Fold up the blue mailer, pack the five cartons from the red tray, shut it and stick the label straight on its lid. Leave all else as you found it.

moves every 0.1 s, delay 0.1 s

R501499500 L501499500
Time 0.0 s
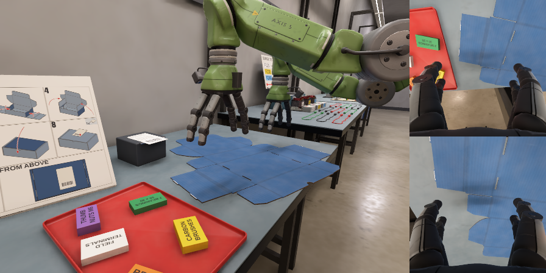C515 R570544460500600500429500430126t518426647i518574647m482574647r482426647e637508433 L511531375500600500571500570126t518574647i518426647m482426647r482574647e583489355

R501496500 L501496500
R501490500e500491500 L501490500e500491500
R502483500e500484500 L502483500e500484500
R502479500e500480500 L502479499e500480500
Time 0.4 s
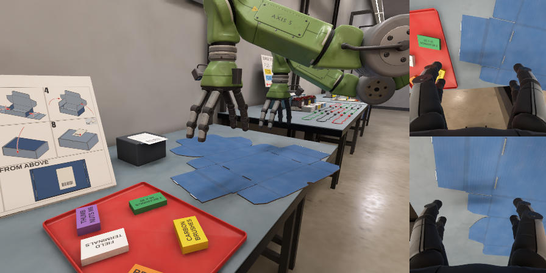C515 R570541461500600500429500430126t518426647i518574647m482574647r482426647e637507433 L511528376500600500571500570126t518574647i518426647m482426647r482574647e583487355

R501482499e500482500 L502481499e500482500
R501488499e500488500 L501488500e500488500
hold
hold
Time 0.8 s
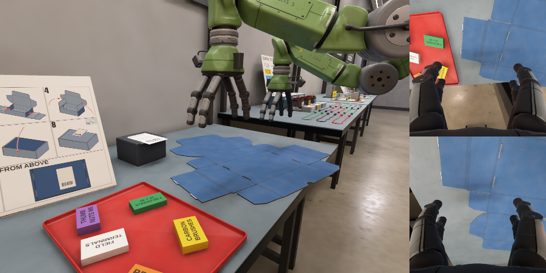C515 R570534460500600500429500430126t518426647i518574647m482574647r482426647e637499433 L511522375500600500571500570126t518574647i518426647m482426647r482574647e583480355

hold
hold
hold
B498504500
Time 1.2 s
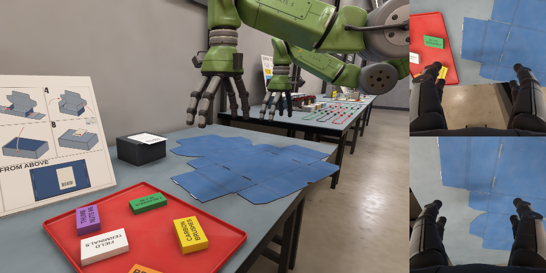C515 R570534460500600500429500430126t518426647i518574647m482574647r482426647e637499433 L511522375500600500571500570126t518574647i518426647m482426647r482574647e583480355

B492514501
B485528501
B479539502
B476544502
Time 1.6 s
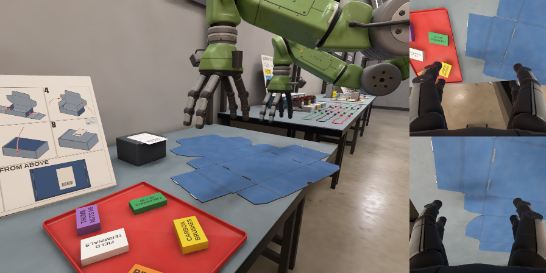C515 R568535453500600499429499430126t518426647i518574647m482574647r482426647e635499426 L509522368500600499571501570126t518574647i518426647m482426647r482574647e581480348

B476543503
B480536502
B487524501
hold
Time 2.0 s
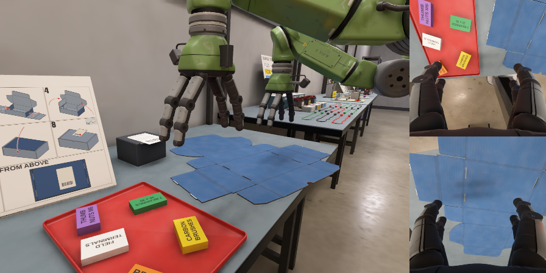C515 R561534430501600501429501429126t518426647i518574647m482574647r482426647e628499406 L502523344500600501571499571126t518574647i518426647m482426647r482574647e575480328

hold
hold
hold
hold
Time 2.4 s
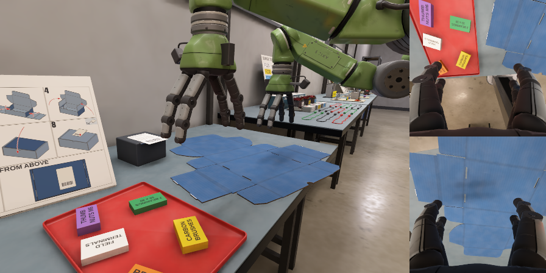C515 R562535433500600499429500429126t518426647i518574647m482574647r482426647e628499404 L503522347500600499571501571126t518574647i518426647m482426647r482574647e575480326

hold
R500499496
hold
hold
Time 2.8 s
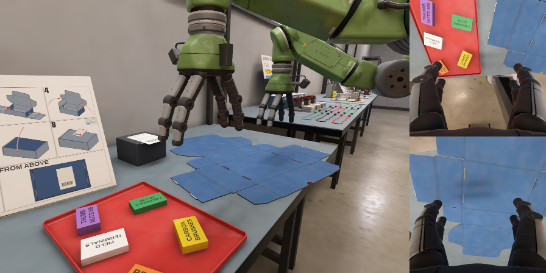C515 R561534430500600500429500429126t518426647i518574647m482574647r482426647e628499404 L502522345500600500571500571126t518574647i518426647m482426647r482574647e574480326

hold
hold
hold
hold
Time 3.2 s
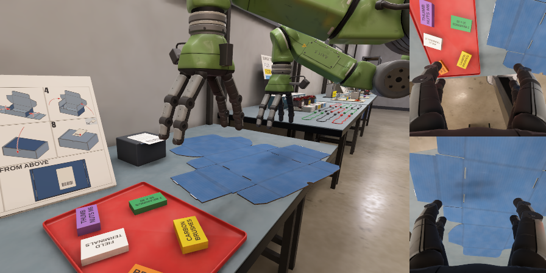C515 R561535432500600500429500429126t518426647i518574647m482574647r482426647e627499404 L502522346500600500571500571126t518574647i518426647m482426647r482574647e574480326

hold
hold
hold
hold
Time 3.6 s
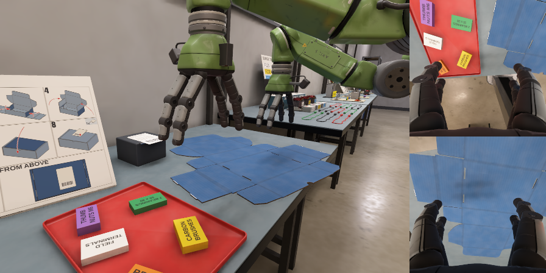C515 R561534431500600500429500429126t518426647i518574647m482574647r482426647e627499404 L502522346500600500571500571126t518574647i518426647m482426647r482574647e574480326

hold
hold
R501499499
hold
hold
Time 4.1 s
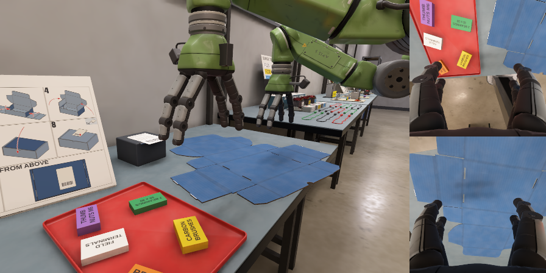C515 R561534431500600500429500429126t518426647i518574647m482574647r482426647e627499404 L502522346500600500571500571126t518574647i518426647m482426647r482574647e574480326

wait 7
L501500501
L501501503501500500500
L501502507503501500500
L500503511504501501500
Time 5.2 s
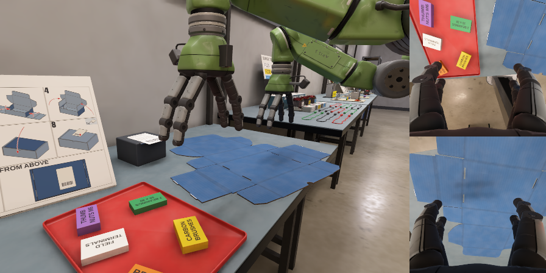C515 R561534431500600500429500429126t518426647i518574647m482574647r482426647e627499404 L502523347500600501571499571126t518574647i518426647m482426647r482574647e574480326

L500504515505501501500
L500505518506501501500e500501501
L500506522507502501500e501500501
L499506525508502502500e501501501
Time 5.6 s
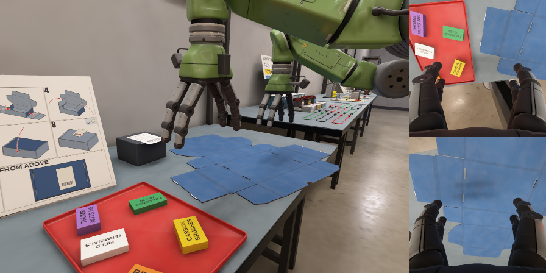C515 R561534431500600500429500429126t518426647i518574647m482574647r482426647e627499404 L502525354500600509572494569126t518574647i518426647m482426647r482574647e574481326

L499507528510502503500e501503501
L499507531511503503500e501504501
L498507534512503503500e501504501
L498507537513502504500e501504501
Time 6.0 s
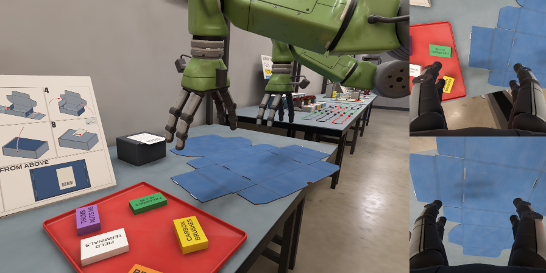C515 R561534431500600500429500429126t518426647i518574647m482574647r482426647e627499404 L501528367497597523575487565126t518574647i518426647m482426647r482574647e574482327

L498507538513502505500e502505501
L497505540514502506500e502504501
L496504541515502506500e502504502
L496504542515501507500e502506502
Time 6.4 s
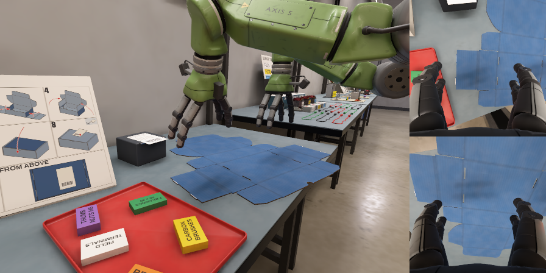C515 R561534431500600500429500429126t518426647i518574647m482574647r482426647e627499404 L500531385493591542578479559126t518574647i518426647m482426647r482574647e575483328

L495503542515501509500e503507501
L495501542515501510500e503506501
L495500541516500510500e503506501
L494499540516499511500e503507501
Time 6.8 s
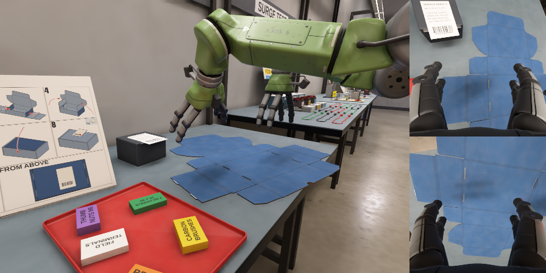C515 R561534431500600500429500429126t518426647i518574647m482574647r482426647e627500404 L498532404484578560582476553126t518574647i518426647m482426647r482574647e575485329

Re499499500 L493498537515498512500e503508501
Re500498500 L492496534515497513500e504508501
L492496531514495514500e504507501
Re500499500 L493496527513494515500e504508501
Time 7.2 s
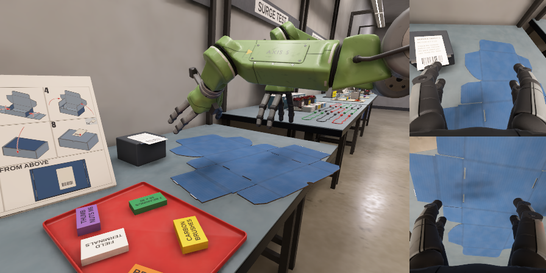C515 R561534431500600500429500429126t518426647i518574647m482574647r482426647e627499404 L494531421471560575584479550126t518574647i518426647m482426647r482574647e576488330

L493495523512494516500e504507501
Re500499500 L493494519512492516500e504508501
Re500498500 L494494514511491516500e504508501
L495494509509490517500e504507501
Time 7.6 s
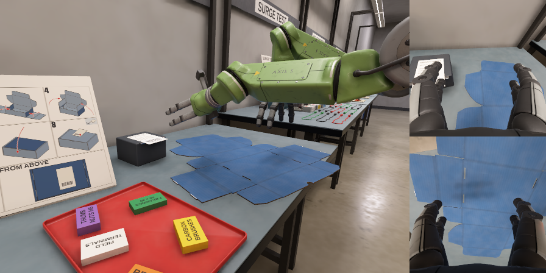C515 R561534431500600500429500429126t518426647i518574647m482574647r482426647e628499404 L490528431452537579582487556126t518574647i518426647m482426647r482574647e577491330

L496495503508488517500
L497494498508487517500
L497493493507486516500e503507502
Re499499500 L496490488507484515500e501506503
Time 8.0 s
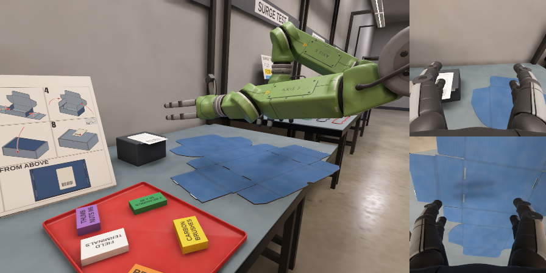C515 R561534431500600500429500429126t518426647i518574647m482574647r482426647e628498404 L488526432432514572573499569126t518574647i518426647m482426647r482574647e579494331

L495488482507482514500
L492484476508480513500
L489479471510477512500
L487476465511475511500
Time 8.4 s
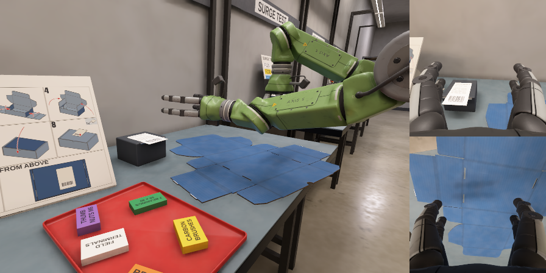C515 R561534431500600500429500429126t518426647i518574647m482574647r482426647e628498404 L483519423414492551551502586126t518574647i518426647m482426647r482574647e579495332

L486474460512473508500e493496513
L487475455514472506500e491493515
L489477452515471505500e490492516
Re499505501 L493483449516469502500e489491517
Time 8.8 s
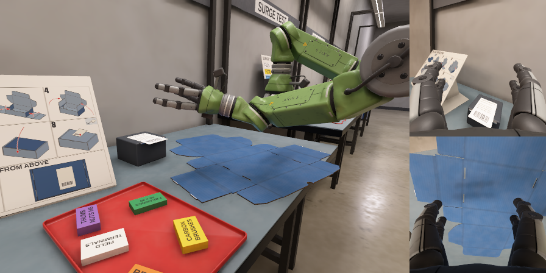C515 R561534431500600500429500429126t518426647i518574647m482574647r482426647e628498404 L477509404403477512515488598126t518574647i518426647m482426647r482574647e577494336

L497489448517468499500e488490517
L500498447516468495500e487490517
L504508446516466489500
L508523446517464480500
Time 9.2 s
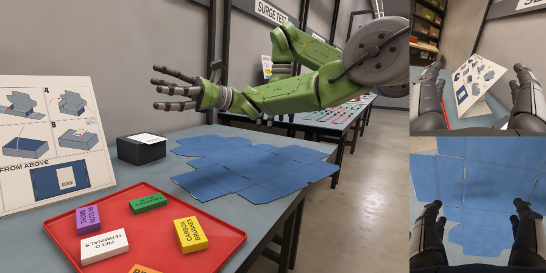C515 R561534431500600500429500429126t518426647i518574647m482574647r482426647e628499404 L475507380409485462469467589126t518574647i518426647m482426647r482574647e573490342

L511536452517465469500
L514541466517471462500
L515539483518480461500
L515533496518488463500
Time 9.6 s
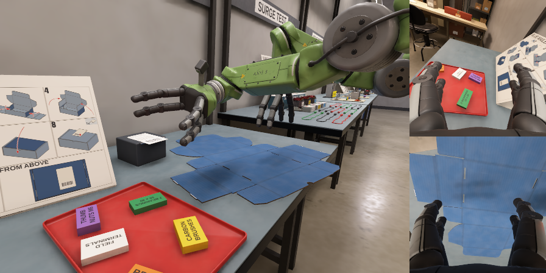C515 R561534431500600500429500429126t518426647i518574647m482574647r482426647e628499404 L480524361439534428421479557126t518574647i518426647m482426647r482574647e567485347

L514525504519494465500e484490502
L513518511520499469500e486492499
L513513516520502472500e487492499
L512507519520504475500e487491499
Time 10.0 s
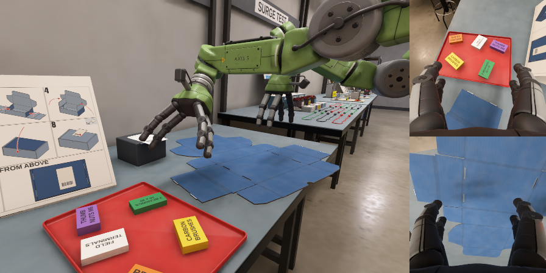C515 R561534431500600500429500429126t518426647i518574647m482574647r482426647e628499404 L487536364472575439414509550126t518574647i518426647m482426647r482574647e560480349

L510502521520505478500e488492498
L508498522520506481500
L508495521519507484500
L507492520518507487500
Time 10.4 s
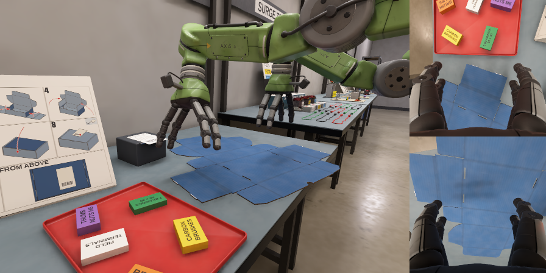C515 R561534431500600500429500429126t518426647i518574647m482574647r482426647e628499404 L492538374496593465424520561126t518574647i518426647m482426647r482574647e555477348

L506490519517507489500
L504488517516507491500
L504488515514506492500
L503489513512505494500
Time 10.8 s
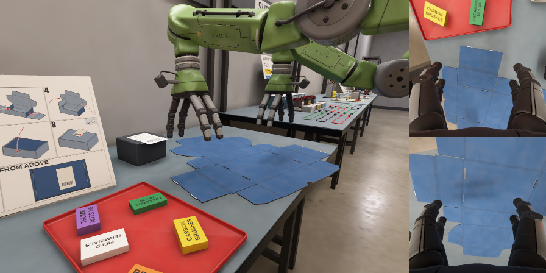C515 R561534431500600500429500429126t518426647i518574647m482574647r482426647e628499404 L495533383510599487434516574126t518574647i518426647m482426647r482574647e552474347

L503490510510504495500
L502491508508504497500
L502493506506503498500
L502495504504502499500
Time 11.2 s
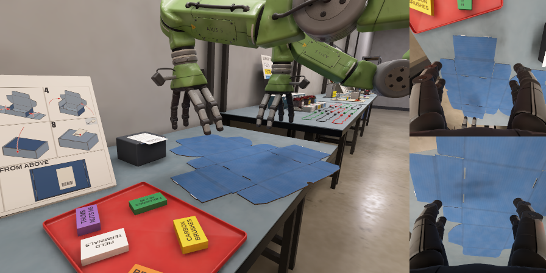C515 R561534431500600500429500429126t518426647i518574647m482574647r482426647e628499404 L496530388516599500441510580126t518574647i518426647m482426647r482574647e550473346

L502497501502500499500
L501499500
L501500500500500500500
hold
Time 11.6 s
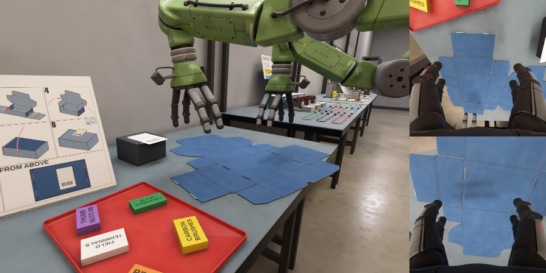C515 R561534431500600500429500429126t518426647i518574647m482574647r482426647e628499404 L496529389518598502441509580126t518574647i518426647m482426647r482574647e550473346

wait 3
L502498499
hold
hold
L501499499
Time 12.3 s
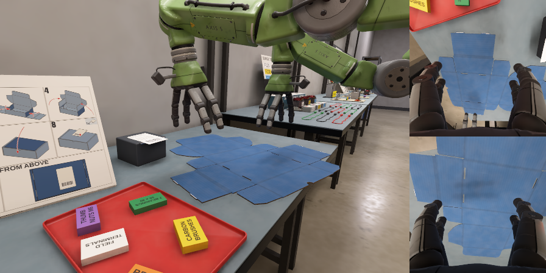C515 R561534431500600500429500429126t518426647i518574647m482574647r482426647e628499404 L496529389518598502441509581126t518574647i518426647m482426647r482574647e550473346

hold
R502499501500499500500t500503500i500497500m500497500r500502500 L502501502t500497500i500503500m500503500r500497500
R505500505500492501500t500508500i500492500m500492500r500508500 L506510512t500492500i500508500m500508500r500492500
R508502510499485502500t500512500i500488500m500488500r500512500e508499502 L509519523t500488500i500512500m500512500r500488500
R510503514499482503500t500510500i500489500m500489500r500511500e509496503 L511524529t500489500i500511500m500511500r500489500
R510502514499482503500t500508500i500489500m500489500r500511500 L511523528t500492500i500511500m500511500r500489500
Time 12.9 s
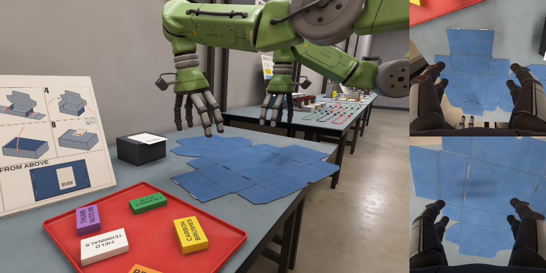C515 R562535433499600499438499421116t518434647i518566647m482566647r482434647e629499404 L498533394518598502442509581116t518566647i518434647m482434647r482566647e550475348

R510502513499482502500t500506500i500489500m500489500r500511500 L508514517t500494500i500511500m500511500r500489500
R510501513499482502500t500505500i500489500m500489500r500511500 L503504505t500495500i500511500m500511500r500489500
R509502512499482503500t500506500i500489500m500489500r500511500 Lt500495500i500511500m500511500r500489500
R509502511499482503500t500507499i500489496m500489496r500511496 Lt500493500i500511496m500511496r500489496
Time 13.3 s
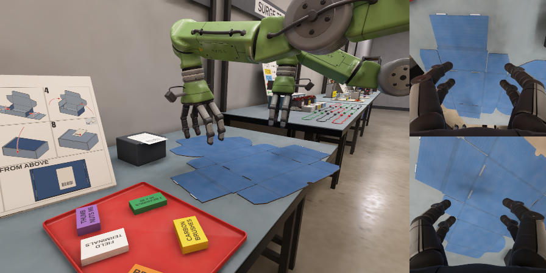C515 R566536439496600497462495408092t518444647i518552647m482552647r482448647e633498405 L501540402518598502441509581092t518556647i518448647m482448647r482552647e550478352

R510502512499481502500t500508500i500489492m500489492r500511492 L501499499501500500500t500492500i500511492m500511492r500489492
R510502513499481502500t500508500i500488486m500488486r500512487 Lt500491499i500512486m500512486r500488486
R509502514499482502500t500509496i500489487m500489487r500512487 Lt500491496i500512487m500512487r500488487
R509502513499482503500t500509492i500496493m500496493r500504493 Lt500491492i500504493m500504493r500496493
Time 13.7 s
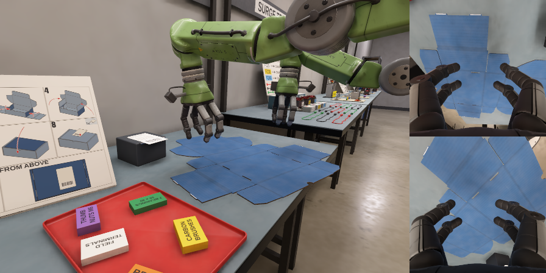C515 R570537444493600493490492401068t518453647i518537639m482537639r482463639e635498407 L501540401518598502441509581068t518547647i518463639m482463639r482537639e550478351

R510502513499482503500t500509489i500497496m500497496r500503496 L501499500t500491490i500503497m500503497r500497497
R510502513500482502500t500511488i500498499m500498499r500502499 Lt500488488i500502499m500502499r500498499
R509502512500482502500t500509496i500497498m500497498r500503498 Lt500489496i500506497m500506497r500494497
R509502512499482502500t500508500i500487495m500487495r500513495 Lt500503501i500500499m500500499r500500499
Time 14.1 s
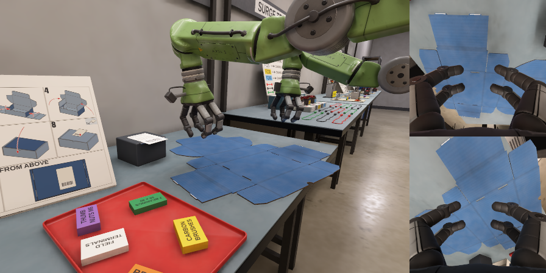C515 R574538450492599490518491402049t518466635i518531631m482531631r482469631e636497409 L501540401518598502441509581048t518534636i518469631m482469631r482531631e550478351

R509502513499482502500t500497501i500499500m500499500r500501500 Lt500502498i500501500m500501500r500499500
R509502513499482503500t500499496r500498501 Lt500500496i500499501m500499501r500501501
R509502512499482503500t500500495 Lt500496495
R508501512500483502500t500502497 Lt500495498i500509497m500509497r500491497
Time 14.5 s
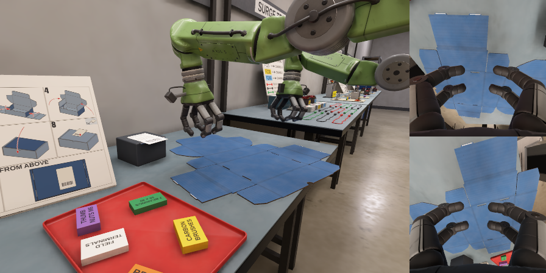C515 R578540456492599485544490411041t518469634i518526630m482526630r482474630e637495412 L501540401518598503441509581045t518532633i518471630m482471630r482529630e550478351

R506501507500489501500 Lt500500499i500499500m500499500r500501500
Lt500499500i500498501m500498501r500502501
hold
hold
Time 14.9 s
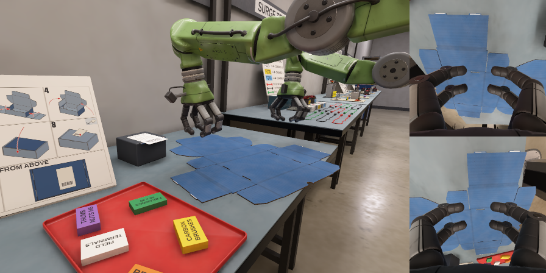C515 R580540459492598483559491420042t518471631i518528631m482528631r482471631e636494414 L501540401518598502441509581040t518529631i518473630m482473630r482527630e550478351

hold
hold
R501499499
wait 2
R499517500e500501500 L500518500
R498535500 L499536502
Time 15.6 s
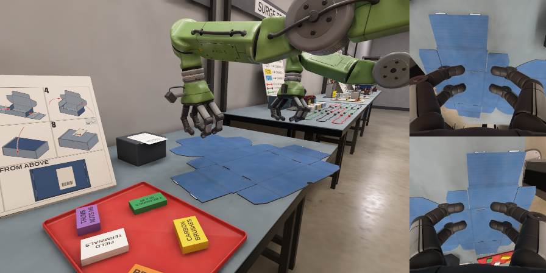C515 R580540459492598484559491419042t518471631i518529631m482529631r482471631e637494413 L501540401518598502441509581041t518529631i518471631m482471631r482529631e550478351

R497543500 L499543502
R496542502 L499542503500500501500
R497540501 L500540502
R499534498501500501500 L502534500
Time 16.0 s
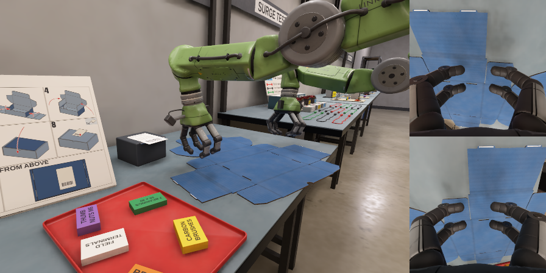C515 R579557459493598483559490420042t518471631i518529631m482529631r482471631e636498414 L500557402519598502442510581041t518528631i518471631m482471631r482529631e548484353

R500522493 L507522498
R501510490 L513511497
R507503495501497501500 L521503495501497501500
R512500504501494501500 L528501492500494500500t500501500
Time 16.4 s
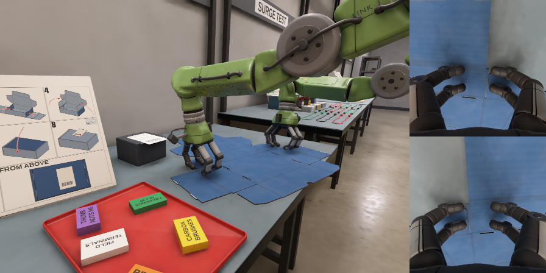C515 R578567457493598483559491420042t518471631i518529631m482529631r482471631e637501412 L503567403518598502442509581041t518528630i518471631m482471631r482529631e550488353

R514500508500493500500 L532501492500493500500
R513500508500494500500 L529501493500494500500
R508500505500496500500 L519501496500496499500
R502498502 L508498498t500500501
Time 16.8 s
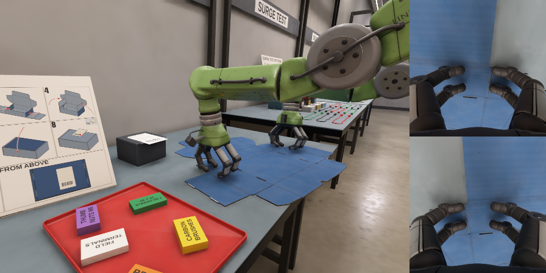C515 R583568460493598484566492425042t519471630i518529631m482529631r482471631e638501412 L514567399516599504434508575042t519529630i518471631m482471631r482529631e561493345

R499486503 L501486499
R498475504500502500500 L501474498501501501500
R498478500500508499500 L519477493503500505500
R497488493500514498500 L540489487504500508500
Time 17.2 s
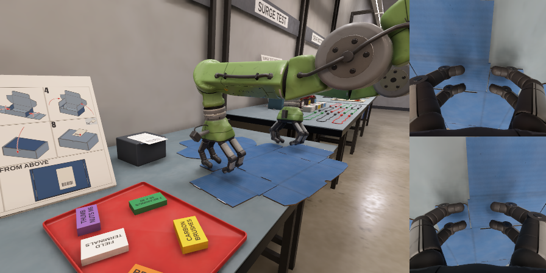C515 R583562462493598484565492425042t518471631i518529631m482529631r482471631e638499413 L515562398516599505433507574042t519529631i518471631m482471631r482529631e563492343

R496493489501517498500 L550496485505500510500
R496496488501518498500 L552498485506500510500
R495498488501518498500 L552499485506499510500
R493499488501517498500 L551499485505499510500
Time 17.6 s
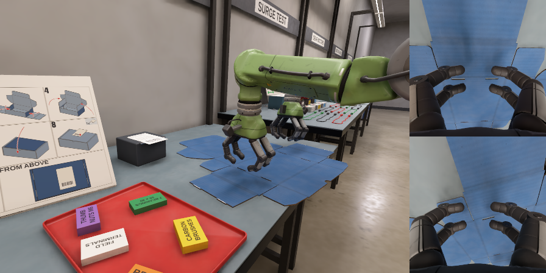C515 R582559458493599486546491411042t518471631i518529631m482529631r482471631e639500410 L534559392502599513433491574042t519529631i518471631m482471631r482529631e583496326

R493499489501517498500 L550499485505500510500
R494498489501518498500 L551499485506500510500
R495498488501518498500 L552499485506499510500
R495498488501518498500 L550501485506499510500
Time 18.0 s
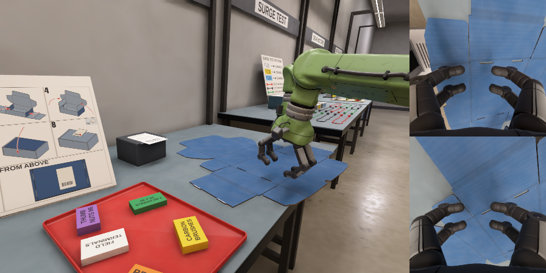C515 R579558454493599490520491402042t518471631i518529631m482529631r482471631e639501408 L555558386486597521435475572042t519529631i518471631m482471631r482529631e595495302

R495499488501517498500 L540510487506500508500
R494499489501517498500 L528518491504501505500
R494499489501517498500 L516514496502501502500
R494498489501518499500 L506505499
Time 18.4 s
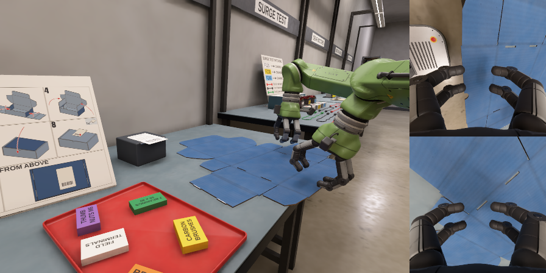C515 R576558448494600493493493400042t518471631i518529631m482529631r482471631e640502405 L571561380474592528438461569042t519529631i518471631m482471631r482529631e584492286

R495498489501518499500
R495498489501517498500 L501499499500500500500
R495498488500517498500
R495498488500518498500
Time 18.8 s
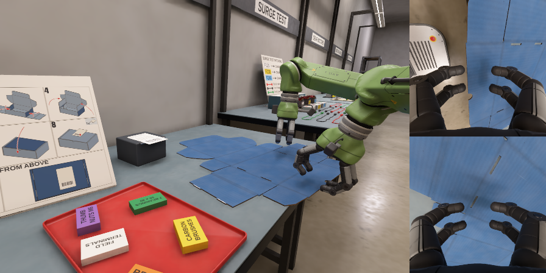C515 R573557444496600497467495406042t518471631i518529631m482529631r482471631e639503404 L573563380474592529439461569042t519529631i518471631m482471631r482529631e583492286

R494498489501518498500
R494499489501517498500 L501500500
R495499489501517499500
R495501490501517499500
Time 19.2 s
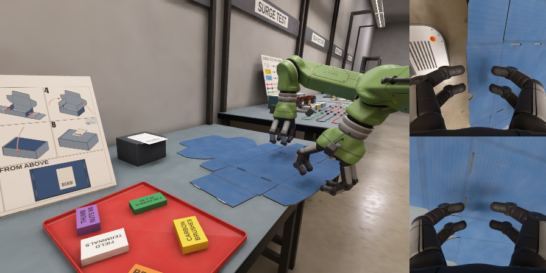C515 R570557439498600499443498418042t518471631i518529631m482529631r482471631e638503403 L573563380474592529439461569042t519529631i518471631m482471631r482529631e582492286

R496509491501514499500
R498517493500510499500
R499512496
R500504499500501500500
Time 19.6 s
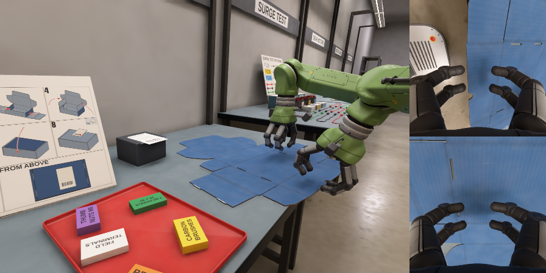C515 R568561436500600500427500432042t518471631i518529631m482529631r482471631e637505402 L573563380474592529439461569042t519529631i518471631m482471631r482529631e582492286

hold
hold
R501510499 L500508500
R500521499e501501500 L499516500e502510501
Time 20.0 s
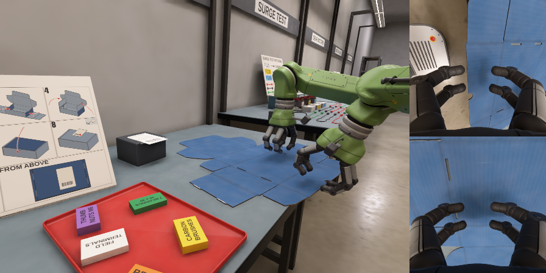C515 R568562435500600500426500433042t518471631i518529631m482529631r482471631e637505402 L573563380474592529439461569042t519529631i518471631m482471631r482529631e582492286

R500522500e500499500 L500517500e502513501
R501517500e501498500 L500515500e501511501
R502512500 L500509500
Rm500501501 L500503501
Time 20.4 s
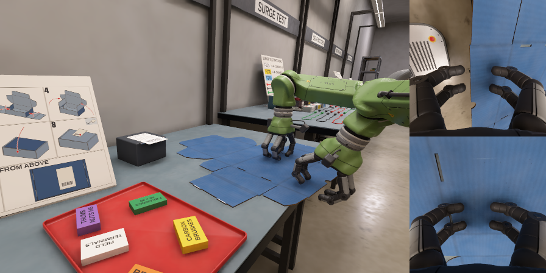C515 R567568435500600500426500433041t518471630i518528629m482528630r482471630e637504402 L572570380474592529439461569042t519529631i518471631m482471631r482529631e583497287

Ri500502502 L496500505500499499500
Rm500502502r500500502 L491500510r500499499
Rt500501502i500502503 L490500512
L490498511
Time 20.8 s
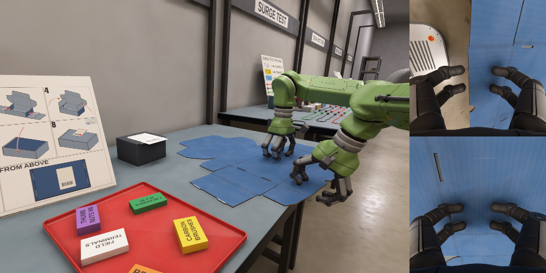C515 R567569435499600501426500433041t518471629i518528629m482528629r482471629e637504402 L571570381474592529438461568042t519529631i518471631m482471631r482529631e585498288

Rt500501503m500502503r500499503 L493493507
Ri500502504r500499503 L497488503
Rm500502503 L498485502498500499500i500500499m500500499
Ri500503504m500503503 L497483504496500497500i500501499m500501499
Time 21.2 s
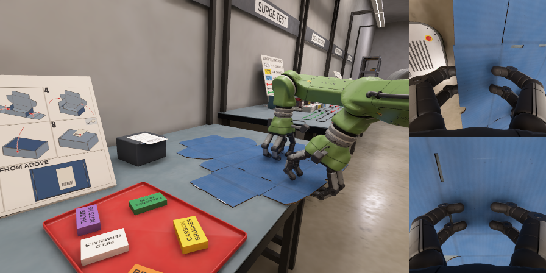C515 R567568435499600501426500433041t518471630i518528630m482528630r482472630e637504402 L569568384474592529438461568043t519529631i518470631m482470631r482529630e587498290

L495481506495500495500
Rt500500502 L492478509494500494500
L488477513493500493500
Ri500504503 L485478517492500493500i500503498m500503498
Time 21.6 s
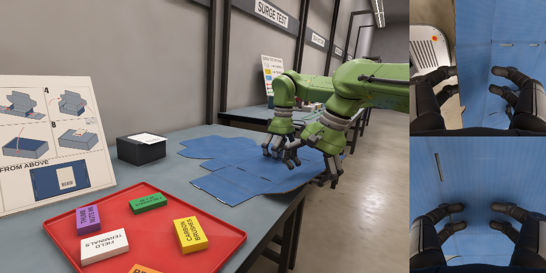C515 R567568435499600501426500433041t518471631i518528630m482528630r482472630e637504402 L567560386479595523436469570044t519529631i518469631m482469632r482529630e589498296

Rr500498502 L482482521492500493500
Rm500504502 L479487523492500493500m500504498
L478492524493500494500i500504498m500504498
Ri500504504r500497503 L477497524494500495500m500505498
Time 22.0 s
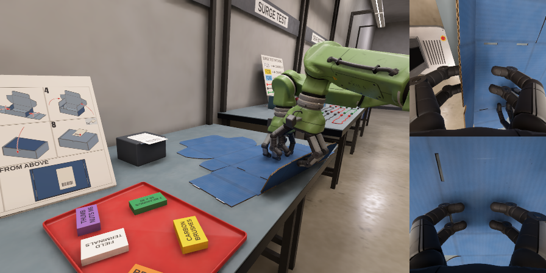C515 R567568435499600501426500433041t518471631i518528630m482528630r482472630e637504402 L560553393489599512434484573044t519529631i518469631m482469631r482529630e589499313

Rm500504503 L478502524496500497500
Ri500505504 L479506523
L482510519i500504499
Rt500499502m500505502 L485512516
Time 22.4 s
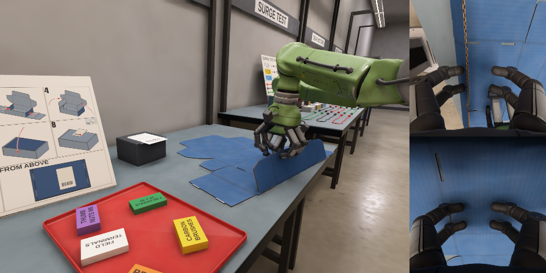C515 R567568435499600501426500433041t518471631i518528630m482528631r482472631e637504402 L552554402494600506433491574043t519529631i518470630m482470630r482529630e584499328

L489512511m500505499
Rr500496502 L492510508i500503500
L494507505m500505500
L497505503
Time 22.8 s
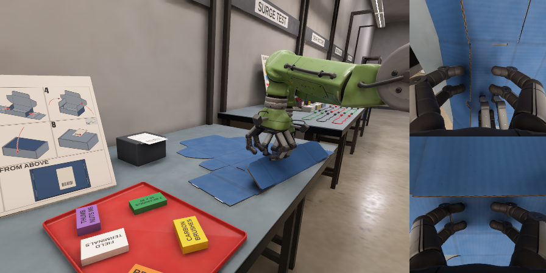C515 R567568436499600501426500433041t519472631i518529630m482529631r482472631e636504402 L548557407494600506433492574043t519529631i518471629m482470629r482529630e581499333

L501500498i500504501
Rr500496502 L506494493m500506501
Rt500498502i500506503 L512490487i500503501
R504509499 L517489482i500501501
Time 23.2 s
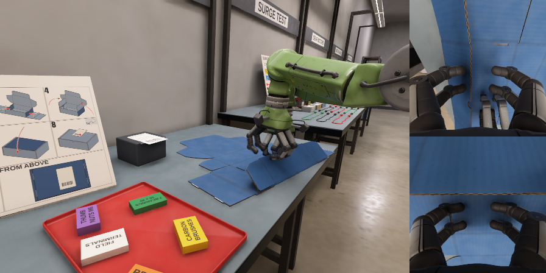C515 R567568436499600500426500433041t519472631i518529630m482529631r482472630e636504402 L549556406494600506434491574040t519529631i518473630m482472630r482529630e582499331

R505490499i500506504r500495503 L519492480501500501500i500498501m500501501
R507469499 L519496480502500501500t500500499i500497500m500500501
R505451501t500500499i500499500m500499500r500500499 L515499484502500502500m500499501
R508449499t500501498i500496497m500497498r500503498 L512501489502500502500m500498501
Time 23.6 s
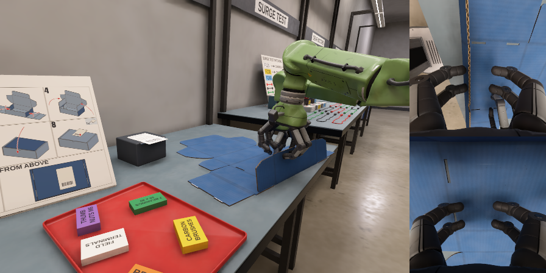C515 R568562435500600500426500433048t519470633i518534634m482533632r482467633e638503401 L556552398493599509434489574040t519529631i518473631m482474631r482529630e587499320

R514457492499500499500 L507500494m500498500
R521470485498500498500i500497498m500498499r500502499 L503500497m500498500
R529483478497500497500
R537493471497501496500m500499500 Lm500499499
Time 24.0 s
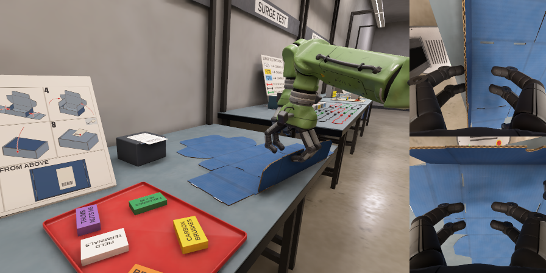C515 R574544432500600499426500433043t519471631i518530631m482530631r482470631e641499400 L559552395491599511434486574042t519529630i518471630m482472631r482529630e588499315

R539499469497501496500e533502485 Le500499500
R536505471496500496500e532501487
R523523481e522504491
R509541493 L500498500500498500500
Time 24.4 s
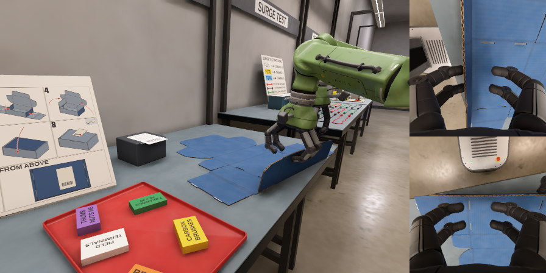C515 R589544419505600495426500433042t519471631i518529631m482529631r482470631e655499393 L559552395491599510434486574042t519529630i518471630m482471631r482529630e588498315

R501550499 L499490499499492499500
R498548501 L498481498498487497500
R499538501 L497480495497484496500
R501526500 L496483492497483497500
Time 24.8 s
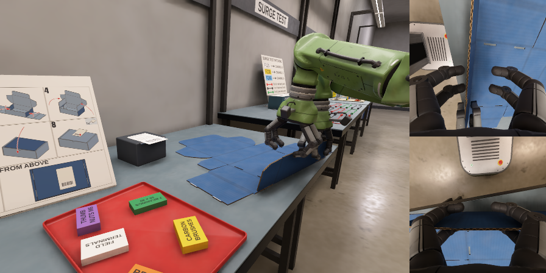C515 R591563418507600493426500433042t519471631i518529631m482529631r482470631e658505392 L559548394492599508426489566042t519529630i518471630m482471630r482529630e588497317

R502514499 L495488487496482499500e500491502
L493494484496483500500
L491498483496483500500
Rm500501503r500501503 L490500481496483500500
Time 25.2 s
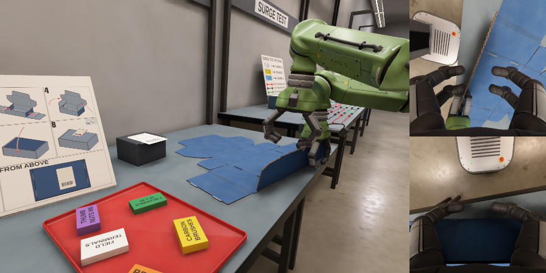C515 R591568418505600495426500433042t519471631i518529631m482529628r482470628e658505392 L556542389493600502411493545042t519529630i518471630m482471630r482529630e588494318

L490500481495483500500
Rm500501504r500501504 L490500481495483500500
L491500481496483500500
Rr500501505 L491500480496483500500
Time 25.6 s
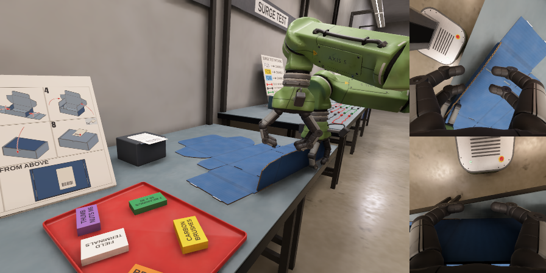C515 R591568418504600495426500433042t519471631i518529631m482529629r482470628e659505391 L552542381494600494402495521042t519529630i518471630m482471630r482529630e589493317

Rm500501505 L490499481496483500500
L490499481495483501500
L490500481495483501500
Rm500502504r500501504 L490500481496483500500
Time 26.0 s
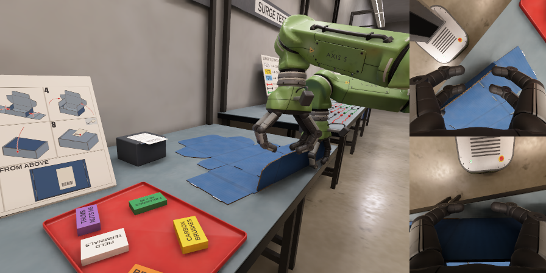C515 R591568418504600495426500433042t519471631i518529631m482528630r482471630e659505391 L547542372496599487400495496042t519529630i518471630m482471630r482529630e590492316

Rr500501504 L490501481496483500500
Rm500503504 L490503482495483500500
Rr500501504 L490507482495483501500
L491512483496483502500
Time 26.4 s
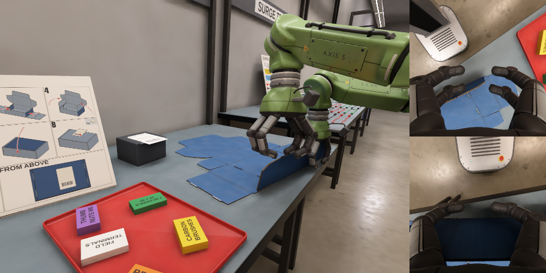C515 R591568418504600495426500433042t519471631i518529631m482528630r482471630e659505391 L543542363500598481405494470042t519529630i518471630m482471630r482529630e591491316

L492518485497484505500
Rm500503504 L492524486497484507500
L493529486497484507500
Rm500504504 L494530488497486507500
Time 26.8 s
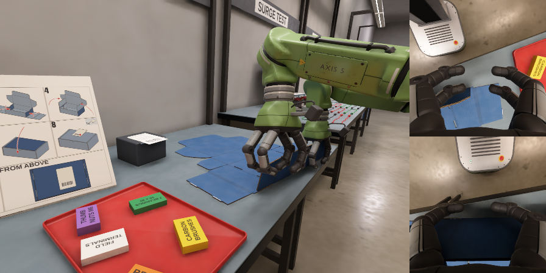C515 R591568418504600495426500433042t519471631i518529631m482528630r482471630e659505391 L539550356499597476416487448042t519529630i518471630m482471630r482529630e593496316

L496519493498492505500
hold
hold
Rr500500504 L500500501500500500500
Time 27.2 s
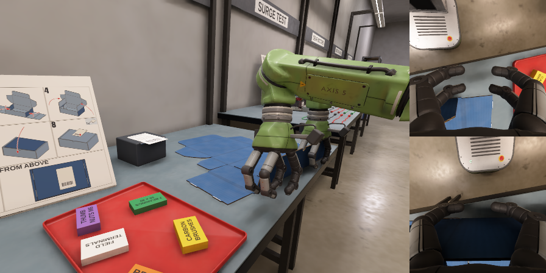C515 R591568418504600495426500433042t519471631i518529631m482528631r482471630e659505391 L537558352496596474425480437042t519529630i518471630m482471630r482529630e594500315

L499502502
L494512505501500500500
Rm500505504 L489520510503500500500
L484517514506499499500
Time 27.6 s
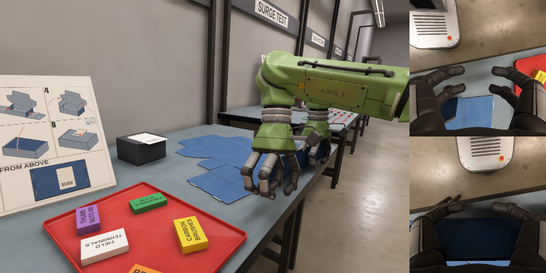C515 R591568418504600495426500433042t519471631i518529631m482529631r482471630e659505391 L537560353496597474425480437042t519529630i518471630m482471630r482529630e593501315

L482508517510499499500
Rm500505503 L480503521512499499500
L480500526512499499500
L482499533511500499500
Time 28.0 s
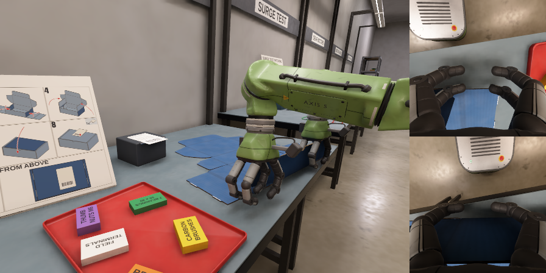C515 R591568418504600495426500433042t519471631i518529631m482529631r482471631e659505391 L530565361498599486425490434042t519529630i518471630m482471630r482529630e589504320

Rr500499504 L485499540510500499500
L493500546
L501500549
L511500543
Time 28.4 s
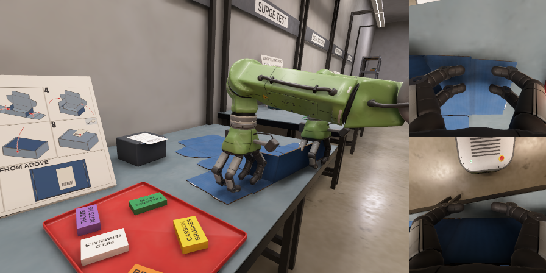C515 R591568418504600495425500433042t519471631i518529631m482529630r482471630e659505391 L524565378500600499425500433042t519529630i518471630m482471630r482529630e581505327

Rm500505504 L520500534
L528500519
Rr500498504 L531500507501500500500
L527500500
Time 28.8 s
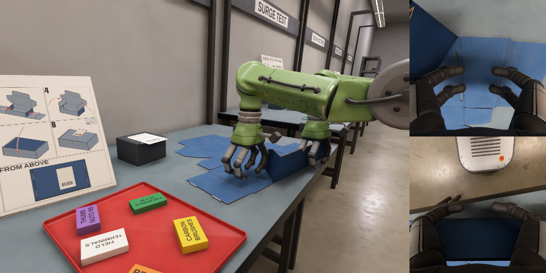C515 R591568418504600495425500433042t519471631i518529631m482529630r482471630e659505391 L533565392500600499426499433042t519529630i518471630m482471630r482529630e579505332

L522500498
Rm500506504 L514500498
L507497499
L502481503
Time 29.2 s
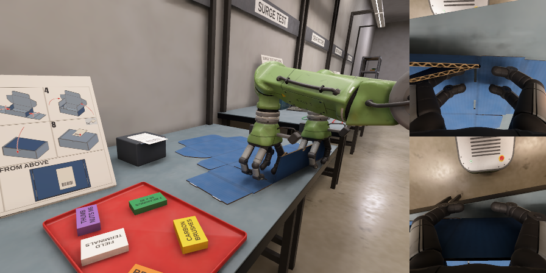C515 R591568418504600496425500433042t519471631i518529631m482529630r482471630e659505391 L542565391500600500426499433042t519529630i518471630m482471630r482529630e583506327

Ri500499499e498502501 L499463506e496488506
L501455506
Rr500497504 L507457504
L521469506498500498500
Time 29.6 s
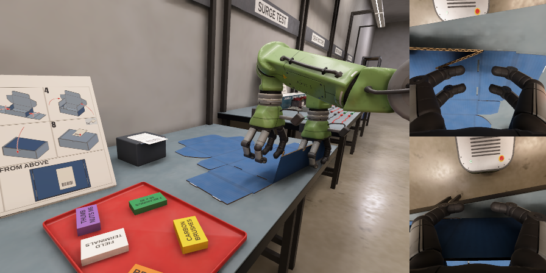C515 R591568418504600495425500433042t519471631i518529630m482529630r482471630e659506391 L543552393500600500426500433042t519529630i518471630m482471630r482529630e583502328

L533482508496500497500
L540494508495500496500
Ri500501501 L541503508495500495500
L528521506
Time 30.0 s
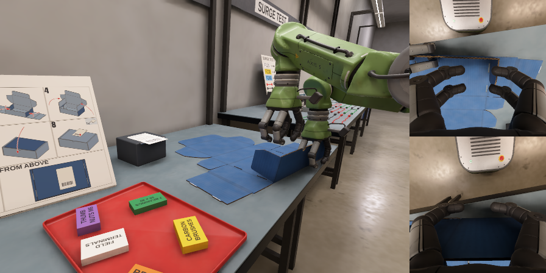C515 R591568418504600495425500433041t519471631i518528630m482529630r482471630e659506391 L556542395503600496426499433042t519529630i518471630m482471630r482529630e583498329

R502506499 L511537503
R501488500m500507504 L502543502
R499467501 L499539501
R496451502m500503501r500499500 L498533501
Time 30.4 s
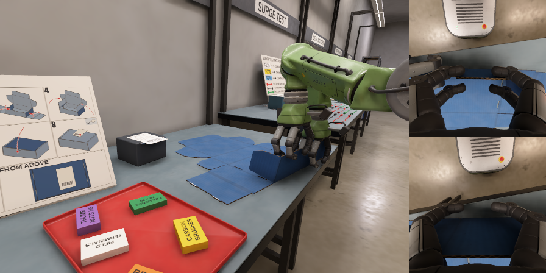C515 R591566418505600495426500433042t519471631i518529631m482532633r482470633e658505392 L564555397505600492426499433042t519529630i518471630m482471630r482529630e584503329

R497448502m500498498r500502497 L500528500
R506457506500500498500m500496497 L501524499
R518470510500500496500m500495497 L501518499
R531483516499500493500r500501499 L501510499
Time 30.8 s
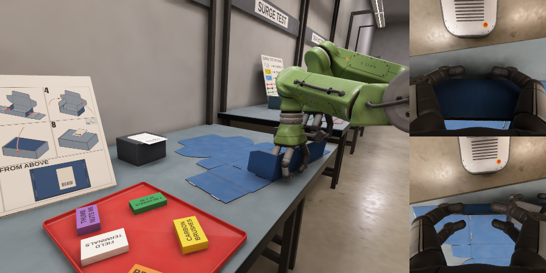C515 R591546420506600494426500433042t519471631i518529631m482532633r482470632e656499393 L563568397506600493426500433042t519529630i518471630m482472629r482529630e584507328

R541494521499499492500 L500509498m500498503r500500503
R544499523500499491500 Lm500498504r500500504
R543503522500499491500
R538512519502499492500 Lm500497505r500500505
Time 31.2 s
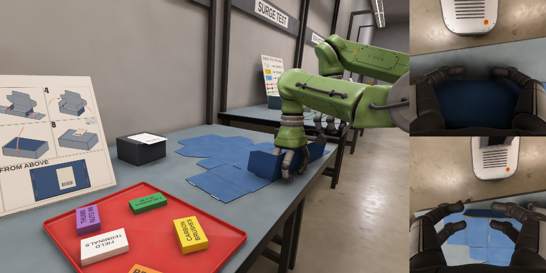C515 R608542427515599493427507432042t519471631i518529631m482530631r482471631e661493389 L563568397504600495426500433042t519529630i518471630m482472628r482529628e584507328

R532523516504499494500e510497489 Le499502502
R526534512506499495500e511505489 Lm500496505r500500505
R520539509507499496500 Lm500496505r500501505e499500502
R511526506 Li500499501m500496506
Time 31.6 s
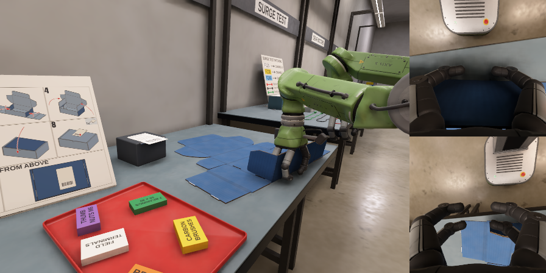C515 R623551434524597497428516432042t519471631i518529631m482529631r482471631e665492385 L563568397504600495426500433042t519529630i518471630m482472629r482529629e584508328

R502509503 Lm500495506r500501506
Lr500501505
hold
Li500501500m500494505r500502505
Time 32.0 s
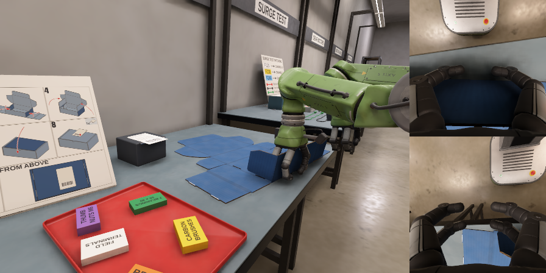C515 R626558435526597501429520432042t519471631i518529631m482529631r482471631e666495383 L563568397504600496426500433043t519529630i518470631m482473630r482529630e584507327

Lm500493505
R498500502
R497501503 Li500500499
R498501503 Lm500492505
R499501502500500499500 Lr500503505
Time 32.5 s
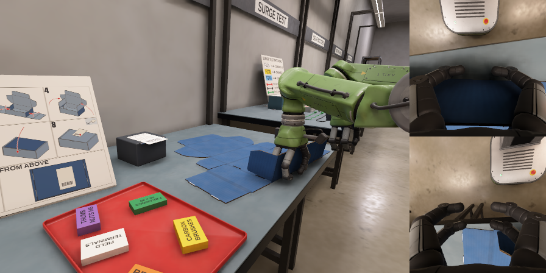C515 R626558435526597501429520432042t519471631i518529631m482529631r482471631e666495383 L563568397504600496426500433042t519529630i518471631m482473630r482528630e584507327

R499500501 Lm500491505
hold
R498503501
R497513503500500502500 Lm500490505r500504505
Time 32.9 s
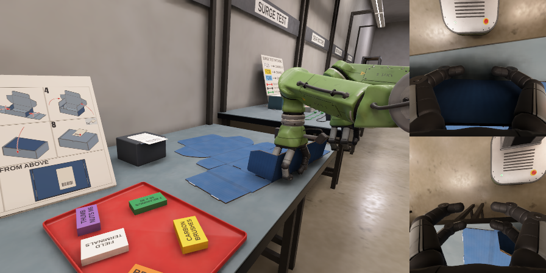C515 R626558435527596501429520432042t519471631i518529631m482529631r482471631e666495384 L563568397504600496426500433042t519529630i518471630m482472630r482528630e584507327

R495521506500501504500
R490517512500502507500
R484508518499501510500 Lm500490505
R479502522499501511500 Lm500489505r500505505
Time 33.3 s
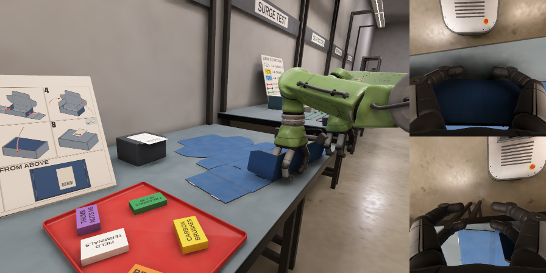C515 R623565439519598501427515433042t519471631i518529631m482529631r482471631e664498384 L563568397504600496426500433042t519529630i518471630m482472630r482528630e584507327

R474501523499501511500
R466500520500500511500
R459500516500500510500 Lm500488505r500506505
R454500509m500500499
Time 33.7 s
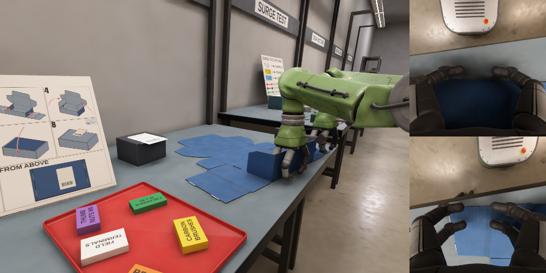C515 R610565448503600500425502434042t519471631i518529631m482529631r482471631e659501389 L563568397504600496426500433042t519529630i518471630m482472630r482528630e584507327

R452500501
R457500491
R466500481 Lr500507505
R480500473500500501500 Lm500487505
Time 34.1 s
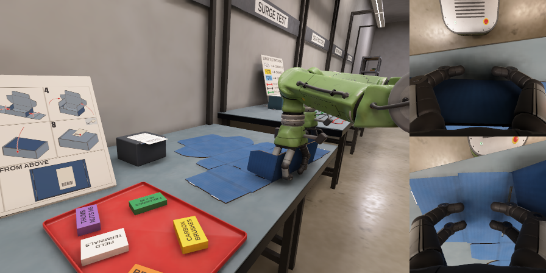C515 R591565447501600500425501434042t519471631i518529631m482529630r482471631e650502398 L563568397504600495426500433042t519529630i518471630m482472630r482528630e584507327

R492500470m500500501 Lm500487505
R499501473 Lm500486506
R500501480
R501501487 Li500500501r500508506
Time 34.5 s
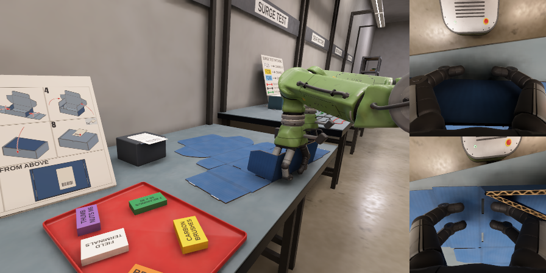C515 R587565435500600501425500434042t519471631i518529631m482529631r482471631e652502395 L563568397504600496426500433042t519529630i518471630m482472630r482528630e584507327

R500497494 L501506498
R496479500i500500499 L500487499499501499500m500485506
R493461504 L500468500500501500500m500487505r500509504
R494453503 L499453502502501502500t500498500i500502499m500498501r500503501
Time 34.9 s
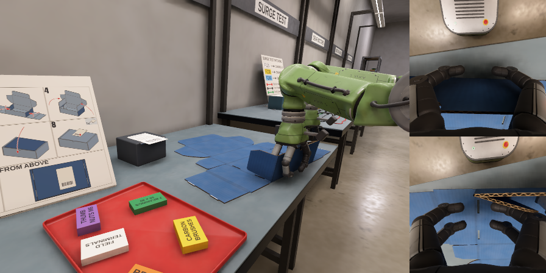C515 R586559433500600500425500434042t519471631i518529630m482529631r482471631e653502394 L563564397504600496425500433042t519529630i518471631m482460636r482534635e585506327

R495456503 L499451501502500502500t500494499i500508497m500515496r500491497
R491468513 L493457504502500502500t500490497i500514494m500524492r500482493
R485483526i500500501 L484467509501500502500t500491496i500515493m500524489r500479490
R481496536 L471482517500500501500t500505501i500493502m500500498r500501497
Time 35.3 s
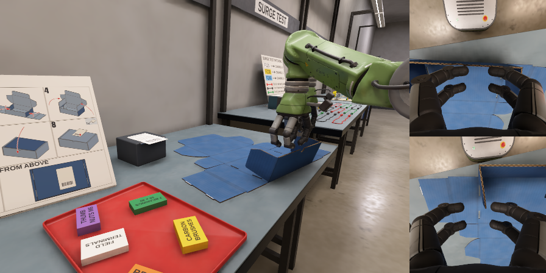C515 R583543438499600500425500434042t519471631i518529630m482529631r482471631e648496397 L561544399500600500425500434025t519522628i518480627m482475631r482524631e584502328

R480506541 L461494522r500508501
R483516541499500501500 L457501522t500508503
R488523538499500503500 L458506517
R493529535499500504500 L459512510502500499500
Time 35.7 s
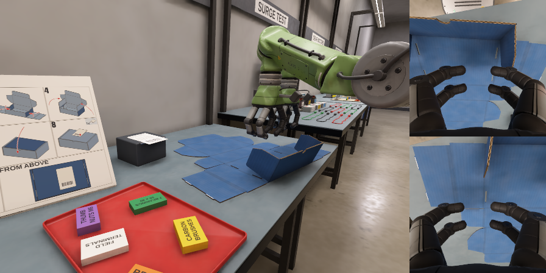C515 R575547455500600498425498434042t519471631i518529631m482529631r482471631e636495408 L544543409501600499425500434040t519528630i518472630m482472630r482528630e578499340

R495533534498500504500 L459517505
R495534533498500504500 L458522502503500499500
R495531530499501504500 L458525500503500499500
R497519518 L458526500503500499500
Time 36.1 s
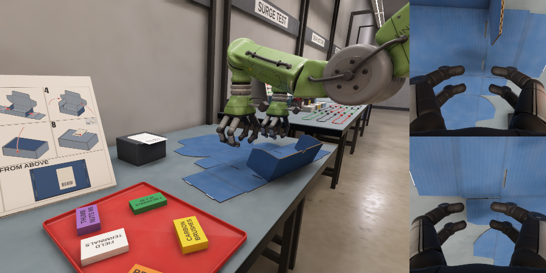C515 R573561470495600494425492434042t519471631i518529631m482529631r482471631e631496418 L526551412504600501425504434042t519529630i518471630m482471630r482529630e569499348

L458526500503500499500
R501500499 L458525499503500499500
L463522498
L478513499502500500500
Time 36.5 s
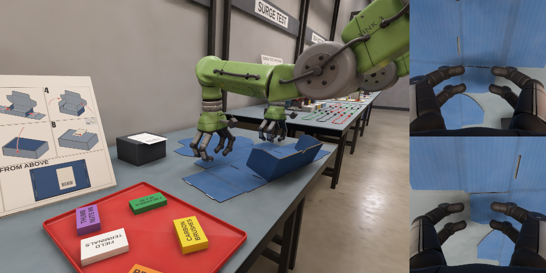C515 R572564473493600494425491434042t519471631i518529631m482529631r482471631e629496421 L508562413507600504425508434042t519529630i518471630m482471630r482529630e558497353

hold
hold
hold
hold
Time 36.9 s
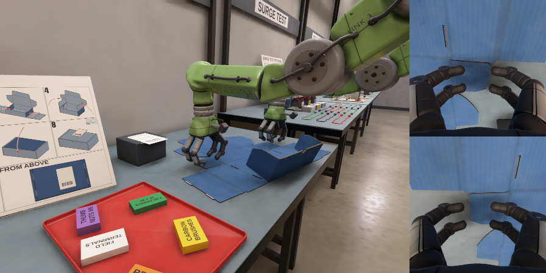C515 R572564473493600495425491434042t519471631i518529631m482529631r482471631e629496420 L504564413507600505425509434042t519529630i518471630m482471630r482529630e554496355

hold
R501499499 L500501499
R501499498
R502499498
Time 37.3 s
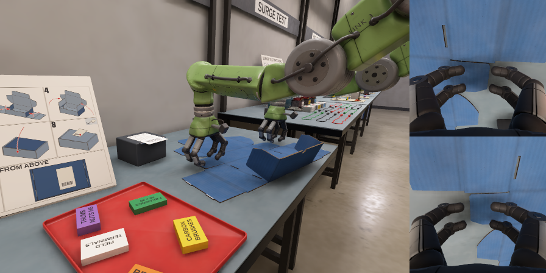C515 R572564473493600495425491434042t519471631i518529631m482529631r482471631e630496420 L504565413507600505425509434042t519529630i518471630m482471630r482529630e554496355

hold
hold
hold
R499509497499501500500 L498508501500501500500
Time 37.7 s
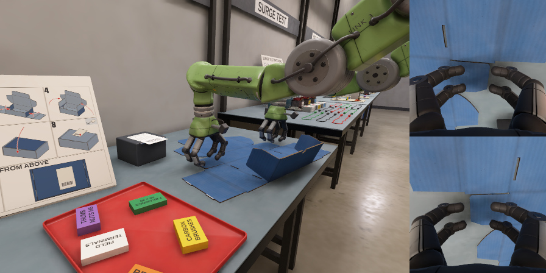C515 R573564473493600495425491434042t519471631i518529631m482529631r482471631e630497420 L504565413507600505425509434042t519529630i518471630m482471630r482529630e554496355

R497517495499502500500 L496515503500502501500
R498513496 L497511502
hold
R501502498500500500500 L501502499r500501501
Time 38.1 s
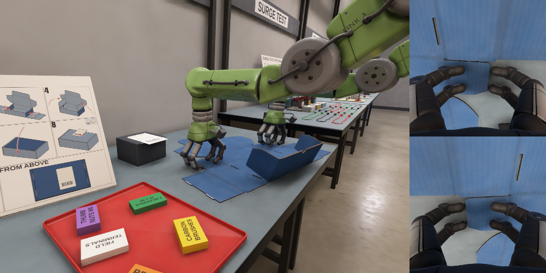C515 R571568472493600494424491436042t519471630i518529631m482529631r482472630e629497420 L503568414506600505424508436041t519528630i518471630m482471630r482528630e553495356

Rr500499501 L502502499t500501501
R498502496 L504502501r500502501
R496502494t500500501 L507502504
R495502492 L508502505r500501501
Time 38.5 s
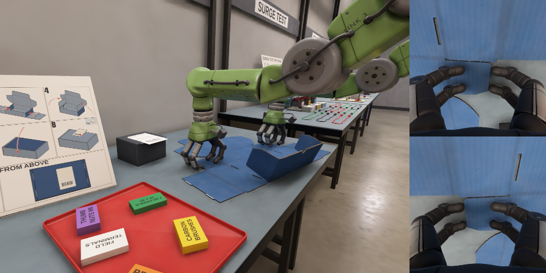C515 R571568471493600495424492436042t519471630i518529631m482529631r482471630e629497420 L503568415505600505424507436042t519529630i518471630m482471630r482529630e553495357

R494502492 L509502505
R495503493 L508503504t500497501
Ri500494498m500494498r500507498 Lr500496500
Rt500506499r500509497 Lt500492500r500494500
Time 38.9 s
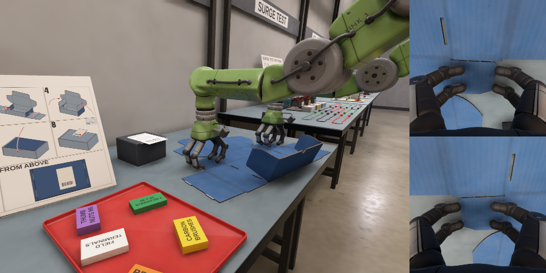C515 R569568470494600495424492436047t519465631i518529631m482529631r482466631e628497420 L504568416505600505424507436048t519535632i518471630m482471630r482534631e554495357

Lt500491499r500493499
R498503495r500509498 L505504502501500498500t500490499r500492499
R498499495 L505500502t500489498r500491499
R498494495 L506495502t499488498r500490499
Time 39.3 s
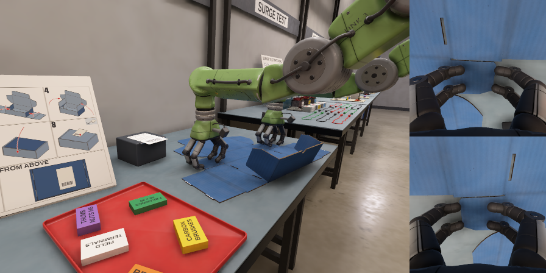C515 R569568470494600495424492436042t519465631i518523629m482523629r482466631e628497420 L504568416505600505424507436047t519534632i518471630m482471630r482534631e553495357

R497489495497500503500 L507490503503500496500t499487497r500490498
R497484494495500506500t500508498m500499499r500510497 L507485504505500494500
R496482493493500508500i500498499m500498499r500512496 L509482504507500492500t500486496r500489497
R494483491492499508500t500510498r500513496 L510483505508500491500t500486495
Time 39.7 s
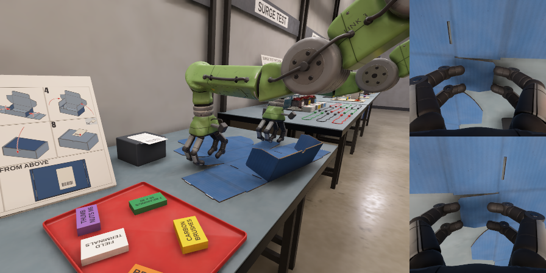C515 R569563470489599491424486437043t519464632i518523629m482523629r482464632e629497420 L504563416510599509424513436046t518533633i518471630m482471630r482532632e553495356

R493485491492499508500t500509498r500512497 L511487507508500491500t501485494r500489496
R492489490492500508500t500508499i500501501m500501501r500510498 L512490508507500491500r500489496
R491493489493500507500t500507499r500510498 L514493509505500492500t501486495
R493496491 L512498506503500494500t500489498
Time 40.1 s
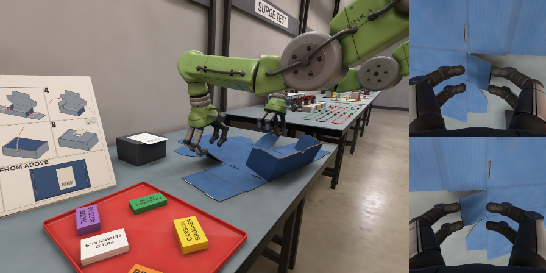C515 R567555468478596483426472438041t519465631i518522629m482522629r482466630e631496421 L506555418520596519426527438039t518526627i518471630m482471630r482525627e551494355

R505503502498499501500 L499505494500500498500r500498503
R517508512500500498500 L486510483498500501500t500498502r500503505
R515505511501500498500t500505500i500497500m500497500r500507500 L487507485498499501500t500502504r500506506
Rt500500501i500506501m500506501r500497501 Lt500509504r500507503
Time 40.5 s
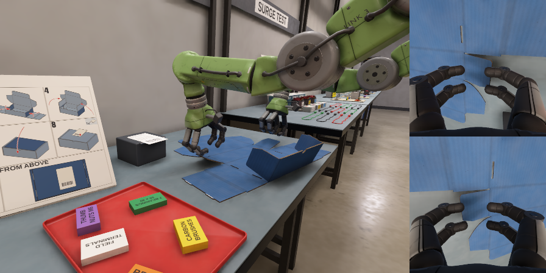C515 R570557471479596481426472438035t519471630i518523629m482523629r482474629e632496422 L503556415521596518426528438031t518518627i518471630m482471630r482521629e550494354

R504498499t500499500 Lt500510503r500506501
Ri500507501m500507501r500495501 Lr500505500
Rt500499500r500498501 L501499499
R500500500
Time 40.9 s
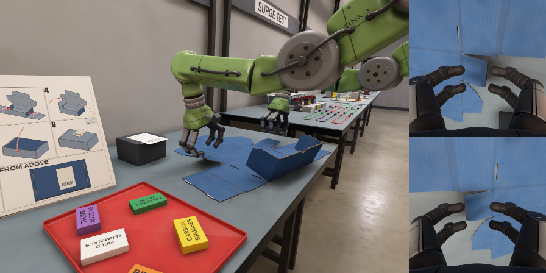C515 R572556471479596482427472438041t519471630i518528630m482528630r482471630e633496422 L503556414521596518427527438041t518528630i518471630m482471630r482528631e549494354

Lt500501500
hold
R501500500501501500500 L501500499501501500500
hold
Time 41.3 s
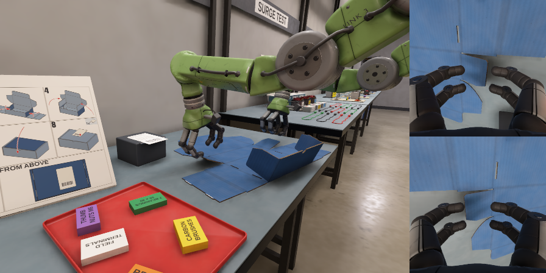C515 R571556472479596482426472438042t519471631i518529630m482529630r482471631e632496422 L503556415521596517427527438042t518529630i518471630m482471630r482529631e549494354

hold
L500499500
hold
L501500500
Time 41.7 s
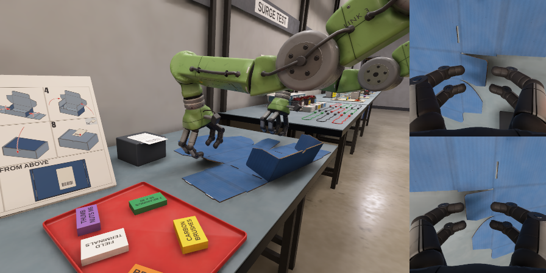C515 R571556472479596483426473438042t519471631i518529630m482529630r482471631e633496422 L503556415521596518426528439042t518529630i518471630m482471630r482529631e549494354

R500511500501500499500 L501511500498500502500
R500527500503500497500 L501527501496500504500
R498529498503500497500 L503528504497500503500
R495518495 L507519506499500502500
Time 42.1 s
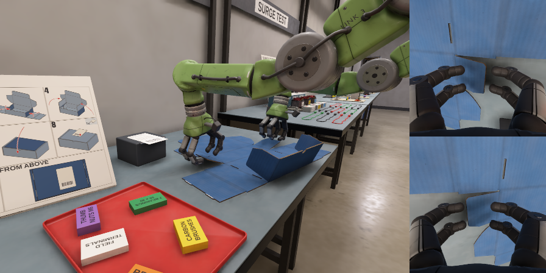C515 R571564472482597485425476438042t519471631i518529630m482529630r482471631e632497422 L503564415519597514425523438042t518529630i518471630m482471630r482529631e549494355

R492507492 L509507507
R492500490 L511500507
R494494492 L509495505
R497490496 L504490503500500501500
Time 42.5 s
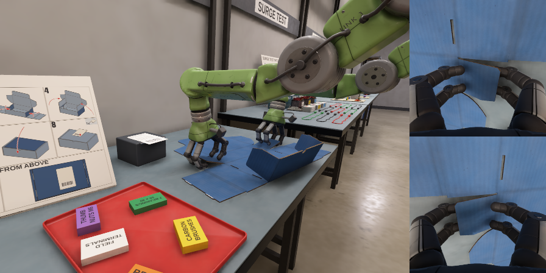C515 R568567469483597485425477438042t519471631i518529630m482529630r482471631e630498421 L507567418517598514425522438042t518529630i518471630m482471630r482529631e551495356

R497485496501500498500 L504484503498500502500
R494480493503500496500 L508480505497500503500
R490478490504500496500 L511479509497500504500
R488480487504500496500 L514480511496500504500
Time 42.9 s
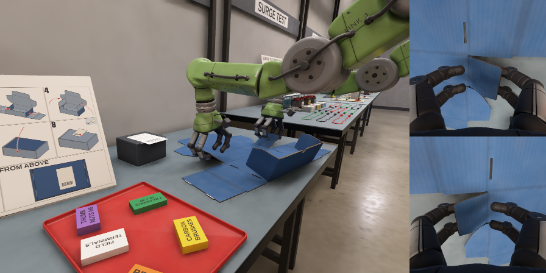C515 R565560467486598489424482437042t519471631i518529630m482529630r482471631e629497420 L509560420513598511424517437042t518529630i518471630m482471630r482529631e553495356

R485484485504500496500 L516484513496500504500
R483488484503500495500 L518489515496500504500
R487493489502500496500 L515507512495500505500t500499500r500499500
R495496495 L508529507494501506500
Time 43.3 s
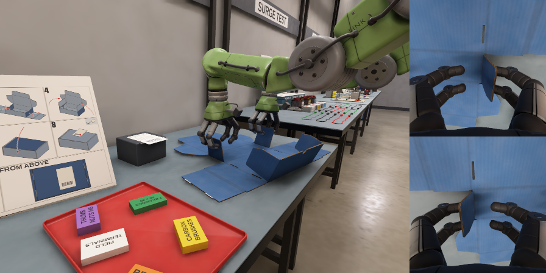C515 R559554461493600494423490436042t519471631i518529630m482529630r482470631e625495418 L516555426506600506424509436042t518530631i518471630m482471630r482529631e557494360

L505537502495501505500
R501499499t500501499r500501499 L504531501498500503500
R495498494 L503519500
R486497486 L502509499
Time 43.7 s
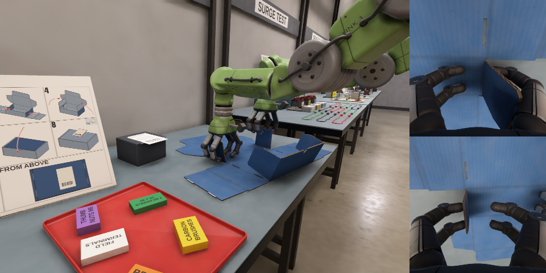C515 R558553461493600494423491437042t519471630i518529630m482529630r482471631e623494417 L517568427500600500423500436042t518529631i518471630m482472630r482529631e559495363

R481500482r500501500
R480505482
R480509483498500502500 L501505498499500500500i500499502m500498502r500500499
R481514483496500505500
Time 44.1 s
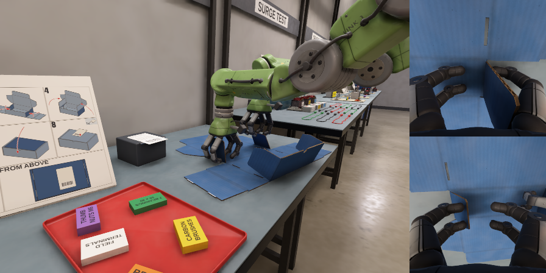C515 R549555454493600494423491436042t519471630i518529630m482529630r482471630e619493416 L517568428500600500423501436041t518529631i518472629m482472629r482529631e559495363

R485518485495500507500 Lm500497502
R489521490495500507500 Li500498503m500497503
R494519494r500500501
R497513497498500502500 Lm500496503
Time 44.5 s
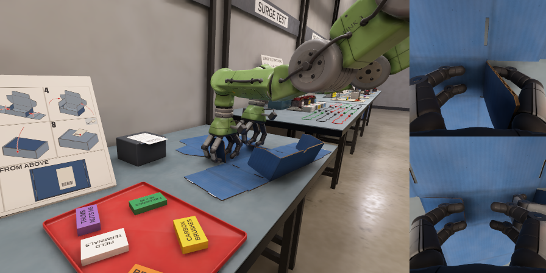C515 R543563448485598487424481437042t519471630i518529630m482529630r482471630e618495416 L517568428500600500423500436040t518529631i518472629m482473629r482529630e559495364

R499508498r500499500 Lr500500501
R501503500500500501500t500500501r500499501 Li500497503
R505492504503500497500t500499501 Lm500495503
R512476510507500492500
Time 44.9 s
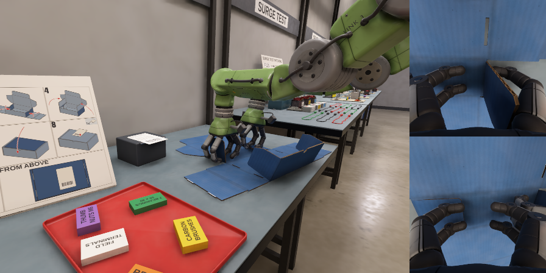C515 R543564448485598487425480437041t519472630i518529630m482529630r482472630e617495416 L517568428500600500423501436040t518529631i518472630m482473630r482529631e559495364

R521469519507500493500
R532475527503500496500 Li500496503m500494503
R530499526502500496500 Lt501501500
R519528517504500494500 L501505498m500494503
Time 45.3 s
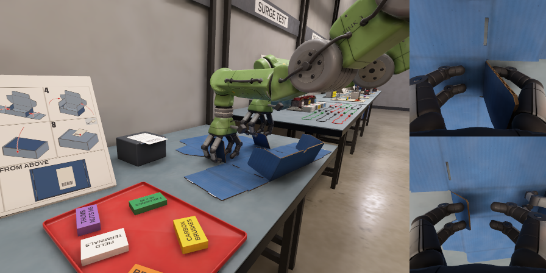C515 R553554457493600495423491437042t519471631i518529630m482529630r482471631e620494416 L517568428500600501423501436041t518529631i518471630m482472630r482529631e559495364

R509539508504500494500 L501495498500500499500
R503534503503500497500 L500479497502500497500i500496504
R502520500502500499500 L499466498503500497500i500500501m500499501
R502507498t500501500 L500462497503500496500i500502498m500503498
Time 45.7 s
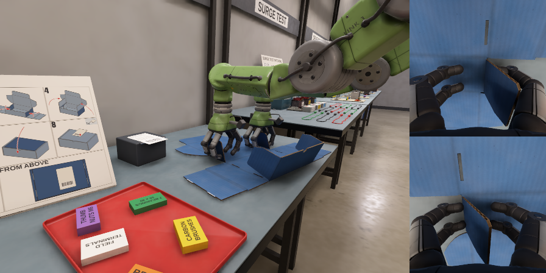C515 R556569460499600499423499436043t519470631i518528630m482528629r482470631e620496417 L517562427503600502423504436046t519530631i518468633m482467633r482529631e559495362

Rr500501500 L506471503503500497500i500503497m500504498
Rt500502500i500501502m500501502r500502500 L512486510t499499500r500499499
L516498515m500502499
R503504498r500502499 L519504517
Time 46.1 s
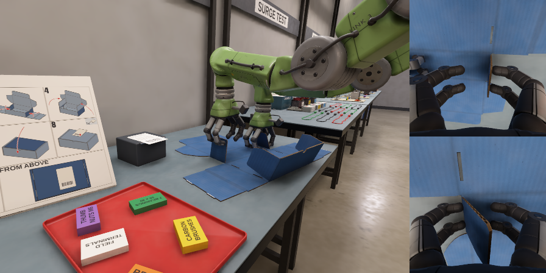C515 R556568460499600499423499436042t519470631i518528629m482528629r482470631e620496417 L521553430506600506423508437042t519530631i518471631m482470631r482529631e559494362

Rm500501502 L520509517501500498500
Ri500501502 L520514516504500495500
Rt500502500r500502500 L516518513506500494500
Ri500502503m500501503 L511521509506500495500
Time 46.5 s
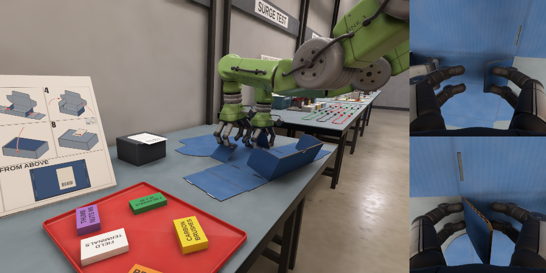C515 R556568460499600499423499436042t519470631i518529630m482529630r482470630e620496417 L529558437511599508424514437042t518529631i518471631m482471631r482529630e561494365

L507518505504500496500
Rm500502503 L504513502
L501508500r500500501
Rt500503498m500502502r500503499
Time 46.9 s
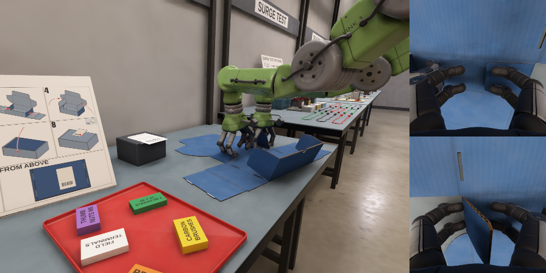C515 R556568460498600499423498436042t519470631i518528630m482529631r482471631e620496417 L532565439515598512424520438041t518529630i518471631m482471631r482528630e561495365

L500489495501500499500
L498469488r500502501
Rm500502502 L495459482r500501501
L495461477r500501500
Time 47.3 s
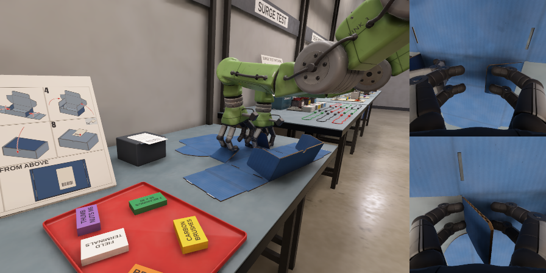C515 R556568460498600499423498436042t519471631i518529630m482529630r482471631e620496417 L531556436516598513425521438042t518529631i518471631m482471631r482529631e562495363

R505491500501500498500i500503502 L492473470
R509472503 L489486462r500499499
R508457506t499500500i500501500m500500499r500499500 L487495455
R507453505t500498501i500498499m500499499 L487500452
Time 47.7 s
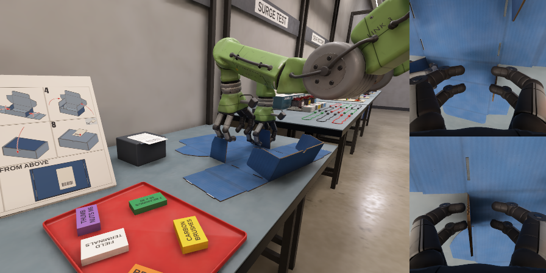C515 R558561461499600499423499436042t519473629i518531632m482531632r482473630e622496417 L527547423516598514425521438042t518529631i518471631m482471631r482529631e563497354

R510456504m500499499 L486505452498500501500
R516463504i500498499 L483509454
R527477507m500499499 L480513457497500502500
R538491509e522499495 L479517460496500503500e500503493
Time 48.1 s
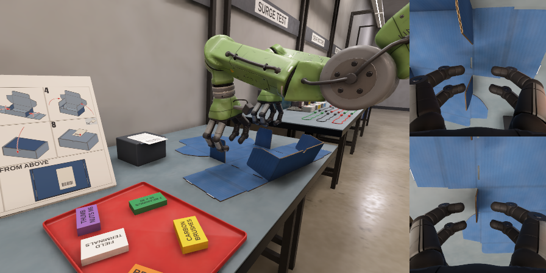C515 R564544463499600500423499436042t519471630i518529631m482530631r482472630e624493417 L519550403515598513425520437042t518529631i518471631m482471631r482529630e565500344

R545501508 L478519461496500504500e501504488
R546506507 L478519460497500504500
R545513504499500500500 L478520460497500504500
R542519502498500502500 L478519461496500504500
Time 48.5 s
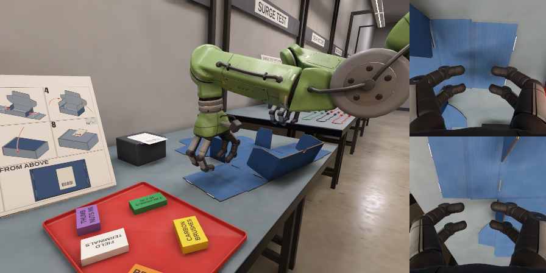C515 R582545466499600499423499436042t519471630i518529631m482529630r482472630e635494413 L508558386510599508424513437042t518529631i518471631m482471631r482529630e565502338

R540525500498500502500 L485513472497500503500
R539527499498500502500 L494505489
R539528499498500502500
R539527500498500502500
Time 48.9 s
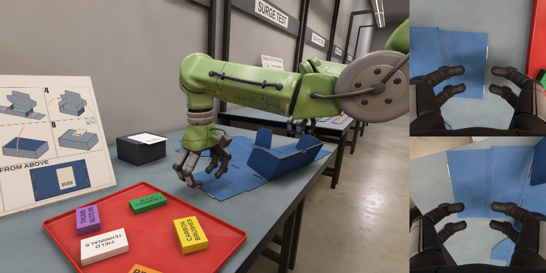C515 R600556465495600496423494436042t519471630i518529631m482529630r482472630e646499406 L502563377507600506423509437042t518529631i518471631m482471631r482529630e565503335

R527519499498500502500 L501499500
R511508499
hold
R500499499
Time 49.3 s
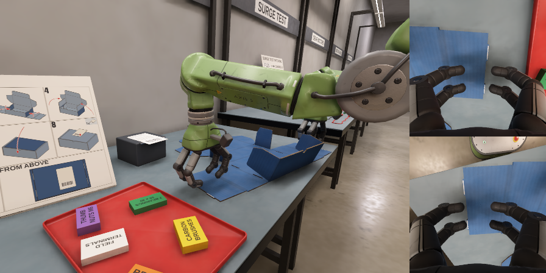C515 R609563465493600494423490436042t519471630i518529631m482529630r482472630e651501402 L503563377507600505423509436042t518529631i518471631m482471631r482529630e565503335

hold
R502508500501500499500 L502508500
R504519500 L504520502
R503518500501501500500 L504518502
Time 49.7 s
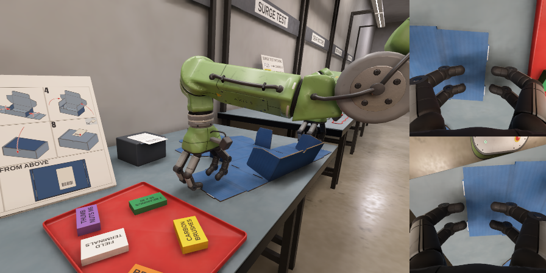C515 R609565465494600494423492436042t519471630i518529631m482529630r482472630e651502402 L503566378507600505423509436042t518529631i518471631m482471631r482529630e565503335

L502507501501500501500
Rr500499501 L501503499r500501501
hold
R499501498t500499501 L503502501
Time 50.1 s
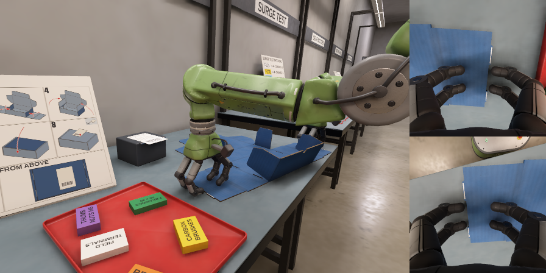C515 R609568465494600495423492437041t519472630i518529631m482529630r482472630e651503401 L503568378506600506423508437041t518528630i518471630m482471630r482528630e566504335

R496501495 L506502504
R494501493 L508502505r500501501
R493502492 L509502505t500501502r500501502
R495502493r500500501 L508503504
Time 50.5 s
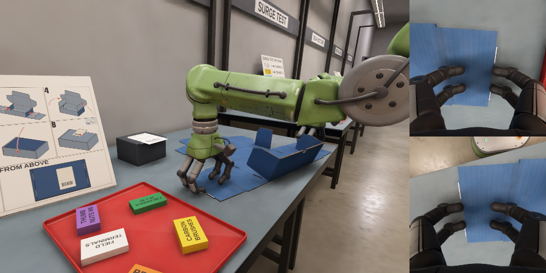C515 R608568464494600496423493437044t519469631i518529631m482529630r482469631e651503401 L505568380505600505423508437044t518531630i518471630m482471630r482530630e566504335

Lt500497501r500498501
Rt500506500r500505500 L505504502t500495500r500496500
Rt500507500 Lt500494500r500495500
R498503496t500508499r500506499 Lt500493500r500494500
R498500496t500509499r500507499 L505502501t500492499r500493499
R498496496r500508499 L504497501t500491499
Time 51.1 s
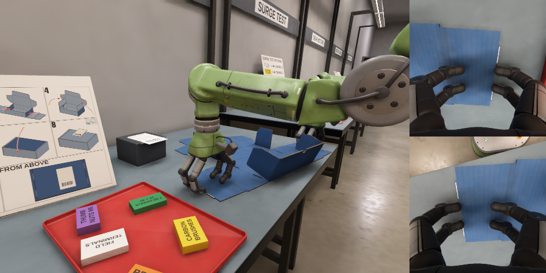C515 R607568464494600496423493437046t519466631i518529631m482529630r482467631e651503401 L505568380505600505423507437047t518534632i518471630m482471630r482533632e567504335

R497491496498500502500t500510498r500508499 L505493502502500497500t500490498r500492498
R497487495496500504500t500511497r500509498 L506488503503500496500t500489497r500491498
R496485493495500506500t500512496r500510497 L507485503505500494500
R495485493494500507500t500513496 L508485504506500492500t500487496r500490497
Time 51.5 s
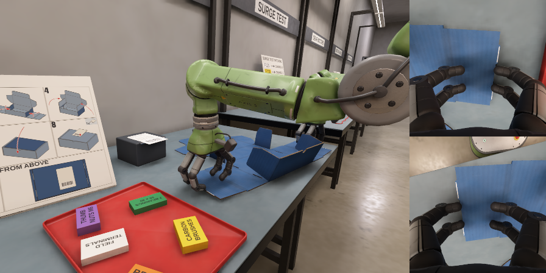C515 R607565464492600494423490437046t519466633i518529631m482529630r482467632e651502401 L505565380507599507423510437047t518534633i518471630m482471630r482533632e566504335

R494487492492500507500t499514495r500511496 L509487505507500492500r500489496
R493489491492500507500r500511496 L510489506507500492500t500486495r500488496
R492491490493500507500t500514495r500511496 L511491507506500492500t500485495
R492493490493500507500t500514496r500511497 L511494507506500492500r500489497
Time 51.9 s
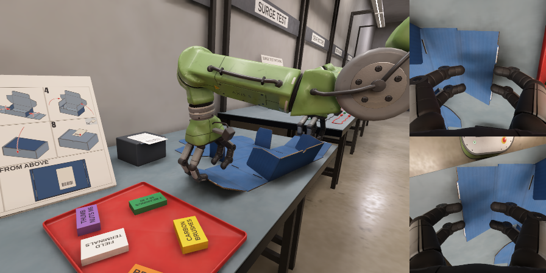C515 R606558463483598487425479438044t518468631i518529631m482529630r482469630e651501402 L507558381516598515424522438045t518532631i518471630m482471630r482531631e564502335

R492496490494500506500 L511497508505500493500t500487497
R492499490t500509499r500506501 L512500508503499495500r500494500
R492501490496500502500r500501503 L512501508502499496500t500494500r500497502
R493502491t500501503r500498505 L511502507t500498502r500502505
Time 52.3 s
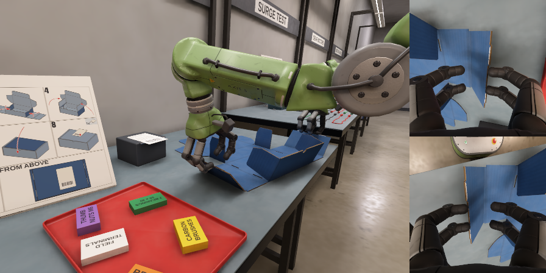C515 R603553461477596482427471439034t518479625i518529631m482529630r482480625e651500403 L509553383522595520426530439035t518522626i518471630m482471630r482521625e562501335

R493501490t500498504r500494506 L511501507t500501504r500505506
R492500489t500496506r500492507 L512500507t500504506r500508508
R490500488500501499500t500494506r500490507 L513500508499500499500t501505507r500510508
R489499487501501497500t501494506r500489507 L514500510498500501500t501506507r500512508
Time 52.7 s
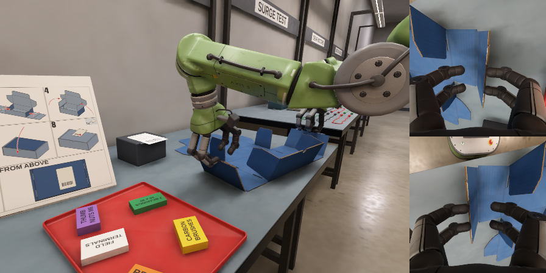C515 R601551459476595481427469439034t518479627i518529631m482529630r482479627e651499403 L512551385523595521427531440033t518520626i518471630m482471630r482520626e563501335

R487500486502500496500t501493506r500489507 L516501511497500503500t501507506r500512507
R486501485503500495500t501494505r500489506 L518502512495500504500t500507505r500512506
R486502484503500495500t500495504r500490505 L518504513495500503500t500506504r500512505
R487504485503500496500t500496503r500491504 L516505511496500502500t500505504
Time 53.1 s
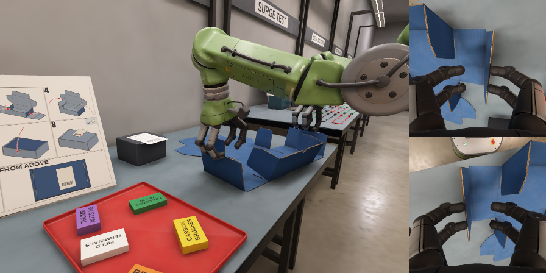C515 R596548455482597486425477438040t519473631i518529631m482529630r482473631e650499401 L516548389517597516425523438039t519526630i518471630m482471630r482526630e567501336

R498505495t500497502 L505505501r500510504
R512505508498500501500 L491505489t500503503
R522504516499500499500r500494502 L481505480499500500500
R526502520504501494500t500500501 L476503476495500505500t499501501
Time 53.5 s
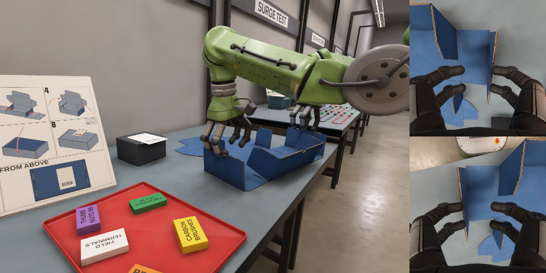C515 R595547454485598489424482437044t519469632i518529631m482529630r482469632e650499400 L517547390514598512424518438043t519531632i518471630m482471630r482531632e568501336

R524499522508500490500t500502498r500500499 L475500478492499509500r500500499
R521496522509500489500r500505498 L476496482491500510500t500498497r500494497
R514497515507500493500r500506497 L484496489494500508500r500493496
L494498495t500498498r500495498
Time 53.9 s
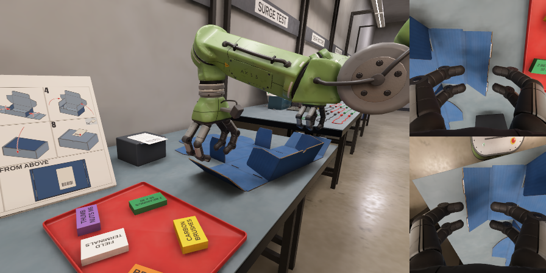C515 R605548463498600498423497436043t519470632i518529631m482529630r482466633e650498402 L506548381503600502423504437044t518531633i518471630m482471630r482534633e566500336

R502500500501500499500t500501499 Lt500499499
hold
L500500500r500499500
R499511499 L499512500
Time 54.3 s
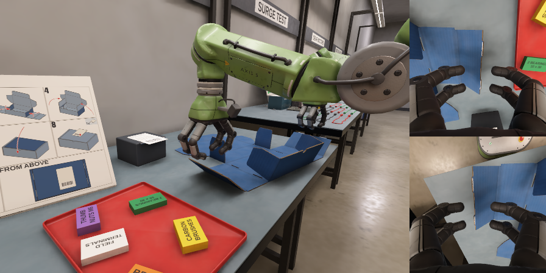C515 R607547465500600500423501436042t519471631i518529631m482529630r482470631e650497402 L504548380500600500423500436042t518529631i518471630m482471630r482530631e566500336

R498527500t500501500i500499500m500499500r500501500 L499527499499500500500t500499500i500501500m500501500r500499500
R497532499t500505500i500495500m500495500r500505500 L501532500t500495500i500505500m500505500r500495500
R496527497 L503527502r500495500
R495518495i500495500m500495500r500505500 L506517504t500496500i500505500m500505500r500495500
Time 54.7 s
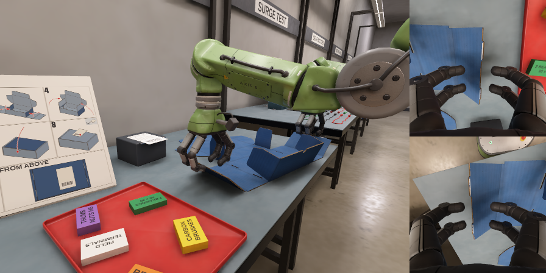C515 R606557465501600500423501436039t519473630i518528631m482528630r482472631e649500402 L504557380500600499423500436039t518528631i518472630m482472630r482528631e566502337

R495509493t500502500i500495500m500495500r500505500 L509509505t500498500i500505500m500505500r500495500
R493504492i500495500m500495500r500505500 L509505506501500500500t500498500i500505500m500505500r500495500
R493505492t500502500i500495500m500495500r500505500 L509505506t500498500i500505500m500505500r500495500
R492504493t500503500i500495500m500495500r500505500 L509504507t500497500i500505500m500505500r500495500
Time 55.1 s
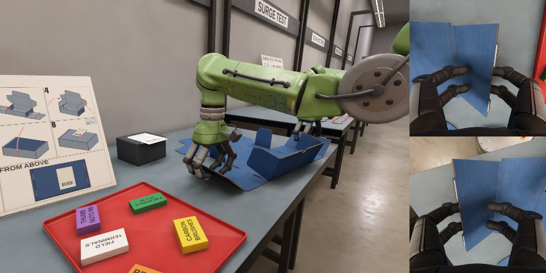C515 R603562462501600500423501436029t519477631i518521631m482521630r482478631e650502401 L507562383500600500423500436029t518524631i518478630m482478630r482522631e568504336

R492503493t500504500i500495500m500495500r500505500 L509503507t500496500i500505500m500505500r500495500
R492503492t500504500i500495500m500495500r500505500 L508503507t500496500i500505500m500505500r500495500
R492503492t500504500i500495500m500495500r500499500 L509502507t500496500i500505500m500505500r500495500
R493502492t500504500i500495500m500495500 L509502507t500496500i500505500m500505500r500500499
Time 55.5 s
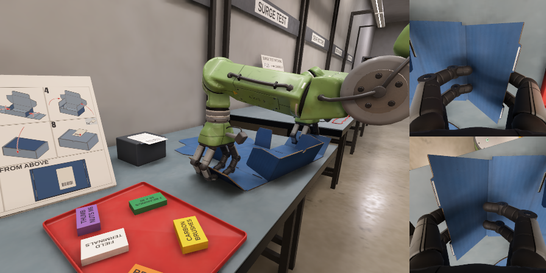C515 R599564459501600500423501436019t519481631i518516631m482516630r482483631e649503400 L510564386500600500423500436019t518519631i518484630m482484630r482517631e570504337

R493502492t500501500i500495500m500495500 L509503507t500496500i500505500m500505500r500501499
R495502494t500499499i500495499m500495500r500500499 L506502505t500501500i500505500m500505500
R497501497i500495500m500495500 Li500505500m500505500
Ri500495500m500495500 Lt500501499i500505500m500505500
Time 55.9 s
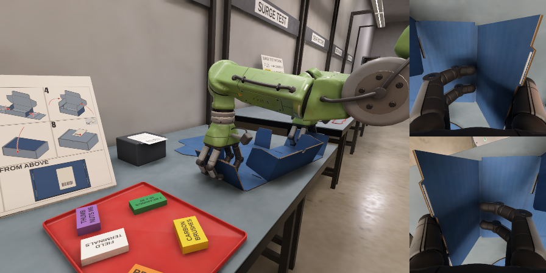C515 R596565457501600501423501436013t519481631i518510631m482510630r482480631e649503400 L514565389500600500423500436011t518517631i518490630m482490630r482517631e570505337

Rt500503500i500497500m500497500 L501500500i500505500m500505500
Rt500510496i500491493m500491493r500512494 Lt500493497i500506496m500506496r500492496
Rt500516492i500484487m500483487r500521488 Lt500486493i500513489m500513489r500482490
R500492499t500517489i500480483m500480483r500525484 L502492500t500482490i500519483m500519483r500475484
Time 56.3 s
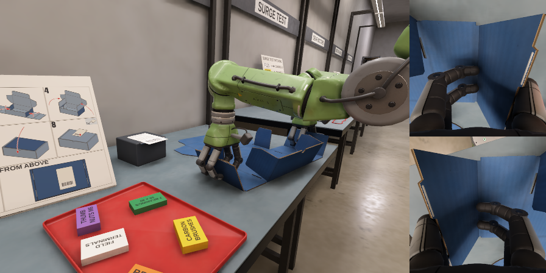C515 R596565457500600501423501436006t519483630i518504629m482504629r482482630e649503400 L514565389500600500423500436006t518517630i518496630m482496630r482517630e570505337

R499482498t499512493i500484488m500484488r500517490 L502482501m500519484r500478486
R498475497t499511494i500482486m500482486r500517491 L503475502t500488493i500519484r500482489
R495473494i500481485 L506471505t500489494i500520484
R490472490m500482485 L512471509m500520483
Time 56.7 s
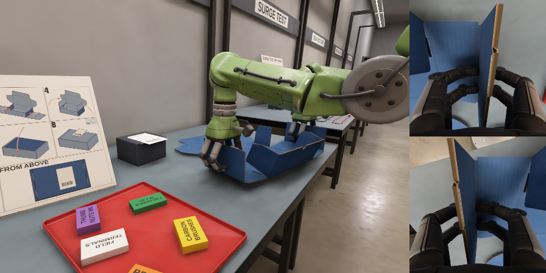C515 R595559456500600500423500436000t518488628i518503628m482503628r482488627e648502400 L515559390500600500423500436000t518511628i518496628m482496628r482511628e571504337

R485473486t500511493i500481484 L516473514
R481477483 L519477517
R479480481i500481483m500481484 L522481519
R480486481 L521486519
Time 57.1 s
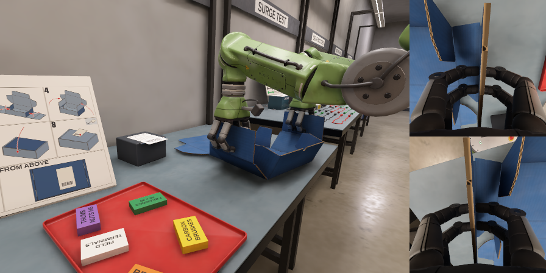C515 R589548451500600501423501437000t518488629i518503628m482503628r482488627e646499401 L521548395500600500423500436000t518511628i518497628m482497629r482511628e572501339

R482491483 L520491517
R487495488i500481482m500481483r500516492 L514495511t500490494i500520482m500520482r500482490
R495498494t500510494i500483484m500483485r500515493 L507498505t500491495i500518484m500519484r500484491
R503501501t500505498i500491494m500491494r500507498 L497500497t500496498i500509494m500509494r500492497
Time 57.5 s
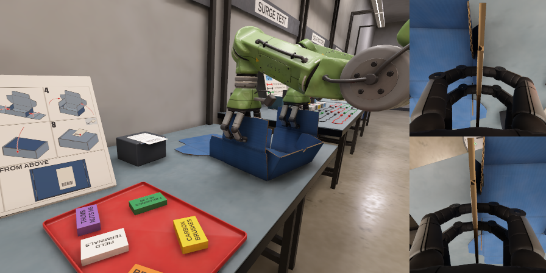C515 R581544444501600501423501436000t518488629i518502628m482503628r482488627e643497401 L529544401500600499423499436000t518511628i518497629m482497629r482511628e573500341

R511502508t500499500i500500501m500499500r500501500 L490502490t500501500i500501500m500501500r500499500
R516504513i500501500m500501500r500499500 L486504486i500499500m500499500r500501500
R517507514t500498500i500502500m500502500r500498500 L485507484t500502500i500498500m500498500r500502500
R515509512t500498499i500502499m500503499r500498499 L486508486t500502500i500497500m500497500r500502500
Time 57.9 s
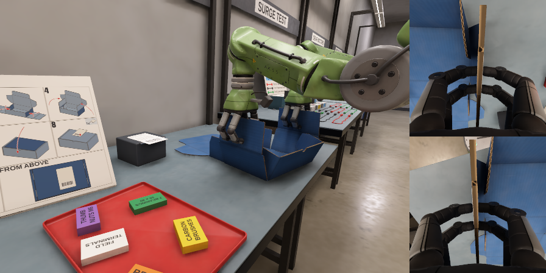C515 R584545447500600500423501436001t518487629i518503629m482503629r482487628e644498401 L525545399500600500423500436000t518512629i518496629m482496629r482512629e572500340

R512507509t500496500i500504500m500504500r500496500 L489507490t500504500i500496500m500496500r500504500
R509491506500500500500t500490502i500516501m500516501r500490501 L493491492t500510502i500485501m500485501r500510501
R507469504t500486502i500521502m500521502r500484503 L496469494t500514501i500480501m500480501r500515501
R506456503t501487502i500520501m500520501r500485504 L497456494t500513502i500481501m500481501r500515503
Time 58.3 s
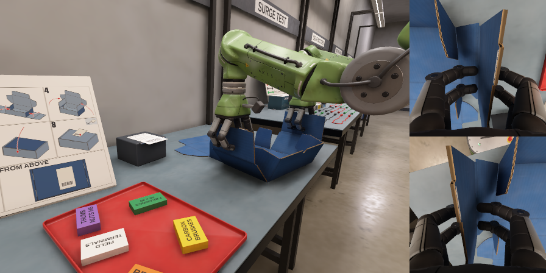C515 R590546451500600500423500436011t518482629i518509629m482509629r482482628e646498401 L520546394500600500423500436011t518517629i518490629m482490630r482517629e571501339

R506454502t501494501m500512501r500489504 L497454495t500507501r500511502
R493468492r500495502 L492468509
R475489479r500500499 L486488528t500500501r500501499
R465504473i500501501r500502498 L481501539t500499500i500499500r500498499
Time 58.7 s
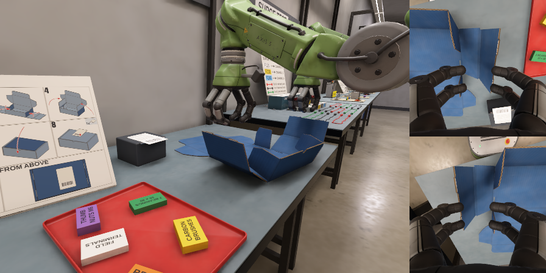C515 R590529451500600500423500436042t519470631i518528630m482528630r482467633e645491402 L518529394500600500423500436041t518530631i518472630m482472631r482532631e568492342

R464511473t500501499m500501500r500504498 L479504542t500503500i500501500m500501500r500499499
R466516472 L482508540499500500500t500497499i500505500m500505500r500494500
R468519472 L487512538499500499500t500494499r500489500
R470522472 L492518537498500498500i500505500m500505500
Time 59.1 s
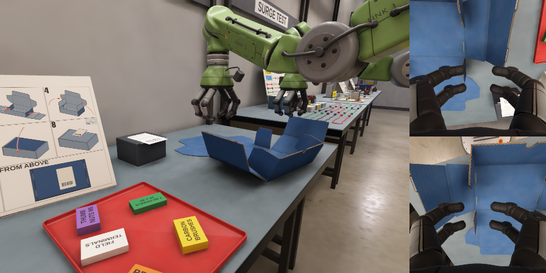C515 R574533440501600500423501436042t519471631i518529631m482529630r482470631e638493403 L510531412501600498423500436041t518530631i518473630m482473631r482530630e557489356

R471525473 L494523536498500498500t500496500i500505500m500505500r500495500
R476530479 L495527534498500498500r500497500
R484535486 L495530531498499498500t500498500r500499500
R491541492 L497535522499499499500t500497500
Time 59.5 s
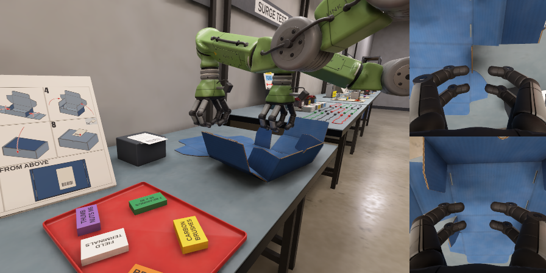C515 R561545430502600500423501436042t519471630i518529631m482529630r482471630e631498402 L507541428506600493423500437028t518523631i518479630m482479631r482521631e550483371

R497545495 L500540510t500499499i500504499m500504499r500496499
R500532497 L502530501t500500501i500500501m500501500r500499500
R501513498 L502512499t500499500i500499500m500499500r500501500
Lm500498500r500502500
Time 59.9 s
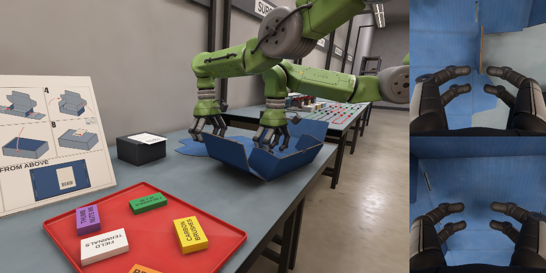C515 R559561428501600500423501436042t519471630i518529631m482529630r482471630e631503402 L506556434507599490423499436024t518522630i518481630m482482630r482518630e546478378

Li500499500
L501500499t500499500
hold
hold
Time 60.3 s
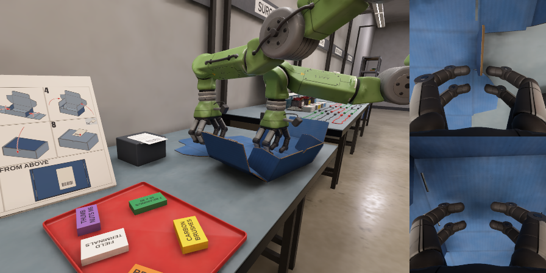C515 R559562428500600500423500436042t519471630i518529631m482529630r482471630e631503401 L506557434507599492423500436025t518520630i518480630m482480630r482520630e546478377

R501499501
hold
hold
R501509499 L501502499500501500500t500499500i500501500m500501500r500499500
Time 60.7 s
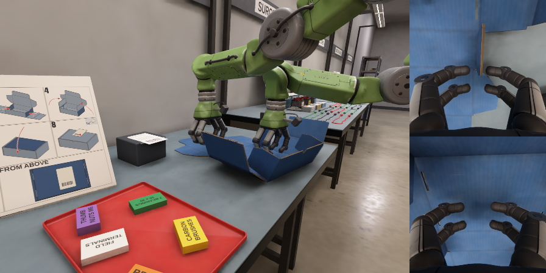C515 R559562428500600500423500436042t519471630i518529631m482529630r482471630e631503402 L506557434507599492423500436024t518520631i518480630m482480630r482520630e546478377

R500518499 L501506499t500495500i500505500m500505500r500495500
R500519499 L501508500
R500515499 L501507499t500496500i500505500m500505500
R501513499 L501503499501501500500t500497500i500505500m500505500r500495500
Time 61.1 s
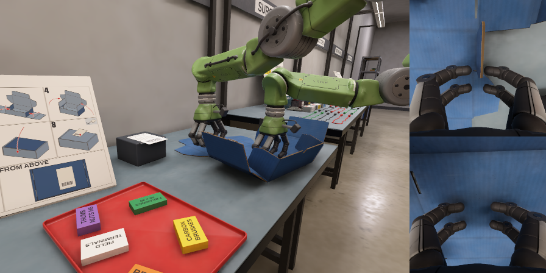C515 R558568428501600500423501436042t519471630i518529631m482529630r482471630e631504402 L506559434507599491423500437017t518516631i518483631m482483630r482517630e546477378

R503516499m500501501r500500501 Li500505500m500505500
R503517500i500502502m500501502 Lt500497500i500505500m500505500r500495500
Rt500500502r500500502 Lt500497500i500505500m500505500r500495500
Rt499500503i500503503m500502503r500501503 Lt500496500i500505500m500505500r500495500
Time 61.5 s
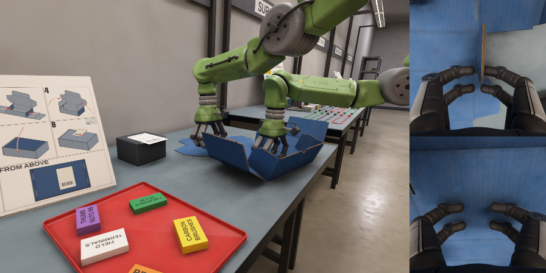C515 R558569428499600501423500436041t519471629i518528628m482528629r482470629e630504402 L507560433506599492422500437008t518513631i518488631m482488630r482512630e546477379

Lt500496500i500505500m500505500r500495500
Rt499501504i500504504m500502504r500501504 L499497500502500502500t500496500i500505500m500505500r500495500
Rm500503504 L502493498504500504500t500500499i500501500m500501500r500499500
Ri500504505 L505490494506500505500t500495495i500510493m500509494r500491494
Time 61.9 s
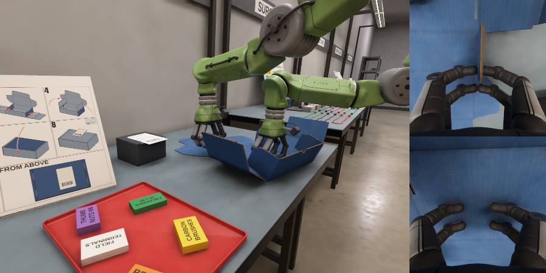C515 R558569428499600501423500437040t518471629i518528628m482528629r482471629e630504402 L506559433505600493422500437001t518509631i518493631m482493631r482507631e547479377

Rt500500504i500504505m500503504r500500504 L506488492507500506500t500488490i500519485m500517486r500483486
Rt500499504i500505505m500503504r500500504 L508488490508500507500t500484488i500523480m500523481r500477481
Rt500499504r500500504 L510488488509500508500t500485489m500522482
Rm500504504r500500504 L513488484510500509500t500484489i500524480m500523482r500477482
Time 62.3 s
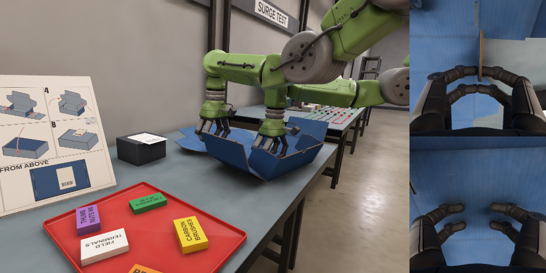C515 R558568428499600501423500436040t518472630i518528629m482528630r482471630e630504402 L509554430496600505422500437000t519508630i518494630m482494629r482506629e556493365

Rt501499504i500506505 L516490481511500510500m500522483r500478483
Rm500504504r500500504 L517494479512500510500t500485489
Rt501498504 L518498478512500511500i500525480
Rt500498504i500507505m500505504r500499504 L517502478512500511500
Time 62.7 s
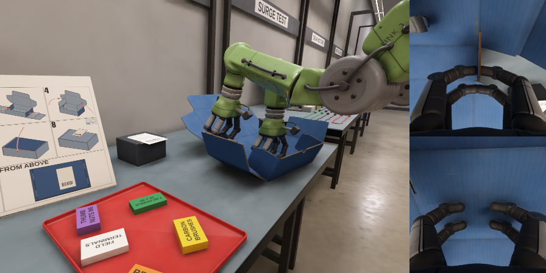C515 R558568428499600501423500436040t519472630i518528630m482528630r482472630e630504402 L515549423482596523422500437000t519507630i518494631m482495629r482505629e569504347

L516505480511500510500
Rr500498504 L513508483510500508500
Ri500508505 L510508487508500507500
Rt500497504m500505504r500497504 L507508490505499504500
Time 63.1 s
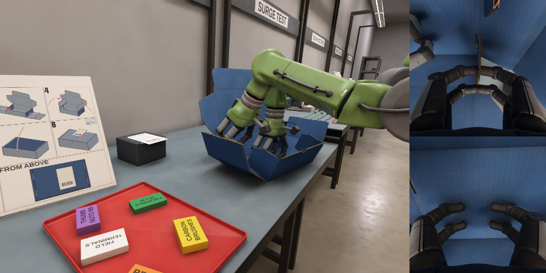C515 R558568428499600501423500436040t519472631i518528630m482528631r482472631e630504402 L522550415468586540422500438000t519508631i518494631m482495629r482505629e583510327

R504515499t500501502i500501503m500499502r500502502 L505507493502499502500
R506497499t500504500i500496501m500495500r500505500 L502506496500500500500
R508476500i500495500r500506500 L501505497
R505455501t500504499i500494499m500495499r500504499
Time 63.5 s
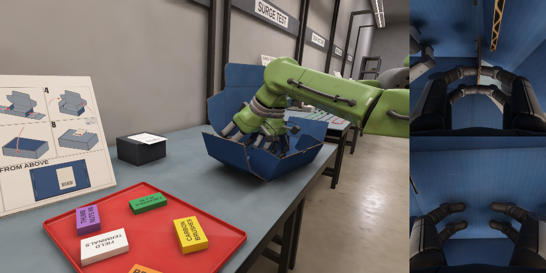C515 R559568428500600500423500436039t519473632i518528632m482527632r482474632e631504402 L523551413463581545422500437000t519508631i518494631m482495629r482505628e587510320

R507448500t500499499i500498499m500498499
R511452502t500505497i500489495m500489495r500511495
R515459506t500499500i500499500m500499500r500501500
R524473515t500502500i500496499m500496499r500503499
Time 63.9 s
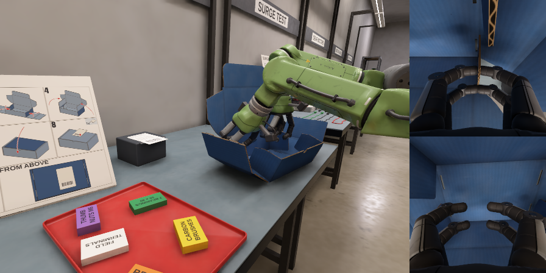C515 R562548429499600500423500436029t519476630i518521630m482521630r482479630e633501401 L523551413464582545422500437000t519508631i518494631m482495629r482505628e588510320

R534488523t500500501i500504502m500504502r500495502 L501506499
R539499526
R536507523499500498500
R522525514498500497500
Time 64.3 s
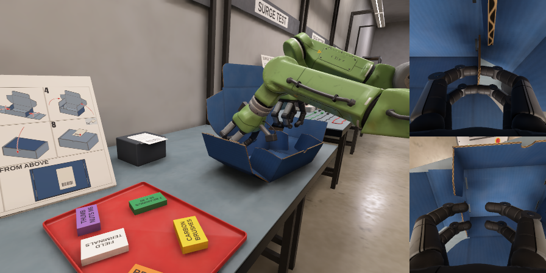C515 R575541437500600500423500436026t519478630i518521630m482520630r482480630e640499401 L523551412464582545422500437000t519508631i518494631m482495629r482505628e588510320

R508538505497500497500
R501528500498500498500
R500510499
R501501499500501500500
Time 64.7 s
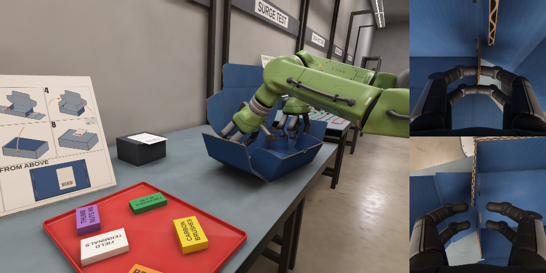C515 R581553440503600496423500436027t519478630i518522630m482522630r482478630e643503401 L523551413464582545422500437000t519508631i518494631m482495629r482505628e588510320

hold
R501502499
R500513500
R500523500
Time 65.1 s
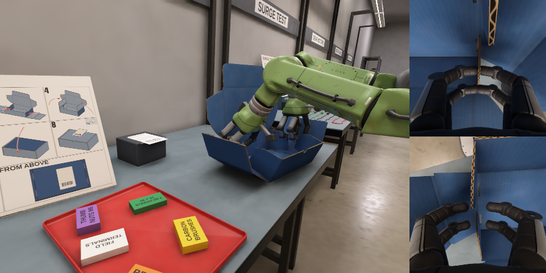C515 R581554440503600496422500437027t519478630i518522630m482522630r482478630e643503401 L523551413464582545422500437000t519508631i518494631m482495629r482505628e588510320

R501518500
hold
hold
Rt500504500i500497500m500498500r500503500
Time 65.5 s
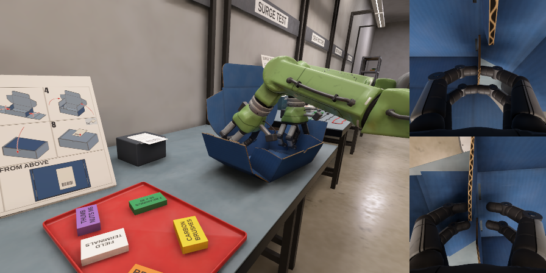C515 R581560440503600496423500437027t519478630i518522630m482522630r482478630e643505401 L523551413464582545422500437000t519508631i518494631m482495629r482505628e588510320

Rt500506500i500495500m500495500r500505500
R500500499
Ri500495500m500495500r500505500
Rt500502500i500495500m500495500r500505500
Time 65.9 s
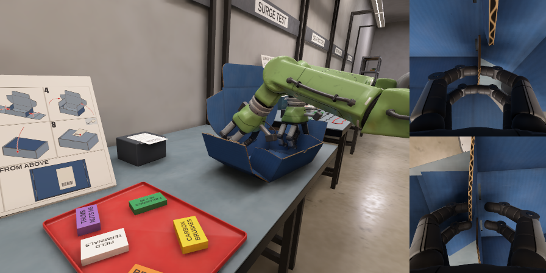C515 R581560440503600496422500437018t519483630i518518630m482518630r482482630e643505401 L523551413464582545422500437000t519508631i518494631m482495629r482505628e588510320

Ri500495500r500505500
Rt500503500i500495500m500495500r500505500
Rt500503500i500495500m500495500r500505500
Rt500504500i500495500r500505500
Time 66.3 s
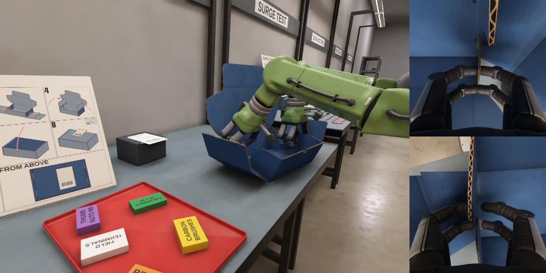C515 R581560440503600496422500437011t519486630i518512630m482513630r482488630e643505401 L523551413464582545422500437000t519508631i518494631m482495629r482505628e588510320

Rt500504500i500495500m500495500r500505500 Li500525478r500478484
Rt500504500i500495500m500495500r500505500
Rt500504500i500496500m500498500r500501500
Rt500502498i500496497m500496497r500505497
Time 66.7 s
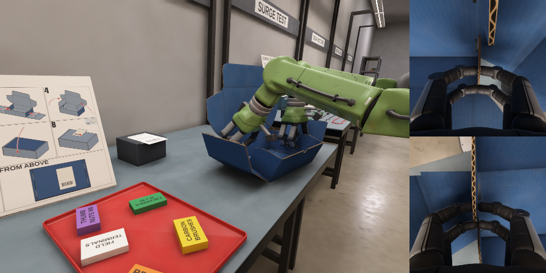C515 R581560440503600496422500437001t519490631i518507631m482508631r482492631e643505401 L523551413464582545422500437000t519508631i518494631m482495629r482505628e588510320

Rt500508494i500487490m500486490r500514490
Rt500513490i500479483m500478484r500522483
Rt500514489i500478482m500477482r500524481
R500499500
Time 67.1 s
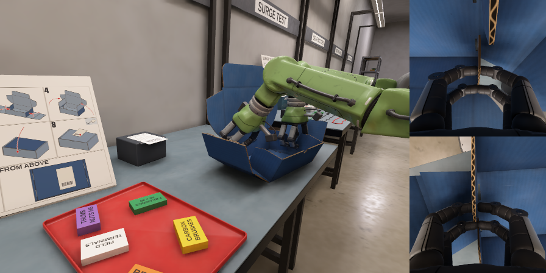C515 R581561440503600496423500437000t519492629i518506630m482508630r482493630e643505401 L523551413464582545422500437000t519508631i518494631m482495629r482505628e588510320

hold
R500499499t499514490i500478483
hold
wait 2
R500500499
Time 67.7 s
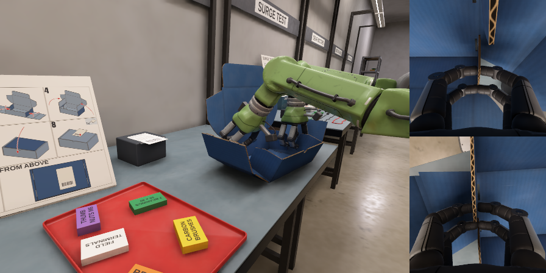C515 R581560440503600496423500437000t518492629i518506630m482508630r482493630e643505401 L523551412464582545422500437000t519508631i518494631m482495629r482505628e588510320

hold
R500499500
R500499500
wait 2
R500505500505500504500
R499511500510500508500
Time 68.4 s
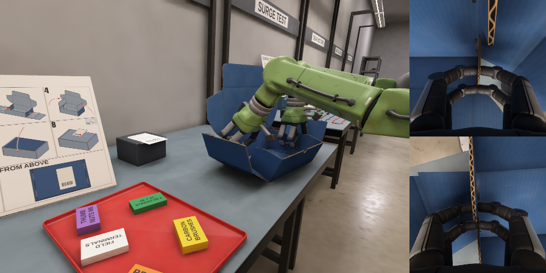C515 R581560440503600496423500437000t518492629i518506630m482508630r482493630e643505401 L523551412464582545422500437000t519508631i518494631m482495629r482505628e588510320

R500516500511501509500
R500519501509501508500
R501520501507501506500
R501519500505501504500 Lt500488492i500520484m500518489r500483489
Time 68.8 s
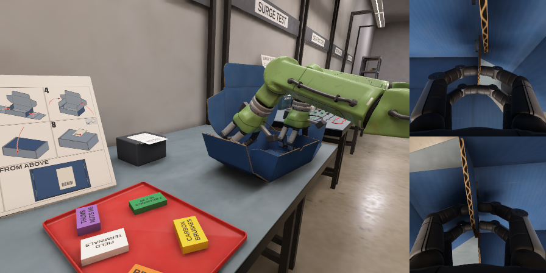C515 R579563441491599511423500436000t517492629i518506630m482508629r482493629e651507396 L524551412464581545422500437000t519508631i518494631m482495629r482505628e588510320

R502516500t501514490i500477482m500476484r500523484 L499502502t500496497i500508495m500507497r500493497
L499498502t500501500i500499500m500500501r500500501
L498494502t500501499m500499500r500501500
R502510499499501499500 L500490499t500502499i500498499m500498500r500501500
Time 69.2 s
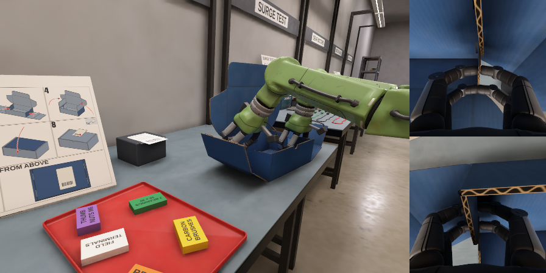C515 R579565441486598517423500436000t518492629i518506630m482509629r482494628e654508393 L524551412464581545422500437000t519509632i518494632m482495629r482506629e588510320

L508478491t500502499i500498499m500498499r500501499
L515467483t500505499i500493499m500495500r500505500
L512468481498500498500t500510500i500488499m500489501r500511501
L506475482497500494500t500514501i500484500m500484502r500516502
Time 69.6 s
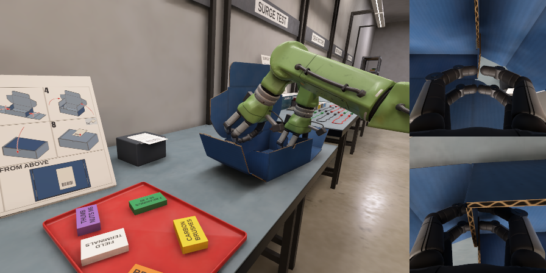C515 R579566442486598517423500437000t518492629i518506630m482508629r482494629e654508393 L527541408464582545422500437005t519512631i518491631m482492629r482508629e589509317

L498483484494501489500t500515501i500484500m500483501r500517501
L492489486491502486500t500510501
L488492488490502484500m500493500r500507500
L487494488489502483500t500501500
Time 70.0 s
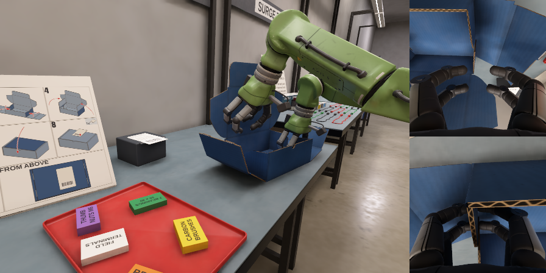C515 R579566441486598517422500437000t518492629i518506630m482508629r482494629e654508394 L527533400476589538422505438039t519528632i518473631m482474631r482526630e587508322

L486495487489502483500
L485496487490502483500t500499498
L484497486490502484500t500499499
Re501502500 L482498485491501484500e470470515
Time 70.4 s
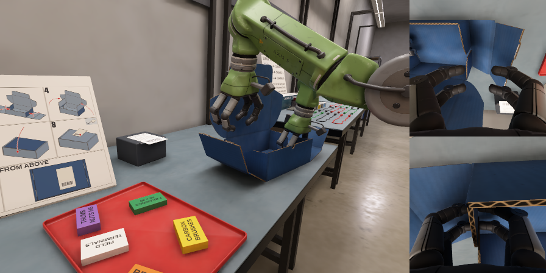C515 R579566441486598517422500437000t518492629i518506630m482508629r482494629e654508393 L521531394500597524422515439042t519529631i518471631m482471631r482528630e574503333

Re501503500 L477499480496501486500e474470506
Re501503500 L472502475502501488500e476476499
Re501503500 L467505470506501489500e474480494
Re501503500 L465508468507500491500e471483492
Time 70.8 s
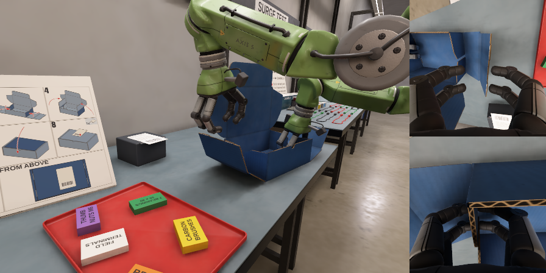C515 R579566442486598517422500437000t518492629i518506630m482508629r482494629e654509393 L512531386521596518425528440041t519529631i518471631m482471631r482529630e562491337

L471518473506499493500
L482529483504500495500
L493540494502500498500
L504545503
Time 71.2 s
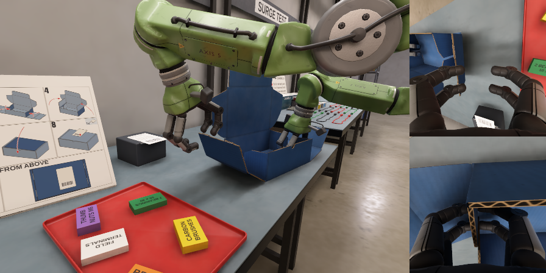C515 R579566441486598517422500437000t518492629i518506630m482508629r482494629e654510393 L499539376534591526430543443041t519529631i518471631m482471631r482529630e551488335

L521532517
L535514529
L537504531
L531500527
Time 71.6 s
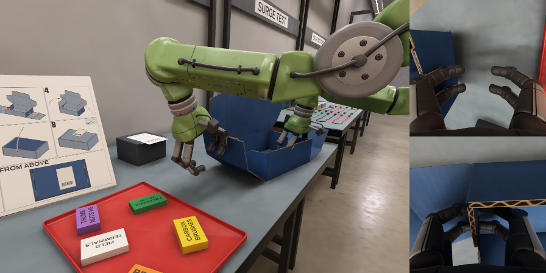C515 R578566441486598517422500437000t518492629i518506630m482508629r482494629e654510393 L506552381534590526430543443041t519529631i518471631m482471631r482529630e557495335

L527498523
L526498521
L523498520m500499500
L521498518
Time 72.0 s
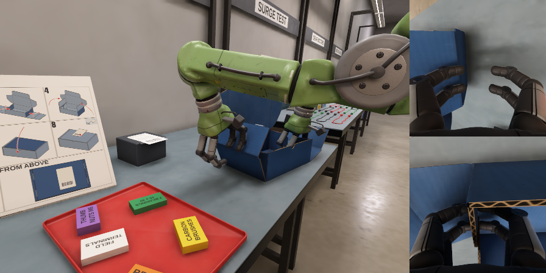C515 R579566441486598517422500437000t518492629i518506630m482508629r482494629e654510394 L519551391533591527430542443041t519529631i518471631m482471630r482529630e564498336

L520497516
L519496516m500499501
L518496516
L520499516
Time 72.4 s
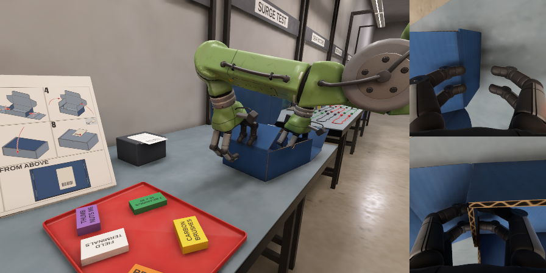C515 R579566442486598517422500437000t518492629i518506630m482508629r482494629e654510394 L527549398533591527430542443039t519529631i518474629m482474629r482529630e568499336

L520504515i500495502m500495503
L517507513499500500500i500494503m500494503
L510507506495501500500
L504507499491502499500m500497502
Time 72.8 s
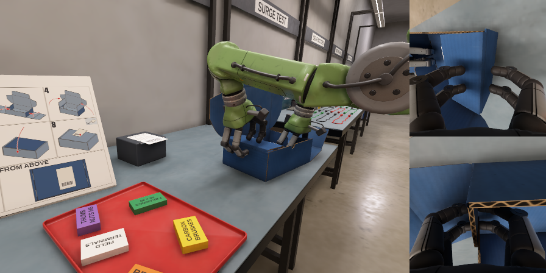C515 R579566442486598517422500437000t518492629i518506630m482508629r482494629e654510394 L535549404533591526430542443042t519529631i518471630m482471630r482529630e571500336

L502507496488502499500i500501500
L502507495488502499500t500496500i500503500m500499501r500498501
L504508494488502499500t500495500i500503499r500495500
L504508495488503500500i500506499
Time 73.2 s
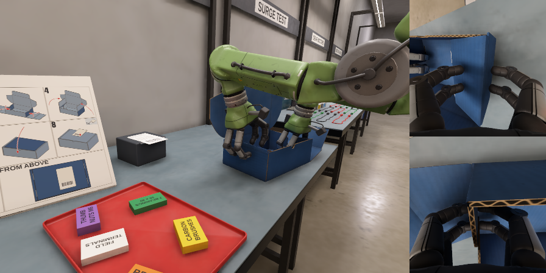C515 R579566442486598517422500437000t518492629i518506630m482508629r482494629e654510394 L536552403534593512429534439042t519528631i518470631m482467631r482528631e568498341

L504508496487503500500t500498500i500506500m500501500r500495500
L504508495487502499500t500499500i500505500r500495500
L504508495489502499500t500499500i500499500r500495500
L504507495490502499500t500499500i500499500r500501500
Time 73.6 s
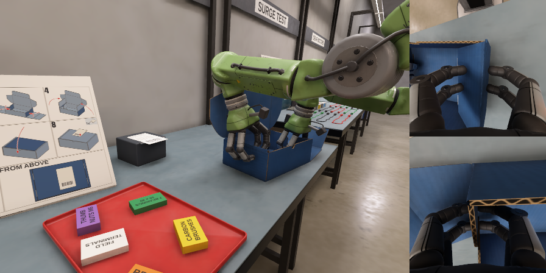C515 R579566442486598517422500437000t518492629i518506630m482508629r482494629e654510394 L538555400535593493426523436033t519524631i518475631m482467632r482523631e566495346

R503508498 L504507494489502499500t500498500
L503507494489502500500r500502500
L504509493488502500500t500498500
L504510491486503499500t500498500
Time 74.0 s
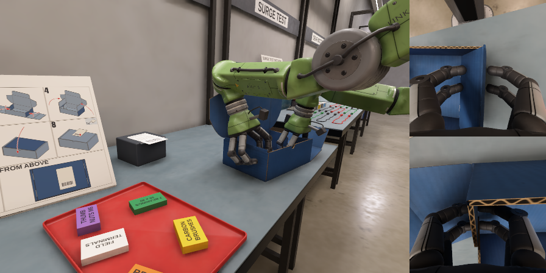C515 R579566442486598517422500437000t518492629i518506630m482508629r482494629e654510394 L539558397535591478425513435032t519522631i518474631m482466632r482524631e564493351

Rt500513491i500478483m500476482r500523482 L503509491487502499500
Re501501499 L503508493489502499500e493490515
L502507495493501500500
L500505497
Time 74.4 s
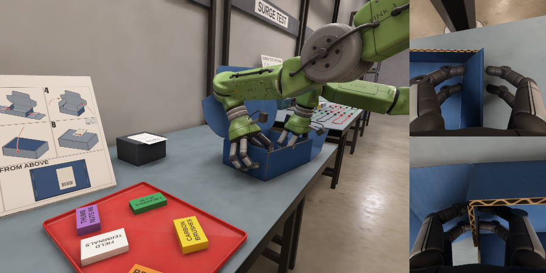C515 R579566442486598517422500437000t518492629i518506630m482508629r482494629e654510394 L540562393535585460423502437031t519520631i518473631m482465631r482524631e561489358

L500505497t500504500
L500505497t500500498i500508497m500510498r500493497
L500506497t500493495i500517492m500520493r500484492
L500507496t500486492i500526487m500528488r500476487
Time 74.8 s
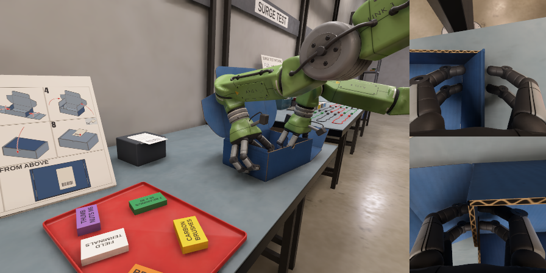C515 R579566442486598517422500437000t518492629i518506630m482508629r482494629e654510394 L540562393534585459423500437033t519522631i518473631m482466631r482523630e561489358

L500507495t500487493i500524486m500527487r500480488
R503508498 L501507495t500490496i500520489r500482490
L501508495i500517491m500514493
L502509495m500513493r500483491
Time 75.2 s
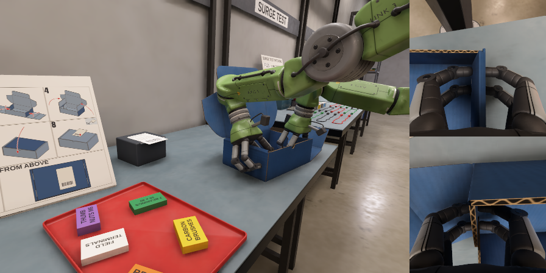C515 R579566442486598517422500437000t518492629i518506630m482508629r482494629e654510394 L540563393531585459422499438012t519513626i518485627m482483627r482513626e562490358

hold
hold
hold
R502506498 L503512495
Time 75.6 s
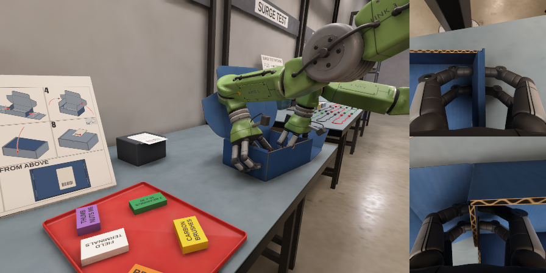C515 R579566442486598517422500437000t518492629i518506630m482508629r482494629e654510394 L540563393531586458421498438010t519512626i518486627m482484627r482512626e562490358

R502505499 L503515495t500495498i500512494m500509495r500487494
R502503499 L503516494t500498499i500504498m500502498r500495498
R501501499 L504516494498498494500t500501500i500498501m500497501r500500501
L504517493r500500499
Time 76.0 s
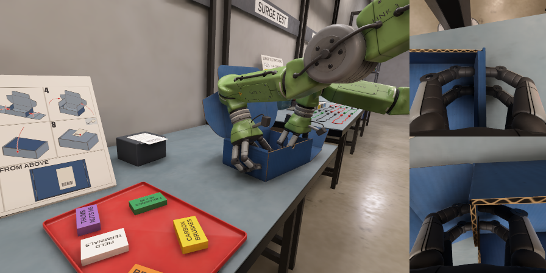C515 R579566442486598517422500437000t518492629i518506630m482508629r482494629e654510394 L540564393529587459421497438008t519512626i518488626m482488625r482512626e563491357

L505517492r500499500
L505517491i500499500r500498499
L505517491
Lt500497499r500497499
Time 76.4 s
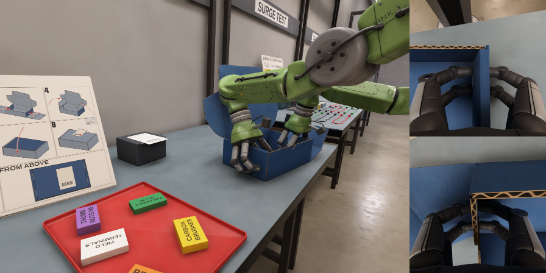C515 R579566442486598516422500437000t518492629i518506630m482508629r482494629e654510394 L540565394528588461421498438012t519514626i518486627m482484626r482515627e563492356

hold
L505516490t500496499r500496499
hold
Lt500496499r500495498
R501501500 L505516490
R501500500 L504516489t500495498r500495498
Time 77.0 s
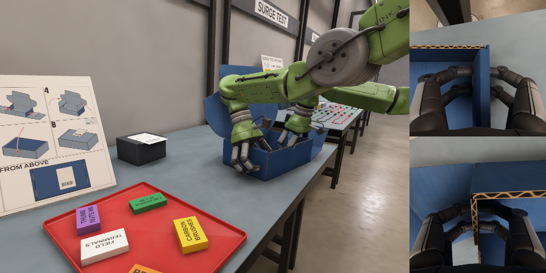C515 R579566442486598516422500437000t518492629i518506630m482508629r482494629e654510394 L540565394528588461421498439012t519514626i518486627m482484627r482514627e564492356

R501500499 L503516489r500495498
R501500499 L503517489r500495498
L504517489r500495498
L506516490
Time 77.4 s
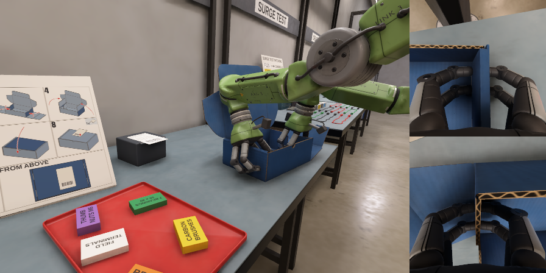C515 R579564442486598517422500437000t518492629i518506630m482508630r482494629e654510394 L539565394527588461421497439012t519513626i518485627m482483627r482513627e563492356

L507516492r500495498
Lt499495498
L508516493i500501500m500501500
L509516494r500494497
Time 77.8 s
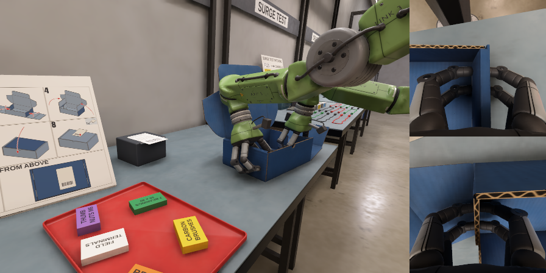C515 R579565442487598517422500437000t518492629i518506630m482508630r482494629e654510394 L540565394527588461421498439012t519513626i518485627m482483627r482513627e564492356

Lt500494497
hold
hold
L507513493t500502503i500501504m500496504r500502503
L506509493t500503504r500504504
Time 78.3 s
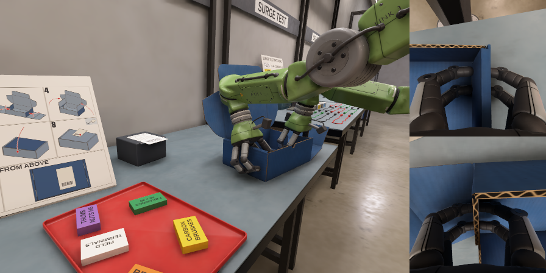C515 R579565442487598517422500437000t518492629i518506630m482508630r482494629e654510394 L540565394528588462421498438012t518514627i518486627m482484627r482514627e564492356

L505506494i500502503
L502503494i500504501
L500500495i500505500
Rt500513491m500475480 L499499495i500505500
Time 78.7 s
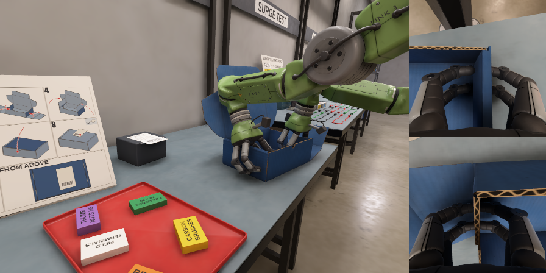C515 R579565442487598516422500437000t518492629i518506630m482508630r482494629e654510394 L541564394531586459422499438013t518517631i518488631m482480631r482518631e563491357

Lt500495498i500506497m500506498r500494498
L499503496t500489494i500515490m500516492r500485492
L500504496t500484490i500522482m500523486r500477485
L501506496t500484490i500524481m500520487r500478485
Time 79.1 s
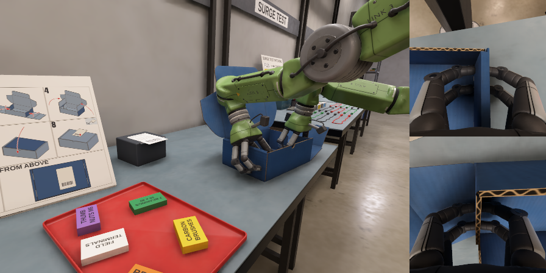C515 R579565441487598516422500437000t518492629i518506630m482508630r482494629e654510394 L540564393532585458422499438008t518514630i518490631m482489627r482514629e562490358

L502509496t500483490i500522483m500515491r500477485
L502513495t500487493i500517489m500511495r500482490
L503515495t500496498i500506497m500504499r500493497
L503516494t500501500i500500501m500501500r500501500
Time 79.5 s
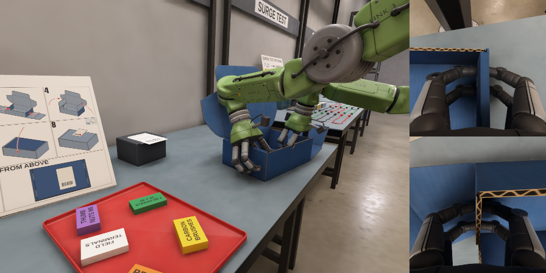C515 R579564441486598517422500437000t518492629i518506630m482508630r482494629e654509394 L540564393531586458422498438004t518513630i518493629m482492625r482514629e562490358

L503516494t500501500i500499500m500499500
L504516493t500502500i500497500m500497500r500501500
L504516492i500497500m500496500r500501500
Lt500501499i500497500r500501499
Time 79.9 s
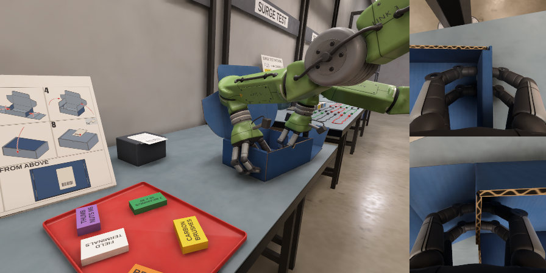C515 R579565441487598516422500437000t518492629i518506630m482508630r482494629e654510394 L540565394529587460421498438009t518517630i518492629m482491625r482517630e563492357

L504515491
Lt501500500
Lt500499500
Lr500498499
Rt500510494i500482487m500480486r500518487 L502511491t500498501i500501502m500497506r500501501
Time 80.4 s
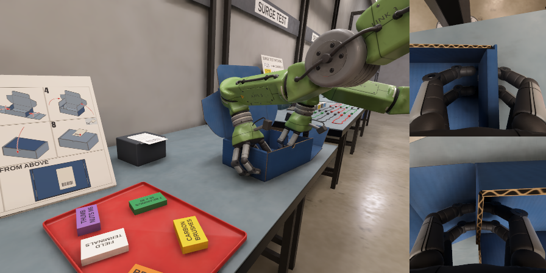C515 R579565441487598516422500437000t518492629i518506630m482508630r482494629e654510394 L541566394528587459421497439013t518519630i518489629m482489625r482519629e563492357

R501500500t500503498i500493496m500492496r500507496 L501509491i500503502m500499506
R501498500t500499500i500500501m500500501r500500501 L501508492i500504501
R501497499t500499500i500501500m500501500r500499500 L500507492i500505500m500500504
R500493499t500498500i500502500m500502500r500498500 L500505492i500505500m500501504
R499480500t500497499i500502499m500503499r500497499
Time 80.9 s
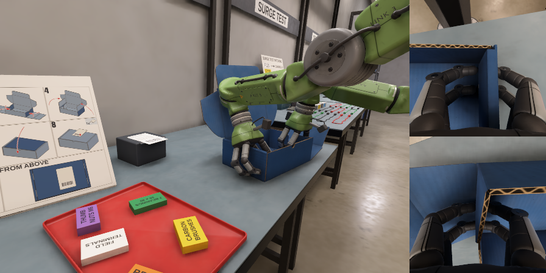C515 R580563442487598516422500437001t518491630i518507631m482509630r482493630e654510394 L541566394529586459421498439010t518519631i518493631m482490627r482520630e563492357

R497465501t500493501i500507499m500506500r500493500 L500506494m500501503
R497455502t500489501i500514498m500511500r500488500 Lm500502503
R498453502t500485501i500520498m500515501r500484501
R501456505498500499500t500487502i500516500m500514501r500485501
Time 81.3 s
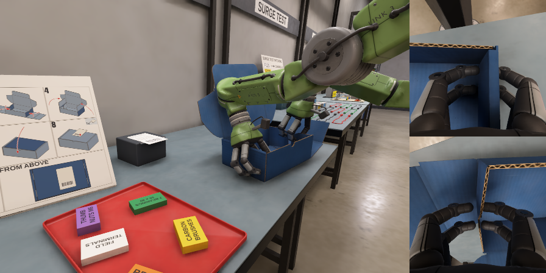C515 R579550442486598516422500437014t518484630i518514630m482515630r482486630e652508395 L541565393531586459421499438008t518519632i518496631m482491628r482520630e562491358

R505463508496499499500t500492501i500509501 Lm500502503
R514473513490499500500
R523483518485499500500m500502500
R529490522483499500500t500500499r500499500 Lm500502503
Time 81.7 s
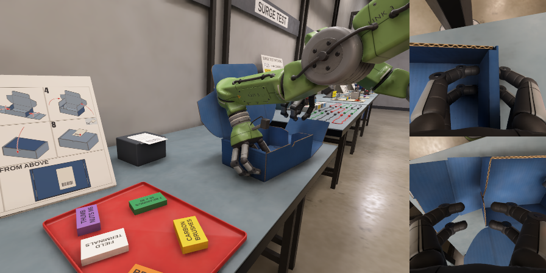C515 R583534446486599509423495437042t518471632i518529631m482528631r482472631e647504399 L541565393532586459422500438008t518519632i518496631m482493628r482520630e562491358

R531494524483499501500
R533498527486499504500 Lm500502503
R535502529490499507500 Lt500493497i500506496m500501500r500495498
R536506530492500509500 Lt500486493i500515490m500510495r500485493
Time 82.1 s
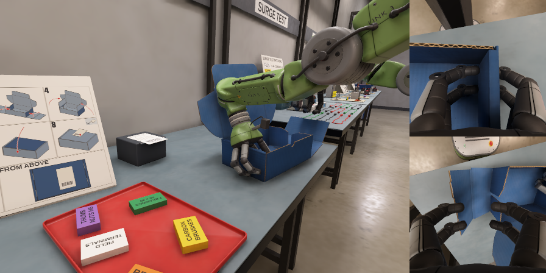C515 R597531455481597485425476439042t518471631i518529631m482529631r482471631e648498405 L541565393532585459422500438008t518520632i518496631m482495628r482520630e562491358

R534509530492500509500 Lt500480488i500522482m500518488r500477486
R526518522494500506500 Lt500480487i500523480m500519487r500477485
R515529513497500503500
R504540504 Lr500478486
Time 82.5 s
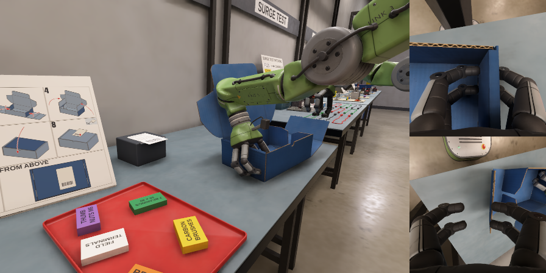C515 R611536467468591474429459442042t518471631i518529631m482529631r482471631e651496411 L540565393532585459421499438004t518517631i518497630m482496627r482517629e562491358

R498542498
R497527496501501500500
R498509498
hold
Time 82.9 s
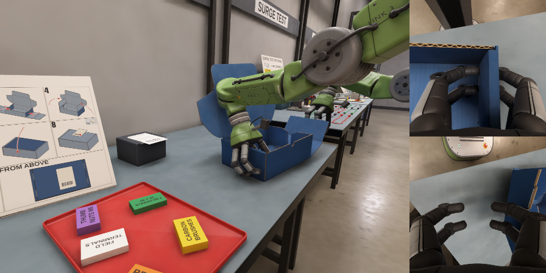C515 R612551468467590472430457443042t518471631i518529631m482529631r482471631e651503411 L540565393532585459421499438004t518517631i518497630m482496627r482517629e562491357

hold
R499500498
hold
R498500498
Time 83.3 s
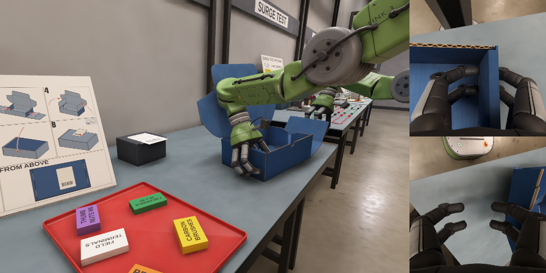C515 R612551468467590473430457443042t518471631i518529631m482529631r482471631e651503410 L540565393532585459421499438004t518517631i518497630m482496627r482517629e562491358

R498500497
hold
hold
hold
R490501490
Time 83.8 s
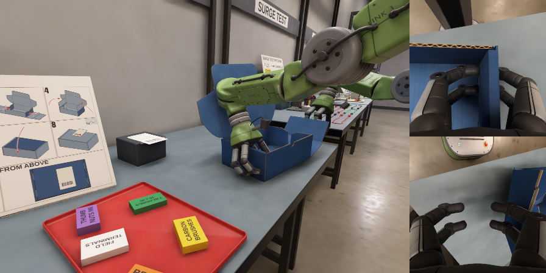C515 R612551467467591473430457443042t518471631i518529631m482529631r482471631e651504410 L540565393532585459421499438004t518517631i518497630m482496627r482517629e562491358

R481502481500501500500
R478502477
R477502477501501500500i500499500
R476501477
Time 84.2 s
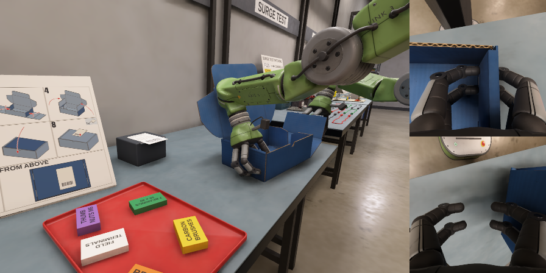C515 R605552461467591473429458444042t518471631i518529631m482529631r482471631e651505406 L540565393532585459421499438004t518517631i518497630m482496627r482517629e562491358

R474499477500501500500
R473497477
R474497478i500501500
R476497480
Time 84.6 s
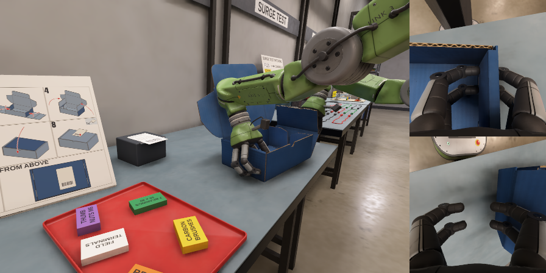C515 R594552452467591474428458444041t518471631i518528631m482529631r482471631e651506401 L540565393531585459421499438004t518517631i518497630m482496627r482517629e562491358

R479497482
R481495483
R481494483
R479497481i500507502m500505501
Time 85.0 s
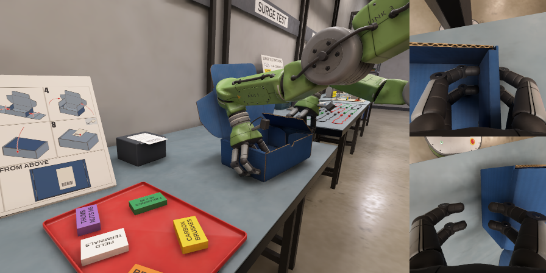C515 R585550446467591474428458444036t518471631i518523629m482525630r482471631e650507400 L540565393532585459422499438004t518517631i518497630m482496627r482517629e562491358

R478501478i500512504m500509502
R477505476i500518506m500514504
R480508481502499497500i500517506m500513504
R491507489500499494500i500511504m500508503
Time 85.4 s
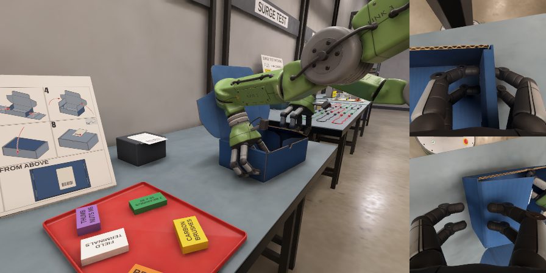C515 R577549439466590473429456445039t518471631i518526629m482526629r482471631e649507400 L540566393532585459422499437004t518517631i518497630m482499626r482520630e562491358

R501507496499499490500i500501501m500505502
R505507498498498489500i500495499m500502502
R505507498497497488500t500505500i500495498m500501500r500503500
R504507497498498488500i500494499m500498500r500505500
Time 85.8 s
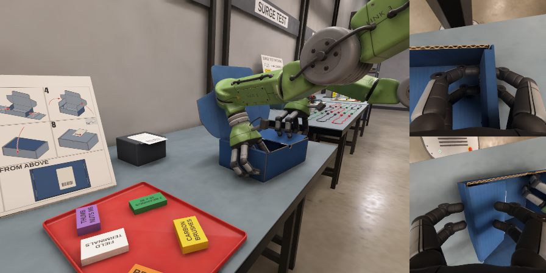C515 R576552436477593471425464444047t518471631i518534632m482535632r482471631e645506402 L540566393532585458423498437004t518517631i518497630m482498626r482519629e562491358

R503507496498498488500
R504508494497498488500t500503500i500495500m500497500r500505500
R504508495497498488500t500497500i500495500r500505500
R504508495498498489500i500495500r500505500
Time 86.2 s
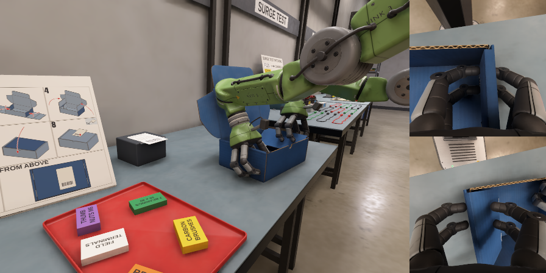C515 R578555434495594466422475443036t518476631i518528631m482535632r482476630e640504406 L540566393532585458423498437004t518517631i518497630m482498626r482519629e562491358

R504507496498498490500i500495500r500505500
R505507496497498490500i500495500r500499500
R505507495497498489500t500502499i500496498m500493498r500504498e488489506 Le497502502
R506509495498498488500t500510496i500486493m500483494r500513493
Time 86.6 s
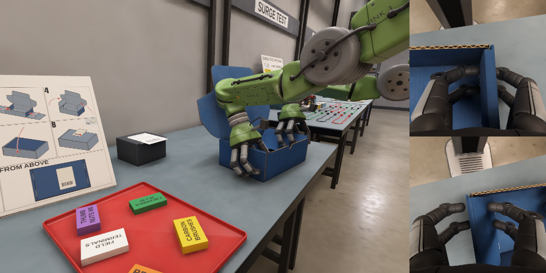C515 R581558432510592462420485442035t518473631i518523631m482534632r482480631e635501409 L540566393532585458423498437004t518517631i518497630m482498626r482519629e562491358

R509510495497497487500t500516493i500478487m500474489r500523487
R508510495497497487500t500515493i500478487m500475488r500522487
R506508495497498489500t500508496i500484490m500485493r500518490
R505507495498499494500t500504499i500487493m500491497r500516494
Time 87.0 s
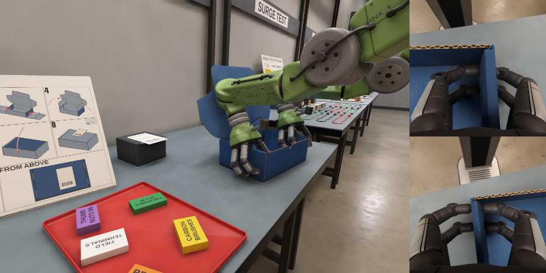C515 R584561431529586458421497439010t518485625i518512625m482516625r482488624e628496412 L540566393532585458423498437004t518517631i518497630m482498626r482519629e562491358

R503506496i500490495m500496501r500514496
R503507496
R504507496
R504508496m500496498r500514494
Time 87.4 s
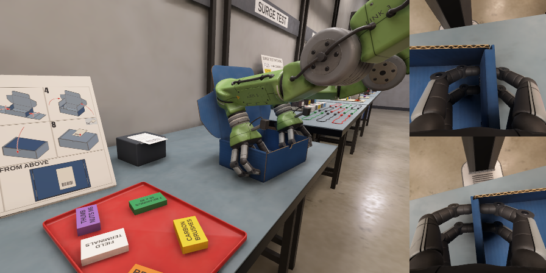C515 R585562430533584458421500439007t518487625i518510624m482512625r482489624e626495414 L540566392532585458422498437004t518517631i518497630m482498626r482519629e562491358

R504508495m500494497
R504508495
R504508495
R504509495
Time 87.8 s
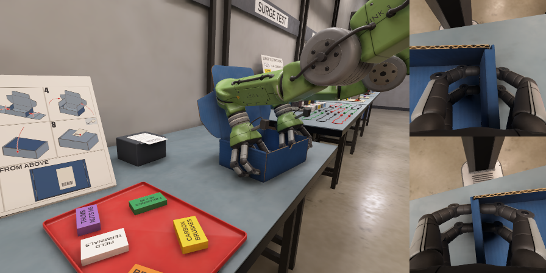C515 R585563430533584458421500439007t518487625i518510624m482512624r482489624e626496413 L540566392532585458422498437004t518517631i518497630m482498626r482519629e562491358

R504510495
hold
hold
R505512494
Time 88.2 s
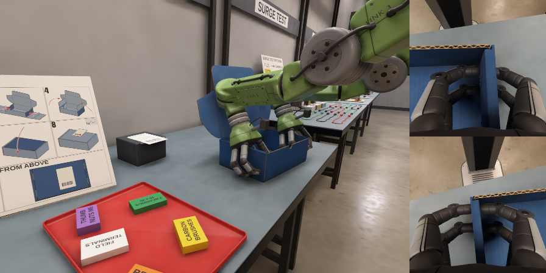C515 R585563430532585458421500439007t518487625i518510624m482512624r482489624e627497413 L540566392532585458422498437004t518517631i518497630m482498626r482519629e562491358

R505515494i500492497m500496499r500511496
R505515494498499498500t500501500i500497499m500498500r500504499
R506515493t500499500i500501500m500501500r500501500e498501500
R506515493r500499500e497500501
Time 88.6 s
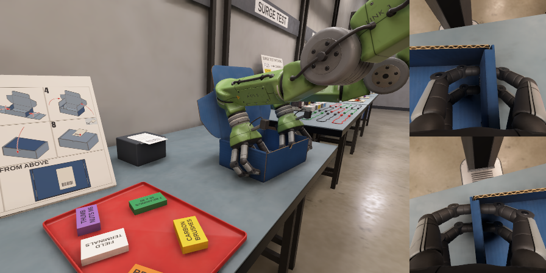C515 R585564430531586459421499439007t518487625i518510624m482512625r482489625e627498413 L540566392532585458422498437004t518517631i518497630m482498626r482519629e562491358

R506516493t500499500e496500501
R507516492e495501502
R508517492e494501503
Re493501503
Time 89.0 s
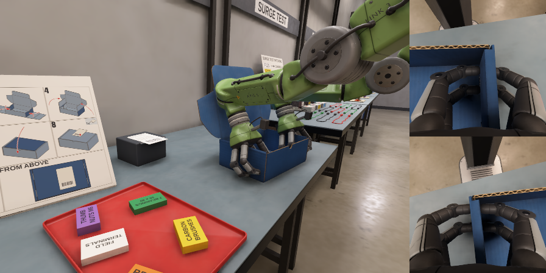C515 R585565430529587460420499439009t518486625i518511624m482514625r482488625e628497412 L540566392532585458422498437004t518517631i518497630m482498626r482519629e561491358

Rr500501499
R508516491
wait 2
R509516492
R510516493
R510516493
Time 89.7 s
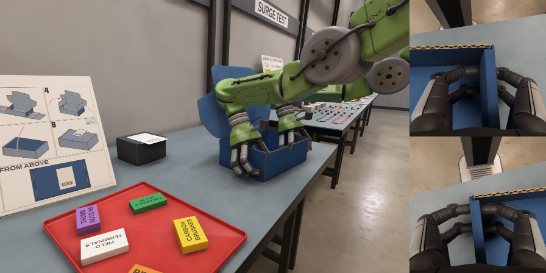C515 R585565430528588461420498439009t518486625i518511624m482514625r482488624e629498412 L540566392532585458422498437004t518517631i518497630m482498626r482519629e562491358

R510516493
R508516492
hold
R506515491i500499500
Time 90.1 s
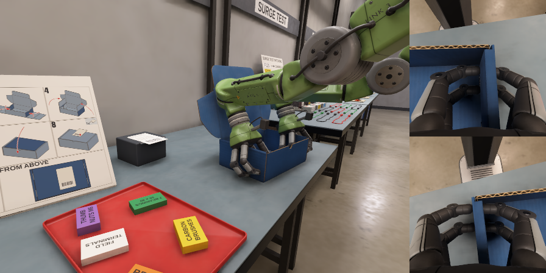C515 R585565431528588461420498440010t518486625i518511624m482514625r482489624e629498412 L540566392532585458422498437004t518517631i518497630m482498626r482519629e562491358

R505515490
R504515489
R503515489i500498500
Rm500499499
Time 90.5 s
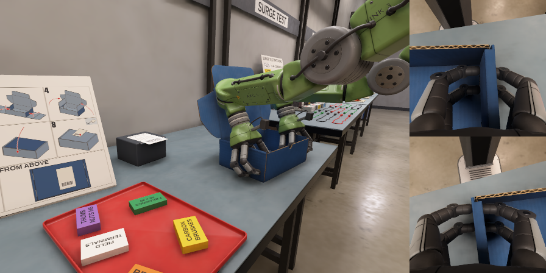C515 R585565430527587460420497440009t518486625i518511624m482514625r482489624e629498412 L540566392532585458422498437004t518517631i518497630m482498626r482519629e561491358

hold
hold
R504511491t500503506i500506506m500506506r500493506
R504508492i500507506
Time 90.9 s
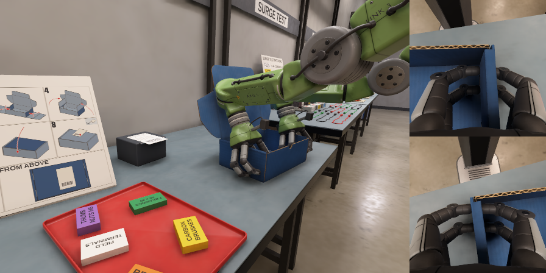C515 R585565430526587459419496441009t518486625i518510625m482514624r482489624e630498412 L540566392532585458422498437004t518517631i518497630m482498626r482519629e561491358

R503505493t500500504
R503502494t500503498i500496501m500493498r500507498
R502500495t500509493i500487495m500482491r500518490
R501498496t500514490i500479488m500476485r500524485
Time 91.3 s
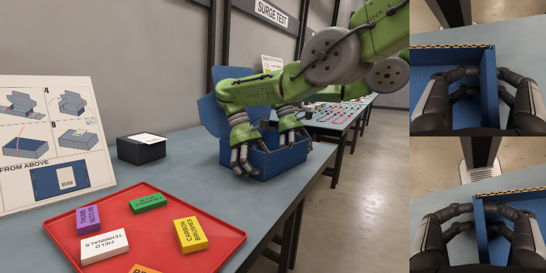C515 R585565430529586458420498440008t518488629i518513628m482516629r482486629e628497412 L540566392532585458422498437004t518518631i518498630m482498626r482519629e562491358

Rm500482489r500517489
R502503497r500515491
R502505497
R502506496
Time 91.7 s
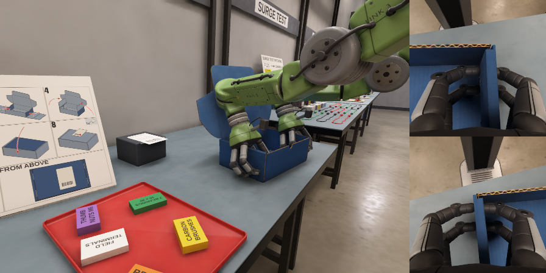C515 R585564430530585458420499439005t518490629i518511627m482513628r482491626e628496412 L540566392532585458422498437004t518518631i518498630m482498626r482519629e562491358

R503509496
R504512495t500509494i500485491m500486492r500512493
R504513495t500503498i500494498m500495498r500504498
R504514495t500500501i500500501m500500501r500500501
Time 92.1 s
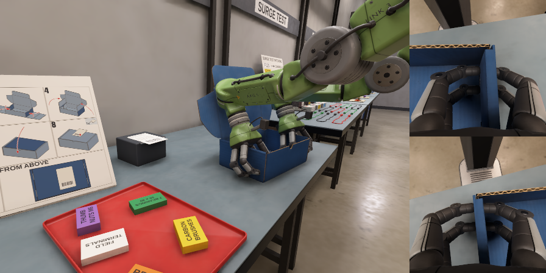C515 R586565430530586458420498440005t518490628i518511627m482513628r482491626e628497412 L540566392531585458422498438004t518518631i518497630m482498626r482519629e562491358

R504514495t500499501i500501501m500501501r500499501
R505515494t500498500i500502500m500502500r500498500
R505515493t500497500i500503500m500502499r500497500
R505515493t500496500i500503500m500503499r500497500
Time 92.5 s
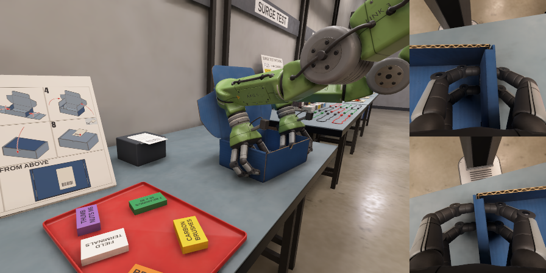C515 R585565430528587459420497440009t518488629i518513627m482515628r482490626e629498412 L540566392531585458422498438004t518518631i518497630m482498626r482519629e562491358

Ri500503500
Ri500501500m500502500
Rr500499500
hold
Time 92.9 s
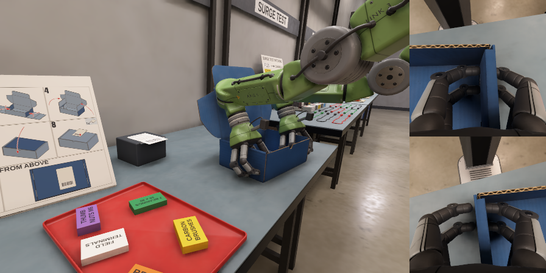C515 R585566430527587459420497440015t518485629i518516628m482518628r482487627e630498412 L540566392531585458422498438004t518518631i518497630m482498626r482519629e562491358

hold
R505514493m500499500
R506514494
R507514494
hold
R505513493497496491500i500499501m500499500
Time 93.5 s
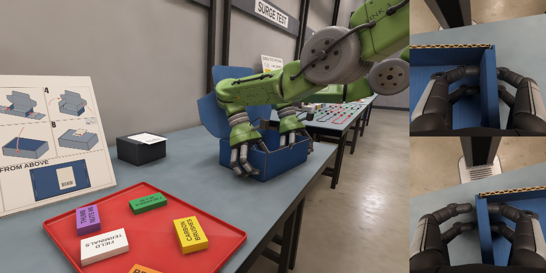C515 R586566430527587459420497440015t518484629i518516627m482518628r482487627e630498412 L540566392531585458422498438004t518518631i518497630m482498626r482519629e562491358

R503513492499495490500
R502513491499495489500m500498501
R501513489499494489500
R500513488500493488500
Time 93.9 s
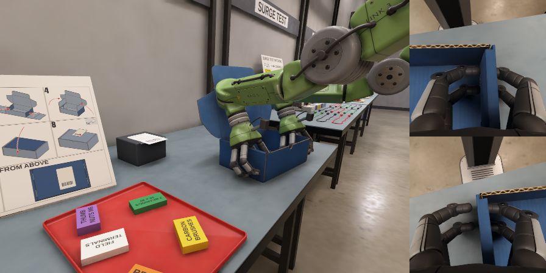C515 R586566431529587461420499440016t518484629i518516628m482519628r482487627e629498412 L540566392531585458422498438004t518518631i518498630m482498626r482519629e561491358

R499513487500492487500
R499513487500492487500i500498500m500497500
hold
Rm500497500
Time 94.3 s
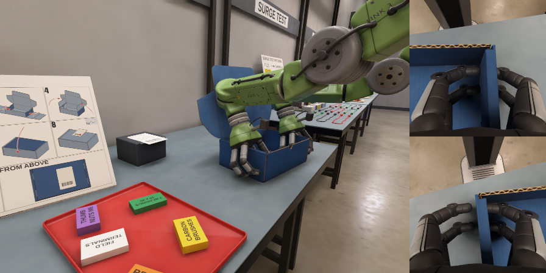C515 R586566431530587462420501440015t518484629i518516628m482518628r482487627e629498411 L540566392532585458422498437004t518518631i518498630m482499626r482520629e561491358

Rm500497500
R499513488500492487500t500502502i500502503m500501503r500498504
R500514488500493488500t500504502m500503503r500501504
R500514488499493489500i500503502m500503502
R501514489498493489500t500504500r500504501
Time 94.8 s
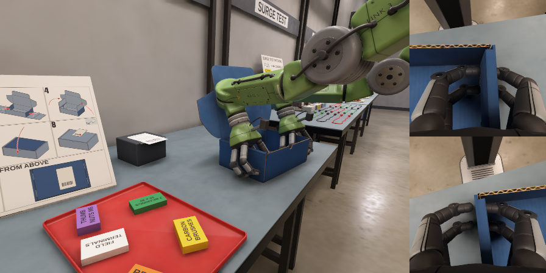C515 R586566431529587461420500440012t518487631i518515628m482518628r482486630e629498411 L540566392532585458422498437004t518518631i518498630m482499626r482520629e561491358

R502514489498494490500t500504500r500505500
R502514490498494490500r500505500
R502514490498494490500t500503500r500505500
R503513490497495491500t500503500r500505500
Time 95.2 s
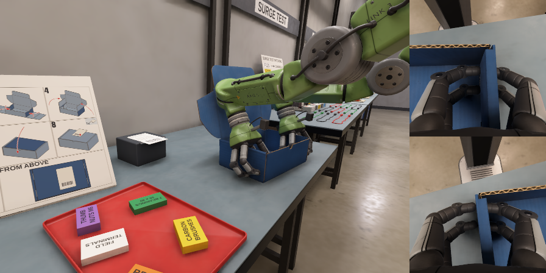C515 R586566430528587460420498440008t518491631i518515628m482518628r482491631e629498412 L540566392532585458422498437004t518518631i518498630m482499626r482520629e561491358

R503514491497496492500t500501498i500498501m500499501r500504498
R503514491497496492500t500507494i500489495m500489496r500512491
R504514491496497493500t500513489i500481489m500481490r500519484
Rt500515489i500479487m500479488r500522482
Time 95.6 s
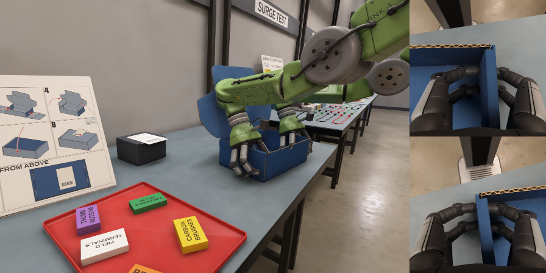C515 R586566430527587459420497440005t518492630i518514628m482516627r482494630e629498412 L540566392532585458422498437004t518518631i518498630m482498626r482520629e561491358

R504513492t500514489i500480488
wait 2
R503509493
R502504494
R501500494
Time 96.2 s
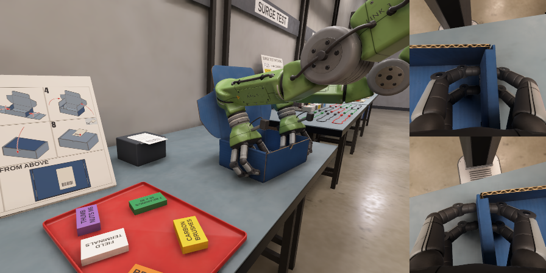C515 R586566430527587459420497440005t518493630i518514628m482516627r482494630e630498412 L540566392532585458422498437004t518518631i518498630m482498626r482520629e562491358

R500497495
R501503495
R502509495t500510492i500483491m500484492r500517487e487494506
R502510494t500503497i500494497m500494497r500506496e487494505
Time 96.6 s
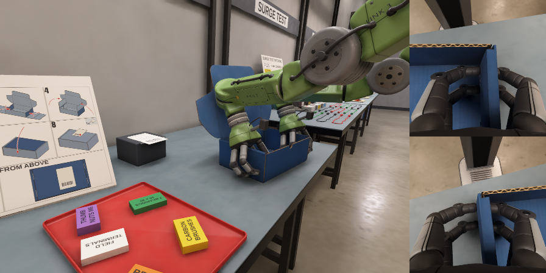C515 R586565430528587459420498440005t518493630i518514628m482516627r482495630e630498412 L540566392532585458422499437004t518518631i518498630m482498626r482519629e562491358

R502509494t500499500i500500501m500499500r500499500
R502509494t500498500i500501500m500501500
R502510493t500498500i500502500m500502500r500497500
R502511493t500497500i500503501m500502501
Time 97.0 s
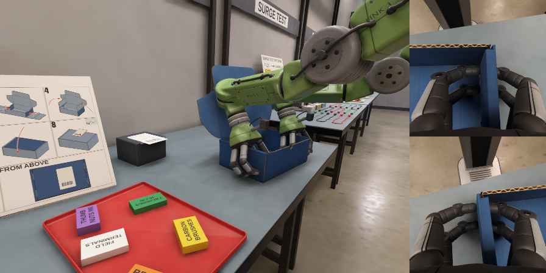C515 R586566430527587458420497441006t518492630i518514628m482517627r482494630e629497412 L540566392531585458422498438004t518518631i518498630m482499626r482520629e562491358

R503512493t500493500i500507501m500506501r500491500
Rt500492501i500509503m500509503r500486501
Ri500510503m500510504r500485501
Ri500509504m500510505r500488502
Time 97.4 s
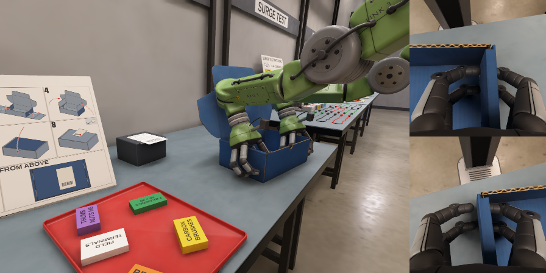C515 R586566430527587458420497441017t518485630i518519628m482520627r482488629e630497412 L540566392531585458422498438004t518518631i518498630m482499626r482520629e561491358

Rm500511505r500491502
R501510494i500507504m500511506
R497502498498493493500m500512507r500496503 L503505499500498496500
R491494502498490493500t501503500i500502503m500507505r500498502 L502505498
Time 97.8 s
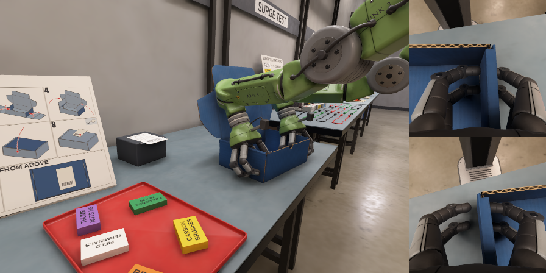C515 R586566430527587458420497441024t518482631i518523629m482523627r482478629e629497412 L540566392531585458422498438004t518518631i518498630m482499626r482520629e561491358

R489493502498491494500t501504500i500496501m500503503r500504501e475481510 L501505497500497496500e497502500
R491495500499495495500i500494499m500499499r500506499 L500505496500497496500
R495496499i500496499m500503500r500506500 L499505495500497496500
R496497500i500500498r500506499 L499505494
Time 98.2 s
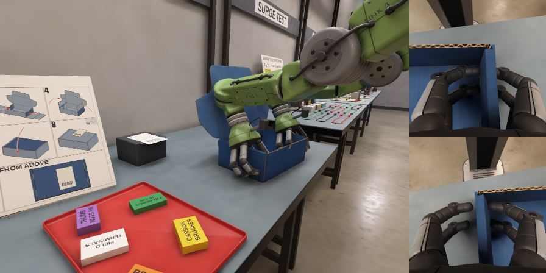C515 R584564432534585459425498434022t519486631i518523632m482529632r482479631e624492415 L539566392533585459424498435004t518518631i518497630m482498626r482519629e561491357

Ri500500499r500505500
R498502499t500495500r500505500
R499502498r500505500
R500502498r500505500
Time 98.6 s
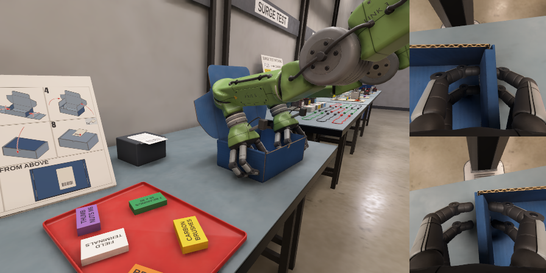C515 R583563432535584459425500434023t519486631i518524631m482533632r482485631e622492416 L539566392534585459425498434004t518517631i518497630m482498626r482519629e561491357

R501503498t500498500r500505500
Rt500498500r500505500
R501504498r500505500
R501504498m500499500r500501499
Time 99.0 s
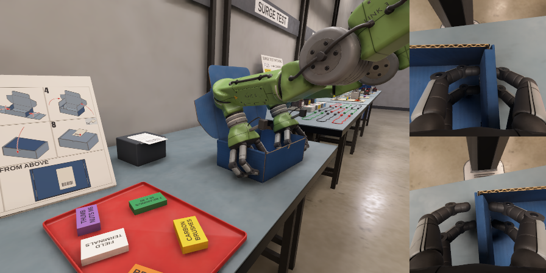C515 R583563432535584459425499434028t519481631i518525631m482533632r482491631e622492415 L539566392533585459425498434004t518517631i518497630m482498626r482519629e561491357

R501505497t500504498i500492497m500492498r500506496
R501506496t500510495i500483492m500482494r500514490
R502509496t500515491i500476486m500474488r500521484
R502513495i500481489m500481491
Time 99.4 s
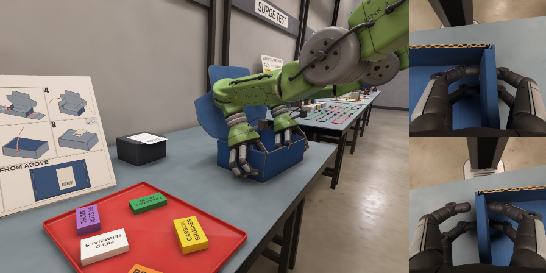C515 R583564432535585460425500434019t519484629i518519629m482526630r482494630e623492415 L539566392533585459425498434004t518517631i518497630m482498626r482519629e561491357

R503513494t500493505i500504505m500501504r500486502
R503514494t499489506i500506506m500503506r500483502
R504515494t499488507i500507506m500504506r500481502
R505515493t500496502r500492501
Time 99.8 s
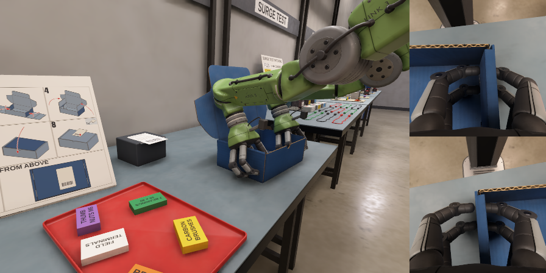C515 R583565433532586461425499434015t519485629i518516630m482517629r482487630e624493415 L539566392533585459425498434004t518517631i518497630m482498626r482519629e561491358

R506516492i500500499m500501502r500501500 L501505496500499496500
R506517492t500502499
hold
Rr500502500
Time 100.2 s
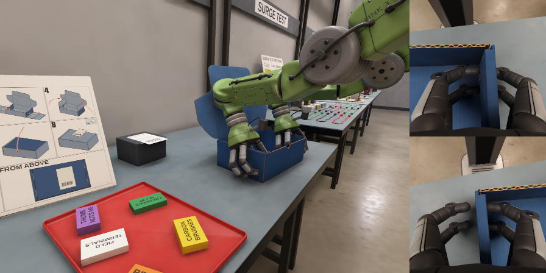C515 R582565433530588462424497435022t519481631i518519631m482518630r482480631e625494414 L539566392533585459425498434004t518517631i518497630m482498627r482519629e561491358

Ri500499500
hold
R506514493497497491500
R504505495497495491500m500502503
R501495496496493490500t500502500i500497500m500501502r500503500
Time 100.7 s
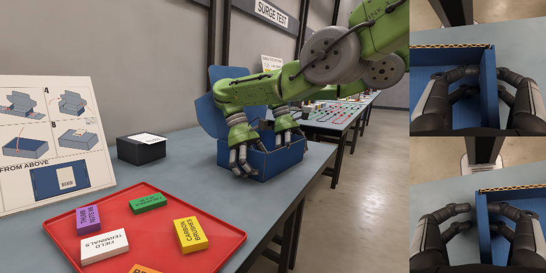C515 R582566433529587462425497434020t518482630i518518631m482518630r482482631e625494414 L539566392533585459425498434004t518517631i518497630m482498626r482519629e561491358

R497493498495494490500t500504500i500495500m500499500r500505500
R495494499496496491500t500504500i500499500r500505500
R495495500496498493500t500504500m500499498r500505500
R495496501496498494500t500503500i500501499r500505500
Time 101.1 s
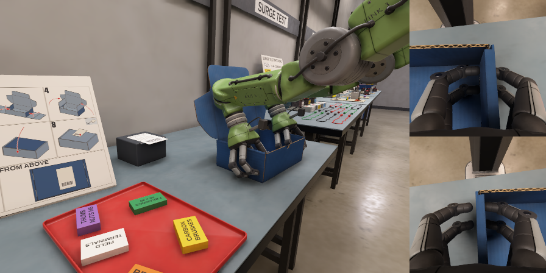C515 R582563433539583459428499430015t518486630i518516631m482519632r482486631e619490417 L539566392534585459425498434004t518517631i518497630m482498626r482519629e561491357

Rt500503500r500505500
R499500500499499497500r500505500
R500501499t500503500r500500499
R500502499t500498500i500499500r500501499
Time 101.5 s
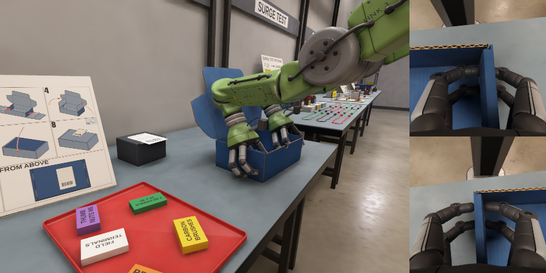C515 R581562433543579457429500430013t518489631i518517631m482520631r482490631e615487420 L538566392534585460426498433004t518517631i518496630m482498627r482519629e561491357

Rt500504497i500490495m500489495r500510494
R500503499t500510492i500480488m500480488r500520487
R500504498t500515489i500476483m500475483r500525481
R500505498t500513491i500481488m500482489
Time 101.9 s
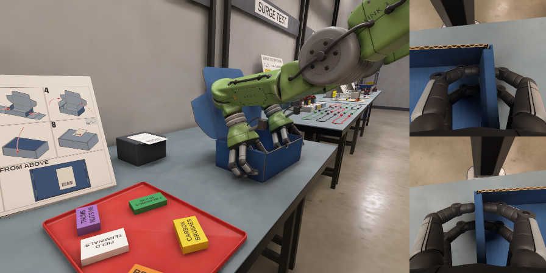C515 R581562433543580457429500430005t518491629i518512628m482513628r482492630e615487420 L538566392534585460426498433004t518517631i518496630m482498627r482519629e561491357

R501507497
R501509497i500480487m500481488r500523482
R502513496
R502518496
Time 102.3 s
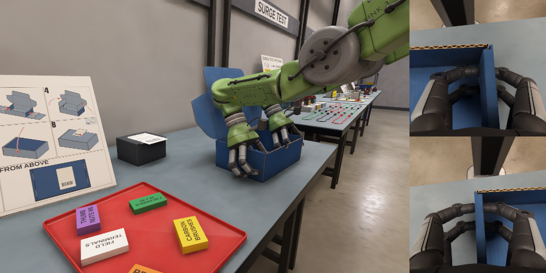C515 R581562433542580458429500429005t518492628i518512628m482513628r482492630e615488420 L538566392534585460426499433004t518517631i518496630m482498627r482519629e560491357

R503520495
R498501501500500499500 L497502501500500500500
R497501501499500499500
R497502501
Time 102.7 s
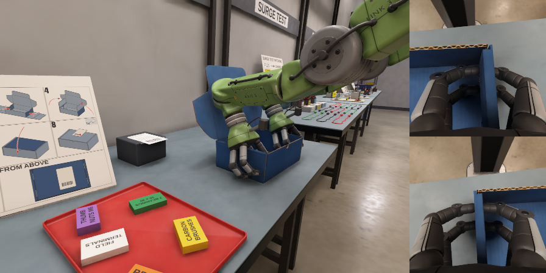C515 R581563434540582460429499429005t518492629i518512628m482513628r482492630e616489419 L539566391534585461427498432004t518517631i518496630m482498627r482519630e560491357

hold
hold
hold
Rt501509493i500485491m500486491r500519486
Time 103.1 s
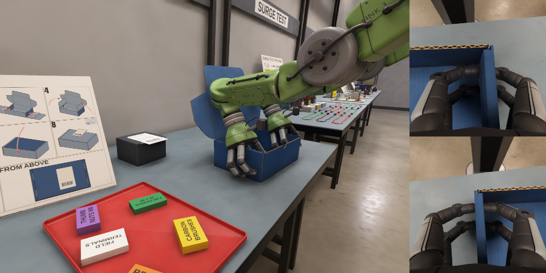C515 R579563434540582459429499429005t518492629i518512628m482513628r482492630e616489419 L537566392534585460427498432004t518517631i518496630m482498627r482519630e560491357

Rt501506496i500488494m500489494r500515490
Rt500505497i500491496m500492496r500513492
R503501498t500503498i500493497m500494497r500511494 L503502499
Ri500495497m500496497r500509494
Rt500502499i500496498m500497498r500508495
Rt500501499r500507496
Ri500497499m500497499
Rm500498499r500506496
Rr500505497e498505501 Le500506500
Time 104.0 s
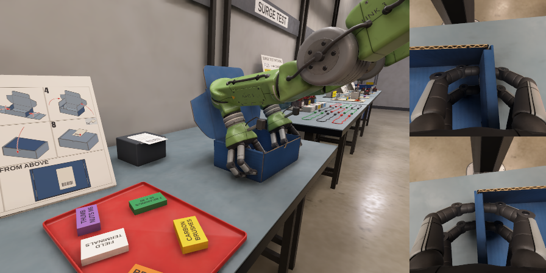C515 R579563434540582459429499429006t519491629i518513628m482514628r482492630e616489419 L537566392534585460427498432004t518517631i518496630m482498627r482519630e560491357

R502505498500498498500t500501499
R503509498500496498500i500498499
R504512497m500498500
R505515496
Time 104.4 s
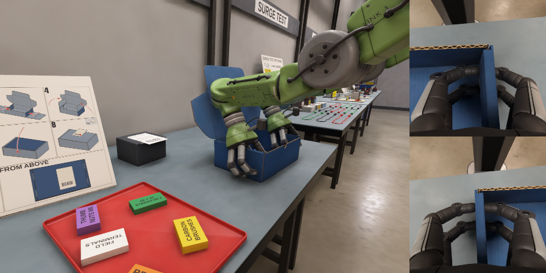C515 R579563435540583461431500428006t519491628i518513628m482514628r482492630e616490419 L538566392534585460427498432004t518517631i518496630m482498627r482519630e561493357

R506517495498498496500
R507518494m500498499
R508519493
R509520492
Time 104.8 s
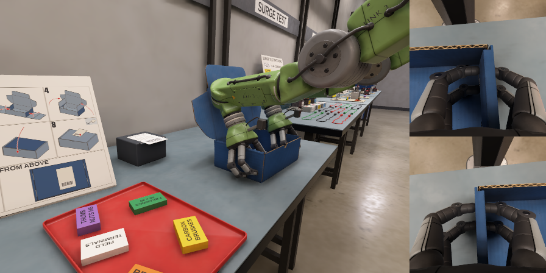C515 R579565435536586464431499428006t519491628i518513628m482514629r482492630e618492418 L538566392534585460427498432004t518517631i518496630m482498627r482519630e560492357

hold
hold
hold
R509508493494497489500
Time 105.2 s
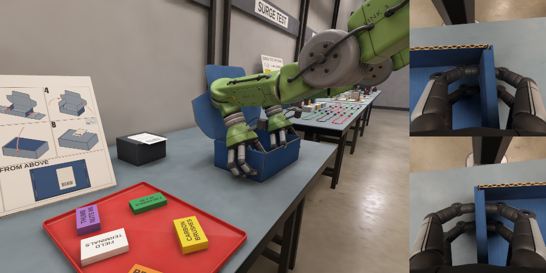C515 R578565435535587465431499428006t519491628i518513628m482514629r482492630e619493417 L538566392534585461427498432004t518517631i518496630m482498627r482519630e560492357

R507499493495496488500
R504497493497495488500i500497499
R502499493499495490500t500500501
R502502494500496492500
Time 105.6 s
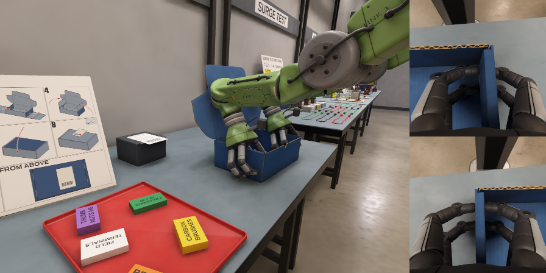C515 R579563435542584465433503426007t519491628i518514629m482515629r482493630e616491417 L538566392534585460427498432004t518517631i518496630m482498627r482519630e561493356

R502506494e486491502 Le499501502
R502511494
R504514493
R505515493
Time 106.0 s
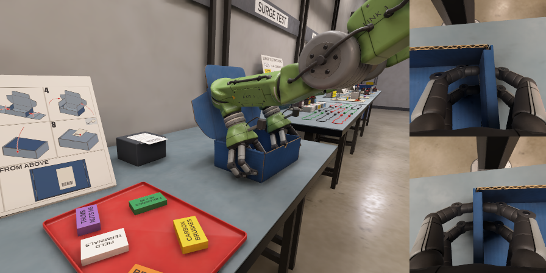C515 R579564435542584466433504426007t519491629i518514629m482514629r482492630e615489418 L538566391534585460427498432004t518517631i518496630m482498627r482519630e561493357

R506516493
R507517492497496492500
R508518491
R508517491
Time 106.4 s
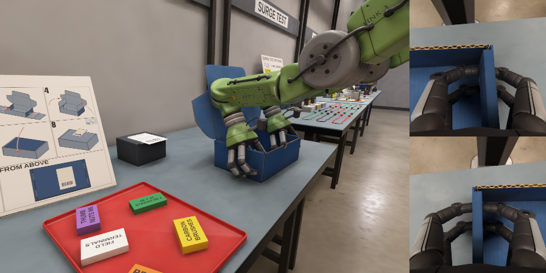C515 R579565435540586469433504426007t519491629i518513628m482514628r482492630e616491417 L538566391534585460427498432004t518517631i518496630m482498627r482519630e560493357

hold
hold
R505510493497498493500t500505497i500492496m500493496r500511493 L498500508500502498500t500490494i500514491m500509494r500486493
R502504496498500496500t500510493i500484491m500485491r500519487 L494499516500503498500t500499500i500501500m500501500r500499500
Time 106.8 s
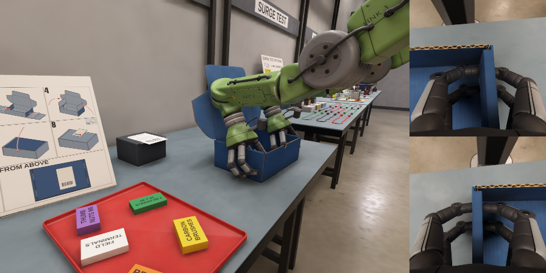C515 R579565435539587469433504426006t519491629i518513628m482514628r482492630e617491416 L538566392534585460427498432004t518517631i518496630m482498627r482519630e560493357

R498501507498501496500t500513491i500480487m500481488r500523483 L492498522501503499500t500501500i500499500m500499500r500500501
R494500517498501496500r500524482 L493497523501503499500t500500499i500497500m500498500r500501500
R493500524498501497500 L493497522t500500498i500496500m500496500
R494500525499501497500 L493495520501501500500t500501499i500496500m500496500r500501499
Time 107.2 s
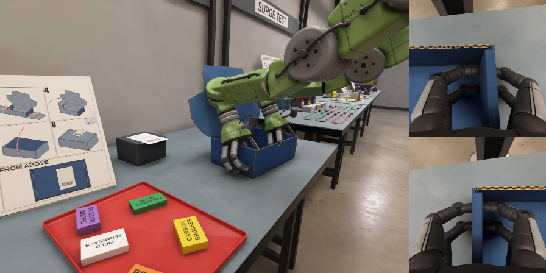C515 R576565441538587467430504428005t519492629i518513628m482513628r482492630e616491419 L534565399533585459424498435008t518520632i518496630m482497627r482522631e556490364

R497500516i500480486m500481487 L492489516505500503500t500506500i500487500m500486502r500507500
L491483511509498507500t501511499i500479500m500479503r500513504
R504501498499500498500 L491478508512496509500t501509500i500479500m500479503r500512505
L491476506513495510500t500504500i500486500r500506502
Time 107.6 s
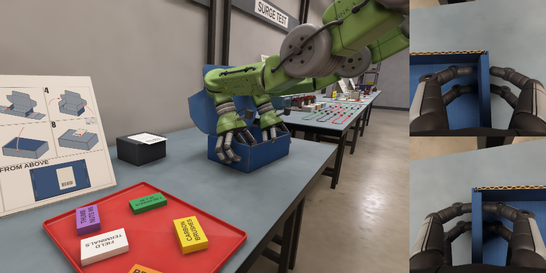C515 R575564447538587468430504429005t519492629i518513628m482513628r482492630e611487424 L530560407528590467425499434031t518528631i518481630m482482629r482530632e555488366

L492473504513496511500t500500501m500493501r500500498
L492470503512498512500r500497496
L491469499511499513500t500499499r500497497
L489470493511500511500m500499500r500497499
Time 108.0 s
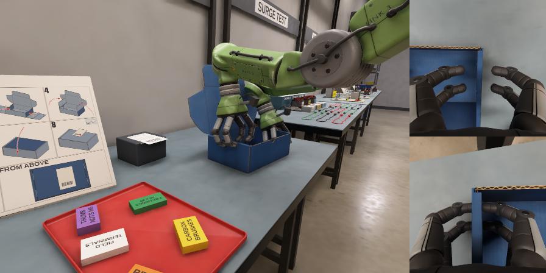C515 R575564447538586467430504429005t519492629i518513628m482513628r482492630e611486425 L526548409513598487428500431042t518530632i518471630m482472630r482532631e562492356

L481476483508500508500
L472483474504500505500
L468487468503500503500
L470488469502500503500
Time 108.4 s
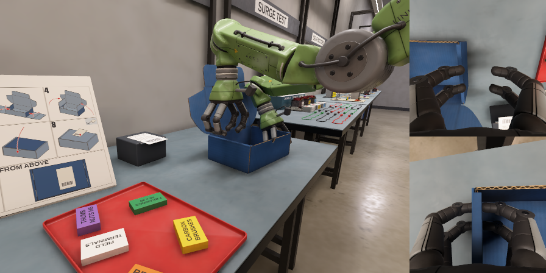C515 R575564447538586467430504429005t519492629i518513628m482513628r482492630e611486425 L515539401503600498428501431042t518529630i518471630m482471630r482529631e564494348

L482493480501500502500
hold
L500500500
hold
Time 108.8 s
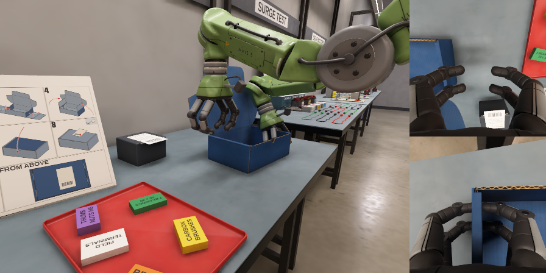C515 R575564447538586467430504429005t519492629i518513628m482513628r482492630e611487425 L508536395501600500428501431042t518529630i518471630m482471630r482529631e563493344

B500501499
B497506496
B491517491
B484530484
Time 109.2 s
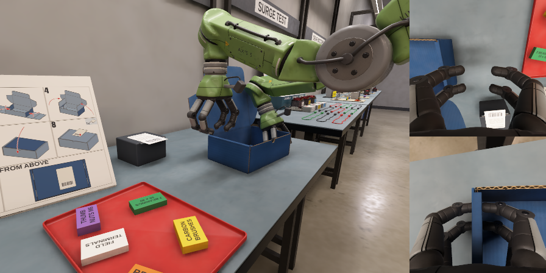C515 R575564446538586467429504429005t519492629i518513629m482513628r482492630e611486424 L508536395501600499428500431042t518529630i518471630m482471630r482529631e562493344

L500499494 B479541479
B476549475
B474553473
R502501498498500498500 B473555472
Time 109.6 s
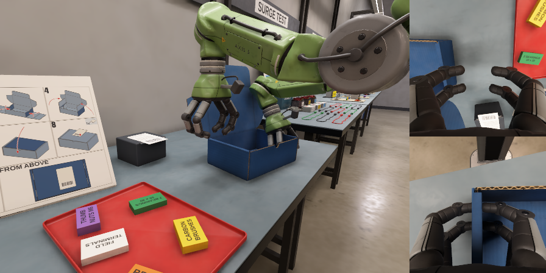C515 R575564429536587465424504435005t519492629i518513628m482513628r482492630e610487407 L505536382501600499423500436042t518529630i518471630m482471630r482529631e557493330

B475552473
B478547476
B481538480
B485528485
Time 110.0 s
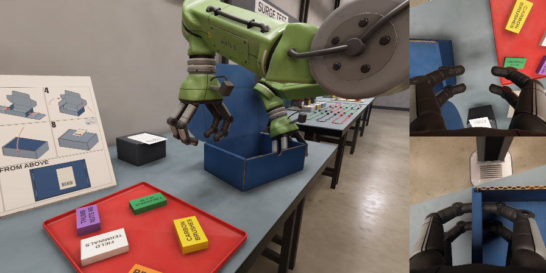C515 R574564411533586461419504441005t519492629i518513628m482513628r482492630e606486386 L500536369501600499418501442042t518529630i518471630m482471630r482529631e547493314

B492515492
hold
hold
hold
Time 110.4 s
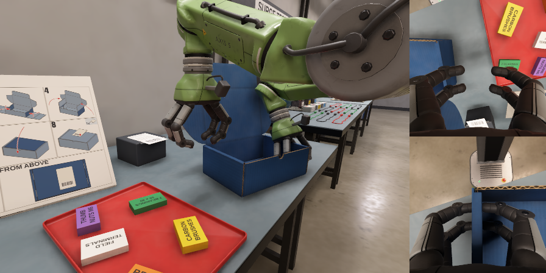C515 R573564406532586461418504443005t519492629i518513629m482513628r482492630e605486379 L499536366501600499417501444042t518529630i518471630m482471630r482529631e544493308

hold
hold
hold
hold
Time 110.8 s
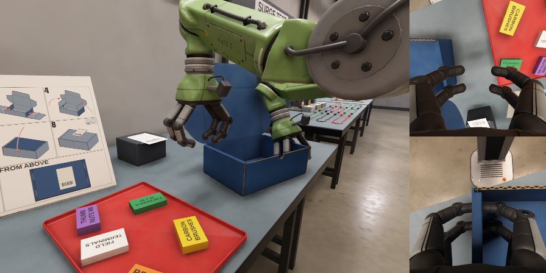C515 R573564407532587461418504442005t519492629i518513628m482513628r482492630e605487378 L499536367501600499417500444042t518529630i518471630m482471630r482529631e544493308

hold
hold
R501499500500500500500
Lt500504505i500496505m500495505r500504505
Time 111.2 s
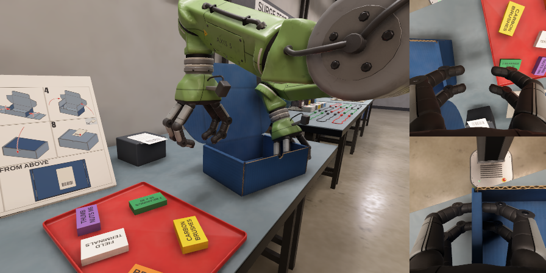C515 R573564406532586461418504443005t519492629i518513628m482513628r482492630e605487378 L499536367501600499417500444042t518529630i518471630m482471630r482529631e544493308

Lt500514512i500483513m500482513r500517513
Lt500530516i500467516m500467516r500533516
Lt500538511i500463511m500463511r500537511
Lt500527504i500476504m500477504r500523504
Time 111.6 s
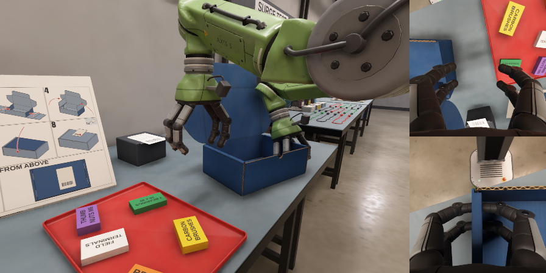C515 R573564407532587461418504443005t519492629i518513628m482513628r482492630e605487378 L499536367501600499417500444088t518551646i518446646m482446646r482554646e544493308

Lt500515499i500486499m500487499r500513499
Lt500506499i500495499m500495499r500505499
hold
Li500499500
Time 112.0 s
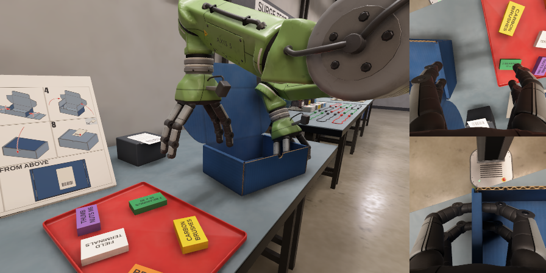C515 R573564407532587461418504443005t519492629i518513628m482513628r482492630e605487378 L499536367501600499417500444126t518574647i518427646m482427646r482573647e544493308

Rt499509493i500483490m500484490r500520486e500507500 L500499498500499500500t500496500i500503500m500503500r500498500e498505501
Rt500504498i500493497m500493497r500508496 L495501492500493500500t500489500i500509500m500509500r500492500e498507499
R501498499t500499500i500500501m500500501r500500501 L490503485500486500500t500488500i500512500m500513500r500488500e498506495
R501497499i500501500m500501500r500499500 L487504481500483500500t500490500i500512500m500512500r500489500e498503493
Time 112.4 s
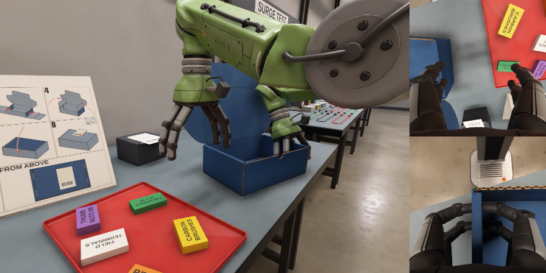C515 R573564407531587461418504443005t519492629i518513629m482513629r482492631e606489378 L497537364501600499422500438118t518567647i518433647m482433647r482568647e543495307

R501496499500500500500t500498500i500502500m500502500r500498500 L487505481500482501500t500493500i500512500m500512500r500489500
R498489503504500504500t500498499i500502499m500502499r500498499 L487505481500482501500t500495500i500512500m500512500r500489500
R494481508509501509500t500493500i500505500m500505500r500494499 L487504480500482500500t500495500i500512500m500512500r500489500
R492474511511501512500t500486501i500511501m500511501r500485499 L487504480500482500500t500494500i500512500m500512500r500489500
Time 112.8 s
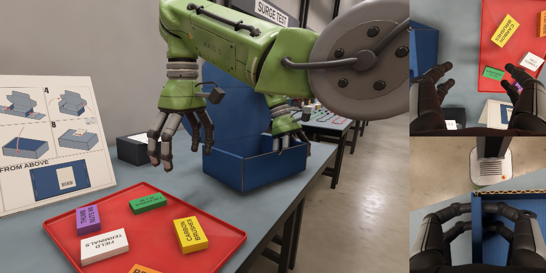C515 R572561408528589465418503443010t519489629i518515629m482515629r482489631e607489376 L491539357501600500441500419093t518557647i518447647m482448647r482554647e543497304

R493471511512501512500t500489501i500509501m500509501r500488500 L487504481500482501500t500493500i500512500m500512500r500489500
R496469510513500511500t500494501i500505501m500505501 L487505481499482501500t500492500i500505500m500505500r500489500
R499468508514500510500i500500501m500500501 L487505481499482500500t500491500i500505500m500505500r500495500
R503472510512497509500i500499501 L486504481500482500500t500491500i500504500m500503500r500495500
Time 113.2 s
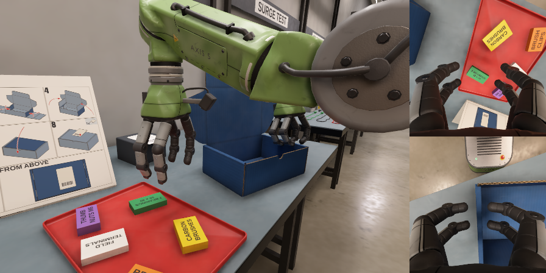C515 R569548413511598483417500444031t519477630i518524630m482524630r482477630e615493369 L484541348501600500465500406074t518548647i518459647m482459647r482541647e541499301

R508478514508492507500 L487504481500483501500t500491500
R512485518505487504500 L487504481500482501500t500496500i500512499m500512499r500487499
R515491521503484502500 L487505481500482501500t500499500i500501500m500501500r500499500
R517494523501483502500 L487504482500482501500t500499500
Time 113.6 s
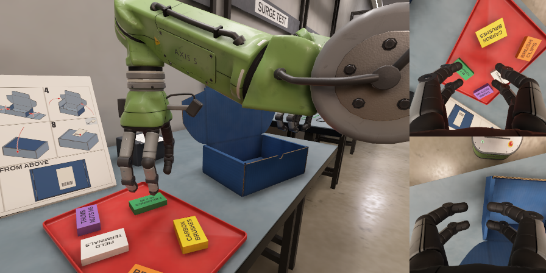C515 R573540420504600496426500433030t519477631i518523631m482523631r482477630e620494366 L478544340501600500492500400057t518539647i518466646m482466646r482534647e540500299

R518495524501482502500 L487504481499482500500
R518495523501482501500e504492508 L487504481499482500500
R517494522502482501500e504492509 L487504481500482501500
R517494522502483502500e504494509 L487505481500482501500i500499500
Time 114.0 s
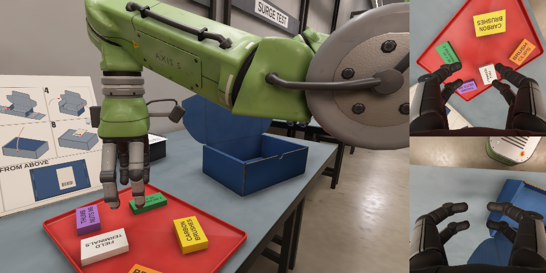C515 R580538431502600498447499416030t519477631i518523631m482523631r482477630e622491369 L471546333501600500520500402059t518539647i518463647m482462647r482538647e537501297

R517495521502484502500e504494510 L487505480500483500500
R511496514501489501500 L487504481500483500500
R505499505 L488504482500483501500
L492502488500489501500
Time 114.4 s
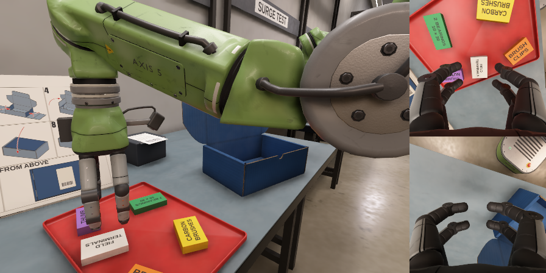C515 R586536438500600499464499407030t519477631i518523631m482523631r482477630e624489373 L465548325500600500545500411060t518538647i518462647m482462647r482538647e535501295

hold
hold
R501499499
hold
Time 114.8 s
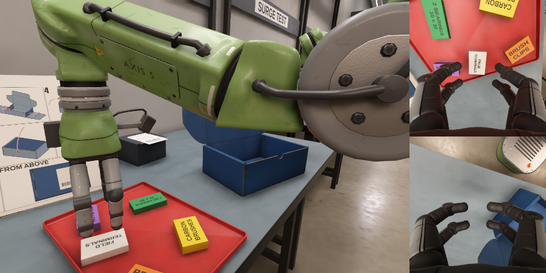C515 R586536438500600500464500407030t519477631i518523631m482523631r482477630e624488373 L464549323500600500550500414060t518538647i518462647m482462647r482538647e534502294

hold
R501499500
R502499501 L501499500
R503499500
hold
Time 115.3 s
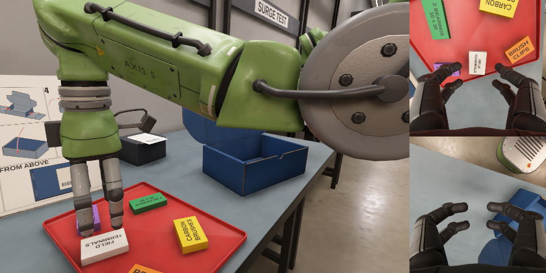C515 R586536438500600500464500407030t519477631i518523631m482523631r482477630e624488373 L464549323500600500550500413060t518538647i518462647m482462647r482538647e534502294

hold
L501499500
Rt500497503i500503503m500503503r500498503 L501499500500499500500
Rt500487511i500514512m500514512r500486512
Rt500473516i500533517m500533517r500467517
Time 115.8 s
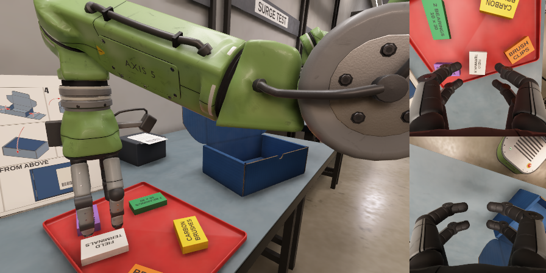C515 R586536438500600500464500407031t519477631i518523631m482524631r482476631e624488373 L464549323500600500551500414060t518538647i518462647m482462647r482538647e534502294

Rt500456513i500542513m500541513r500458513
R501499500t500466506i500536504m500535504r500464504
Rt500478499m500521499
Rt500491498
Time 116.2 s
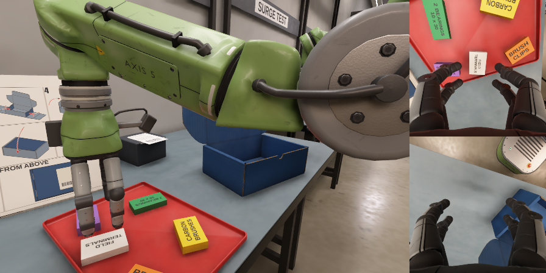C515 R586536438500600500464500407115t519435649i518566648m482565648r482434648e624488373 L464549323500600500551500414060t518538647i518462647m482462647r482538647e534502294

Ri500503499m500503499
hold
Rr500499500 Li500499500m500499500r500501500
L501510500500501500500
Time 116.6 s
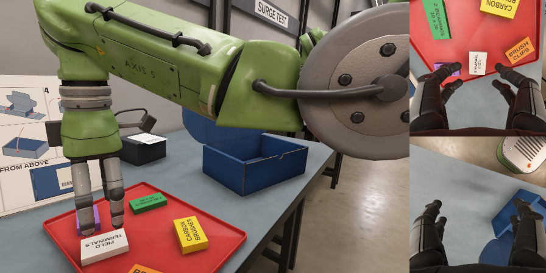C515 R586536438500600500464500407126t519426647i518573647m482574647r482427647e624488373 L464549323500600500551500414060t518538647i518462647m482462647r482538647e534502294

L502527500500503500500
L503534499
L502530499500501501500t500499500i500501500m500501500r500499500
L501520499500501501500t500494500i500506500m500506500r500494500
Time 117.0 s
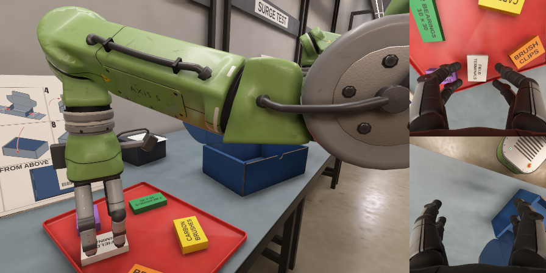C515 R586536438500600500464500407126t519426647i518574646m482574647r482426647e624488373 L464558323501600500549500413061t518538647i518462647m482462647r482538647e535504294

L501510500t500488500i500512500m500512500r500488500
Lt500488500i500512500m500512500r500488500
Lt500498500i500504500m500504500r500496500
Lt500496499i500506499m500506499r500493499
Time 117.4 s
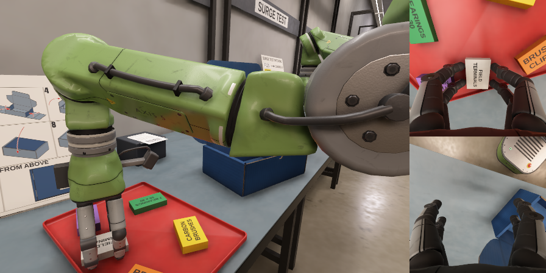C515 R586536438500600500464500407126t519426647i518574646m482574647r482426647e624488373 L464563323500600500548500412043t518529647i518470647m482471647r482530647e535504294

Lt500490497i500514496m500514496r500486496
Lt500484495i500521494m500520494r500480494
L502501499
L502490499
L502473499t500487496
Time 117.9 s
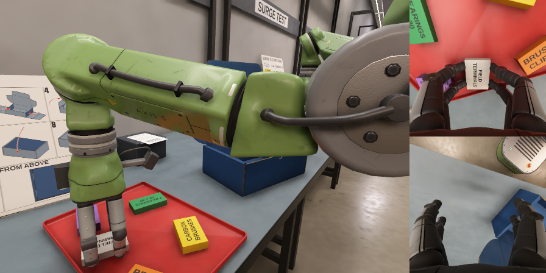C515 R586536438500600500464500407126t519426647i518574646m482574647r482426647e624488373 L464563323500600500548500412039t518527646i518471646m482472646r482528646e535504294

L501471499
L501485499
L501496500
hold
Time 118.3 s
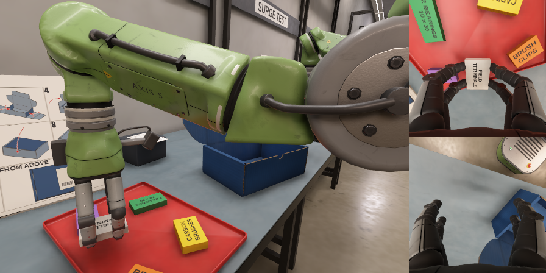C515 R586536438500600500464500407126t519426647i518574646m482574647r482426647e624488373 L464555323500600500548500412039t518527646i518472646m482472646r482528646e535503294

Rt499501500i500499500m500499500r500501500
Rt499507500i500493500m500494500r500506500 L503493505500505500500
Rt500512500i500488500m500488500r500512500 L507482513500512501500
Rt500512500i500488500m500488500r500511500 L511476519500517501500
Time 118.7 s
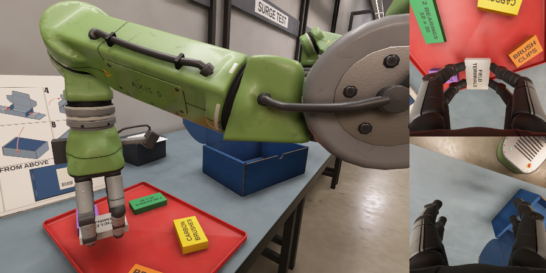C515 R586536438500600500464500407126t518428647i518572647m482572647r482428647e624488373 L464554324500600500545500411039t518527646i518472646m482472646r482528646e535503294

Rt500509500i500489500m500489500r500511500 L513477522500519501500
Rt500506500i500488500m500489500r500511500 L516481526500519501500
Rt500504500i500488500m500489500r500511500 L519485531500518500500
Rt500505500i500489500m500489500r500511500 L522490534500518500500
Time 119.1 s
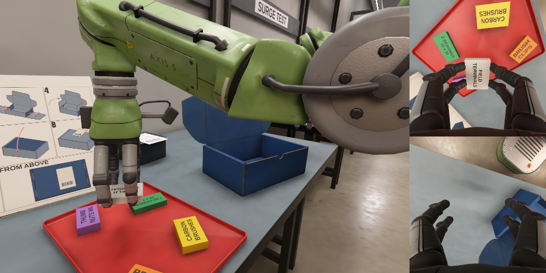C515 R586536438500600500464500407099t518441647i518556647m482557647r482443647e624488373 L470545334498600500520501402039t518527646i518472646m482472646r482528646e537501297

Rt500507500i500488500m500489500r500511500 L524493537501518501500
Rt500508500i500488500m500488500r500511500 L526494538501519501500
Rt500509500i500488500m500488500r500511500 L527494538500519500500
Rt500509500i500488500m500488500r500512500 L527494538501518500500
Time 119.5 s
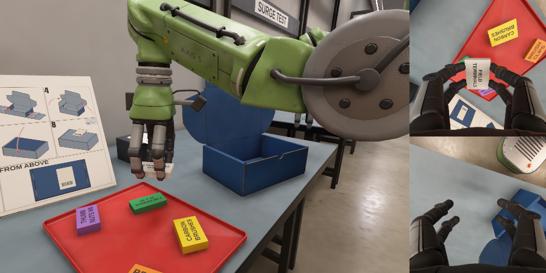C515 R586536438500600500464500407077t518449647i518542647m482543647r482456647e624488373 L481541350497600501492501400039t518527646i518472646m482472646r482528646e540500301

Rt500509500i500488500m500488500r500512500 L527494539501518501500
Rt500508500i500488500m500488500r500512500 L527495538501519501500
Rt500511500i500495500m500495500r500511500 L527494538501519500500
Rt500512500i500495500m500494500r500506500 L528495537501518500500
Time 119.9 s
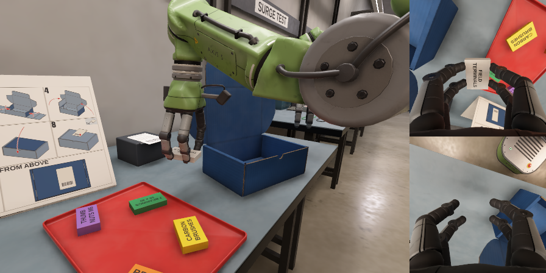C515 R586536438500600500464500407052t518460647i518528647m482529647r482470647e624488373 L493539366496600502464500407039t518527646i518472646m482472646r482528646e542499308

Rt500512500r500504500 L530496537501516501500
Rt500504499i500493498m500493498r500507498 L533498536501514501500
Rt500512496i500480493m500479493r500520493 L536498536501512500500
Rt500502500i500499500m500499500r500501500 L537499536501511500500
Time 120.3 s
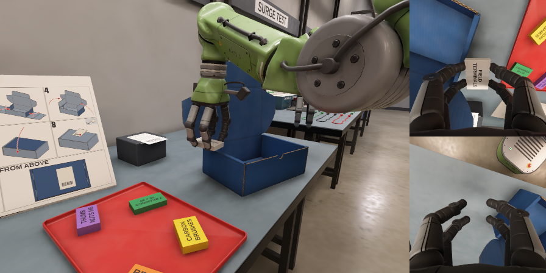C515 R586536438500600500464500407034t518473647i518523647m482523647r482477647e624488373 L506538383495600503442500418039t518527646i518472646m482472646r482528646e545497315

Rt500510498i500491497m500491497r500509497 L537500535501510500500
Rt500498501i500511503m500510503r500489503 L537500535501510500500
Rt500499501i500508502r500492502 L538500535501511500500
L537500535501511500500
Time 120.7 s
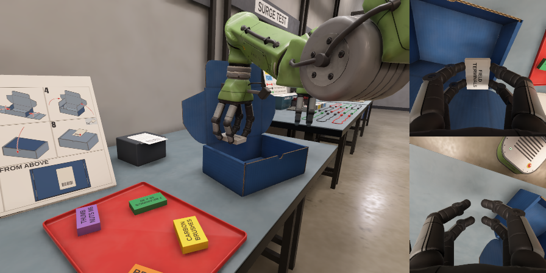C515 R586536438500600500464500407017t518481645i518514644m482514644r482486644e624488373 L523538398496600504430500428039t518527646i518472646m482472646r482528646e549495324

Rm500504501 L536501534501511500500
L531509529501509500500
L523520520501506500500
L513532511501504500500
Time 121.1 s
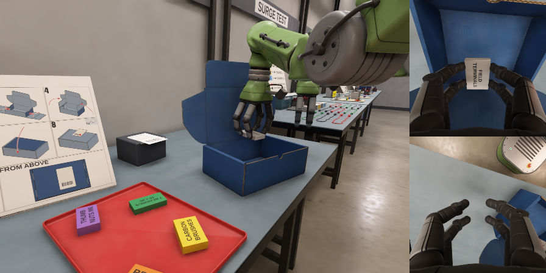C515 R586536438500600500464500407029t518477647i518523646m482522646r482477647e624488373 L539540412496600505420499440039t518527646i518472646m482472646r482528646e554490334

L504543503
L500544499
L499537498502499500500i500519495r500482495
L498524498t500494498i500509498m500509498r500491498
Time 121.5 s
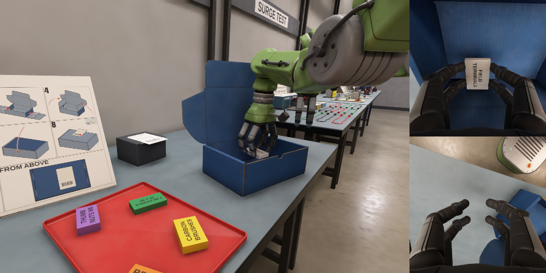C515 R586536438500600500464500407030t518477647i518523646m482522646r482477647e624488373 L543557416496600504418499443039t518527646i518472646m482472646r482528646e556491336

L498512497t500501500i500500501m500500501r500500501
Li500499500m500499500r500501500
Lt500501500i500498500m500498500r500501500
Lt500501500i500497500m500498499r500501499
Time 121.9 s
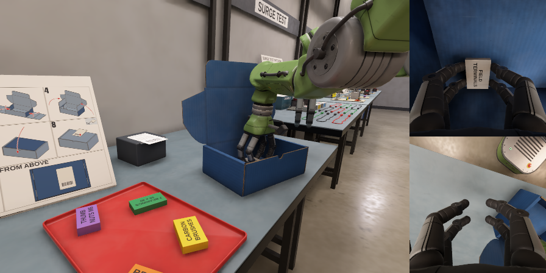C515 R587536438500600500464500407030t518477647i518523646m482522646r482477647e624488373 L543563416496600506418500443042t518529646i518471646m482471647r482530647e556492336

Lt500500499i500499500m500500499r500500499
L500487498t500506500i500493501m500495500r500505500
L500466497t500507500i500492500
L499452494i500495500
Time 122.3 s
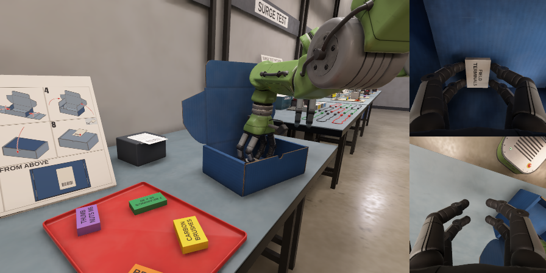C515 R586536438500600500464500407030t518477647i518523646m482522646r482477647e624488373 L542562416496600506418500443046t518531646i518469646m482469646r482531646e556492335

L498450487t500502500i500499500
L490461479499501500500
L479475473498502499500m500499500
L469488469497502499500
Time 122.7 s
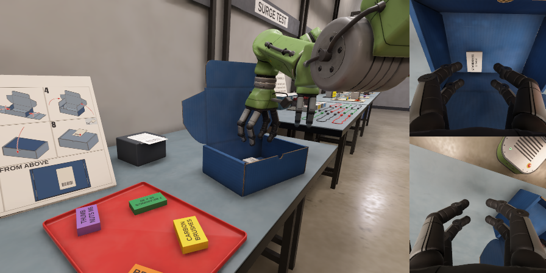C515 R587536438500600500464500407030t518477647i518523646m482522646r482477647e624488373 L541543411496600507417500444056t518536646i518464646m482465646r482535647e555493331

L462495467497502499500
L460499465498502499500
L460499464498502499500
L459499463497503499500
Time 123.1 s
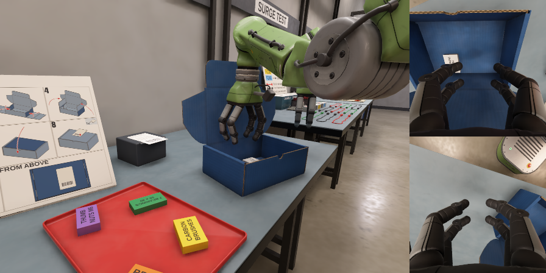C515 R586536438500600500464500407030t518477647i518523646m482522646r482477647e624488373 L525540398498600504416500446056t518536646i518464646m482465646r482535647e550495323

L460499464498503499500
L463501463498503499500
L469502461498503500500
L477504457498503500500
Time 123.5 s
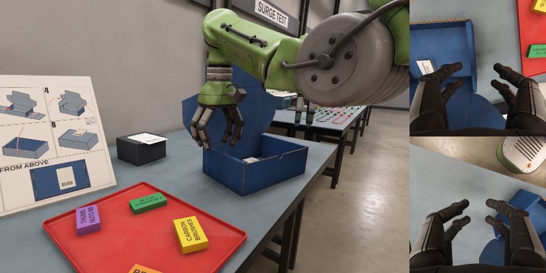C515 R586536438500600500464500407030t518477647i518523646m482522646r482477647e624488373 L508540383500600502413501450056t518536646i518464646m482465646r482535647e544496316

L486506453499504500500
L492508450499505500500
L496509448499506501500
L498509448499506501500
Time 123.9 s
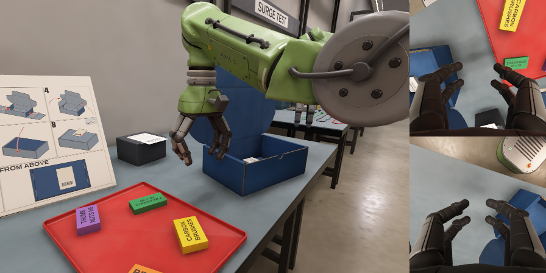C515 R586536438500600500464500407030t518477647i518523646m482522646r482477647e624488373 L500542363500600501410501456056t518536646i518464646m482465646r482535647e546499304

L498510448499505500500
L497510448499505500500
L497510448499506500500
L499507462
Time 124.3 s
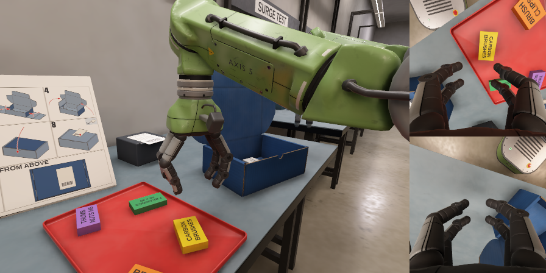C515 R586536438500600500464500407030t518477647i518523646m482522646r482477647e624488373 L498547341500600501407500463056t518536646i518464646m482465646r482535647e554502290

L501503483
hold
L500500500
hold
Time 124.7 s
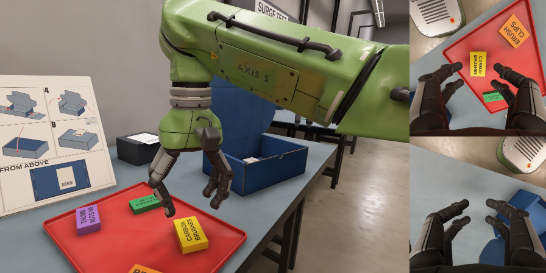C515 R586536438500600500464500407030t518477647i518523646m482522646r482477647e624488373 L497549331500600500406500466056t518536646i518464646m482465646r482535647e558503286

L500499499500501500500
L500503500t500501500i500498500m500498500r500502500
L499519502500499500500
L499532504r500502500
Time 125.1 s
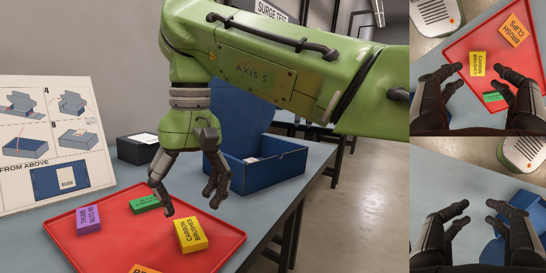C515 R586536438500600500464500407030t518477647i518523646m482522646r482477647e624488373 L497549331500600500406500467056t518536646i518464646m482464646r482535647e557503286

L499533504
L500526503t500497500i500503500m500503500r500496500
L500515500t500491500i500509500m500509500r500491500
L501506499t500488500i500512500m500512500r500488500
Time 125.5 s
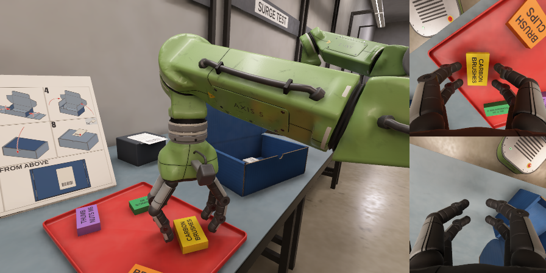C515 R586536438500600500464500407030t518477647i518523646m482522646r482477647e624488373 L496562333501600500406500466057t518536646i518463646m482463646r482536647e557506287

Lt500489500i500512500m500512500r500488500
Lt500498500i500504500m500504500r500496500
Lt500495498i500510497m500509497r500491497
Lt500489497i500517495m500517495r500483495
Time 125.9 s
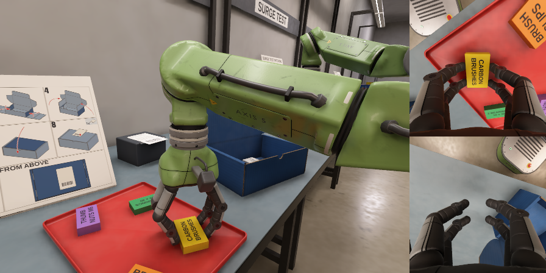C515 R587536438500600500464500407030t518477647i518523646m482522646r482477647e624488373 L496563333500600500406500466039t518527647i518472647m482472647r482527647e557506286

Lt500486496i500520494m500519494r500480494
L501497499t500487496
L501482499
L500469499
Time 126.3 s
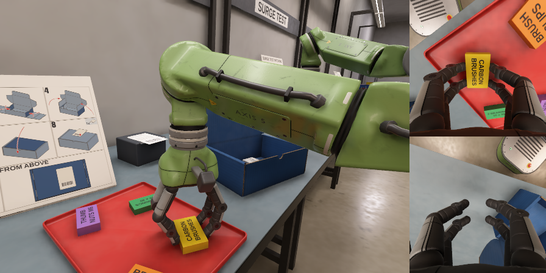C515 R586536438500600500464500407030t518477647i518523646m482522646r482477647e624488373 L496563333500600500406500466036t518526646i518473646m482474646r482526646e557506286

L500477499
hold
hold
L501499500
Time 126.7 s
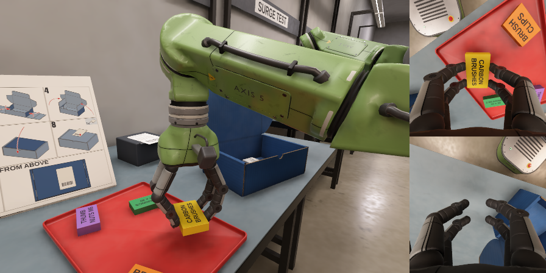C515 R586536438500600500464500407030t518477647i518523646m482522646r482477647e624488373 L496555333500600500406500466036t518526646i518473646m482474646r482526646e557505287

hold
L502496502
L506483513500498501500
L509471525501496501500
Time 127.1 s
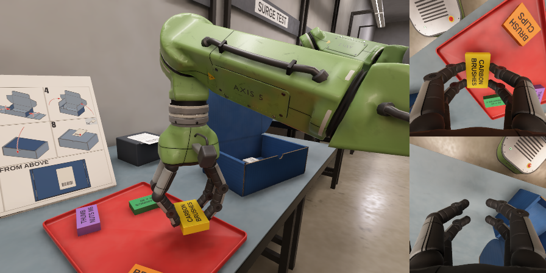C515 R586536438500600500464500407030t518477647i518523646m482522646r482477647e624488373 L496554333500600500406500466036t518526646i518473646m482474646r482526646e557505287

L509472533501495500500
L506478538501495500500
L503485542501495500500
L501489545502496500500
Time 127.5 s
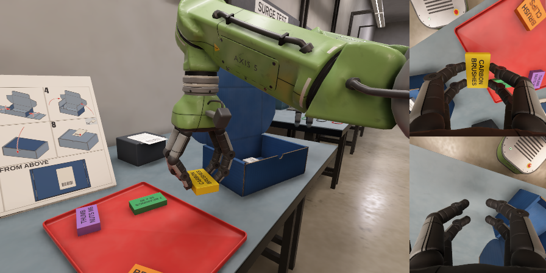C515 R586536438500600500464500407030t518477647i518523646m482522646r482477647e624488373 L500544347499600501408499460036t518526646i518473646m482474646r482526646e552502293

L500491546502496501500
L501491546502495501500
L504492544502495501500
L509493543502496501500
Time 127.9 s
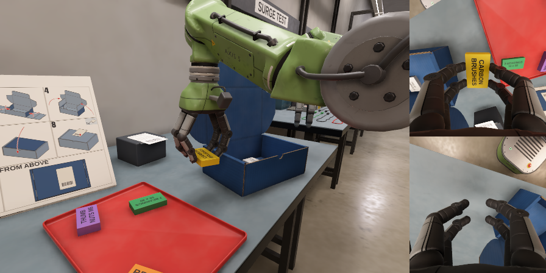C515 R586536438500600500464500407030t518477647i518523646m482522646r482477647e624488373 L501540367498600502412499453036t518526646i518473646m482474646r482526646e546499306

L517496540502497500500
L524498537502497500500
L529500536502496501500
L531501535502496501500
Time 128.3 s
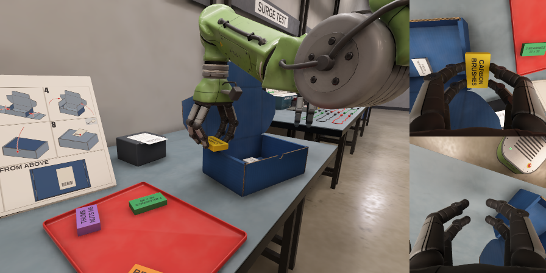C515 R586536438500600500464500407030t518477647i518523646m482522646r482477647e624488373 L508538385497600503414499449036t518526646i518473646m482474646r482526646e545496317

L530503533502497500500
L527508529502497500500
L520519521
L512530512501499500500
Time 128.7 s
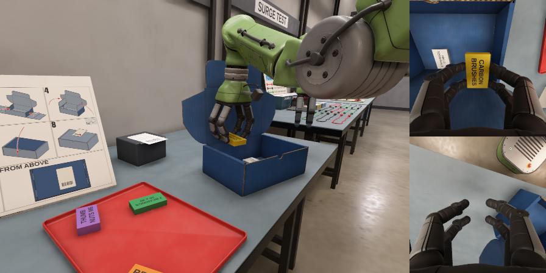C515 R586536438500600500464500407030t518477647i518523646m482522646r482477647e624488373 L521540400496600505417499444036t518526646i518473646m482474646r482526646e548495325

L505539504
L501543500
L500538497
L499527497t500491498i500513497m500513497r500487497
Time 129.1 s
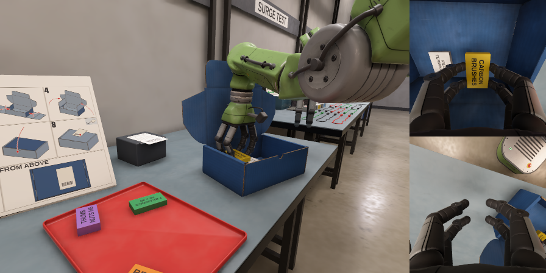C515 R586536438500600500464500407030t518477647i518523646m482522646r482477647e624488373 L525556403496600504418499443036t518526646i518473646m482474646r482526646e550496327

L499516497t500497499i500504499m500504499r500496499
L499506499t500501500i500499500m500499500r500501500
Lt500501500i500499500m500499500r500501500
Lt500502500i500498500m500498500r500501500
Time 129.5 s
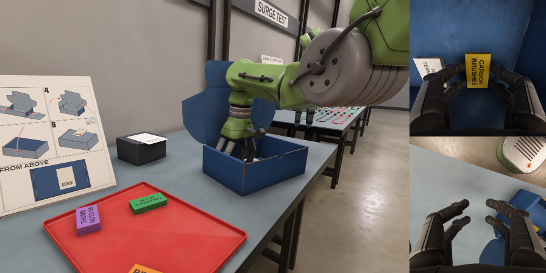C515 R586536438500600500464500407030t518477647i518523646m482522646r482477647e624488373 L524563403496600505418500443038t518527646i518472646m482473646r482528646e550497326

L500501498t500502500i500497500m500498500r500502500
L500496498t500505500i500494501m500495500r500505500
L500477498t500506500i500493501
L500458497t500503500i500497500m500498500r500502500
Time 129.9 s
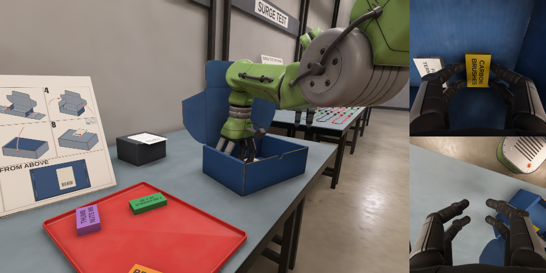C515 R586536438500600500464500407030t518477647i518523646m482522646r482477647e624488373 L524563403496600505418500443044t518530646i518470646m482470646r482530646e550497326

L500452491
L498456485500499500500i500501500
L489468478499497499500
L478481472497494498500
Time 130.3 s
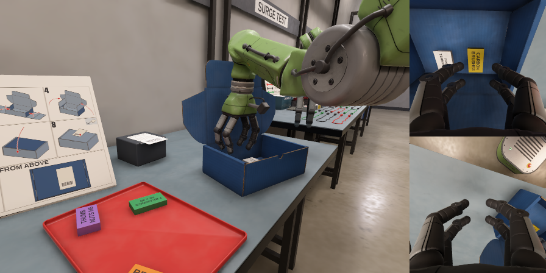C515 R586536438500600500464500407030t518477647i518523646m482522646r482477647e624488373 L524545400496600507418500443050t518533646i518467646m482468646r482532646e550497323

L469491468497491498500
L465497465497490498500
L465500463497490498500
L469501461497490498500
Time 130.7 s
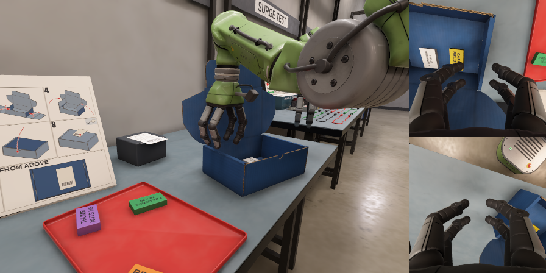C515 R586536438500600500464500407030t518477647i518523646m482522646r482477647e624488373 L512540387498600503425501433050t518533646i518467646m482468646r482532646e546497318

L475502458498491499500
L481503456499492500500
L486504452499492500500
L490505451499492500500
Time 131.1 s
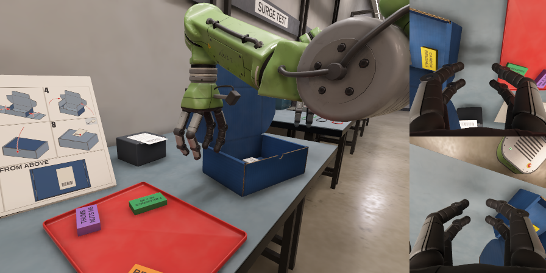C515 R586536438500600500464500407030t518477647i518523646m482522646r482477647e624488373 L500541370500600501435501424050t518533646i518467646m482468646r482532646e543499309

L491506451499492500500
L491506451499492500500
L492506451499492500500
L492506450499492500500
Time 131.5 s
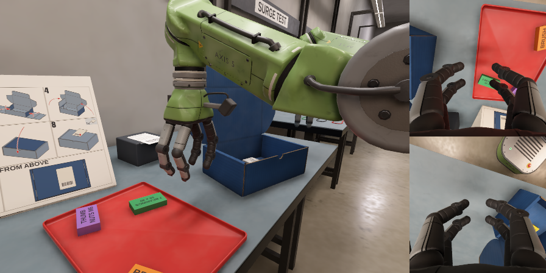C515 R586536438500600500464500407030t518477647i518523646m482522646r482477647e624488373 L494543349500600501445501417050t518533646i518467646m482468646r482532646e548503297

L492506450499492500500
L491506451499492500500
L491506451499492500500
L491506451499492501500
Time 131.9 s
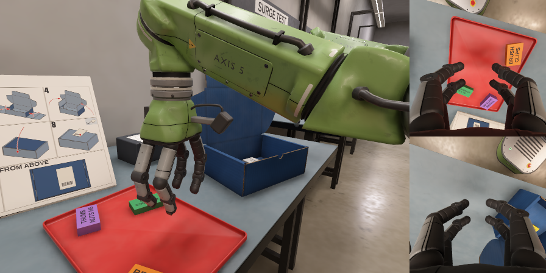C515 R586536438500600500464500407030t518477647i518523646m482522646r482477647e624488373 L490546328500600501456501410050t518533646i518467646m482468646r482532646e553504288

L492506450499492501500
L493505455499493500500
L496503473
hold
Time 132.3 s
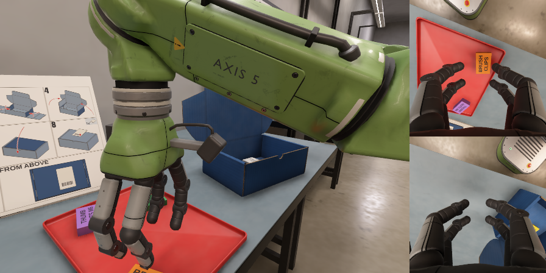C515 R586536438500600500464500407030t518477647i518523646m482522646r482477647e624488373 L485548307500600501466501406050t518533646i518467646m482468646r482532646e557505284

L500500499
hold
L501503500t500504500i500497500m500496500r500504500
L502516499499499500500
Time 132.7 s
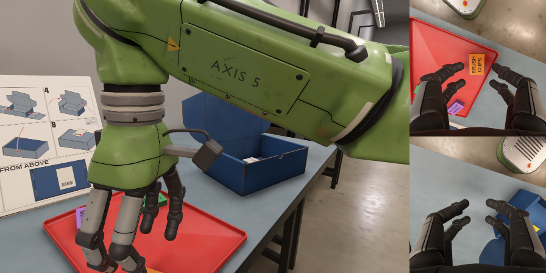C515 R586536438500600500464500407030t518477647i518523646m482522646r482477647e624488373 L485549305500600500467500406050t518533646i518467646m482468646r482532646e557505284

L503527498i500497500
L504529499
L503524499t500497500i500503500m500503500r500496500
L502514499500500501500t500491500i500509500m500509500r500491500
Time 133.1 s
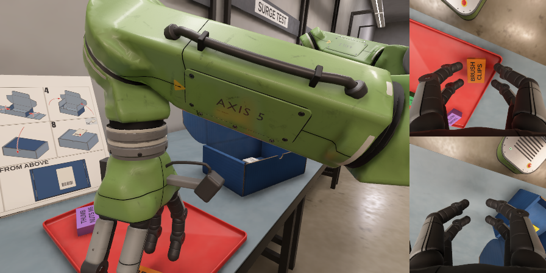C515 R586536438500600500464500407030t518477647i518523646m482522646r482477647e624488373 L486558305501600499468499405056t518537646i518464646m482464646r482536646e558507284

L501506499t500488500i500512500m500512500r500488500
L501504499t500489500i500512500m500512500r500488500
L501504499t500498500i500504500m500503500r500497500
Lt500495498i500509497m500509497r500491497
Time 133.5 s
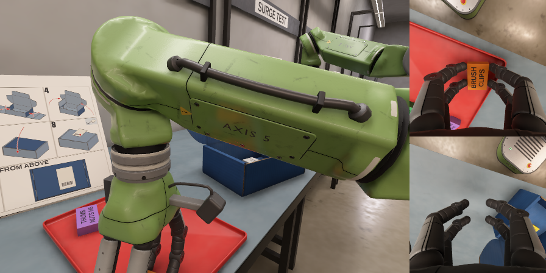C515 R586536438500600500464500407030t518477647i518523646m482522646r482477647e624488373 L486563305500600499468499405037t518526646i518473647m482473647r482526647e559508283

Lt500490496i500517494m500517494r500484494
Lt500487496i500519494m500519494r500481494
L500496500
L500481500
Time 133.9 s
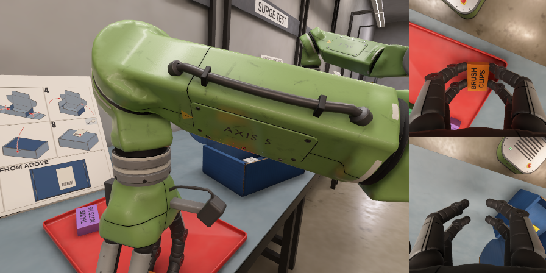C515 R586536438500600500464500407030t518477647i518523646m482522646r482477647e624488373 L486564305500600499468499405034t518526646i518475646m482475646r482525646e560508283

L500469500
L501477499r500482494
hold
hold
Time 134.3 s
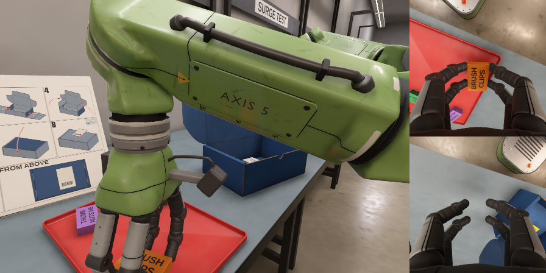C515 R586536438500600500464500407030t518477647i518523646m482522646r482477647e624488373 L486555305499600499468499405034t518526646i518475646m482475646r482525646e559507284

hold
hold
hold
hold
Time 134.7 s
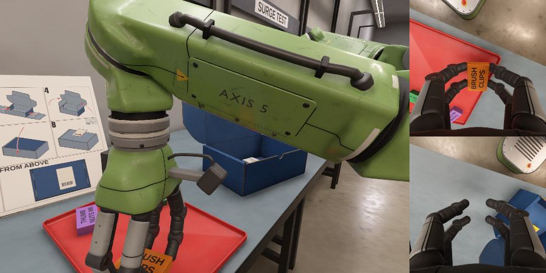C515 R586536438500600500464500407030t518477647i518523646m482522646r482477647e624488373 L486555305500600499468499405034t518526646i518475646m482475646r482525646e559507284

hold
L506484513500505500500
L512471527500510500500
L514472536500511500500
L515479541500510500500
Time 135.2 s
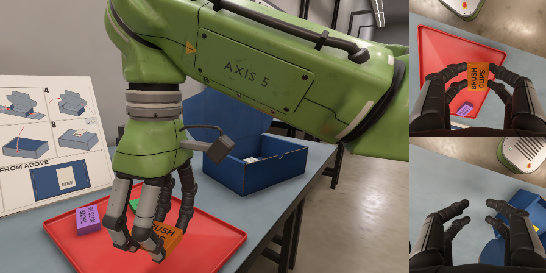C515 R586536438500600500464500407030t518477647i518523646m482522646r482477647e624488373 L489547312499600499459499409034t518526646i518475646m482475646r482525646e558505284

Re500501501 L515486545501510500500e493491508
L515491547501509499500
L515493549501509499500
L515494549501509500500
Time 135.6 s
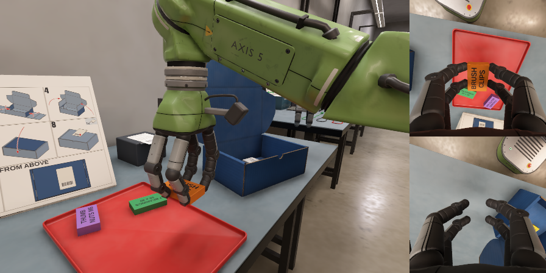C515 R586536438500600500464500407030t518477647i518523646m482522646r482477647e624489373 L496542332499600499447498415034t518526646i518475646m482475646r482525646e556502287

L515494549501509500500
L515494548501508500500
L516493548501508500500
L518493548501509499500
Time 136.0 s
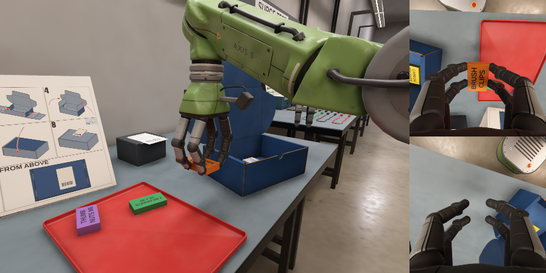C515 R586536438500600500464500407030t518477647i518523646m482522646r482477647e624489373 L503540353499600498436498423034t518526646i518475646m482475646r482525646e551501296

L522495544501508499500
L528497540501507500500
L534498536501506500500
L539499532501505500500
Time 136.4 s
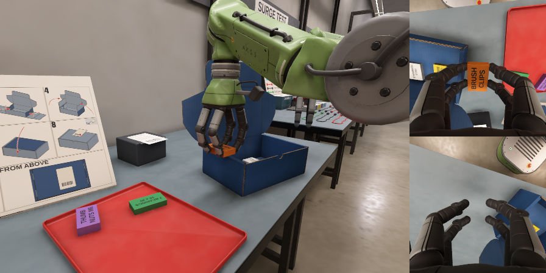C515 R586536438500600500464500407030t518477647i518523646m482522646r482477647e624489373 L514538371499600498428498431034t518526646i518475646m482475646r482525646e549499306

L541499530501504500500
L541500530501504499500
L541500530501505499500
L541500530501505500500
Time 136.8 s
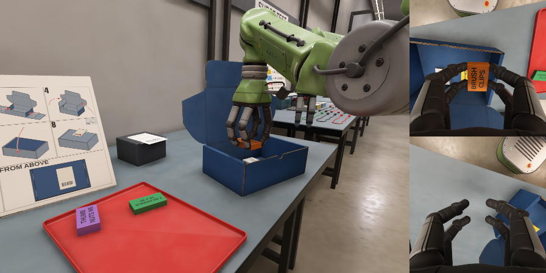C515 R586536438500600500464500407030t518477647i518523646m482522646r482477647e624489373 L532538385499600498423498436034t518526646i518475646m482475646r482525646e553498313

L540501529501504500500
L538504527501504499500
L530513521501504499500
L521524514
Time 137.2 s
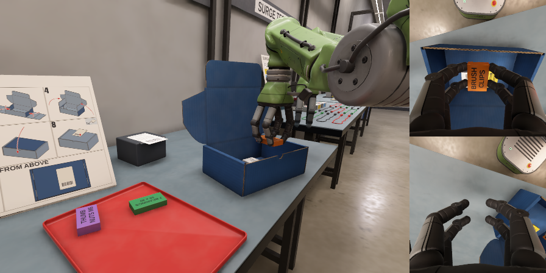C515 R586536438500600500464500407030t518477647i518523646m482522646r482477647e624489373 L549540397499600498419498441034t518526646i518475646m482475646r482525646e558497322

L510537507
L503544501
L499541498
L499532498t500491497i500513496m500513496r500486496
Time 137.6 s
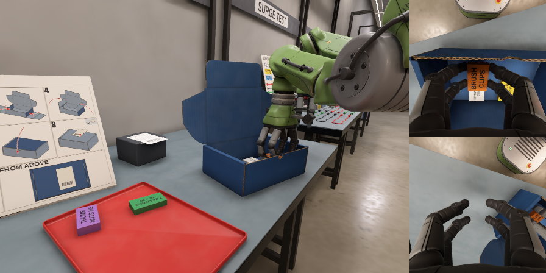C515 R586536438500600500464500407030t518477647i518523646m482522646r482477647e624489373 L554557399499600498418498442034t518526646i518475646m482475646r482525646e560499324

L499519498t500497499i500504499m500505499r500495499
Lt500501500i500499500m500499500r500501500
L499500499t500501500i500499500m500499500r500501500
Lt500502500i500499500m500499500r500502500
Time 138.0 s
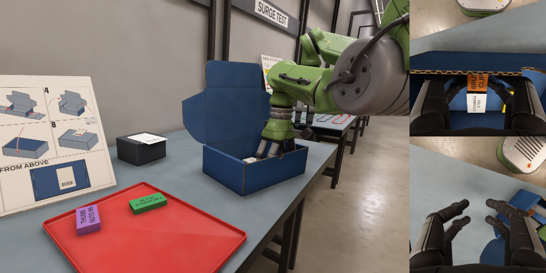C515 R586536438500600500464500407030t518477647i518523646m482522646r482477647e624489373 L553563399499600499418499442037t518527646i518474646m482473646r482527646e560500323

Lt500502500i500498500m500498500r500502500
L499496498t500502500i500498500m500498500r500502500
L499478498t500503500i500497500m500497500r500503500
L499459498i500496500m500497500r500503500
L497452496m500497500r500503500
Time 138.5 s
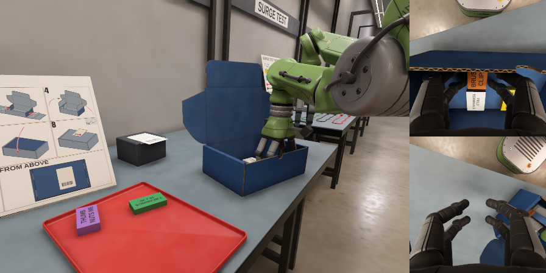C515 R586536438500600500464500407030t518477647i518523646m482522646r482477647e624489373 L553560399499600499418499442042t518530646i518471646m482471646r482529646e560500322

L492455493
L482468485
L472481478499501500500t500501501
L464491473
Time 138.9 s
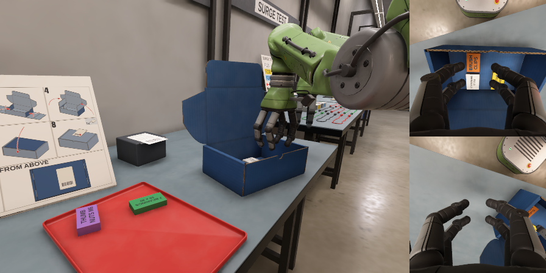C515 R587536438500600500464500407030t518477647i518523646m482522646r482477647e624489373 L549542396499600500418500442047t518531646i518468646m482468646r482532646e558498322

L460497469499501500500i500499500
L459500468
L459500468
L459499468500501501500
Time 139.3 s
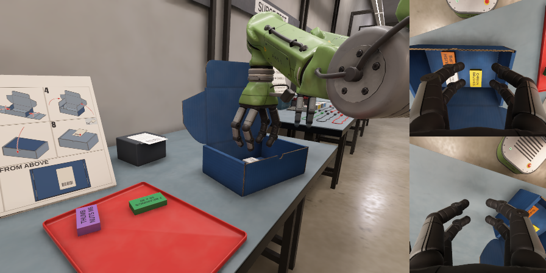C515 R586536438500600500464500407030t518477647i518523646m482522646r482477647e624489373 L532540385500600500418500443048t518532647i518468646m482468646r482532646e554499314

L460500469
L460501470499501500500
L459501470
L458503471
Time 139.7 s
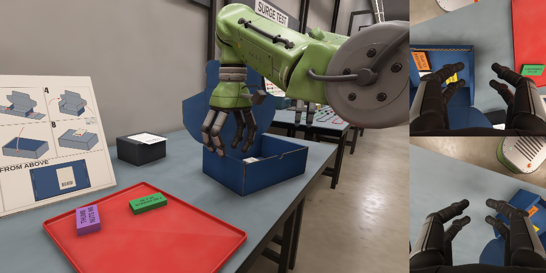C515 R586536438500600500464500407030t518477647i518523646m482522646r482477647e624489373 L514540372500600500417500444049t518532647i518468646m482468646r482532646e549500307

L457504474500501501500
L456505476
L456506476499501501500
L456506476499501501500
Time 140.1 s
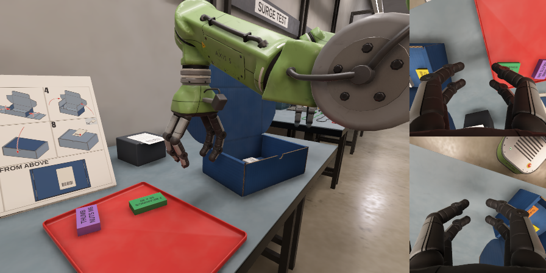C515 R586536438500600500464500407030t518477647i518523646m482522646r482477647e624489373 L495542362500600500416500445049t518532647i518468646m482468646r482532646e543499305

L456506477500501501500
L457506477500501501500
L456506477500501501500
L456505477500501501500
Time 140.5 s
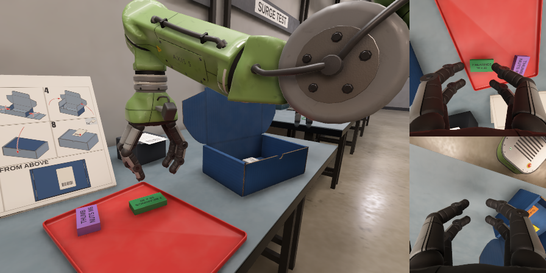C515 R586536438500600500464500407030t518477647i518523646m482522646r482477647e624489373 L475545352500600500415500447049t518532647i518468646m482468646r482532646e534498305

L456505477500501501500
L456506477500501501500
L460505478500501501500
L476502486
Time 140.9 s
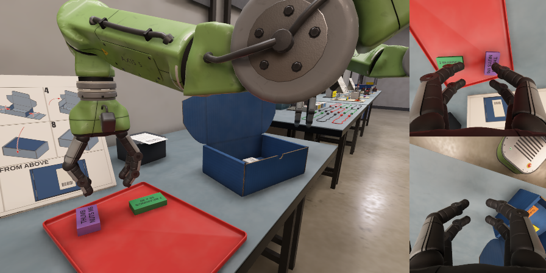C515 R586536438500600500464500407030t518477647i518523646m482522646r482477647e624489373 L455548343500600500414500448049t518532647i518468646m482468646r482532646e522493305

L492500495
hold
hold
hold
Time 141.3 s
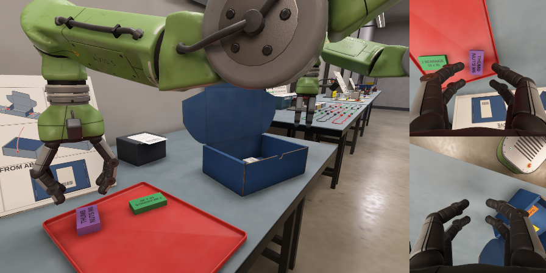C515 R586536438500600500464500407030t518477647i518523646m482522646r482477647e624489373 L448549340500600500414500449049t518532647i518468646m482468646r482532646e517491305

hold
L501499500
hold
hold
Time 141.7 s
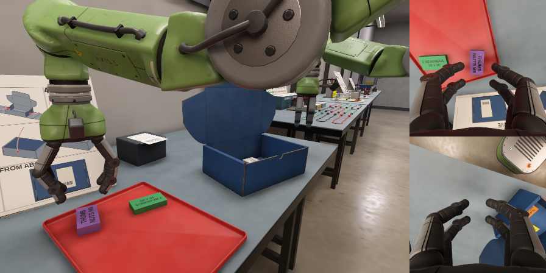C515 R586536438500600500464500407030t518477647i518523646m482522646r482477647e624489373 L448549340500600500414499449049t518532647i518468646m482468646r482532646e517491305

L504516499t500502500i500498501m500497501r500503501e502509499
L505532498501501500500
L505534498i500498500r500502500
L502524498t500496500i500503500m500503500r500497500
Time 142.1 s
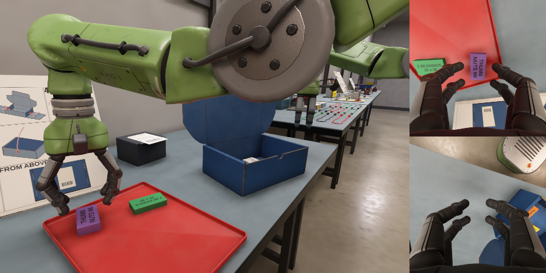C515 R586536438500600500464500407030t518477647i518523646m482522646r482477647e624490373 L449556339500600500414500449051t518534647i518466647m482466647r482534647e518494305

L502515498t500490500i500509500m500509500r500490500
L501506499t500488500i500512500m500513500r500488500
Lt500489500i500512500m500512500r500488500
Lt500496499i500505499m500506499r500494499
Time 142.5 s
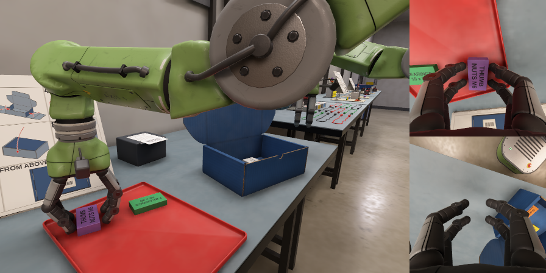C515 R586536438500600500464500407030t518477647i518523646m482522646r482477647e624490373 L449563339500600500414500450037t518526647i518473647m482472647r482527647e518495304

Lt500491497i500513496m500511496r500489496
Lt500486495i500520493m500519493r500481493
Lt500486495i500521493m500519493r500481493
L501498499i500520493
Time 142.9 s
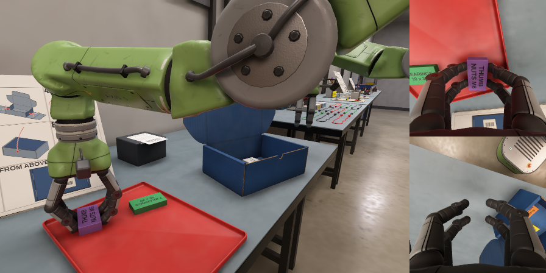C515 R586536438500600500464500407030t518477647i518523646m482522646r482477647e624490373 L449563339500600500414500449031t518523647i518476646m482476646r482523646e518495304

L502483499
L501469500
L501475500
hold
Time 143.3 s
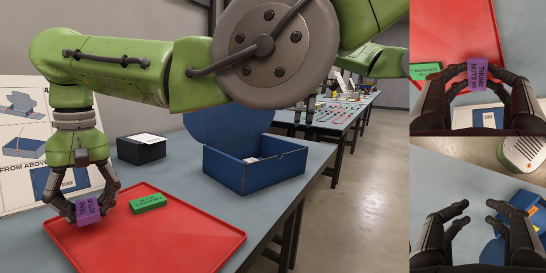C515 R586536438500600500464500407030t518477647i518523646m482522646r482477647e624490373 L449557339500600501414500449030t518522646i518476646m482476646r482523646e519495304

L502497499
hold
hold
L501499500
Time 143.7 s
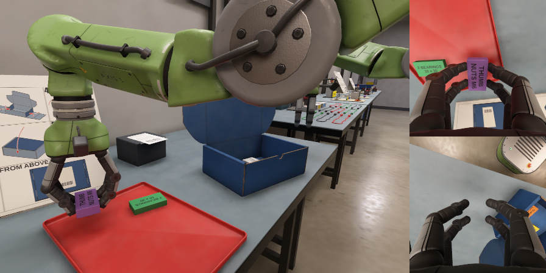C515 R586536438500600500464500407030t518477647i518523646m482522646r482477647e624490373 L450555339500600500414500449030t518522646i518476646m482476646r482523646e519494304

hold
L507490504
L518475511500499500500
L529469518
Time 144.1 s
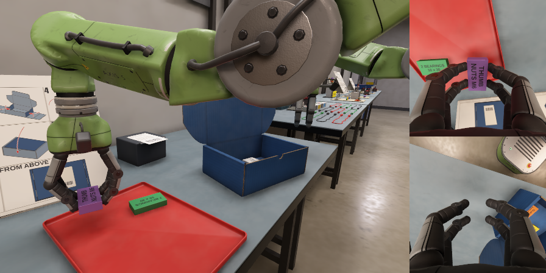C515 R586536438500600500464500407030t518477647i518523646m482522646r482477647e624490373 L451552340500600500414500449030t518522646i518476646m482476646r482523646e520494304

L536474521500499500500
L541482523
L544489524499499499500
L546493524499498499500
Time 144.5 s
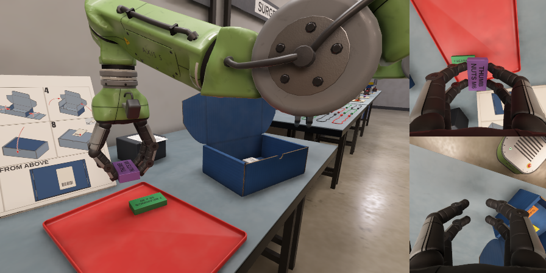C515 R586536438500600500464500407030t518477647i518523646m482522646r482477647e624490373 L467542349499600500415499448030t518522646i518476646m482476646r482523646e528496305

L546494524
L546494524500499499500
L546494524
L547494524501499499500
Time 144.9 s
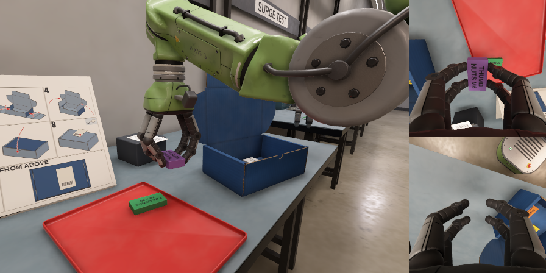C515 R586536438500600500464500407030t518477647i518523646m482522646r482477647e624490373 L487540359499600500416499446030t518522646i518476646m482476646r482523646e539499306

L547495524
L545496524500499499500
L544497526500499499500
L543498528500499499500e511498511
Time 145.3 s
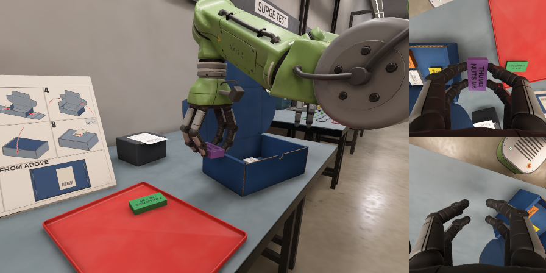C515 R586536438500600500464500407030t518477647i518523646m482522646r482477647e624490373 L507538369499600500417499445030t518522646i518476646m482476646r482523646e546500307

L543499529500499499500e510497513
L541501529e509498514
L540503529501499499500
L534509525
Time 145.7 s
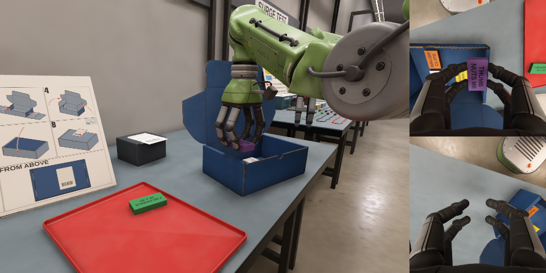C515 R586536438500600500464500407030t518477647i518523646m482522646r482477647e624489373 L525538381499600499417499444030t518522646i518476646m482476646r482523646e551499312

L526519518
L515531510
L506542503501500500500
L501544499
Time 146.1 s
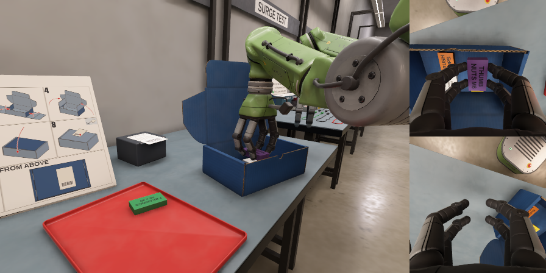C515 R586536438500600500464500407030t518477647i518523646m482522646r482477647e624490373 L535549388500600499418499443030t518522646i518476646m482476646r482523646e554501316

L500537498
L499525498t500493498i500510498m500509498r500491498
L499511499t500499500i500500501m500500501r500499500
L499507498t500501500i500499500m500499501r500501501
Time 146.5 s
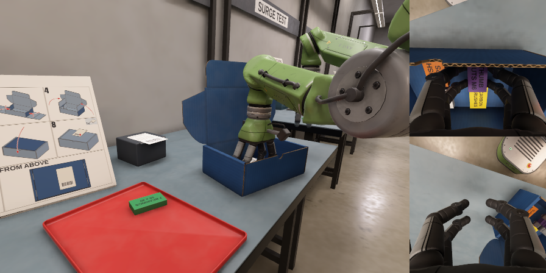C515 R586536438500600500464500407030t518477647i518523646m482522646r482477647e624489373 L536562388499600500418499443031t518523647i518475647m482476646r482523646e555504314

Lt500502500i500499499m500499500r500502500
Lt500502500i500499499m500498499r500502500
Lt500503500i500498500m500498500r500502500
L500488498t500505500i500495500m500494500r500504500
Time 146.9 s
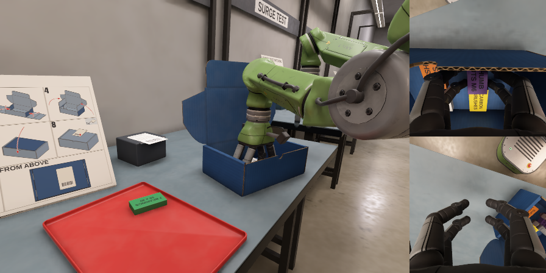C515 R586536439500600500464500407030t518477647i518523646m482522646r482477647e624490373 L535564388500600500418500443035t518525647i518473646m482474646r482526646e555505313

L500468498t500505500i500494500m500496500r500504500
L498455498t500505500i500495500m500496500r500505500
L495453496t500506500i500494500m500494500r500507500
L490460492499497500500t500505500i500496500
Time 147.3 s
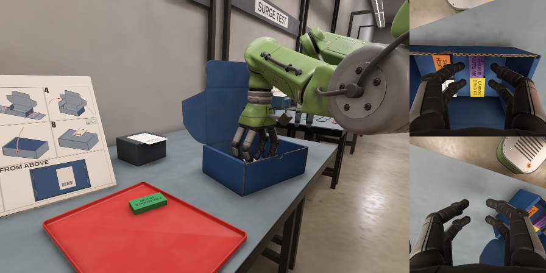C515 R586536438500600500464500407030t518477647i518523646m482522646r482477647e624490373 L535550388499600501418500443047t518531647i518468646m482469646r482530646e555503314

L484473487499491500500
L478485483499487500500
L474493480500484500500
L472498478500483500500
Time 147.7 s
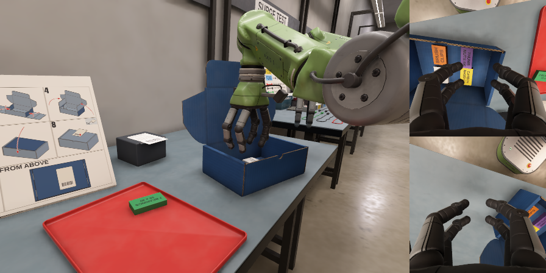C515 R586536438500600500464500407030t518477647i518523646m482522646r482477647e624490373 L527540382499600500427500432054t518535647i518465646m482465646r482535646e552501313

L472499478499482500500
L472500479499482500500
L474501480500482500500
L476501482500483500500
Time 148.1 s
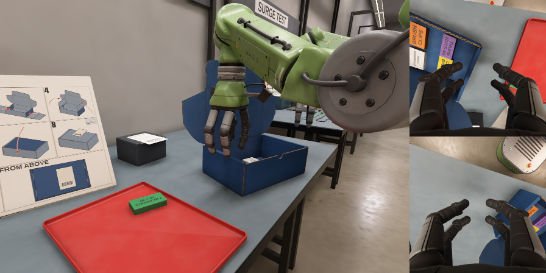C515 R586536438500600500464500407030t518477647i518523646m482522646r482477647e624490373 L514540374500600500448500415054t518535647i518465646m482465646r482535646e549501309

L477502484500483501500
L478503486499482501500
L479503488499482500500
L481504489500483500500
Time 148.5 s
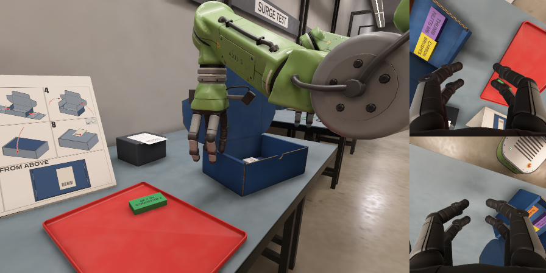C515 R586536438500600500464500407030t518477647i518523646m482522646r482477647e624490373 L504541368500600500472500404054t518535647i518465646m482465646r482535646e546502307

L481504490500483501500
L481504490500483501500
L482504491500482500500
L482505491500482500500
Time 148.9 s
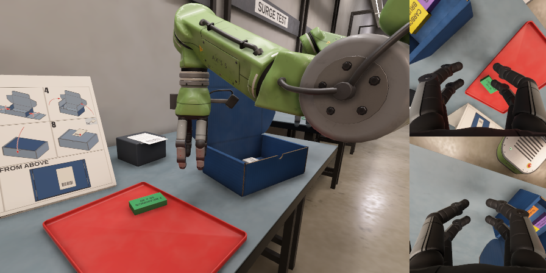C515 R586536438500600500464500407030t518477647i518523646m482522646r482477647e624490373 L495543364500600500498500400054t518535647i518465646m482465646r482535646e543503307

L482504491500483501500
L482504491500483501500
L482505491500482500500
L482504491500482500500
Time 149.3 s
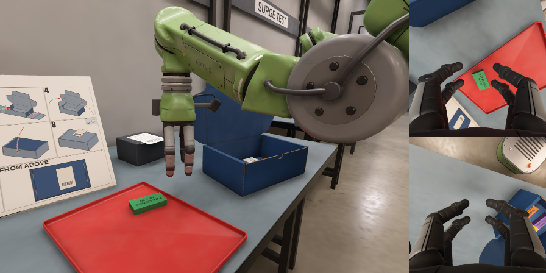C515 R586536438500600500464500407030t518477647i518523646m482522646r482477647e624490373 L487545361500600499525499403054t518535647i518465646m482465646r482535646e539503307

L483504491500483501500
L482504491500483501500
L482505491500483501500
L487503493500486500500
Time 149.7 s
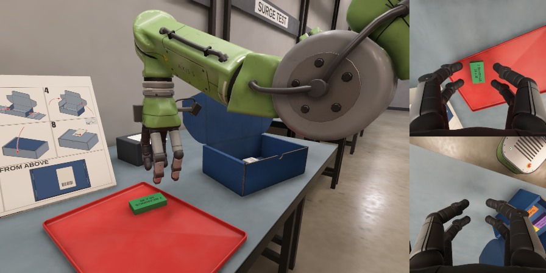C515 R586536438500600500464500407030t518477647i518523646m482522646r482477647e624490373 L479548358500600499550499413054t518535647i518465646m482465646r482535646e535502308

L494501497
hold
L501499499
hold
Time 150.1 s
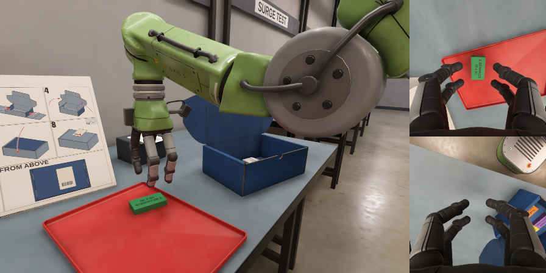C515 R586536438500600500464500407030t518477647i518523646m482522646r482477647e624490373 L476549356501600499557499418054t518535647i518465646m482465646r482535646e533502308

hold
L498516495501500501500
L494533492
L495535493
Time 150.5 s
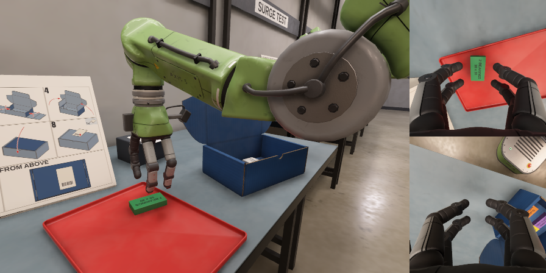C515 R586536438500600500464500407030t518477647i518523646m482522646r482477647e624490373 L475554355500600500557500418054t518535647i518464646m482465646r482535646e534503307

L498527496501499501500t500497500i500502500m500502500r500497500
L500516498t500491500i500508500m500508500r500492500
L501506499t500488500i500512500m500512500r500488500
L501501499t500488500i500512500m500512500r500488500
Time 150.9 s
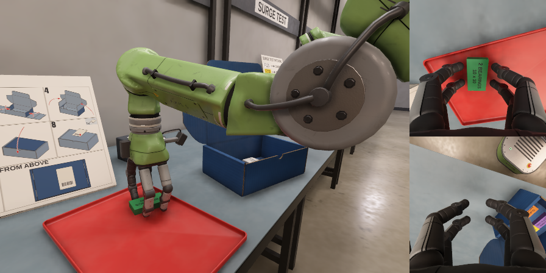C515 R586536438500600500464500407030t518477647i518523646m482522646r482477647e624490373 L473563354499600500558500418045t518530647i518468646m482469646r482531646e534504305

Lt500494500i500510500m500506500r500494500
Lt500498500i500501500m500501500r500499500
Lt500493497i500508497m500509497r500492497
Lt500488496i500515495m500516495r500484495
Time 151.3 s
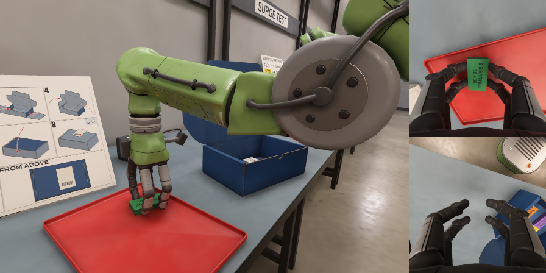C515 R586536438500600500464500407030t518477647i518523646m482522646r482477647e624490373 L474563354499600500558501418035t518525647i518474647m482474647r482526647e534504305

L501499499t500484495i500521493m500521493r500479493
L501483499t500485495
L501469500
L501475500
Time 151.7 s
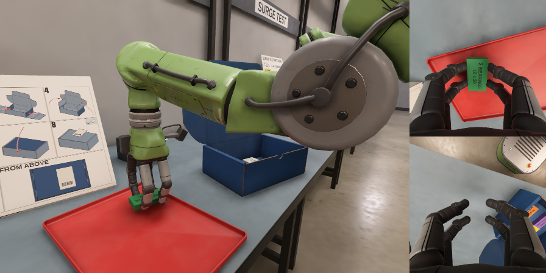C515 R586536438500600500464500407030t518477647i518523646m482522646r482477647e624490373 L473559354499600501558501418032t518523646i518475646m482475646r482524646e534504305

hold
hold
hold
hold
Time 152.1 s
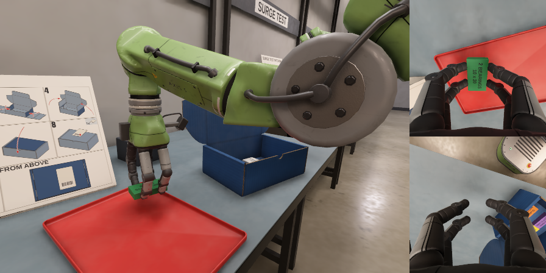C515 R586536438500600500464500407030t518477647i518523646m482522646r482477647e624490373 L474555354499600500558501418032t518523646i518475646m482475646r482524646e534503306

hold
L500498498
hold
hold
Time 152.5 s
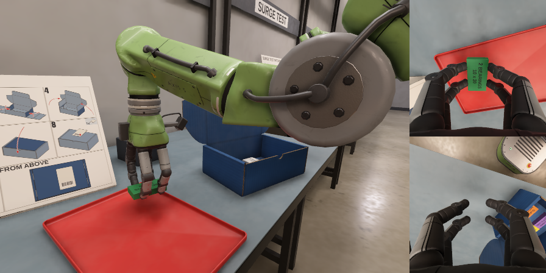C515 R586536438500600500464500407030t518477647i518523646m482522646r482477647e624490373 L473555354499600500558501418032t518523646i518475646m482475646r482524646e534503306

hold
L506490505500508500500
L511481510500515500500
L514478511500518500500
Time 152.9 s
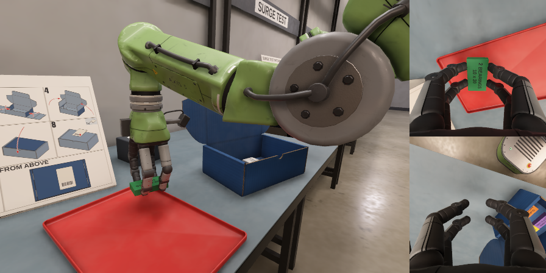C515 R586536438500600500464500407030t518477647i518523646m482522646r482477647e624490373 L475552355499600501551501414032t518523646i518475646m482475646r482524646e534503306

L516480511500518500500
L517483511500518500500
L520486510500518499500
L522488509500517499500
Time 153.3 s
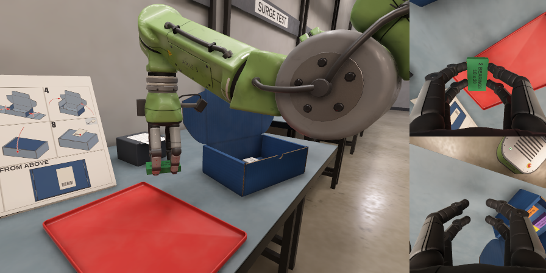C515 R586536438500600500464500407030t518477647i518523646m482522646r482477647e624490373 L482544360499600501526501403032t518523646i518475646m482475646r482524646e536502308

L523491509500517499500
L525493509500518500500
L526494508500518500500
L526494508500517500500
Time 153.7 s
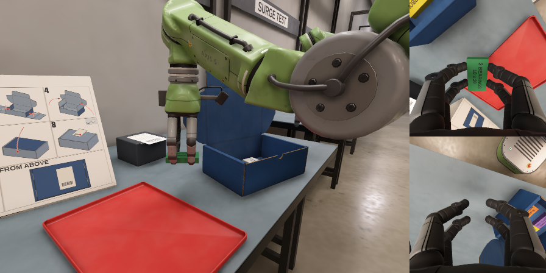C515 R586536438500600500464500407030t518477647i518523646m482522646r482477647e624490373 L492541364499600501499501400032t518523646i518475646m482475646r482524646e540502308

L525494508500517499500
L526495509500518499500
L526495511500518500500
L527496513500517500500
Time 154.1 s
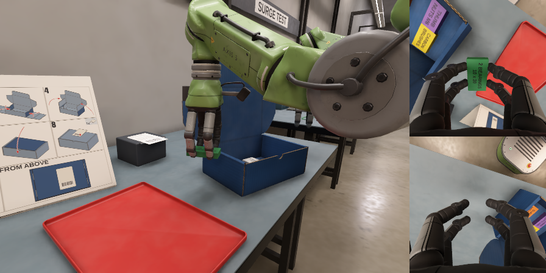C515 R586536438500600500464500407030t518477647i518523646m482522646r482477647e624490373 L504539368500600501473501404032t518523646i518475646m482475646r482524646e545502307

L527497514500517499500
L527498516500518499500
L528499519500518500500
L528500520500517500500
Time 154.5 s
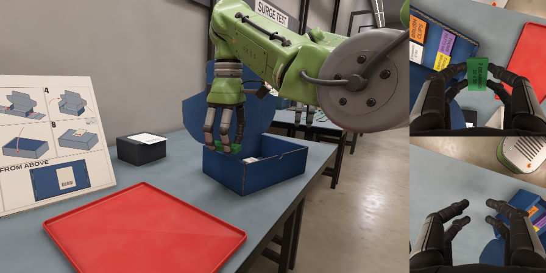C515 R586536438500600500464500407030t518477647i518523646m482522646r482477647e624490373 L516538374500600501448501415032t518523646i518475646m482475646r482524646e549501309

L528500520500517500500
L528501519500518499500
L527503518501517499500
L523509516501515500500
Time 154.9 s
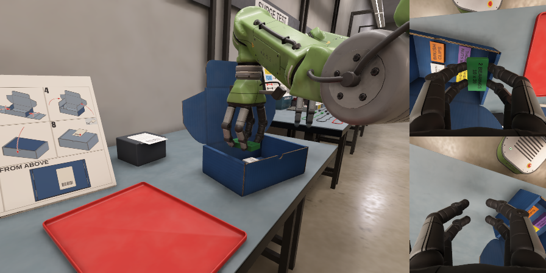C515 R586536438500600500464500407030t518477647i518523646m482522646r482477647e624490373 L528539383500600500427500431032t518523646i518475646m482475646r482524646e552500313

L518517512500512500500
L511529507501507500500
L505538503
L501537500
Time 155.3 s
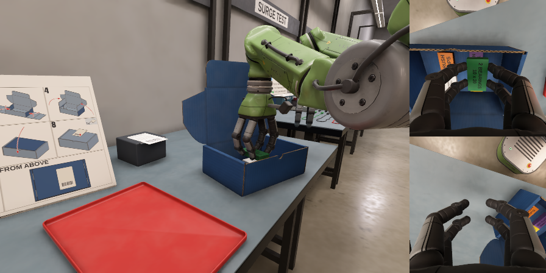C515 R586536438500600500464500407030t518477647i518523646m482522646r482477647e624490373 L535549388500600500418500443032t518523646i518475646m482475646r482524646e554502315

L500529498t500490497i500516495m500516495r500486496
L500516498t500497499i500505499m500505499r500495499
L499506498t500501500i500499500m500499500r500501500
Lt500501500r500501500
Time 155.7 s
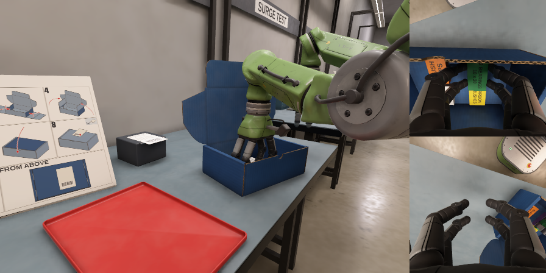C515 R586536438500600500464500407030t518477647i518523646m482522646r482477647e624490373 L535559388500600500418501443034t518524647i518474646m482475646r482524646e555505313

Lt500501500i500498500m500498500r500501500
L500499499t500502500i500498500m500498500r500502500
L500497499t500505500i500495500m500495500r500505500
L500486499t500505500i500496500m500496500
L499473500t500496500i500503500m500503500r500497500
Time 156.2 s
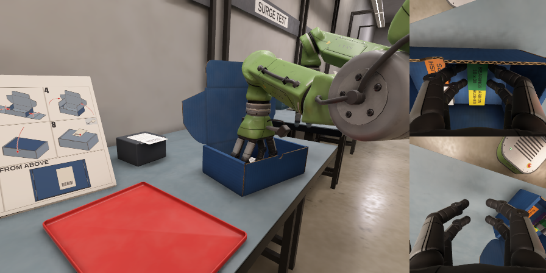C515 R586536438500600500464500407030t518477647i518523646m482522646r482477647e624490373 L535559388500600501418501443040t518527647i518471647m482471647r482527647e555505313

L491464506t500495500
L483462510t500495500m500505500
L480466507499503499500t500497500i500505500m500505500r500496500
R499499500500499500500 L480472501500507499500t500496499i500505499m500505499r500495499
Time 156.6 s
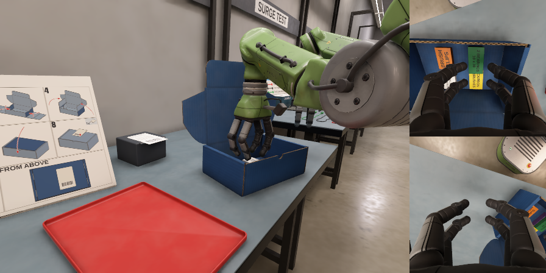C515 R587536438500600500464500407030t518477647i518523646m482522646r482477647e624490373 L531545390500600501418501443035t518525647i518473647m482473647r482525647e552501318

R496495502500493502500 L481480495501511499500t500499500i500502500m500502500r500499500
R493491503499487504500 L481485489501515500500i500501500m500501500
R492489505499485504500 L481489485502518500500
R492489505499484504500 L481491484502518499500
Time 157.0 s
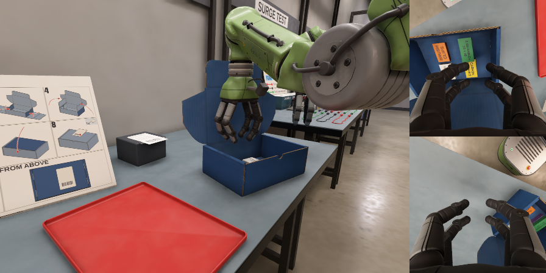C515 R585535440497600499474498404030t518477647i518523646m482522646r482477647e624488374 L523536390502600502410503457030t518523647i518477646m482477646r482522646e548497319

R491489506499484504500 L481492484501517499500
R491490506499484505500 L481492484501517499500
R492490507499484505500 L482491484502518499500
R492489506499484504500 L482491484502518500500
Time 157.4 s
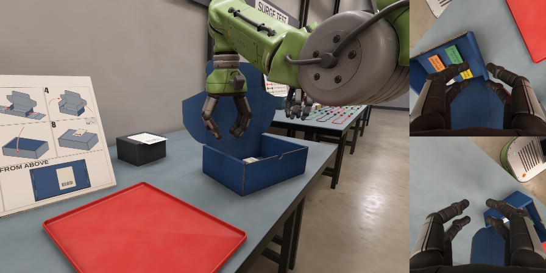C515 R581530443492600496498495400030t518477647i518523646m482522646r482477647e622484379 L514532383504600504402505482030t518523647i518477646m482477646r482523646e545496316

R492489506498484504500 L482491484501518500500
R492489506498485505500 L482492484501517499500
R492489506499485505500 L482492485502517499500
R491489506499484505500 L482492487502518500500
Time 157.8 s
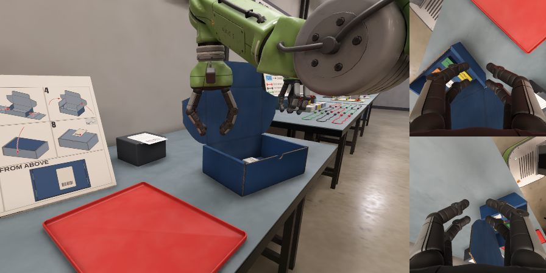C515 R577526446487599490522493403030t518477647i518523646m482522646r482477647e620479385 L506529377507600505401506509030t518523647i518477646m482477646r482523646e542492313

R491489506499484504500 L482492490502518500500
R492490506499484504500 L483492493502517499500
R492490506499485505500 L484492496503517499500
R492490506499486505500 L484492498504517499500
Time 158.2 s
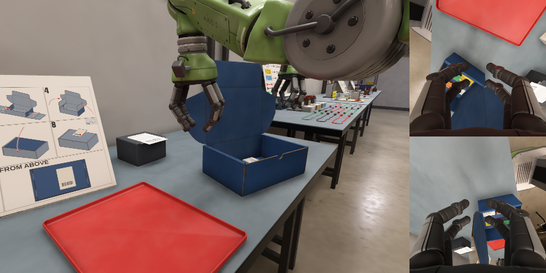C515 R573522449483597485545494411030t518477647i518523646m482522646r482477647e618473390 L498526373510599506407507535030t518523647i518477646m482477646r482523646e538488312

R496493503500491503500 L484493500505517499500
R499497500500497501500 L485492503505517499500
L486493505505517499500
L486494507505516499500
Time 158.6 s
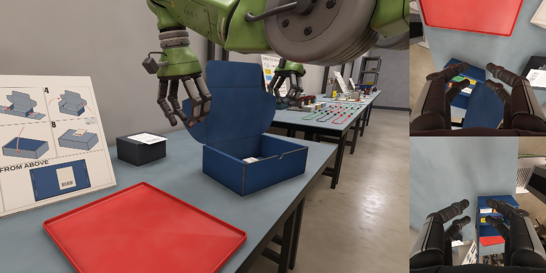C515 R570519451481596481557495418030t518477647i518523646m482522646r482477647e616470394 L491523374514598510419506559030t518523647i518477646m482477646r482523646e533484314

L486498511505515498500
L486502516505515496500
Re499500502 L487510524506512493500e475479519
L488516529506509491500e473478522
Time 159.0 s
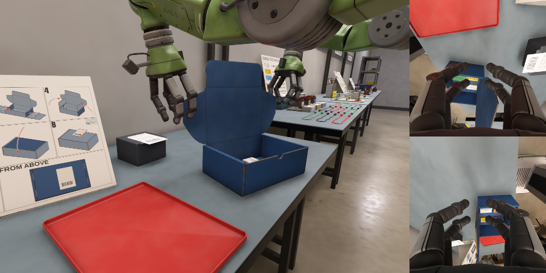C515 R570519451481596481557495418030t518477647i518523646m482522646r482477647e616470394 L485522380522597512436505577030t518523647i518477646m482477646r482523646e525479319

Re499499501 L493511520504504494500
L499503507
hold
hold
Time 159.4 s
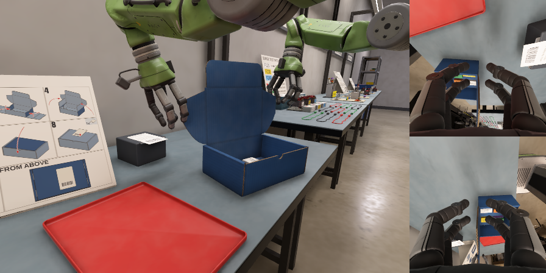C515 R570519451481596481557495418030t518477647i518523646m482522646r482477647e616470394 L481527389532594514443507582030t518523647i518477646m482477646r482523646e518473326

L501499498501500500500
hold
R497501497t500505500i500496500m500496500r500505500 L504502503t500494500i500505500m500505500r500495500
R491501492 L512504509t500489500i500511500m500511500r500489500
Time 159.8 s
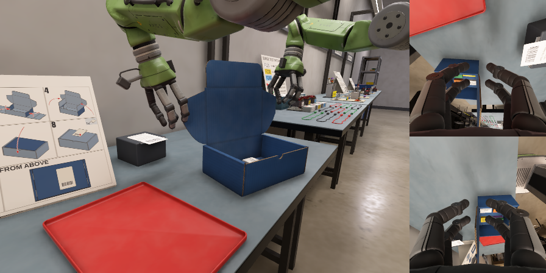C515 R570519451481596481557495418030t518477647i518523646m482522646r482477647e616470394 L482527388532594515443506582030t518523647i518477646m482477646r482523646e518473325

R487501487t500505500i500495500m500495500r500505500 L518505512t500496500i500503500m500503500r500497500
R486500486t500505500i500495500m500495500r500505500 L520505513501500501500t500492497i500512496m500512496r500487496
R485500486t500505500i500496500m500496500r500505500 L520506513501501501500t500498500i500502500m500502500r500498500
R485501486500501500500t500505500i500495500m500495500r500505500 L520506513t500497501i500503501m500503501r500496501
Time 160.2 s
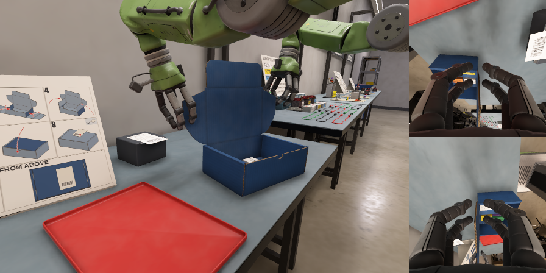C515 R565520447481596481557495418019t518483647i518518646m482518646r482483647e614471391 L488529393531594515443506582014t518515646i518484646m482485646r482516646e522476327

R489501489t500505500i500495500m500495500r500505500 L515504510t500501501m500499501r500501501
R495500495t500505500i500495500m500495500r500505500 L507502505t500489495i500516493m500516493r500484493
R501499497500504500500t500505500i500495500m500495500r500505500 L503499499501496500500t500499500i500502500m500501500r500499500
R504499494500511500500t500505500i500495500m500495500r500505500 L504498495501489501500t500494498i500507497m500507498r500493498
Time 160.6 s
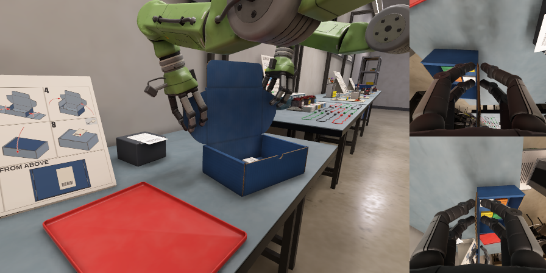C515 R560520443481597482556495418007t518490647i518512646m482512646r482488647e612472389 L494531397531594515444505583004t518510646i518490646m482490645r482510645e524477328

R506499490501517500500t500505500i500495500m500495500r500505500 L506498493501483501500t500492497i500510496m500511495r500489495
R507498489502518500500t500499500i500495500m500499500r500505500 L507499492500481501500t500493497i500509496m500510496r500491496
R505499490501518500500t500506497i500493497m500492497r500507497 L507499493500482501500t500496498i500504498m500506497r500496498
R503500490501518500500t500518490i500479488m500477487r500521487 L507499495501482501500t500498499i500501500m500503499r500499500
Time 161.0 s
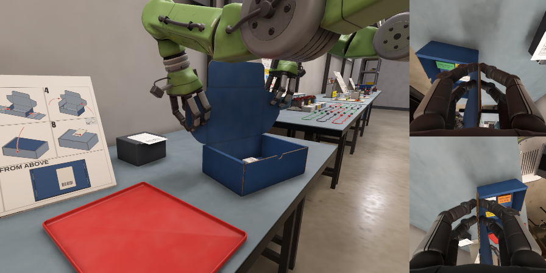C515 R561520440478597488537497407000t518492648i518508647m482510647r482493647e615478384 L496531396526594522427504568000t518508645i518494644m482492645r482506644e529484322

R502500491501518501500t500528483i500468478m500463476r500533477 L507499496501482501500t500499500i500498501m500501500r500501501
R502499490501519501500t500530481i500466475m500460472r500535474 L508500496500481501500t500499500i500496502m500501500r500502501
R502499489500519501500m500461472 L509500496500481501500i500498501r500503501
R501498489500518501500m500462473 L509500496501482500500t500499499i500498500m500500499r500502500
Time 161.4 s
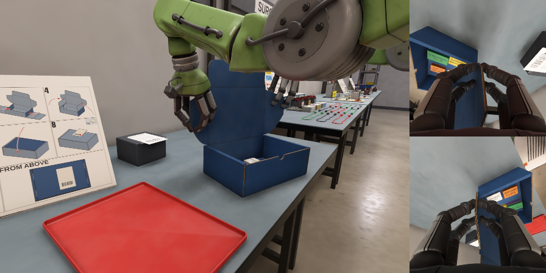C515 R563520437475597496510499401000t518493646i518505645m482508646r482495646e618484378 L498531394516594529411501546002t518511646i518492645m482490646r482508645e535490317

R500499489501518501500i500467477 L509501497501482500500i500498500m500499500r500502500
R500499490501519501500t500528482 L509501497501482500500t500498499
R499499490501519501500 L510501498501482501500t500494498i500502499m500503499r500497499
R499499489501518501500 L510501498501481501500t500490497i500508497m500509497r500492497
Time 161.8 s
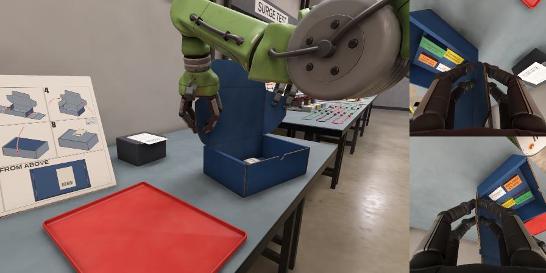C515 R563520433475597505482500402000t518493646i518505645m482508646r482495646e620489372 L501531392507594534402500520007t518513647i518490645m482489646r482510645e541494312

R499500489501518502500 L510501499502481501500t500486494i500514494m500515493r500486494
R498501489501518502500 L509501499502482501500t500488495i500511495m500514494r500489495
R498500490502517502500 L509501499504483501500t500493497i500504498m500510496r500495498
R498500491502514503500 L508501498507485502500t500496498i500501500m500506498r500498499
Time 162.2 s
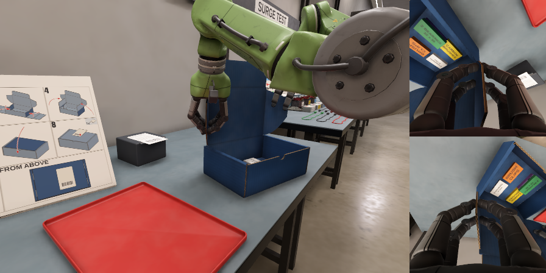C515 R562521429476596513456502410000t518493646i518505645m482507646r482495646e622493366 L504531392495593536400498492000t519509646i518495644m482491645r482505644e547498307

R498501491502512503500 L508501498510488503500t500497499i500499501m500503499r500501500
R499501491502512503500 L508501498511488504500t500498499i500497501m500502499r500501500
R499501492502512503500 L508501499511488504500t500499500m500501500r500502501
R498501492502512503500 L508501499511488503500i500497501m500499500
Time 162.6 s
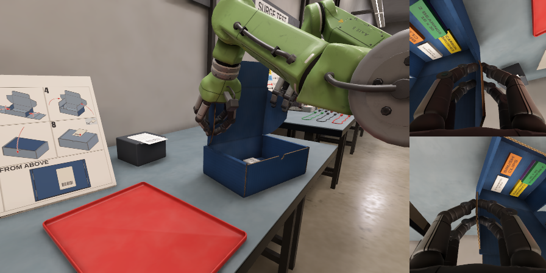C515 R561521426476595522439503421000t518493646i518505645m482507646r482495646e623496361 L507532391483587546404497471000t519510646i518493645m482491645r482508645e553503299

R498501492502511504500 L507501498511489504500
R499502492503510505500 L507503498513490506500t500499499
R500503492503509505500 L508503498514491507500r500501500
R500503492504509505500 L508503497514491508500i500499500m500499500
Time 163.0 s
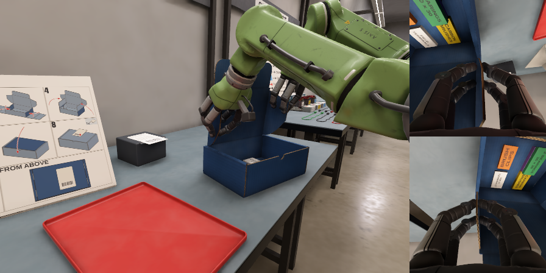C515 R561522423476593529426502433000t518493646i518506645m482507646r482495646e625499357 L509532391470577556411498455004t519511646i518491645m482490645r482509646e560506289

R500503492504509505500 L508504497514491508500t500496499i500502499m500502499r500497499
R499503492504509505500 L508504498514491508500t500493497i500507497m500507497r500492496
R500504492505507505500 L507504498514493508500t500490496i500510496m500511496r500488495
R502506492506505506500 L507506497513495508500t500493497m500508497r500490496
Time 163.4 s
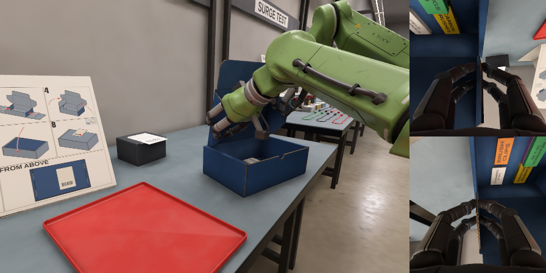C515 R561523420475589537417500444000t518494646i518506645m482507646r482495646e629502352 L511533390454561565418499442001t519510646i518492644m482492644r482509645e565508277

R504507491507503507500 L507507496513497508500i500505498m500506498r500492497
R504508491508503507500 L507507495512497508500t500496499i500503499m500504498r500494497
R505509492509501507500 L506507495511499508500t500489495i500512494m500514493r500484491
R506509493510499506500 L504508496510501508500t500480489i500525485m500526484r500472482
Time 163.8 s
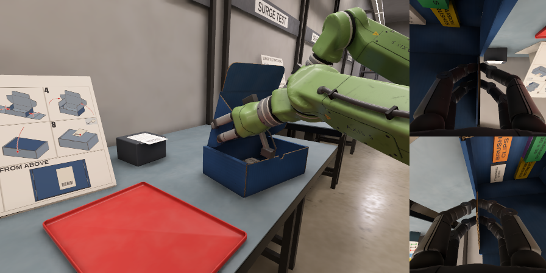C515 R562526417470583548413498450000t518494646i518506645m482507646r482495646e636506345 L513535389444542571422503437000t519509645i518494644m482493645r482508645e566509269

R506509494510497506500 L503508496508503508500t500476486i500531479m500532478r500465476
R506509494510496506500 L502508496508504509500i500531479m500532478r500466477
R504507495507497504500 L502507496506503507500
R502504497 L502504498
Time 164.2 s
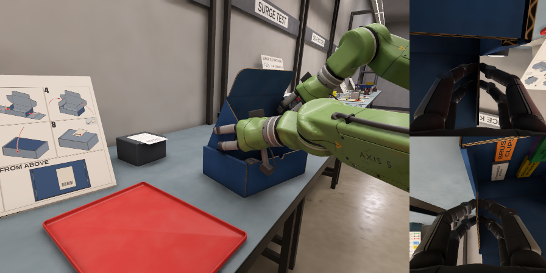C515 R564529415462572558415498447000t518494646i518506645m482507646r482495646e648508336 L514537387442526578420502440000t519507645i518495643m482494644r482507644e567510264

L501502500
hold
R500500500501500500500
hold
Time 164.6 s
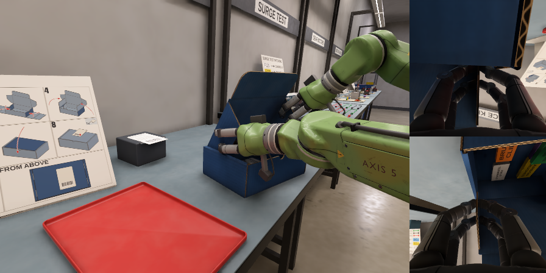C515 R564530414460570560416498446000t518494646i518506645m482507646r482495646e650508335 L514538386443522579419502441000t519507645i518495643m482494644r482507645e567510263

hold
R500498499t500515492i500482490m500479488r500520489
R501497498t501500500i500499500m500499500r500501500
R501497498t500499500i500501500m500501500r500499500
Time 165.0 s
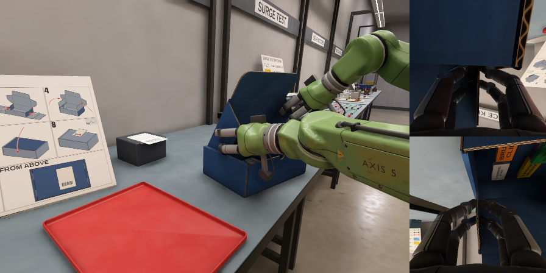C515 R564530414460569560416498446000t519493646i518506645m482507646r482494646e650508335 L514538387443522579419502441000t519507645i518495643m482494644r482507645e567510263

R503494496t500499500i500501500m500501500r500499500
R510483487t500499499i500501499m500502499r500499499
R517471480500499499500t500502499i500499499m500499499r500502499
R520468486501494496500t500496499i500505500m500505500r500496499
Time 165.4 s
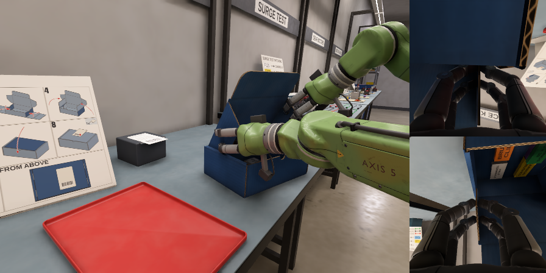C515 R567525410460569560416499446002t519490647i518508645m482509646r482491647e652508333 L515538387443522579419502441000t519507645i518495643m482494644r482507644e567510263

R520471497501488493500t499489499i500512501m500511500r500488499
R519474505501486490500t500483500i500517501m500516500r500482500
R517474509502485489500t500482501i500520501m500519501r500480501
R513475510502484489500t500482501i500520501m500519501r500481501
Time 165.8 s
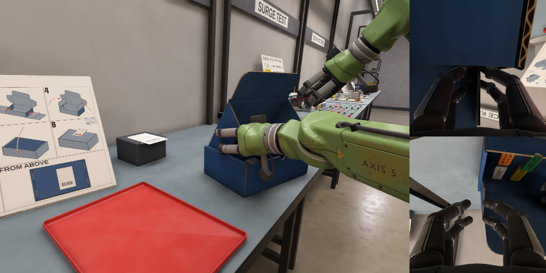C515 R576513409458573554427508433027t518477646i518520646m482521646r482479646e654505331 L515538387443522579419501441000t519507645i518495643m482494644r482507644e567510263

R508476510501484489500t500486500i500516500m500515500r500485500e481489513 Le500501500
R502476510502485490500t500492500
R497477509502485490500m500505500r500495500
R492478509502485489500 Lm500532477r500467478
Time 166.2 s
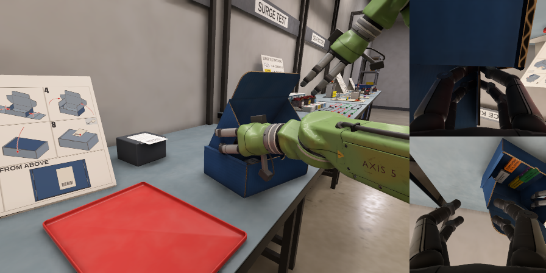C515 R578502413458578546447520418060t518461647i518538647m482537646r482462646e646501337 L515538387443522579419501441000t519507645i518495643m482494644r482507644e567510263

R488479508502485489500
R485479507502485490500
R483479507502484490500
R481482506502484490500
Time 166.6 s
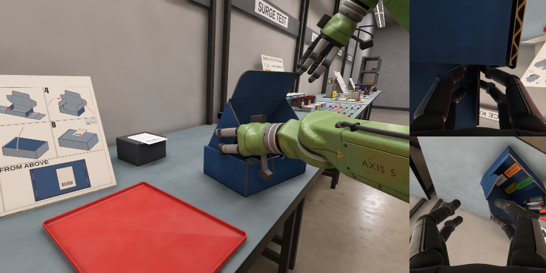C515 R573494416461584538471528409062t518461647i518539646m482539647r482461647e636493348 L515538387443522579419501441000t519507645i518495643m482494644r482506645e567510263

R480485503502485490500
R477487500502485490500
R475490497502485490500
R472493494502485490500
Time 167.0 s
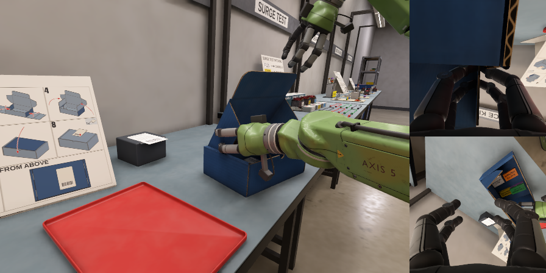C515 R563488418467589531498532405062t518461647i518539646m482539647r482461647e627483356 L515538387443522579419501441000t519507645i518495643m482494644r482506645e567510263

R469496492502485491500
R468498490502484491500
R467500489502484490500
R468502488502485490500
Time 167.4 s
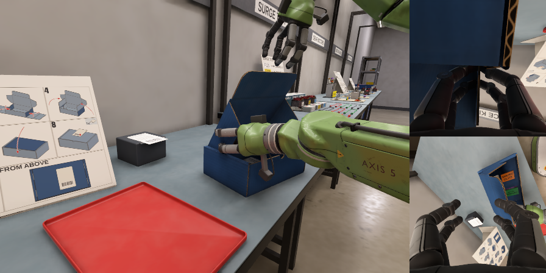C515 R550487415474593526525532409062t518461647i518539646m482539647r482461647e617474360 L515538387443522579419501441000t519507645i518495643m482494644r482506645e567510263

R470506486502485491500
R475516480502485491500
R483525476502486492500
R495522478503491497500
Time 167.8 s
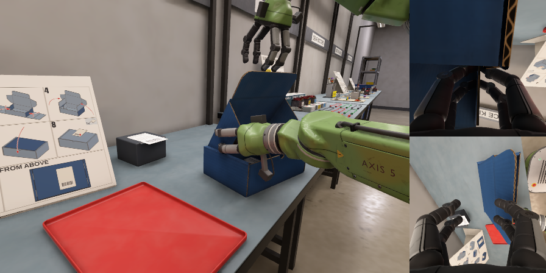C515 R538492408484596523550528418062t518461647i518539646m482539647r482461647e607469361 L515538387443522579419501441000t519507645i518495643m482494644r482506644e567510263

R506513482503497501500 Lt500478487m500533476r500468478
R512510484503500503500
R512511486503500503500
R508515490499500500500
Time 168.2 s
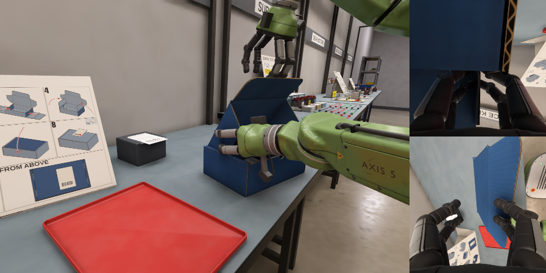C515 R539498400482595527554533422060t518461647i518537646m482538647r482461647e611475355 L515539386443522579419501441000t519508645i518495643m482494644r482506644e567510263

R505518495494500496500i500503501
R501520499491501493500
R499521501490501492500i500504501m500502500
R499522502489500492500m500503500
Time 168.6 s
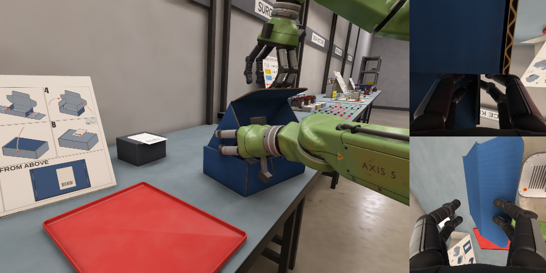C515 R541505398488598518555522420060t518461647i518537646m482537646r482461647e612476355 L514539386443522579419501441000t519508645i518495644m482494643r482506644e567510263

R500523503489500492500i500505501
R499522504489500492500m500503500
R498520505489500493500t500502500i500500501m500499500r500502500
R498518504490500494500t500505499i500493499m500493499r500507499
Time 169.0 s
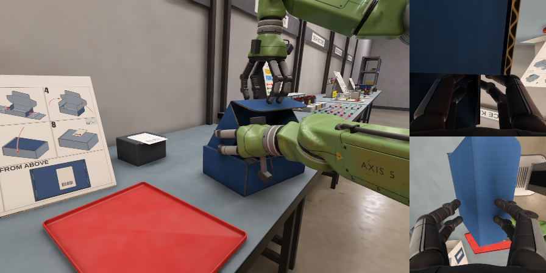C515 R540513399500600501557500418062t518461647i518539647m482539646r482461647e605472361 L514539387443522579419501441000t519508645i518495644m482494644r482506644e567510263

R499516504493500495500t500511498i500483497m500484498r500516497
R499513504t500516497i500475494m500476496r500523495
R500510504501501501500t500508499i500486498m500486499r500511498
R500507502505501504500t500497502i500504502m500503502r500494503
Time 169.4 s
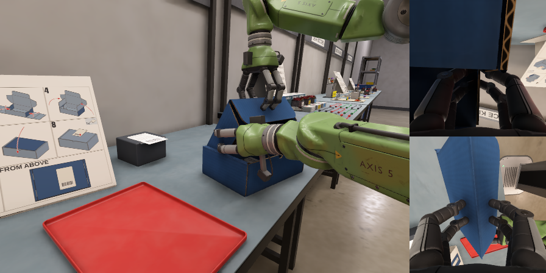C515 R539519401506599492557490418038t518473645i518527645m482528645r482475644e600470366 L514538387442522579419501441000t519508645i518495643m482494644r482506644e567510263

R501508501508500505500t500497502i500501502m500500502r500496503
R501509501510500506500t500502500i500494500m500494500r500503501
R501508502510500507500t500506499i500489499m500489499r500508499
R501509503509501506500r500507498
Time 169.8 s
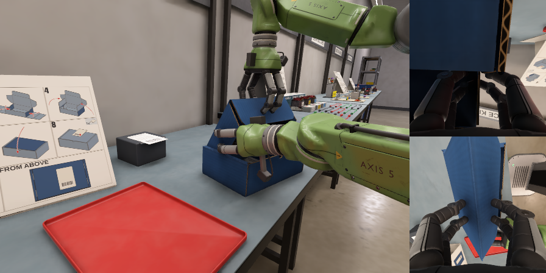C515 R538519401498600502557503418042t518472646i518531646m482533646r482474646e603475363 L514538387442521579419500441000t519508645i518495643m482494644r482506645e567510264

R500510503508501505500i500490499 Li500531478
hold
R500510503503500502500
hold
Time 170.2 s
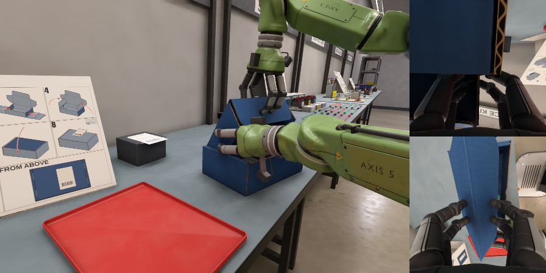C515 R538519401493599509557512418039t518474646i518529646m482532646r482477645e607479360 L514538387442520579419499441000t518507645i518495643m482494644r482507645e567510264

R500510503502501500500
hold
hold
R501509504502496501500 L503500497t500483491i500525484m500526483r500475484
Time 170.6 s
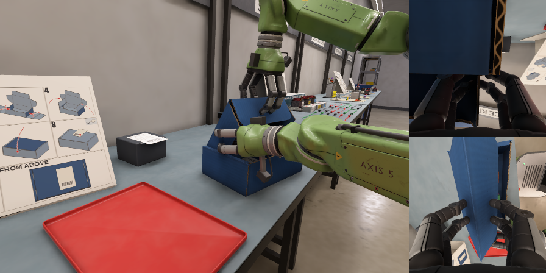C515 R538519402493599510557512419039t518474646i518529645m482532645r482477645e607480360 L514538387442520579420499441000t518507645i518495643m482494644r482507645e567510264

R502509506502493501500 Lt500494498i500509496m500510496r500491496
R502510505502495500500 L504499495t500501500i500500501m500499500r500501500
R502509504 L506499492t500501500i500499500
L514499483t500502500i500500499m500499499r500502500
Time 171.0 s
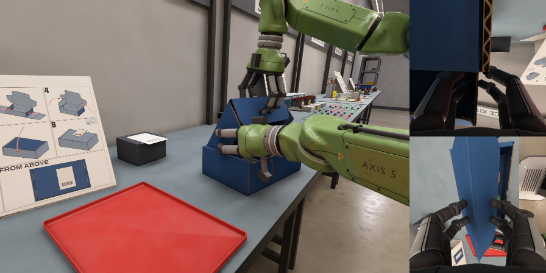C515 R538520402492599510562513423038t519474646i518529646m482530646r482476645e607480360 L515538386442520579420499441000t518508645i518492645m482492645r482508645e567510263

L523498474t500503500i500500499m500500499r500502500
Ri500494499m500494499 L528498468i500500499m500500499r500502500
L529499466t500501500m500500499
Ri500497500 L523500466500498500500
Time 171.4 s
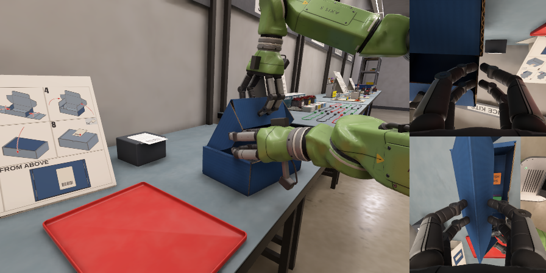C515 R538521403491599511562514423034t519475646i518525646m482526646r482477645e608481360 L524537375442522579419501441003t518511645i518492644m482490645r482510645e566507252

Rm500497500 L513500469500495501500t500502500i500496500m500497500r500504500
L498499473500490503500t500507501i500491502m500492502r500508501
Ri500497499 L485499475500487503500t500508501i500490502m500491502r500509501
Rr500503500 L474499477500486502500t500506501m500493502
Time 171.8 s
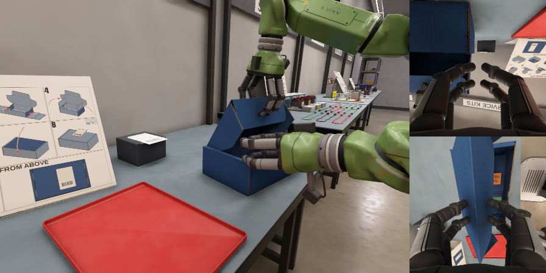C515 R538521403491599511562514423034t518475646i518525646m482527646r482477645e608481360 L526537361434521573426500433013t518515646i518486645m482486645r482515646e558502243

R503504501501500500500i500496499m500496499 L469498479498488504500i500496501
R506507497504500504500 L479499487484496515500i500498501
R509511493508500507500 L493500495468505526500
R511515491511500509500 L500500500460509530500m500499500
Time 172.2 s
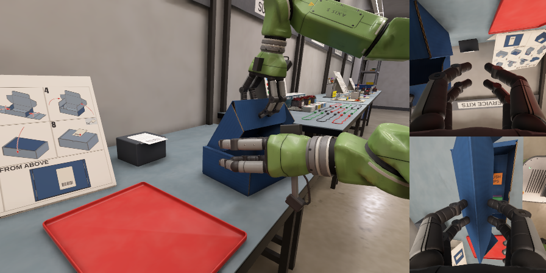C515 R539522402487598515562520424034t518475646i518525646m482526646r482477645e610483358 L515536354424520563434477428022t518519646i518481646m482481646r482520646e563502241

R511516491512501510500e536522478 L501500500460510531500e499500501
R511518491512501510500 L501500500460510531500
R510519491511500509500i500498500m500498500 L501500501459510531500
R509519492511500509500t500501500i500499500m500499500r500501500 L500500501459511531500
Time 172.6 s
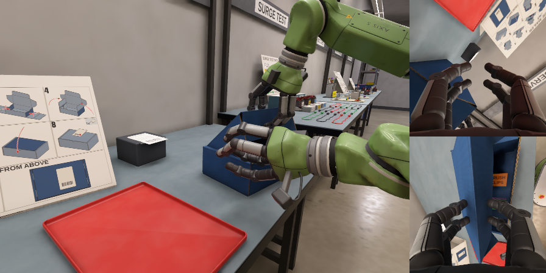C515 R543528398474591533557542429034t518475646i518525646m482526646r482477645e624492348 L515536354424520562453417470023t518519646i518480647m482480646r482520646e563502241

R508519493510500509500t500499500i500501500m500501500r500499500 L500500501459511531500
R508519493509500508500 L500500500460510531500
R507518495508500507500 L501500500460510531500
R505517496507500506500 L500500500460511531500
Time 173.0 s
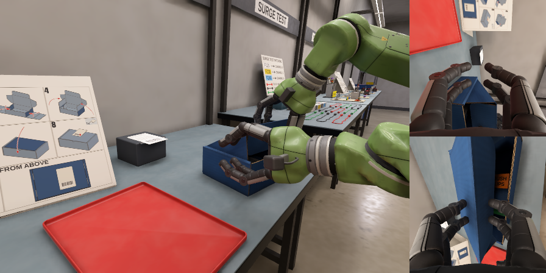C515 R545535394464581545551558437038t518473646i518527646m482528646r482474645e638499341 L515536354424520562499405530023t518519646i518480647m482480646r482520646e563501241

R504515497505500504500t500498500i500502500m500502500r500498500 L500500500459511531500
R503509498498500499500t500492500i500508500m500507500r500492500 L500500500459510531500
R502503499492500494500t500491500i500509500m500509500r500490501 L500500501460510531500
R501499500490500491500t500492500i500509500m500508500r500490501 L500500501460511531500
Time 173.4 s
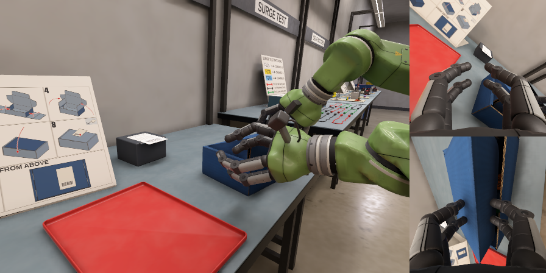C515 R547539393462580547550560438048t519468646i518532646m482533646r482469645e644501339 L515536354424521562545448573023t518519646i518480647m482480646r482520646e563501241

R500498500489500490500t500498500i500506500m500506501r500496501 L500500500459511531500
R500497499488501490500t500501501i500501501m500500501r500500501 L500500500460510531500
R502497499489501490500t500505500i500492500m500492500r500508500 L501500500460511531500
R503500498489500491500t500506500i500489499m500489499r500510499 L501499500459511531500
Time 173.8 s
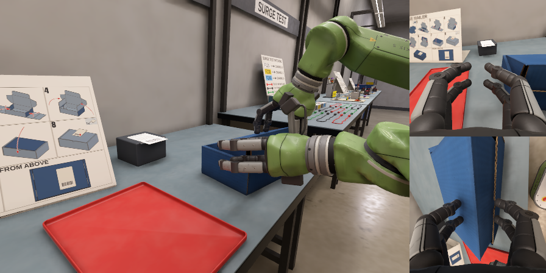C515 R547538392474591533557542429059t519463647i518538647m482539647r482463647e635498343 L515536354424521562565522573023t518519646i518480647m482480646r482520646e563500242

R503503497489500491500t500507499i500490499m500491499 L501499500459511531500
R503504497490500491500t500507499i500492499m500493499r500510498 L501500500460511531500
R503506497490500491500m500495499r500509498 L501499500460511531500
R502508498488500490500t500501500i500499500m500499500r500505500 L501499499460510531500
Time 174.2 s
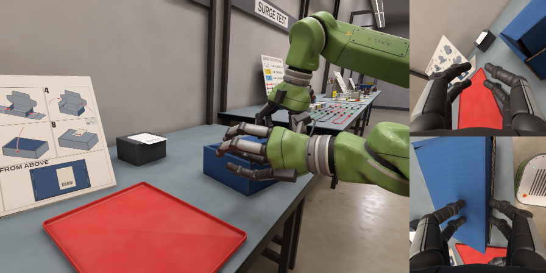C515 R549540391486597518561523424040t519470646i518526646m482528645r482469646e627494347 L515536354424521562547583530023t518519646i518480647m482480646r482520646e563499242

R501509500487500489500t500497501i500505501m500504501r500500501 L501500499462510529500
R501509501488500489500t500493501i500510501m500509501r500494501 L501500500476506518500
R500508501489500491500m500508501r500493501 L501500500492502507500
R500504501494500495500r500493501
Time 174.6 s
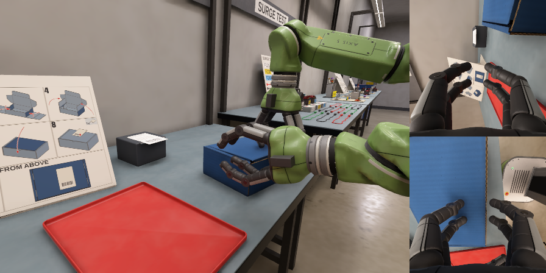C515 R549543390501600499563499422048t519467646i518531646m482532646r482470646e617490353 L515536354424520562515598486023t518519646i518480647m482480646r482520646e562498243

R501501500498500498500r500494501 L501499500500500500500
Rr500494501
Rt500499500
hold
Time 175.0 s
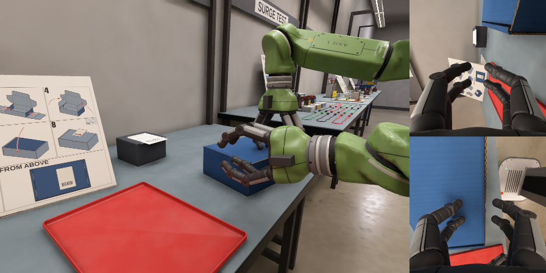C515 R549544390504600495563494422054t519465646i518535646m482535646r482466646e614488356 L515536354424520562515598486023t518519646i518480647m482480646r482520646e562498243

Rr500495501
hold
Rr500494501
L501500501
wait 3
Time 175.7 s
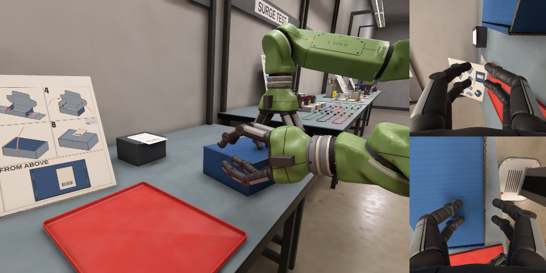C515 R549544390503600495563494422054t519464646i518535646m482535646r482465647e614488356 L515536354424520562515598486023t518519646i518480647m482480646r482520646e562498243

R500481502 L490497515499500498500
R501463505t500503500i500497500m500497500r500500501 L479493530498500497500
R505462517502500501500t500508500i500492500m500492500r500511499 L476490536498500497500
R511472530504500503500t500512500i500488500m500488500r500512499 L476491536497500497500
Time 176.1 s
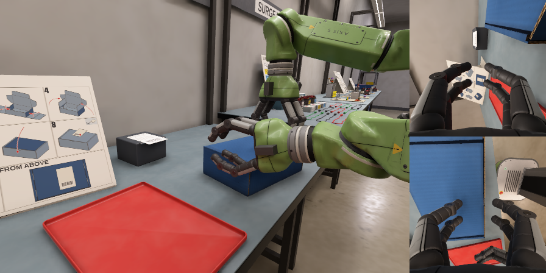C515 R549534391503600496563495422052t519466646i518534646m482534647r482462647e613485356 L510535363424523561517597485023t518519646i518480647m482480646r482520646e566500249

R515485539507500506500t500512500i500488500m500488500r500513499 L476493536497500496500
R517496542511500509500t500512500i500488500m500488500r500512500 L477496535498500496500
R518502544514500511500t500512500i500488500m500488500r500512500 L477499535497500495500
R519503544515500512500t500505500i500495500m500495500r500512500 L476503535496499495500
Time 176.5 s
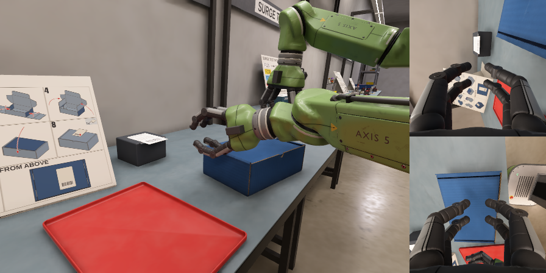C515 R556529409493599509562511423023t519481647i518520647m482520647r482478647e618485358 L499533379425529560522596481023t518519646i518480647m482480646r482520646e567503266

R518503544514500512500t500505500i500495500m500495500r500505500 L477507534496499495500
R516503541513500511500t500501500i500499500m500499500r500502500 L477509534497500494500
R510502525509500507500t500507498i500490497m500490497r500507497 L476510534497500494500
R504500508t500501500i500498500m500498500r500503500 L478510532496500495500
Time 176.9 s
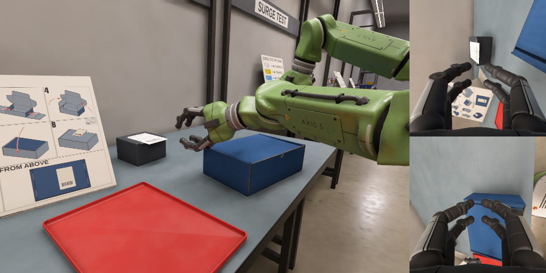C515 R563531427478594527559535427011t519487647i518514647m482515647r482485647e627492356 L489536395427538557530593477023t518519646i518480647m482480646r482520646e562504284

Rt500505498i500492497m500492497r500508497 L487506519497500496500
Rt500498501i500503501m500502501r500499501
Rr500498501
Ri500504502
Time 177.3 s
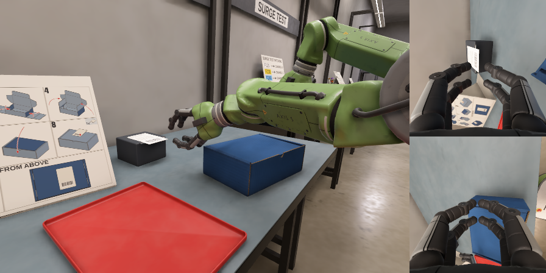C515 R563531428477593529559537428004t519490646i518510645m482509645r482490645e628493356 L484539402429542556533591474023t518519646i518480647m482480646r482520646e558503296

Rm500502501
L500500500
R500501500
L499500500
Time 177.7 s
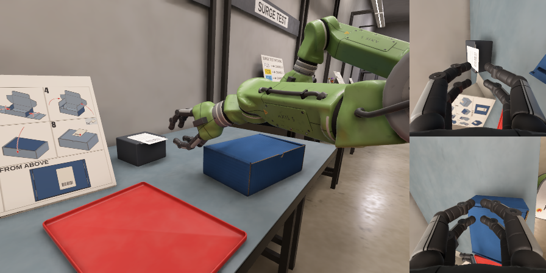C515 R563531428477593529559537428009t519488646i518513647m482512647r482488646e628493356 L484539402429543556533591474023t518519646i518480647m482480646r482520646e558503296

L500500499
R500499499
hold
hold
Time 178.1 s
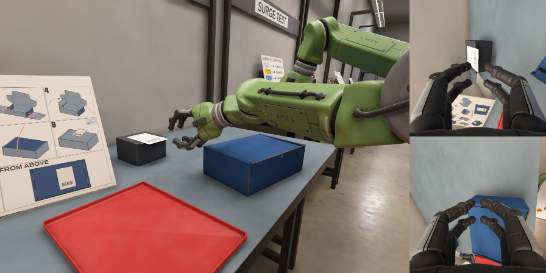C515 R563531428477593529559537428009t519488646i518513647m482512647r482488646e628493356 L484539402429543556533590474023t518519646i518480647m482480646r482520646e557503296

L486507509500499500500
L472515519
L467516522501498500500
L469516520
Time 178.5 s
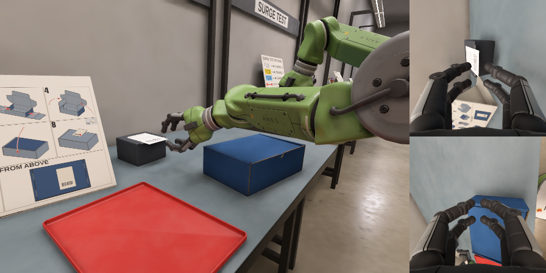C515 R563531428477593529559537428009t519488646i518513647m482512647r482488646e628493356 L477543407428542555534591474023t518519646i518480647m482480646r482520646e554502302

L475513517
L482509512500500500500t500498500i500503500m500502500r500498500
L491504506t500496500i500505500m500504500r500496500
L497501502t500496500i500505500m500504500
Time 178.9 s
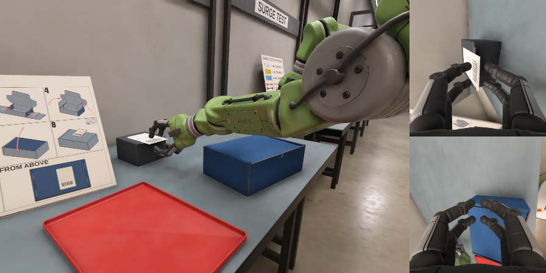C515 R563531428477593529559537428009t519488646i518513647m482512647r482488646e628493356 L467549415427542554534591475021t518518646i518482647m482481646r482519646e547500314

L499500500t500496500i500505500m500504500r500496500
Lt500496500i500505500m500504500r500496500
Lt500496500i500505500m500504500r500496500
Lt500496500i500505500m500504500r500496500
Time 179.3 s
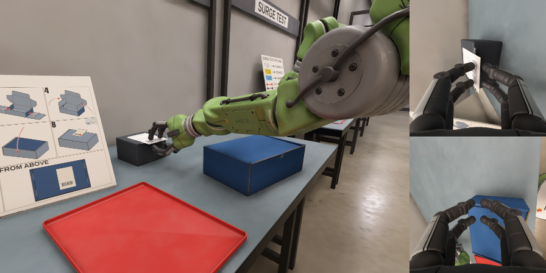C515 R563531428477593529559537428009t519488646i518513647m482512647r482488646e628493356 L466549415427542554534591475009t518513646i518488647m482486646r482514646e546499315

Lt500496500i500506500m500505500r500496500
Lt500496500i500506500m500505500r500496500
Lt500496500i500501499m500505500r500496500
L501498499t500496500i500500499m500505500r500496500
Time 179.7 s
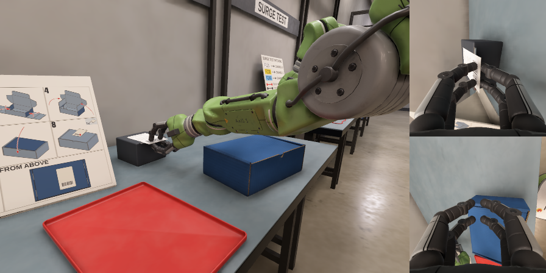C515 R563531428477593529559537428009t519488646i518513647m482512647r482488646e628493356 L466549415427542554534591475001t518509646i518492648m482491647r482510646e546499315

L502493498t500496500m500502500r500496500
L505487497t500498499i500505498m500504498r500497499e504502494
L509483493t500494496i500513494m500511494r500491495e508504489
L514481490t500490494i500520491m500517491r500484491
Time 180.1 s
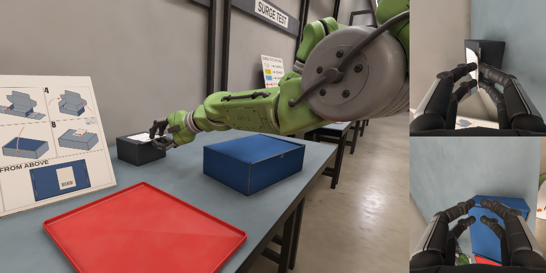C515 R563531428477593529559537428009t519488646i518513647m482512647r482488646e628493356 L467545415428542554534591475000t518506647i518492646m482493646r482507647e547500314

L516478488t500488493i500520490m500518490r500482490
L517477487i500518491m500517491
L517474488r500483491
L517469488t500488494
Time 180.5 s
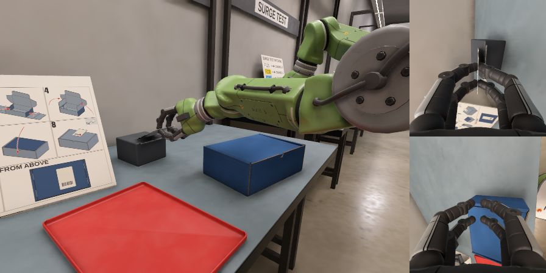C515 R563531428477593529559537428009t519488646i518513647m482512647r482488646e628493356 L474536409428542555534591475000t518506646i518495646m482495645r482506645e551501306

L518464488
L517463488
L510476492
L503491497
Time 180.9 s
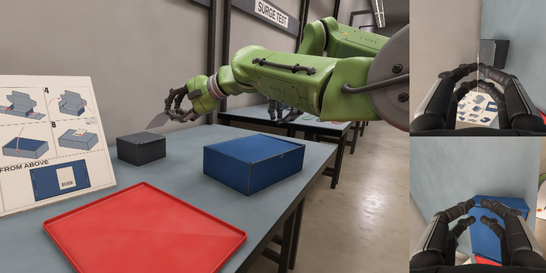C515 R563531428477593529559537428009t519488646i518513647m482512647r482488646e628493356 L481521404428542555534591475000t518506646i518494646m482495645r482506645e556499299

L500498500
hold
R501499500500499500500t500498500i500501500m500502500r500498500 L504500499
R500499499500493500500 L522499495500502500500
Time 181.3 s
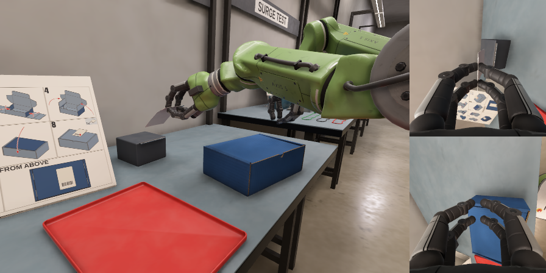C515 R563531428477593529559537428009t519488646i518513647m482512647r482488646e628493356 L481521404428542554534591475000t518506646i518494646m482495645r482506645e556499298

R500499499500486499500 L541499491500505500500
R500499499501483498500i500501500 L550499490500506501500
R499499500500482498500 L551500490500506501500
R498500500500482499500 L550500491501507500500
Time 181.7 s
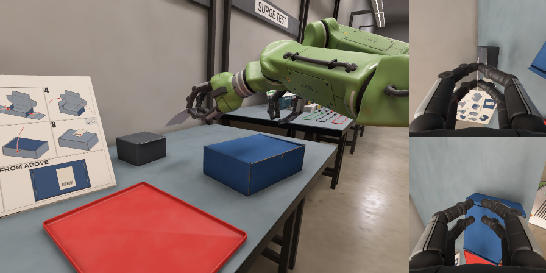C515 R563531428474593524573536442011t519486646i518514647m482514647r482486646e628492357 L498521400431542559532591472000t518506646i518495646m482495645r482506645e561500290

R498501500500483499500 L550501491501507500500
R498500500500483498500 L550501491500506500500
R498499500500483498500 L551501491500506500500
R499500500500482498500 L550504494500506500500
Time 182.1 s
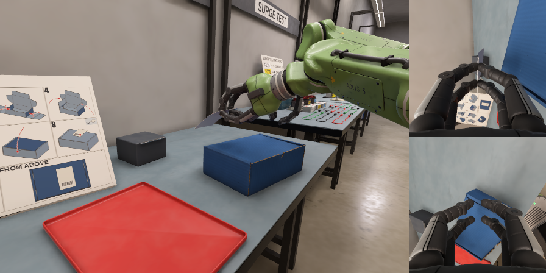C515 R561531429471594516587533463012t519486646i518514647m482514647r482486647e627491360 L520521396437542566529591470000t518506646i518495646m482495645r482506645e563500279

R499500500500482498500 L548509497500505500500
R498499500500483498500 L546517502
R498499500500483499500 L542521506
R498500500500483499500 L526514505
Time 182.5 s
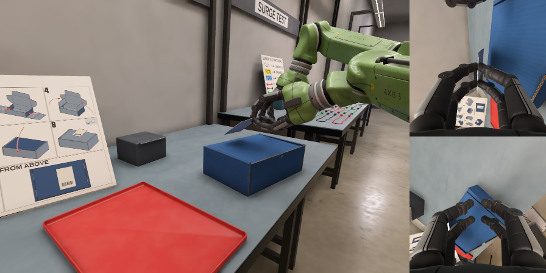C515 R560531428470595508594531487012t519486646i518514647m482514647r482486647e625489363 L540526395441542569527591469000t518506646i518495646m482495645r482506645e562500276

R499500500500483498500
R498499499500483498500e494489509 L501500499e500501500
R498499499500483498500 Le500503500
R498500499500483498500
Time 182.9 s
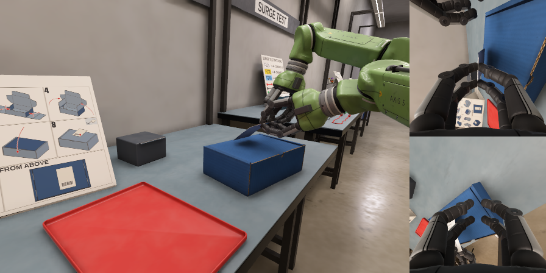C515 R560532429472596500595528512012t519486646i518514647m482514647r482486647e623485367 L545529396441542569527591468000t518506646i518495646m482495645r482506645e562501278

R498500500500483498500
R498499500500482498500
R498499500500482498500
R498499499500483498500
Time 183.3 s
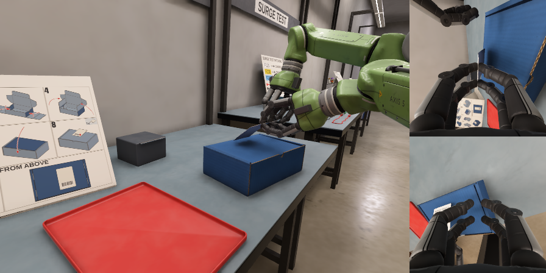C515 R559532429476597492589525537012t519486646i518514647m482514647r482486647e620482371 L545529396441542569527591468000t518506646i518495646m482495645r482506645e562502278

R498500499500483499500
R498500499500483499500 L501499499
R498499500500484498500
R498499499500490499500
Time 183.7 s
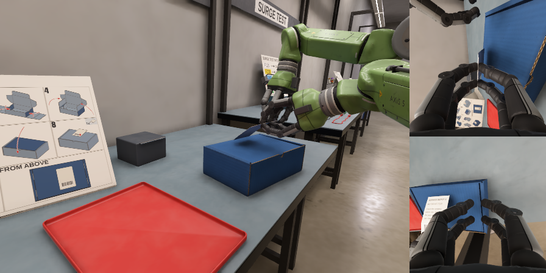C515 R558532429481597486578523559012t519486646i518514647m482514647r482486647e617478375 L545529396441542569527591468000t518506646i518495646m482495645r482506645e562502278

hold
R501499499
hold
hold
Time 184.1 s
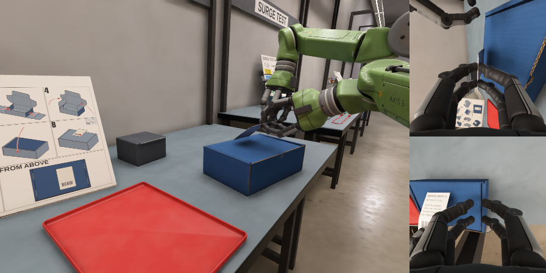C515 R557532429482597485574523563012t519486646i518514647m482514647r482486647e615477376 L545529396441542569527591468000t518506646i518495646m482495645r482506645e562502278

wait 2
Lt500487494i500517492m500516493
hold
L501499498
hold
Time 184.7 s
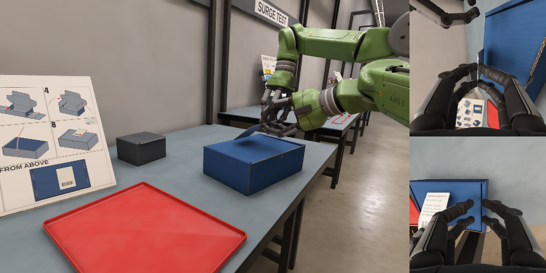C515 R557532429482597485574523563012t519486646i518514647m482514647r482486647e615477376 L545529396441542569527591468000t518505646i518494646m482495646r482506645e562502278

hold
L502511497500501500500
L504523495500502500500
L504526495
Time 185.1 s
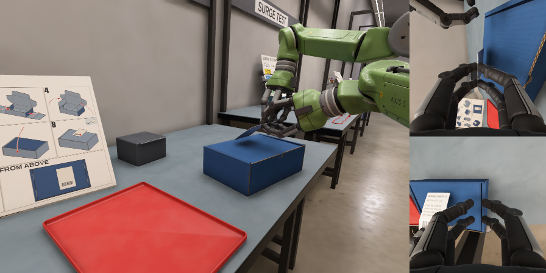C515 R557532429482597485574523563012t519486646i518514647m482514647r482486647e615477376 L545531395441542569527591468000t518505646i518494646m482495646r482506645e561502277

R499500497 L502521497499501499500
R492502491500500499500 L501513499495500496500
R485504485 L500506499491500492500
R488502488 L499501500488500489500
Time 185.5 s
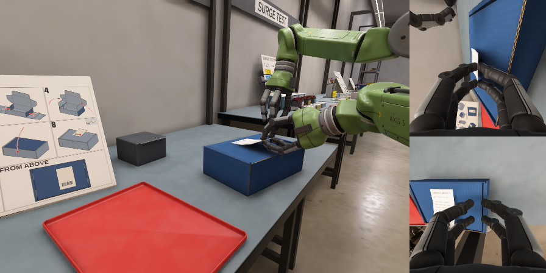C515 R556533427483597485574523563012t519486646i518514647m482514647r482486647e615477376 L546540394443546568529589465000t518505646i518494646m482495646r482506645e561503277

L499500501487500489500
L499501501488500489500
R499500497 L499501500489500490500
R486503484 L500500500493500494500
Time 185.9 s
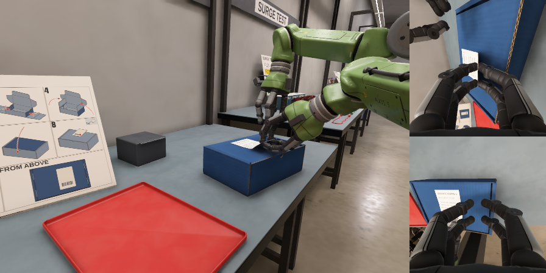C515 R553533424483597485575522563012t519486646i518514647m482514647r482486647e613477375 L546541394452565558542576450000t518505646i518494646m482495646r482506645e563501282

R472506469 L501499499497500497500
R466507462
R467508462
R474512469
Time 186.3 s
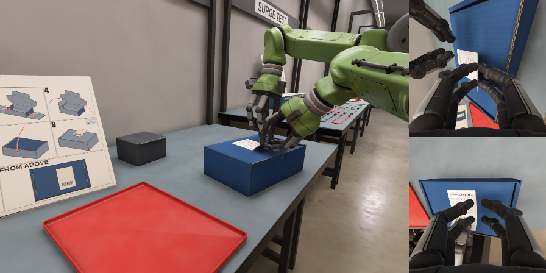C515 R542536414483597485574522563012t519486646i518514647m482514647r482486647e609479371 L546542395456572554546570445000t518505646i518494646m482495646r482506645e563500284

R482516478
R492520488
R500522494
R502514498
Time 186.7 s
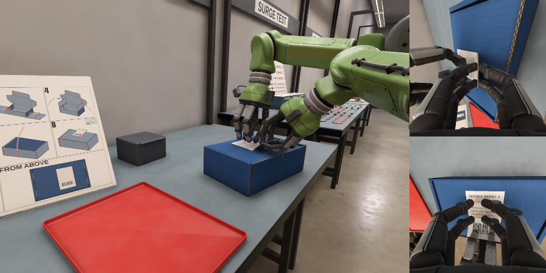C515 R533543405484598485575522563012t519486646i518514647m482514647r482486647e606482368 L546542394456572554546570445000t518505646i518494646m482495646r482506645e563500284

R503510497
Ri500505503
Ri500506503m500505503
Ri500507504 Lt500490495i500513494m500512494r500487494
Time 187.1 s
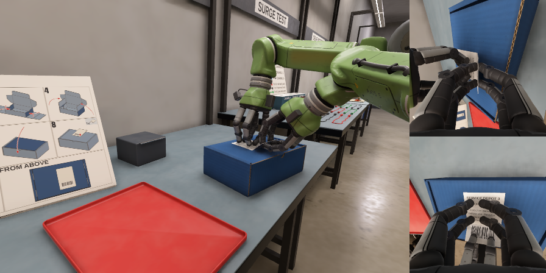C515 R533544405482597486574522563008t519486646i518510644m482511644r482486647e606483367 L546542394456572554546570445000t518505646i518494646m482495646r482506645e563500284

R501510497i500508504m500506503 L500498501t500497498i500505498m500504498r500496498
Ri500509505m500507504 L499496501t500501500i500499500m500499500r500501500
Ri500510505 L500497500t500501500m500499500r500501500
Ri500511505m500508504 L502498498t500501500i500498500m500498500r500501500
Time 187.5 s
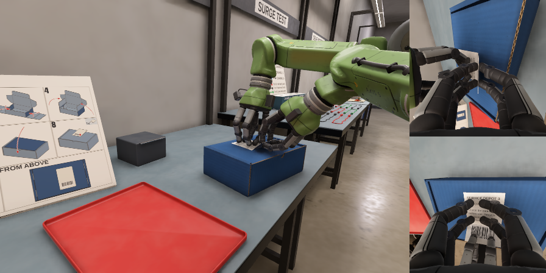C515 R533544405482597486574522563008t519486646i518510644m482511645r482486647e606483367 L546541394456572554546570445000t518507646i518493646m482494646r482508646e563499285

Ri500511505m500508504 L508496491t500502500i500497500m500497500r500502500
R502511497i500512505m500509504 L515494484t500505499i500494500m500493500r500505499
Ri500513506m500510505 L520492479t500505498i500494500r500505498
Ri500516506 L520491478t500504498m500495501r500505498
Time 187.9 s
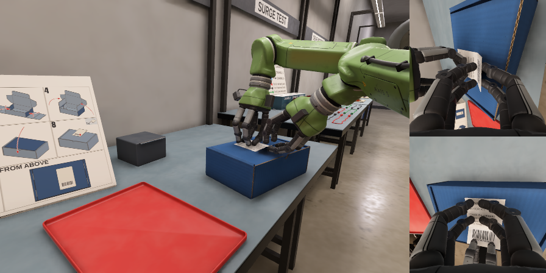C515 R533544404482597486574523563006t519486646i518508644m482510645r482486647e606483367 L549541391456572554546570445008t518513648i518489646m482490646r482514648e563499282

Ri500517506m500513506 L514493485
Ri500518506m500516506
Ri500519506m500517506 Li500501500m500501500r500498498
Ri500517505m500518506 Lt500494498i500507497m500508497r500491497
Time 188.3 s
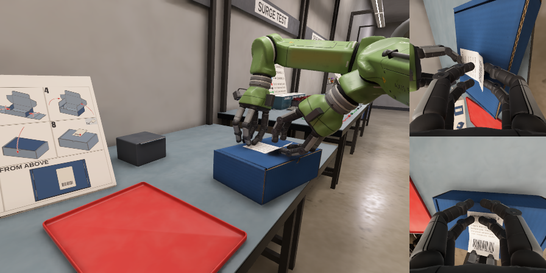C515 R533544404482597486574523563011t519486646i518513646m482508645r482486647e606483367 L553539386456571554546570445014t518517646i518486646m482486647r482518647e562499278

Rm500519507 L502498499t500489496i500514494m500515494r500483494
R503514499m500520507 Lt500486495i500518492m500518492r500479492
R503516499m500521507 Lt500491496i500511495m500511495r500486494
R503518499i500516505m500522507 Lt500495498i500504499m500504498r500492497
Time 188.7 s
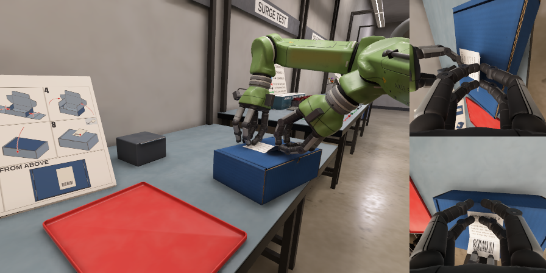C515 R533544404482597486574523563011t519486646i518513646m482509645r482486647e606483367 L553540385456572554546570445000t518510645i518497642m482496643r482509645e562499278

R503520499i500517505m500524507 L502497499t500498500i500500501m500501500r500496499
Rm500525507 L504497497t500500501i500498502m500499501r500499500
Rm500526507 L507497494t500501500i500498501m500498501r500501500
Rm500527507 L509497491500500500500i500496502m500496502
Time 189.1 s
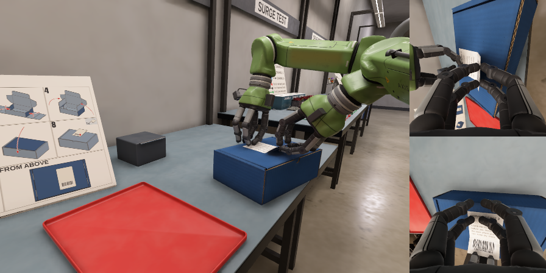C515 R533544404482597486575523563011t519486646i518513646m482509645r482486647e605483368 L554540385455572554546570445000t518511647i518496644m482496644r482511647e561499277

Rm500528507 L509496490t500500499i500496502m500496502
Ri500518505m500530508 L508496491t500497499i500498501m500499501r500497498
Rm500529507 Lt500503501i500493502m500492502r500503500
R504520499i500518506m500529507
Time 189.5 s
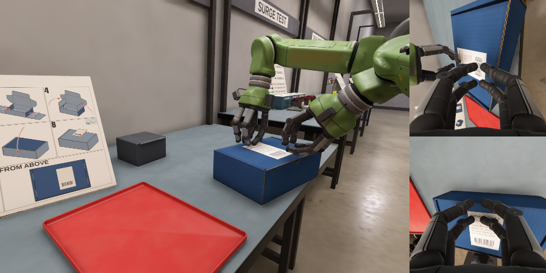C515 R533544404482597486574523563011t519486646i518514646m482512645r482486647e605483368 L557538381455571554545570445003t518511646i518492645m482493645r482510646e560498275

Li500494501
Rm500529507
R499502502500500500500 Lm500499500
hold
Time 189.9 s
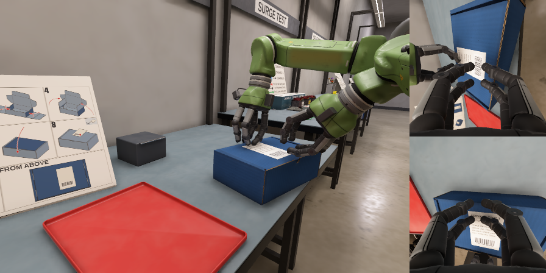C515 R532543404482597486574523563013t519486646i518515647m482513646r482486647e605483368 L556539381455572554546570445012t518514647i518486647m482486647r482514647e560498275

hold
Ri500493497m500521503
Ri500486495m500519503
Ri500486495m500518503
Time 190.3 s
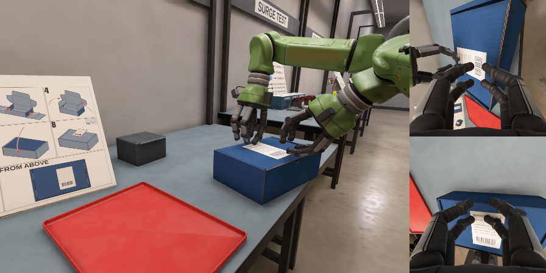C515 R532542404482597486575522563023t519486646i518525650m482520649r482486647e605482368 L556539381456572554546570445013t518514647i518486647m482486647r482514647e560498275

R505516502m500517503 L500501502
R508528503499499500500i500496499m500516503 L500502503
R508531501m500517505
L499502502
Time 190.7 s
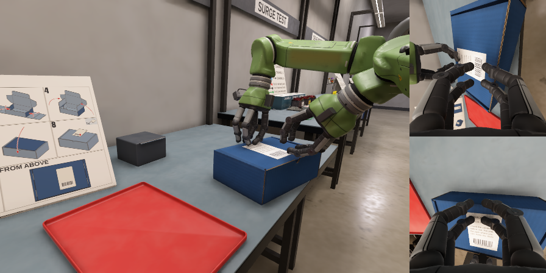C515 R533544406482597486574523563012t519486646i518514646m482511642r482486646e605483368 L557539382455571554545570445013t518514647i518486647m482486647r482514647e560498275

Rm500525510
Ri500502501m500527511r500502500
hold
Ri500503502
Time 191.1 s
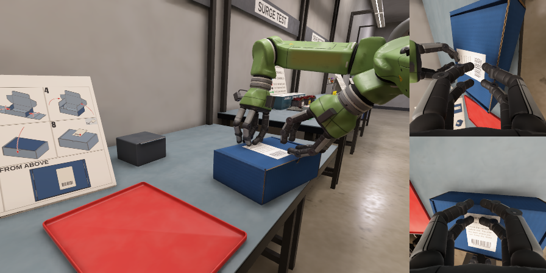C515 R534545406482597486574523563010t519486646i518512646m482509642r482484646e605483369 L557539382455571554545570445013t518514647i518486647m482486647r482514647e561498275

Rr500503500 L497501502
R502524496i500504502 L495502502
L495502502
Rr500504500 L496502502
Ri500505502
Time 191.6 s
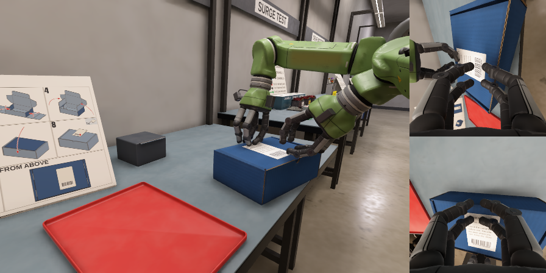C515 R534545406482597486574523563010t519486646i518512646m482509642r482485647e605483369 L556539382455571554545570445013t518514647i518486647m482486647r482514647e561498275

L497501502
Ri500505502
R502521497m500527510r500504499 L499499494
R502512498i500506502 L503494478
R502503500 L505490466
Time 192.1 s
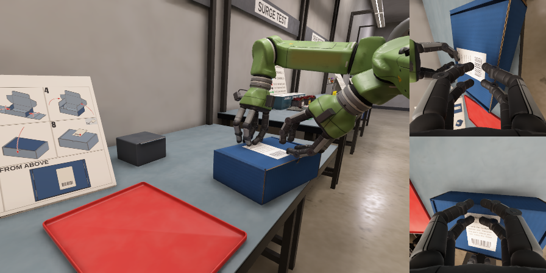C515 R534544406482597485574523563011t519486646i518513646m482510643r482486647e605483369 L556539381455571554546570445013t518514647i518486647m482486647r482514647e560498274

R502495501i500505501m500528509r500499500 L503488463501501501500
R509491495i500499499r500498500 L498488467504501503500
R521493479501501501500i500497498e509502494 L490490474508500507500e481498470
R529497466500502500500i500496499m500511501e515501487 L485490479510500510500e481503471
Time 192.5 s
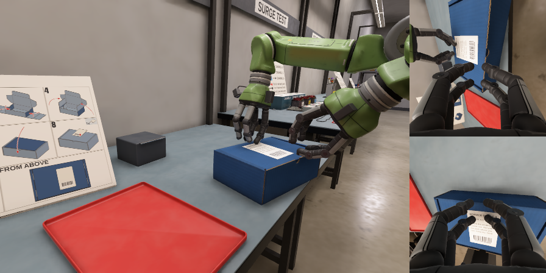C515 R534541405483597485574523563016t519486646i518518648m482525651r482488646e606482368 L556534366455570556544572446013t518514647i518486647m482486647r482514647e553494261

R531498462500502501500m500502499r500499500e516500485 L482490480512501511500e481502471
R527501467501502501500m500490497 L479491480512500511500
R520508476m500482495 L477491481512500511500
R511514487m500483495 L481493485510500509500
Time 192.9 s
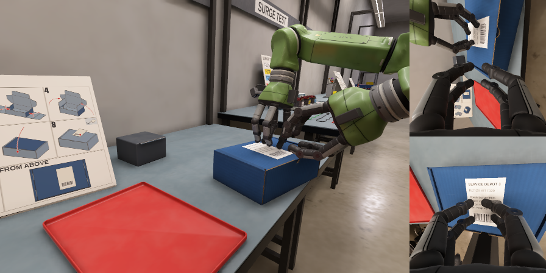C515 R545540391482597486576523561012t519486646i518514647m482532651r482486646e619484356 L548529358447552567533585459013t518514647i518485647m482485647r482514647e544494248

R504519496m500488497 L490497493505500505500
R502518500m500494499
R503516499
R502506499i500506503
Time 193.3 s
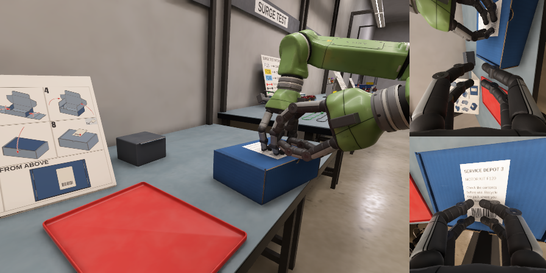C515 R548545388482597487576522561007t519486646i518509644m482511644r482486646e623486353 L543527354444542571526591467013t518514647i518485647m482485647r482514647e541491243

R503489499i500508504m500505504
R508477506i500510504m500507504
R518476517i500505502m500503501
R528483525i500500499
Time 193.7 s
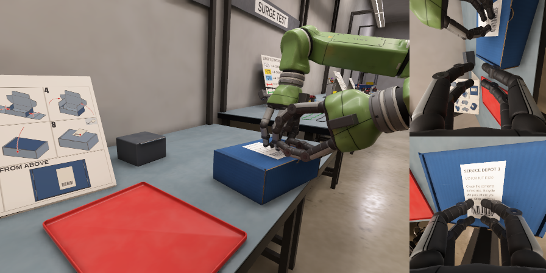C515 R549540389482597486576522561012t519486646i518515647m482514647r482486646e623485353 L542527355444542571526591467013t518514647i518485647m482485647r482514647e541491243

R532488529i500498499
R532490530
R532491531m500500499
R532491531
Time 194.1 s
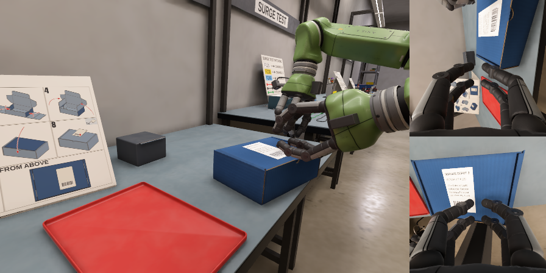C515 R562534400482597486576523561013t519486646i518515647m482515647r482486646e627482355 L542527355444542571526591467013t518514647i518485647m482485647r482514647e541491243

R532491530
R532490530
R532490530
R526493524
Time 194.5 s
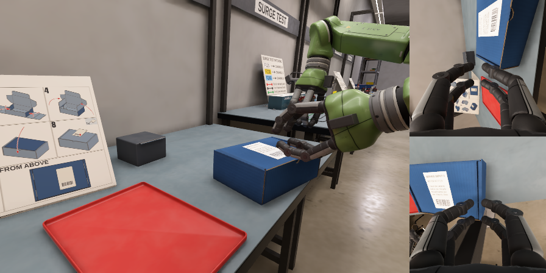C515 R576530413482597486576523561012t519486646i518514646m482514646r482486646e630479359 L542527355444542571526591467013t518514647i518485647m482485647r482514647e541491243

R514496512
hold
hold
hold
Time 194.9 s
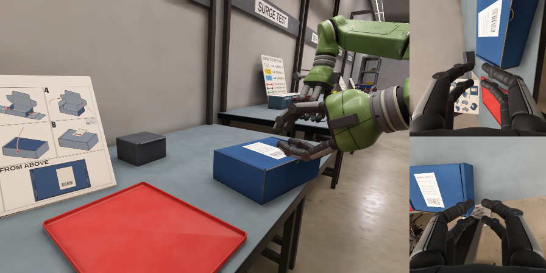C515 R583528420482597486576523561012t519486646i518514646m482514646r482486646e631477362 L542527355444542571526591467013t518514647i518485647m482485647r482514647e541491243

hold
hold
L503499499
L504499498
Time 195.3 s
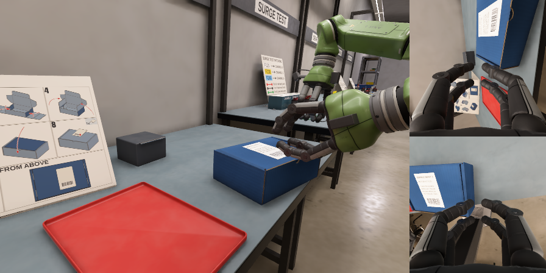C515 R583528419482597486576523561012t519486646i518514646m482514646r482486646e631477362 L542527355444542571526591467013t518514647i518485647m482485647r482514647e541491243

L503499498
hold
hold
hold
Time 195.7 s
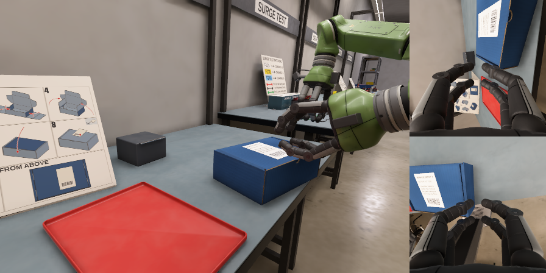C515 R583528419482597486576523561012t519486646i518514646m482514646r482486646e631477362 L543527354444542571526591467013t518514647i518485647m482485647r482514647e540491244

hold
hold
hold
hold
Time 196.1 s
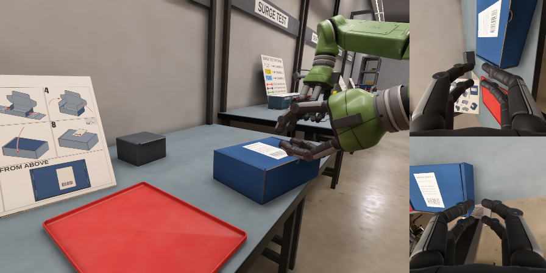C515 R583528419482597486576523561012t519486646i518514646m482514646r482486646e631477362 L543527354444542571526591467013t518514647i518485647m482485647r482514647e540491244

hold
hold
hold
hold
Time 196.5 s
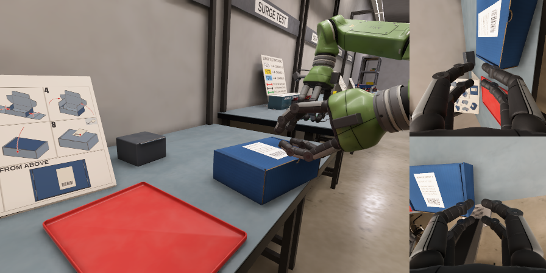C515 R583528419482597486576523561012t519486646i518514646m482514646r482486646e631477362 L543527354444542571526591467013t518514647i518485647m482485647r482514647e540491244

done
